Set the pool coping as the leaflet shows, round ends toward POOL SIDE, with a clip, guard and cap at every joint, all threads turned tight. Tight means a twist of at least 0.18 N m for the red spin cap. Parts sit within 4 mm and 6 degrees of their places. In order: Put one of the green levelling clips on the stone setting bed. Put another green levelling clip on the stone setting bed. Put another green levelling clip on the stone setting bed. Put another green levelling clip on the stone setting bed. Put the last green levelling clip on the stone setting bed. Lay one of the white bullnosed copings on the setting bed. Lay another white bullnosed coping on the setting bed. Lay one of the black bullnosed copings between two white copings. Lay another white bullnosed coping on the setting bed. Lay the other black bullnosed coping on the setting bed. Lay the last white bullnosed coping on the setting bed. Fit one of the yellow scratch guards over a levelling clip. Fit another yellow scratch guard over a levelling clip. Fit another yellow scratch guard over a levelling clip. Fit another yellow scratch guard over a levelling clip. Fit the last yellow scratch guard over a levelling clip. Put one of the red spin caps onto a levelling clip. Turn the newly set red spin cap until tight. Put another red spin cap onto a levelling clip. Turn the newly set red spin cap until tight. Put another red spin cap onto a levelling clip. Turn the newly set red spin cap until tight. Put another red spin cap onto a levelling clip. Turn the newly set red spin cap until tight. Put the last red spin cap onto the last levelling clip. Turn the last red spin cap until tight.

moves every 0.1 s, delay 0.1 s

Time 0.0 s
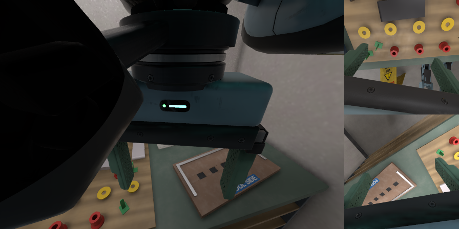C527 R500539277500600500401500510110e575501276 L399566310500600500599500490110e361518243 E505527

hold
R506500504500507500500
R515500510500518500500
R524500515500530500500
R530500518500538500500e528495487
R531500517500542500500e529493483
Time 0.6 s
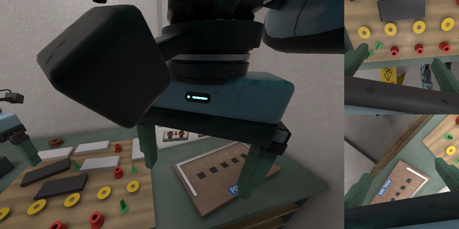C527 R507539282500600500409501541110e581501274 L399566310500600500599500490110e361518243 E505527

R530499513500542500500e526494483
R529500511500543500500e524499486
R528500510500543500500e523504491
R527500508500543500500e521503490
R526500506500543500500e520506492
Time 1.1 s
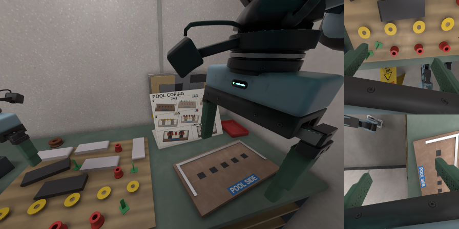C527 R523539288500600499466500594110e595500267 L399566310500600500599500490110e361518243 E505527

R525500504500543500500e519505490
R524500503500543500500e518505491
R524499502500543500500e518505490
R524500502500543500500e517504489
R523500501500543500500e516506491
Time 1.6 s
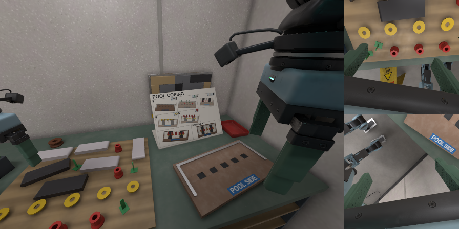C527 R537539290499600500545500589110e606503262 L399566310500600500599500490110e361518243 E505527

R523500500500543500500
R523501500499543500500e515507490
R523500501500543500500e514507490
R523500501500543499500e514507490
R523499500500543500500e514507490
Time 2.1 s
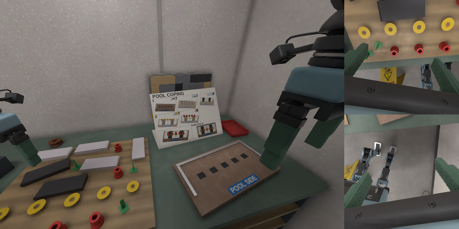C527 R549539290500600500596500529110e614506256 L399566310500600500599500490110e361518243 E505527

R523500500499543500500e514506488
R523500500499543500500e513509491
R523500500500543500500e512509491
R523500501500543500500e512507488
R521500500500538500500e510508492
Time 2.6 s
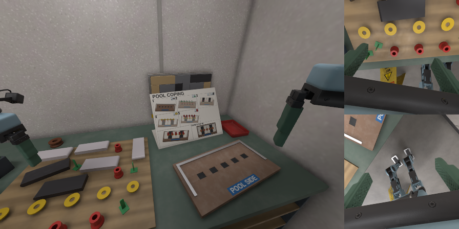C527 R562539290500600500587500451110e622510250 L399566310500600500599500490110e361518243 E505527

R516500500500530500500
R510500500500519500500
R504500500499508499500
hold
R499500501500500500500
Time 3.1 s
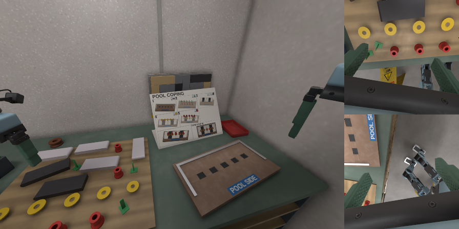C527 R568539290500600500562500422110e625513247 L399566310500600500599500490110e361518243 E505527

hold
hold
E510503
E534511
E568523
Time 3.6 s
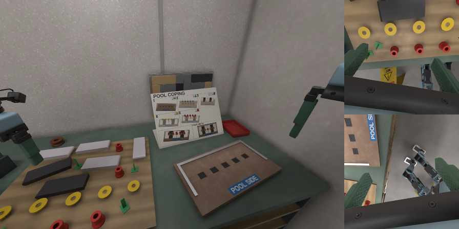C528 R569539289500600500561500420110e625513244 L400566312500600500599500488110e362518246 E506528

E600533
E620540
E623541
E610536
E580526
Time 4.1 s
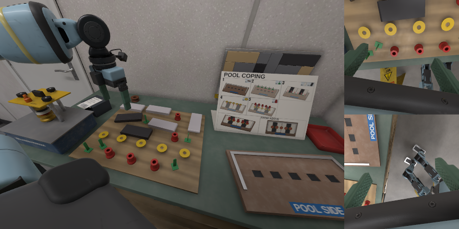C538 R590535245500600500510500401110e615509178 L457562352500600500579500438110e390515316 E538538

hold
hold
hold
hold
hold
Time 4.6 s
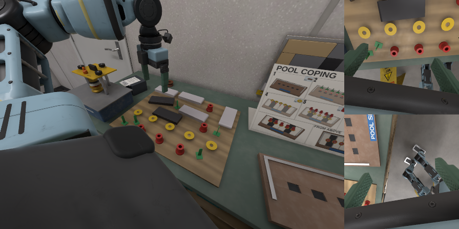C542 R590534226500600500489500401110e600508155 L484561359500600500564500423110e410513338 E550542

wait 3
L498501501
L496501502500498500500
L493502502501497500500e495501497
L490504503501496500500e492502496
R500500499 L487506504501495501500e490504496
L485507504501494501500e489506496
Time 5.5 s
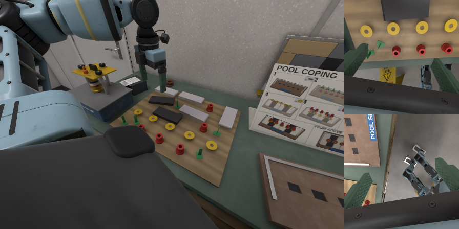C542 R590534226500600500489500401110e600508155 L481562360500600501567500425110e408514337 E550542

L484509504501493500500e488508495
L484510504500493500500e486509494
L483512503500493500500e488510495
L484513502500493501500e486512495
L485514501500493500500
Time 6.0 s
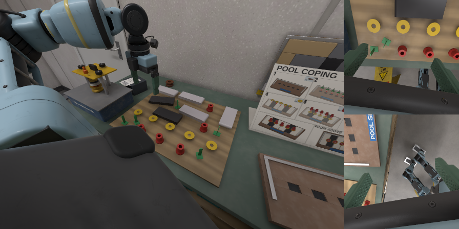C542 R591534226500600500489500401110e600508155 L473567362500600502575501434110e401519334 E550542

L487516500500494500500
L489516499500494500500e491513497
L492516498499495500500e493517500
L495516497499496500500e494518501
L496515497499496500500e497515501
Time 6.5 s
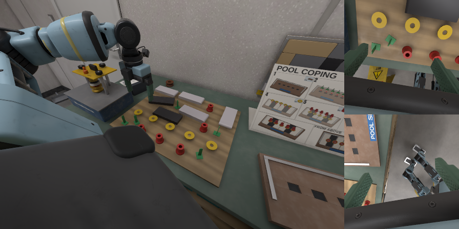C542 R591534226500600500489500401110e601508155 L467575362500600501582501443110e395527332 E550542

L498514497e497514501
L499513496500498500500e498513501
L500511497500498500500e500511502
L501509497e500510502
L502507497e500509502
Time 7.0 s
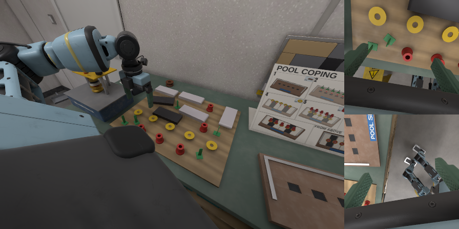C542 R591534226500600500489500401110e601508155 L466582360500600500585500447110e393534333 E550542

L502506498
L501504499500499500500
hold
hold
hold
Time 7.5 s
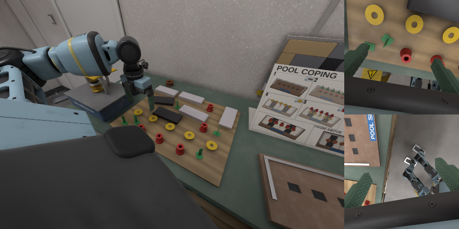C542 R591534226500600500489500401110e600508155 L466585359500600500585500448110e393537333 E550542

L489502499500500500460
L476504498500500500460
L465506498500500500460
L458507498500500500460e477476464
L456509498500500500460
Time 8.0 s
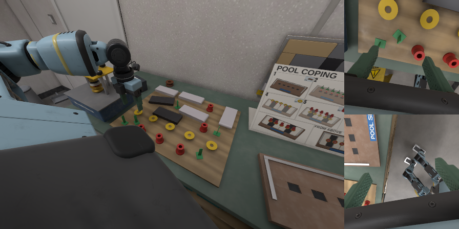C542 R591534226500600500489500401110e601508155 L455587358500600500585500448070e388529325 E550542

L459511498500500500467
L471515499
L485517499
L495512500
hold
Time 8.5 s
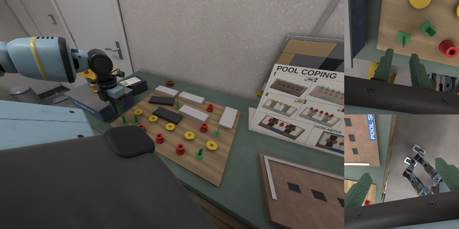C542 R591534226500600500489500401110e601508155 L440595358500600500585500448030e380522311 E550542

hold
hold
L503509502500503500500
L506517504500506500500
L506522504500505500500
L503522503500503500500
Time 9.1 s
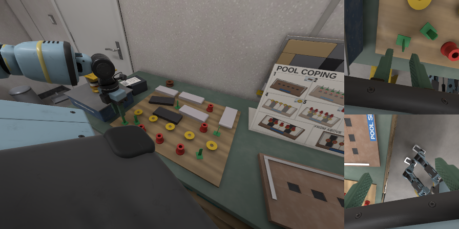C542 R591534226500600500489500401110e601508155 L441599358500600500583500444030e381523314 E550542

L501520501
L500517500
L500510500
L500503500
hold
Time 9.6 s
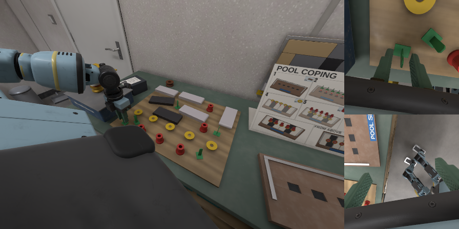C542 R591534226500600500489500401110e601508155 L442608359500600500581500442030e383525317 E550542

hold
L500500500500500500470
hold
hold
hold
L501498500
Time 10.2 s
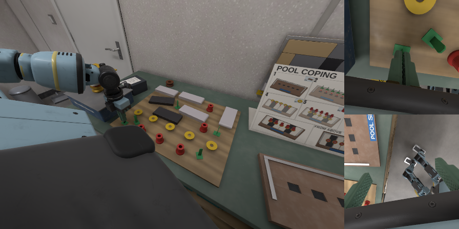C542 R591534226500600500489500401110e601508155 L442608359500600500581500442002e383525317 E550542

L502485500e497501496
L505470500500499500500e497500495
L515460500500497500500e501502502
L528460500500494500500
L542472501499491500500
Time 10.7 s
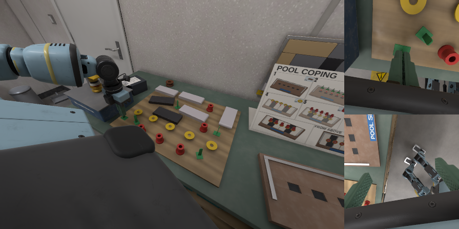C542 R591534226500600500489500401110e601508155 L445597359500600500583500444002e382525317 E550542

L551486502499489500500
L556496502500488500500
L557500502500488500500
L557502501500488500500
L554503501500488500500e553549535
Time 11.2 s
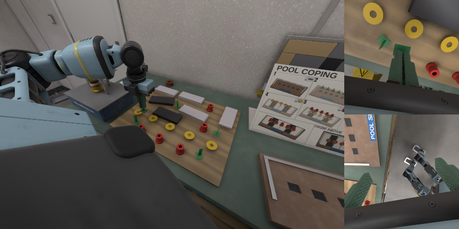C542 R590534226500600500489500401110e601508155 L471589360500600500592500461002e398541337 E550542

L540511501500491500500
L525517501500495500500
L510514500
hold
hold
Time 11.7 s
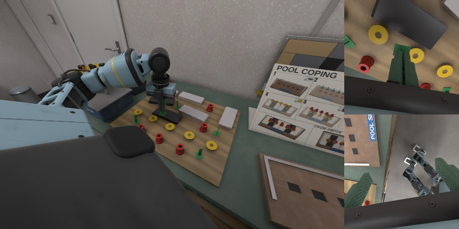C542 R590534226500600500489500401110e600508155 L490594360500600499596500474002e416557348 E550542

L500500500
B500500499
B498496493
B495490480
B490483465
B486477453
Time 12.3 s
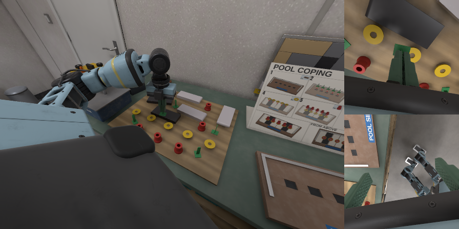C542 R590534226500600500489500401110e601508154 L490594360500600499596500473002e416557347 E550542

B484472444
B482469436
B481468433
B480468434
B481469437
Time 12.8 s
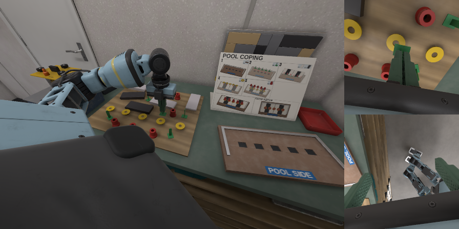C542 R590534226500600500489500401110e600508155 L490594360500600499596500473002e415557348 E550542

B484472443
B487478453
B490483465
B494490479
hold
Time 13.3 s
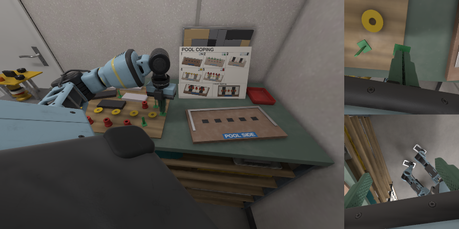C542 R590534226500600500489500401110e600508155 L490594360500600500596500473002e415558348 E550542

hold
hold
hold
hold
hold
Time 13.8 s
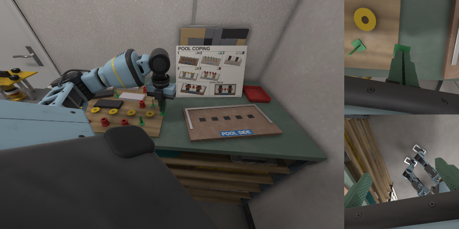C542 R590534226500600500489500401110e601508154 L490594360500600500596500473002e416557348 E550542

hold
hold
hold
hold
L515500500500497500500
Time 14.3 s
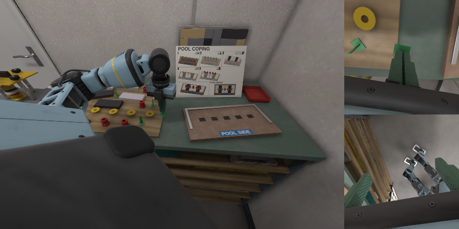C542 R590534226500600500489500401110e600508155 L490594360500600500596500473002e415557348 E550542

L531500501500493500500
L544501502500490500500e546512513
L551501502500488500500e549501513
L555500501500488500500e551493511
L556500501500488500500e552489508
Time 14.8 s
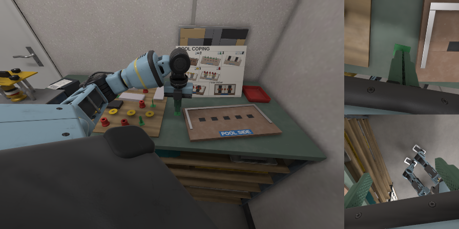C542 R590534226500600500489500401110e600508155 L510594360500600499599500489002e433561353 E550542

L556500502501488500500e552490504
L552503502501488500500e548491501
L539510501500491499500e535496499
L523516501500495499500
L510513501
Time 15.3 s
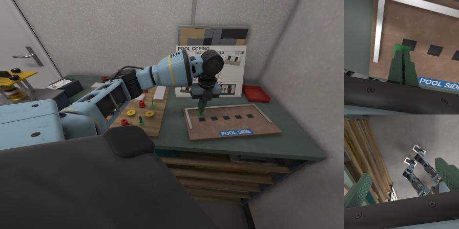C542 R590534226500600500489500401110e600508155 L535596361499600500600501508002e458557355 E550542

hold
L500501500
hold
hold
L501503500
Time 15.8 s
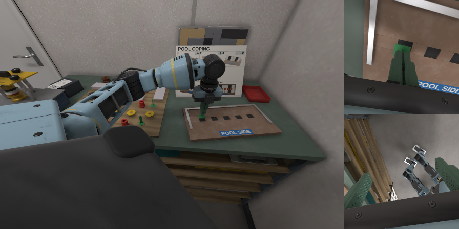C542 R590534226500600500489500401110e600508155 L537599361500600500600500509002e461559354 E550542

L503507500
L504509500500501500500
L503508501
hold
hold
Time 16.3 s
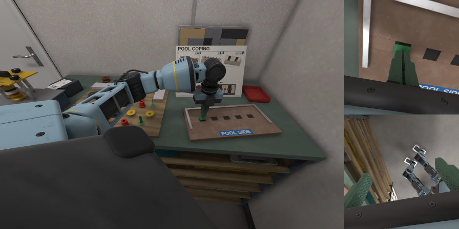C542 R590534226500600500489500401110e600508155 L538602361500600500600500508002e461560354 E550542

L500500500
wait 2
L500502500499500500500
L500504500
L500505500
L500504500
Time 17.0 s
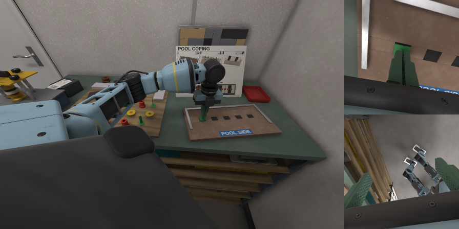C542 R590534226500600500489500401110e600508155 L538603361500600499600500508002e462560354 E550542

L500504500
L500504500
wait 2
L500502500
L500501501
hold
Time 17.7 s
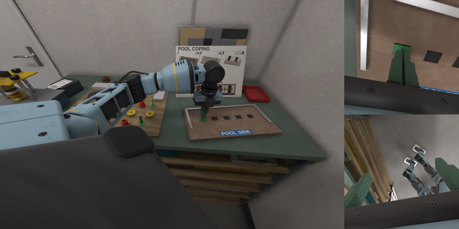C542 R590534226500600500489500401110e600508155 L538604361500600499600500508002e462561354 E550542

L500501502
L500501501
hold
L500502500
L500503500
hold
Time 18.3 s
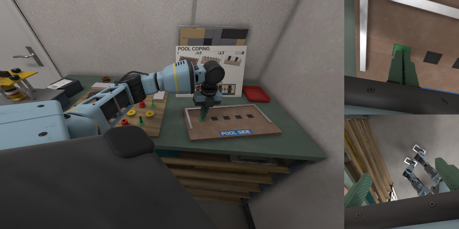C542 R590534226500600500489500401110e600508155 L538605362500600499600500508002e462561354 E550542

hold
L500502500500500500519
hold
hold
hold
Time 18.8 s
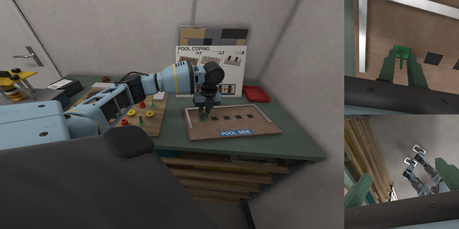C542 R590534226500600500489500401110e600508155 L538606362500600499600500508021e461561353 E550542

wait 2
L500484500
L497469500500501500510
L483466500500502500500
L466473501500504500500
L453483502500506500500e454491503
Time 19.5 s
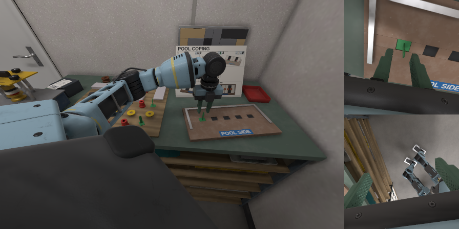C542 R590534226500600500489500401110e600508155 L535596362500600499600500507031e459558354 E550542

L446493502500506500500e447492500
L443499501500507500500e443495496
L444500501500507500500e444494492
L444500501499507501500
L443499502499507501500
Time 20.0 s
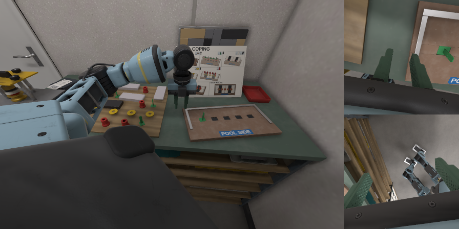C542 R591534226500600500489500401110e601508155 L508592363501600500600499495031e432554354 E550542

L443500502500506500500
L443499502500506500500
L444499501500507500500
L444500501500507501500
L444499502500506501500
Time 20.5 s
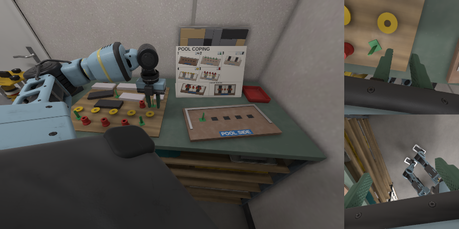C542 R591534226500600500489500401110e601508155 L477591364501600500598499482031e403547342 E550542

L443499502500506500500e461484462
L443499502500507500500
L444499501500507500500
L444499501500507500500
L443500502500507500500e478490462
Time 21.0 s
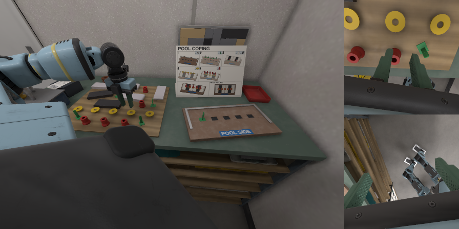C542 R590534226500600500489500401110e600508155 L446591365500600500595499470031e382537321 E550542

L444499502500506500500e481494464
L444499502500506501500e485496468
L443499502500507501500e488498471
L444499502500507500500
L444499502501507500500
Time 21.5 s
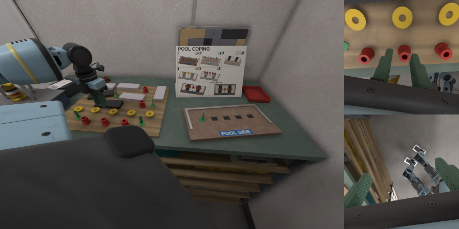C542 R591534226500600500489500401110e600508155 L416591366500600499591500459031e373534302 E550542

L444500501501507501500
L444499501500507501500
L446501502500506500500
L460509502500504500500
L475517501500503501500
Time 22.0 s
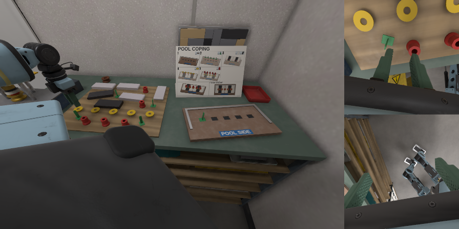C542 R590534226500600500489500401110e600508155 L386591368501600500585499448031e369533292 E550542

L489513500
Le499505499
hold
hold
L502509503500501500500
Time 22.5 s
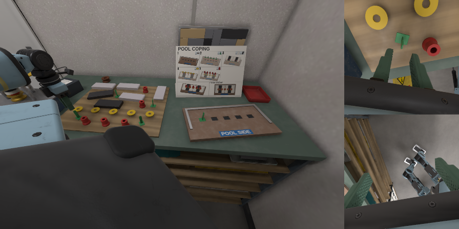C542 R591534226500600500489500401110e600508155 L379595368500600500584500445031e369536291 E550542

L503518506500502500500
L503522505500502500500
L501521503
L501519501
L500516500
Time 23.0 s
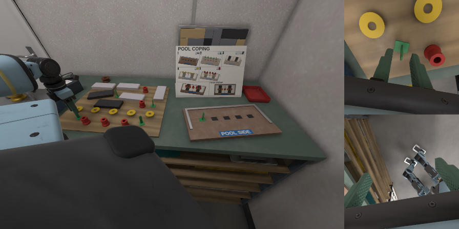C542 R590534226500600500489500401110e600508155 L380604369500600500582500443031e369538293 E550542

L500510500
hold
hold
hold
L500500500500500500470
hold
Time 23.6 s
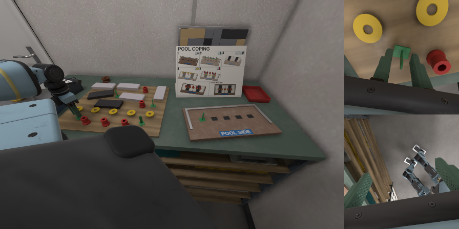C542 R590534226500600500489500401110e600508155 L380608369500600500582500443031e369539294 E550542

hold
hold
hold
hold
L501492500
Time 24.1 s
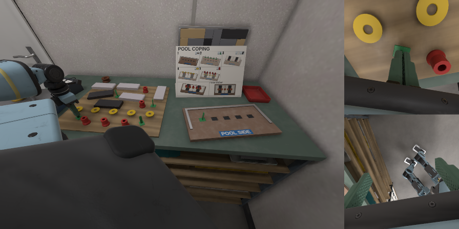C542 R590534226500600500489500401110e600508155 L380608369500600500582500443002e369539294 E550542

L503477499
L513469499500499500500e500494497
L529469499500497500500
L544477499500495500500
L552488499500494500500
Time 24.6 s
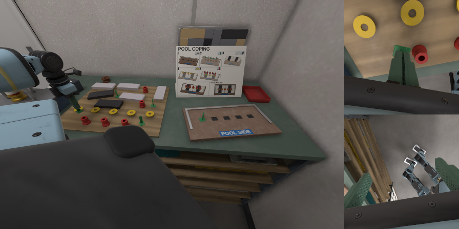C542 R591534226500600500489500401110e601508155 L389596369500600500584500446002e369536294 E550542

L555495499500494500500
L555497499500494499500e507502521
L555497498499494499500e508504524
L556497498500494500500e511504528
L556497499500494500500e514505532
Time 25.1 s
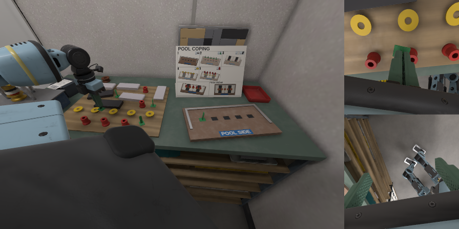C542 R590534226500600500489500401110e601508155 L419592368500600500590500456002e373535303 E550542

L556498499500493500500
L555497499500493499500
L555497498499494499500
L556497498499494500500
L556498498500494500500
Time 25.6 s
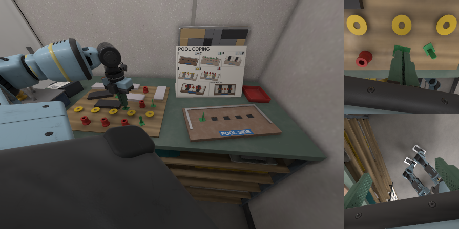C542 R591534226500600500489500401110e601508155 L449591367500600500594500467002e383538321 E550542

L556497499500494500500
L556497499500493499500
L555497499500493499500
L555497499500494500500
L556497498500494500500
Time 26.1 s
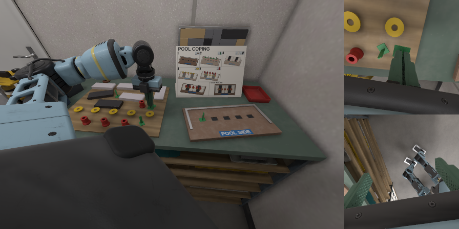C542 R591534226500600500489500401110e601508155 L479589366500600500598500479002e403546341 E550542

L556497498500494500500e553511524
L556497498500494500500e552508519
L556497499501494500500e553507515
L555498499500494500500e554505511
L556498498500493500500e556500508
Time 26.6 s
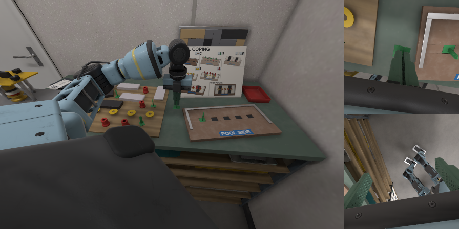C542 R591534226500600500489500401110e601508155 L509588365500600500600500490002e432553354 E550542

L556497498500493499500e552493504
L556496498501494499500e552492500
L555498499501494499500e553495496
L554504499500494500500e553498492
L549514499500495500500e547501490
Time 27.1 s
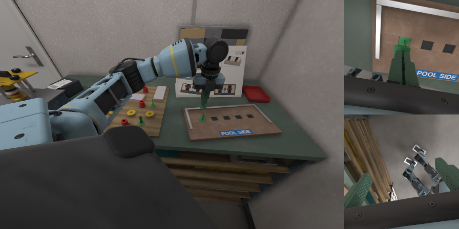C542 R590534226500600500489500401110e600508155 L539586363500600500600500503002e461551355 E550542

L539527499500496499500
L525535500501497499500
L512535501
L504526501
L500513501
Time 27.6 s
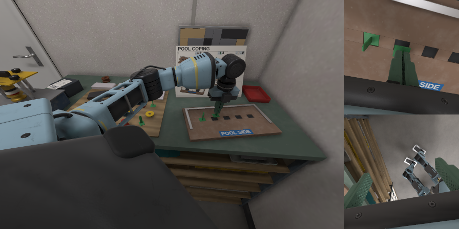C542 R590534226500600500489500401110e600508155 L554600363500600500600500508002e478555350 E550542

hold
hold
hold
L500503500499500500500
L499505501
L499505501
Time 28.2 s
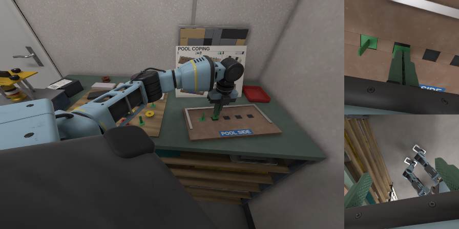C542 R590534226500600500489500401110e600508155 L554603363500600500600500508002e478557350 E550542

L500504501
L500505500
L500505500
hold
hold
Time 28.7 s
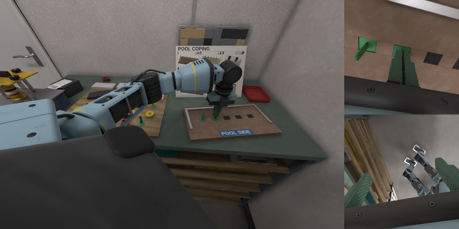C542 R590534226500600500489500401110e600508155 L554605363500600500600500508002e477558350 E550542

hold
L500500500500500500519
hold
hold
hold
hold
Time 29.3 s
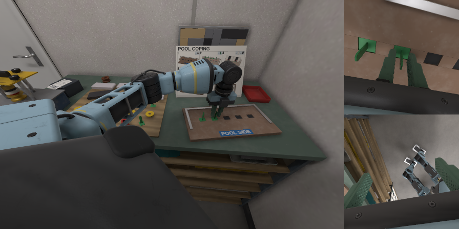C542 R590534226500600500489500401110e600508155 L554605363500600500600500508021e477558350 E550542

hold
L500486500
L498473499500501500510
L488466498500505500500
L474470498500510500500
L462481498500514500500e462493510
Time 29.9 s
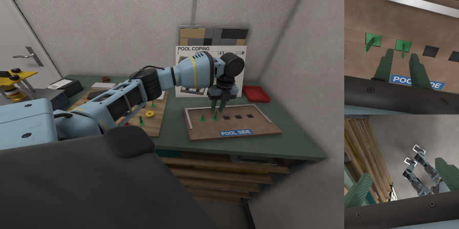C542 R590534226500600500489500401110e600508155 L552596363500600500600500505031e476555351 E550542

L455493498500516500500e455496510
L452499497499517500500
L452500497499518500500
L453499497500518500500
L452500497500518501500
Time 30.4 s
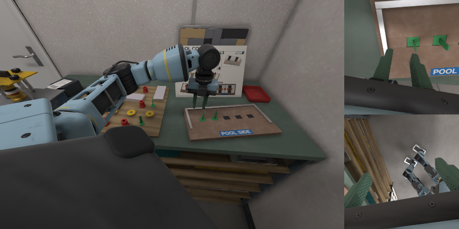C542 R590534226500600500489500401110e600508155 L528591362501600500597499476031e452553355 E550542

L452499497500518501500
L452499497500518500500
L452500496499517500500
L452499497499517500500
L452500497500518501500
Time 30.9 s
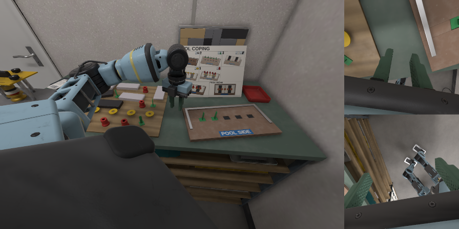C542 R590534226500600500489500401110e600508155 L503591360501600500584500445031e427552352 E550542

L452499497500518500500
L452499497500517500500
L453499497500517500500
L453500496500518500500
L455501497500517501500
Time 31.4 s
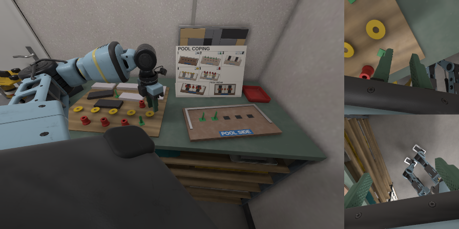C542 R590534226500600500489500401110e600508155 L477590359501600500561500421031e402546341 E550542

L466509498500512501500e473494476
L480516499500507500500e484497484
L492512500
hold
L500500500
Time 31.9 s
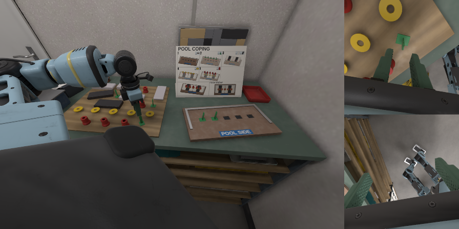C542 R590534226500600500489500401110e601508155 L462595358501600500545500411031e389542330 E550542

hold
L500502500500501500500
L503509501
L505516501500502501500
L504520501
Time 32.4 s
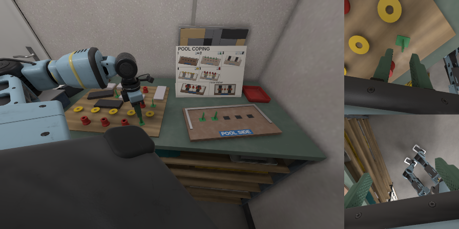C542 R590534226500600500489500401110e601508155 L462598358500600500544500410031e389542330 E550542

L502521501
L501519500
L501515500
L500509500
hold
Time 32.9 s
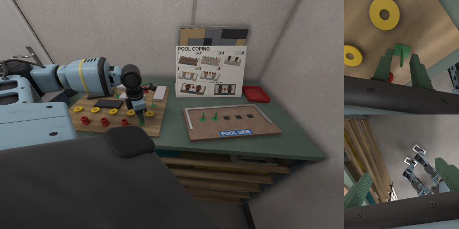C542 R590534226500600500489500401110e600508155 L463607358500600500543500410031e391543332 E550542

hold
hold
L500500500500500500470
hold
hold
hold
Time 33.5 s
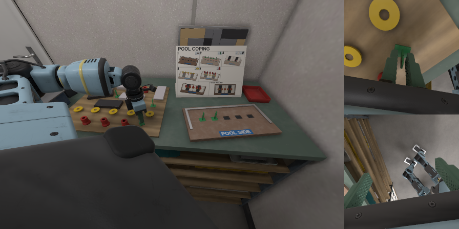C542 R590534226500600500489500401110e600508155 L463608358500600500543500410008e391543332 E550542

hold
hold
L502492500500499500500
L505479499500497500500
L514474498500491500500
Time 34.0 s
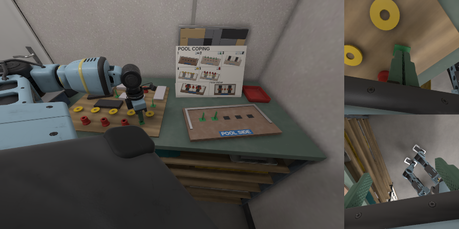C542 R590534226500600500489500401110e600508155 L464605358500600500544500410002e391543332 E550542

L528477497500481500500
L539483497499475500500
L542488497499473500500
L542490496500472500500
L542491496500472500500
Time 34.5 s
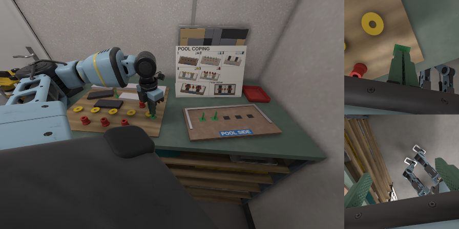C542 R590534226500600500489500401110e600508155 L481595356500600500575500434002e403547341 E550542

L536497497500476500500e535505518
L525509498500483500500
L513512498501490500500
L504508499
hold
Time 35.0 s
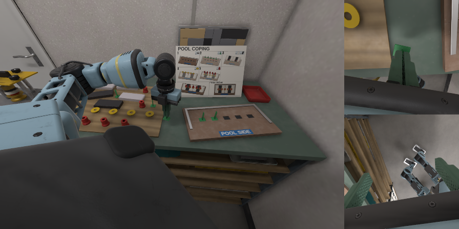C542 R590534226500600500489500401110e600508155 L495597355499600500592501462002e418551349 E550542

hold
hold
B503502496
B510508485
B521516469
L501502503499500500500 B531523455
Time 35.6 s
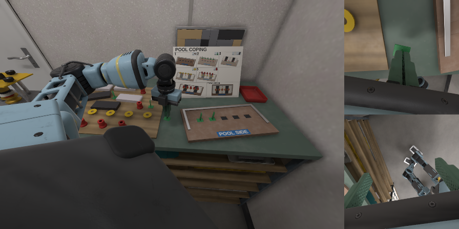C542 R591534226500600500489500401110e601508156 L495596355500600501592500461002e416551349 E550542

B537527447
B538527445
B535525449
B528521457
B518514472
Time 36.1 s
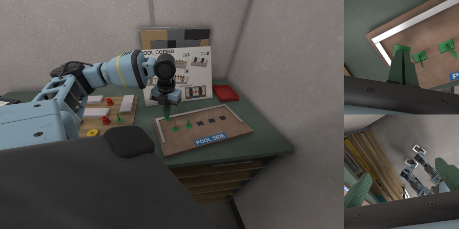C542 R590534226500600500489500401110e601508154 L495597355500600500592500461002e415551346 E550542

B508506488
hold
hold
hold
hold
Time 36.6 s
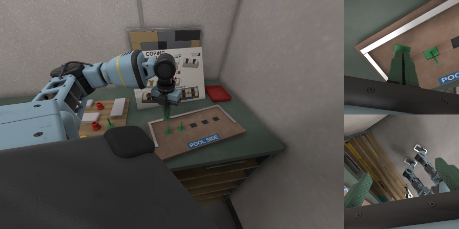C542 R590534226500600500489500401110e601508155 L495596355500600500592500461002e418551350 E550542

hold
hold
hold
hold
hold
L504489500500497500500
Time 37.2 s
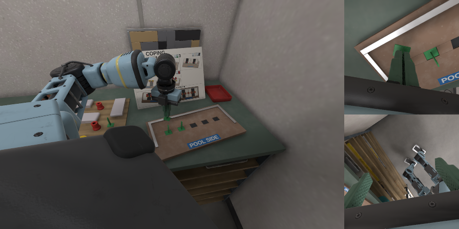C542 R590534226500600500489500401110e600508155 L495597355500600500592500461002e418551350 E550542

L510479499500493500500
L522479498500486500500
L532486496500479500500
L537490496500476500500
L538494497500475500500
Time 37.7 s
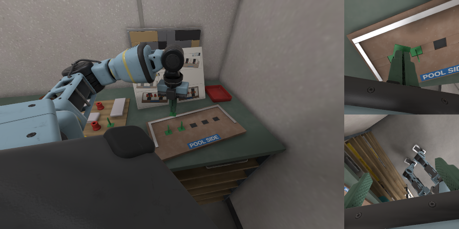C542 R590534226500600500489500401110e601508155 L503589354500600500598500481002e427551353 E550542

L538499497500475500500
L536507496500476500500
L531520497500479500500e527504502
L523530498500484500500e519508500
L513530500501491500500
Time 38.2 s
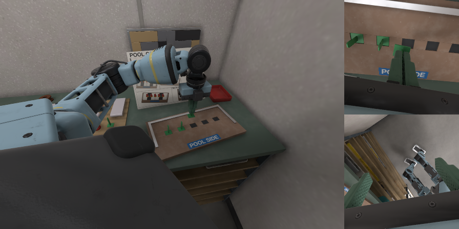C542 R590534226500600500489500401110e600508155 L523591352500600500597500525002e447552356 E550542

L505526499500496500500
L501515500
L500504500
hold
hold
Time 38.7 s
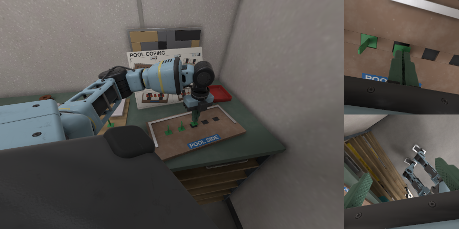C542 R591534226500600500489500401110e601508155 L526602352500600500594500533002e449557355 E550542

L499503500
L499506500500501499500
L499507500
L499506501
L500505500
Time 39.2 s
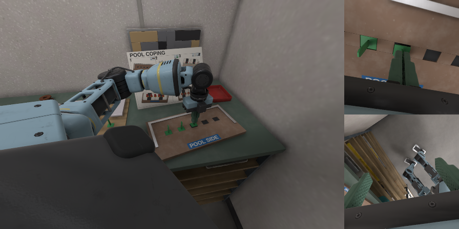C542 R591534226500600500489500401110e601508155 L526604352501600500595500532002e448557355 E550542

L500504500
L500503500
hold
hold
L500500500500500500519
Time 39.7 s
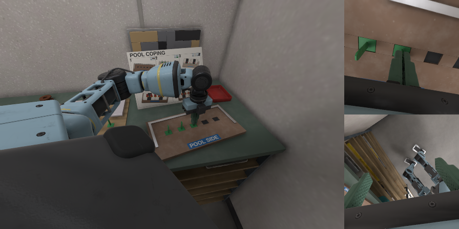C542 R591534226500600500489500401110e601508155 L526606352501600500595500532002e448558355 E550542

hold
hold
hold
hold
hold
L500487500
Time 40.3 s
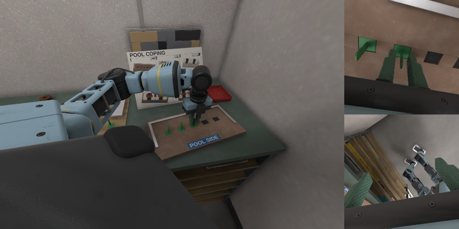C542 R591534226500600500489500401110e601508155 L526606352501600500595500532021e448558355 E550542

L498473500500500500510
L487467500
L473470500500501500500
L460481501500502500500
L452493501500503501500
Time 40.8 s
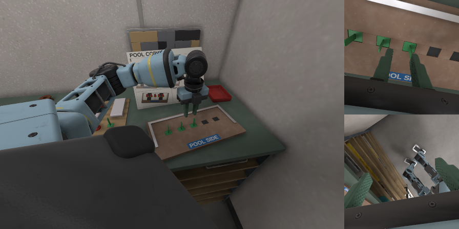C542 R591534226500600500489500401110e600508155 L518592352501600500595499531031e443554355 E550542

L448499501
L448499501499502500500
L448499501500503500500
L448499500500503500500
L448499501500502501500
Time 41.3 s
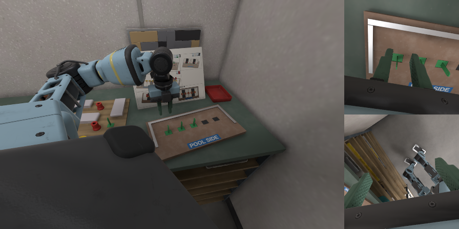C542 R591534226500600500489500401110e601508155 L490591353501600500596499526031e416550349 E550542

L448499501500502501500
L448499501500503500500e454489466
L448499501e458491462
L448499501500502500500e461490459
L448499501500503501500
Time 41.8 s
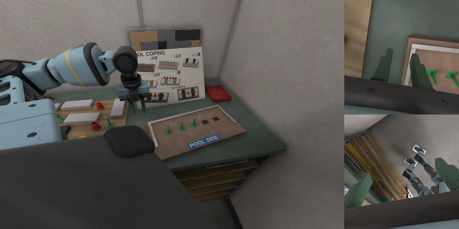C542 R590534226500600500489500401110e601508155 L462591354501600500597499523031e390544331 E550542

L449499501500503501500
L448499501500502500500
L447499501500502500500e477494456
L450501501500502500500e482498461
L464509501e489500473
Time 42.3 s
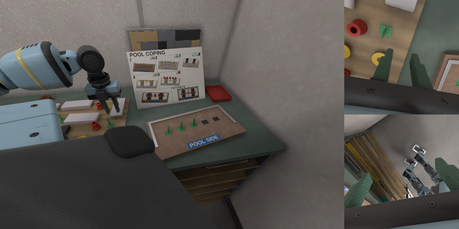C542 R590534226500600500489500401110e600508155 L434590354501600500598499518031e374538308 E550542

L480516500500501501500e494500485
L492513500
hold
hold
L500500500
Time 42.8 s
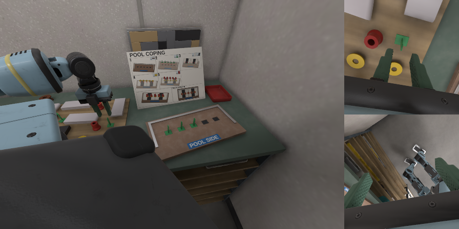C542 R591534226500600500489500401110e600508155 L426595355500600500599500516031e371538300 E550542

L500502501
L499509502500501500500
L499517503500502500500
L499520503500502500500
L500521502
L500519501
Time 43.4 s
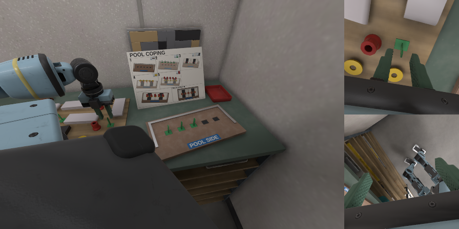C542 R590534226500600500489500401110e600508155 L426601356500600500599500514031e371538301 E550542

L500516500e499504500
L500509500
L500503500
hold
hold
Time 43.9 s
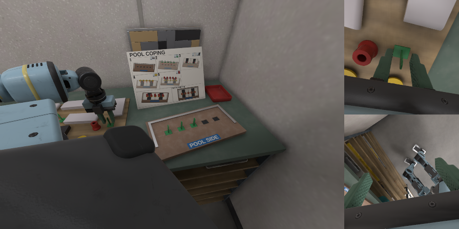C542 R590534226500600500489500401110e600508155 L426608356500600500599500514031e372539302 E550542

L500500500500500500470
hold
hold
hold
hold
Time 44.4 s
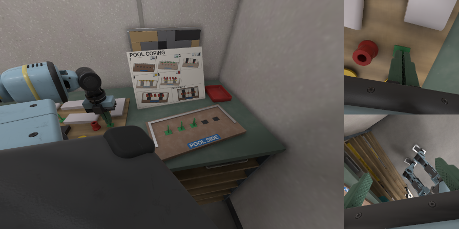C542 R590534226500600500489500401110e600508155 L426608356500600500599500514002e372539302 E550542

hold
L501497500
L504486500
L510475500
L527476500500499500500
L544484501500498500500e514505533
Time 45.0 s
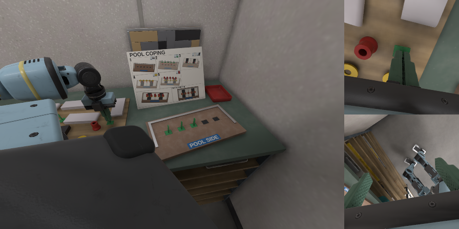C542 R590534226500600500489500401110e601508155 L428602356500600500599500514002e372539302 E550542

L554490502500498500500e522509544
L556492502500497500500
L555493501500497500500
L555493501500497500500
L555494501
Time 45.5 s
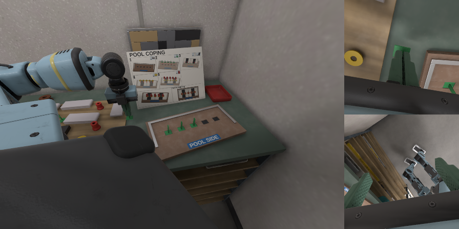C542 R590534226500600500489500401110e600508155 L454596356500600501598500519002e384542324 E550542

L555494501499498499500
L555494501500497499500
L555493502500497500500
L555493501500497500500e553506530
L554493501500497500500e552504524
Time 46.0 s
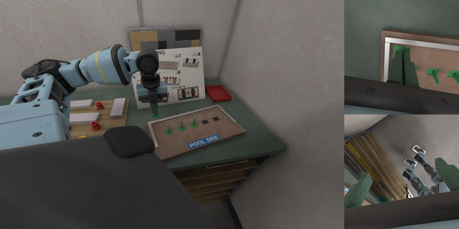C542 R590534226500600500489500401110e600508155 L484592357500600500597500523002e408548345 E550542

L555493501
L554494501500498500500
L555493501500497499500
L555494501500497499500
L555498501501497499500
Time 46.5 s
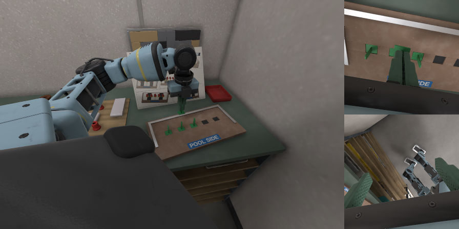C542 R590534226500600500489500401110e600508155 L513588357500600500596500528002e438550355 E550542

L552504501501498500500e550498500
L544517501500498500500
L533529502
L518535502
L507531501
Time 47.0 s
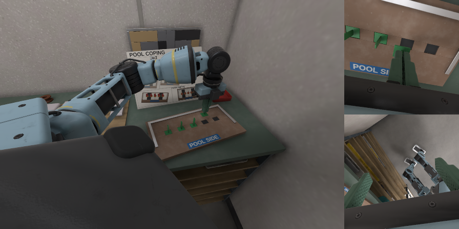C542 R590534226500600500489500401110e600508155 L538594357499600500595501532002e462552355 E550542

L501519500
hold
hold
hold
L500503502500499500500
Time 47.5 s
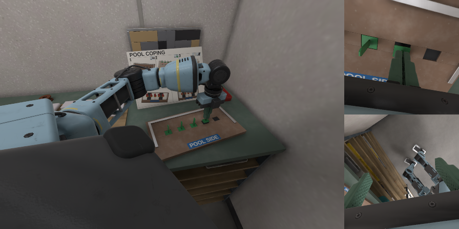C542 R590534226500600500489500401110e600508155 L540602357500600500595500532002e463556354 E550542

L500505502
L500506501
L500505500
L499504500
L499504500
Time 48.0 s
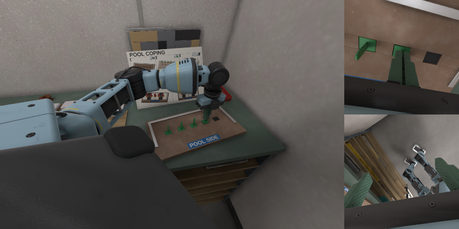C542 R590534226500600500489500401110e600508155 L541605358500600500594500533002e463557354 E550542

hold
L500501500
hold
hold
L500501500500500500519
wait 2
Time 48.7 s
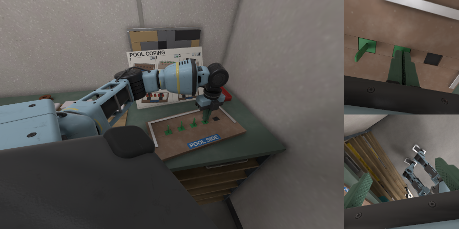C542 R590534226500600500489500401110e600508155 L540605358500600500594500533010e463557354 E550542

hold
hold
hold
L500485500
L498471500500500500510
L485466500500498500500
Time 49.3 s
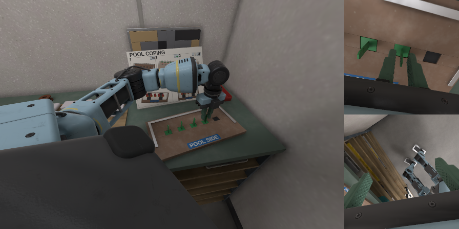C542 R590534226500600500489500401110e600508155 L540601357500600500594500533021e463556354 E550542

L469472501500496500500e471486504
L456483502500494500500
L449494502500493500500
L445500502500492500500
L445499501499492500500
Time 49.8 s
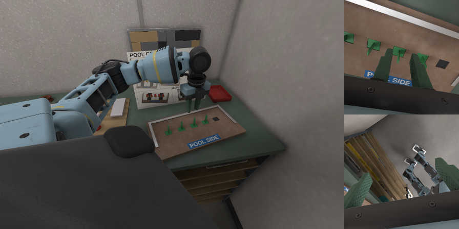C542 R591534226500600500489500401110e601508155 L520592359501600501591499542031e447552356 E550542

L445499501499492501500
L446500502500492501500
L445499502500492500500
L445499501500492500500
L445499502500492501500
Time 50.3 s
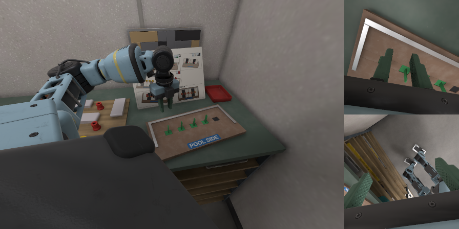C542 R591534226500600500489500401110e600508155 L490592360501600500583499555031e417549349 E550542

L446500502499492501500
L446500502499492500500
L446499502500493500500e457492464
L445499501500493500500
L446499501500492500500
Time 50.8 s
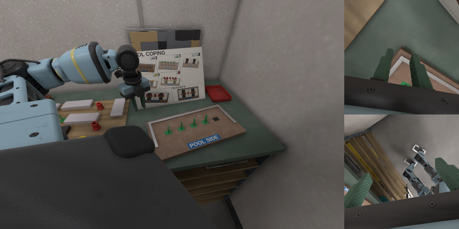C542 R591534226500600500489500401110e601508155 L461591361501600500575499566031e392544332 E550542

L445499502500492501500
L446500502500492501500
L446500502500492500500e478497462
L445499502500492500500e481499463
L445499502500492500500e484498464
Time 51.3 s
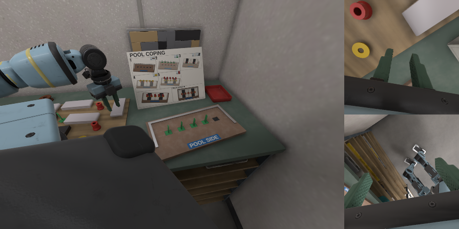C542 R591534226500600500489500401110e600508155 L432591362501600500564499577031e376540311 E550542

L445499501500492501500e488497468
L446499501500493501500e491497472
L446499502500493500500e493499476
L446500502500492500500e494500478
L445500502500492500500e495500480
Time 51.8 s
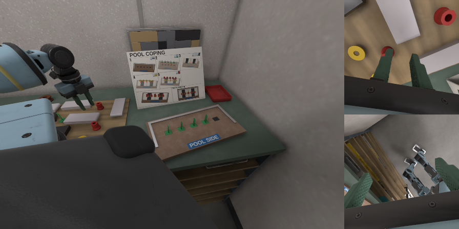C542 R590534226500600500489500401110e600508155 L402590363501600500552499585031e369539294 E550542

L446499502500492501500e497499486
L445499502500492501500e498500489
L445500501500492501500
L449502501500493500500
L462509501501495500500
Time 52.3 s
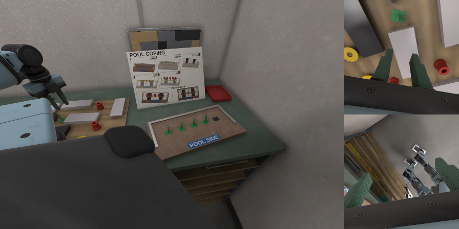C542 R590534226500600500489500401110e600508155 L372591364501600500539500592031e368539287 E550542

L478516501501497501500
L491513501500498501500
L498504501
hold
hold
L497509500500501500500
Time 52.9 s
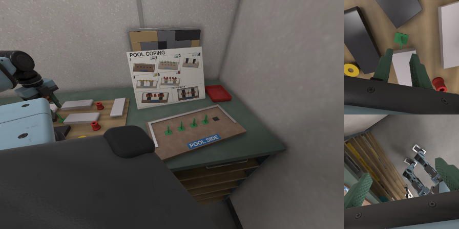C542 R590534226500600500489500401110e600508155 L364595365500600500535500594031e367540287 E550542

L494518500
L495521500500501501500
L497521500
L499520500
L499516500
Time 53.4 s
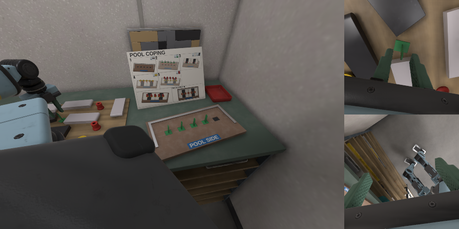C542 R590534226500600500489500401110e600508155 L362604365500600500536500593031e367543287 E550542

L500509500
L500503500
hold
hold
L500500500500500500470
hold
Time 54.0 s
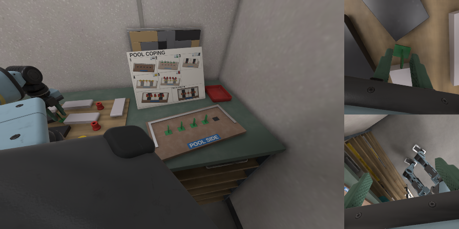C542 R590534226500600500489500401110e600508155 L362608365500600500536500593031e367544288 E550542

hold
hold
hold
hold
L502493500e500501499
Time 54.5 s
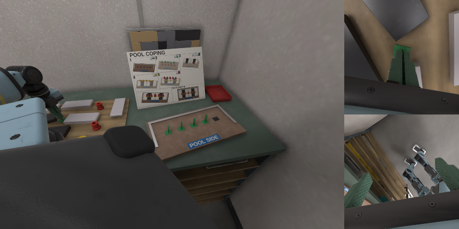C542 R590534226500600500489500401110e600508155 L362608365500600500536500593002e367544288 E550542

L505480500500501500500e500497498
L517475500500502500500
L535481500500504500500
L549489500500506500500
L554494500500507500500
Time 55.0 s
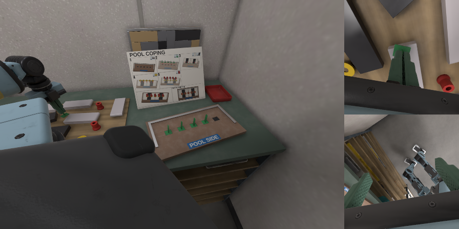C542 R590534226500600500489500401110e600508155 L372599365499600501541500591002e367542287 E550542

L554496500500507499500e502499510
L554497500499507499500e502502513
L554496500500507500500e504501518
L554496500500507500500e505500520
L554496499499507499500e507501524
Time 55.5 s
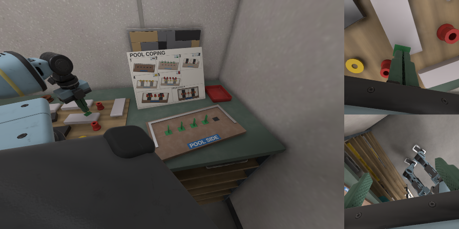C542 R591534226500600500489500401110e601508155 L402597364499600501552500585002e369541292 E550542

L554496500499507499500e509501528
L554497500500507500500e511500530
L554496500500507500500e513502532
L553496500500507500500e517505536
L553496501500507500500
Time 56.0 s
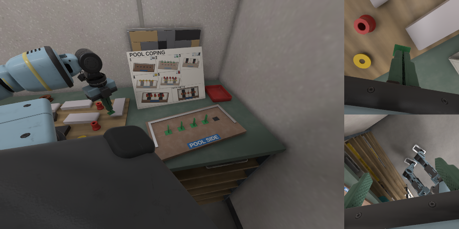C542 R590534226500600500489500401110e600508155 L431594364499600500563500578002e374541308 E550542

L554497501500507499500
L554497500500507499500
L554496499500507500500
L554496499500507500500
L553496500500507500500
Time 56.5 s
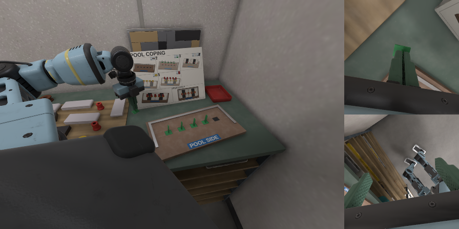C542 R591534226500600500489500401110e601508155 L460593363500600500573500569002e388544329 E550542

L553496501500507500500
L554496500500507500500
L554496500500506499500
L554496500500507499500
L554496500500507500500e549503521
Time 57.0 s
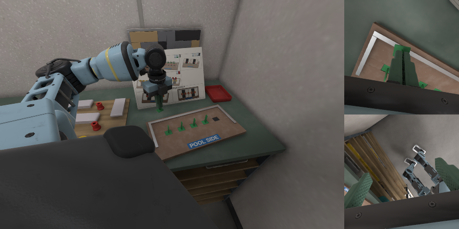C542 R591534226500600500489500401110e600508155 L489591363500600500581500559002e411548347 E550542

L554496499500507500500
L554496500500507500500
L554496500500507499500
L554497500500507499500
L554497500500507500500
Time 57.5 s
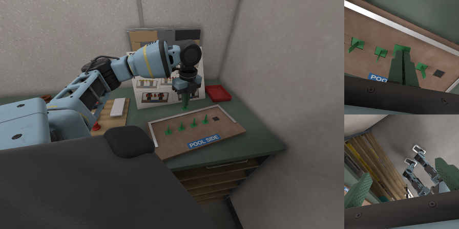C542 R590534226500600500489500401110e600508155 L518588363500600500588500548002e440549355 E550542

L553496500501507500500e551496498
L553499500501507499500e551494495
L553503500500507499500
L546515500500506500500
L536526500501504499500
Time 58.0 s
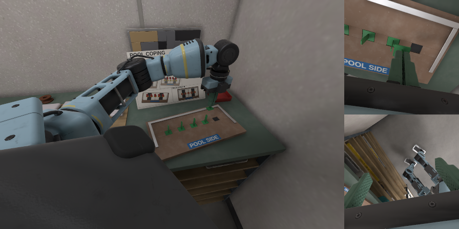C542 R590534226500600500489500401110e601508155 L547588362499600500593501536002e469548353 E550542

L523534501501503499500
L511534501
L503525501
hold
L500502500500500500500
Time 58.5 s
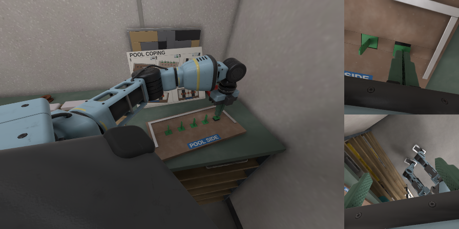C542 R590534226500600500489500401110e600508155 L555603362500600500594500533002e479554350 E550542

hold
hold
L499503501
L499505502
L500505502499500500500
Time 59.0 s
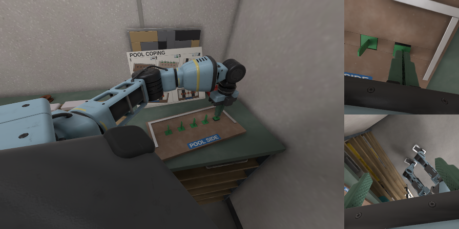C542 R590534226500600500489500401110e600508155 L555604362500600500594500533002e479555350 E550542

L500504501
L500504500
L500505500
hold
hold
L500504499
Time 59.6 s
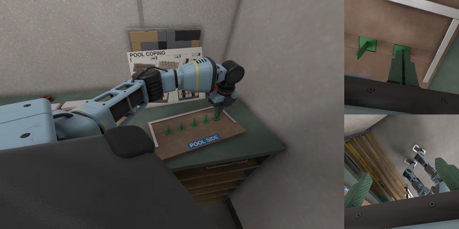C542 R591534226500600500489500401110e601508155 L556605363500600500594500533002e479555350 E550542

L500503499
hold
L500503498
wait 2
L500502500
L500503500
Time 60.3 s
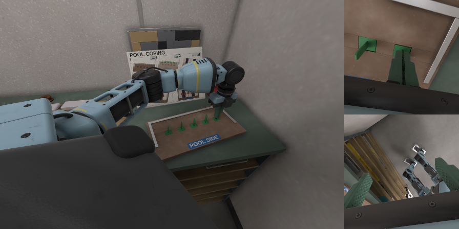C542 R590534226500600500489500401110e600508155 L555605362500600500594500533002e479556350 E550542

hold
hold
L500500500500500500500
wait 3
L500500500500500500519
hold
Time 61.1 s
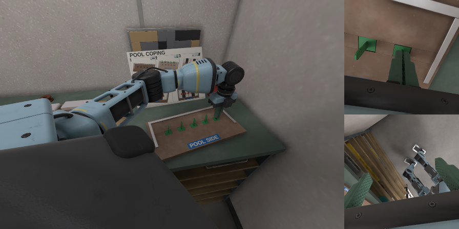C542 R590534226500600500489500401110e600508155 L555605362500600500594500533003e479556350 E550542

hold
hold
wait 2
L500487500
L498472500500500500540
L490460499500498500540
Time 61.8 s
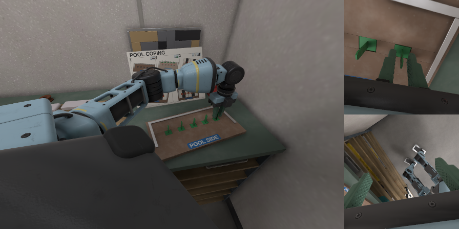C542 R590534226500600500489500401110e600508155 L555604362500600500594500533021e479555350 E550542

L479459499500495500540
L464471500500492500538
L451488500499490500500e453495512
L445498500499488500500
L444500500500487500500
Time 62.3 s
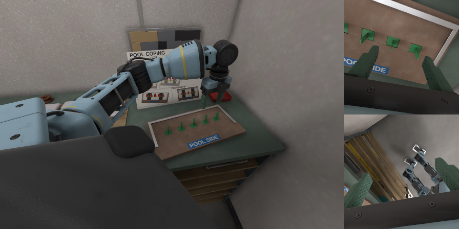C542 R590534226500600500489500401110e600508155 L541588362500600500590500543079e465549354 E550542

L444501501500488501500
L445501501499488501500
L444501502499488501500
L444501503500488500500
L445501504500488500500
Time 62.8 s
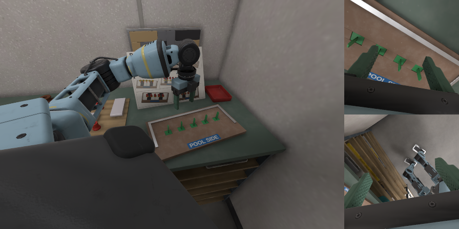C542 R590534226500600500489500401110e600508155 L511588363500600500578500562079e435550354 E550542

L445501505499487500500
L445501505499488501500
L445500506500488501500
L446500507500488500500
L445501508500488500500
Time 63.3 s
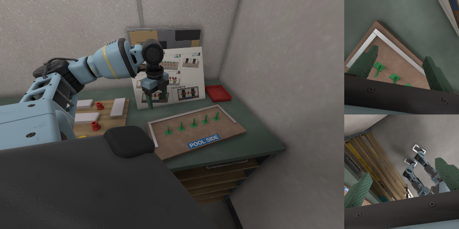C542 R590534226500600500489500401110e600508155 L482588366501600500562499578079e408547345 E550542

L446500509500488500500
L446500510500488501500e467495471
L446500511499487501500e471496471
L447501512500488500500e474495471
L447501512500488500500e478496473
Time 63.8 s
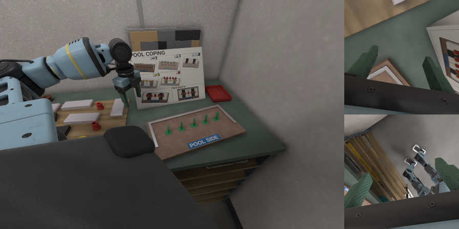C542 R590534226500600500489500401110e600508155 L452588372500600500543500590079e388543329 E550542

L447500513500488500500
L447500514500488501500
L447500515500488501500
L447500515500488500500
L448500516501488500500
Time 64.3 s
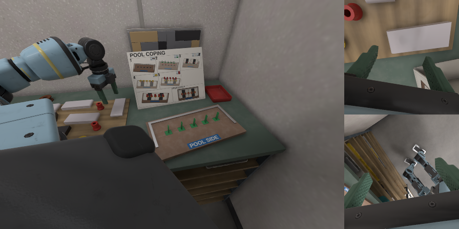C542 R591534226500600500489500401110e601508155 L423589379500600500521500598079e379541316 E550542

L448501517501488500500e496501493
L449501518500488501500e499504498
L449501519500488501500
L449501520500489501500
L452507519501489500500
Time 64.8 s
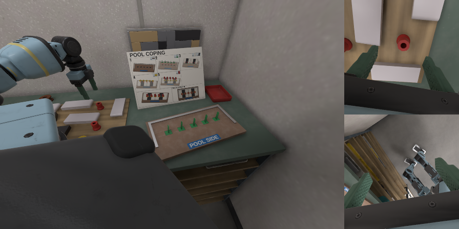C542 R590534226500600500489500401110e600508155 L395589389500600500499500600079e377541313 E550542

L458515517501490500500
L472523511500493501500
L488525506
L497516503
hold
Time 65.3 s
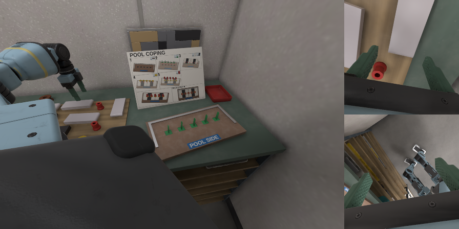C542 R591534226500600500489500401110e601508155 L377598396500600500484501599079e380542318 E550542

L501501500
hold
L499501500
L496507500
L492514500
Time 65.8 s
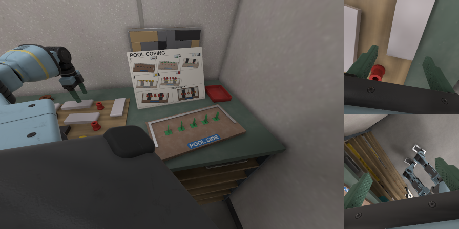C542 R591534226500600500489500401110e600508155 L377599396500600500485500599079e380542318 E550542

L491520500500501500500
L492522500501502500500
L495520499
L497515499
L499509500
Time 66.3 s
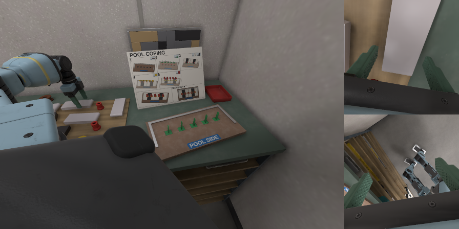C542 R591534226500600500489500401110e601508155 L373609396500600501486499599079e380544319 E550542

hold
L500500500
hold
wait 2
L500500500500500500472
hold
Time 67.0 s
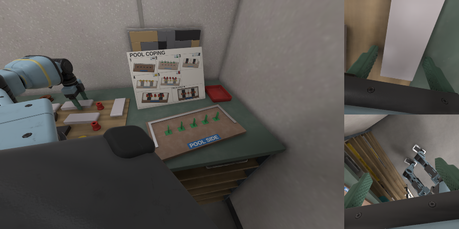C542 R591534226500600500489500401110e600508155 L373611396500600501486499599079e380545319 E550542

hold
hold
hold
hold
L500492500
L501477499
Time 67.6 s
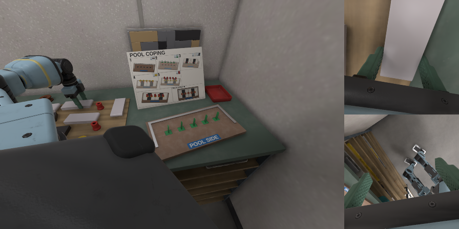C542 R591534226500600500489500401110e601508155 L373611396500600501486499599060e380545319 E550542

L506462497500501500500e496495494
L513451494500503500500
L523452491500505500500
L534460487499507501500
L544472484499509500500
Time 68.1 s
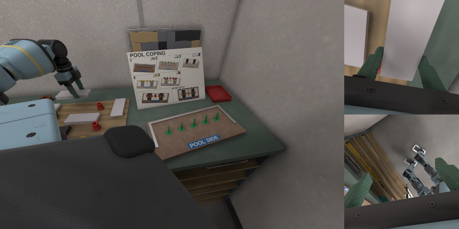C542 R591535226500600500489500401110e601508155 L380590393500600501491499600060e378541315 E550542

L550484481500511500500
L552493480500511500500e497502495
L554498480499511500500
L555499482499512500500
L554499483500512500500
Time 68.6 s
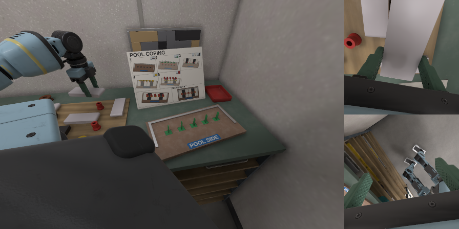C542 R591534226500600500489500401110e601508155 L407584383500600501511500599060e376540311 E550542

L556500483500512500500
L556500483499511499500e509505516
L556500484499511499500e512506520
L555499485500511500500e516505524
L555499486500512501500e519504527
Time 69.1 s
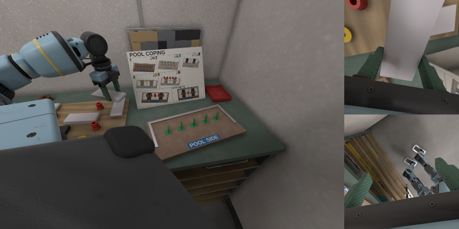C542 R590534226500600500489500401110e600508155 L436584373500600500531500595060e380540318 E550542

L556499487500512500500e523507530
L556500488500511500500
L556500488500511500500
L555499489500511500500
L556499490500512500500
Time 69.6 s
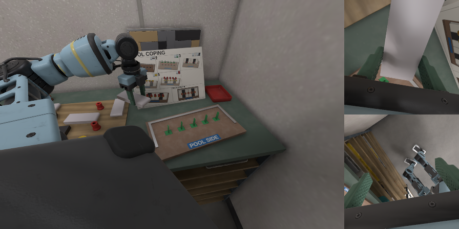C542 R590534226500600500489500401110e600508155 L466584366500600500551500586060e394544334 E550542

L555499491500512500500
L556499492500511500500
L556499493500511500500
L556499493500511500500e551504520
L555499494500511500500
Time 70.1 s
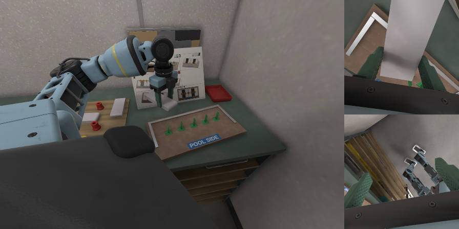C542 R590534226500600500489500401110e600508155 L496584362500600500568500573060e419549350 E550542

L556499495501511500500
L556500496501512500500
L557498497500512499500
L556498497500511499500e554496501
L556499498501511500500e552488497
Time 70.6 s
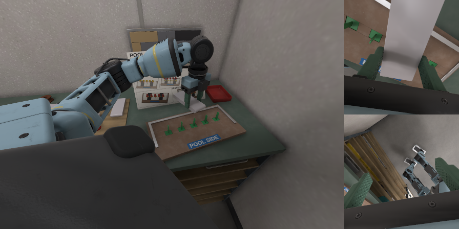C542 R591534226500600500489500401110e600508155 L526584359500600499582500557060e449551355 E550542

L557499499501511500500e554487493
L557497500500511499500e554490488
L554503500500511499500e553495485
L552508500501510499500
L540518500501508500500
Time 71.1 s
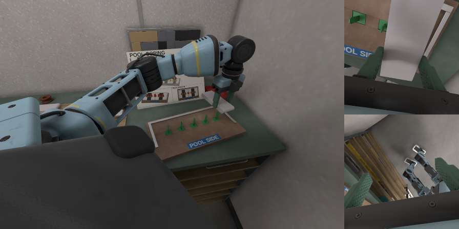C542 R590534226500600500489500401110e600507155 L556585358500600499592501539060e478545351 E550542

L523523501
L508522502
L501511502
hold
L499499500501501500500
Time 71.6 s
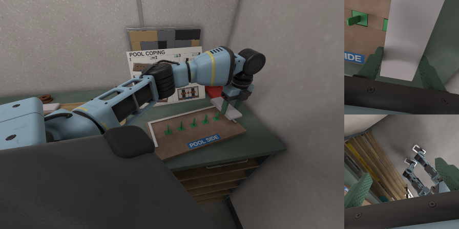C542 R590534226500600500489500401110e600508155 L565594358500600500594500534060e489549345 E550542

hold
hold
L501505501
L502511502
L501515501
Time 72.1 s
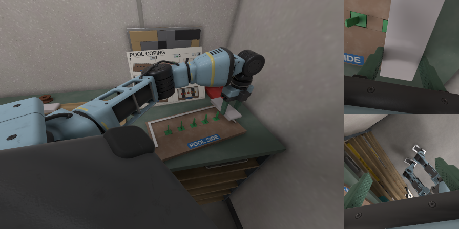C542 R590534226500600500489500401110e600508155 L565595358500600500594500533060e489549345 E550542

L500516500500500500500
L499516500
L498515500
L499512500
L500509500
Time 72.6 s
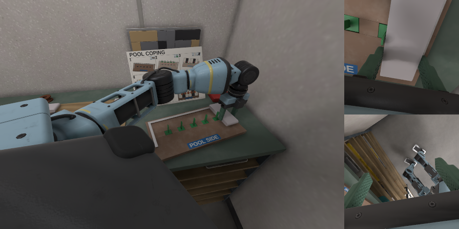C542 R590534226500600500489500401110e600508155 L565604358500600500594500533060e489554345 E550542

L500507500
L499506501
hold
hold
hold
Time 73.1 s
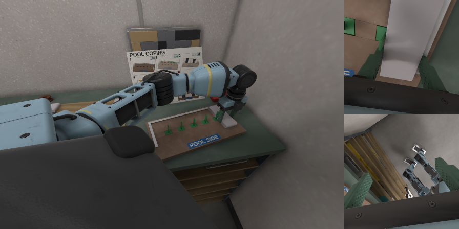C542 R590534226500600500489500401110e600508155 L565607359501600500594499533060e488556345 E550542

L500499500500500500500
hold
hold
hold
L500500500500500500510
L500500500500500500508
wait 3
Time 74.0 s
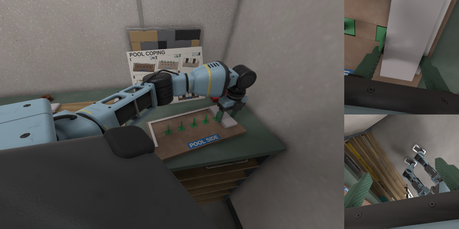C542 R590534226500600500489500401110e600508155 L565607359501600500594499533068e488556345 E550542

L500500500
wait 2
L499487500
L496474501500500501510
L484466503
L470468503499501500500
L458479506500502500500
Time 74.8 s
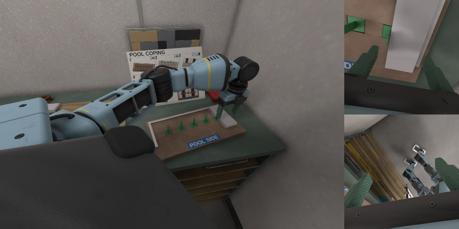C542 R590534226500600500489500401110e600508155 L562598359500600500595500533078e486552347 E550542

L450492506500502500500e451497517
L446499506
L446500506499502500500
L446501506
L446501506500502501500
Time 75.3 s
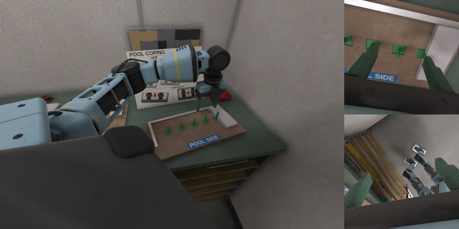C542 R590534226500600500489500401110e600508155 L536592362501600500596499530078e460551355 E550542

L446501507500502501500
L446501507500502501500
L446500506500502500500
L447500506499502500500
L447501506499502501500
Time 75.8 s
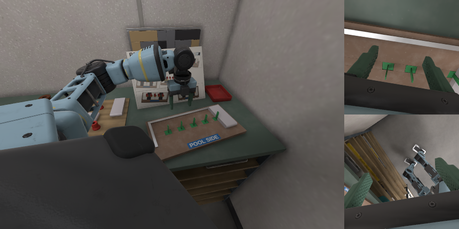C542 R590534226500600500489500401110e600508155 L508593366501600501597499526078e432551354 E550542

L447501506500502501500
L446500506500502500500
L446500506500502500500
L447500506500502500500
L447500507500502500500
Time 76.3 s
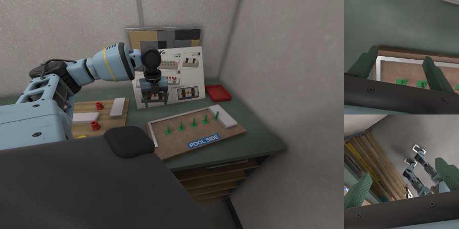C542 R590534226500600500489500401110e600508155 L479593370500600500598500522078e406547343 E550542

L447500507500502501500
L447500506500502501500e468494471
L447500506500502500500
L447500506
L447501506500502500500
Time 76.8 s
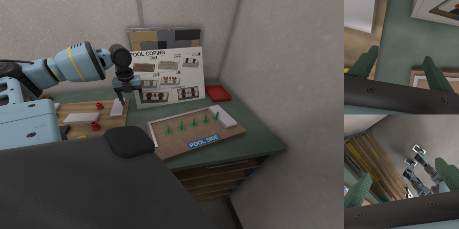C542 R590534226500600500489500401110e600508155 L450593374500600501598499518078e387543328 E550542

L450502506
L463510505500501501500
L478516503
L491513501
hold
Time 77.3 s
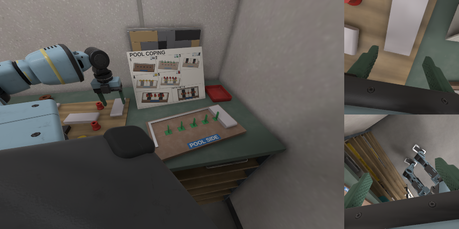C542 R590534226500600500489500401110e601508155 L428597376500600500599500516078e379540316 E550542

L500500500
hold
L500501501
L499508505500501500500
L498516510
L498521512500501500500
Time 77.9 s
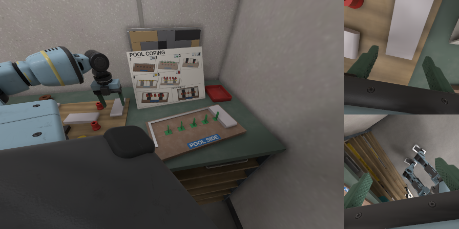C542 R590534226500600500489500401110e600508155 L427600377500600500599500515078e379540317 E550542

L498523511500501500500
L499521507e503505505
L500517503
L500510501
hold
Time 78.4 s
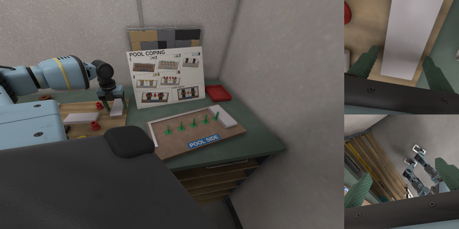C542 R590534226500600500489500401110e600508155 L427610382500600500599500514078e381542320 E550542

hold
hold
L500500500500501500472
hold
hold
hold
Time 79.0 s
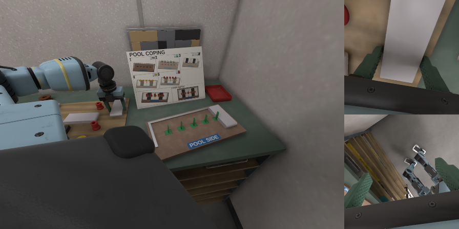C542 R590534226500600500489500401110e600508155 L427611382500600500599500513060e381542320 E550542

hold
hold
L500492500
L500478499
L503463497
L507451492
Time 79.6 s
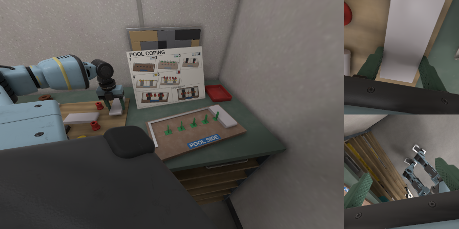C542 R590534226500600500489500401110e600508154 L427608381500600500599500513060e381541319 E550542

L514451484500499500500e497500496
L522459475500498500500e498503498
L530472468500498500500
L535487463500498500500
L539496462500498500500
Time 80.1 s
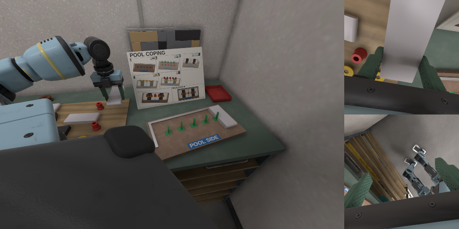C542 R591534226500600500489500401110e601508155 L436587371500600500599500516060e380541318 E550542

L542500463500498500500e509504513
L545501466500498500500
L547502470499498501500
L549501473499498501500
L551502478500497501500
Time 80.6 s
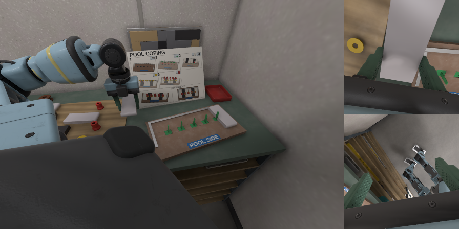C542 R590534226500600500489500401110e600508155 L458586352499600500598501520060e386542327 E550542

L552501482500497501500
L553501486499498502500
L554501491499498502500
L555501494500497502500e562511530
L555501498500497502500e561506523
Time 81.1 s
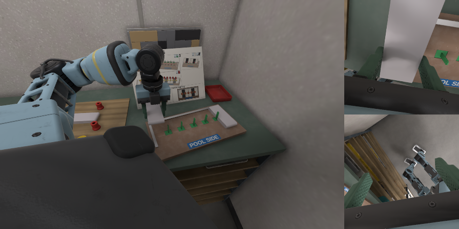C542 R590534226500600500489500401110e600508155 L486587343495600499597505525060e412548347 E550542

L554500501500498502500
L554500503499498502500e558500512
L554502506499498503500e558491507
L554500509500498503500e554486503
L553500511500497502500e552485499
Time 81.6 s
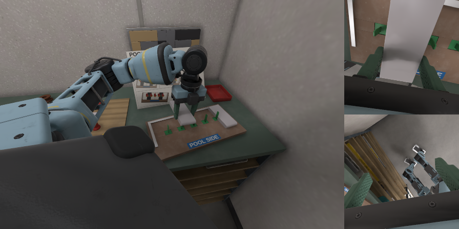C542 R590534226500600500489500401110e600508155 L515588344490599496595511529060e445549355 E550542

L544506510499498502500e545489496
L530513508500499501500e528496496
L514515505
L503509503
hold
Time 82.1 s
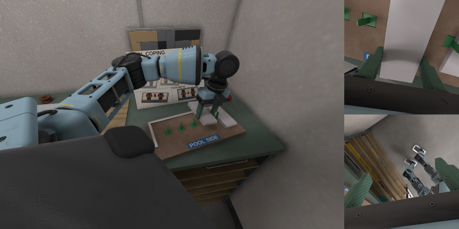C542 R590534226500600500489500401110e600508155 L535593347486599495594514532060e465546354 E550542

L500499500
hold
L500502500
L500507500
L500509500500499501500
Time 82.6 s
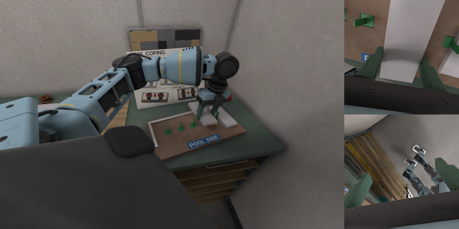C542 R590534226500600500489500401110e600508155 L535593348487599496594513532060e465546354 E550542

L501507500
L502505500
L502506500501500499500
L501508500502500497500
L499511500502500495500
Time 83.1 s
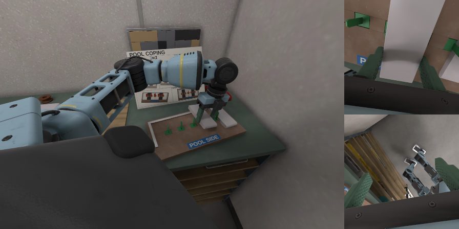C542 R590534226500600500489500401110e600508155 L536598348487599496593514533060e465548354 E550542

L498513500503500493500
L499514500503500492500
L499513500503500494500
L499510500502500497500
L500508500
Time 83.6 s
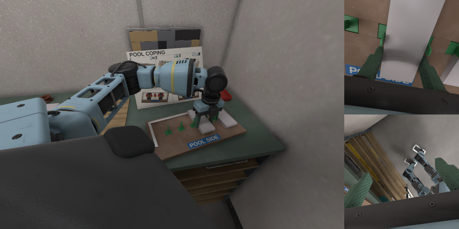C542 R590534226500600500489500401110e600508155 L535605348499600500594501533060e459552355 E550542

L500506501
L499504502500500500500
hold
hold
hold
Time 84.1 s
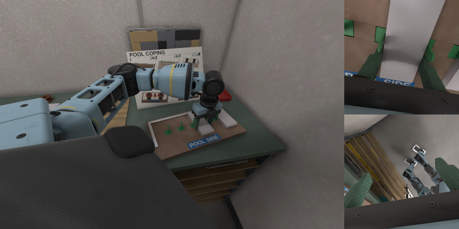C542 R590534226500600500489500401110e600508155 L535608348500600501595500533060e458553355 E550542

L500499500500500500500
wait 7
L500500500500500500510
L500500500500500500508
hold
hold
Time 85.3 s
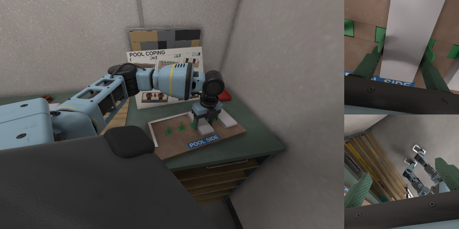C542 R590534226500600500489500401110e600508155 L535608348500600501595500533068e458553355 E550542

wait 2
L499487500
L497472500499500500510
L489460500499502500500
L479458500500504500500
L465466501500507500500
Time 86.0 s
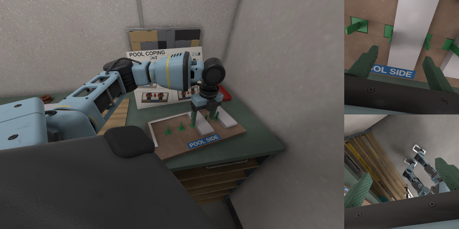C542 R590534226500600500489500401110e600508155 L532596348500600500595500531078e456550355 E550542

L453480501500509501500
L447492501500510501500e449495496
L445499501500510500500
L445502501500510500500
L445502501500510501500
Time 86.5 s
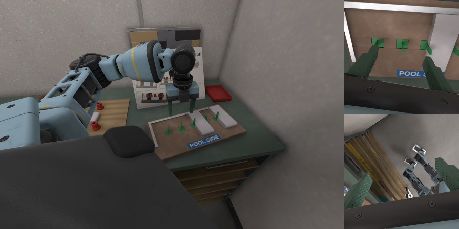C542 R590534226500600500489500401110e600508155 L506588349501600500599499515078e432546354 E550542

L445501501500511501500
L445502501499511500500
L445502501499510500500
L445502501500510501500
L445501501500510501500
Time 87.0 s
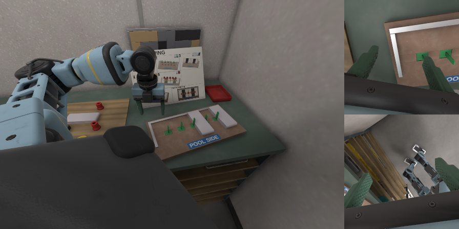C542 R590534226500600500489500401110e600508155 L477589350501600500600499495078e403546342 E550542

L446501501500510500500e457502459
L445501501500511500500e461504456
L445502501500511501500e464503454
L445502501500510501500e470502454
L445502501500510500500e474504453
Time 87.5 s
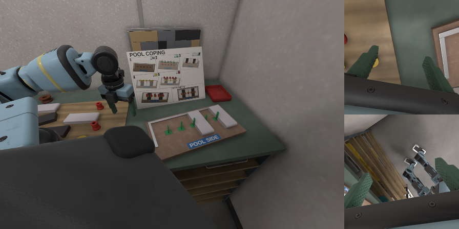C542 R590534226500600500489500401110e600508155 L447590351500600500597500475078e380546319 E550542

L445501502500511500500
L445501501500511501500
L446501501500510501500e488503462
L446501501500510500500e490505463
L445502501500511500500e493504467
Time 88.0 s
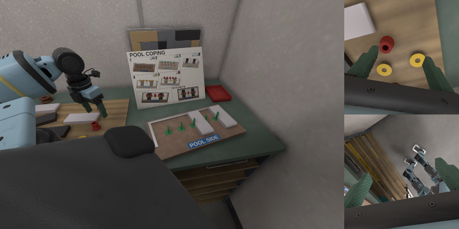C542 R590534226500600500489500401110e600508155 L417591352500600500590500457078e369548295 E550542

L445502501500511501500e495502472
L446501501500510501500e496502475
L446501501501510500500e498501480
L445502501501511500500e499500485
L445501501500511501500e499499489
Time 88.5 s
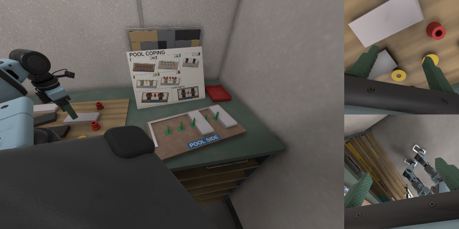C542 R590534226500600500489500401110e600508155 L388591353501600500580500441078e366549280 E550542

L445501502500511501500e499498492
L446502502501510501500e500498496
L447502502501510501500e500497502
L446501502500511501500e500496507
L446501502500511500500e501497509
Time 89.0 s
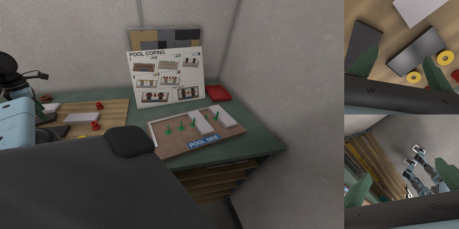C542 R590534226500600500489500401110e600508155 L358592354500600500567500426078e366549277 E550542

L446502502501510500500
L446502502501510501500
L449503503501510501500
L462511503500508501500
L478517502500505501500
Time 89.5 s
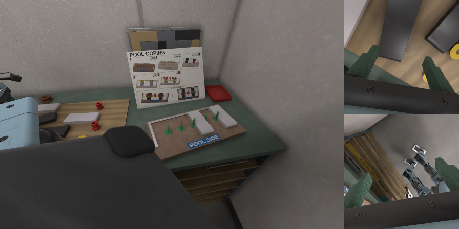C542 R590534226500600500489500401110e600508155 L330594354501600500552500415078e367547285 E550542

L490513502
hold
hold
L501500500500500501500
L500500500
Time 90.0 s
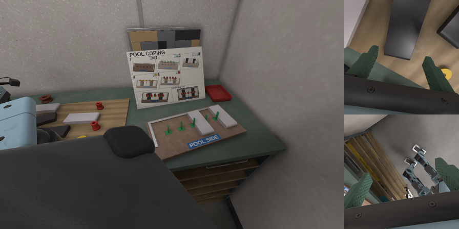C542 R590534226500600500489500401110e600508155 L326598355500600500550500413078e367548289 E550542

L501502501
L506510506500501500500
L511520510500502500500
L512525510
L509524507500501500500
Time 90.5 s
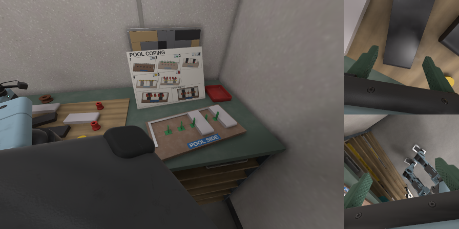C542 R590534226500600500489500401110e600508155 L329604357500600500548500412078e368550290 E550542

L505514504
hold
L500500500
hold
L500500500500500500472
hold
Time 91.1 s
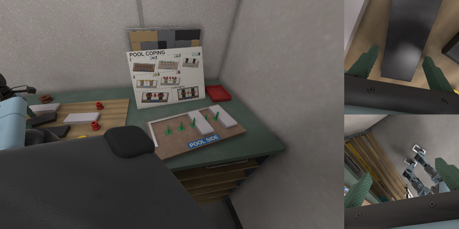C542 R590534226500600500489500401110e600508155 L331609359500600500548500412078e368554290 E550542

hold
hold
L500498500
L501486500
L505472500500499500500
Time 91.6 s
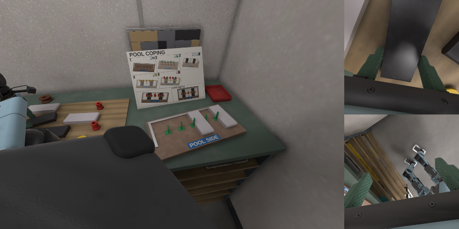C542 R590534226500600500489500401110e600508155 L331608358500600500548500412060e368554290 E550542

L520466500500496500500
L535468500501494500500
L546478499501492500500
L552489499501490500500
L554495500500490500500
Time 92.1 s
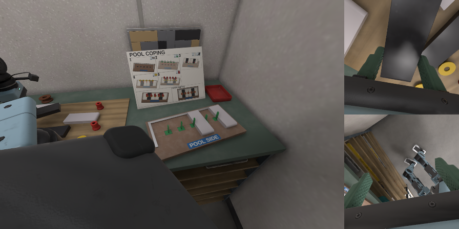C542 R590534226500600500489500401110e600508155 L347595358498600501556502417060e367548284 E550542

L555496500500490500500e499505494
L555496500501490500500e500506497
L555496500501490499500e500503500
L554496499500490499500e501502507
L555495500501490500500e501501509
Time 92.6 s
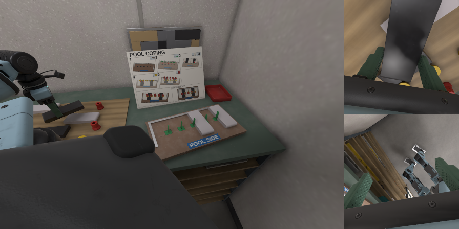C542 R590534226500600500489500401110e601508155 L376593358497600502571503429060e366550280 E550542

L555496500501490500500e502501514
L555495500501490500500e503497519
L555495501500490500500e504484523
L555495501500490500500
L554495500501490500500
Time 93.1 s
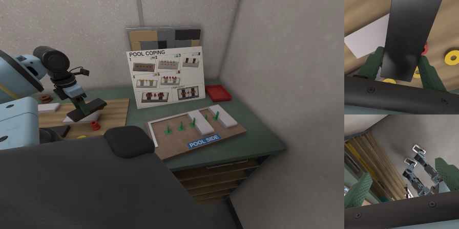C542 R590533226500600500489500401110e600508155 L405591357495600502583505444060e367547289 E550542

L555496500501490500500
L554496500500491501500e513498539
L554495500500491501500e517502543
L554495500501490500500
L554495499501490500500
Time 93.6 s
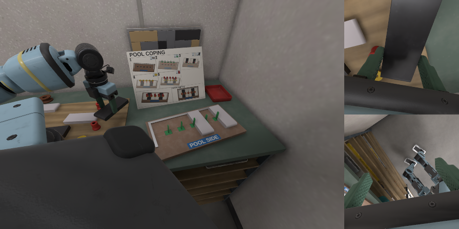C542 R590534226500600500489500401110e600508155 L434589357493600503591507460060e374544308 E550542

L554496499500490501500
L554495500500490501500
L554496500501490500500
L554495499501490500500
L554495499500490501500
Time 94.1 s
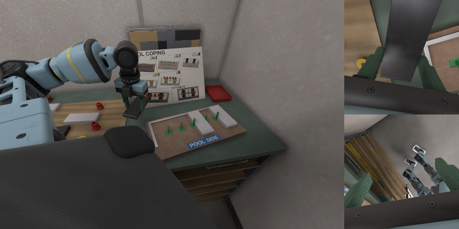C542 R590534226500600500489500401110e600508155 L463587356492600502597509478060e392545332 E550542

L554496499500490501500
L554496500501490501500e551502530
L554495500501490500500e551499524
L554494499501490500500e553499520
L554496498500491501500e554499516
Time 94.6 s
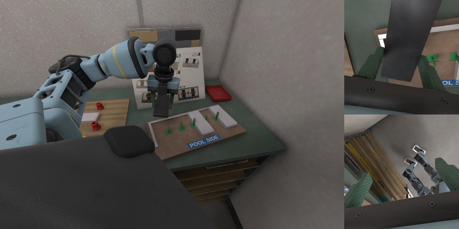C542 R591534226500600500489500401110e601508155 L492585356490599500599510497060e419547350 E550542

L554496499500491501500e555497512
L554495499500490501500e554490508
L554495499500490500500e551484503
L554494499501490500500e553486499
L554494500501490500500e552483495
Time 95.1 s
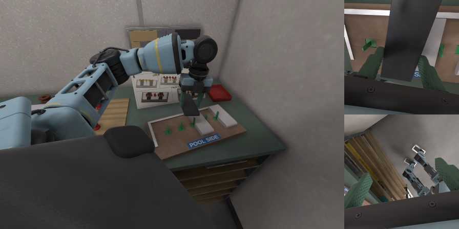C542 R590534226500600500489500401110e601508155 L522583355488599497598512515060e449543356 E550542

L553499499500491501500e553490492
L551502500500491501500e551496489
L545509499500492500500e545502488
L529519500501495500500e528506491
L514523501501497500500
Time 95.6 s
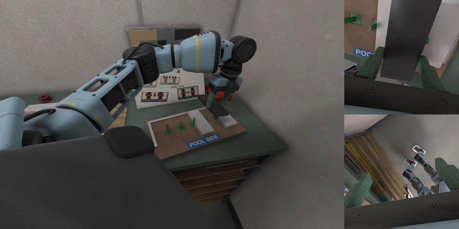C542 R590533226500600500489500401110e600508155 L548584354487599495594514531060e476538350 E550542

L503517501
hold
hold
hold
L500504500
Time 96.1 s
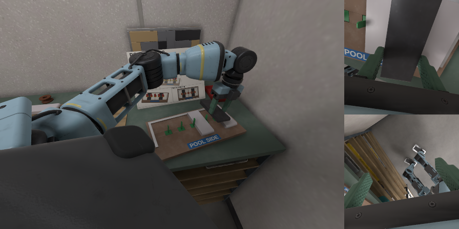C542 R590534226500600500489500401110e600508155 L550591355487599496593514533060e480542350 E550542

L500508501
L501508502
L501505501
L501504500
L501505500501500499500
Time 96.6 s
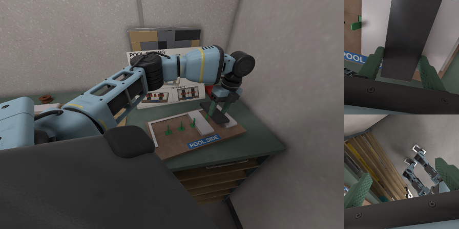C542 R590534226500600500489500401110e600508155 L550595355487599495593514533060e480544350 E550542

L500507501501500497500
L499509500501500495500
L498511500502500493500
L498512499502500492500
L499511500500500493500
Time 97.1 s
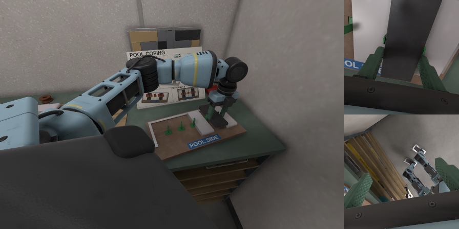C542 R590534226500600500489500401110e600508155 L550600355495600498594505533060e476546351 E550542

L499509500499500495500
L499507501499500498500
L500505501499500499500
L500502502
hold
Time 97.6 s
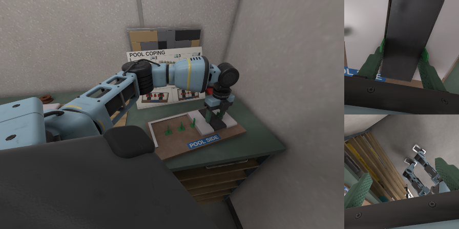C542 R590534226500600500489500401110e600508155 L550605355502600496595500533060e471550353 E550542

hold
L499501500500500500510
L499501500500500500508
hold
hold
L500501500
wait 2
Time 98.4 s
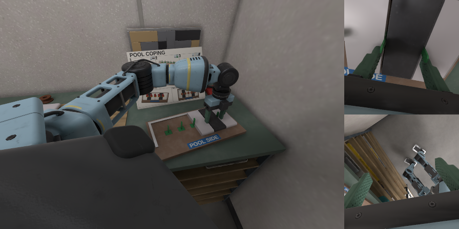C542 R590534226500600500489500401110e600508155 L549605356502600496595500533068e471550353 E550542

L499487500
L496472500500499500510e497485501
L485464501500496500500e485481503
L470467502500492500500e471486506
L457481503500489500500e459494507
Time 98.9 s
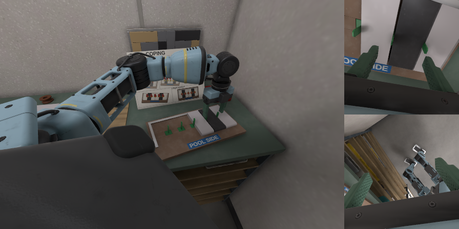C542 R591534226500600500489500401110e600508155 L545594356502600496593500537078e468545354 E550542

L449493504500487501500e449498505
L446498505500487500500
L446502504500487501500
L445503503500486501500
L446502504500486501500
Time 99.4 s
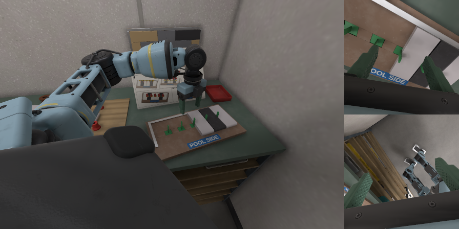C542 R590534226500600500489500401110e600508155 L518590358502600497582499557078e442544355 E550542

L445501504500487501500
L446501504500487501500
L447502504500487501500
L446502504500487501500
L446502504500486501500
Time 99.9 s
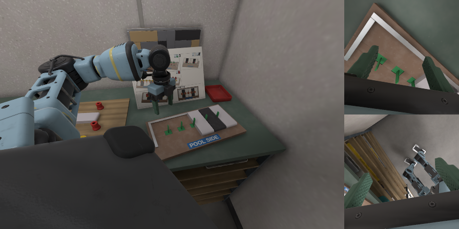C542 R590534226500600500489500401110e600508155 L488591361502600499565500576078e414546348 E550542

L446501504500486500500
L446501504500487500500
L446501504500487501500e462506468
L447502504500487501500
L447502504500487501500
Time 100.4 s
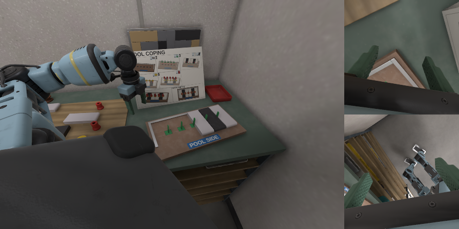C542 R590534226500600500489500401110e600508155 L459592363502600499544500590078e390547331 E550542

L446501504500487501500
L446501504500486501500e476503465
L445501503500486501500e479504465
L446502503500487501500e482505467
L446502504500487501500e486504471
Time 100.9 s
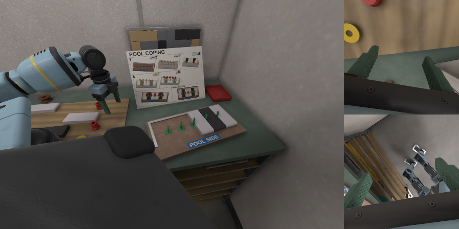C542 R590533226500600500489500401110e600507155 L430592365501600500520500598078e376549312 E550542

L447502504500487501500e488502473
L447502504500486501500e491500477
L449503504500487501500e493501480
L462511502500491501500
L478516501500495501500
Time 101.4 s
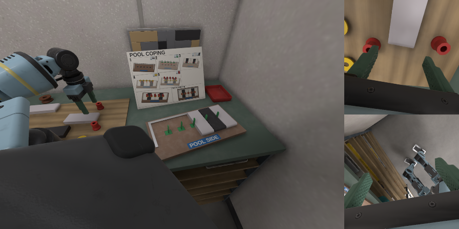C542 R590534226500600500489500401110e600508155 L402595368500600500496500600078e370551299 E550542

L491513501
L498505501501499500500
hold
hold
L493510498
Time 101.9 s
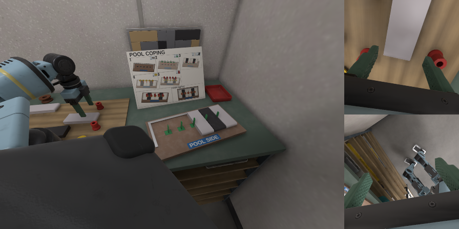C542 R590534226500600500489500401110e600508155 L398599368500600500493500600078e369551296 E550542

L486520497500501500500
L486524497
L490522498500501500500e499505495
L495514499e500507498
Le500503499
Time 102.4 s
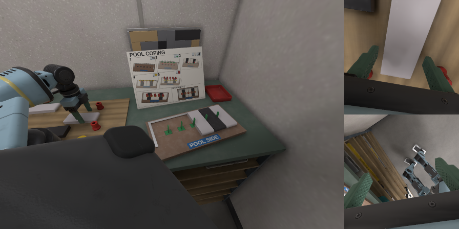C542 R590534226500600500489500401110e600508155 L393609367500600500494500600078e369553293 E550542

hold
hold
L500500500500500500473
hold
hold
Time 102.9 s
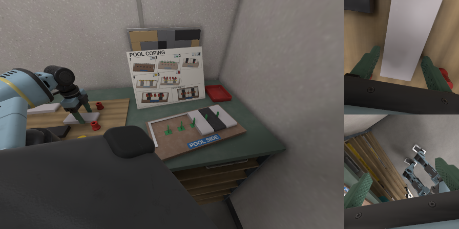C542 R590534226500600500489500401110e600508155 L393609367500600500494500600065e368554293 E550542

hold
L500497500
L501486499500501500500
L506472499500502500500
L520466497499506501500e501495506
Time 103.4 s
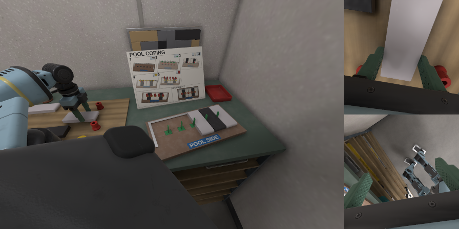C542 R590534226500600500489500401110e601508155 L393605366501600500495500600060e369553292 E550542

L535468494499510501500
L546478492499513500500
L551489492498515500500e506486520
L553495491498516500500e509485525
L553496491498515501500e510492527
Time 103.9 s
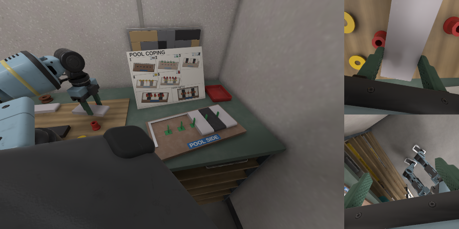C542 R590534226500600500489500401110e600508155 L415594363500600498516502599060e370549299 E550542

L554495491498515500500e514498532
L554495491498516500500e517500535
L553495491499516501500
L553495491499515501500
L553495491498515501500
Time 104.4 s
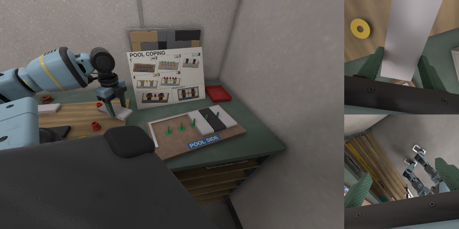C542 R591534226500600500489500401110e601508155 L443593358497600496544505590060e379547316 E550542

L553495491498516501500
L553495491499516501500
L553495491499515501500
L553495491499515500500
L553495491498515500500
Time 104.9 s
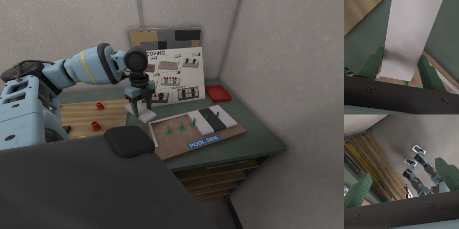C542 R591534226500600500489500401110e601508155 L472590352494600494567509573060e397546338 E550542

L552495492499515501500
L553495492499516502500e554497526
L553495491499516501500
L553494491500515501500
L552495491500515501500
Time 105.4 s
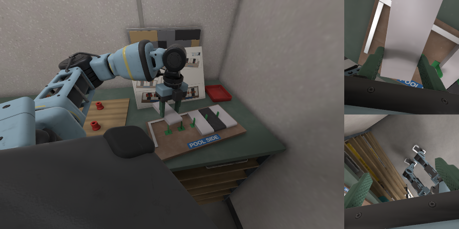C542 R590534226500600500489500401110e600508155 L500588347490599494586512550060e426545352 E550542

L550498492499515501500
L537506494500511501500
L522514497500506500500
L508511499500502500500
L501504500
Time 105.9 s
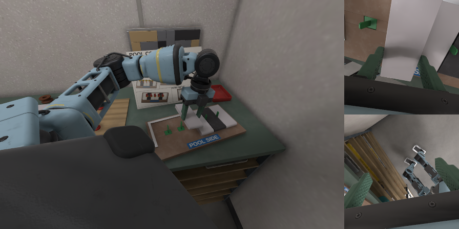C542 R590534226500600500489500401110e600508155 L520591344487599495593514533060e450546356 E550542

hold
L500499500
hold
L501504500
L502508499
L502508500e501500500
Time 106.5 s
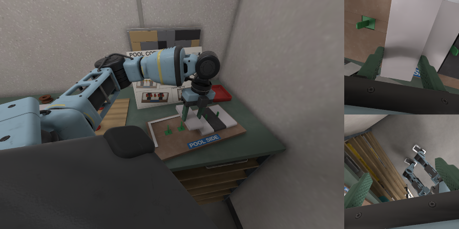C542 R590534226500600500489500401110e600508155 L520592344487599495593514533060e450547356 E550542

L502506500e500499500
L502506500501500499500
L500508500501500498500
L499510500501500495500
L498513500501500491500
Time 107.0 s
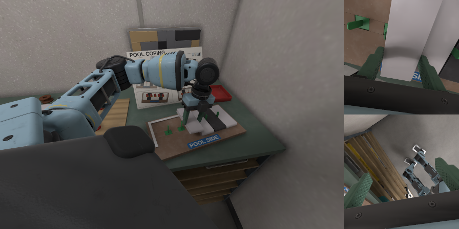C542 R590534226500600500489500401110e600508155 L521597344488599496594513533060e450548356 E550542

L498513500501499491500
L498512501500499493500
L499509501499500495500
L499507502498500498500
hold
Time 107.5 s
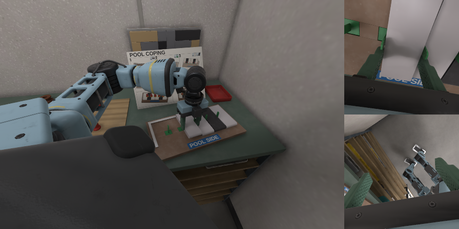C542 R590534226500600500489500401110e600508155 L520604344502600495594500533060e442551355 E550542

hold
hold
L500501501500500500510
L500501501500500500508
hold
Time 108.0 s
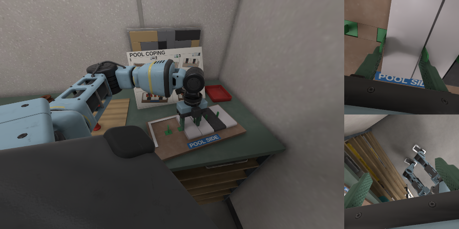C542 R590534226500600500489500401110e600508155 L520605345503600494594500533069e441552355 E550542

hold
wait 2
L499487500
L496472500500502500510
L485464503500509500500
L472467505500517500500
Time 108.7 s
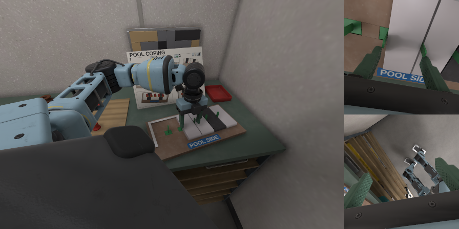C542 R590534226500600500489500401110e600508155 L519599345503600494595500532073e441550355 E550542

L460478508501524500500
L454491510501528501500
L452498510501529501500
L452499510501530500500
L452500509501530500500
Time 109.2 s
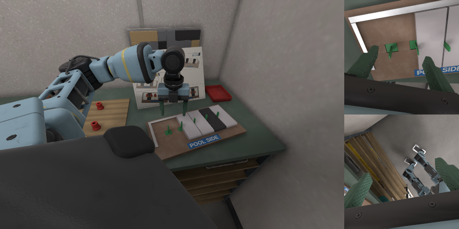C542 R590534226500600500489500401110e600508155 L499589349500600495599500489078e422547351 E550542

L452500509501530500500
L451499510501530500500
L451499510501530500500
L452500510500530500500e463499472
L453500510500530500500e466502471
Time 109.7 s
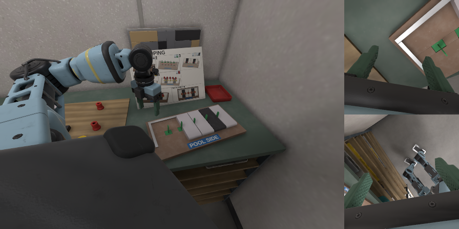C542 R590534226500600500489500401110e600508155 L473589355498600498579500438078e399546339 E550542

L453499510501530499500e468502468
L453499510501530499500e470501467
L452500510501530500500e473502467
L453500510501530500500e478502469
L453500509500530499500e480503469
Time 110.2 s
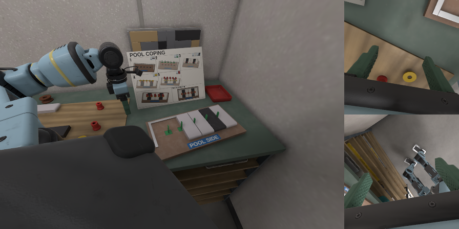C542 R590534226500600500489500401110e601508155 L447589360499600500534500406078e382547321 E550542

L455501509500528499500
L466509507500521500500
L480516504500513500500
L492512502501506500500
L498505501
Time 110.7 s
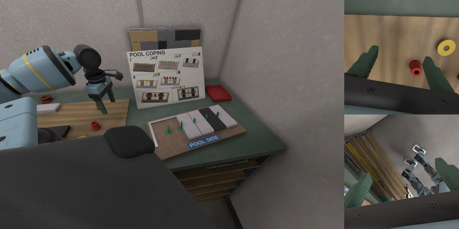C542 R590534226500600500489500401110e600508155 L428592364500600500492500400078e374547309 E550542

hold
hold
B499501501
B494504507
B484511519
B473519533
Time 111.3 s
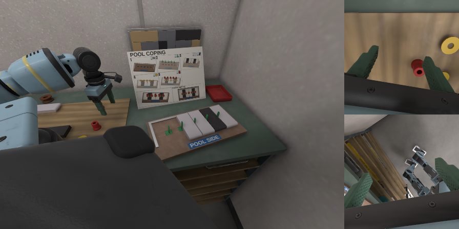C542 R590534226500600500489500401110e600508155 L427593365500600500491500400078e373547308 E550542

B464525544
B459528550
B457529552
L501499499 B459527549
B466523542
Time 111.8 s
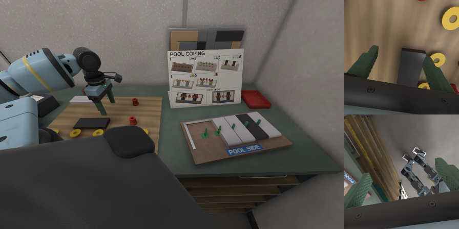C542 R590534226500600500489500401110e601508155 L427594365500600500491500400078e374547308 E550542

B475518532
B486510518
hold
hold
hold
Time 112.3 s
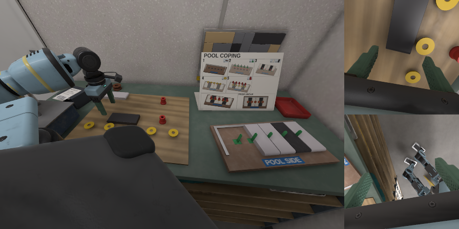C542 R590533226500600500489500401110e601508155 L427594365501600501490501400078e375547308 E550542

hold
hold
hold
hold
hold
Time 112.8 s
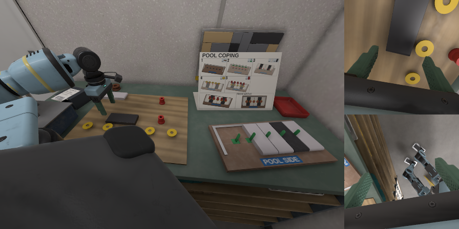C542 R590534226500600500489500401110e601508155 L427594365500600501490501400078e374547308 E550542

hold
hold
L501505501
L501510502
L501512502
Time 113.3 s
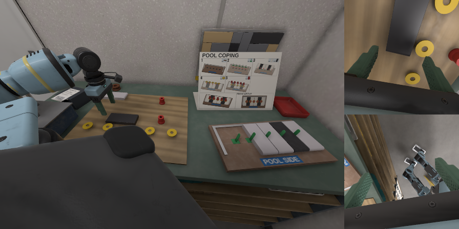C542 R590534226500600500489500401110e600508155 L427594365500600501491501400078e374547308 E550542

L500510500
L500506500
hold
hold
hold
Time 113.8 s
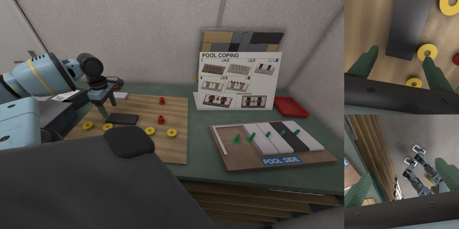C542 R590534226500600500489500401110e600508155 L427598365500600500490500400078e374547308 E550542

L508510500499501500500
L515521499499502500500
L515525499
L511523499500501500500e503503506
L506514499
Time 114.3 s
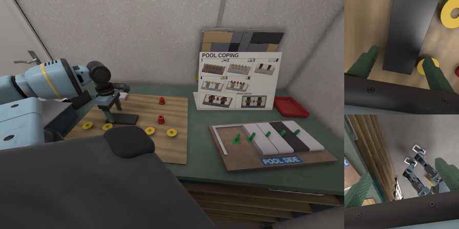C542 R590534226500600500489500401110e600508155 L432607365500600499489499401078e375547311 E550542

hold
hold
hold
L500500500500500500472
hold
hold
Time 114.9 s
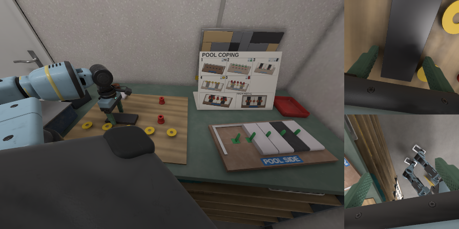C542 R590533226500600500489500401110e600507155 L433608364500600499488500401075e376547312 E550542

hold
L500498500
L501486500
L505473499501498500500
L519467495501493500500
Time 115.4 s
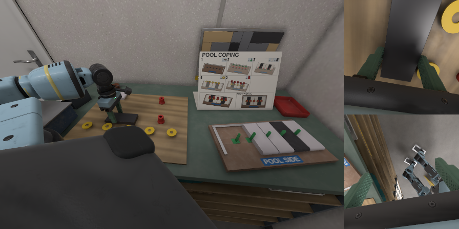C542 R590533226500600500489500401110e600507155 L433606364500600499488499401060e376547312 E550542

L533468491501489500500
L544479489501485500500e517502527
L549490487501483500500e520502530
L550495487501483500500e525500533
L550496486501483500500
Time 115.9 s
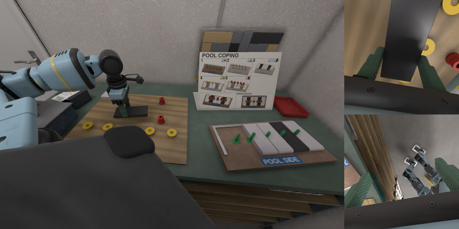C542 R590534226500600500489500401110e600508155 L451594360499600502510502401060e383547323 E550542

L551495487501482500500
L550496486501482500500
L550496486501482500500
L551496486501482500500
L550495487501482500500
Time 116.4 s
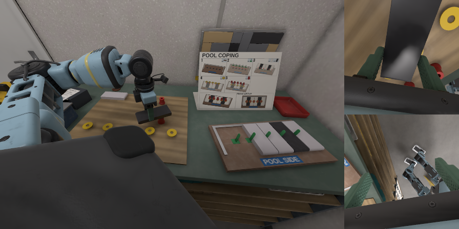C542 R590534226500600500489500401110e600508155 L478593352497600504542504409060e403546341 E550542

L550495486502482500500
L550495486502482501500e555496521
L550496486501482501500e556493516
L550495486501482500500
L550495486501482500500
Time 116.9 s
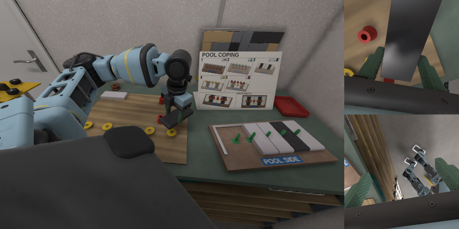C542 R590533226500600500489500401110e600507155 L505590344494600505570508429060e432545354 E550542

L550496486501482501500
L551495486501483501500
L549495486501483501500
L549495485501482501500e552494491
L549496485501482501500e552492487
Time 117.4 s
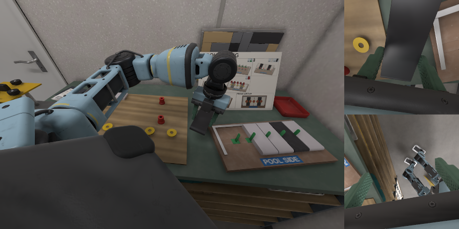C542 R590534226500600500489500401110e600508155 L532589337490599504589510456060e462544354 E550542

L550496486501483501500
L550495486501483500500
L551495485501482500500
L550496485501482501500
L547498487500484501500
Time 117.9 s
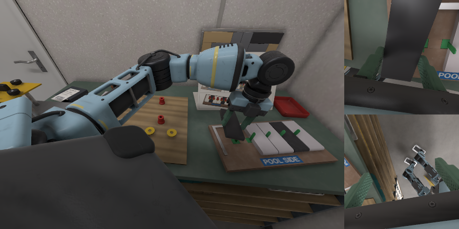C542 R590534226500600500489500401110e600508155 L559587328487599501598513488060e490541344 E550542

L535506490500488501500
L520514495501493500500
L508512499501497499500
hold
L500499500500500500500
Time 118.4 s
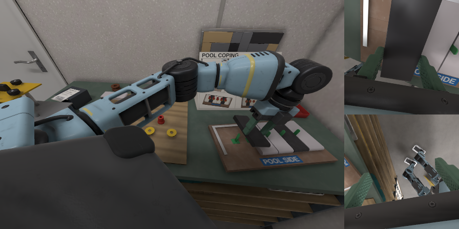C542 R590534226500600500489500401110e600508155 L575591324486599499599514507060e505543334 E550542

hold
hold
L500504501
L501508501501500500500
L501508500
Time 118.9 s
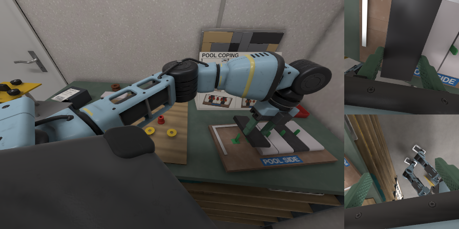C542 R590534226500600500489500401110e600508155 L575592324486599499599514507060e506543334 E550542

L502505500
L502504500e500499499
L501505500e501499499
L500506500500500497500e497502504
L499509500500500495500e492505508
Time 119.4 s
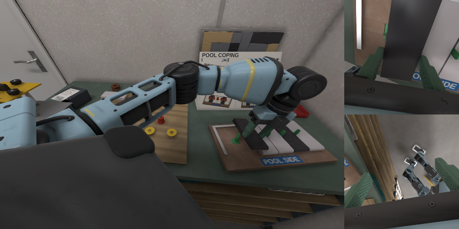C542 R590534226500600500489500401110e600508155 L576596324486599499599514507060e506545333 E550542

L498512500499500493500
L498513500499499491500
L498511501498499493500
L499509501498500496500
L500507501498500498500
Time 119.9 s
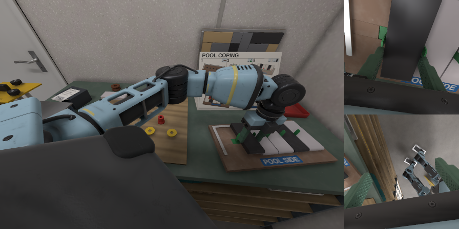C542 R590534226500600500489500401110e600508155 L575602324499600497600502507060e499549339 E550542

L500505502
hold
hold
hold
L500501500499500500510
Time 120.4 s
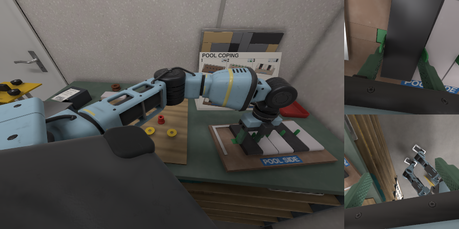C542 R590534226500600500489500401110e600508155 L575605325501600496600500507060e498551340 E550542

L500501500499500500508
hold
hold
hold
hold
hold
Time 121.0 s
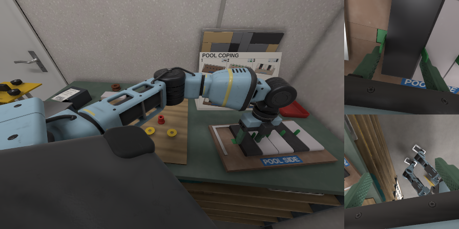C542 R590534226500600500489500401110e600508155 L575605325501600495600500507068e498551340 E550542

hold
L499487501
L495474503500499501511
L481473511500495500500
L465482520500491500500e466489521
L456491526500489500500
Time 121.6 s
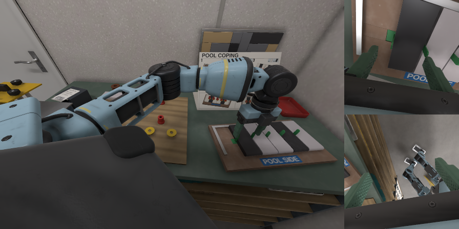C542 R590534226500600500489500401110e600508155 L569596328501600495599500512079e494548343 E550542

L454496527501488501500
L454500527501488501500
L453500528500488501500
L453500528500488500500e450499512
L453499527500488500500e453498508
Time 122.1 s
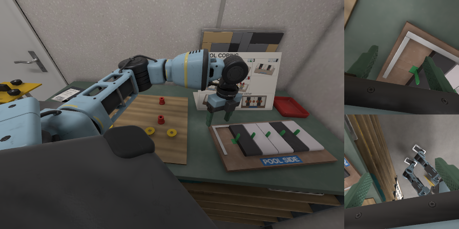C542 R590534226500600500489500401110e600508155 L545594343501600496594500534079e469547353 E550542

L453499527500488501500e453500505
L453500527500488501500e453499502
L453501527500488501500
L454499527501488501500
L453500527501488501500
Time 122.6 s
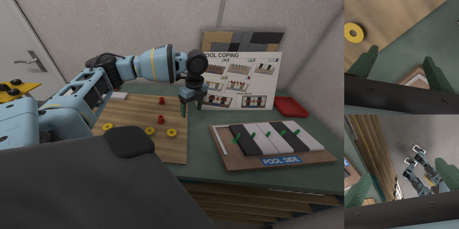C542 R590534226500600500489500401110e600508155 L519594358502600497584500554079e443546355 E550542

L453499528500488501500
L454499527500488500500
L454499527501487500500
L453500527501487501500
L453500527500488501500
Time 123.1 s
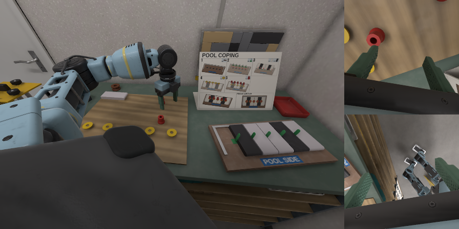C542 R590534226500600500489500401110e600508155 L494594373502600499569500572079e421547351 E550542

L454500527500489501500
L453499528500488501500
L454499527500488500500
L454500527501488500500
L453500527501488501500
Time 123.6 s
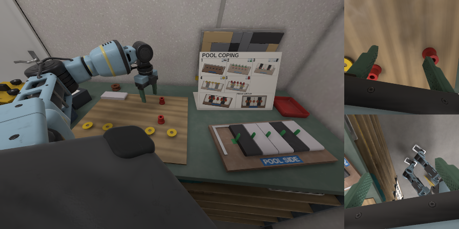C542 R590534226500600500489500401110e600508155 L469593388502600499551500586079e407547344 E550542

L453500527500488501500
L453500527500488501500
L454499527501488501500
L453499527501488501500
L454500526500488500500
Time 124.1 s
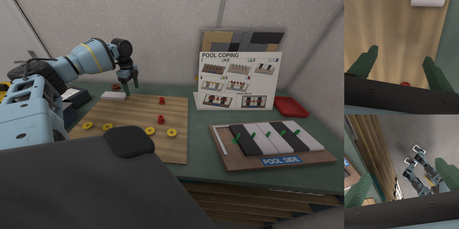C542 R590534226500600500489500401110e600508155 L444593403501600500531500595079e400546339 E550542

L454500527500488500500
L456502526501488501500
L468510519501491501500
L481516511501495501500
L492512505
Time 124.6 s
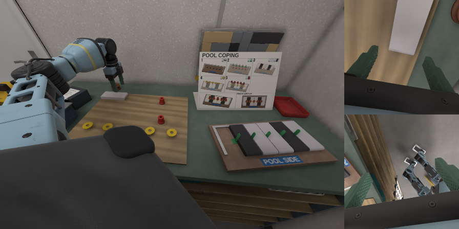C542 R590534226500600500489500401110e600508155 L423596415501600499511500599079e401546340 E550542

hold
L501501500
hold
L499502500
L493510501
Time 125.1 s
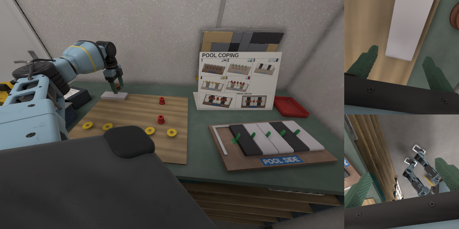C542 R590534226500600500489500401110e600508155 L422598416500600500511500599079e401547341 E550542

L487520501500501500500
L487524501500502500500
L490523501
L495514501
hold
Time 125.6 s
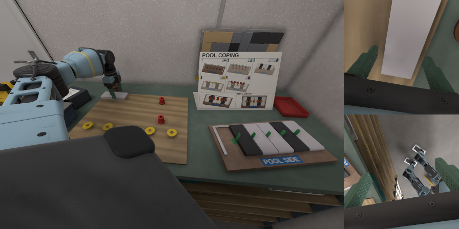C542 R590534226500600500489500401110e600508155 L416609416500600500513500599079e401548340 E550542

hold
hold
L500500500500500500472
hold
hold
hold
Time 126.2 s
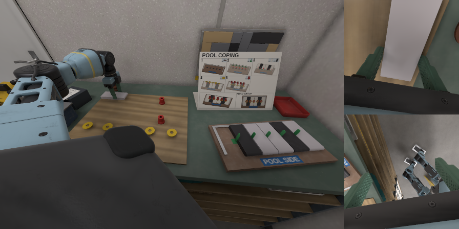C542 R590534226500600500489500401110e600508155 L416609416500600500513500599060e401548340 E550542

L501497500
L503486498500501500500
L509475494500503500500
L522475485500506500500
L538482476500510500500
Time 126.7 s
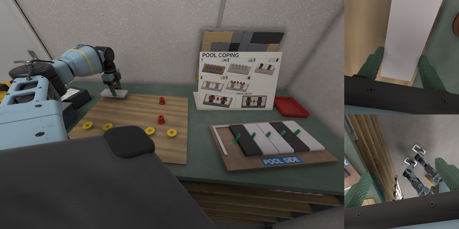C542 R590534226500600500489500401110e600508155 L419602414500600500516500599060e400547339 E550542

L545490472500512500500
L546494470500513500500
L546495470499513500500
L546494470499512500500
L547495471500512500500
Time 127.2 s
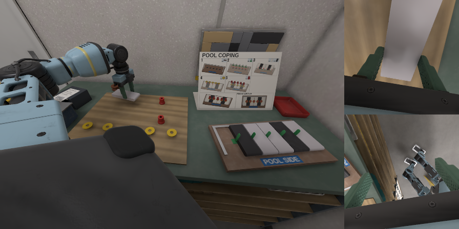C542 R590534226500600500489500401110e600508155 L443598399500600500537500593060e396545336 E550542

L547495470500513500500
L546495470500513500500
L547495470500513500500
L547495471500513500500
L546495471499513500500
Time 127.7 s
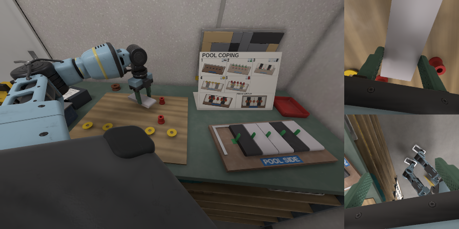C542 R590534226500600500489500401110e600508155 L468596382500600500558500581060e401546340 E550542

L546494470499512500500e526503517
L546495471500512500500e529502516
L546494471501513500500e533502516
L546495470500513500500e534503515
L547494470500513500500
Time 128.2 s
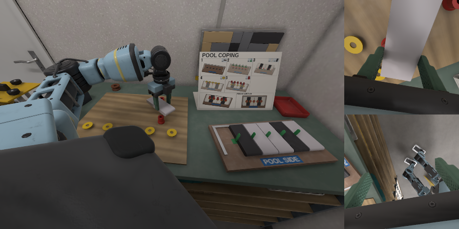C542 R590534226500600500489500401110e600508155 L492593366500600500576500565060e415549348 E550542

L546495471500512500500
L547495471500512500500
L546495471500513500500
L546494471500513500500e547499506
L546494470500513499500e548497503
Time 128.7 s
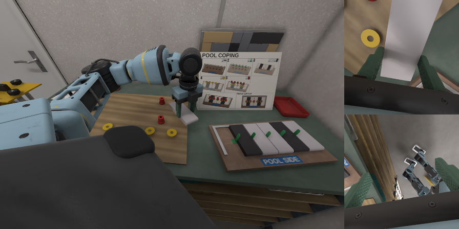C542 R590534226500600500489500401110e600508155 L517591350500600500589500545060e439551355 E550542

L546495470500512500500e549498500
L546495470500512500500e550498497
L546494471500513500500
L546494471500513499500
L546494470500513499500
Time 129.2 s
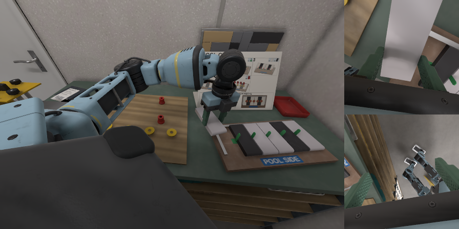C542 R590533226500600500489500401110e600507155 L542588334499600500597501523060e466549354 E550542

L543497472500512500500
L532506479501508500500
L519514488501505499500
L508512495
hold
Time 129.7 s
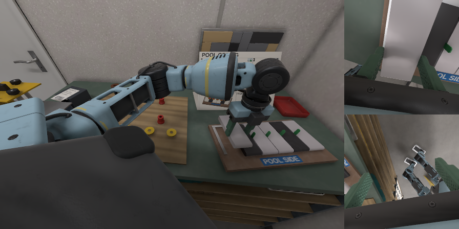C542 R590533226500600500489500401110e600507155 L559591323500600500600500507060e486550347 E550542

L500499500500500500500
hold
hold
L499504500e497499501
L498510499e497502501
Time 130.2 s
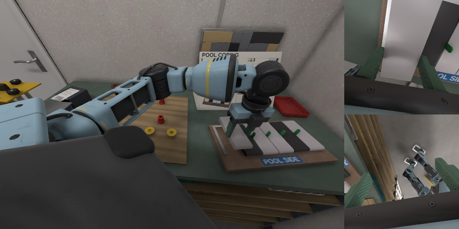C542 R590533226500600500489500401110e600508155 L559592323500600500600500507060e486551347 E550542

L498513500e497505501
L500514500
L501514500499499500500
L501514500
L501511501498500500500
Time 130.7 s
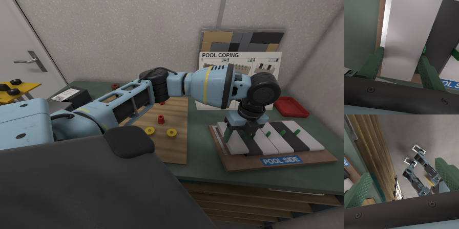C542 R590534226500600500489500401110e600508155 L559600322500600499600500508060e486554347 E550542

L500509501496500500500
L500506502497500499500
L500505502498500499500
L500502502
hold
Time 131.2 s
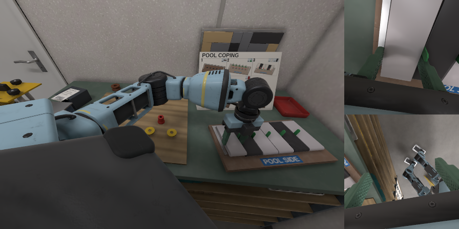C542 R590534226500600500489500401110e600508155 L559604323501600494600500507060e484557347 E550542

hold
L500499500
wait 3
L500500501500500500510
L500500501500500500508
hold
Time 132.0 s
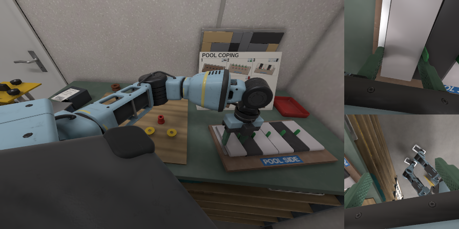C542 R590534226500600500489500401110e600508155 L559604323501600494600500507061e484558347 E550542

hold
hold
hold
L499486500
L494473502500500500492
L477473505
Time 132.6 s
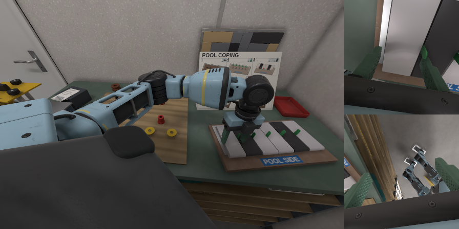C542 R590534226500600500489500401110e600508155 L559600323501600494600499507068e484557347 E550542

L459484508
L448492510501500501500
L445498510
L445500510e446497510
L445500510
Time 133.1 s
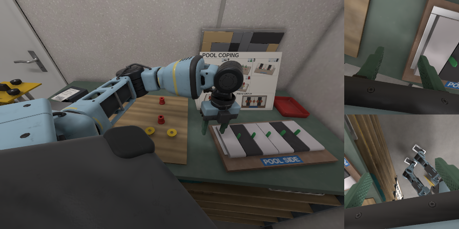C542 R590534226500600500489500401110e600508155 L535594328501600495600500507060e466554354 E550542

L445500510501500501500
L444500510
L445500510
L445500510500499500500
L445500510501499500500
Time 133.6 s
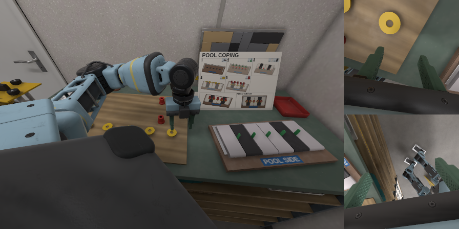C542 R590534226500600500489500401110e600508155 L506594334501600496600500507060e434552354 E550542

L445499510
L445499510
L446500510501500501500
L446500510
L446499510e449487457
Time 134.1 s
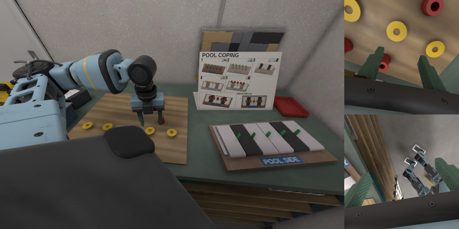C542 R590534226500600500489500401110e600508155 L477594339501600498600500508060e402546341 E550542

L446499510e454491454
L445499510501500500500
L445499510
L445500510501500501500
L446500510
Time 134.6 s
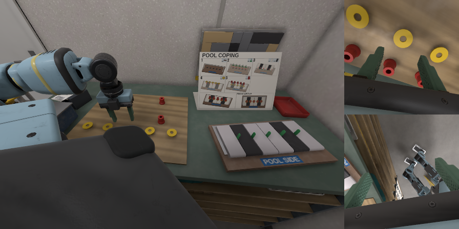C542 R590534226500600500489500401110e600508155 L447593345501600499600499508060e378540315 E550542

L448501510e482498458
L462509507501499500500
L477516505
L490513502
hold
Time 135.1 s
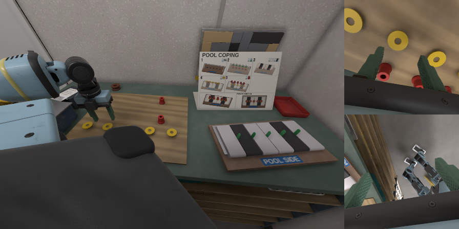C542 R590533226500600500489500401110e600508155 L427597349501600500600499509060e370538297 E550542

L500500500
hold
hold
hold
L498513502
L496525503
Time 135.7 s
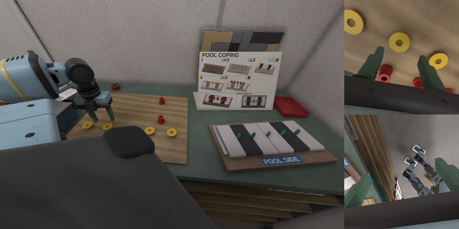C542 R590533226500600500489500401110e600508155 L427598349500600500600500509060e370538296 E550542

L495528503e500503502
L497524502e501505504
L499515501
hold
hold
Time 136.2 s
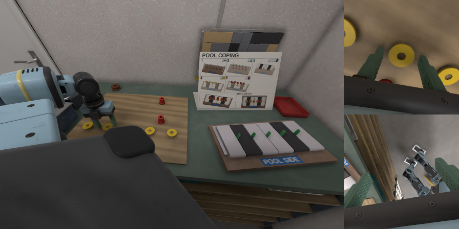C542 R590534226500600500489500401110e600508155 L425610350500600500600500509060e370540298 E550542

hold
L500500500500501500478
hold
hold
hold
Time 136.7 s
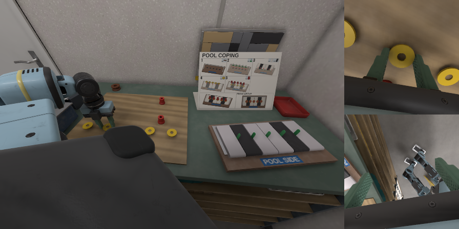C542 R590534226500600500489500401110e600508155 L425610350500600500600500508042e370540298 E550542

L502492501
L505479501500500500494
L517474504
L536479507e512504532
L550486510e520508547
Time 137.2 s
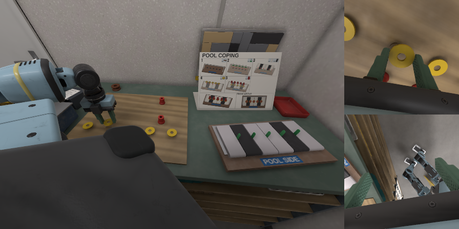C542 R590534226500600500489500401110e601508155 L431602352500600500600500508042e371539300 E550542

L554490512e526508551
L554492512500500500500e531508551
L554492511e535509549
L554492511
L553493511
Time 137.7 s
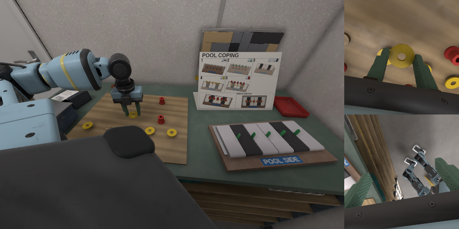C542 R590533226500600500489500401110e600507155 L459596357500600500600500508042e385543326 E550542

L553492512
L553492512
L554492511
L554492511e552505527
L554492511e552502522
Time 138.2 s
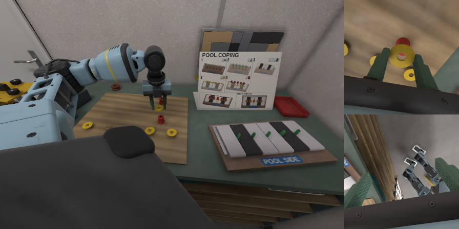C542 R590533226500600500489500401110e600508155 L488592363500600500600500508042e410548346 E550542

L554492512e553501518
L554493511e554501514
L554493511500501500500e555499510
L554492511
L553492512
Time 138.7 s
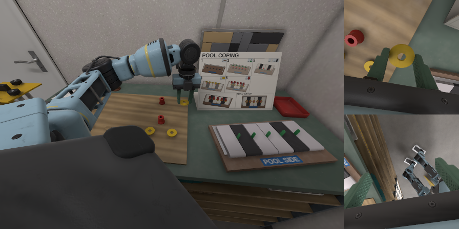C542 R590534226500600500489500401110e600508155 L518588369499600500600501507042e440549355 E550542

L553492512
L554492511
L546499510
L531510507
L516514505
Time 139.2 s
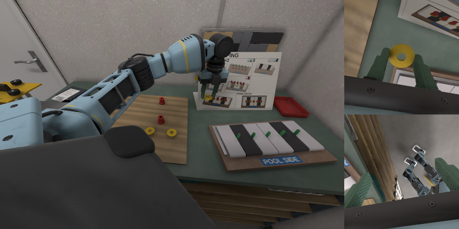C542 R590534226500600500489500401110e600508155 L544586374499600500600501507042e470547353 E550542

L505508503500500499500
hold
hold
hold
B501498498
B505494493
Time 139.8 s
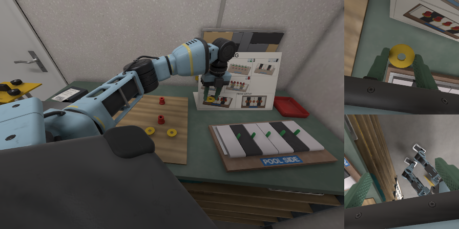C542 R590534226500600500489500401110e600508155 L547589375500600500600500507042e474548352 E550542

B511487486
B518480479
B522474473
B526469468
B528466465
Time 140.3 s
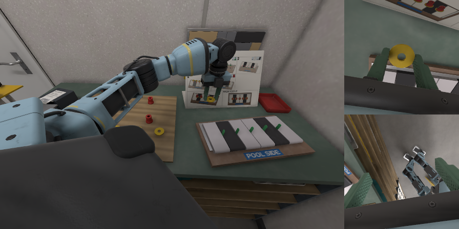C542 R590534226500600500489500401110e601508154 L547589375500600500600500507042e474548352 E550542

B529465463
B529465463
B527466465
B525469468
B521474472
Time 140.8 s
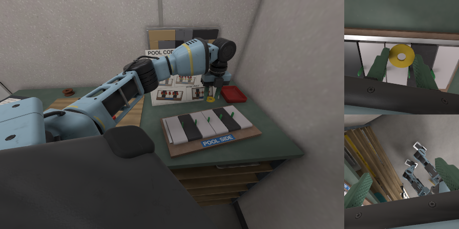C542 R590534226500600500489500401110e600508155 L547589375500600500600500507042e474548352 E550542

B517480478
B511487486
B506494493
hold
hold
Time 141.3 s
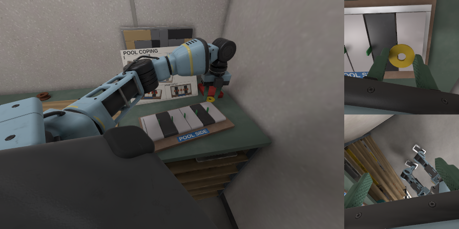C542 R590534226500600500489500401110e600508155 L546589375499600500600501507042e473548352 E550542

hold
hold
hold
hold
hold
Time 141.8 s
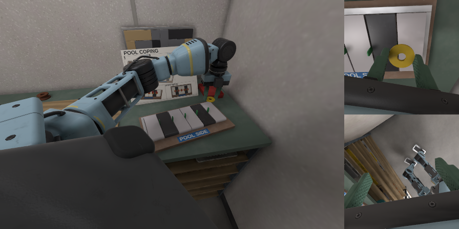C542 R590534226500600500489500401110e600508155 L547589375500600500600500507042e474548352 E550542

L498508495
L497515490
L497518490
L498517493
L499516496500500500500
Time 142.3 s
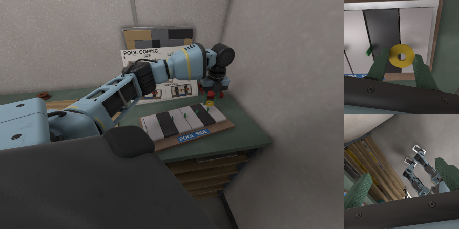C542 R590534226500600500489500401110e600508155 L546594372500600500600500507042e472551353 E550542

L500513499
L500512500
L500513500
L500513500
L500512500
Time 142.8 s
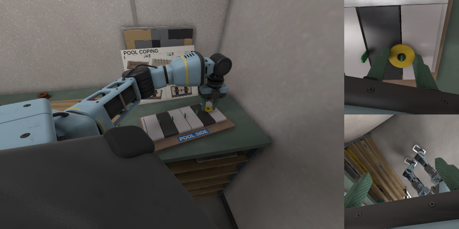C542 R590534226500600500489500401110e600508155 L546601371500600500600500507042e471555353 E550542

L500508500
hold
hold
L500501500500500500510
L500501500500500500509
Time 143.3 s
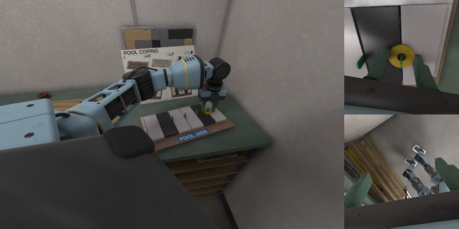C542 R590534226500600500489500401110e600508155 L546605371500600500600500507042e470556352 E550542

hold
L500500500
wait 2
L498486499
L493473498500500500509
L479468495500501500500e479485506
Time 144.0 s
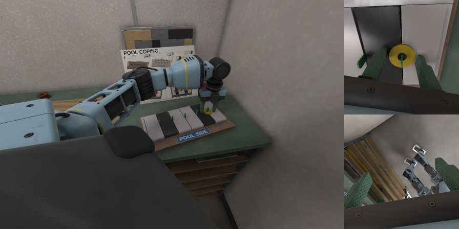C542 R590534226500600500489500401110e600508155 L545603371500600500600500507051e470556352 E550542

L463475492500502500500e464488508
L453486489500503500500
L449495488500503500500
L447501487500503500500
L446501487499503500500
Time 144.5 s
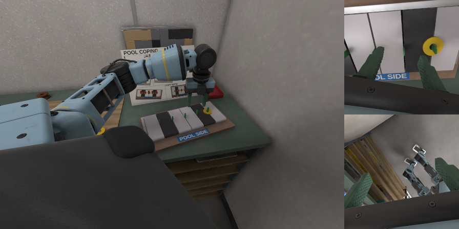C542 R590534226500600500489500401110e600508155 L526592366500600501600500504060e450552356 E550542

L446501487499503501500
L447501487499503501500
L447501487500503501500
L447501487500503500500
L447501487499503500500
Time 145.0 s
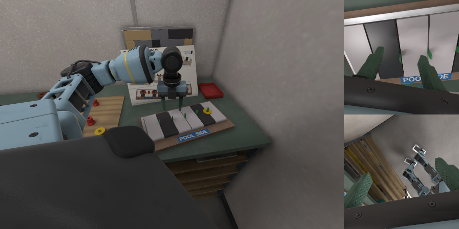C542 R590534226500600500489500401110e600508155 L498592360500600501600500498060e421551351 E550542

L447501486499503500500
L446501487500503501500
L447501487500503501500e453488463
L447500487499503500500
L448500487499503500500
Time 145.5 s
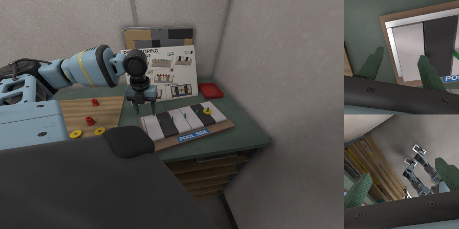C542 R590534226500600500489500401110e600508155 L469593353500600501600500492060e394544334 E550542

L448501487500503500500
L448501487500503500500e467492447
L448500487e471496445
L448501487500502501500e476497444
L447501487500503501500e481496443
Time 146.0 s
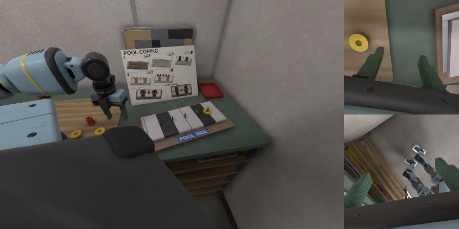C542 R590534226500600500489500401110e600508155 L441593346501600500599499487060e373539306 E550542

L450502488500503500500e487500448
L463510491499502500500
L478517495
L491513499500501501500
hold
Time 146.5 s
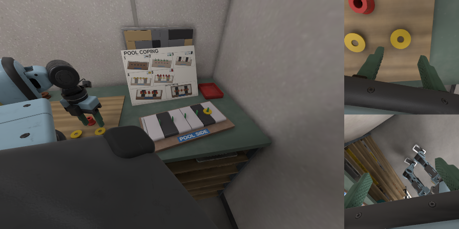C542 R590534226500600500489500401110e601508155 L419598341501600500599499483060e367539283 E550542

L500500500
L500500500
L500502501
L501512504
L502523507
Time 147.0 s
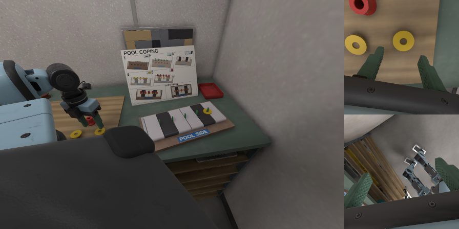C542 R590534226500600500489500401110e600508155 L418600341500600500598500482060e367539283 E550542

L502527507e501506510
L501524505e501507508
L500514502
hold
hold
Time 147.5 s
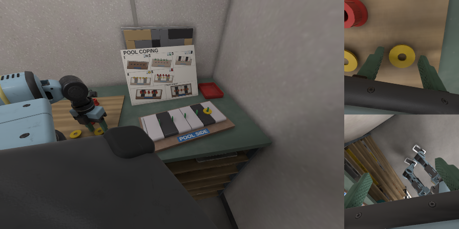C542 R590534226500600500489500401110e600508155 L419610344500600500598500482060e367541287 E550542

L500500500
L500501500500499500478
hold
L500500500500500500500
hold
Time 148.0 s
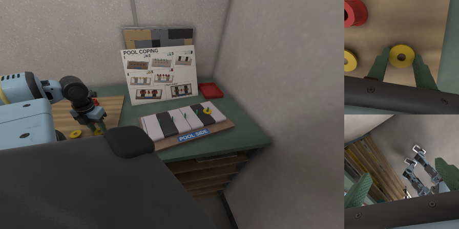C542 R590534226500600500489500401110e600508155 L419610344500600500599500483040e367541287 E550542

L501497500
L503487501500500500497
L508476502
L523476505e505500521
L539482509e509502538
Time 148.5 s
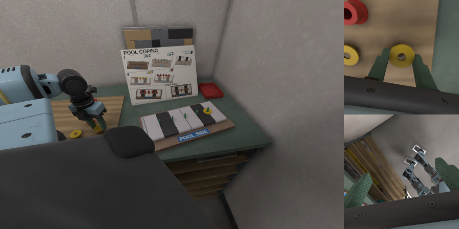C542 R590534226500600500489500401110e600508155 L421603344500600500599500483040e368540288 E550542

L548487512e516503550
L551490513e521505554
L551492513e524506553
L550492512500501500500e528505551
L551492512e533505550
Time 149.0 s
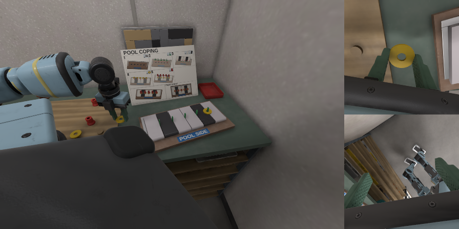C542 R590534226500600500489500401110e600508155 L447597350500600500599500483040e376542312 E550542

L551492512e536508547
L550492513
L550492513
L550492512
L550491512500500499500
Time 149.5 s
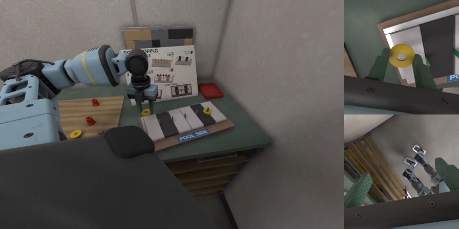C542 R590534226500600500489500401110e600508155 L475593357499600500598501482040e397546337 E550542

L550492512
L550492512e550502524
L550492512
L550491512
L550492512500501500500
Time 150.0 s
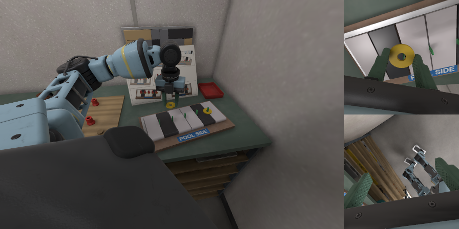C542 R590533226500600500489500401110e600508155 L501588363500600500598500482040e423548352 E550542

L551492512
L550492512
L547494512
L535504509e533497499
L521514505
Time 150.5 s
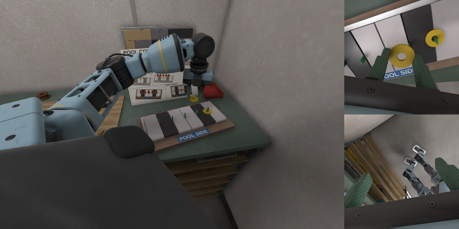C542 R590534226500600500489500401110e600508155 L528584369499600499598501482040e452548356 E550542

L508512503
hold
hold
hold
L499508494
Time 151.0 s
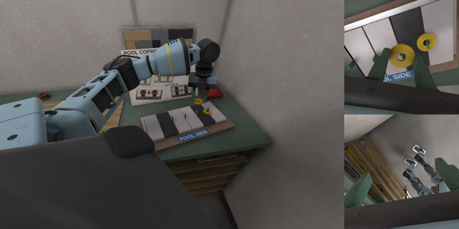C542 R590534226500600500489500401110e601508155 L532588370500600500598500482040e457548355 E550542

L498516489
L498519489
L498517492499500499500
L499516496
L500513499
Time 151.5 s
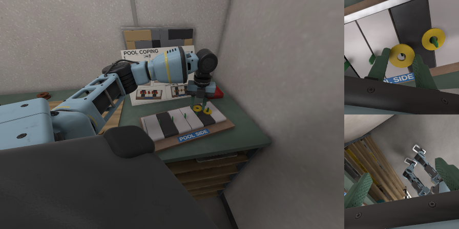C542 R590534226500600500489500401110e600508155 L531597366500600499598500481040e454552355 E550542

L500513500
L500513500
L500513500
L500512500
L500508500
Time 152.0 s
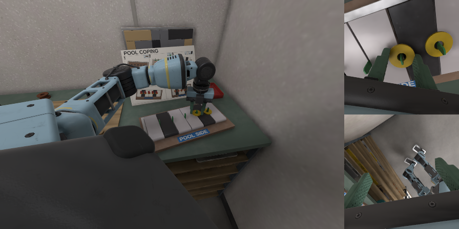C542 R590534226500600500489500401110e600508155 L531604366500600499598499481040e454555355 E550542

hold
hold
L500500500500500500511
hold
hold
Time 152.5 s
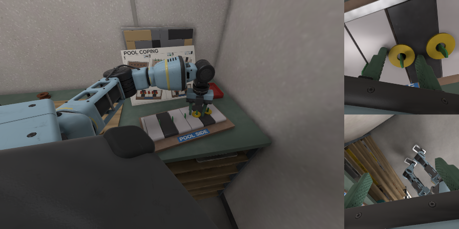C542 R590534226500600500489500401110e600508155 L531605366501600499598499481051e454556355 E550542

hold
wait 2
L498485500
L493471500500500500509
L477468501500501500500
L461476501500502501500e464487500
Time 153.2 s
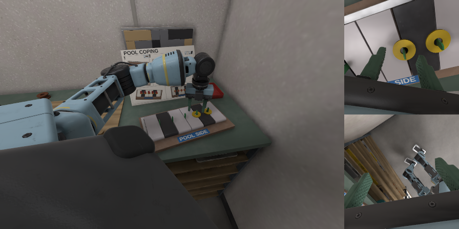C542 R590534226500600500489500401110e600508155 L528597366501600499598499481060e452554355 E550542

L450487502500502500500
L446496502500502500500
L444501502500503500500
L444500502500503500500
L444500502500502501500
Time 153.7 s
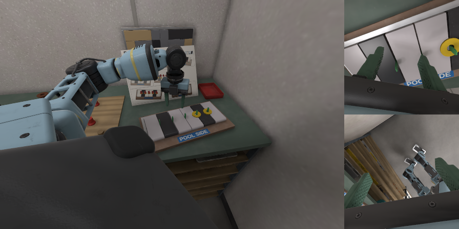C542 R590534226500600500489500401110e600508155 L501593367501600500597499477060e428550353 E550542

L444501502500502501500
L445501502500503500500
L444500502500503500500
L444500502
L445500502499502501500e462494469
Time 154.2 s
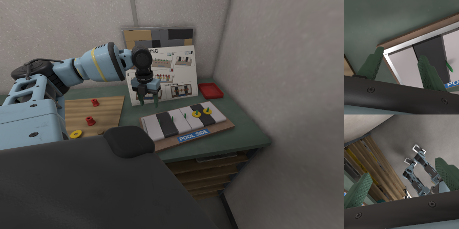C542 R590534226500600500489500401110e601508155 L471593368501600500596500472060e401546340 E550542

L445501503499503500500e464495466
L445501503500503500500e468494465
L445500502501502500500e472493465
L445500501500502501500e475497466
L445500502500503500500
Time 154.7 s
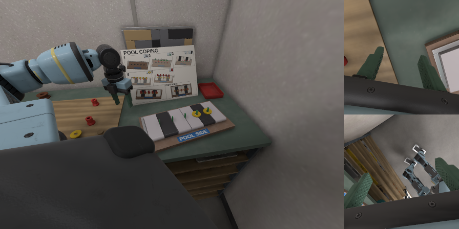C542 R590534226500600500489500401110e600508155 L441593370501600500595499468060e382542322 E550542

L445501503
L445501502500502501500
L445500502500503501500
L445500502e490501476
L444501502501502500500
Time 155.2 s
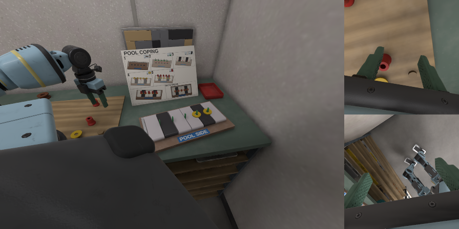C542 R591534226500600500489500401110e600508155 L411594371500600499593500463060e373541305 E550542

L445501502501503500500
L445500502500503500500
L445501502500502500500
L448503502500502501500
L461510501
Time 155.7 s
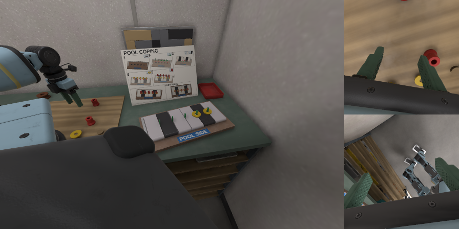C542 R590534226500600500489500401110e600508155 L381594373501600500591499459060e370540296 E550542

L476517501501501501500e499507499
L490513501e499508499
hold
L501500500500500500500
hold
L500500500 B499500501
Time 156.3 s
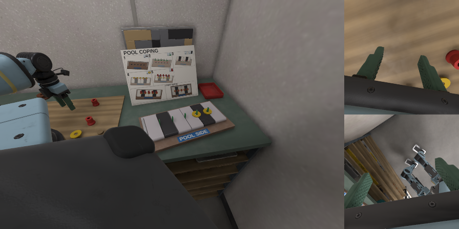C542 R590534226500600500489500401110e600508155 L372599373500600500591500458060e369543295 E550542

B495501510
B486501527
B477501545
B471500557
B468500561
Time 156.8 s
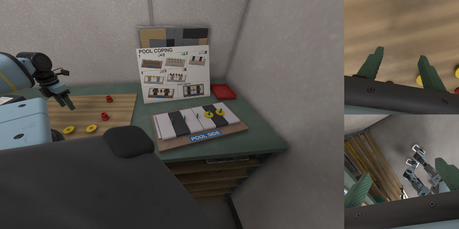C542 R590534226500600500489500401110e600508153 L372599373500600500591500458060e372542298 E550542

B470501558
B476501547
B485501531
hold
hold
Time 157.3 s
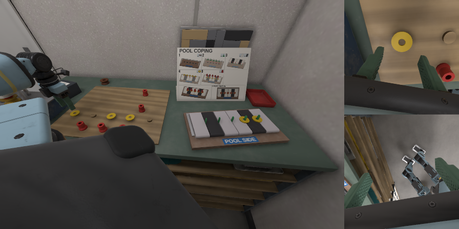C542 R590534226500600500489500401110e601508155 L372599373501600501591500458060e370543296 E550542

hold
hold
hold
hold
hold
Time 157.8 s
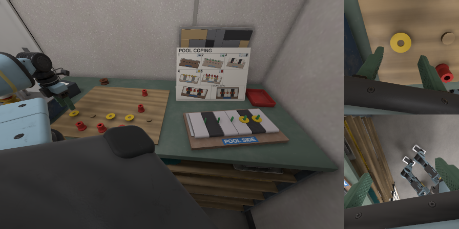C542 R590534226500600500489500401110e601508155 L372599373500600500591500458060e369543295 E550542

hold
hold
L500502500
L500512502
L500523505
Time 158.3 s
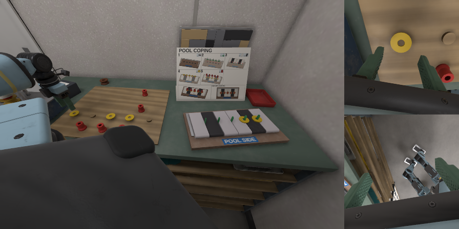C542 R590534226500600500489500401110e600508155 L372600373500600500591500458060e369543295 E550542

L500527505
L500525503
L500515501
hold
hold
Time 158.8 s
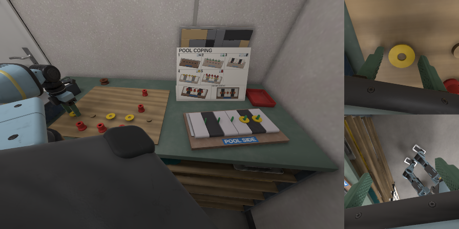C542 R590534226500600500489500401110e600508155 L372611375500600500591500458060e370546297 E550542

hold
L499500500500500500478
hold
L500500500
hold
hold
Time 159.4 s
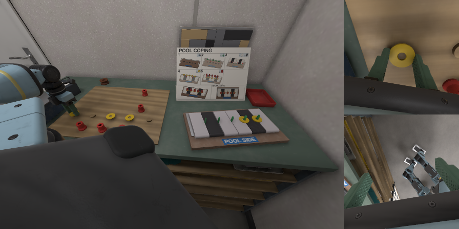C542 R590534226500600500489500401110e600508155 L372611375500600500591500458041e370546297 E550542

L500500500500500500497
L502492500
L506478499
L519474498
L538481497e500497500
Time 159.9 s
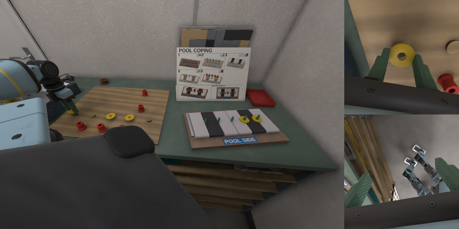C542 R590534226500600500489500401110e600508155 L374605374500600501591500458040e370544297 E550542

L551489497e502499506
L556493497499501500500e503499509
L556495496e504499512
L557495496e506500517
L557495495e507501519
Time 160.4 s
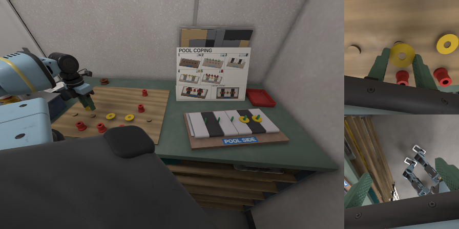C542 R590534226500600500489500401110e600508155 L402599372500600500590500457040e371543300 E550542

L556494496e509501522
L556495496e512501526
L556495496e515502529
L556495496500500500500e517503531
L556495496
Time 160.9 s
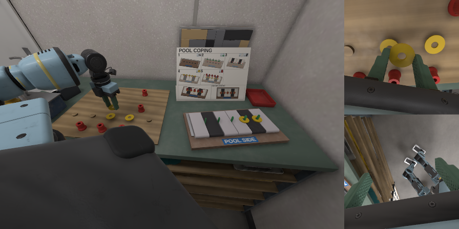C542 R590534226500600500489500401110e600508155 L432596370500600500590500457040e376543313 E550542

L556495496
L556496495
L556495496
L556495496
L556495496
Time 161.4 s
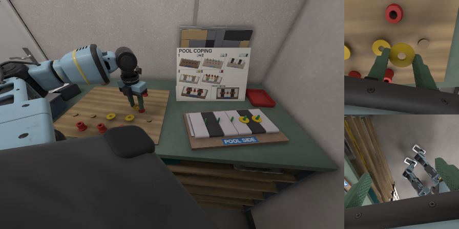C542 R591534226500600500489500401110e601508155 L462594367500600500590500457040e391545332 E550542

L556495496
L556494496
L557494496
L556495496
L556495496500501500500e551501519
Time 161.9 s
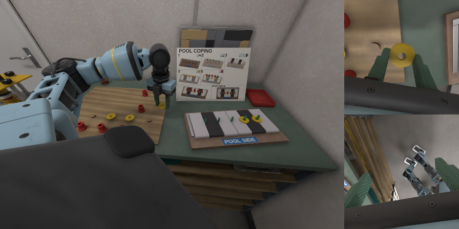C542 R590534226500600500489500401110e600508155 L493591365500600500590500457040e415548348 E550542

L556495495e552498515
L556494495
L556495496
L556495496500500499500
L556495496
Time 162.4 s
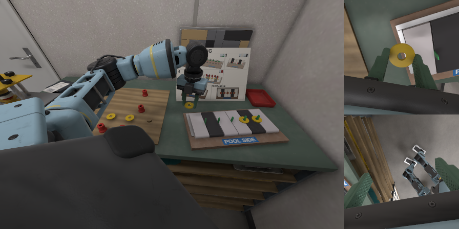C542 R591534226500600500489500401110e600508155 L523588362499600500590501457040e444548356 E550542

L556495496
L556495496e555494491
L556495496e555491487
L556495496e556491482
L556495496e558491476
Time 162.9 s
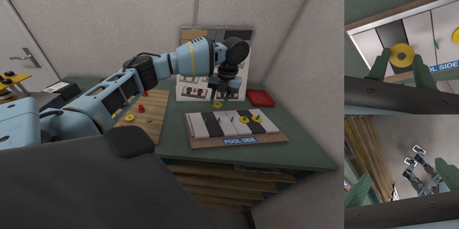C542 R590534226500600500489500401110e600508155 L553585359500600500590500457040e474545352 E550542

L547500496
L532512498
L517515500
L506509501
L501502501
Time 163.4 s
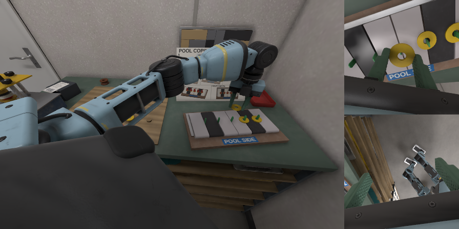C542 R590534226500600500489500401110e600508155 L571588357500600500590500457040e496544341 E550542

hold
hold
L497508495
L495515490
L495519490
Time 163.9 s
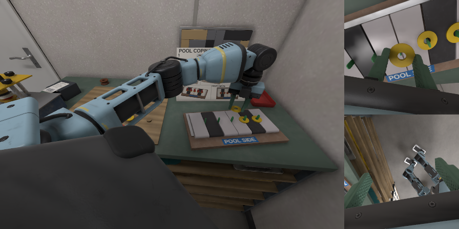C542 R590534226500600500489500401110e600508155 L571591356500600501590500457040e495545342 E550542

L497517493
L498516496
L499514499
L500513500
L500513500
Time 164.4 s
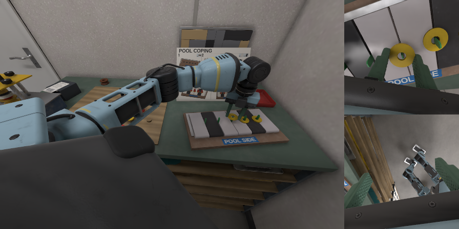C542 R590534226500600500489500401110e600508155 L569599354500600501590500457040e492551344 E550542

L500513500
L500513500
L500508500
hold
hold
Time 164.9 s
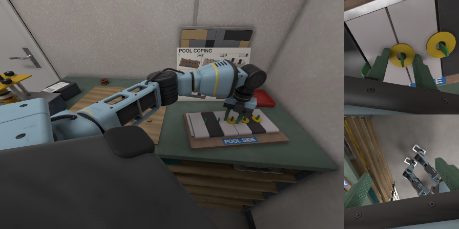C542 R590534226500600500489500401110e600508155 L569605354500600500590500457040e492554343 E550542

hold
L500499500500500500511
hold
hold
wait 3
L498485500e498490502
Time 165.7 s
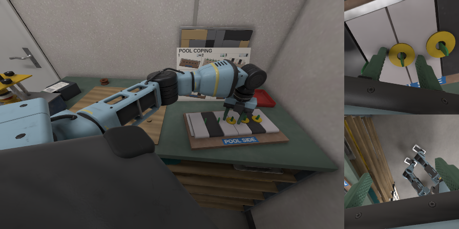C542 R590534226500600500489500401110e600508155 L569605354500600500590500457051e492554343 E550542

L493471501500500500509e493484505
L477468502e477485513
L460477503e460491520
L449487505
L444496505
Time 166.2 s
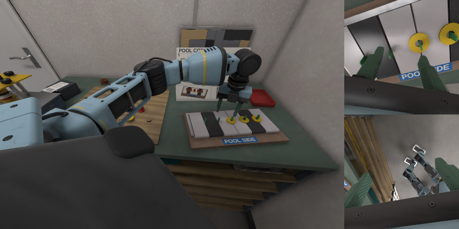C542 R590534226500600500489500401110e600507155 L557592355501600501590500457060e483547349 E550542

L443500504
L444502504
L444501504
L443501504
L442502505
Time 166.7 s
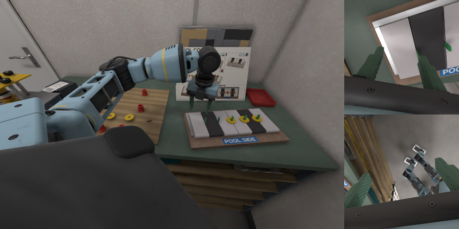C542 R590533226500600500489500401110e600508155 L527591357501600501590499457060e453549355 E550542

L444501505e444496493
L444501504
L444501504
L443502504500499501500
L443500505
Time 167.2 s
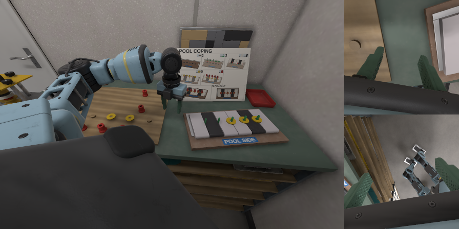C542 R591535226500600500489500401110e601508155 L497593360501600500590500457060e423549352 E550542

L444500505
L445501504
L444501504e456495469
L444501504e459498466
L444500505e463497464
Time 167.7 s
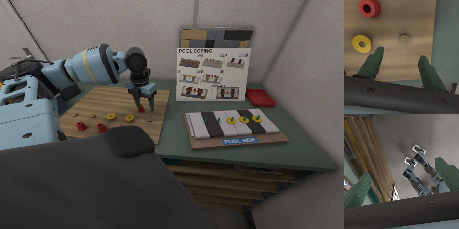C542 R590534226500600500489500401110e600508155 L467593363500600500590500457060e396545337 E550542

L447502505
L460510503
L476517502
L490513501
L497505500
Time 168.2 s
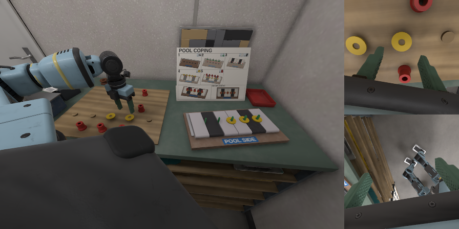C542 R590534226500600500489500401110e600508155 L446598365500600500590500457060e382543321 E550542

hold
hold
L502512503
L503525505
L503529504
L502525502
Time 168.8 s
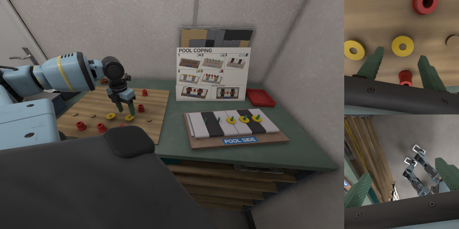C542 R590534226500600500489500401110e600508155 L446603366500600500590500457060e382543322 E550542

L501514501500499500500
hold
L500500500500500500500
hold
L500500500500500500478
hold
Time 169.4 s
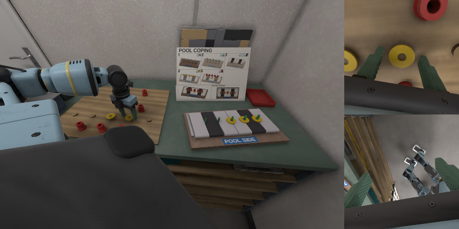C542 R590534226500600500489500401110e600508155 L447610366500600500591500458060e383543323 E550542

hold
hold
L500498500
L503486500
L509475499500500500497e503504504
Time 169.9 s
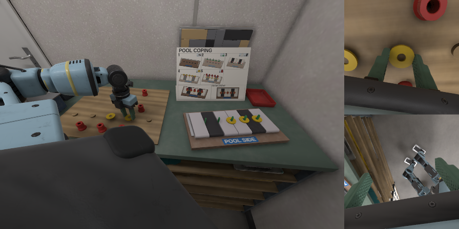C542 R590534226500600500489500401110e600508155 L447609366500600500591500458040e383543323 E550542

L527475498
L543481497
L552487496
L554490496
L554491496
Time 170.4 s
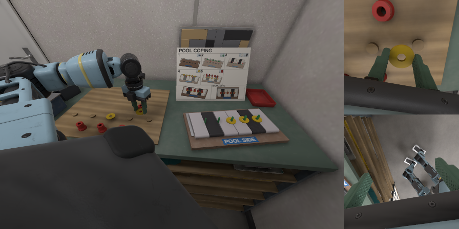C542 R590534226500600500489500401110e600508155 L466598365500600500591500458040e392545333 E550542

L553491496500501500500
L554491496
L554491496
L555491496e549501521
L554491496e549498517
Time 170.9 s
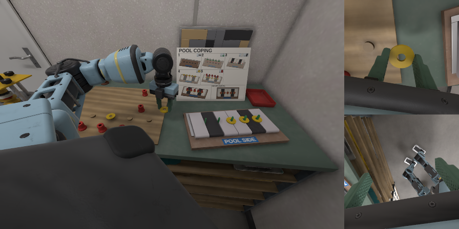C542 R590534226500600500489500401110e600508155 L495594362500600500590500457040e416549349 E550542

L553491496
L553491496
L554490496
L554491496
L553491496500501499500
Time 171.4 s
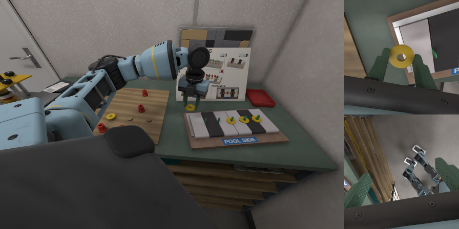C542 R591534226500600500489500401110e601508155 L524589360499600500590501457040e445548356 E550542

L553491496e552492495
L553491496e553490492
L551493496500500500500e551492488
L538504497
L524511499
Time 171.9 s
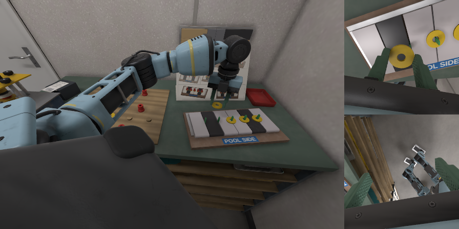C542 R590533226500600500489500401110e600508155 L552584357499600499590500457040e474544352 E550542

L509513500
hold
hold
hold
L498508495
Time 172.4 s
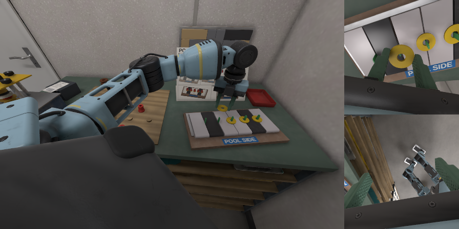C542 R590534226500600500489500401110e600508155 L556588357500600500590500457040e480545350 E550542

L496516491
L495520491
L497518493
L498516496
L499514498
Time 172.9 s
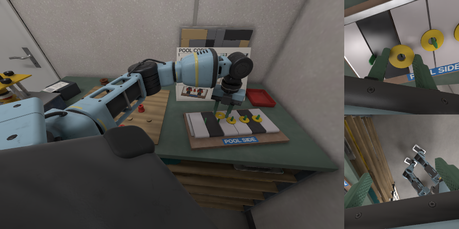C542 R590534226500600500489500401110e600508155 L554596353500600500590500457040e477550351 E550542

L500513500
L500513500
L500513500
L500513500
L500508500
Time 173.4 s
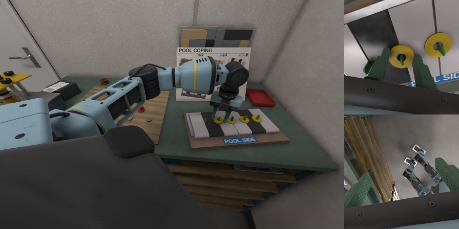C542 R590534226500600500489500401110e600508155 L554603353500600500590500457040e477553351 E550542

hold
hold
L500500500500500500511
hold
hold
hold
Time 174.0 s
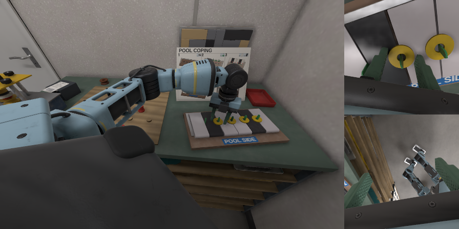C542 R590534226500600500489500401110e600508155 L554604353500600500590500457051e476554351 E550542

hold
hold
L498486500e498490501
L493472501500500500509
L478469502
L461477504
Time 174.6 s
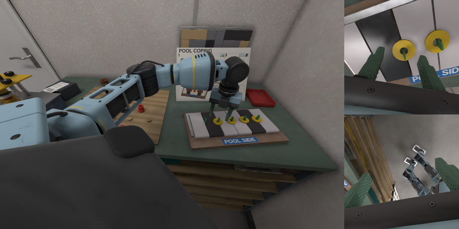C542 R590534226500600500489500401110e600508155 L552597353500600500590500456060e475551351 E550542

L451486506
L446495506
L444501505
L445501505
L445501505
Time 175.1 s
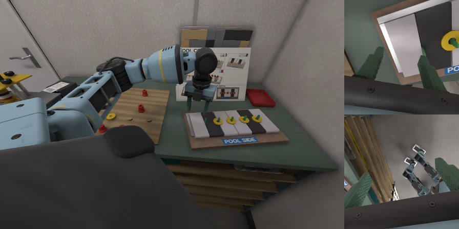C542 R590534226500600500489500401110e600508155 L525592356500600500590500457060e451550356 E550542

L444501505e444495492
L445501505500499500500
L445500506
L445501505
L446500505
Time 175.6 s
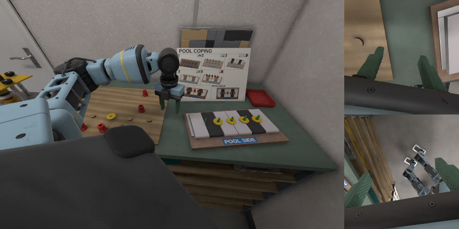C542 R591534226500600500489500401110e601508155 L495593359501600500590499457060e421548351 E550542

L446501505
L445501506
L445501506e458496469
L445501505e461498466
L444501505
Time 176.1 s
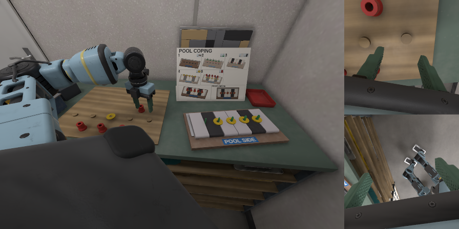C542 R590534226500600500489500401110e600508155 L465593362500600500590499457060e395545336 E550542

L445500505
L445500505
L445501506e476497465
L446501506e478500465
L448503505e483499469
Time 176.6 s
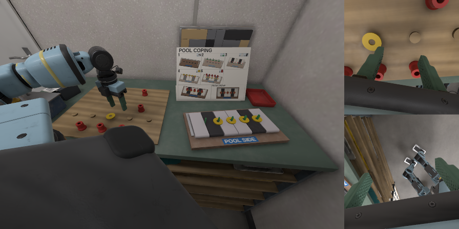C542 R590533226500600500489500401110e600508155 L436593366500600500590499457060e378543316 E550542

L461510503e488500477
L477517502
L491513502
hold
hold
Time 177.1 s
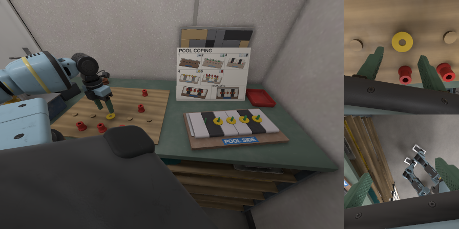C542 R590534226500600500489500401110e600508155 L421599367500600499590500457060e373543306 E550542

hold
hold
L501512503
L502524505
L502527505501499500500
L502524503
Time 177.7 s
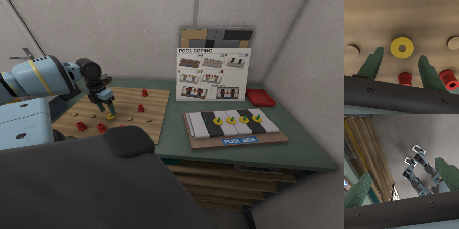C542 R590534226500600500489500401110e600508155 L422605368500600500590500457060e374543307 E550542

L501514501
L500505500500500500500
hold
hold
L500499500500500500478
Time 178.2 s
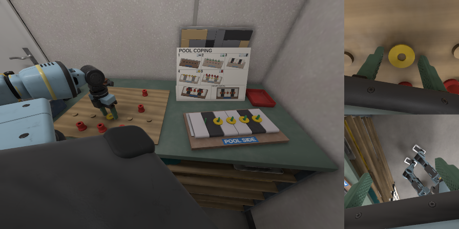C542 R590534226500600500489500401110e600508155 L422611369500600500591500458060e374543309 E550542

hold
L500500500
hold
L500498500e500504500
L503487500
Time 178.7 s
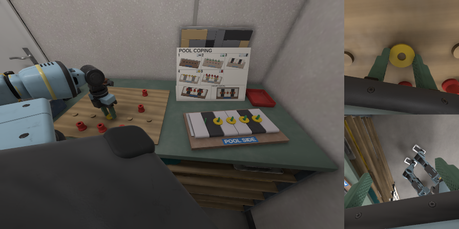C542 R590534226500600500489500401110e600508155 L422610369500600500591500458040e374543309 E550542

L509476499500500500497
L525475497
L542482496
L551488495e517505530
L553491495
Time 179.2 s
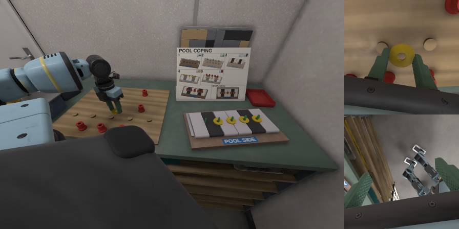C542 R590534226500600500489500401110e600508155 L435600368500600500591500458040e377543313 E550542

L553492495
L553492494
L553491494500501500500
L553492495
L553492495
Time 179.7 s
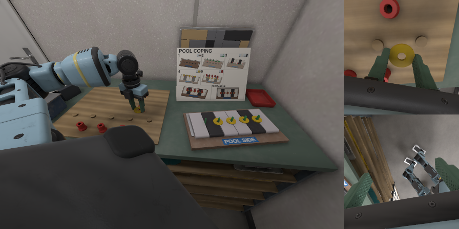C542 R591534226500600500489500401110e601508155 L464596364499600500590501457040e391546332 E550542

L553492495
L552492494
L552492495
L553492495
L553492495
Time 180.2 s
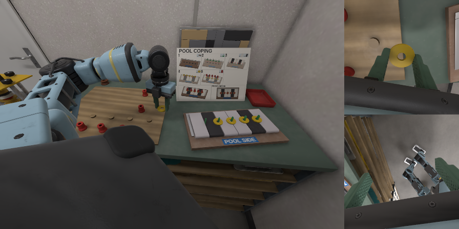C542 R591534226500600500489500401110e601508155 L492592361500600500591501457040e413547348 E550542

L553491494e551498516
L552492494e551496512
L552491494500501499500e550494508
L552491495
L552493495
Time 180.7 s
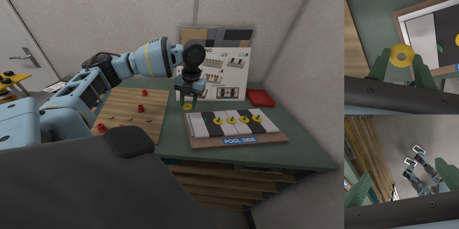C542 R590534226500600500489500401110e600508155 L520586358500600500590500457040e441546355 E550542

L551495494500500500500
L538504496
L522513498
L508512500
L502504500
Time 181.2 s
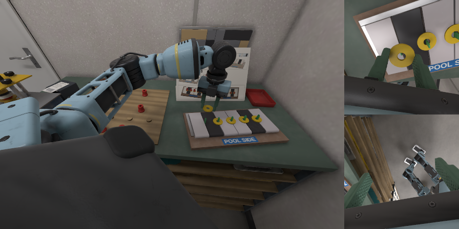C542 R590534226500600500489500401110e600508155 L540588356499600500590501457040e463546355 E550542

hold
hold
L498508495
L496516490
L495519490
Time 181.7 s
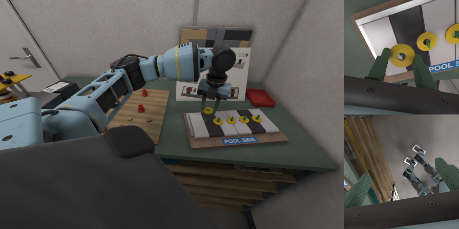C542 R590534226500600500489500401110e600508155 L540591354500600500590500457040e463547355 E550542

L496518493
L498516496
L500514498
L500513499
L500513500
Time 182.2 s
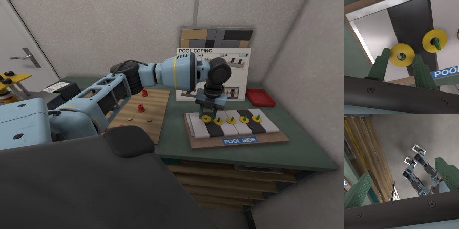C542 R590534226500600500489500401110e600508155 L538599351500600500590500457040e461551355 E550542

L500513500e499502500
L500512500
L500508500
hold
hold
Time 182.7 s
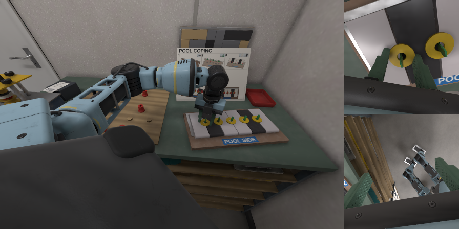C542 R590534226500600500489500401110e601508155 L538605351500600500590500457040e461553355 E550542

L500500500
L500500500500500500511
hold
hold
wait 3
L498486500
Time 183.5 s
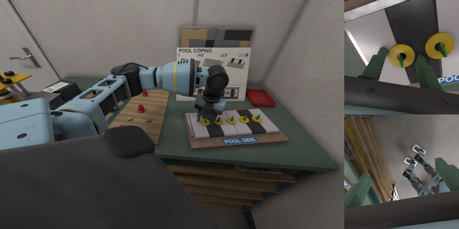C542 R590534226500600500489500401110e600508155 L538605351500600500590500457051e461553355 E550542

L493472500500500500497
L479468498
L464474496
L453485496
L448494496
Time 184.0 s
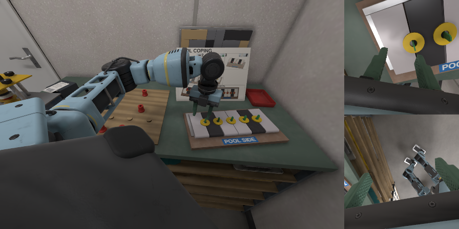C542 R590534226500600500489500401110e600508155 L530593350500600500590500457048e452549356 E550542

L446499495e446496494
L447500494
L446500494
L446501495
L446499496
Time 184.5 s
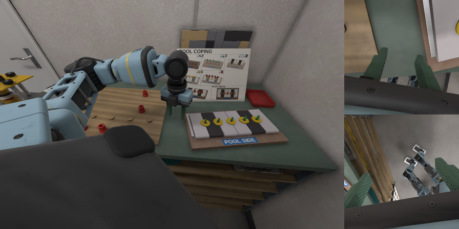C542 R591535226500600500489500401110e601508155 L502593348501600500590500457048e425548352 E550542

L447499495
L446499494500499501500e448498468
L446500495e450499465
L447499495e453500460
L448498495
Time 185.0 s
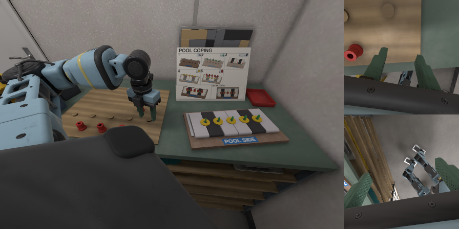C542 R590534226500600500489500401110e600508155 L472591345500600500591500457048e395545336 E550542

L447500495499500500500
L449502495
L463510496
L478516498
L491512500
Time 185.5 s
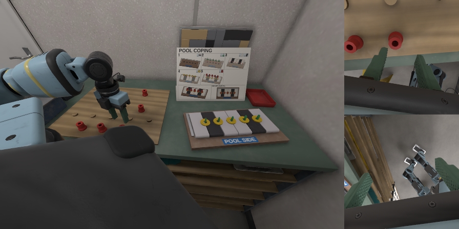C542 R590534226500600500489500401110e601508155 L446593343501600500591499458048e376545312 E550542

L498505500
L500501500
hold
hold
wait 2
L501500501
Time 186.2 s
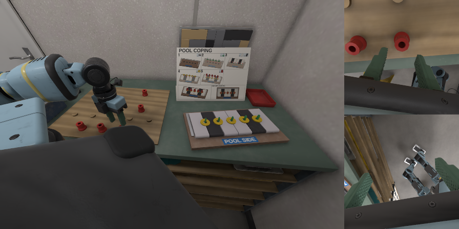C542 R590534226500600500489500401110e600508155 L444596343500600500591500458048e374544309 E550542

hold
hold
hold
L500509502
L501518504e500503502
L501523504
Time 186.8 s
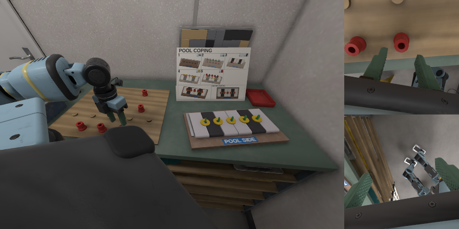C542 R590534226500600500489500401110e600508155 L444597344500600500591500458048e374544309 E550542

L501523504
L500521502
L500516501
L500510500
hold
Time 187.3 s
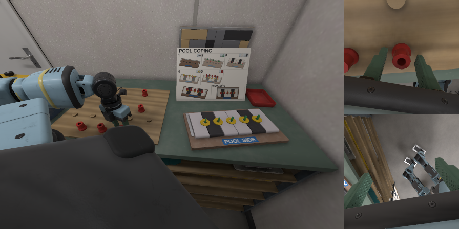C542 R590534226500600500489500401110e600508155 L445609345500600499590500457048e375544311 E550542

hold
hold
L500500500500499500471
hold
hold
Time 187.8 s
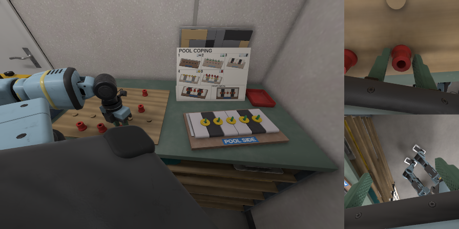C542 R590534226500600500489500401110e600508155 L445610345500600500591500458033e375544311 E550542

hold
hold
hold
L501493500
L504481500500499500490e500503501
L515474502500495500500e507505513
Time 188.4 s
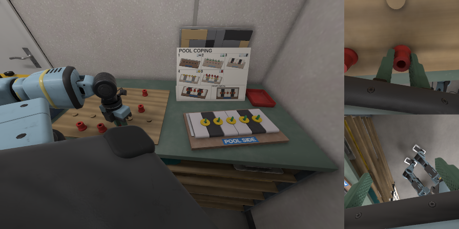C542 R590534226500600500489500401110e600508155 L445607345500600500591500458025e376544311 E550542

L532477504500490500500e518504531
L545482506500486501500e529502545
L550487506500484501500e536503548
L551488506500484500500
L551489506500484500500
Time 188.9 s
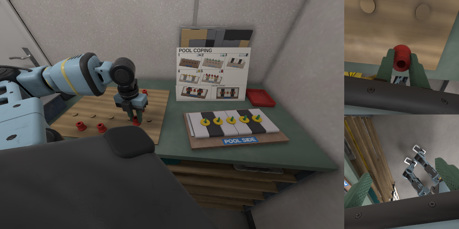C542 R590534226500600500489500401110e600508155 L465597347499600500598501480025e387546328 E550542

L550489506500483500500
L550489506500483499500
L551489506500484499500
L550490506500484500500
L551489506500483500500
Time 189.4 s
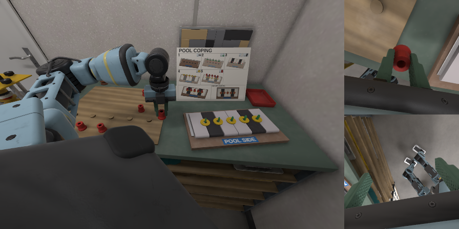C542 R590534226500600500489500401110e600508155 L492591350500600499599500510025e412547347 E550542

L550489506501484500500e551496516
L551489506501484500500e550493512
L550489506500484499500e549493508
L550489506500484499500
L550490506500483500500
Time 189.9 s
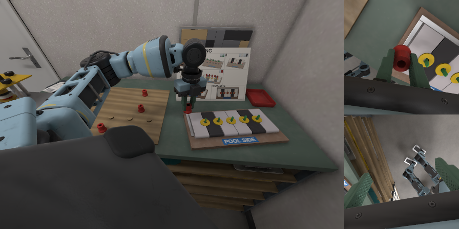C542 R590534226500600500489500401110e600508155 L519585353500600499592501540025e441545355 E550542

L542496505501486500500
L528508503501491500500
L514513502500495499500
L504508501
hold
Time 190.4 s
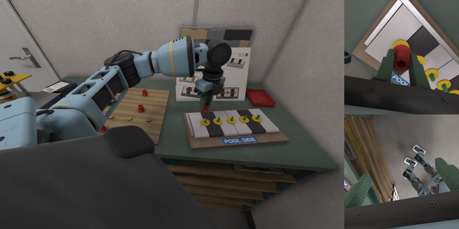C542 R590534226500600500489500401110e600508155 L536586355500600500582500557025e459544355 E550542

L500500500
hold
L501501499500498500500
L501502498500493500500
L501503497500488500500
L502505497500485500500
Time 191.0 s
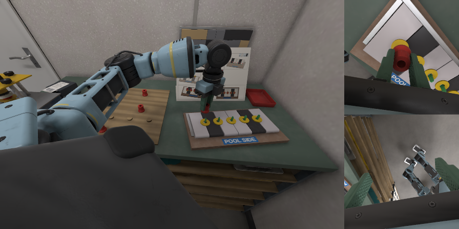C542 R590534226500600500489500401110e600508155 L536587355500600500580500560025e459545355 E550542

L503506496500483501500
L503506496500482501500e501499500
L502506496501482500500
L502506496500482500500
L502507497500483500500
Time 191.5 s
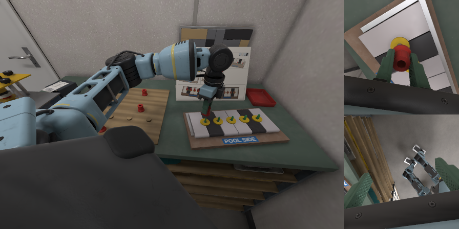C542 R590533226500600500489500401110e600507155 L537589353500600500557500582025e460545355 E550542

L502509497500485500500
L502511497500489500500
L501513499
L500513500500498500500
L500511500
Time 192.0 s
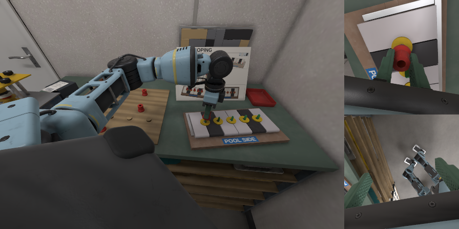C542 R590533226500600500489500401110e600507155 L538594351500600500537500593025e461547355 E550542

L500508500
hold
hold
hold
L500501500500525500500
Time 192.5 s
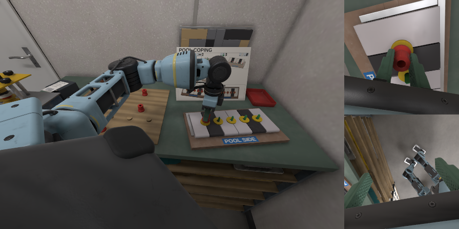C542 R590533226500600500489500401110e600507155 L538597351500600500536500593025e461549355 E550542

L501501500500550499500e499498500
L501501500500559499500
L500501500500560499500
L500501500500560500500e500499500
L500501500500560500500
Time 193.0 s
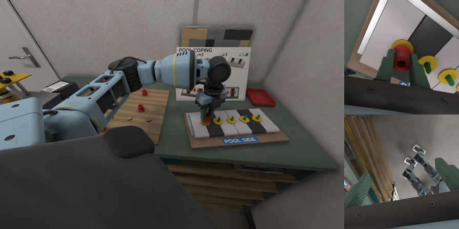C542 R590533226500600500489500401110e600508155 L538598351500600501596499529025e460549355 E550542

L500501500500560500500
L500501500500560500500e499499500
L499501500500561500500
L499501500500560500500
L499501500500560500500e500499500
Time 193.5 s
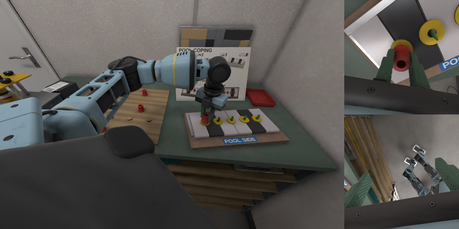C542 R590533226500600500489500401110e600508155 L538598351501600500568500427025e460548355 E550542

L499501501500560501500
L499501501500559501500
L499501501501560500500e500499500
L499501501501560500500
L499501501501560500500
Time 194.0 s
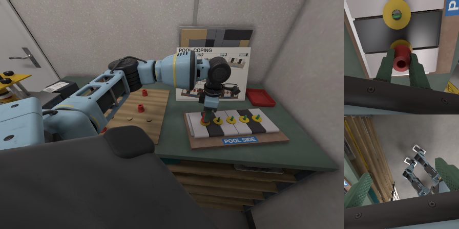C542 R590534226500600500489500401110e600508155 L538598351501600500465500406025e460549355 E550542

L499501502501560500500e500499500
L499501502501560500500
L499501502501560500500
L499501502501560500500e500499500
L500501502501559500500
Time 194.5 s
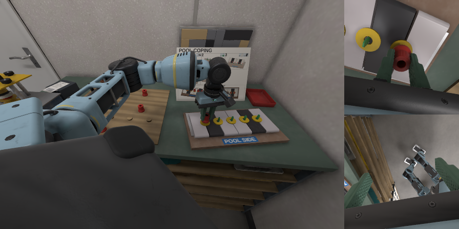C542 R590534226500600500489500401110e600508155 L538598351500600500400500490025e460549355 E550542

L500501502501560500500
L500501502501560499500e500499500
L500501502500560499500
L500501502500560499500
L501501502501552499513e500499500
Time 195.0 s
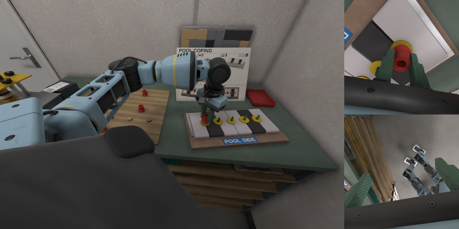C542 R590534226500600500489500401110e600508155 L538599351500600499447500585025e461549355 E550542

L501501501501511500500
L501500501500466500500
L500500500500445500500e501499500
L500500500501440500500
L500499500501441500500
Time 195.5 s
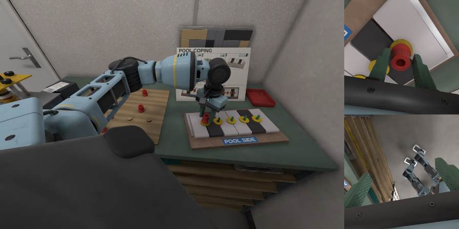C542 R590534226500600500489500401110e600508155 L538599351500600500428500569038e461549355 E550542

L500500500500441500500
L500500500499441501500e500498500
L500500500500441501500
L500499500500441500500
L500500500500441500500
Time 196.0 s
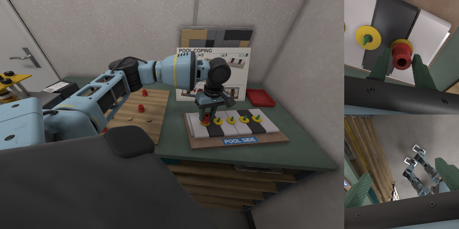C542 R590534226500600500489500401110e600508155 L538599351500600500406500467038e461549355 E550542

L500500500500440501500e500499500
L500501500500440501500
L500500500500441500500
L500500500500441500500e500499500
L500500500500441501500
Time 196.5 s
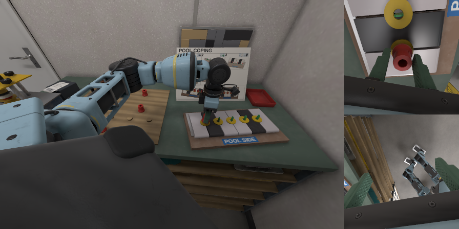C542 R590534226500600500489500401110e600508155 L538599351500600500487500401038e460549355 E550542

L500500500500441501500
L500500500500441500500e500500500
L500500500500441500500
L500500500500441500500
L500501500500441500500e501499500
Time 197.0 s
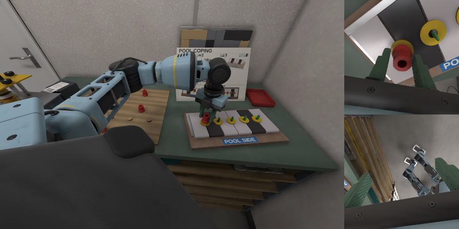C542 R590534226500600500489500401110e600508155 L538599351500600500583500444038e461549355 E550542

L500500500500441500500
L500499500500441500500
L500500500500440501500
L500500500500441501500e500499500
L500500500500441500500
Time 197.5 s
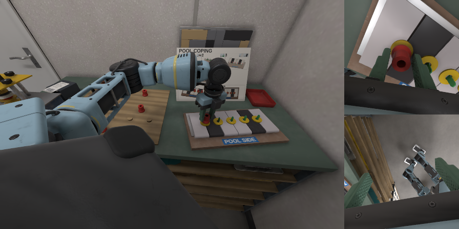C542 R590534226500600500489500401110e601508155 L538599351500600500588500548038e461550355 E550542

L500500500500449500481
L499501500500489500500
L500500500500534500500e500498500
L500501500500555500500
L500501500500559499500
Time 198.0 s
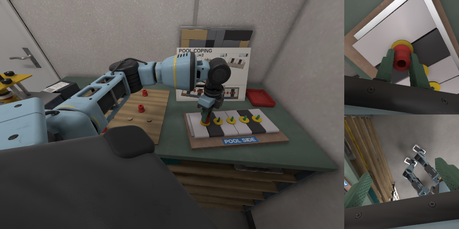C542 R590534226500600500489500401110e601508155 L538599351500600500577500563026e461550355 E550542

L500501500500559499500e500498500
L500501501500560500490
L500501501500560500500
L500501500500560500500
L500501500500559500500e501498500
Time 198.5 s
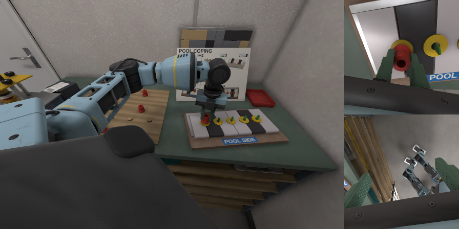C542 R591534226500600500489500401110e601508155 L538599352500600500592500460025e461550355 E550542

L500501500500560500500
L499501501500560500500
L499501501500559500500e500500500
L499501501500559500500
L499501501501558500500
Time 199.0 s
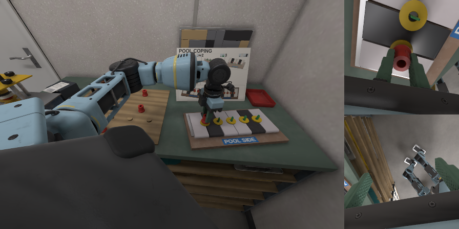C542 R591534226500600500489500401110e600508155 L538599351500600499505499400025e461550355 E550542

L499501501501559500500e501498500
L499501501501560500500
L499501502501560500500
L499501502501559500500e501498500
L499501502500559500500
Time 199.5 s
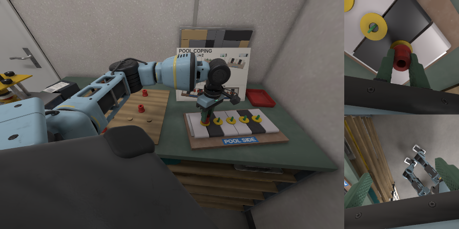C542 R590534226500600500489500401110e600508155 L538599351500600500413500450025e461550355 E550542

L500501502500559500500
L500501502501559499500e501499500
L500501502501559499500
L500501502501559499500
L500501501501560499500e501499500
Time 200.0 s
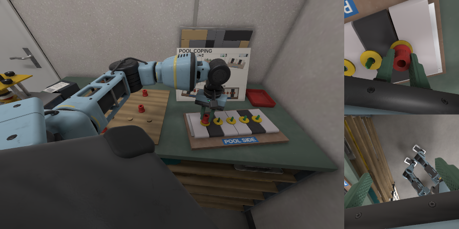C542 R591534226500600500489500401110e601508155 L538600351500600499416500555025e461549355 E550542

L500501501501559499500
L500501501500555499500
L501501501500535500500
hold
L501500501501502500500
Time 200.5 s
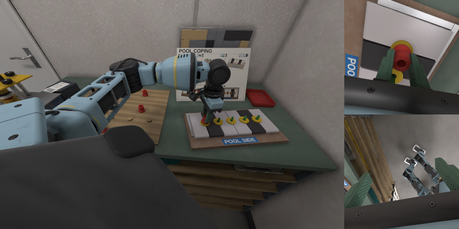C542 R591534226500600500489500401110e601508155 L538600351499600500486500599025e461550355 E550542

hold
L500500501500496499513
L500500501500475499500e497497501
L500501501501453500500
L500500500501443501500
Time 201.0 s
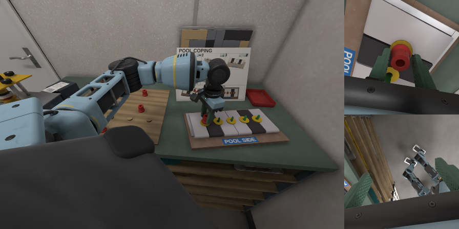C542 R590534226500600500489500401110e600507155 L538599351500600500463500593038e460549355 E550542

L501499499500442500500
L500500500500440500500e500498500
L500500500500440501500
L500500500500441501500
L500501500500441500500
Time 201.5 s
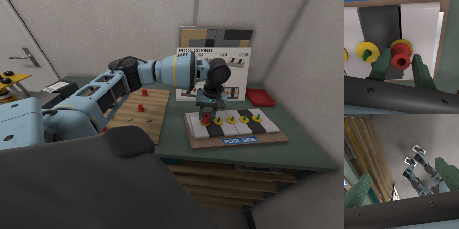C542 R590533226500600500489500401110e600508155 L538599351500600500400500510038e460548355 E550542

L500500500500441500500e499498500
L500500500500441501500
L500499500500441501500
L500500500500440500500
L500500500500441500500e500499500
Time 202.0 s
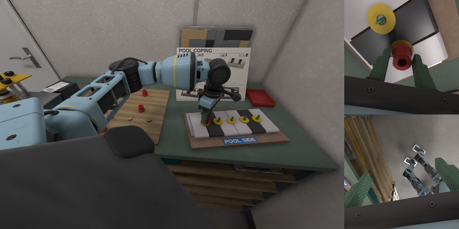C542 R590534226500600500489500401110e600508155 L538599351500600500446500416038e461549355 E550542

L500501500500441501500
L500500500500441501500
L500500500500441500500e501500500
L500500500500441500500
L500500500500441500500
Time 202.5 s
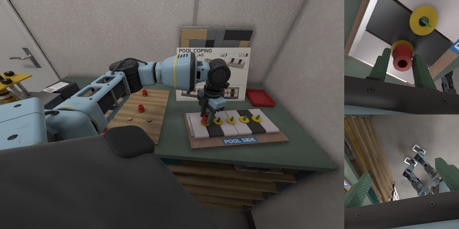C542 R590534226500600500489500401110e600508155 L538600351500600500550500414038e461550355 E550542

L500500500500440500500e501499500
L500500500500440500500
L500500500500441500500
L500501500500441501500e500500500
L500500500500441501500
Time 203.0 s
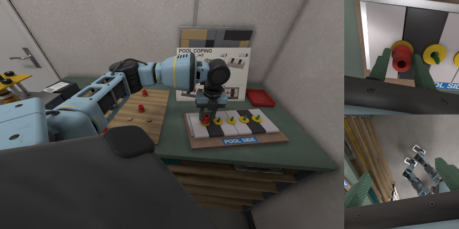C542 R590534226500600500489500401110e600508155 L538600351500600500600500507038e461550355 E550542

L500499500500441500500
L500500500500441500500e500500500
L500500500500449500481
L500500500500490500500
L500500500500533500500
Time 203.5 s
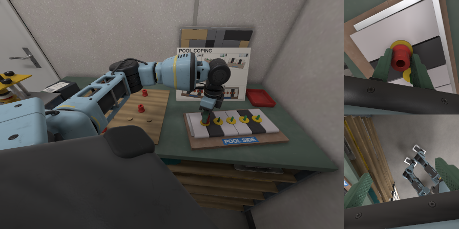C542 R590534226500600500489500401110e600508155 L538600351500600500551500586027e461550355 E550542

L500501500500555500500e500498500
L500501500500559500500
L500501500500559499500
L500501501500559499490e500499500
L500501501500559500500
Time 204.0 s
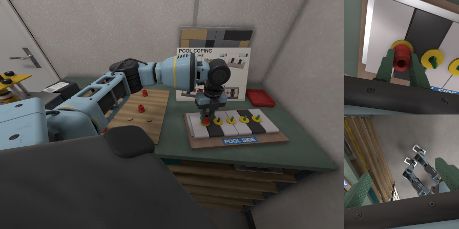C542 R590534226500600500489500401110e600508155 L538600351500600500600500503026e461550355 E550542

L500501501500560500500
L500501501500560500500
L499501501501560500500e498498501
L499501501501559499500
L499501501500559500500
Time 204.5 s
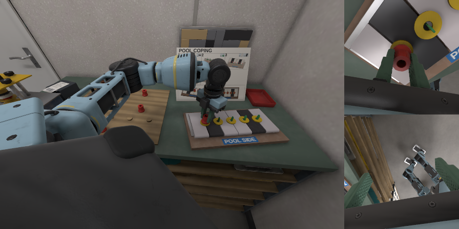C542 R590534226500600500489500401110e600507155 L538599351500600500547500412025e460549355 E550542

L499501501500559500500e502498499
L499501501501559500500
L499501501501560500500
L500501501501560500500e502499500
L500501501500559500500
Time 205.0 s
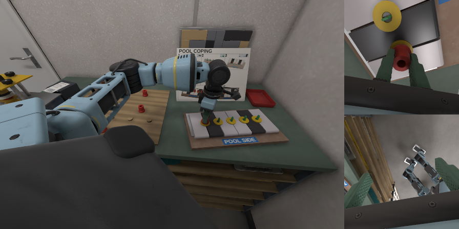C542 R591534226500600500489500401110e601508155 L538600351500600500443500418025e461550355 E550542

L500501501500559499500
L500501501501559499500e500499500
L500501501501559499500
L500501501501559499500
L500501502501559499500e499498501
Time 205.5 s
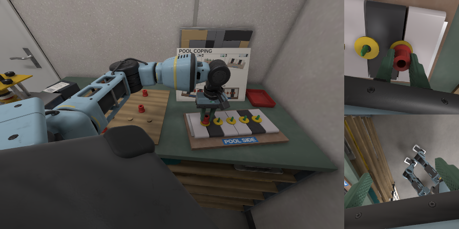C542 R591534226500600500489500401110e601508155 L538600351500600500401500513025e461550355 E550542

L500501501500560500500
L500501501500559500500
L500501501500559499500e498499500
L500501501500551499513
L500501501501510500500
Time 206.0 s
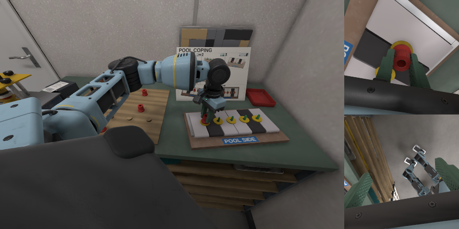C542 R590533226500600500489500401110e600508155 L538600351500600500466500594025e460549355 E550542

L501501500501467500500
L501499500500445500500e500499500
L500499500500441500500
L500499500500440500500
L500501500500440501500e500499500
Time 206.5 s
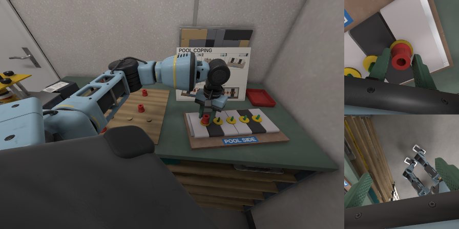C542 R590534226500600500489500401110e600508155 L538600351500600500414500551038e460549355 E550542

L500501500500441501500
L500500500500441500500
L500499500500440500500
L500500500500441501500e499499500
L500501500500441501500
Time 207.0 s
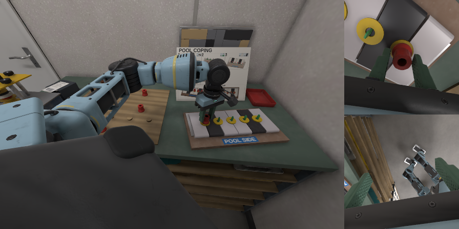C542 R590533226500600500489500401110e600508155 L538600351500600500415500447038e460549355 E550542

L500500500500440500500
L500500500500441500500e500499500
L500500500500441501500
L500500500500441501500
L500500500500440500500
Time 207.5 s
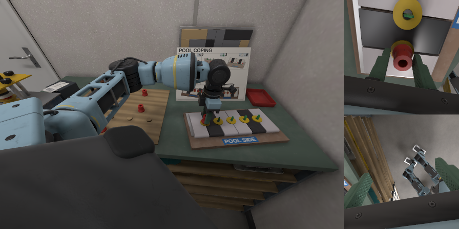C542 R590533226500600500489500401110e600508155 L538600351500600500509500400038e461549355 E550542

L500500500500441500500e499499500
L500500500500441500500
L500500500500441500500
L500501499500441500500e500500500
L500500500500441500500
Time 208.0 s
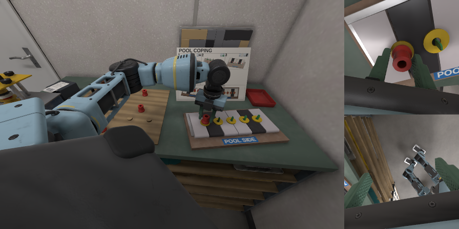C542 R590534226500600500489500401110e600508155 L538600351500600500593500463038e460550355 E550542

L500499500500441500500
L500500500500441501500e500500500
L500500500500441500500
L500500500500440500500
L500500500500445500500e500500500
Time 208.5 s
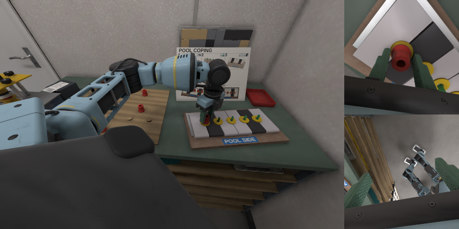C542 R590534226500600500489500401110e600508155 L538600351500600500575500566038e461550355 E550542

L500500500500465500500
hold
hold
hold
L500500500500524500481
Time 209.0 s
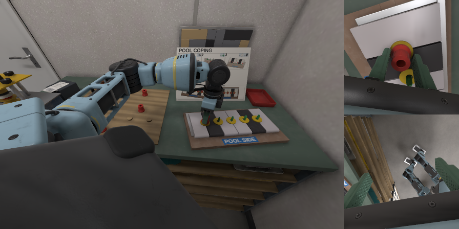C542 R590534226500600500489500401110e600508155 L538600351500600500541500591038e460550355 E550542

L500500500500549500500
L500500500500558500500e500498500
L500501500500559500500
L500501501500560500500
L500501501500559500500e500499500
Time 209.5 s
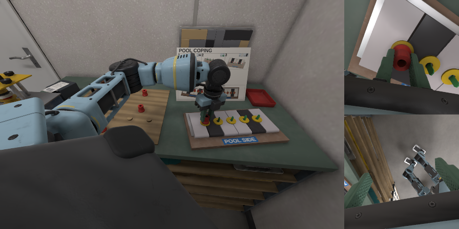C542 R590534226500600500489500401110e600508155 L538600351500600500597500525026e461550355 E550542

L500501501500559500490
L500501501500559500500
L500501501500560500500e500498500
L499501501500559500500
L499501501500559500500
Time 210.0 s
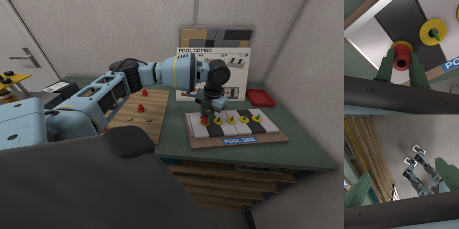C542 R590534226500600500489500401110e600508155 L538600351500600500565500424025e461550355 E550542

L499501501501559500500
L499501501501560500500e500498500
L499501501501560500500
L499501501500559500500
L499501501501559500500e500498500
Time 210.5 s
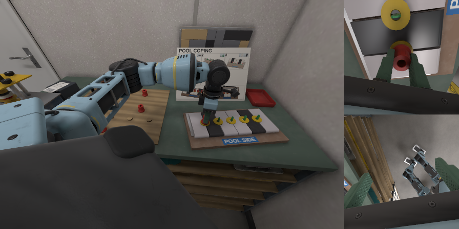C542 R590534226500600500489500401110e600508155 L538600351500600500462500407025e460550355 E550542

L499501501501559500500
L500501502501559500500
L500501502501559500500
L500501502501559500500e501497500
L500501502501560499500
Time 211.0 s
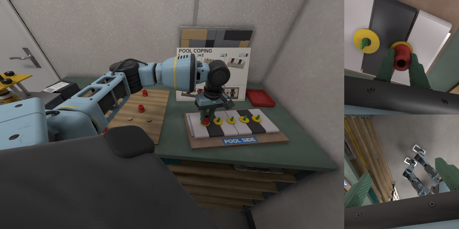C542 R590534226500600500489500401110e600508155 L538601351500600500400500491025e461550355 E550542

L500501502500560499500
L500501502501559499500
L500501501501559499500e501497500
L500501501501559499500
L500501501501551499513
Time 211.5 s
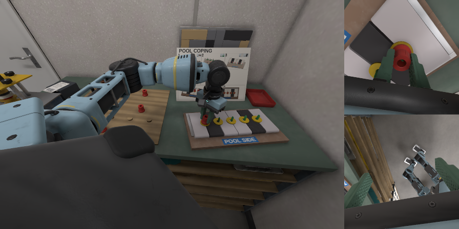C542 R590534226500600500489500401110e601508155 L538601351500600500448500585025e461550355 E550542

L501501501500512500500
L501500501500469500500
L500500500500448500500e501498500
L499500499500444500500
L500499500500444501500
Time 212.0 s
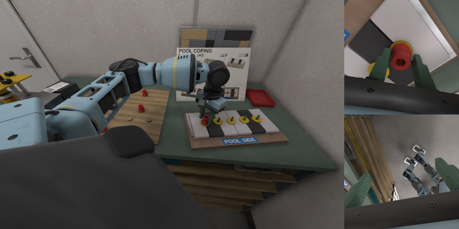C542 R590534226500600500489500401110e600508155 L538601352500600500430500571038e460550355 E550542

L500500500500444501500e502499500
L500500500500445500500
L500500500500445500500
L500500500500444501500
L500501500500443501500e501499500
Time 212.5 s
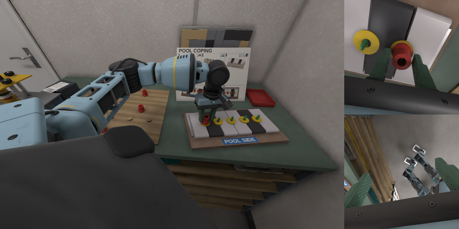C542 R590534226500600500489500401110e601508155 L538601351500600500403500476038e460550355 E550542

L500500500500445500500
L500499500500445500500
L500500500500444501500e501500500
L500500500500444501500
L500500500500444500500
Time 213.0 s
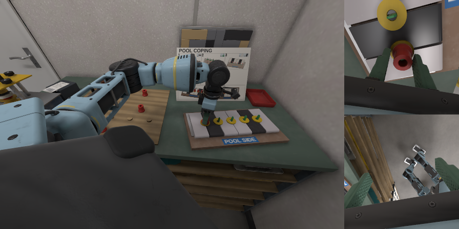C542 R590534226500600500489500401110e600508155 L538601351500600500472500404038e461550355 E550542

L500500500500444500500e500499500
L500500500500444500500
L500500500500444500500
L500501500500444501500
L500500500500444501500e501499500
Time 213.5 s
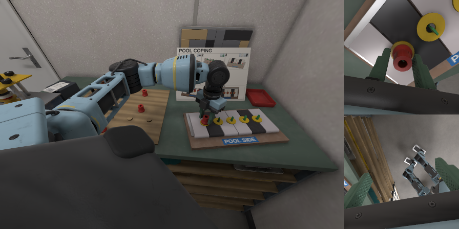C542 R590534226500600500489500401110e600508155 L538601351500600500568500427038e460550355 E550542

L500500500500444500500
L500499500500445500500
L500500500500444500500e500499500
L500500500500452500481
L500500500500491500500
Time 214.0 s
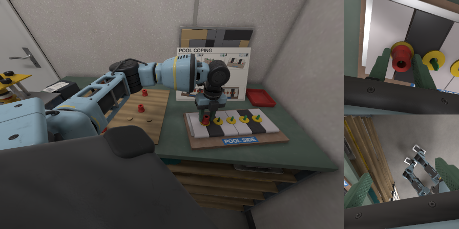C542 R590534226500600500489500401110e600508155 L538601351500600500598500521037e461550355 E550542

L500501500500533500500
L500501500500553500500
L500501500500557500500e500498500
L500501500500557500500
L499501500500557500490
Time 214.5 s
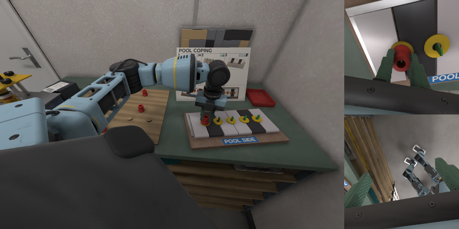C542 R590534226500600500489500401110e600508155 L538601351500600500590500456026e461550355 E550542

L499501500500558500500e500499500
L499501500500558500500
L499501501500557500500
L499501501500557500500e501498500
L499501501500557501500
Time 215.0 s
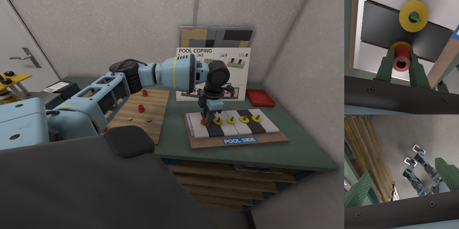C542 R590534226500600500489500401110e600508155 L538601351501600500506500400025e460550355 E550542

L499501501501557500500
L499501501501557500500
L499501502500555500500e501498500
L499501502500546500500
L499501503500537500500
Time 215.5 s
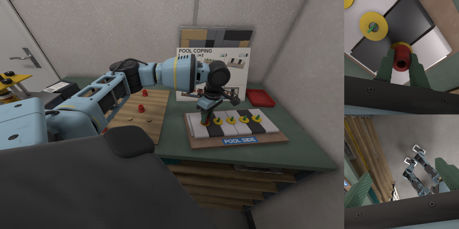C542 R590534226500600500489500401110e600508155 L538601351500600500417500444025e461550355 E550542

L499501503500531500500
L500501503500528500500
L500501503500518500500
L500501503499507500500
hold
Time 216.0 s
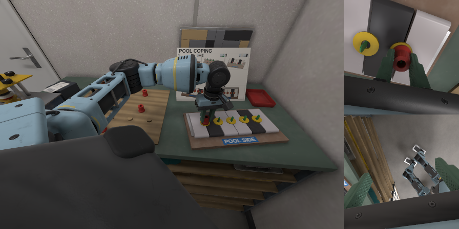C542 R590534226500600500489500401110e601508155 L538601351500600501401500486025e461550355 E550542

hold
L500501501500500500500
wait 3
L500500500
hold
hold
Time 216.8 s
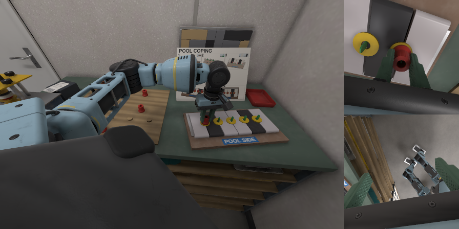C542 R590534226500600500489500401110e600508155 L538601351500600501401500487025e461550355 E550542

hold
L500500500500500500515
hold
hold
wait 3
L500486502
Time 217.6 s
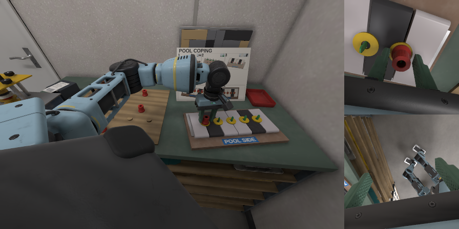C542 R590534226500600500489500401110e600508155 L538601351500600501401500487040e461550355 E550542

L498473503500498500508
L485470501500490500500
L469475499500481500500
L457485498499474500500
L451496498499471501500
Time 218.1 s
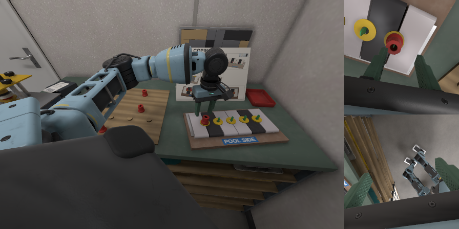C542 R590534226500600500489500401110e600508155 L532590351500600501404500473048e454546356 E550542

L450502497500470501500
L450502497500469501500e449497493
L450501497500469500500
L450501497500469500500
L450502497499469501500
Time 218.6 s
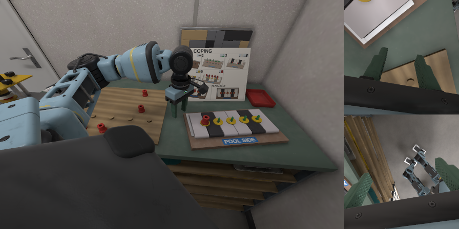C542 R591534226500600500489500401110e601508155 L505590350501600501433501425048e428546353 E550542

L450501498499469501500
L450501497499469501500
L449502497500469501500
L450501497500469500500
L450501497500469500500e457502464
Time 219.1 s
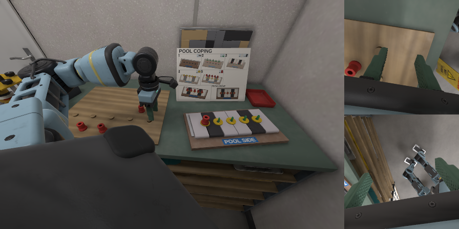C542 R591535226500600500489500401110e601508155 L478590349500600500486500401048e401546341 E550542

L450501497500469501500
L450501498499470501500
L450501498499470500500
L450501497500469500500e470503453
L450501497500469501500
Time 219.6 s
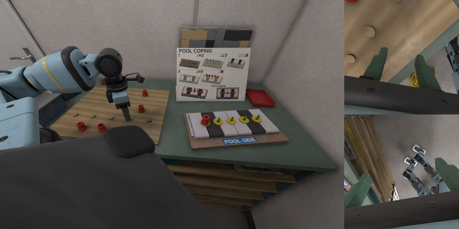C542 R591534226500600500489500401110e601508155 L451591348500600500542499409048e380546318 E550542

L451501497500469501500
L450502497500469500500e483501454
L452504497500471500500e486503456
L464511498500479501500e491502468
L479517499500487501500e496502482
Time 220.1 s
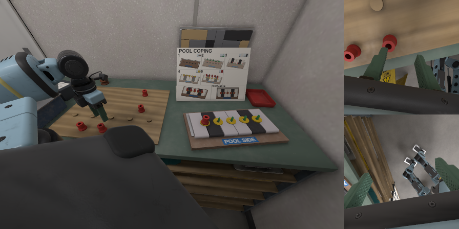C542 R590534226500600500489500401110e601508155 L424592346501600500585499447048e368548293 E550542

L492512500
L498504501
L500500500500500500500
L500500500
L500502500
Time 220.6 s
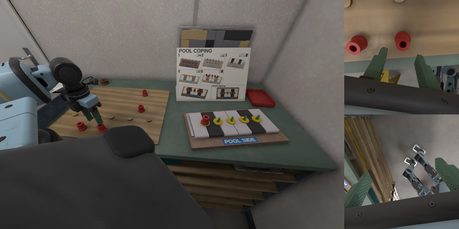C542 R590534226500600500489500401110e600508155 L419596346500600500591500458048e367548288 E550542

L502509503
L503517505
L502522505
L501523503e501504503
L501520502e501505503
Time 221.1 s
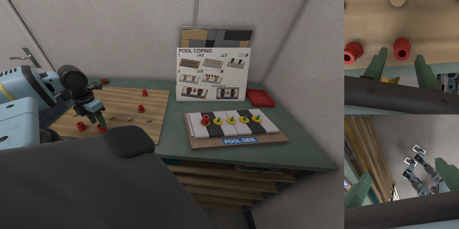C542 R590534226500600500489500401110e600508155 L419604348500600499591500458048e368548290 E550542

L501516501501500500500e501504502
L500509500
hold
L500500500
hold
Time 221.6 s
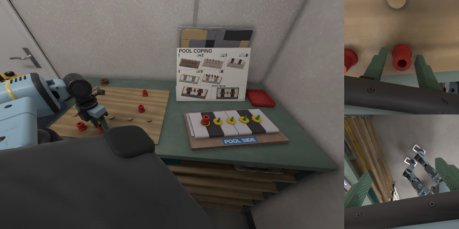C542 R591534226500600500489500401110e601508155 L420610348500600500591500458048e368550290 E550542

L500500500500500500471
L500500500
hold
hold
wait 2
L501498500
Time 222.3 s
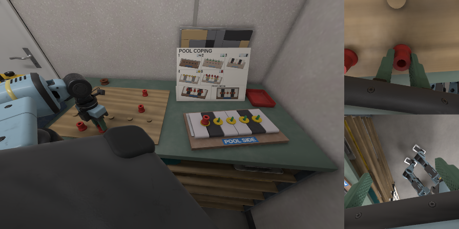C542 R591534226500600500489500401110e601508155 L420610348500600500591500458026e368550290 E550542

L503487500500499500490
L509475500500497500500
L526475501500493500500e507498523
L543482503499488500500e511500538
L551489504499486500500e518499548
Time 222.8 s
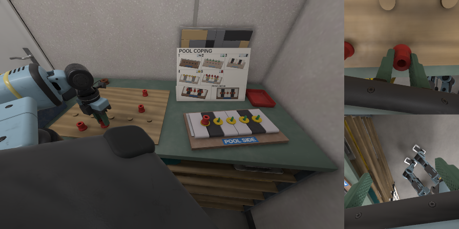C542 R591534226500600500489500401110e601508155 L427601349500600501594500465026e369548294 E550542

L553491504500485500500e522498550
L554491503500485500500e525497550
L554492503500485500500e530498550
L553493503500485500500
L554491504500484499500
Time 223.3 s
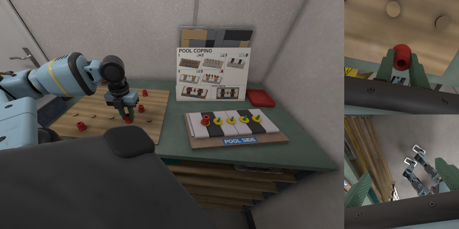C542 R590534226500600500489500401110e601508155 L456596350499600500600501492026e381547321 E550542

L553492504500484499500
L554492504500485500500
L554492503500485500500
L554492503500485500500
L553492503500485499500e551495526
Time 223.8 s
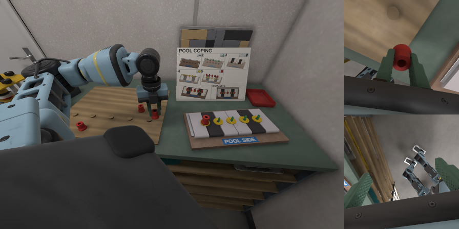C542 R590534226500600500489500401110e600508155 L485591352499600500598501521026e406546343 E550542

L552492503500485499500
L552491504501485500500
L553492503501485500500
L553492503500485500500
L553492503500485499500
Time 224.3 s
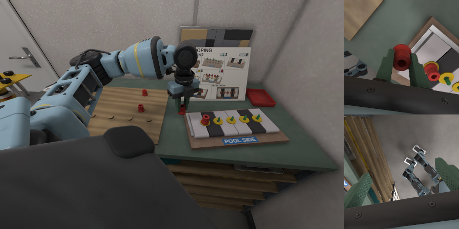C542 R590533226500600500489500401110e600508155 L513586353499600500588501547026e434543354 E550542

L553492503500485499500
L554492503501485499500
L554492504501485500500e552492494
L551494504500486500500e550492491
L537503503500490499500e535498492
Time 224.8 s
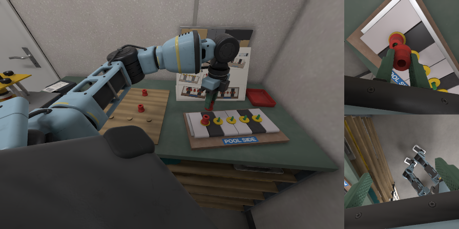C542 R590533226500600500489500401110e600508155 L542582354499600500571501570026e463540354 E550542

L522513502501494499500e519504495
L509511502501497499500
hold
L500500500
hold
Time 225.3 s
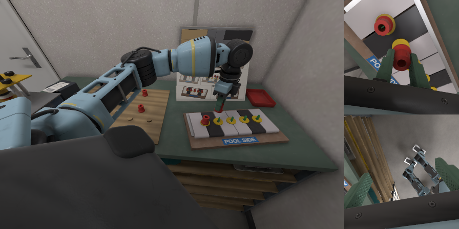C542 R590534226500600500489500401110e600508155 L551586355500600500565500576026e474541352 E550542

L500500500
hold
L501501500500498500500
L502503499500494500500
L503505498500489500500
L504507497500486500500
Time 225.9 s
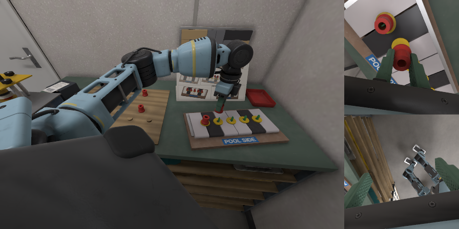C542 R590534226500600500489500401110e600508155 L551587355500600500561500580026e474542352 E550542

L504508496500485500500
L504509496500484500500
L504510497500485500500
L503512498500489500500
L502513499500493500500
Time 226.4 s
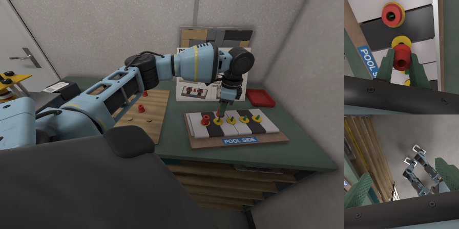C542 R590534226500600500489500401110e600508155 L554592353500600500537500593026e476544351 E550542

L501513499
L500511500
L500510500
L500506500
L500503500
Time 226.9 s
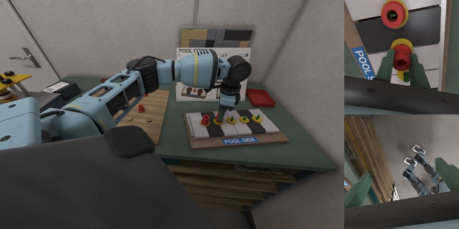C542 R590534226500600500489500401110e600508155 L554598353500600500533500594026e476547351 E550542

hold
hold
L500500500500524500500e501497500
L500500500500549500500
L500501500500559500500
L500501501500560499500e501499500
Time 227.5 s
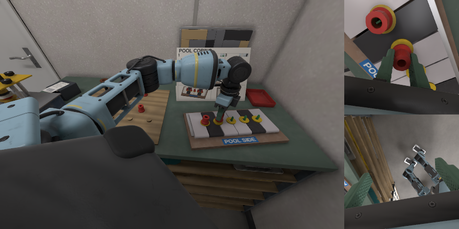C542 R590534226500600500489500401110e600508155 L554598353500600500572500570025e476547351 E550542

L500501501500559499500
L500500501500559499500
L500501500500559500500e501499500
L500501500501560500500
L500500500501559500500
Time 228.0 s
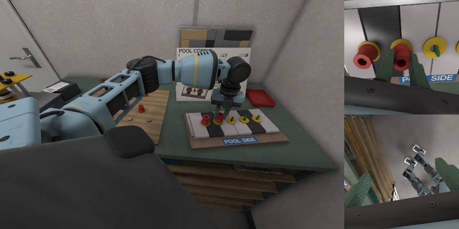C542 R590534226500600500489500401110e600508155 L554598353500600500595500468025e476547351 E550542

L500500501500560500500e499500500
L500501501500560500500
L500501501500559499500
L500501500500560499500e500498500
L500501500500560500500
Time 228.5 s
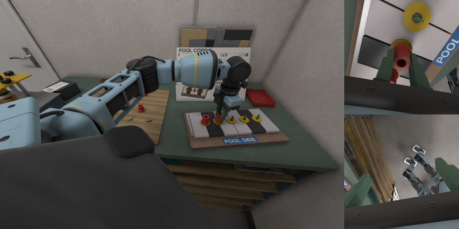C542 R590534226500600500489500401110e600508155 L554598353500600500514500401025e476547351 E550542

L500500500501559500500
L500501501501559499500
L500500501500560499500e499498500
L500500501500560500500
L500501501501560500500
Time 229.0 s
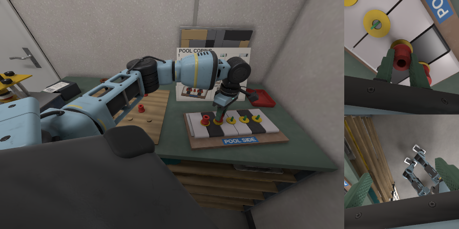C542 R591534226500600500489500401110e601508155 L554599353500600500418500443025e476547351 E550542

L500501500501560499500e499500501
L500501500500560499500
L500500501500559499500
L500500501500559499500e500498500
L500501501500559499500
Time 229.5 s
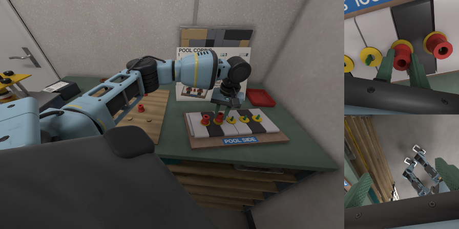C542 R590533226500600500489500401110e600508155 L554598352500600500412500548025e476547351 E550542

L500501500501560499500
L500501500501552500513
L500500501500511500500e500498500
L500500501500466500500
L500500500500445500500
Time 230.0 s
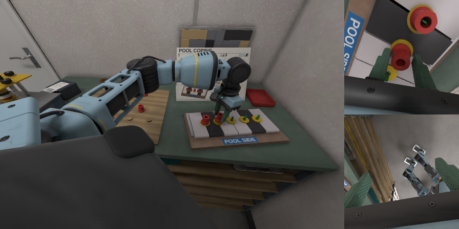C542 R590534226500600500489500401110e600508155 L554599353500600500456500590038e476547351 E550542

L500500499500441501500e501499500
L500500500500440501500
L501500500500441500500
L500500500500441500500e500499500
L500500500500441501500
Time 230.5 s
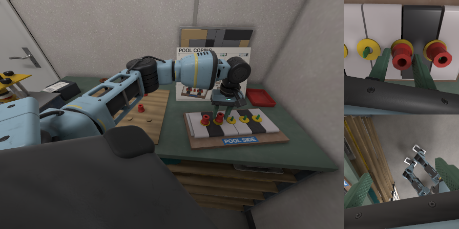C542 R590534226500600500489500401110e600508155 L554599353500600500400500503038e476547351 E550542

L500500500500441501500
L500501499500440501500e499500500
L500499500500441500500
L500499500500441500500
L500500500500440501500e501499499
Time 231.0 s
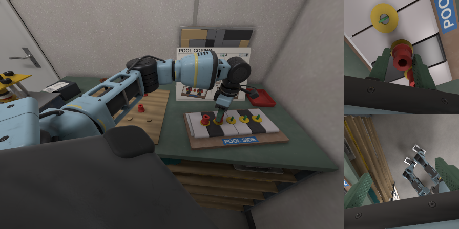C542 R590534226500600500489500401110e600508155 L554598353500600500452500412038e476547351 E550542

L500501500500441501500
L500500500500441500500
L500501500500441500500e499500501
L500500500500441501500
L500500500500441501500
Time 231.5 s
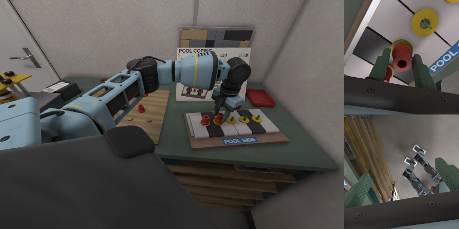C542 R590534226500600500489500401110e600507155 L554599353500600501557500418038e476547351 E550542

L500499500500441500500e500498500
L500500500500441500500
L500499500500440500500
L500501500500441500500e500500500
L500500500500441500500
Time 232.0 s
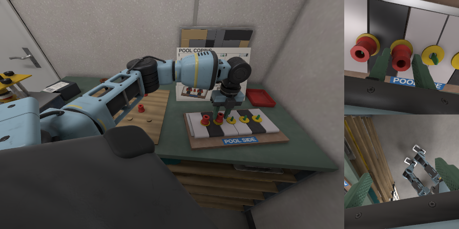C542 R590534226500600500489500401110e600508155 L554599353500600500599500514038e476547351 E550542

L500500500500441500500
L500501500500441501500e499500500
L500500500500449501481
L500499500500489500500
L500500500500533499500
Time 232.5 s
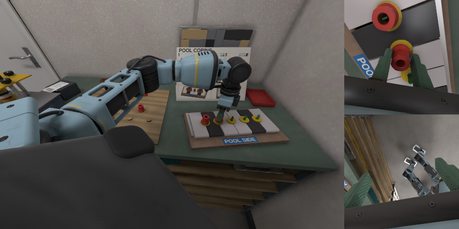C542 R590534226500600500489500401110e600508155 L554598353500600500545500589027e476547351 E550542

L500501500500555499500e499499500
L500501500500559500500
L500500500500559500500
L500501500500559499490e501499500
L500501501500560499500
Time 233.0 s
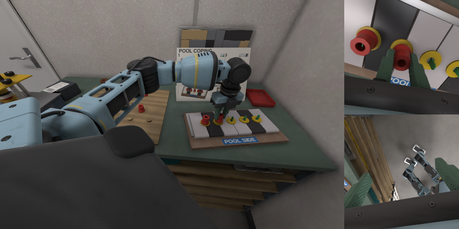C542 R590534226500600500489500401110e600508155 L554599353500600500599500510025e476548351 E550542

L500500501500560500500
L500501501500559500500
L500501500500559500500e500498500
L500501500500560499500
L500500500500559499500
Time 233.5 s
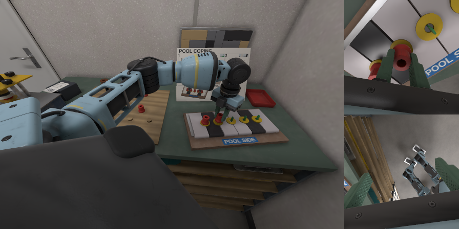C542 R591534226500600500489500401110e601508155 L554599353500600500553500415025e476548351 E550542

L500500501500559499500e500499500
L500501501501560500500
L500501500501559500500
L500501500501559499500e499499501
L500500501500559499500
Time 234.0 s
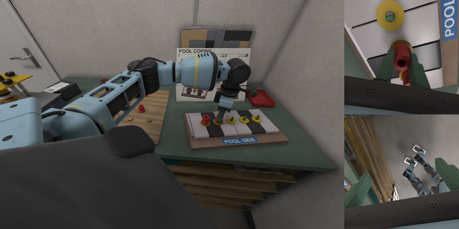C542 R591534226500600500489500401110e601508155 L554600353500600500449500414025e477548351 E550542

L500500501500560500500
L500500501500559500500e500499499
L500501501501559499500
L500501501501559499500
L500501500500560499500e500499500
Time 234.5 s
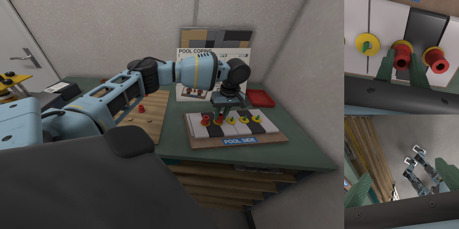C542 R591534226500600500489500401110e601508155 L554600353500600500400500506025e477548351 E550542

L500500501500560499500
L500500501500559499500
L500501500501559499500
L500501500501555499500e499498501
L500500501500535500500
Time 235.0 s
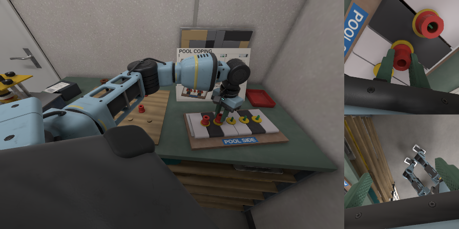C542 R591535226500600500489500401110e601508155 L554600353500600500460500592025e476548351 E550542

L500500501500513500500
hold
hold
L500500500500475500513
L500500500500451501500
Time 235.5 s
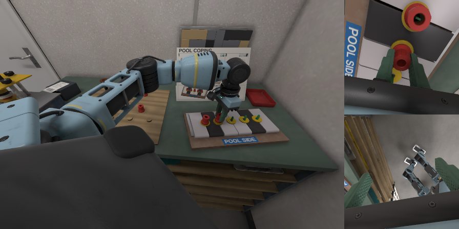C542 R590534226500600500489500401110e600508155 L554599353500600500476500597026e476547351 E550542

L500500500500442501500e500499500
L501500500501441501500
L500500500501440500500
L500500500500441500500e500499500
L500500500500442500500
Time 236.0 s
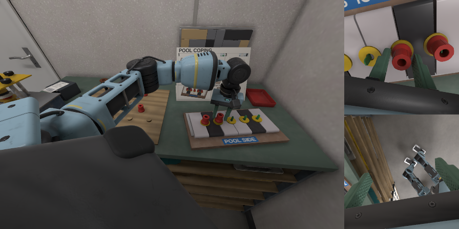C542 R590534226500600500489500401110e600508155 L554599353500600500403500524038e476547351 E550542

L501500500500441501500
L500501499500441501500e500500500
L500499500500441500500
L500499500500440500500
L500500500500441501500e500499499
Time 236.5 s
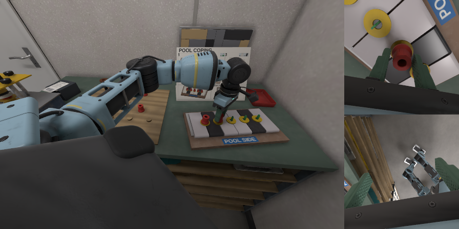C542 R590534226500600500489500401110e600508155 L554599353500600500434501425038e476547351 E550542

L500501500500441501500
L500500500500441500500
L500501500500440500500e500500500
L500500500500441500500
L500500500500441500500
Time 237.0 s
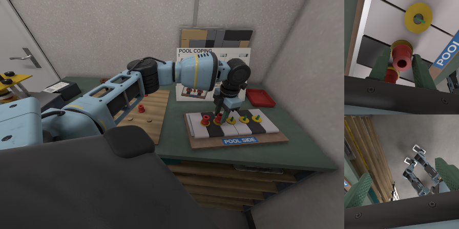C542 R591534226500600500489500401110e601508155 L554600353500600501538501407038e476548351 E550542

L500501500499441501500e500499500
L500500500499441501500
L500499500500440500500
L500499500501441500500
L499500500500441501500e500499500
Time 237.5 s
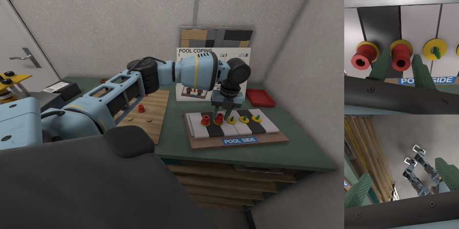C542 R590534226500600500489500401110e600508155 L554599353500600500600500492038e476548351 E550542

L500501500500441501500
L500500500500441500500
L500500500500440500500e499499501
L500500500500449500481
L500500500500490500500
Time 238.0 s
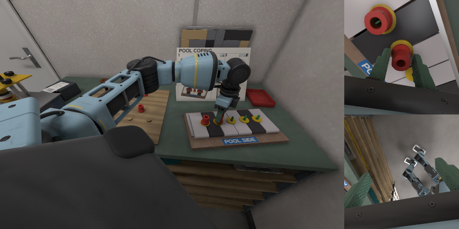C542 R590534226500600500489500401110e600507155 L554599353500600500554500584038e476547351 E550542

L500499500500534500500
L500501500500555500500e501499499
L500501501500559499500
L500501501500559499491
L500501501500560500500e500499500
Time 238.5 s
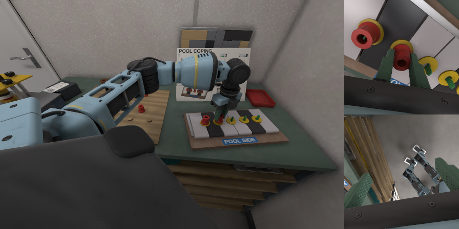C542 R591534226500600500489500401110e601508155 L554600353500600500595500531025e476548351 E550542

L500501500501559500500
L500501500501559499500
L500500501500559499500e500499500
L500500501500559500500
L500501501500559500500
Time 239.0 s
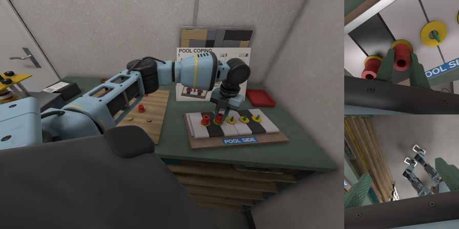C542 R590534226500600500489500401110e601508155 L554600353500600500571500429025e476548351 E550542

L500501500500559500500e500499500
L500501500500559499500
L500501500501559499500
L500500501501560499500e500499500
L500500501500559500500
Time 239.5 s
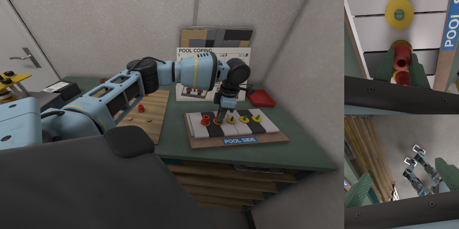C542 R590534226500600500489500401110e600508155 L554600352500600500469500405025e476548351 E550542

L500501501500559500500
L500501500500560499500e500499500
L500501500501559499500
L500501500501559499500
L500501501500560500500e500499500
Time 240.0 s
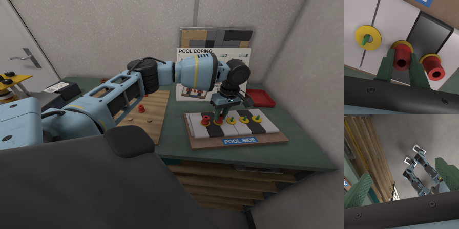C542 R591534226500600500489500401110e601508155 L554600353500600500401500484025e476548351 E550542

L500501501500559500500
L500500501500559499500
L500500501500559499500e499499500
L500501501500560499500
L500501500501552500513
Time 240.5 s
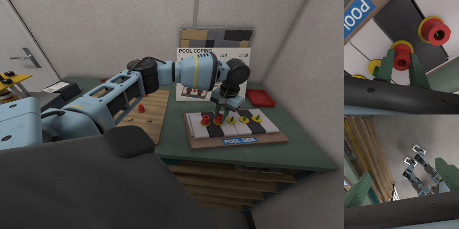C542 R591534226500600500489500401110e601508155 L554600353500600499442500581025e476548351 E550542

L500501500501510500500
L500500500500466500500e499498501
L500500500500445500500
L500499500500441501500
L500499500500441501500e502499499
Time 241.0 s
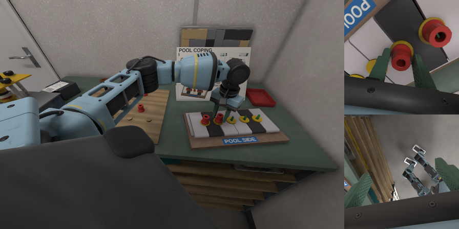C542 R590533226500600500489500401110e600508155 L554600352500600500423500564038e476547351 E550542

L500500500500441501500
L501500500500440500500
L500501500500440500500e499500501
L500500500500441501500
L500500500500441501500
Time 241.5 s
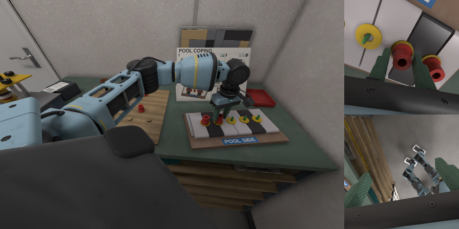C542 R590534226500600500489500401110e600508155 L554600353500600500408500460038e476547351 E550542

L500499500500441501500e500498499
L500500500500441501500
L500500500500440500500
L500502500500440500500e500501501
L500500500500441501500
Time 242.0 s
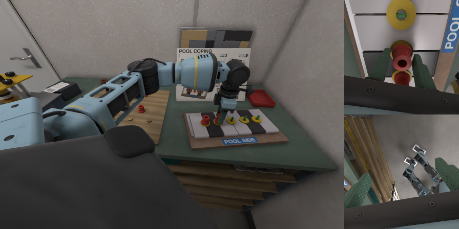C542 R591535226500600500489500401110e601508155 L554601353500600500495500400038e476548351 E550542

L500500500500441501500
L500499500500442500500e500498500
L500500500500441500500
L500500500500440500500
L500501500500441501500
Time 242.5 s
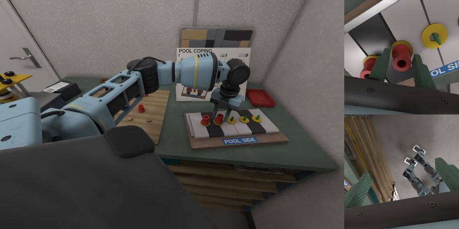C542 R590534226500600500489500401110e601508155 L554600353500600500587500450038e476548351 E550542

L500500500500442501500e500498500
L500500500500441500500
L500499500500441500500
L500499500500441500500e500499500
L500500500500440501500
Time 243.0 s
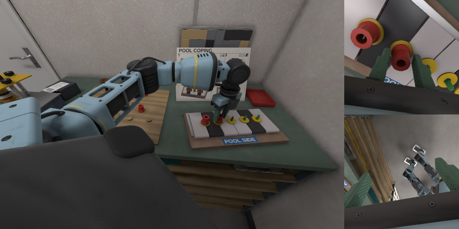C542 R590534226500600500489500401110e600508155 L554600353500600500584500554038e476548351 E550542

L500500500500445501500
L500501500500465500500
hold
L500500500500498500500
L500500500
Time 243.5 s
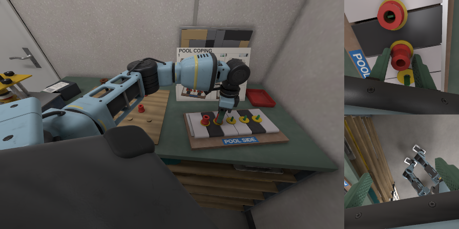C542 R590534226500600500489500401110e600508155 L554600353500600500535500594038e476548351 E550542

hold
hold
hold
L499500500
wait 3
L500500500500524500481e500497500
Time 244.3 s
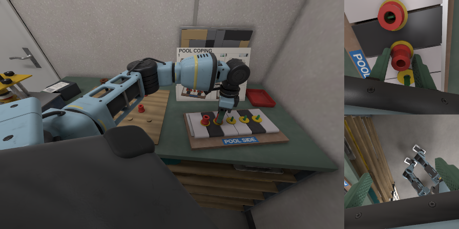C542 R590534226500600500489500401110e600508155 L554600353500600500535500594038e476548351 E550542

L500501500500549500500
L500500500500559499500
L500500500500559499500e500499500
L500501500500559500500
L500501500500560500500
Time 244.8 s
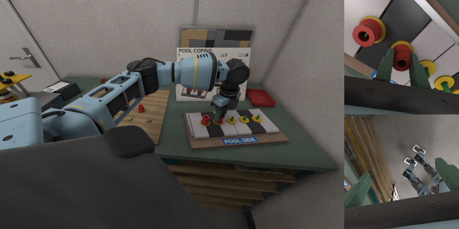C542 R590534226500600500489500401110e601508155 L554600353500600500591500542026e476548351 E550542

L500501500500560500490e501499500
L499501500500559500500
L499501500500559500500
L499501500500559500500e501500500
L499501500500560500500
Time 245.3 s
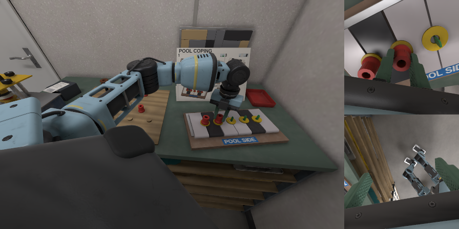C542 R591534226500600500489500401110e600508155 L554601353500600501578500438026e476548351 E550542

L499501500500560500500
L499501500500559500500e502499500
L499501501500559501500
L499501501500559501500
L499501501500560500500e500499500
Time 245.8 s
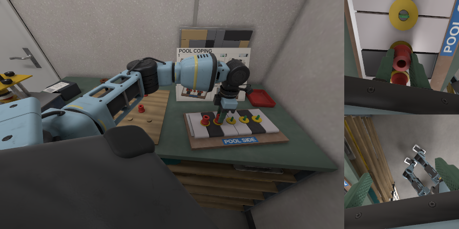C542 R591534226500600500489500401110e601508155 L554601352501600500480500402026e476548351 E550542

L499501501501559500500
L499501501501559500500
L499501501501559500500e499499500
L499501501500559500500
L499501502500559500500
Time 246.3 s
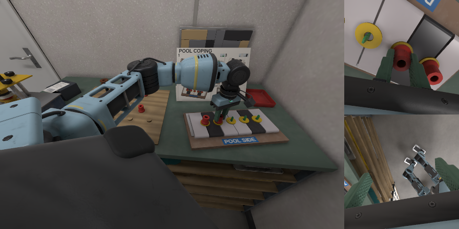C542 R590534226500600500489500401110e600508155 L554601352500600500403500474026e476548351 E550542

L499501502500559499500e498499501
L500501501501559499500
L500501501501559499500
L500500501501559500500e501499499
L500500501500551500512
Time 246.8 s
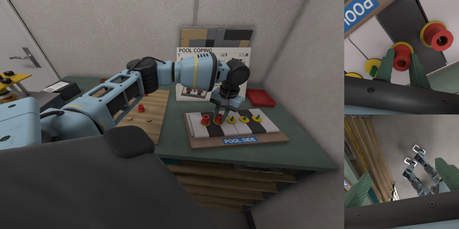C542 R590534226500600500489500401110e600508155 L554600352500600500433500574026e476548351 E550542

L500501501500510500500
L500501501500467500500e498499501
L501499500500446500500
L500499499500442500500
L500499500500441500500
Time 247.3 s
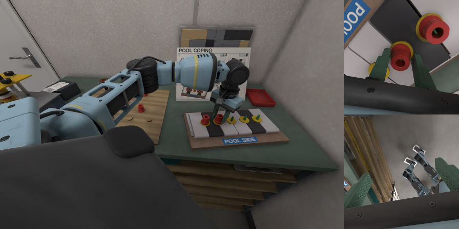C542 R590534226500600500489500401110e600508155 L554601353500600500431500572038e476547351 E550542

L500501500500441501500e499498500
L500500500500441501500
L500499500500442501500
L500500500500441501500
L500501500500441501500e501499499
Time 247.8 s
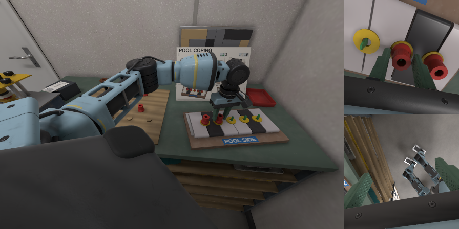C542 R590533226500600500489500401110e600508155 L554600352500600500404500472038e476547351 E550542

L500500500500441500500
L500500500500442500500
L500502500500441501500e500500500
L501499500500442501500
L500499500500442500500
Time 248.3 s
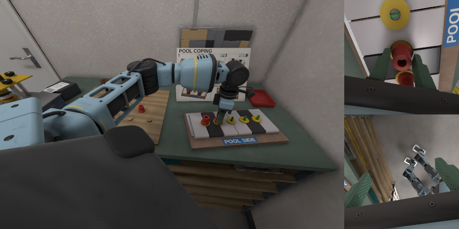C542 R591534226500600500489500401110e601508155 L554601353500600500481500402038e476548351 E550542

L500500500500441500500e500500500
L500500500500441501500
L500500500500441501500
L500501500500441500500e499501501
L500500500500441500500
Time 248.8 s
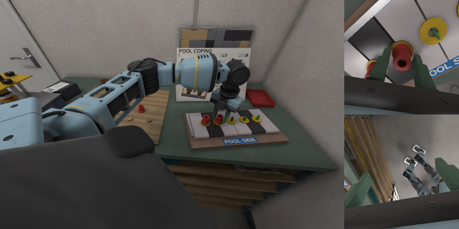C542 R591534226500600500489500401110e601508155 L554601353500600500578500437038e476549351 E550542

L500499500500442500500e500498500
L500499500500450500481
L500501500500490500500
L500502500500534500500
L500501500500556500500e500499500
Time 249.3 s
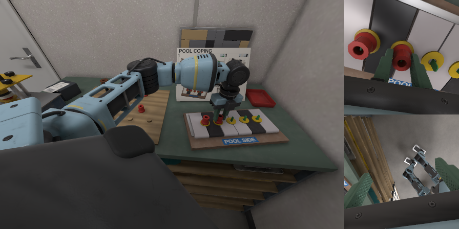C542 R591534226500600500489500401110e601508155 L554601353500600500599500512027e476548351 E550542

L499501500500561500500
L499501500500560500500
L499501500500560500490e500499500
L499501500500560500500
L499501501500560500500
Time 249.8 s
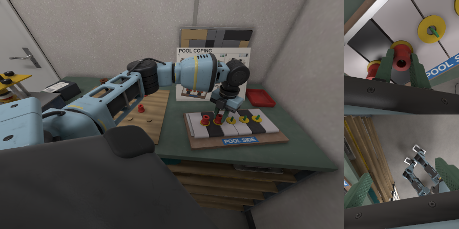C542 R590534226500600500489500401110e600508155 L554601352500600500558500418027e476548351 E550542

L499501501500561500500e500499500
L499501501500560500500
L499501501500559500500
L499501501500559500500e500499500
L499501501500560500500
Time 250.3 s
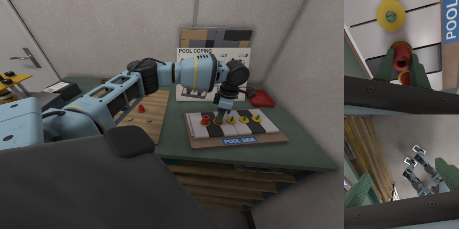C542 R591534226500600500489500401110e600508155 L554601353500600500452500412027e476549351 E550542

L499501501500559500500
L499501501500547500500
L499501501499537500500e500498500
L499501501499532500500
L499501502499529500500
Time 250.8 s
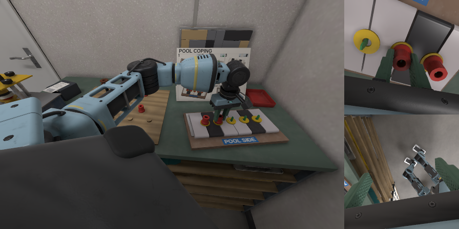C542 R591534226500600500489500401110e601508155 L554601352500600501401500487027e476548351 E550542

L500501502499518500500
hold
hold
L500500501500500500500
hold
hold
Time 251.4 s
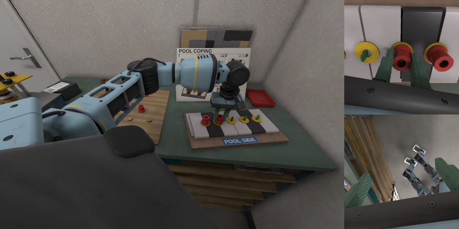C542 R591534226500600500489500401110e601508155 L554601352500600500401500514027e476548351 E550542

hold
L500500500
hold
hold
hold
L500500500500500500513
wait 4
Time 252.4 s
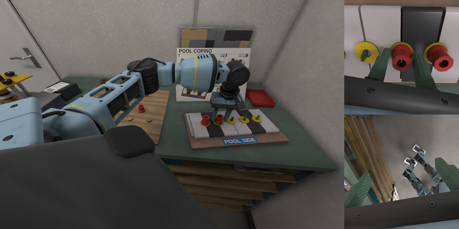C542 R591534226500600500489500401110e601508155 L554601352500600500401500514040e476548351 E550542

hold
L500486501
L497473502500500500508
L484469501500496500500
L468475500500490500500
L455486500500486500500
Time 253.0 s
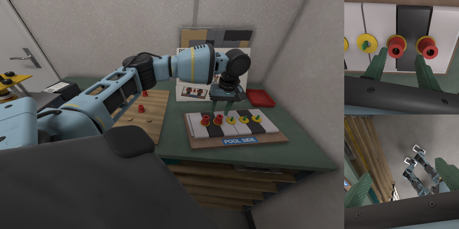C542 R591534226500600500489500401110e600508155 L549591353500600500400500510048e473545352 E550542

L448496500500484500500e450497508
L446501500499483501500
L446501499499482501500
L446503499499483501500
L446501500500483500500
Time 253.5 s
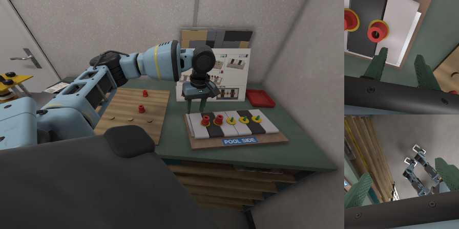C542 R591535226500600500489500401110e601508155 L522590353500600500402500479048e447545356 E550542

L445501500500483500500
L445501499499483501500
L445502499499483501500
L446502500500483501500
L446501500500483501500
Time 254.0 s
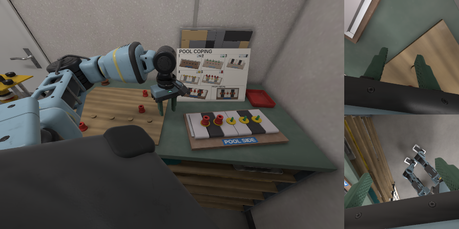C542 R591535226500600500489500401110e601508155 L492591353500600500414500450048e418546350 E550542

L446501500500483500500
L446501500500483500500e454503468
L447501500499483501500e457506465
L447501499499483501500e461505462
L447500500500483500500e463503458
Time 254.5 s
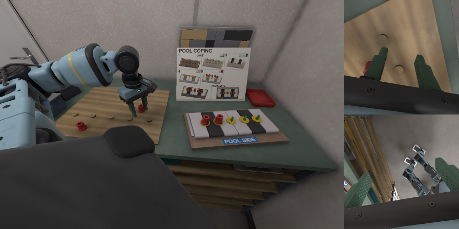C542 R591534226500600500489500401110e601508155 L463590353500600500434500425048e392547333 E550542

L446501500500483500500e465505455
L446501500500483501500e472505457
L446501499500483501500e475505456
L446501499500483500500e479497455
L446501500500483500500e483489457
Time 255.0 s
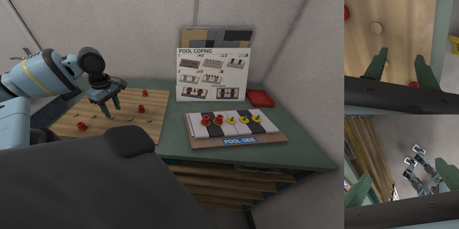C542 R591535226500600500489500401110e601508155 L434591353501600500461500408048e375550309 E550542

L446501500500483501500e486492459
L446499500500483500500e490498464
L446501500500483500500e493501468
L446502500500483501500e495501473
L450503499500484501500
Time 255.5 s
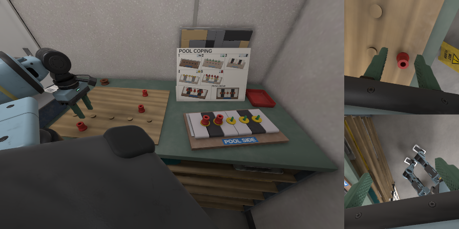C542 R591534226500600500489500401110e601508155 L405591354501600500493500400048e367547288 E550542

L463510499500488500500
L478517500500493500500
L491513501500497501500
hold
hold
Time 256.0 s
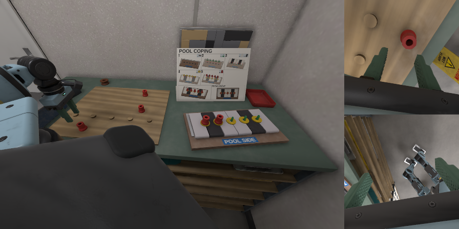C542 R591535226500600500489500401110e601508155 L391597354500600500508500400048e366548280 E550542

hold
L500500500
hold
L503505498
L507512495
L509519494
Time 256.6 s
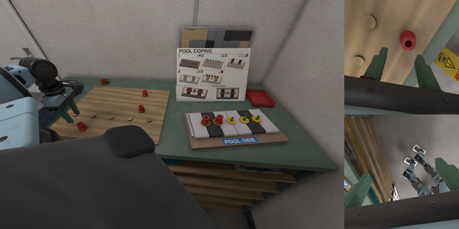C542 R591535226500600500489500401110e601508155 L392598353500600500508500400048e366548280 E550542

L509522495e500510497
L506523497
L503521499
L501514499
L500506500
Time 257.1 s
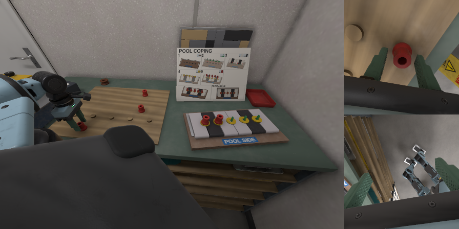C542 R591534226500600500489500401110e601508155 L395609351500600500508500400048e366551279 E550542

L500501500
hold
hold
L500500500500499500471
hold
hold
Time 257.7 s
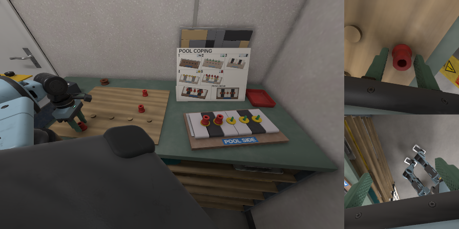C542 R591534226500600500489500401110e601508155 L395610351500600500509500400038e366552279 E550542

hold
hold
hold
L502492500500499500500
L505479500500497500490
L518472502500491500500e501496510
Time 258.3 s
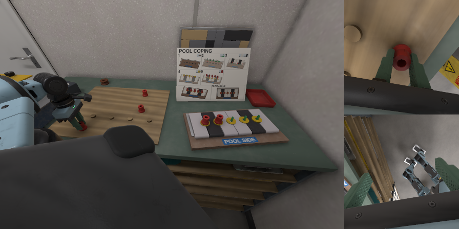C542 R591534226500600500489500401110e601508155 L395609351500600500510500400026e366551279 E550542

L536477504500481500500e502498520
L548483506500473500500e504498530
L552487506500471500500e507496536
L553489506500470500500e509497539
L553489506500469500500e512497542
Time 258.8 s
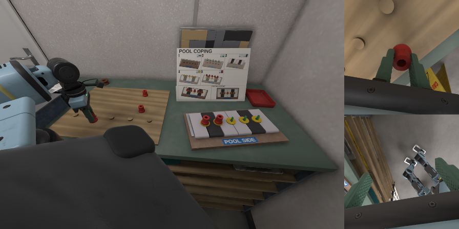C542 R591534226500600500489500401110e601508155 L414598353500600500544501410026e368549291 E550542

L553489506500469499500e516496544
L552490506499470499500e519498545
L552489506500471499500
L552489506500470500500
L553490505500470500500
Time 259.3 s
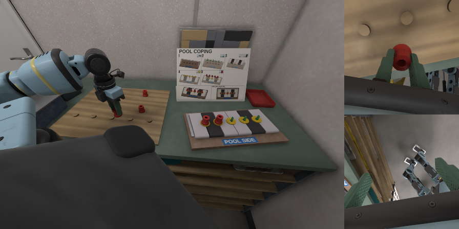C542 R591535226500600500489500401110e601508155 L443592356500600500585500447026e378548315 E550542

L553489506500470500500
L552489506500470500500
L553489506500470499500
L553489506500470499500
L553489505500470500500
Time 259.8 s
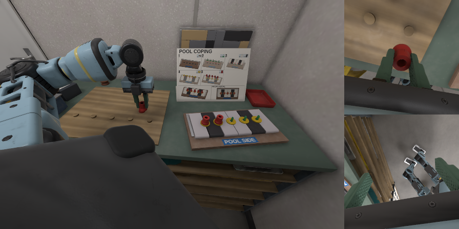C542 R591535226500600500489500401110e601508155 L471586359500600500600500500026e398546338 E550542

L552489505500470500500
L552489506500470500500
L553489506500470500500e552494520
L552489506501470500500
L545495505501474500500
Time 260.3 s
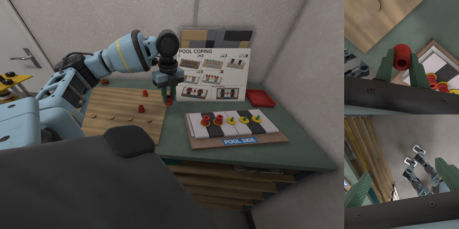C542 R591534226500600500489500401110e601508155 L500580361499600499585501553026e425544352 E550542

L531507503501482499500
L516514502500490499500
L506508501
L501502500500499500500
hold
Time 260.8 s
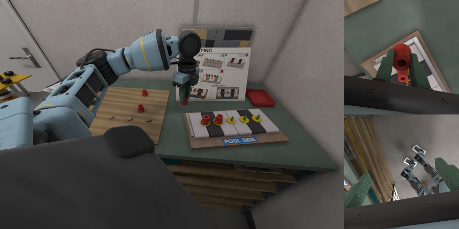C542 R590534226500600500489500401110e600508155 L514581363500600500566500576026e439543355 E550542

hold
B502500495
B508499482
B517498465
B524497449
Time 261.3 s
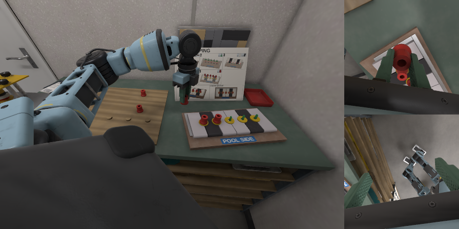C542 R590534226500600500489500401110e601508155 L514581363500600500565500576026e439544355 E550542

B528497440
B528497439
B525497446
B518497459
B510498477
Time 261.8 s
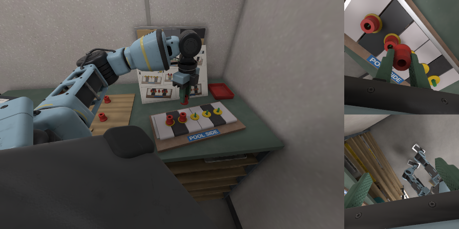C542 R590534226500600500489500401110e600508154 L514581362500600500565500576026e438543355 E550542

hold
hold
hold
hold
hold
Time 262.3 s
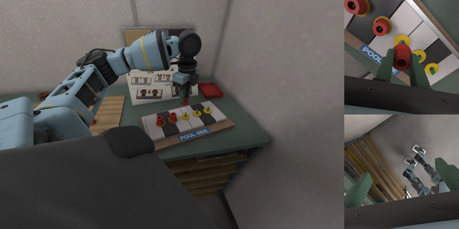C542 R590534226500600500489500401110e601508155 L514581363500600500565500576026e439543355 E550542

hold
hold
hold
L499505502
L499510503
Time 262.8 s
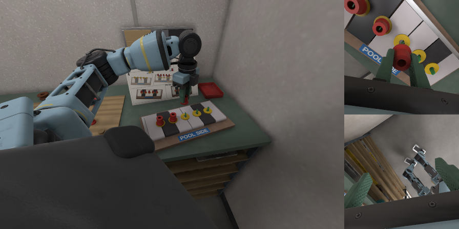C542 R590534226500600500489500401110e601508155 L514581363500600500565500576026e439543355 E550542

L499512503
L499510501
L499506500
hold
hold
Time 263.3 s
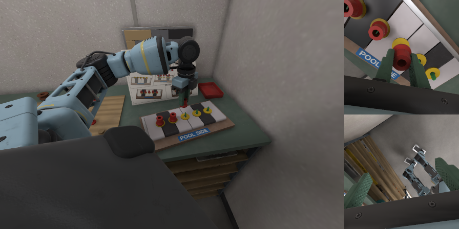C542 R590534226500600500489500401110e600508155 L513586364500600500565500576026e438545355 E550542

hold
L502502499500495500500
L503504498500490500500
L504506497500486500500
L504507497500483500500
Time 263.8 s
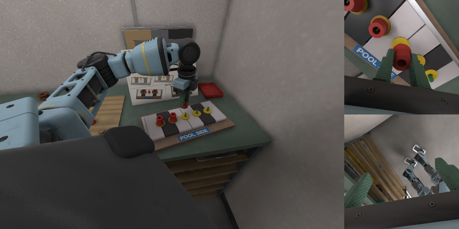C542 R590534226500600500489500401110e600508155 L514587363500600500558500582026e438546355 E550542

L504508497500482500500
L504509497500483500500
L504511497500485500500
L503512498500487500500
L501513499500492500500
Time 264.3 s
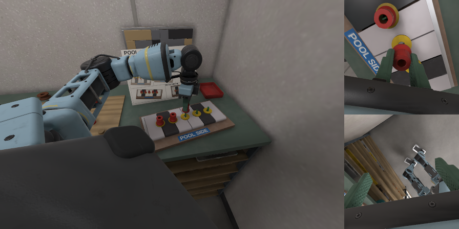C542 R590534226500600500489500401110e600508155 L516592361500600500530500595026e439547355 E550542

L500512500
L500511500
L500509500
L500506500
hold
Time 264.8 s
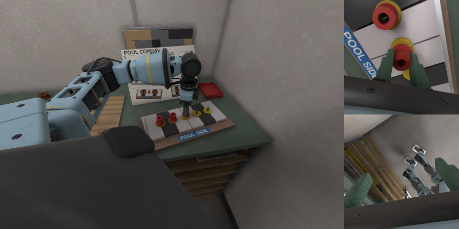C542 R590534226500600500489500401110e600508155 L516598361500600500526500597026e439550355 E550542

hold
L500501501500524500500e500496500
L500501501500549500500
L501501500500559499500
L501501500500560499500
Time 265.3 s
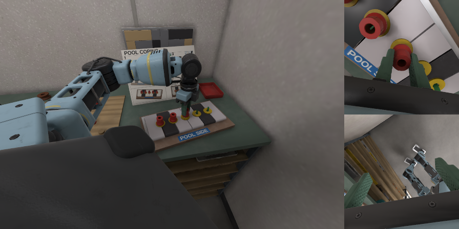C542 R590534226500600500489500401110e601508155 L517598361500600500566500575026e439549355 E550542

L500501500500560499500e499499500
L500501500500559499500
L500501500500560499500
L501501500500560500500e500499500
L501501500500559500500
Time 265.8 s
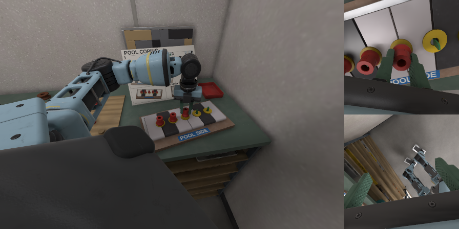C542 R590534226500600500489500401110e600508155 L516598361500600500597500474026e439549355 E550542

L500501500500560500500
L500501500500560499500
L500501500500559499500e499498500
L500501500500560500500
L500501500500560500500
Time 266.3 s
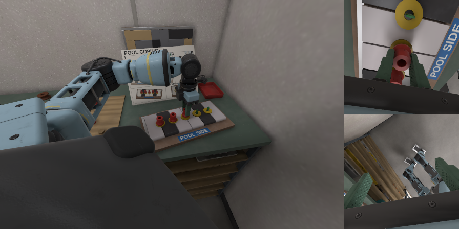C542 R590534226500600500489500401110e601508155 L517598361500600500521500402026e439549355 E550542

L500501500500560500500
L500501500500560500500e500498500
L500501500500560499500
L500501501500560499500
L500501501500559500500
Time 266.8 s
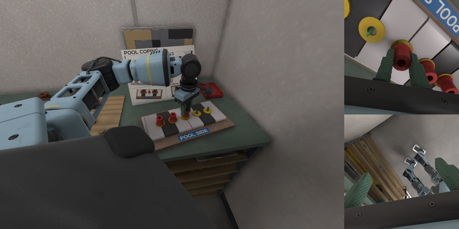C542 R590534226500600500489500401110e600508155 L516599361500600500422500438026e439549355 E550542

L500501500501560500500e500499500
L500501500501559499500
L500501501500560499500
L500501501500559500500e500499500
L501501501500559500500
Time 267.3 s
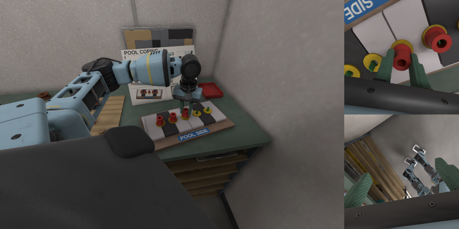C542 R590534226500600500489500401110e601508155 L516599361500600500410500543026e439550355 E550542

L501501501500560499500
L500501500500552499512
L500501500501510499500e499498500
L500501500500466500500
L500499501500445500500
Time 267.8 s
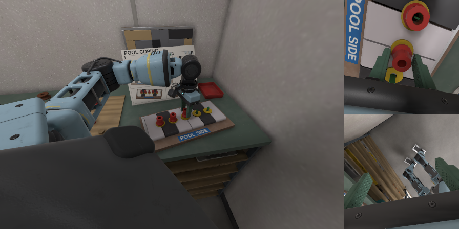C542 R590534226500600500489500401110e600508155 L516599361500600500451500587038e439549355 E550542

L500499500500441500500
L500500500500440500500e500498500
L500500500500441501500
L501500500500441501500
L501501500500441500500
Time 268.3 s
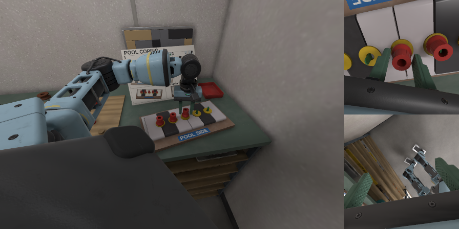C542 R590534226500600500489500401110e600508155 L516599361500600500400500497038e439549355 E550542

L500500500500440500500e499498500
L499499500500440500500
L500499500500441501500
L500501500500441501500
L500501500500441500500e500499500
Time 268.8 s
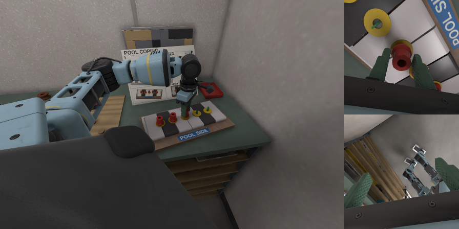C542 R590534226500600500489500401110e600508155 L517599361500600500458500409038e439549355 E550542

L500500500500441500500
L500499500500441500500
L500500500500441500500
L500500500500440500500e500498500
L500500500499441500500
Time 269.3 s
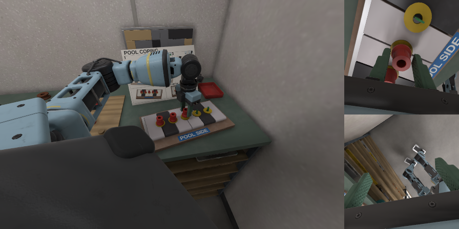C542 R590534226500600500489500401110e600508155 L517599361500600501562500421038e439550355 E550542

L500500500500441500500
L500501500500441501500
L500500500500441500500e500498500
L500500500500441500500
L500500500500441500500
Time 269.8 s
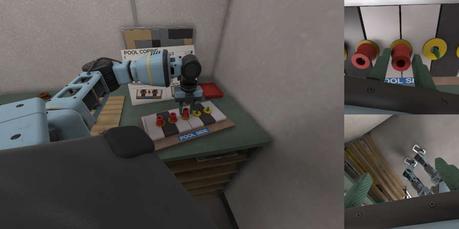C542 R590534226500600500489500401110e600508155 L517599361500600501598500520038e439550355 E550542

L500500500500441500500
L500500500500440500500e500498500
L500500500500449500481
L500500500500490500500
L500500500500534500500
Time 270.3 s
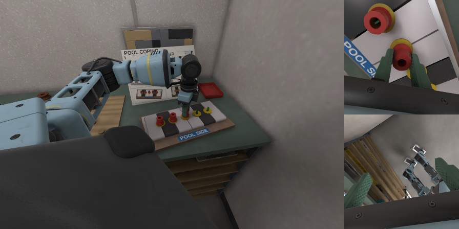C542 R590534226500600500489500401110e600508155 L517599361500600500539499592027e439549355 E550542

L500501500500555500500
L500501500500560500500e499498500
L500501500500560500500
L500501501500559500490
L500501501500559500500
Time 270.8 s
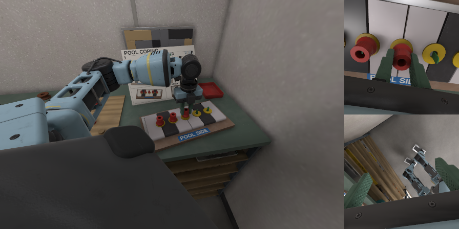C542 R590534226500600500489500401110e601508155 L517599361500600500599500516027e439549355 E550542

L500501501500559499500e499498500
L500501501500560499500
L500501501500559500500
L501501501501559500500
L501501500501559499500e500498500
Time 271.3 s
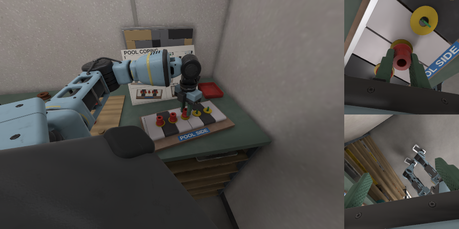C542 R590534226500600500489500401110e600508155 L516599361500600500559500419027e439549355 E550542

L501501500500560499500
L501501501500560499500
L501501500500560499500
L501501500500559499500e499498500
L501501500500559499500
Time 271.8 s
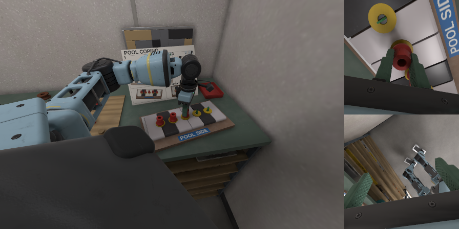C542 R590534226500600500489500401110e601508155 L516599361500600500454500411027e439550355 E550542

L501501500500559499500
L501501500500559499500
L501501500500560499500e500498500
L501501500500560499500
L500501500500559499500
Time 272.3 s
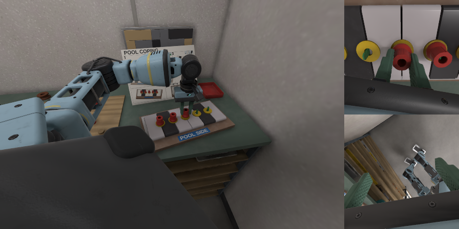C542 R590534226500600500489500401110e600508155 L516599361500600500400500501027e439549355 E550542

L500501500500559499500
L500501500500559500500e500499500
L500501500500560500500
L500501500500556500500
L500501500500535500500
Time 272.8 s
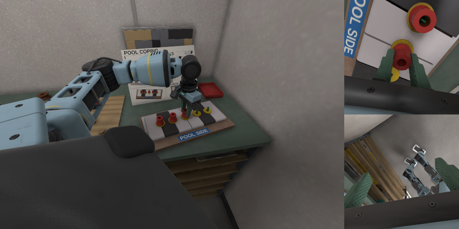C542 R590534226500600500489500401110e600508155 L517599361500600500455500589027e439549355 E550542

L500501500500513500500
hold
hold
L500501500500475500511e499497500
L500501500500451500500
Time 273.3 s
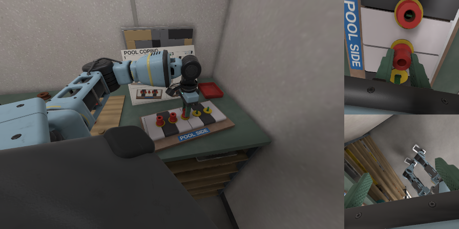C542 R590534226500600500489500401110e600508155 L517599361500600501470499595027e439550355 E550542

L500500500500442500500
L500500500500441500500
L500500500500441500500e500498500
L500500500500441500500
L500499500500440500500
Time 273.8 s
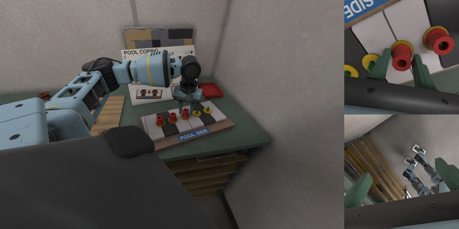C542 R590534226500600500489500401110e600508155 L516600361500600500402500519038e439549355 E550542

L500500500500441500500
L500500501500441500500e501499500
L500500500499441501500
L500500500499441500500
L500501500500441500500e500499500
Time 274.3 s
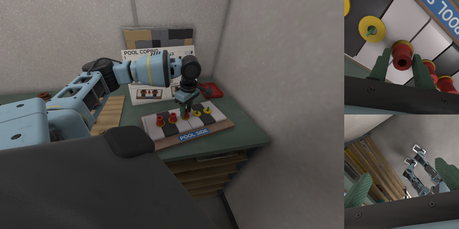C542 R590534226500600500489500401110e600508155 L517600361500600500439500421038e439550355 E550542

L500500500500441501500
L500499500500441501500
L500500500500440500500
L500500500500441500500e499499500
L500500500500441500500
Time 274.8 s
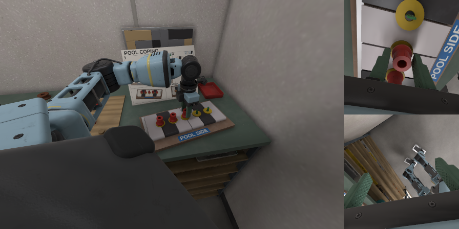C542 R590534226500600500489500401110e600508155 L517600361500600500543500410038e439550355 E550542

L500500500500441500500
L500500500500440500500
L500500500500440500500e500498500
L500500500499441500500
L500500500499441500500
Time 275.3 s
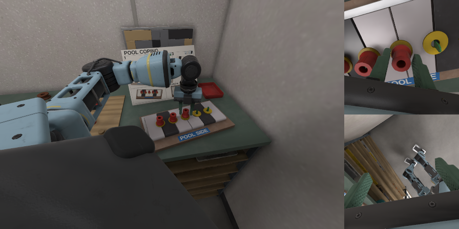C542 R590534226500600500489500401110e600508155 L517600361500600501600500497038e439550355 E550542

L500501500500440501500
L500500500500441501500e500498500
L500500500500441500500
L500499500500449500482
L500501500500490500500
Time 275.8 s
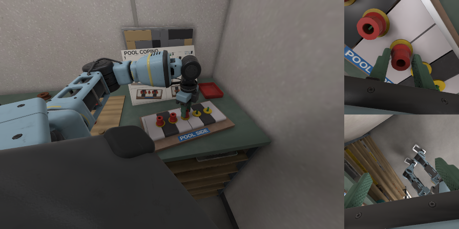C542 R591534226500600500489500401110e601508155 L517600361500600500548500587037e439550355 E550542

L500500500500534500500
L500501500500555500500e499498500
L500501500500560500500
L500501500500559499500
L500501500500559499490
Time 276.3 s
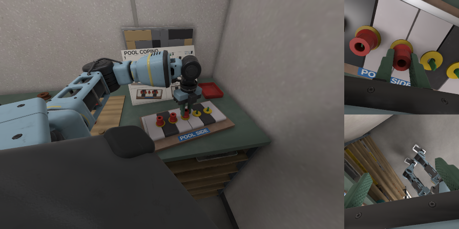C542 R591534226500600500489500401110e601508155 L517600361500600500593500537026e439550355 E550542

L500501500500559500500e499498500
L501501500500560500500
L501501501500560500500
L500501501500559499500
L500501500500559499500e499498500
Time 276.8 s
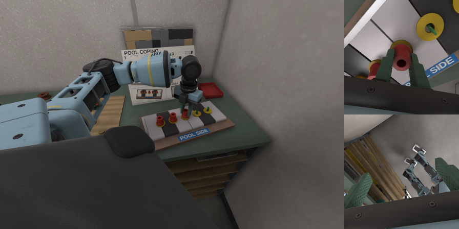C542 R591534226500600500489500401110e601508155 L517600361500600500575500433026e440550355 E550542

L500501500500559499500
L501501500500559500500
L501501500500559499500
L500501500500559499500e499498500
L500501500500560499500
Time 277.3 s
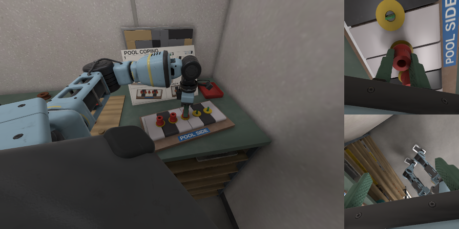C542 R590534226500600500489500401110e601508155 L517600361500600500475500403026e439550355 E550542

L500501500500560499500
L501501500500559499500
L501501500500559500500e500498500
L501501500500559500500
L500501500500559499500
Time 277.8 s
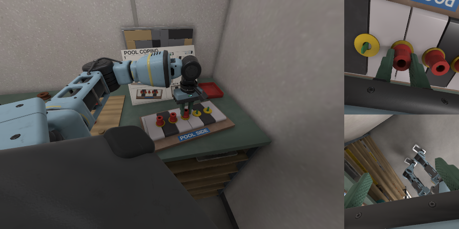C542 R590534226500600500489500401110e601508155 L517600361499600500402500479026e439550355 E550542

L500501500500559499500
L500501500500560499500e499498500
L500501500500559500500
L500501500500559500500
L500501500500551500512
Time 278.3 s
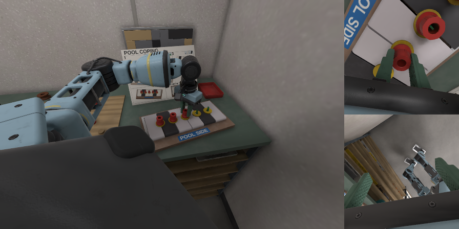C542 R590534226500600500489500401110e600508155 L516600361500600500436500577026e439549355 E550542

L500501500500511500500
L500501500500467500500e500498500
L501500500500445500500
L500499501500441500500
L500500500500441500500
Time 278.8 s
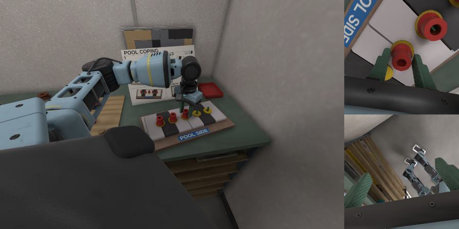C542 R590534226500600500489500401110e600508155 L517600361500600500419500559038e439549355 E550542

L500500500500441500500e499498500
L500500500500440500500
L500499500500441500500
L500500500500441500500
L500500500500441501500e500498500
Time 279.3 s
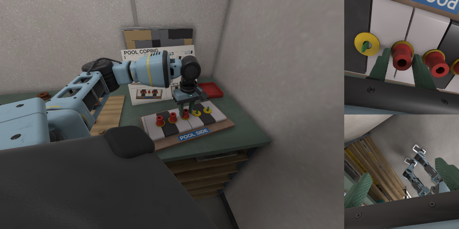C542 R590534226500600500489500401110e600508155 L517600361500600501411501454038e439550355 E550542

L500500500499441501500
L500500500500441500500
L500501500500441500500
L500500500500440500500e500499500
L500500500500441500500
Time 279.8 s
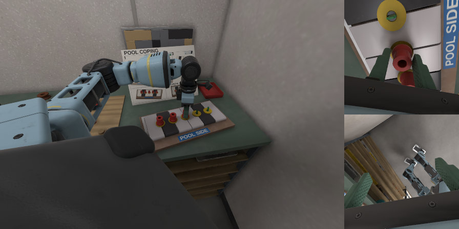C542 R590534226500600500489500401110e600508155 L517600361500600500500500400038e439550355 E550542

L500500500500441500500
L500501500499441500500e500499500
L500500500500441500500
L500499500500440501500
L500500500500441501500
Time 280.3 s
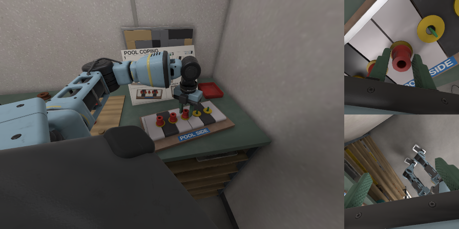C542 R590534226500600500489500401110e600508155 L517600361500600501589500455038e439550355 E550542

L500500500500441500500e500499500
L500500500500441500500
L500500500500440500500
L500501500500441500500
L500500500500441500500e499498500
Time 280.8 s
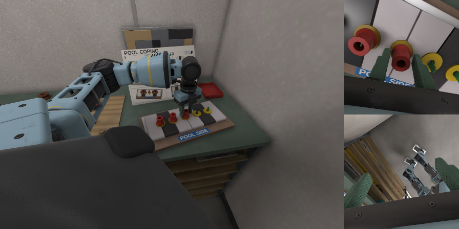C542 R590534226500600500489500401110e601508155 L517601361500600500580500560038e439550355 E550542

L500500500500445500500
L500499500500465500500
hold
L500500500500498500500
hold
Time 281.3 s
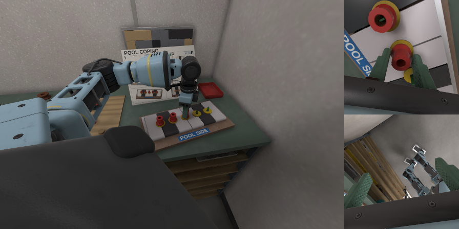C542 R590534226500600500489500401110e600508155 L517600361500600500529500596038e439550355 E550542

hold
L500500500500525500481
L500500500500549500500
L500500500500559500500e499498500
L500501500500559500500
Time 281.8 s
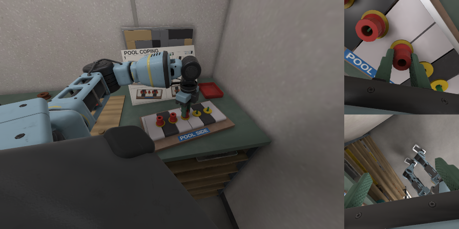C542 R590534226500600500489500401110e601508155 L517600361500600500568500573027e439551355 E550542

L500501500500559499500
L500501501500560499500
L500501501500559500490e500498500
L501501501500560500500
L501501500500559500500
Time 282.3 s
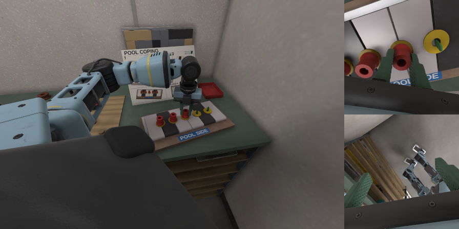C542 R590534226500600500489500401110e601508155 L517600361500600500596500473027e439550355 E550542

L500501500500560499500
L500501500500560499500e499498500
L501501500500559499500
L501501500500559500500
L501501500500560499500
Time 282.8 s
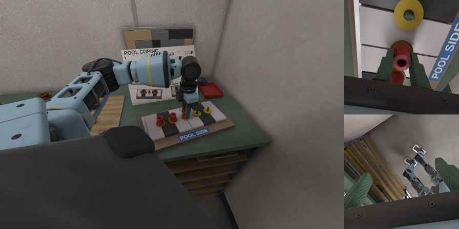C542 R590534226500600500489500401110e601508155 L517600361500600500519500402027e439550355 E550542

L501501500500560499500e499498500
L501501500500559499500
L501501500500559499500
L500501500500559499500
L500501500500560499500e499498500
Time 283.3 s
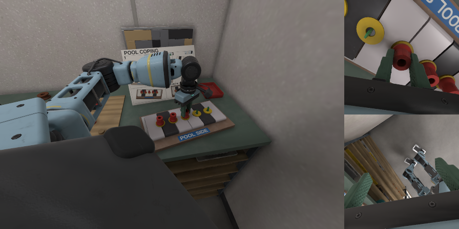C542 R590534226500600500489500401110e601508155 L517601361500600500421500439027e439550355 E550542

L500501500500559499500
L501501500500559500500
L501501500500559500500
L500501500500559499500e500499500
L500501500500560499500
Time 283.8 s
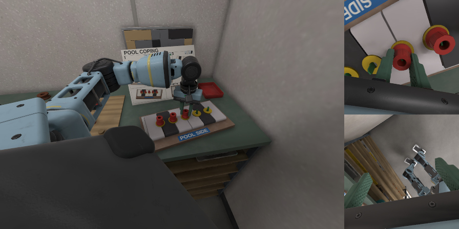C542 R590534226500600500489500401110e600508155 L517600361500600500410500543027e439550355 E550542

L500501500500559499500
L500501500500551500511
L500501500500511500500e500498500
L500501500500467500500
L500499501500446500500
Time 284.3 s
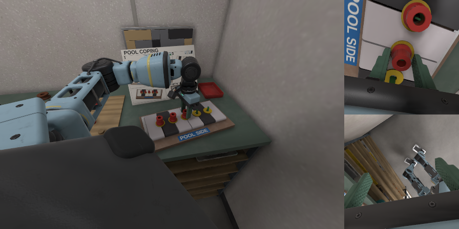C542 R590534226500600500489500401110e600508155 L516601361500600500451500587038e439550355 E550542

L500500500500442500500
L500500500500441500500e500498500
L500500500500441500500
L500500500500442500500
L500500500499442501500
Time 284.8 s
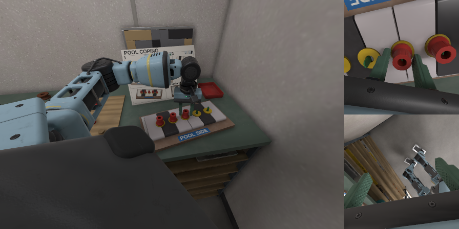C542 R590534226500600500489500401110e600508155 L517601361500600501400500498038e439550355 E550542

L500500500499441501500e500498500
L500500500500441500500
L500500500501442500500
L500500500500442501500
L500500500499441501500e500499500
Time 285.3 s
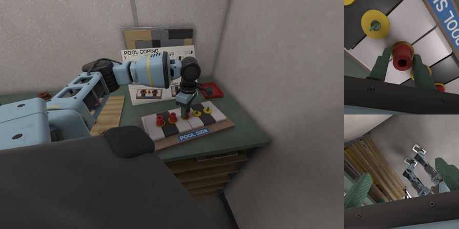C542 R590534226500600500489500401110e601508155 L517601361500600501454501411038e439550355 E550542

L500500500500441500500
L500500500500441500500
L500501500500441500500
L500500500500441500500e499498500
L500500500500442500500
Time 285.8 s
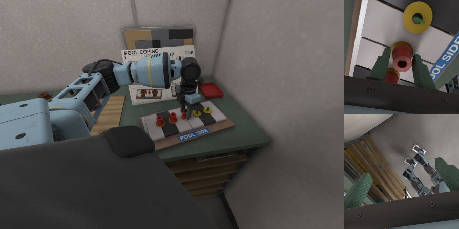C542 R591534226500600500489500401110e601508155 L517601361500600500558500419038e439551355 E550542

L500499500500441500500
L500500500500441501500
L500500500500442500500e500499500
L500500500500450500481
L500500500500490500500
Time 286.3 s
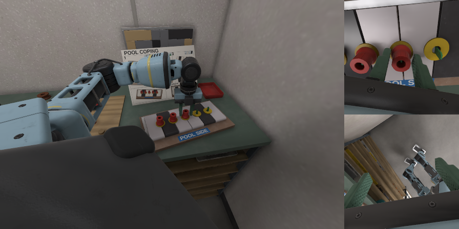C542 R590534226500600500489500401110e600508155 L517601361500600501599500512038e439550355 E550542

L500501500500534500500
L500501500500556499500e500499500
L500501500499559500500
L500501500500560500500
L500501500500560500490e499499500
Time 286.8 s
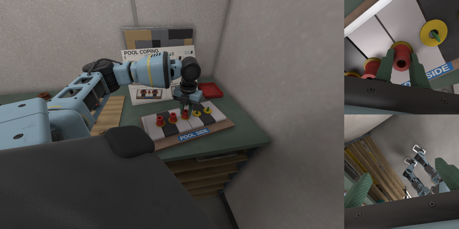C542 R590534226500600500489500401110e601508155 L517601361500600500584500446026e439550355 E550542

L500501500500560500500
L500501500500560500500
L500501500500560500500
L500501500500560500500e499498500
L500501501500560499500
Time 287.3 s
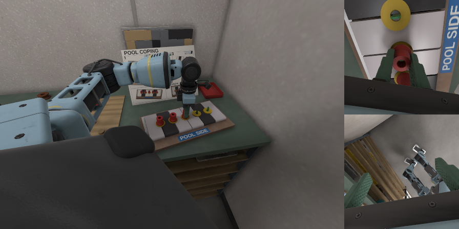C542 R590534226500600500489500401110e600508155 L517601361500600500489500401026e439551355 E550542

L500501501500560499500
L500501501500560500500
L500502501500558500500e500498500
L500502501500548499500
L500502501500537499500
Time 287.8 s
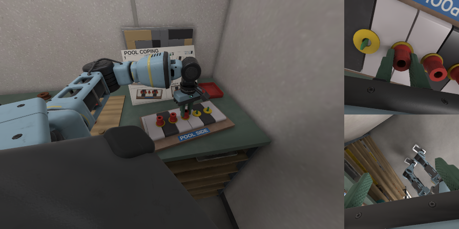C542 R590534226500600500489500401110e601508155 L517601361500600500407500463026e439550355 E550542

L500502501500531500500
L500502501500528500500
L500502501500518500500
hold
hold
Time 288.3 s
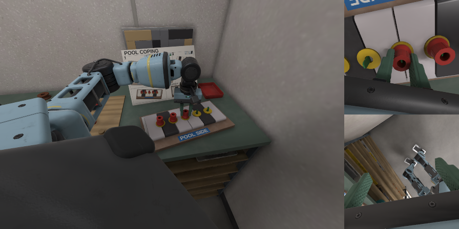C542 R590534226500600500489500401110e601508155 L517601361500600500400500508026e439550355 E550542

hold
L501502501500510500500
L501502501500518500500
L501502501500514500500
hold
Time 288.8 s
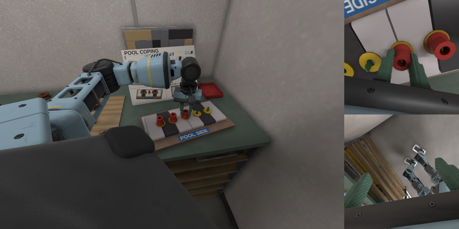C542 R590534226500600500489500401110e601508155 L517601361500600500403500523026e439550355 E550542

hold
L500500500500500500500
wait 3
L500500500500500500515
hold
hold
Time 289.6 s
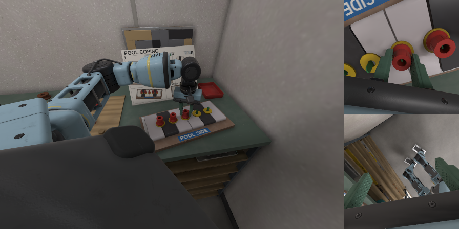C542 R590534226500600500489500401110e601508155 L516601361500600500403500525038e439550355 E550542

hold
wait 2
L501487500
L498474500500499500508
L485470500500494500500
L470475500500487500500
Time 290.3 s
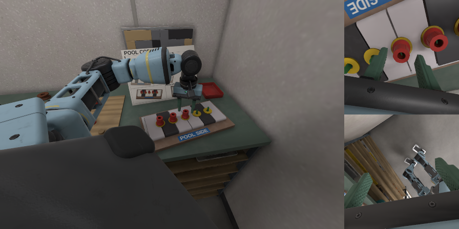C542 R590534226500600500489500401110e600508155 L516594361500600500403500524048e439549355 E550542

L458485500500481500500
L453496499499478500500
L450501499499477500500
L450502499500477501500
L451502499500477501500
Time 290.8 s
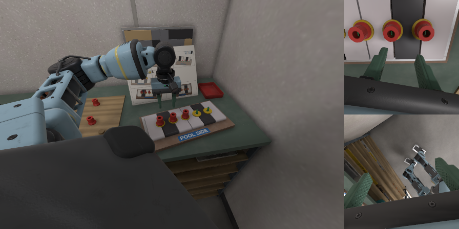C542 R590534226500600500489500401110e601508155 L492589361501600500401501486048e418547350 E550542

L451501499500477500500
L451501499499477500500
L451501499499477501500
L450501499500477501500e464500469
L451501499500477500500
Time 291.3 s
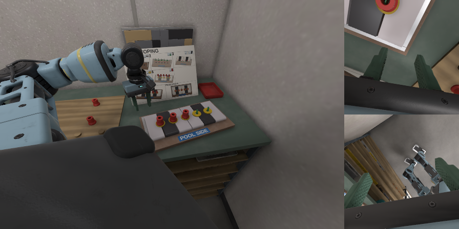C542 R590534226500600500489500401110e601508155 L465590361500600500416500446048e395545336 E550542

L451501499500477500500
L450502499499477501500
L451501499499477501500
L451501499500477500500e478500463
L451501499500477500500e480502463
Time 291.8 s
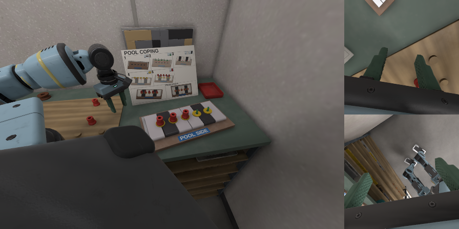C542 R590534226500600500489500401110e600508155 L439590361500600499447500415048e378545316 E550542

L451501500500477500500e484501466
L450501500500477501500e486500467
L451502499500477501500e489500470
L451502499500477501500e491500472
L453503499500478500500e493500475
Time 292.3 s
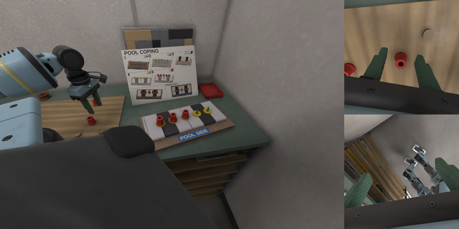C542 R591534226500600500489500401110e601508155 L412591361500600500487500401048e370546298 E550542

L465510499500484500500
L480517500500491501500
L492513500500496501500
L498505500
hold
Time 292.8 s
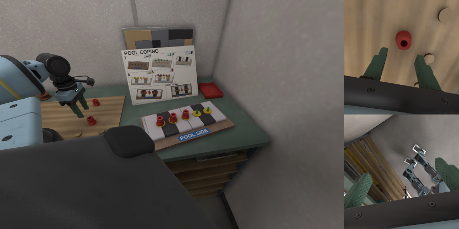C542 R591534226500600500489500401110e601508155 L399597360500600500509500400048e368546290 E550542

hold
hold
L504508500
L507517500
L507522500500499500500
L505522500e500507500
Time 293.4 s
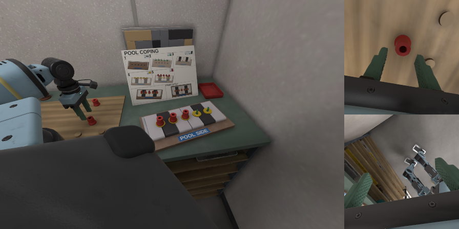C542 R591534226500600500489500401110e601508155 L401602360500600500508500400048e368547290 E550542

L503520500e500508500
L501517500
L500510500
hold
hold
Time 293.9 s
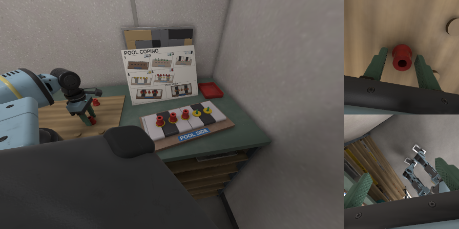C542 R590534226500600500489500401110e601508155 L402610360500600500509500400048e368549291 E550542

hold
L500500500500500500471
hold
hold
hold
hold
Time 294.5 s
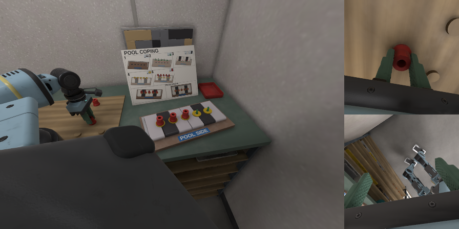C542 R590534226500600500489500401110e600508155 L402610360500600500509500400026e368549291 E550542

hold
L502492500500499500500
L505479500500498500490
L517474501500491500500
L534479503500482500500e505498519
L546486504500476500500e508501528
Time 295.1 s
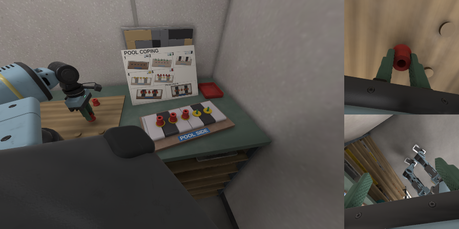C542 R590534226500600500489500401110e601508155 L405603360500600500516500401025e368547292 E550542

L551490504499474500500e510500532
L551491504499473500500e513498535
L551492504500472500500e517500538
L551492505500472500500
L551492505500472500500
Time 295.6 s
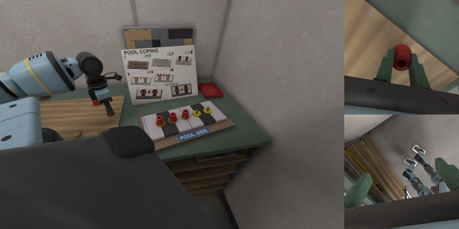C542 R590534226500600500489500401110e600508155 L431596362500600500559500420025e375547310 E550542

L551493504500473500500
L551492503500473499500
L551492504500472499500
L550492504500472500500
L551492504500473500500
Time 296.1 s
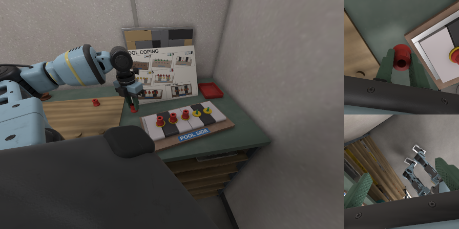C542 R591534226500600500489500401110e601508155 L459593364500600500591500459025e390546331 E550542

L551492504500473500500
L551492504500472500500
L551492504500472500500
L551492504500473500500
L550492504500473500500e547496519
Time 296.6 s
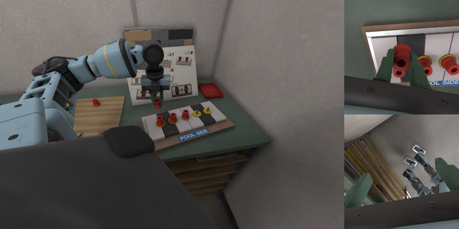C542 R591534226500600500489500401110e601508155 L487588366500600500600500510025e413547347 E550542

L551492504501473500500e546493515
L551492504501473500500
L551492504500473499500
L550493504500473499500
L543498504501477500500
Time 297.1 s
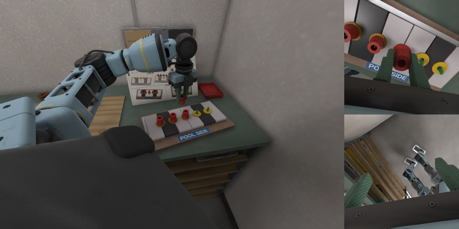C542 R591534226500600500489500401110e601508155 L514584368500600499582501557025e439544355 E550542

L529510503501484500500
L516514501500491500500
L505508501
hold
hold
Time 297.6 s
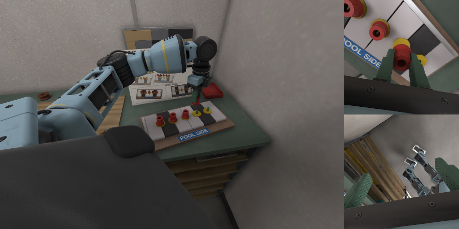C542 R591534226500600500489500401110e601508155 L528586369500600500565501576025e453545356 E550542

hold
L501502499500496500500
L502503498500491500500
L503505498500487500500
L503506498500485500500
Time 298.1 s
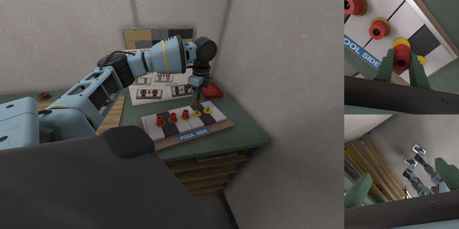C542 R591534226500600500489500401110e601508155 L529587369500600500560500580025e453545356 E550542

L503506497500484500500e501499500
L504505497500484500500
L504506497500484500500
L503508497500484500500
L502510498500486500500
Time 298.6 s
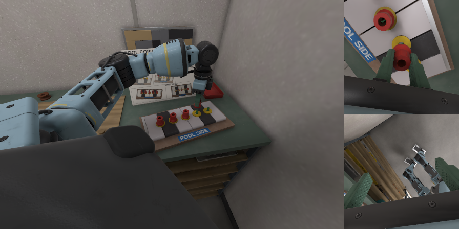C542 R591534226500600500489500401110e601508155 L530590367500600500534500594025e454546356 E550542

L502511499500490500500
L501512499500495500500
L501512500
L500510501
L500508500
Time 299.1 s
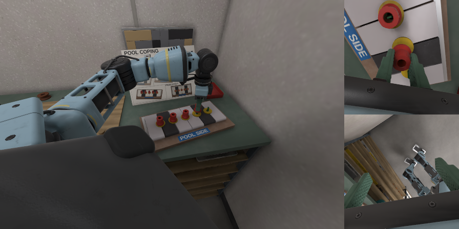C542 R591534226500600500489500401110e601508155 L531596367500600500519500598025e455549356 E550542

L500505500
L500502500
hold
hold
L500501500501524500500
L500501500501549499500e498499500
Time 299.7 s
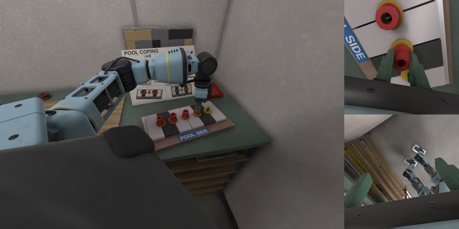C542 R591534226500600500489500401110e601508155 L531598367500600500520500598025e455550356 E550542

L500501500500559499500
L500501500500560500500
L500501500500560500500e500498500
L500501500500560500500
L500501500500559500500
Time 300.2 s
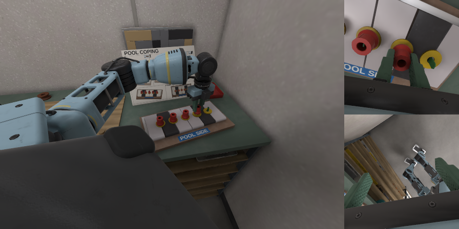C542 R591534226500600500489500401110e601508155 L531599367500600501594499535025e454549356 E550542

L500501500500559500500e500499500
L500501500500559500500
L500501500500560500500
L500501500500560500500
L500501500500559500500e500498500
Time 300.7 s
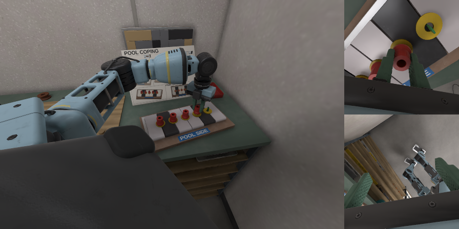C542 R591534226500600500489500401110e601508155 L531599367500600500573500432025e454549356 E550542

L499501500500559500500
L499501500500560500500
L500501500500560500500e500499500
L500501500500560500500
L500501500500559500500
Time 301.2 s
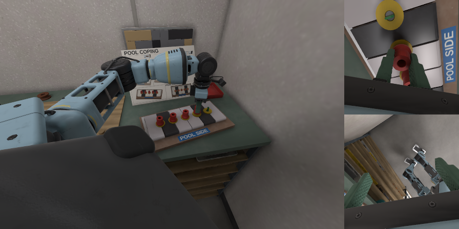C542 R591534226500600500489500401110e600508155 L531599367500600500472500404025e454549356 E550542

L499501500501559500500e499499500
L499501500501560499500
L500501500500560499500
L500501501500560500500e501499500
L500501500500560500500
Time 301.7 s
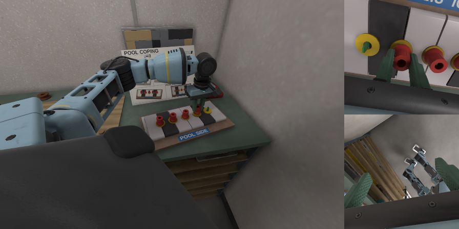C542 R590534226500600500489500401110e601508155 L531599367501600500402501481025e454549356 E550542

L500501500501559500500
L500501500501559500500e500499500
L500501500500561499500
L500501501500552499513
L500501500500511500500
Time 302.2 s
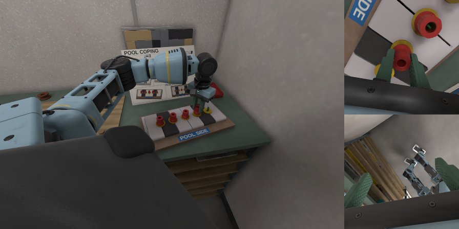C542 R590534226500600500489500401110e601508155 L531599367500600500440500580025e454548356 E550542

L500501500500466501500e501498500
L501499500500444500500
L501499500500440500500
L500500500500441500500e500500500
L500500500500441500500
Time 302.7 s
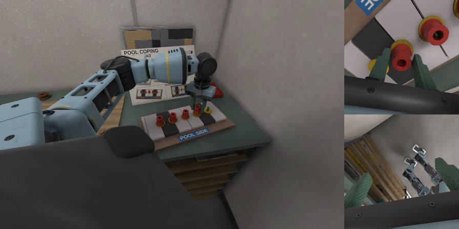C542 R590534226500600500489500401110e600508155 L531599367500600500410500543038e454549356 E550542

L500499500500441500500
L500500500499440501500e501499500
L500500500499441501500
L500500500500441500500
L500500500500441500500
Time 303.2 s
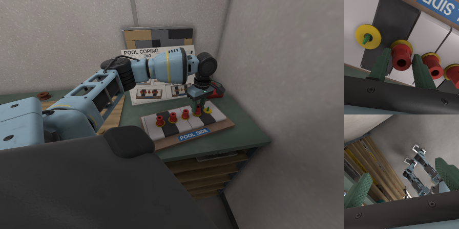C542 R590534226500600500489500401110e600508155 L531599367500600500420500439038e454548355 E550542

L500500500500440501500e501498500
L500500500500441501500
L500500500500441500500
L500501500500441500500
L500500500500441500500e501499500
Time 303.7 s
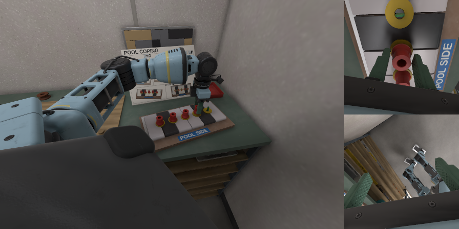C542 R590534226500600500489500401110e600508155 L531599367500600500518500402038e454549356 E550542

L500500500499441500500
L500500500499440500500
L500501500500441501500e501499500
L500500500500441501500
L500499500500441500500
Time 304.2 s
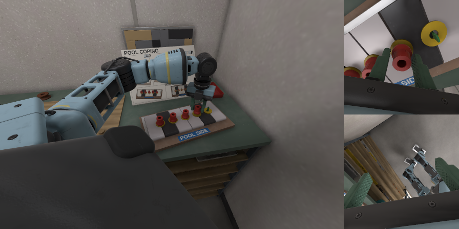C542 R590534226500600500489500401110e600508155 L531599367500600500596500471038e454549355 E550542

L500500500500441500500
L500500500500441500500e500498500
L500501500500441500500
L500500500500441500500
L500500500499449500481
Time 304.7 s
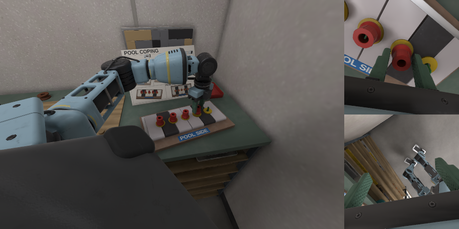C542 R590534226500600500489500401110e600508155 L531599367500600501569499573038e454549356 E550542

L500500500500490500500e500498500
L500500500500534500500
L500501500500555500500
L500501500500559500500
L500501500500560500500e499498500
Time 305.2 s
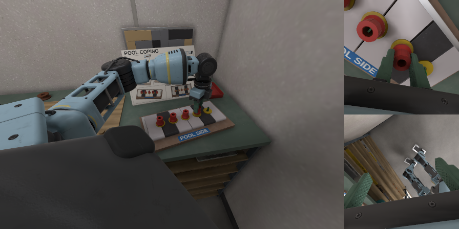C542 R591534226500600500489500401110e601508155 L531599367500600500571500570026e454550356 E550542

L500501500500560499490
L500501500500559499500
L500501500500559500500e501499500
L500501500501560500500
L500501500500559499500
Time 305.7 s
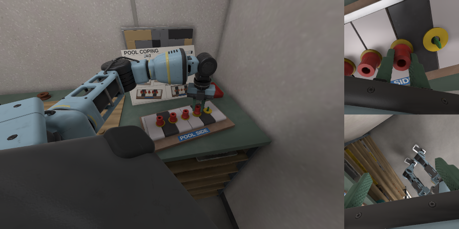C542 R590534226500600500489500401110e601508155 L531599367500600500595500468025e454549356 E550542

L500501500500560499500e499499500
L500501500500560500500
L500501500500559500500
L500501500500559500500e500499500
L500501500500560499500
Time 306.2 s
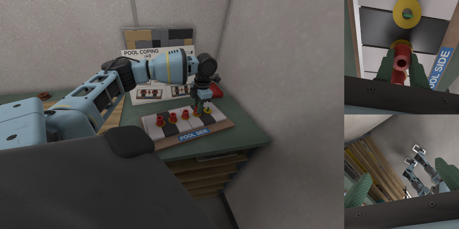C542 R590534226500600500489500401110e601508155 L531599367500600500515500401025e454549356 E550542

L500501500500560499500
L500501500500560500500
L500501500500559500500e500498500
L500501500500559499500
L500501500500560499500
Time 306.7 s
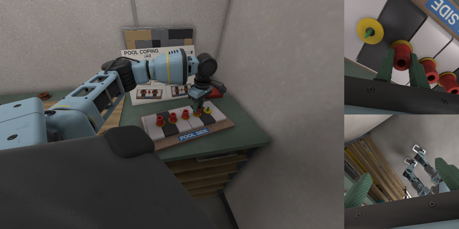C542 R590534226500600500489500401110e600508155 L531599367500600500419500442025e454549356 E550542

L500501500500559500500e501499500
L500501500500559500500
L500501500500559500500
L500501500500560499500e499499500
L500501500500559499500
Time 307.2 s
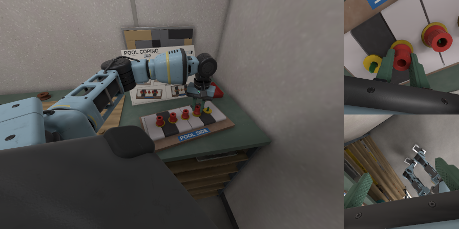C542 R590534226500600500489500401110e600508155 L531599367500600500412500547025e454549356 E550542

L500501500500555500500
L500500500500535500500
L500500500500513500500
hold
hold
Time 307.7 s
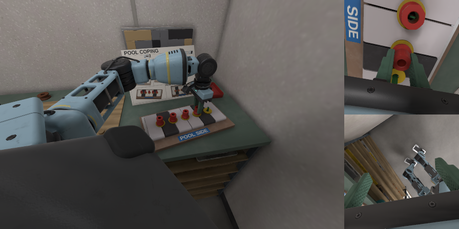C542 R590534226500600500489500401110e600508155 L531600367500600500467500595025e454549356 E550542

L500500500500475500513
L500500500500451500500e500498500
L500501500500442501500
L500500500499441501500
L500500500500441500500e499499500
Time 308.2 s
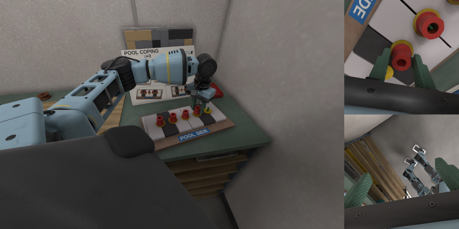C542 R591534226500600500489500401110e601508155 L531600367500600501421500562038e454549356 E550542

L500500500500440500500
L500500500500441500500
L500500500500441501500
L500500500500441501500e500498500
L500500500500440500500
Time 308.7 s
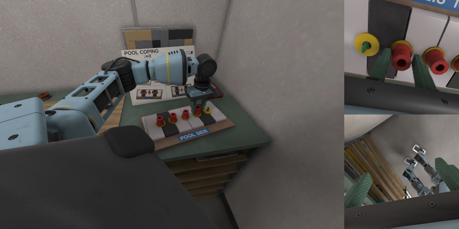C542 R591534226500600500489500401110e601508155 L531600367500600500409500458038e454550356 E550542

L500500500500441500500
L500500500499441500500
L500500500499441500500e500498500
L500500500500441501500
L500500500500441501500
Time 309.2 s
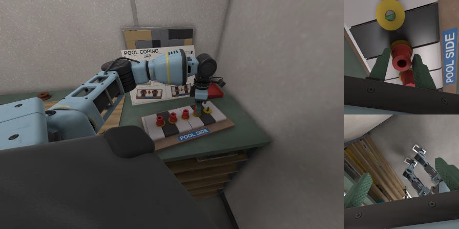C542 R591534226500600500489500401110e601508155 L531600367500600500496500400038e454549355 E550542

L500501500500441500500
L500500500500440500500e498499500
L500499500500441500500
L500499500500441500500
L500501500499441500500e500500500
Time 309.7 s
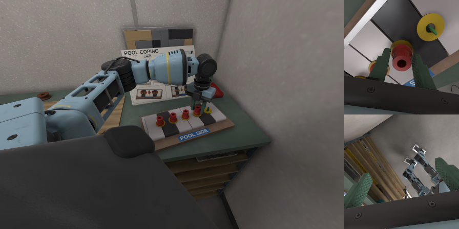C542 R591534226500600500489500401110e601508155 L531600367500600501587500451038e454549356 E550542

L500501500499440500500
L500499500500441501500
L499500500500441501500
L500500500500441500500e498499500
L500500500500441500500
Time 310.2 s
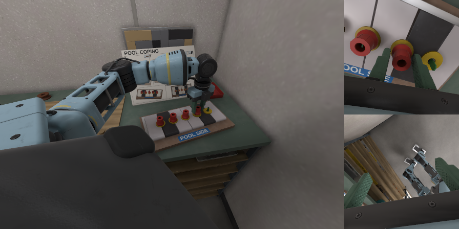C542 R591534226500600500489500401110e601508155 L531600367500600500583500556038e455550356 E550542

L500499500500448500481
L500500500500489500500
L500501500500533500500e499498500
L500501500500555500500
L500501500500559500500
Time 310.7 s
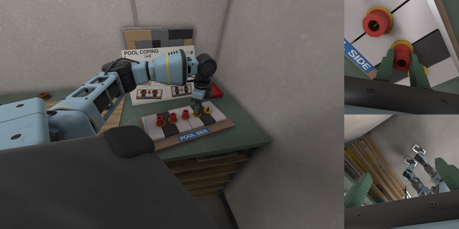C542 R591534226500600500489500401110e601508155 L531600367500600500554500584026e454550356 E550542

L500501500500559500500e500499500
L500501500500559500490
L500501500500560500500
L500501500500559500500e499499500
L500501500500560499500
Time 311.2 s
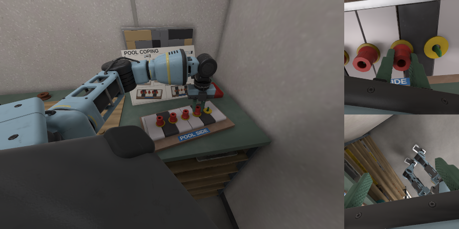C542 R591534226500600500489500401110e601508155 L531600367500600500599500490025e454550356 E550542

L500501500500559500500
L500501500500559500500e501499500
L500501500500559500500
L500501500500559500500
L500501500500560500500e501499500
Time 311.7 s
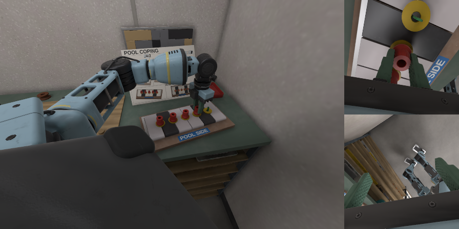C542 R590534226500600500489500401110e600508155 L531600367500600500536500407025e454549356 E550542

L500501500500560499500
L499501500500560499500
L499501500500559500500e499499500
L500501500500559500500
L500501500500560500500
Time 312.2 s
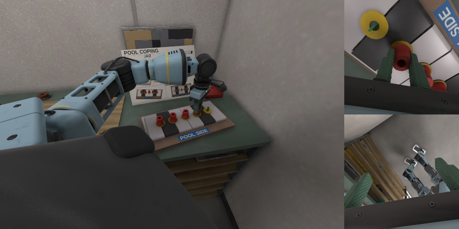C542 R590534226500600500489500401110e600508155 L531600367500600500433500426025e454549356 E550542

L500501500500559500500e501498500
L500501500500559499500
L500501500500559499500
L500501500500560499500
L500501500500559500500e501498500
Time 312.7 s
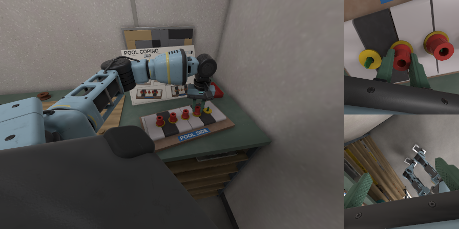C542 R590534226500600500489500401110e600508155 L531600367500600500403500526025e454549356 E550542

L500501500500559500500
L500501500500551499513
L500501500500511499500
L500500501500467500500e499498500
L500499500500445501500
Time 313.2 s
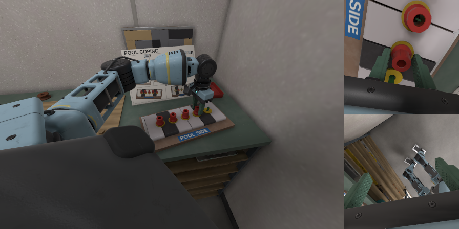C542 R590534226500600500489500401110e600508155 L531600367500600500452500588038e454549355 E550542

L500499500500441500500
L500500500500441500500
L500500500500441501500e501499500
L500500500500441501500
L500500500500441500500
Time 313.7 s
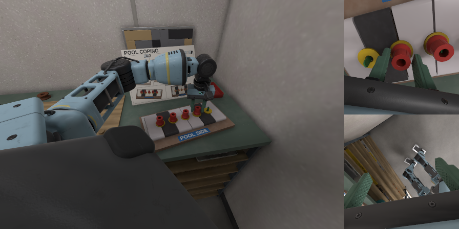C542 R590534226500600500489500401110e601508155 L531600367500600500400500501038e454549355 E550542

L500500500500440500500e500499500
L500500500500441500500
L500500500500441500500
L500501500499441501500
L500500500499440501500e502499500
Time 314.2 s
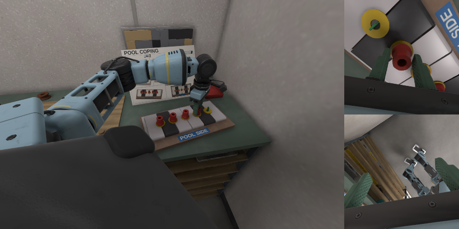C542 R590534226500600500489500401110e600508155 L531600367501600501453501411038e454549356 E550542

L501500500500441500500
L500500500500441500500
L499500500500440500500e499499500
L500500500500441500500
L500500500500441500500
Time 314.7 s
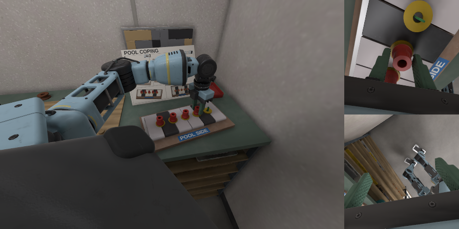C542 R590534226500600500489500401110e600508155 L531600367500600500559500419038e454549355 E550542

L500501499499441501500
L500499500499441500500e500498500
L500500500500441500500
L500500500500441500500
L500501500500440501500
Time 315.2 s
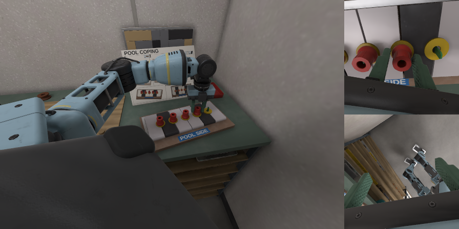C542 R591534226500600500489500401110e601508155 L531601367500600500599500515038e454550356 E550542

L500500500500440501500e500498500
L500500500500441500500
L500499500500445500500
L500500500500465500500
L500500500500488500500
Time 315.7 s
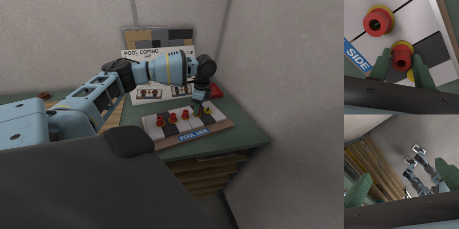C542 R591534226500600500489500401110e601508155 L531601367500600500533500594038e454550356 E550542

L500500500
L500500500500500500500
hold
L500500500500504500481
L500500500500525500500
L500500500500547500500e500497500
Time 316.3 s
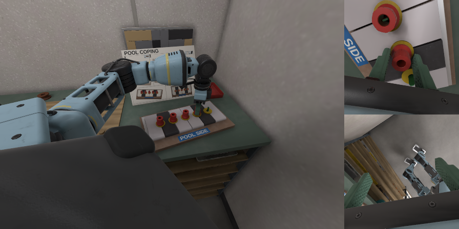C542 R591534226500600500489500401110e601508155 L531601367500600500524500597037e454551356 E550542

L500501500500557500500
L500501500500558500500
L500501500500559500500
L500501500500560499492e498498500
L500501500500559499500
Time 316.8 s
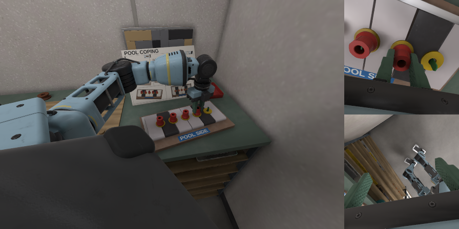C542 R591534226500600500489500401110e601508155 L531601367500600500594500533025e454551356 E550542

L500501500500559500500
L500501500500559500500
L500501500500560500500e499498500
L500501500500560500500
L500501500500559500500
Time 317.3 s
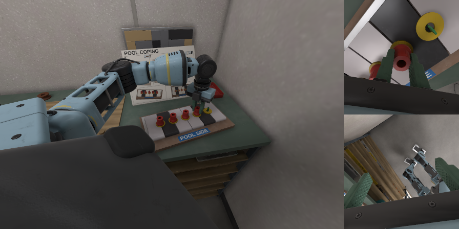C542 R591534226500600500489500401110e601508155 L531601367500600500572500431025e454550356 E550542

L499501500500559500500e499499500
L499501500500560499500
L499501500500559500500
L500501500501559500500e500499500
L500501500500560500500
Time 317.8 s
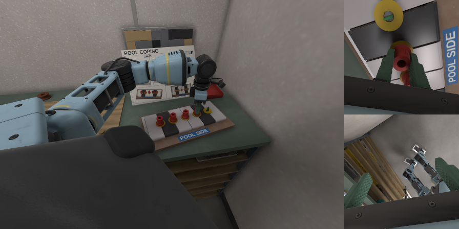C542 R591534226500600500489500401110e601508155 L531601367500600500471500404025e454550356 E550542

L500501500500560500500
L500501500500559499500e499498500
L500501500500560499500
L500501500500559499500
L500501500501559500500
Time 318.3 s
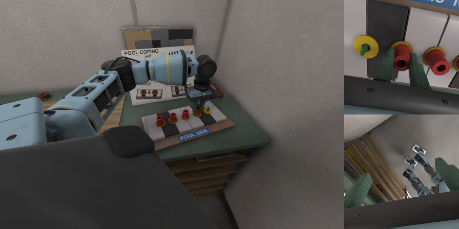C542 R591534226500600500489500401110e601508155 L531601367500600500401500483025e454549356 E550542

L500501500501560500500e499498500
L500501501500560499500
L500501501499559499500
L500501500500551500513
L500501500500511500500e500498500
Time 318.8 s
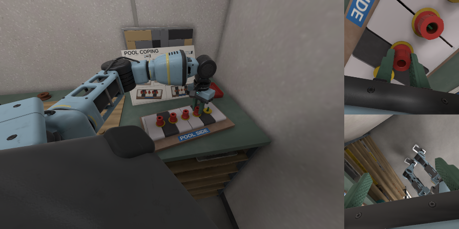C542 R591534226500600500489500401110e601508155 L531601367500600500440500580025e454549356 E550542

L501500500500467500500
L500499501500445500500
L500500500500441500500
L500500500500442501500e500498500
L500500500500441501500
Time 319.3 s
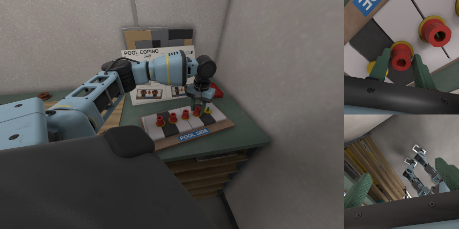C542 R591534226500600500489500401110e601508155 L531601367501600500410500544038e454550356 E550542

L500499500500441500500
L500500500500442500500
L500500500500441501500e501499500
L500500500500442501500
L500500500500442500500
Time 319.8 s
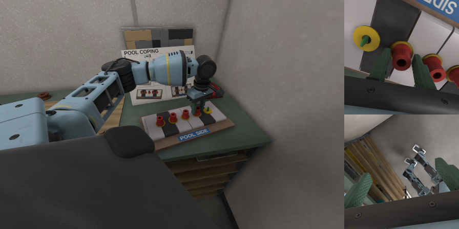C542 R590534226500600500489500401110e601508155 L531601367500600500419500441038e454550355 E550542

L500501499500441500500e499499500
L500500500499441500500
L500499500499442500500
L500500500500441501500
L500501500500441501500e501499500
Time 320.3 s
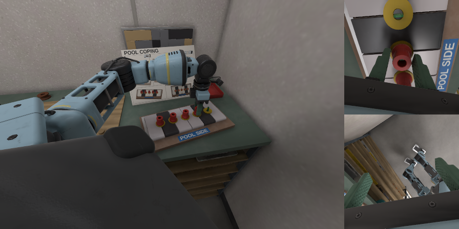C542 R590534226500600500489500401110e600508155 L531601367501600500515500401038e454550356 E550542

L500500500500441500500
L500499500500442500500
L500500500500442500500e500500500
L500500500500441500500
L500500500500441500500
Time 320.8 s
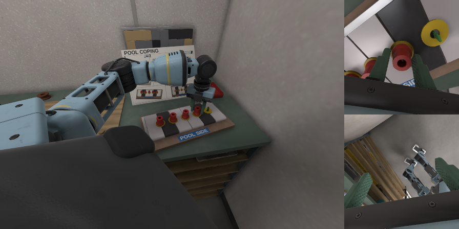C542 R590534226500600500489500401110e601508155 L531601367500600500594500467038e454550355 E550542

L500501500499450500481
L500500500500490500500e500498500
L500500500500534500500
L500501500500556500500
L500501500500560500500e500499500
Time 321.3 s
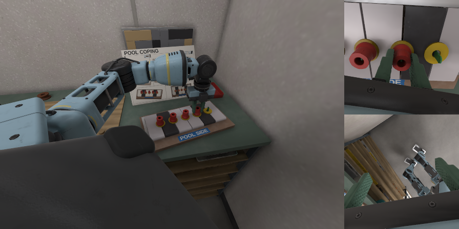C542 R591534226500600500489500401110e601508155 L531601367500600500600500505027e454550356 E550542

L500501500500560500500
L500501500500560500490
L500501500500560499500e499499500
L500501500500559499500
L500501500500560500500
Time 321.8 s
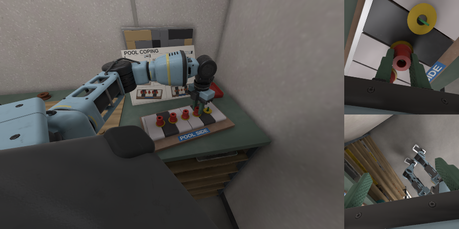C542 R591534226500600500489500401110e601508155 L531601367500600500549500413027e454550356 E550542

L500501500500560500500e500499500
L500501500500560500500
L500501500500560499500
L500501500500560499500e499499500
L500501500500558499500
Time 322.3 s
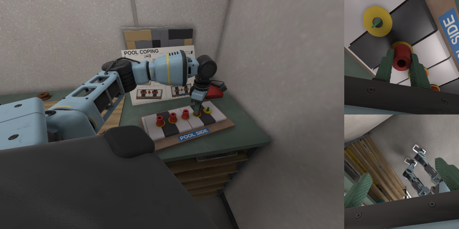C542 R591534226500600500489500401110e601508155 L531601367500600500444500417027e454550356 E550542

L500501500500548500500
L500501500499537500500
L500501500499531499500
L500501501499529499500e498498500
L500501501499519500500
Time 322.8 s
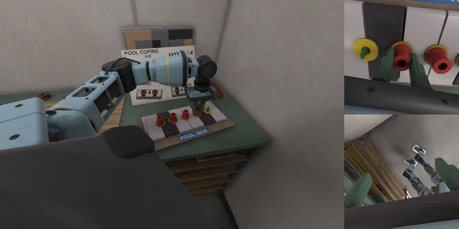C542 R591534226500600500489500401110e601508155 L531601367500600501401500485027e454550356 E550542

hold
hold
L500501501500500500513
hold
hold
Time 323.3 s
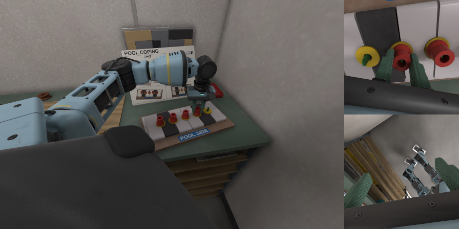C542 R591535226500600500489500401110e601508155 L531601367500600501400500501029e454549356 E550542

hold
L500500499
hold
L500500500
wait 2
L500486500
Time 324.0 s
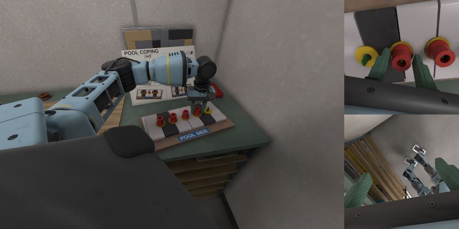C542 R591534226500600500489500401110e601508155 L531602367500600501400500501040e454550356 E550542

L498472501499500500508
L485468503500496500500
L469474507500491500500
L457484510500488500500
L451494511500486500500
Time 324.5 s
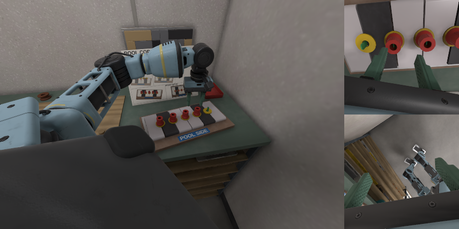C542 R591535226500600500489500401110e600508155 L525590368500600500400500495048e448546356 E550542

L448499511499485500500
L448500512499485501500
L448500512500486501500
L448499511500486500500
L447499512500485500500
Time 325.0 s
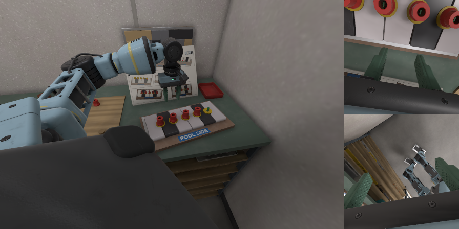C542 R591534226500600500489500401110e601508155 L498588375500600500405500469048e424546352 E550542

L448500512500485501500
L448500512500485501500
L449499511499485500500
L448499511499485500500
L448500512500485500500e471501479
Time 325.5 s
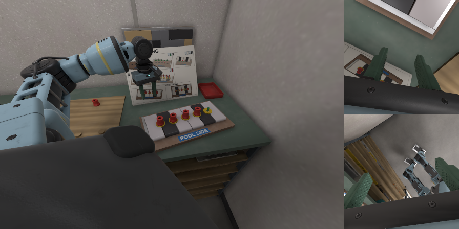C542 R591534226500600500489500401110e601508155 L470588381500600500417500443048e403546342 E550542

L447500512500485501500e474503480
L448499511500486501500e477504481
L448499512500486500500
L449500512500485500500
L448500511500485501500
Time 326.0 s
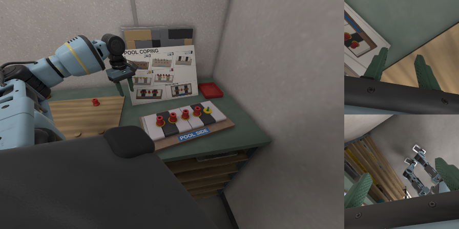C542 R590534226500600500489500401110e600508155 L441587388501600500436500423048e390547331 E550542

L448499511500485501500
L448499512500485500500e490502488
L449499512500485500500e493503491
L448500512500485500500e495503493
L449501511500486501500
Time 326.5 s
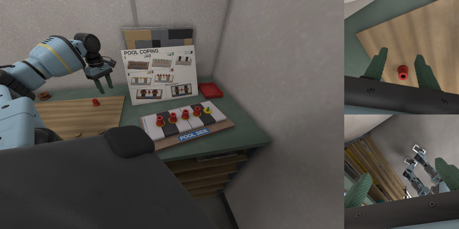C542 R590534226500600500489500401110e601508155 L413587394501600499460500408048e384547324 E550542

L452507511501486501500
L458514510501488501500
L472522506500492500500
L487524503500496500500
L496516501
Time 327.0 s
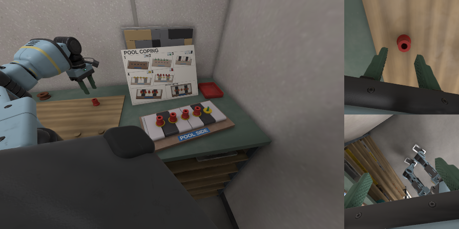C542 R590534226500600500489500401110e600508155 L390592400501600499482499402048e383547323 E550542

hold
hold
hold
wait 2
L501500501
hold
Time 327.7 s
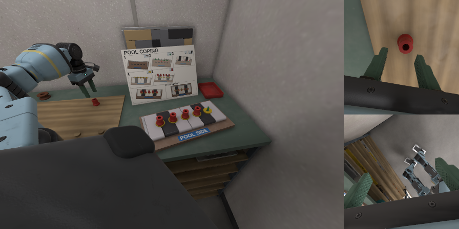C542 R590534226500600500489500401110e600508155 L389596400500600500483500401048e383547323 E550542

L501500500
hold
hold
hold
L501508498
L502517495500500501500
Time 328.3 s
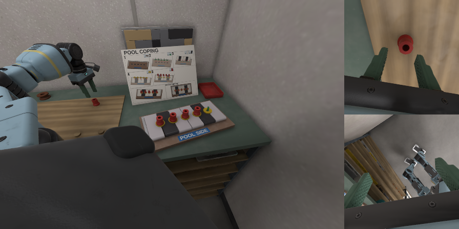C542 R590534226500600500489500401110e600508155 L389597400500600500483500401048e383547323 E550542

L501522495
L500522496
L500519498
L501516499
L501509500
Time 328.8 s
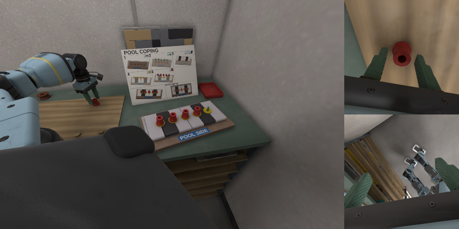C542 R590534226500600500489500401110e600508155 L390608398500600500483499401048e381548321 E550542

L500503500
hold
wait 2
L500500500501500500471
hold
hold
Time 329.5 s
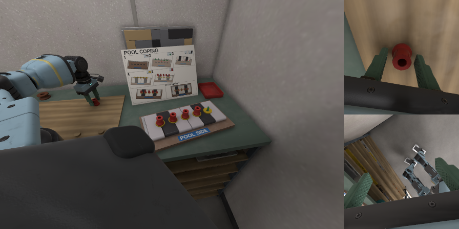C542 R590534226500600500489500401110e600508155 L390609398500600500483500402039e381548321 E550542

hold
L501497500500499500500
L504486499500498500500e499502499
L509475496499495500490
L525476490499487500500
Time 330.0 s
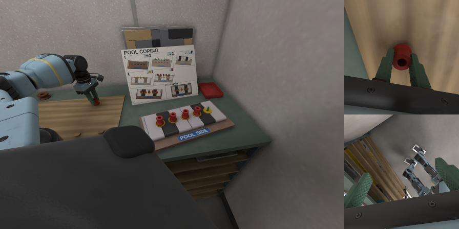C542 R590534226500600500489500401110e600508155 L391607398500600501484500401027e381549320 E550542

L541484484499479500500
L549490482500476500500
L552492483500474500500e501502502
L552494484499474500500e505503507
L553494485499474500500e507501510
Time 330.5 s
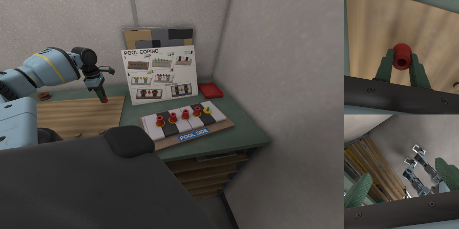C542 R591534226500600500489500401110e601508155 L411599390499600501520501402027e380548319 E550542

L552494484499474500500e510500514
L553493486500474499500
L551494487500474499500
L551494488499474500500
L552494489499474500500
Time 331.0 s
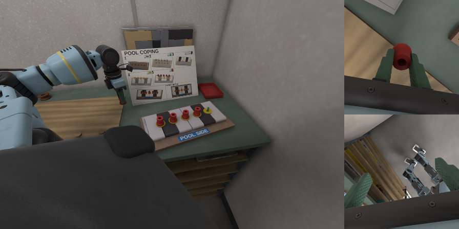C542 R591535226500600500489500401110e601508155 L439595382499600501563501423027e386548326 E550542

L553494491500474500500
L553493491500474500500
L552493492500474500500
L553493493500474499500
L553494494500474499500
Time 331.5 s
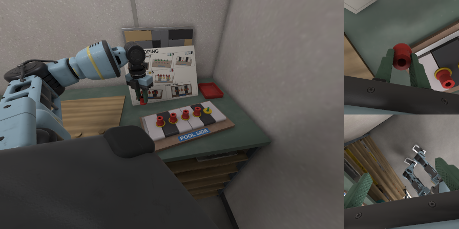C542 R591535226500600500489500401110e601508155 L468592377499600500592501461027e400546340 E550542

L553494495500474500500
L553494496500474500500
L554493497500474500500e547494519
L553493498500474500500e547492515
L553493499501474500500
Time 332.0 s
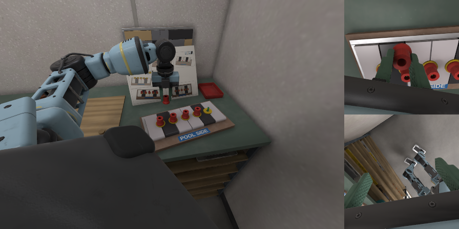C542 R591534226500600500489500401110e601508155 L496588374499600499600501508027e423545351 E550542

L553493499501475500500
L554494500500474500500
L555493501500474499500
L554494502501475499500
L552496503501476500500e551492494
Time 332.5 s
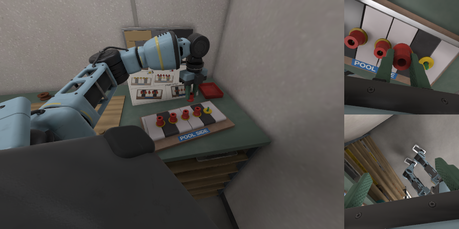C542 R591534226500600500489500401110e601508155 L525584373499600499584501554027e451542355 E550542

L539505503501481500500
L524513502501488500500
L510513502
L502505501500498499500
hold
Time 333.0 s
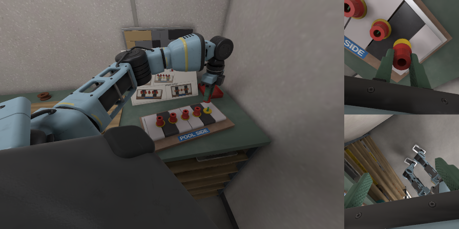C542 R591534226500600500489500401110e600508155 L543587374499600500565501576027e469541353 E550542

L499500500500500500500
L500500500
L501501500500496500500
L502502499500490500500
L503504499500486500500
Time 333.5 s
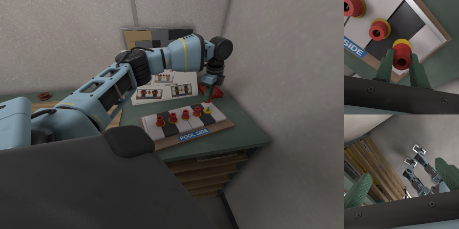C542 R591534226500600500489500401110e601508155 L543587374500600500563500578027e469542353 E550542

L503505498500484500500
L503505498500482500500
L503505498500482500500
L504505499500482500500
L503506499500482500500
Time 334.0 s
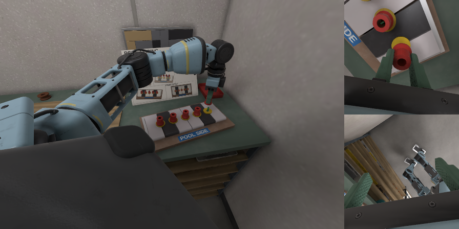C542 R591534226500600500489500401110e601508155 L545590373500600500537500593027e470543353 E550542

L503508498500484500500
L502510498500487500500e501501500
L502511499500492500500
L501512500500496500500
L500512500
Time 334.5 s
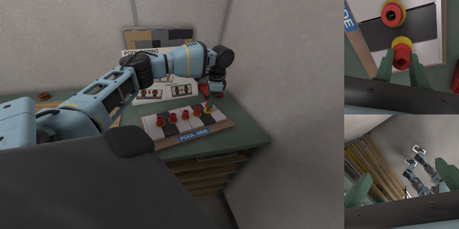C542 R591534226500600500489500401110e601508155 L546595372500600500512500599027e471545353 E550542

L500510500
hold
L500502500
hold
hold
L500501500500525500500
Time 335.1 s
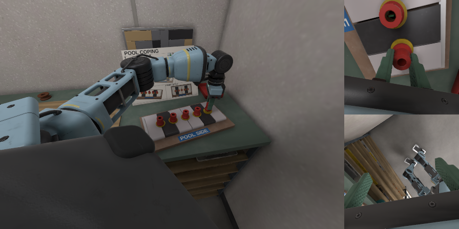C542 R591534226500600500489500401110e601508155 L546598372500600500511500599027e471547353 E550542

L500501500500549500500
L500501500500559500500e500499500
L500501501500560499500
L500501501500561499500
L500501501500559499500e499499500
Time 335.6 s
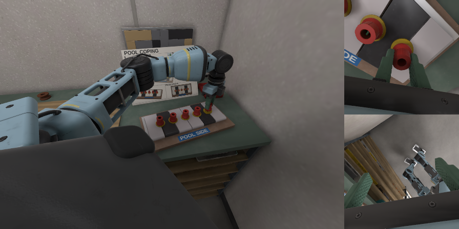C542 R590534226500600500489500401110e601508155 L546598372500600500578500562027e471546353 E550542

L500501501500559499500
L501501501500560499500
L501501501500560499500e501499500
L501501501501560499500
L501501500501559499500
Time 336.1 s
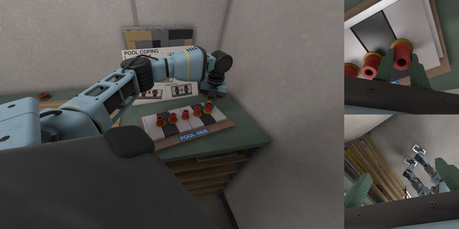C542 R591534226500600500489500401110e601508155 L546598372500600499591500458027e471546353 E550542

L501501500500560499500
L501501500500560499500e500498500
L501501500500560499500
L501501500500560499500
L501501500500559499500
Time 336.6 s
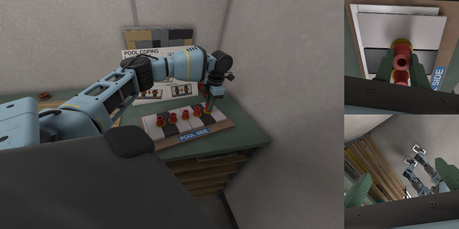C542 R591534226500600500489500401110e601508155 L546599372499600500504500400027e471546353 E550542

L501500500500560499500e499499500
L501500500500560499500
L501500500500559499500
L501501500500559499500e499499500
L501500500500560499500
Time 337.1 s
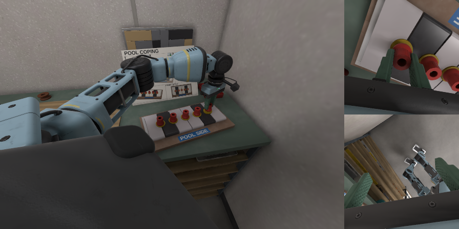C542 R591534226500600500489500401110e601508155 L546599372500600500413500451027e471547353 E550542

L501500500500560499500
L501500500500559499500
L500500500500560499500e501498501
L500500500500560499500
L500500500500551500511
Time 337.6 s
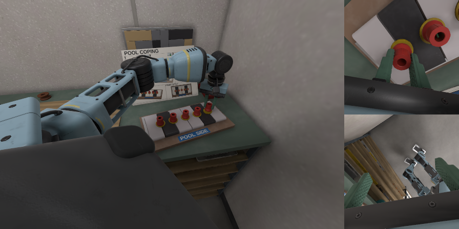C542 R591534226500600500489500401110e601508155 L546599372500600500418500557027e471547353 E550542

L500500500500511500500
L500500500500466500500e500498500
L500500500500445500500
L500500500500441500500
L499502500500441501500e499500500
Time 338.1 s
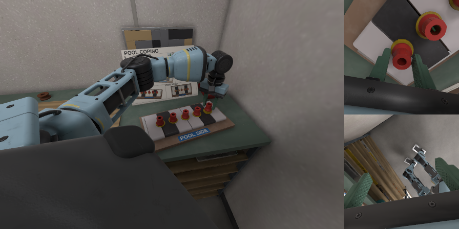C542 R590534226500600500489500401110e601508155 L546599372500600500415500553038e471546353 E550542

L500500500500441501500
L501499500500440501500
L500500500500440501500e499499499
L500500500500441500500
L500499500500441500500
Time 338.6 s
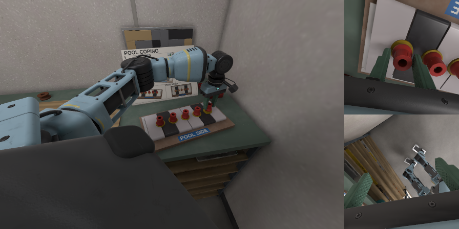C542 R591534226500600500489500401110e601508155 L546599372499600500414500449038e471547353 E550542

L499501500500441501500e499500500
L500500500500440501500
L500500500500441501500
L500500500500441500500e499499500
L500500500500440500500
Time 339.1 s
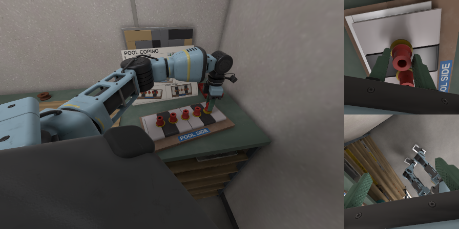C542 R591534226500600500489500401110e601508155 L546599372499600500506500400038e471547353 E550542

L500500500500440501500
L500501500500441501500e501499500
L501500500500441500500
L500499500500441500500
L499500500500441501500e500499500
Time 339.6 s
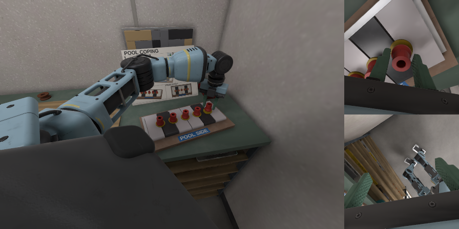C542 R591534226500600500489500401110e601508155 L546599372500600500592500461038e471546353 E550542

L500500500500441501500
L501500500500440500500
L500500500500441500500e498500500
L499500500500441501500
L500500500500441501500
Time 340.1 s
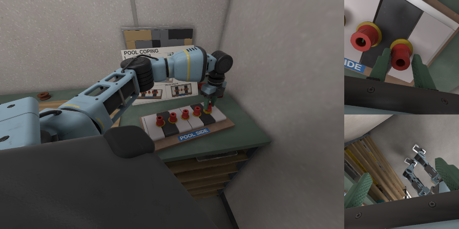C542 R590534226500600500489500401110e600508155 L546599372500600500577500564038e471547353 E550542

L500501500500449500482e501499501
L500500500500490500500
L500499500500534500500
L500500500500555499500
L500501500500559499500e499499500
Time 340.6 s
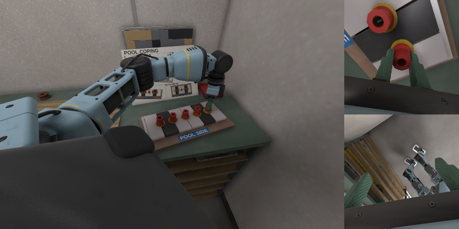C542 R590534226500600500489500401110e600508155 L546599372499600500545501589026e471546353 E550542

L500501501500559499500
L500500501500560499490
L500500501500559499500e499499500
L501500500501560499500
L501500500501559499500
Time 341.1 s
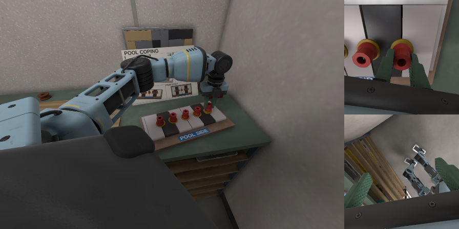C542 R591534226500600500489500401110e601508155 L546599372500600499600500500026e471547353 E550542

L501500500500559499500e500499500
L501500501500559499500
L501500501500559499500
L501500500500560499500e500500500
L501500500500560499500
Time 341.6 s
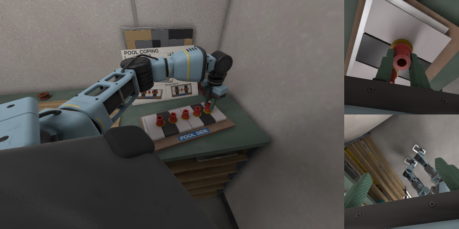C542 R590534226500600500489500401110e601508155 L546599372500600500546500411026e471547353 E550542

L501500500500559499500
L501500500500559499500e501499500
L501500500500560499500
L501500500500560499500
L501500500500559499500e500499500
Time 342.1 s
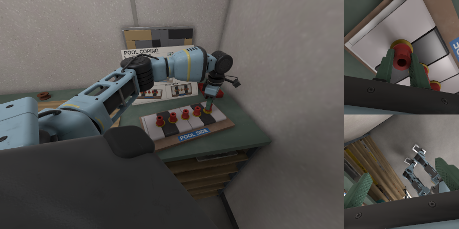C542 R590534226500600500489500401110e600508155 L546599372499600500441499420026e471546353 E550542

L500500500500559499500
L500500500500559499500
L500501500500559499500e499499500
L500501500500559499500
L500500500500559499500
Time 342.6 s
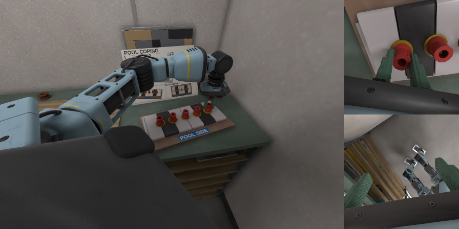C542 R590534226500600500489500401110e601508155 L546599372499600500401499516026e471547353 E550542

L500501500500560499500
L500500500500556499500e501498501
L500500500500535500500
L500500500500512500500
hold
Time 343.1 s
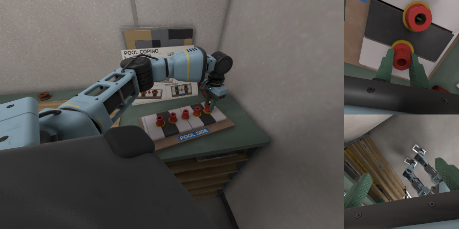C542 R591534226500600500489500401110e601508155 L546599372500600500456499590026e471546353 E550542

hold
hold
L500500500500476500512
L500500500500452500500
L500500500500442500500e499499500
L500500501500441501500
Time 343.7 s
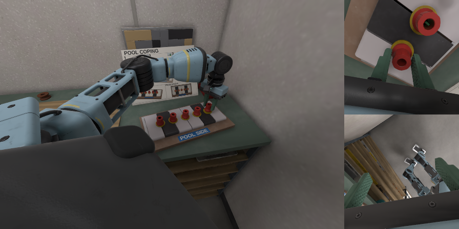C542 R590534226500600500489500401110e600508155 L546599372500600500429500571038e471547353 E550542

L500499501500440501500
L500501500500441501500e500500500
L500500500500441500500
L500500500500441500500
L500500500500441501500e502499500
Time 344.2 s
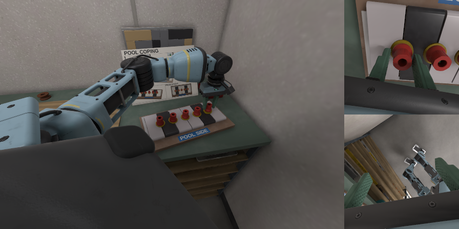C542 R591534226500600500489500401110e601508155 L546599372500600500405500469038e471547353 E550542

L500500500500440501500
L500499500500441501500
L500500500500440501500e499499499
L500500500500441500500
L500500500500441500500
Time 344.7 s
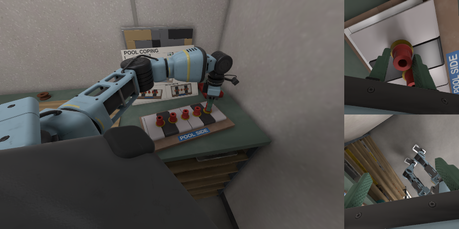C542 R590534226500600500489500401110e601508155 L546599372499600500485500401038e471547353 E550542

L500501499500441501500e500500500
L501500500500440501500
L500499500500441500500
L500500500500441500500e499498500
L500500500500440501500
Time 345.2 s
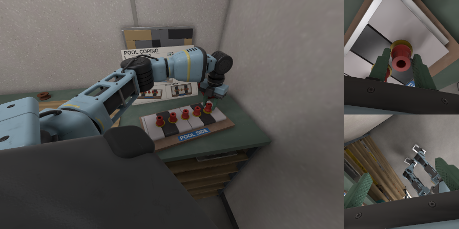C542 R590534226500600500489500401110e600508155 L546599372500600500581500441038e471547353 E550542

L500500500500441501500
L500501500500441500500
L500500500500441500500e498498500
L500500500500441501500
L500499500500441501500
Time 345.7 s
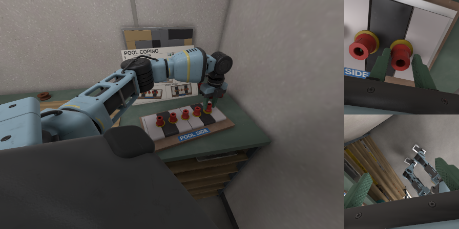C542 R591534226500600500489500401110e601508155 L546600372500600500589500546038e471547353 E550542

L500501500500441500500
L500500500500449500481e499498501
L500500500500489500500
L500499500500534500500
L500500500500555499500
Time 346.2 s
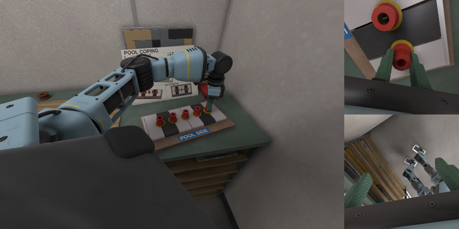C542 R590534226500600500489500401110e601508155 L546599372500600500528500596027e471546353 E550542

L500500500500559499500e499499500
L500500500500560499500
L500500501500560499490
L500501501500560499500e500499500
L500500501501559499500
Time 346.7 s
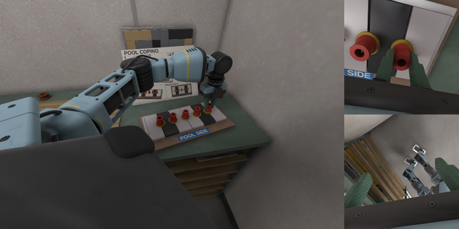C542 R590534226500600500489500401110e601508155 L546599372500600500598500521026e471547353 E550542

L501500501501559499500
L501500501500559500500
L501500500500559500500e500498499
L501500500501559499500
L501500500500559499500
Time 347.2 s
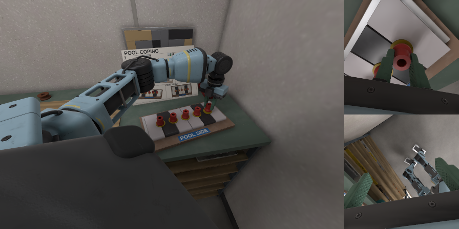C542 R591534226500600500489500401110e601508155 L546600372499600499564500423026e472547353 E550542

L501500501500559499500e499499500
L501500500500560499500
L501500500500560499500
L501500500500559499500e499499500
L501500500500559499500
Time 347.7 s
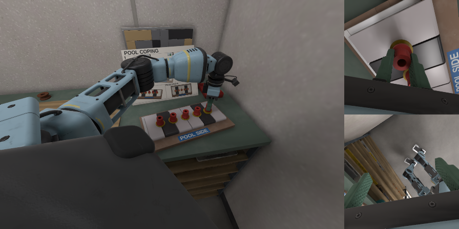C542 R590534226500600500489500401110e601508155 L546600372499600500460500408026e471547353 E550542

L501500500500559499500
L501500500500559499500e499500500
L501500500500560499500
L501500500499560499500
L500500500499559499500e498499500
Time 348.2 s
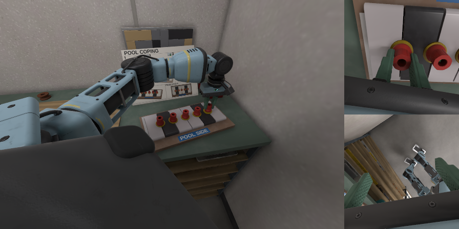C542 R590534226500600500489500401110e601508155 L546600372499600500400499494026e472547353 E550542

L500500500500559499500
L500500500500560499500
L500500500500552499512e501499501
L500500500500510500500
L500500500500466500500
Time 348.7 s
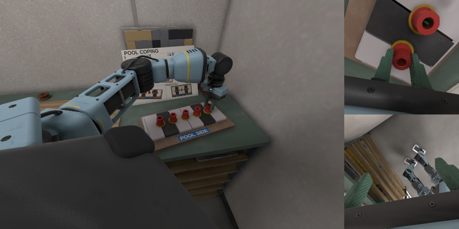C542 R591534226500600500489500401110e601508155 L546600372500600500446499584036e471547353 E550542

L500500500500445500500
L500501500500441500500e500499500
L500500500500441500500
L500500500500440501500
L499501500499441501500e501499500
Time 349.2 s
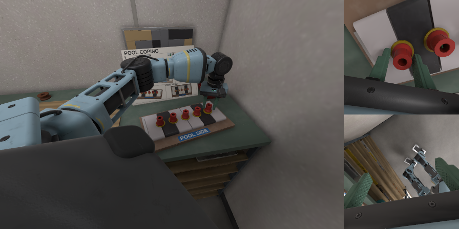C542 R591534226500600500489500401110e601508155 L546600372500600500401500513038e471547353 E550542

L500500500500441500500
L500499500500441501500
L500500500500440501500
L500500500500441501500e500498500
L500501500500441501500
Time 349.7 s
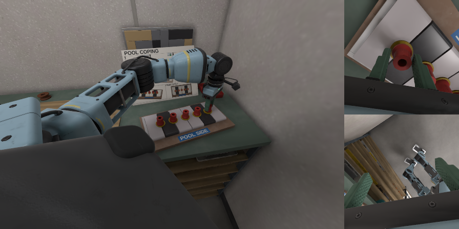C542 R591534226500600500489500401110e601508155 L546600372500600500444500417038e471548353 E550542

L500500500500441500500
L500500500500441500500e498499500
L500500500500441501500
L500499500500441501500
L500501500500441501500
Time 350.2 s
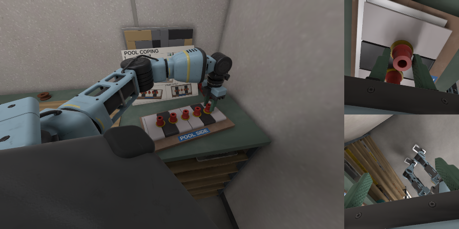C542 R591534226500600500489500401110e601508155 L546600372500600500549500413038e471547353 E550542

L500500500500440500500e501498501
L500500500500440500500
L500499500500442501500
L500500500500441501500
L500501500500441500500e501498501
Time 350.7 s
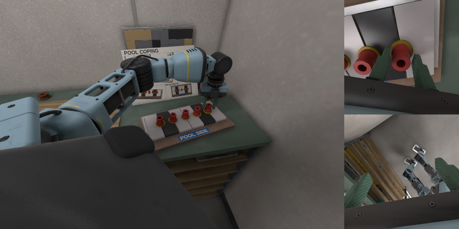C542 R590534226500600500489500401110e601508155 L546600372500600500600500504038e471547353 E550542

L500500500500440500500
L500499500500441501500
L500500500500441501500
L500501500500445501500e500499500
L500500500500465500500
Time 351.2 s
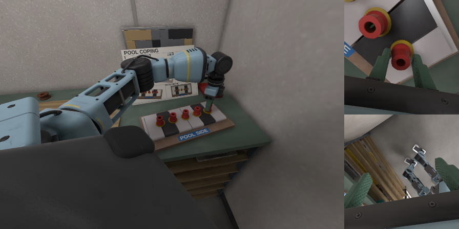C542 R590534226500600500489500401110e600508155 L546600372500600500542500591038e471547353 E550542

L500499500501488500500
hold
L500500500500500500500
L500500500500504500481
L500501500500525500500
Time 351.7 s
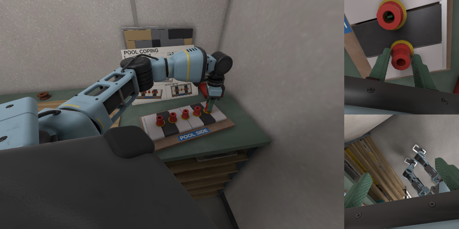C542 R590534226500600500489500401110e600508155 L546599372500600500512500599038e471546353 E550542

L500501500500547500500
L500500500499557499500e500499500
L500500500499558499500
L500500500500559499500
L500501500500559499500e500499500
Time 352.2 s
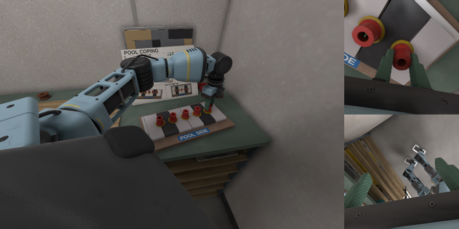C542 R590534226500600500489500401110e600508155 L546600372500600500579500561027e471547353 E550542

L500500501500560499500
L500500501500559499490
L501500501501560499500
L501500501501559499500e501498500
L501500501501559499500
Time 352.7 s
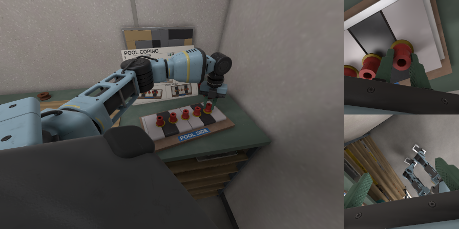C542 R590534226500600500489500401110e601508155 L546600372500600499590500457027e471548353 E550542

L501500500500559499500
L501500500500560499500e500499500
L501500500500560499500
L501500500500559499500
L501500500500559499500e500499500
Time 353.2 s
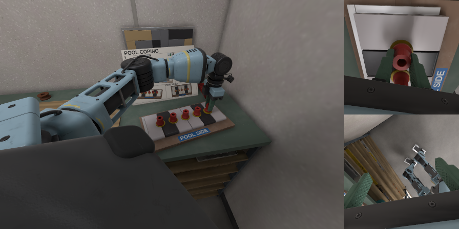C542 R591534226500600500489500401110e601508155 L546600372499600500503500400027e471547353 E550542

L501500500500560499500
L501500500500560499500
L501500500500559499500e500499500
L501500500500559499500
L501500500500559498500
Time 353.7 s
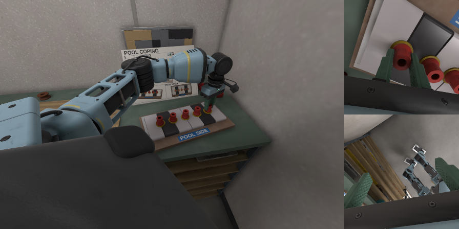C542 R590534226500600500489500401110e601508155 L546600372499600500412499452027e472547353 E550542

L500500500500560498500e498499501
L500500500500559499500
L500500500500560499500
L500501500500560499500e501500501
L500501500500551500511
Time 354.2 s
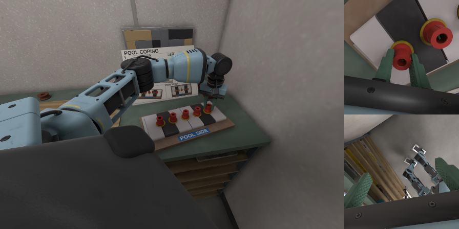C542 R590534226500600500489500401110e601508155 L546601372500600500418500557027e471548353 E550542

L500500500500510500500
L500500500500467500500
L500501500500446500500e500499500
L500500500500441500500
L500499500500441501500
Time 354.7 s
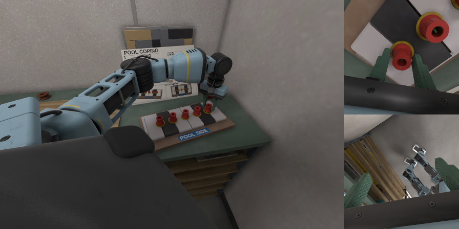C542 R590534226500600500489500401110e600508155 L546601372500600500416500554038e471547353 E550542

L499501500500441501500e501499500
L500500500500441501500
L500500500500442500500
L500501500500441500500
L500500501500441501500e501498500
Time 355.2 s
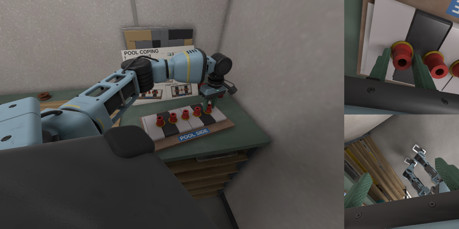C542 R591534226500600500489500401110e601508155 L546601372500600500413500450038e471548353 E550542

L500500500500441501500
L500499500500441501500
L500499500500441500500e499499500
L500500500500442500500
L500500500500442501500
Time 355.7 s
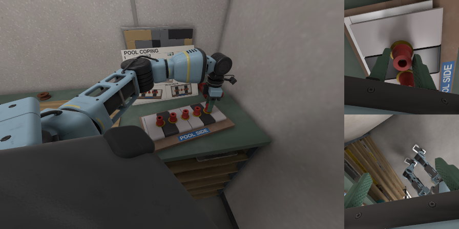C542 R590534226500600500489500401110e600508155 L546601372500600500505500400038e471547353 E550542

L500501500500441501500e501500500
L501500500500441500500
L500500500500441500500
L499500500500441501500e500499500
L500500500500441501500
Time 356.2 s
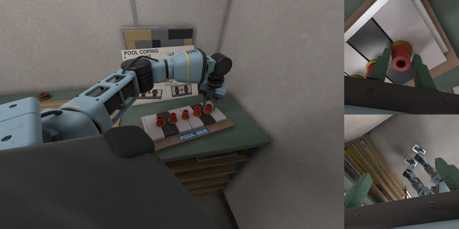C542 R591534226500600500489500401110e601508155 L546601372500600500591500458038e471548353 E550542

L501500500500441500500
L500500500500449500481e498499500
L499500500500489500500
L500500500500532500500
L501501500500553500500
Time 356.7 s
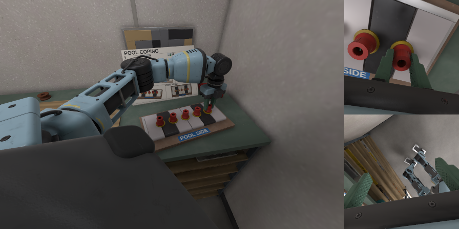C542 R591534226500600500489500401110e601508155 L546601372500600500593500536027e471547353 E550542

L500501500500557499500e501498501
L500500500500558499500
L500500500500558499490
L500500500500557500500
L500500500500558500500e502498500
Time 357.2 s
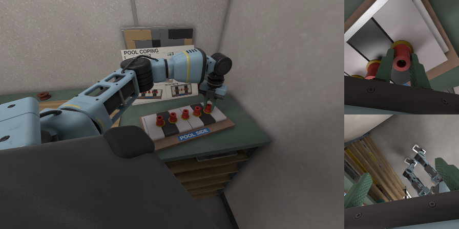C542 R590534226500600500489500401110e600508155 L546601372500600500579500439027e471547353 E550542

L500500500500557499500
L500500501500557499500
L500500501500558499500e500499500
L500500500500557500500
L500501500500557499500
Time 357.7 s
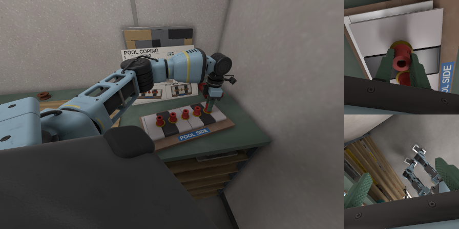C542 R590534226500600500489500401110e600508155 L546601372500600500485500401027e471547353 E550542

L500501500500557499500e499499500
L500501501500553499500
L500501501500544499500
L500501501500535499500
L501501501500531500500
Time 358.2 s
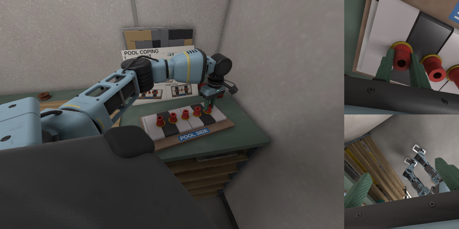C542 R591534226500600500489500401110e601508155 L546601372500600500410500457027e471548353 E550542

L501501501500526500500
L500501501499514500500
hold
hold
L501501501500514500500e501497500
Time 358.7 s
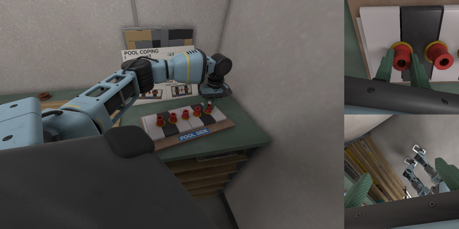C542 R591534226500600500489500401110e601508155 L546601372500600500400500491027e471548353 E550542

L501501501500526500500
L501501501500520500500
hold
hold
hold
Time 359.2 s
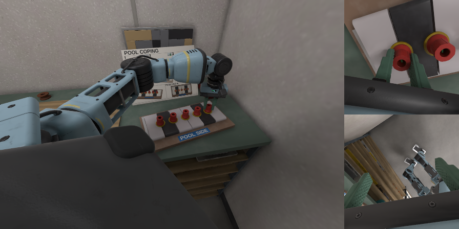C542 R590534226500600500489500401110e601508155 L546601372500600500401499517027e471547353 E550542

L501501501499512500500
L501501501499522500500
L501501501500517500500
hold
hold
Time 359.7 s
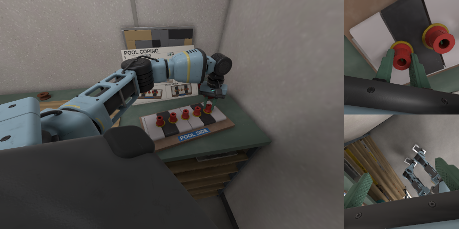C542 R590534226500600500489500401110e601508155 L546601372499600500407499537026e471548353 E550542

L500501500500516500500
L500501500500530499500
L500501499500523500500e499498500
L500501500500509500500
hold
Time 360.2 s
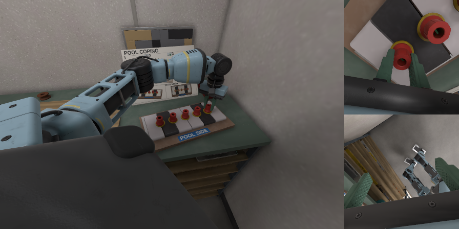C542 R590534226500600500489500401110e600508155 L546601372500600500421499561025e471547353 E550542

hold
L500501500499501500515
hold
L500500500
hold
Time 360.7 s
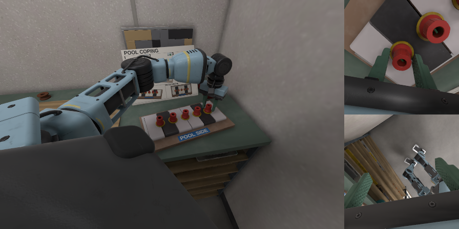C542 R590534226500600500489500401110e600508155 L546601372499600500422500562040e471547353 E550542

hold
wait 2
L500487500
L499473499500500500530
L495461494
L488458488
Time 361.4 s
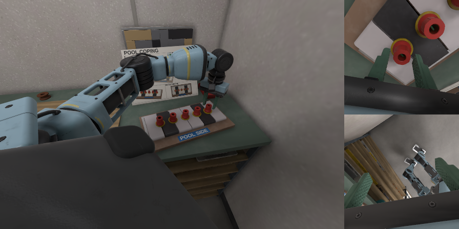C542 R590534226500600500489500401110e600508155 L546595372500600500422500563046e471545353 E550542

L481460481e479482503
L476465476e473482503
L474466473499501500500e475487503
L473468473e477489502
L478473478
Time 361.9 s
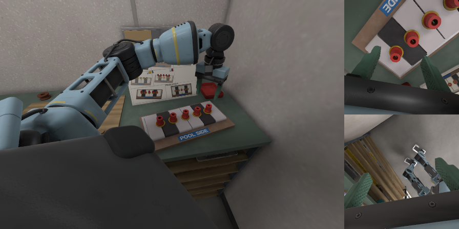C542 R590534226500600500489500401110e600508155 L536575362500600500422500563070e460536354 E550542

L484479484
L492491491
L498497497
hold
hold
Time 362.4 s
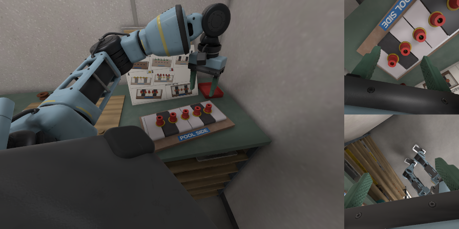C542 R590534226500600500489500401110e600508155 L528566355500600499422500563070e454533354 E550542

hold
hold
L500500500
hold
hold
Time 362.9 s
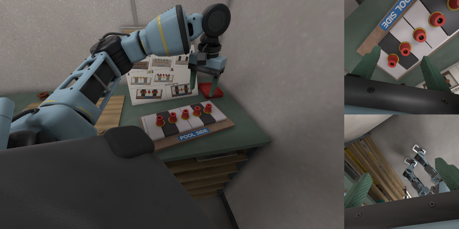C542 R590534226500600500489500401110e600508155 L528566355500600499422500563070e454533354 E550542

hold
hold
hold
hold
hold
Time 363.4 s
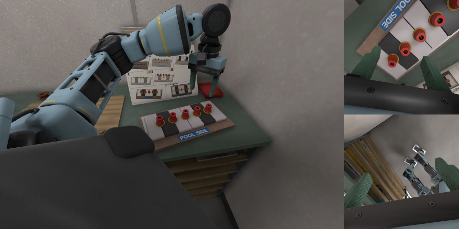C542 R590534226500600500489500401110e600508155 L528566355500600499422500563070e454533354 E550542

done
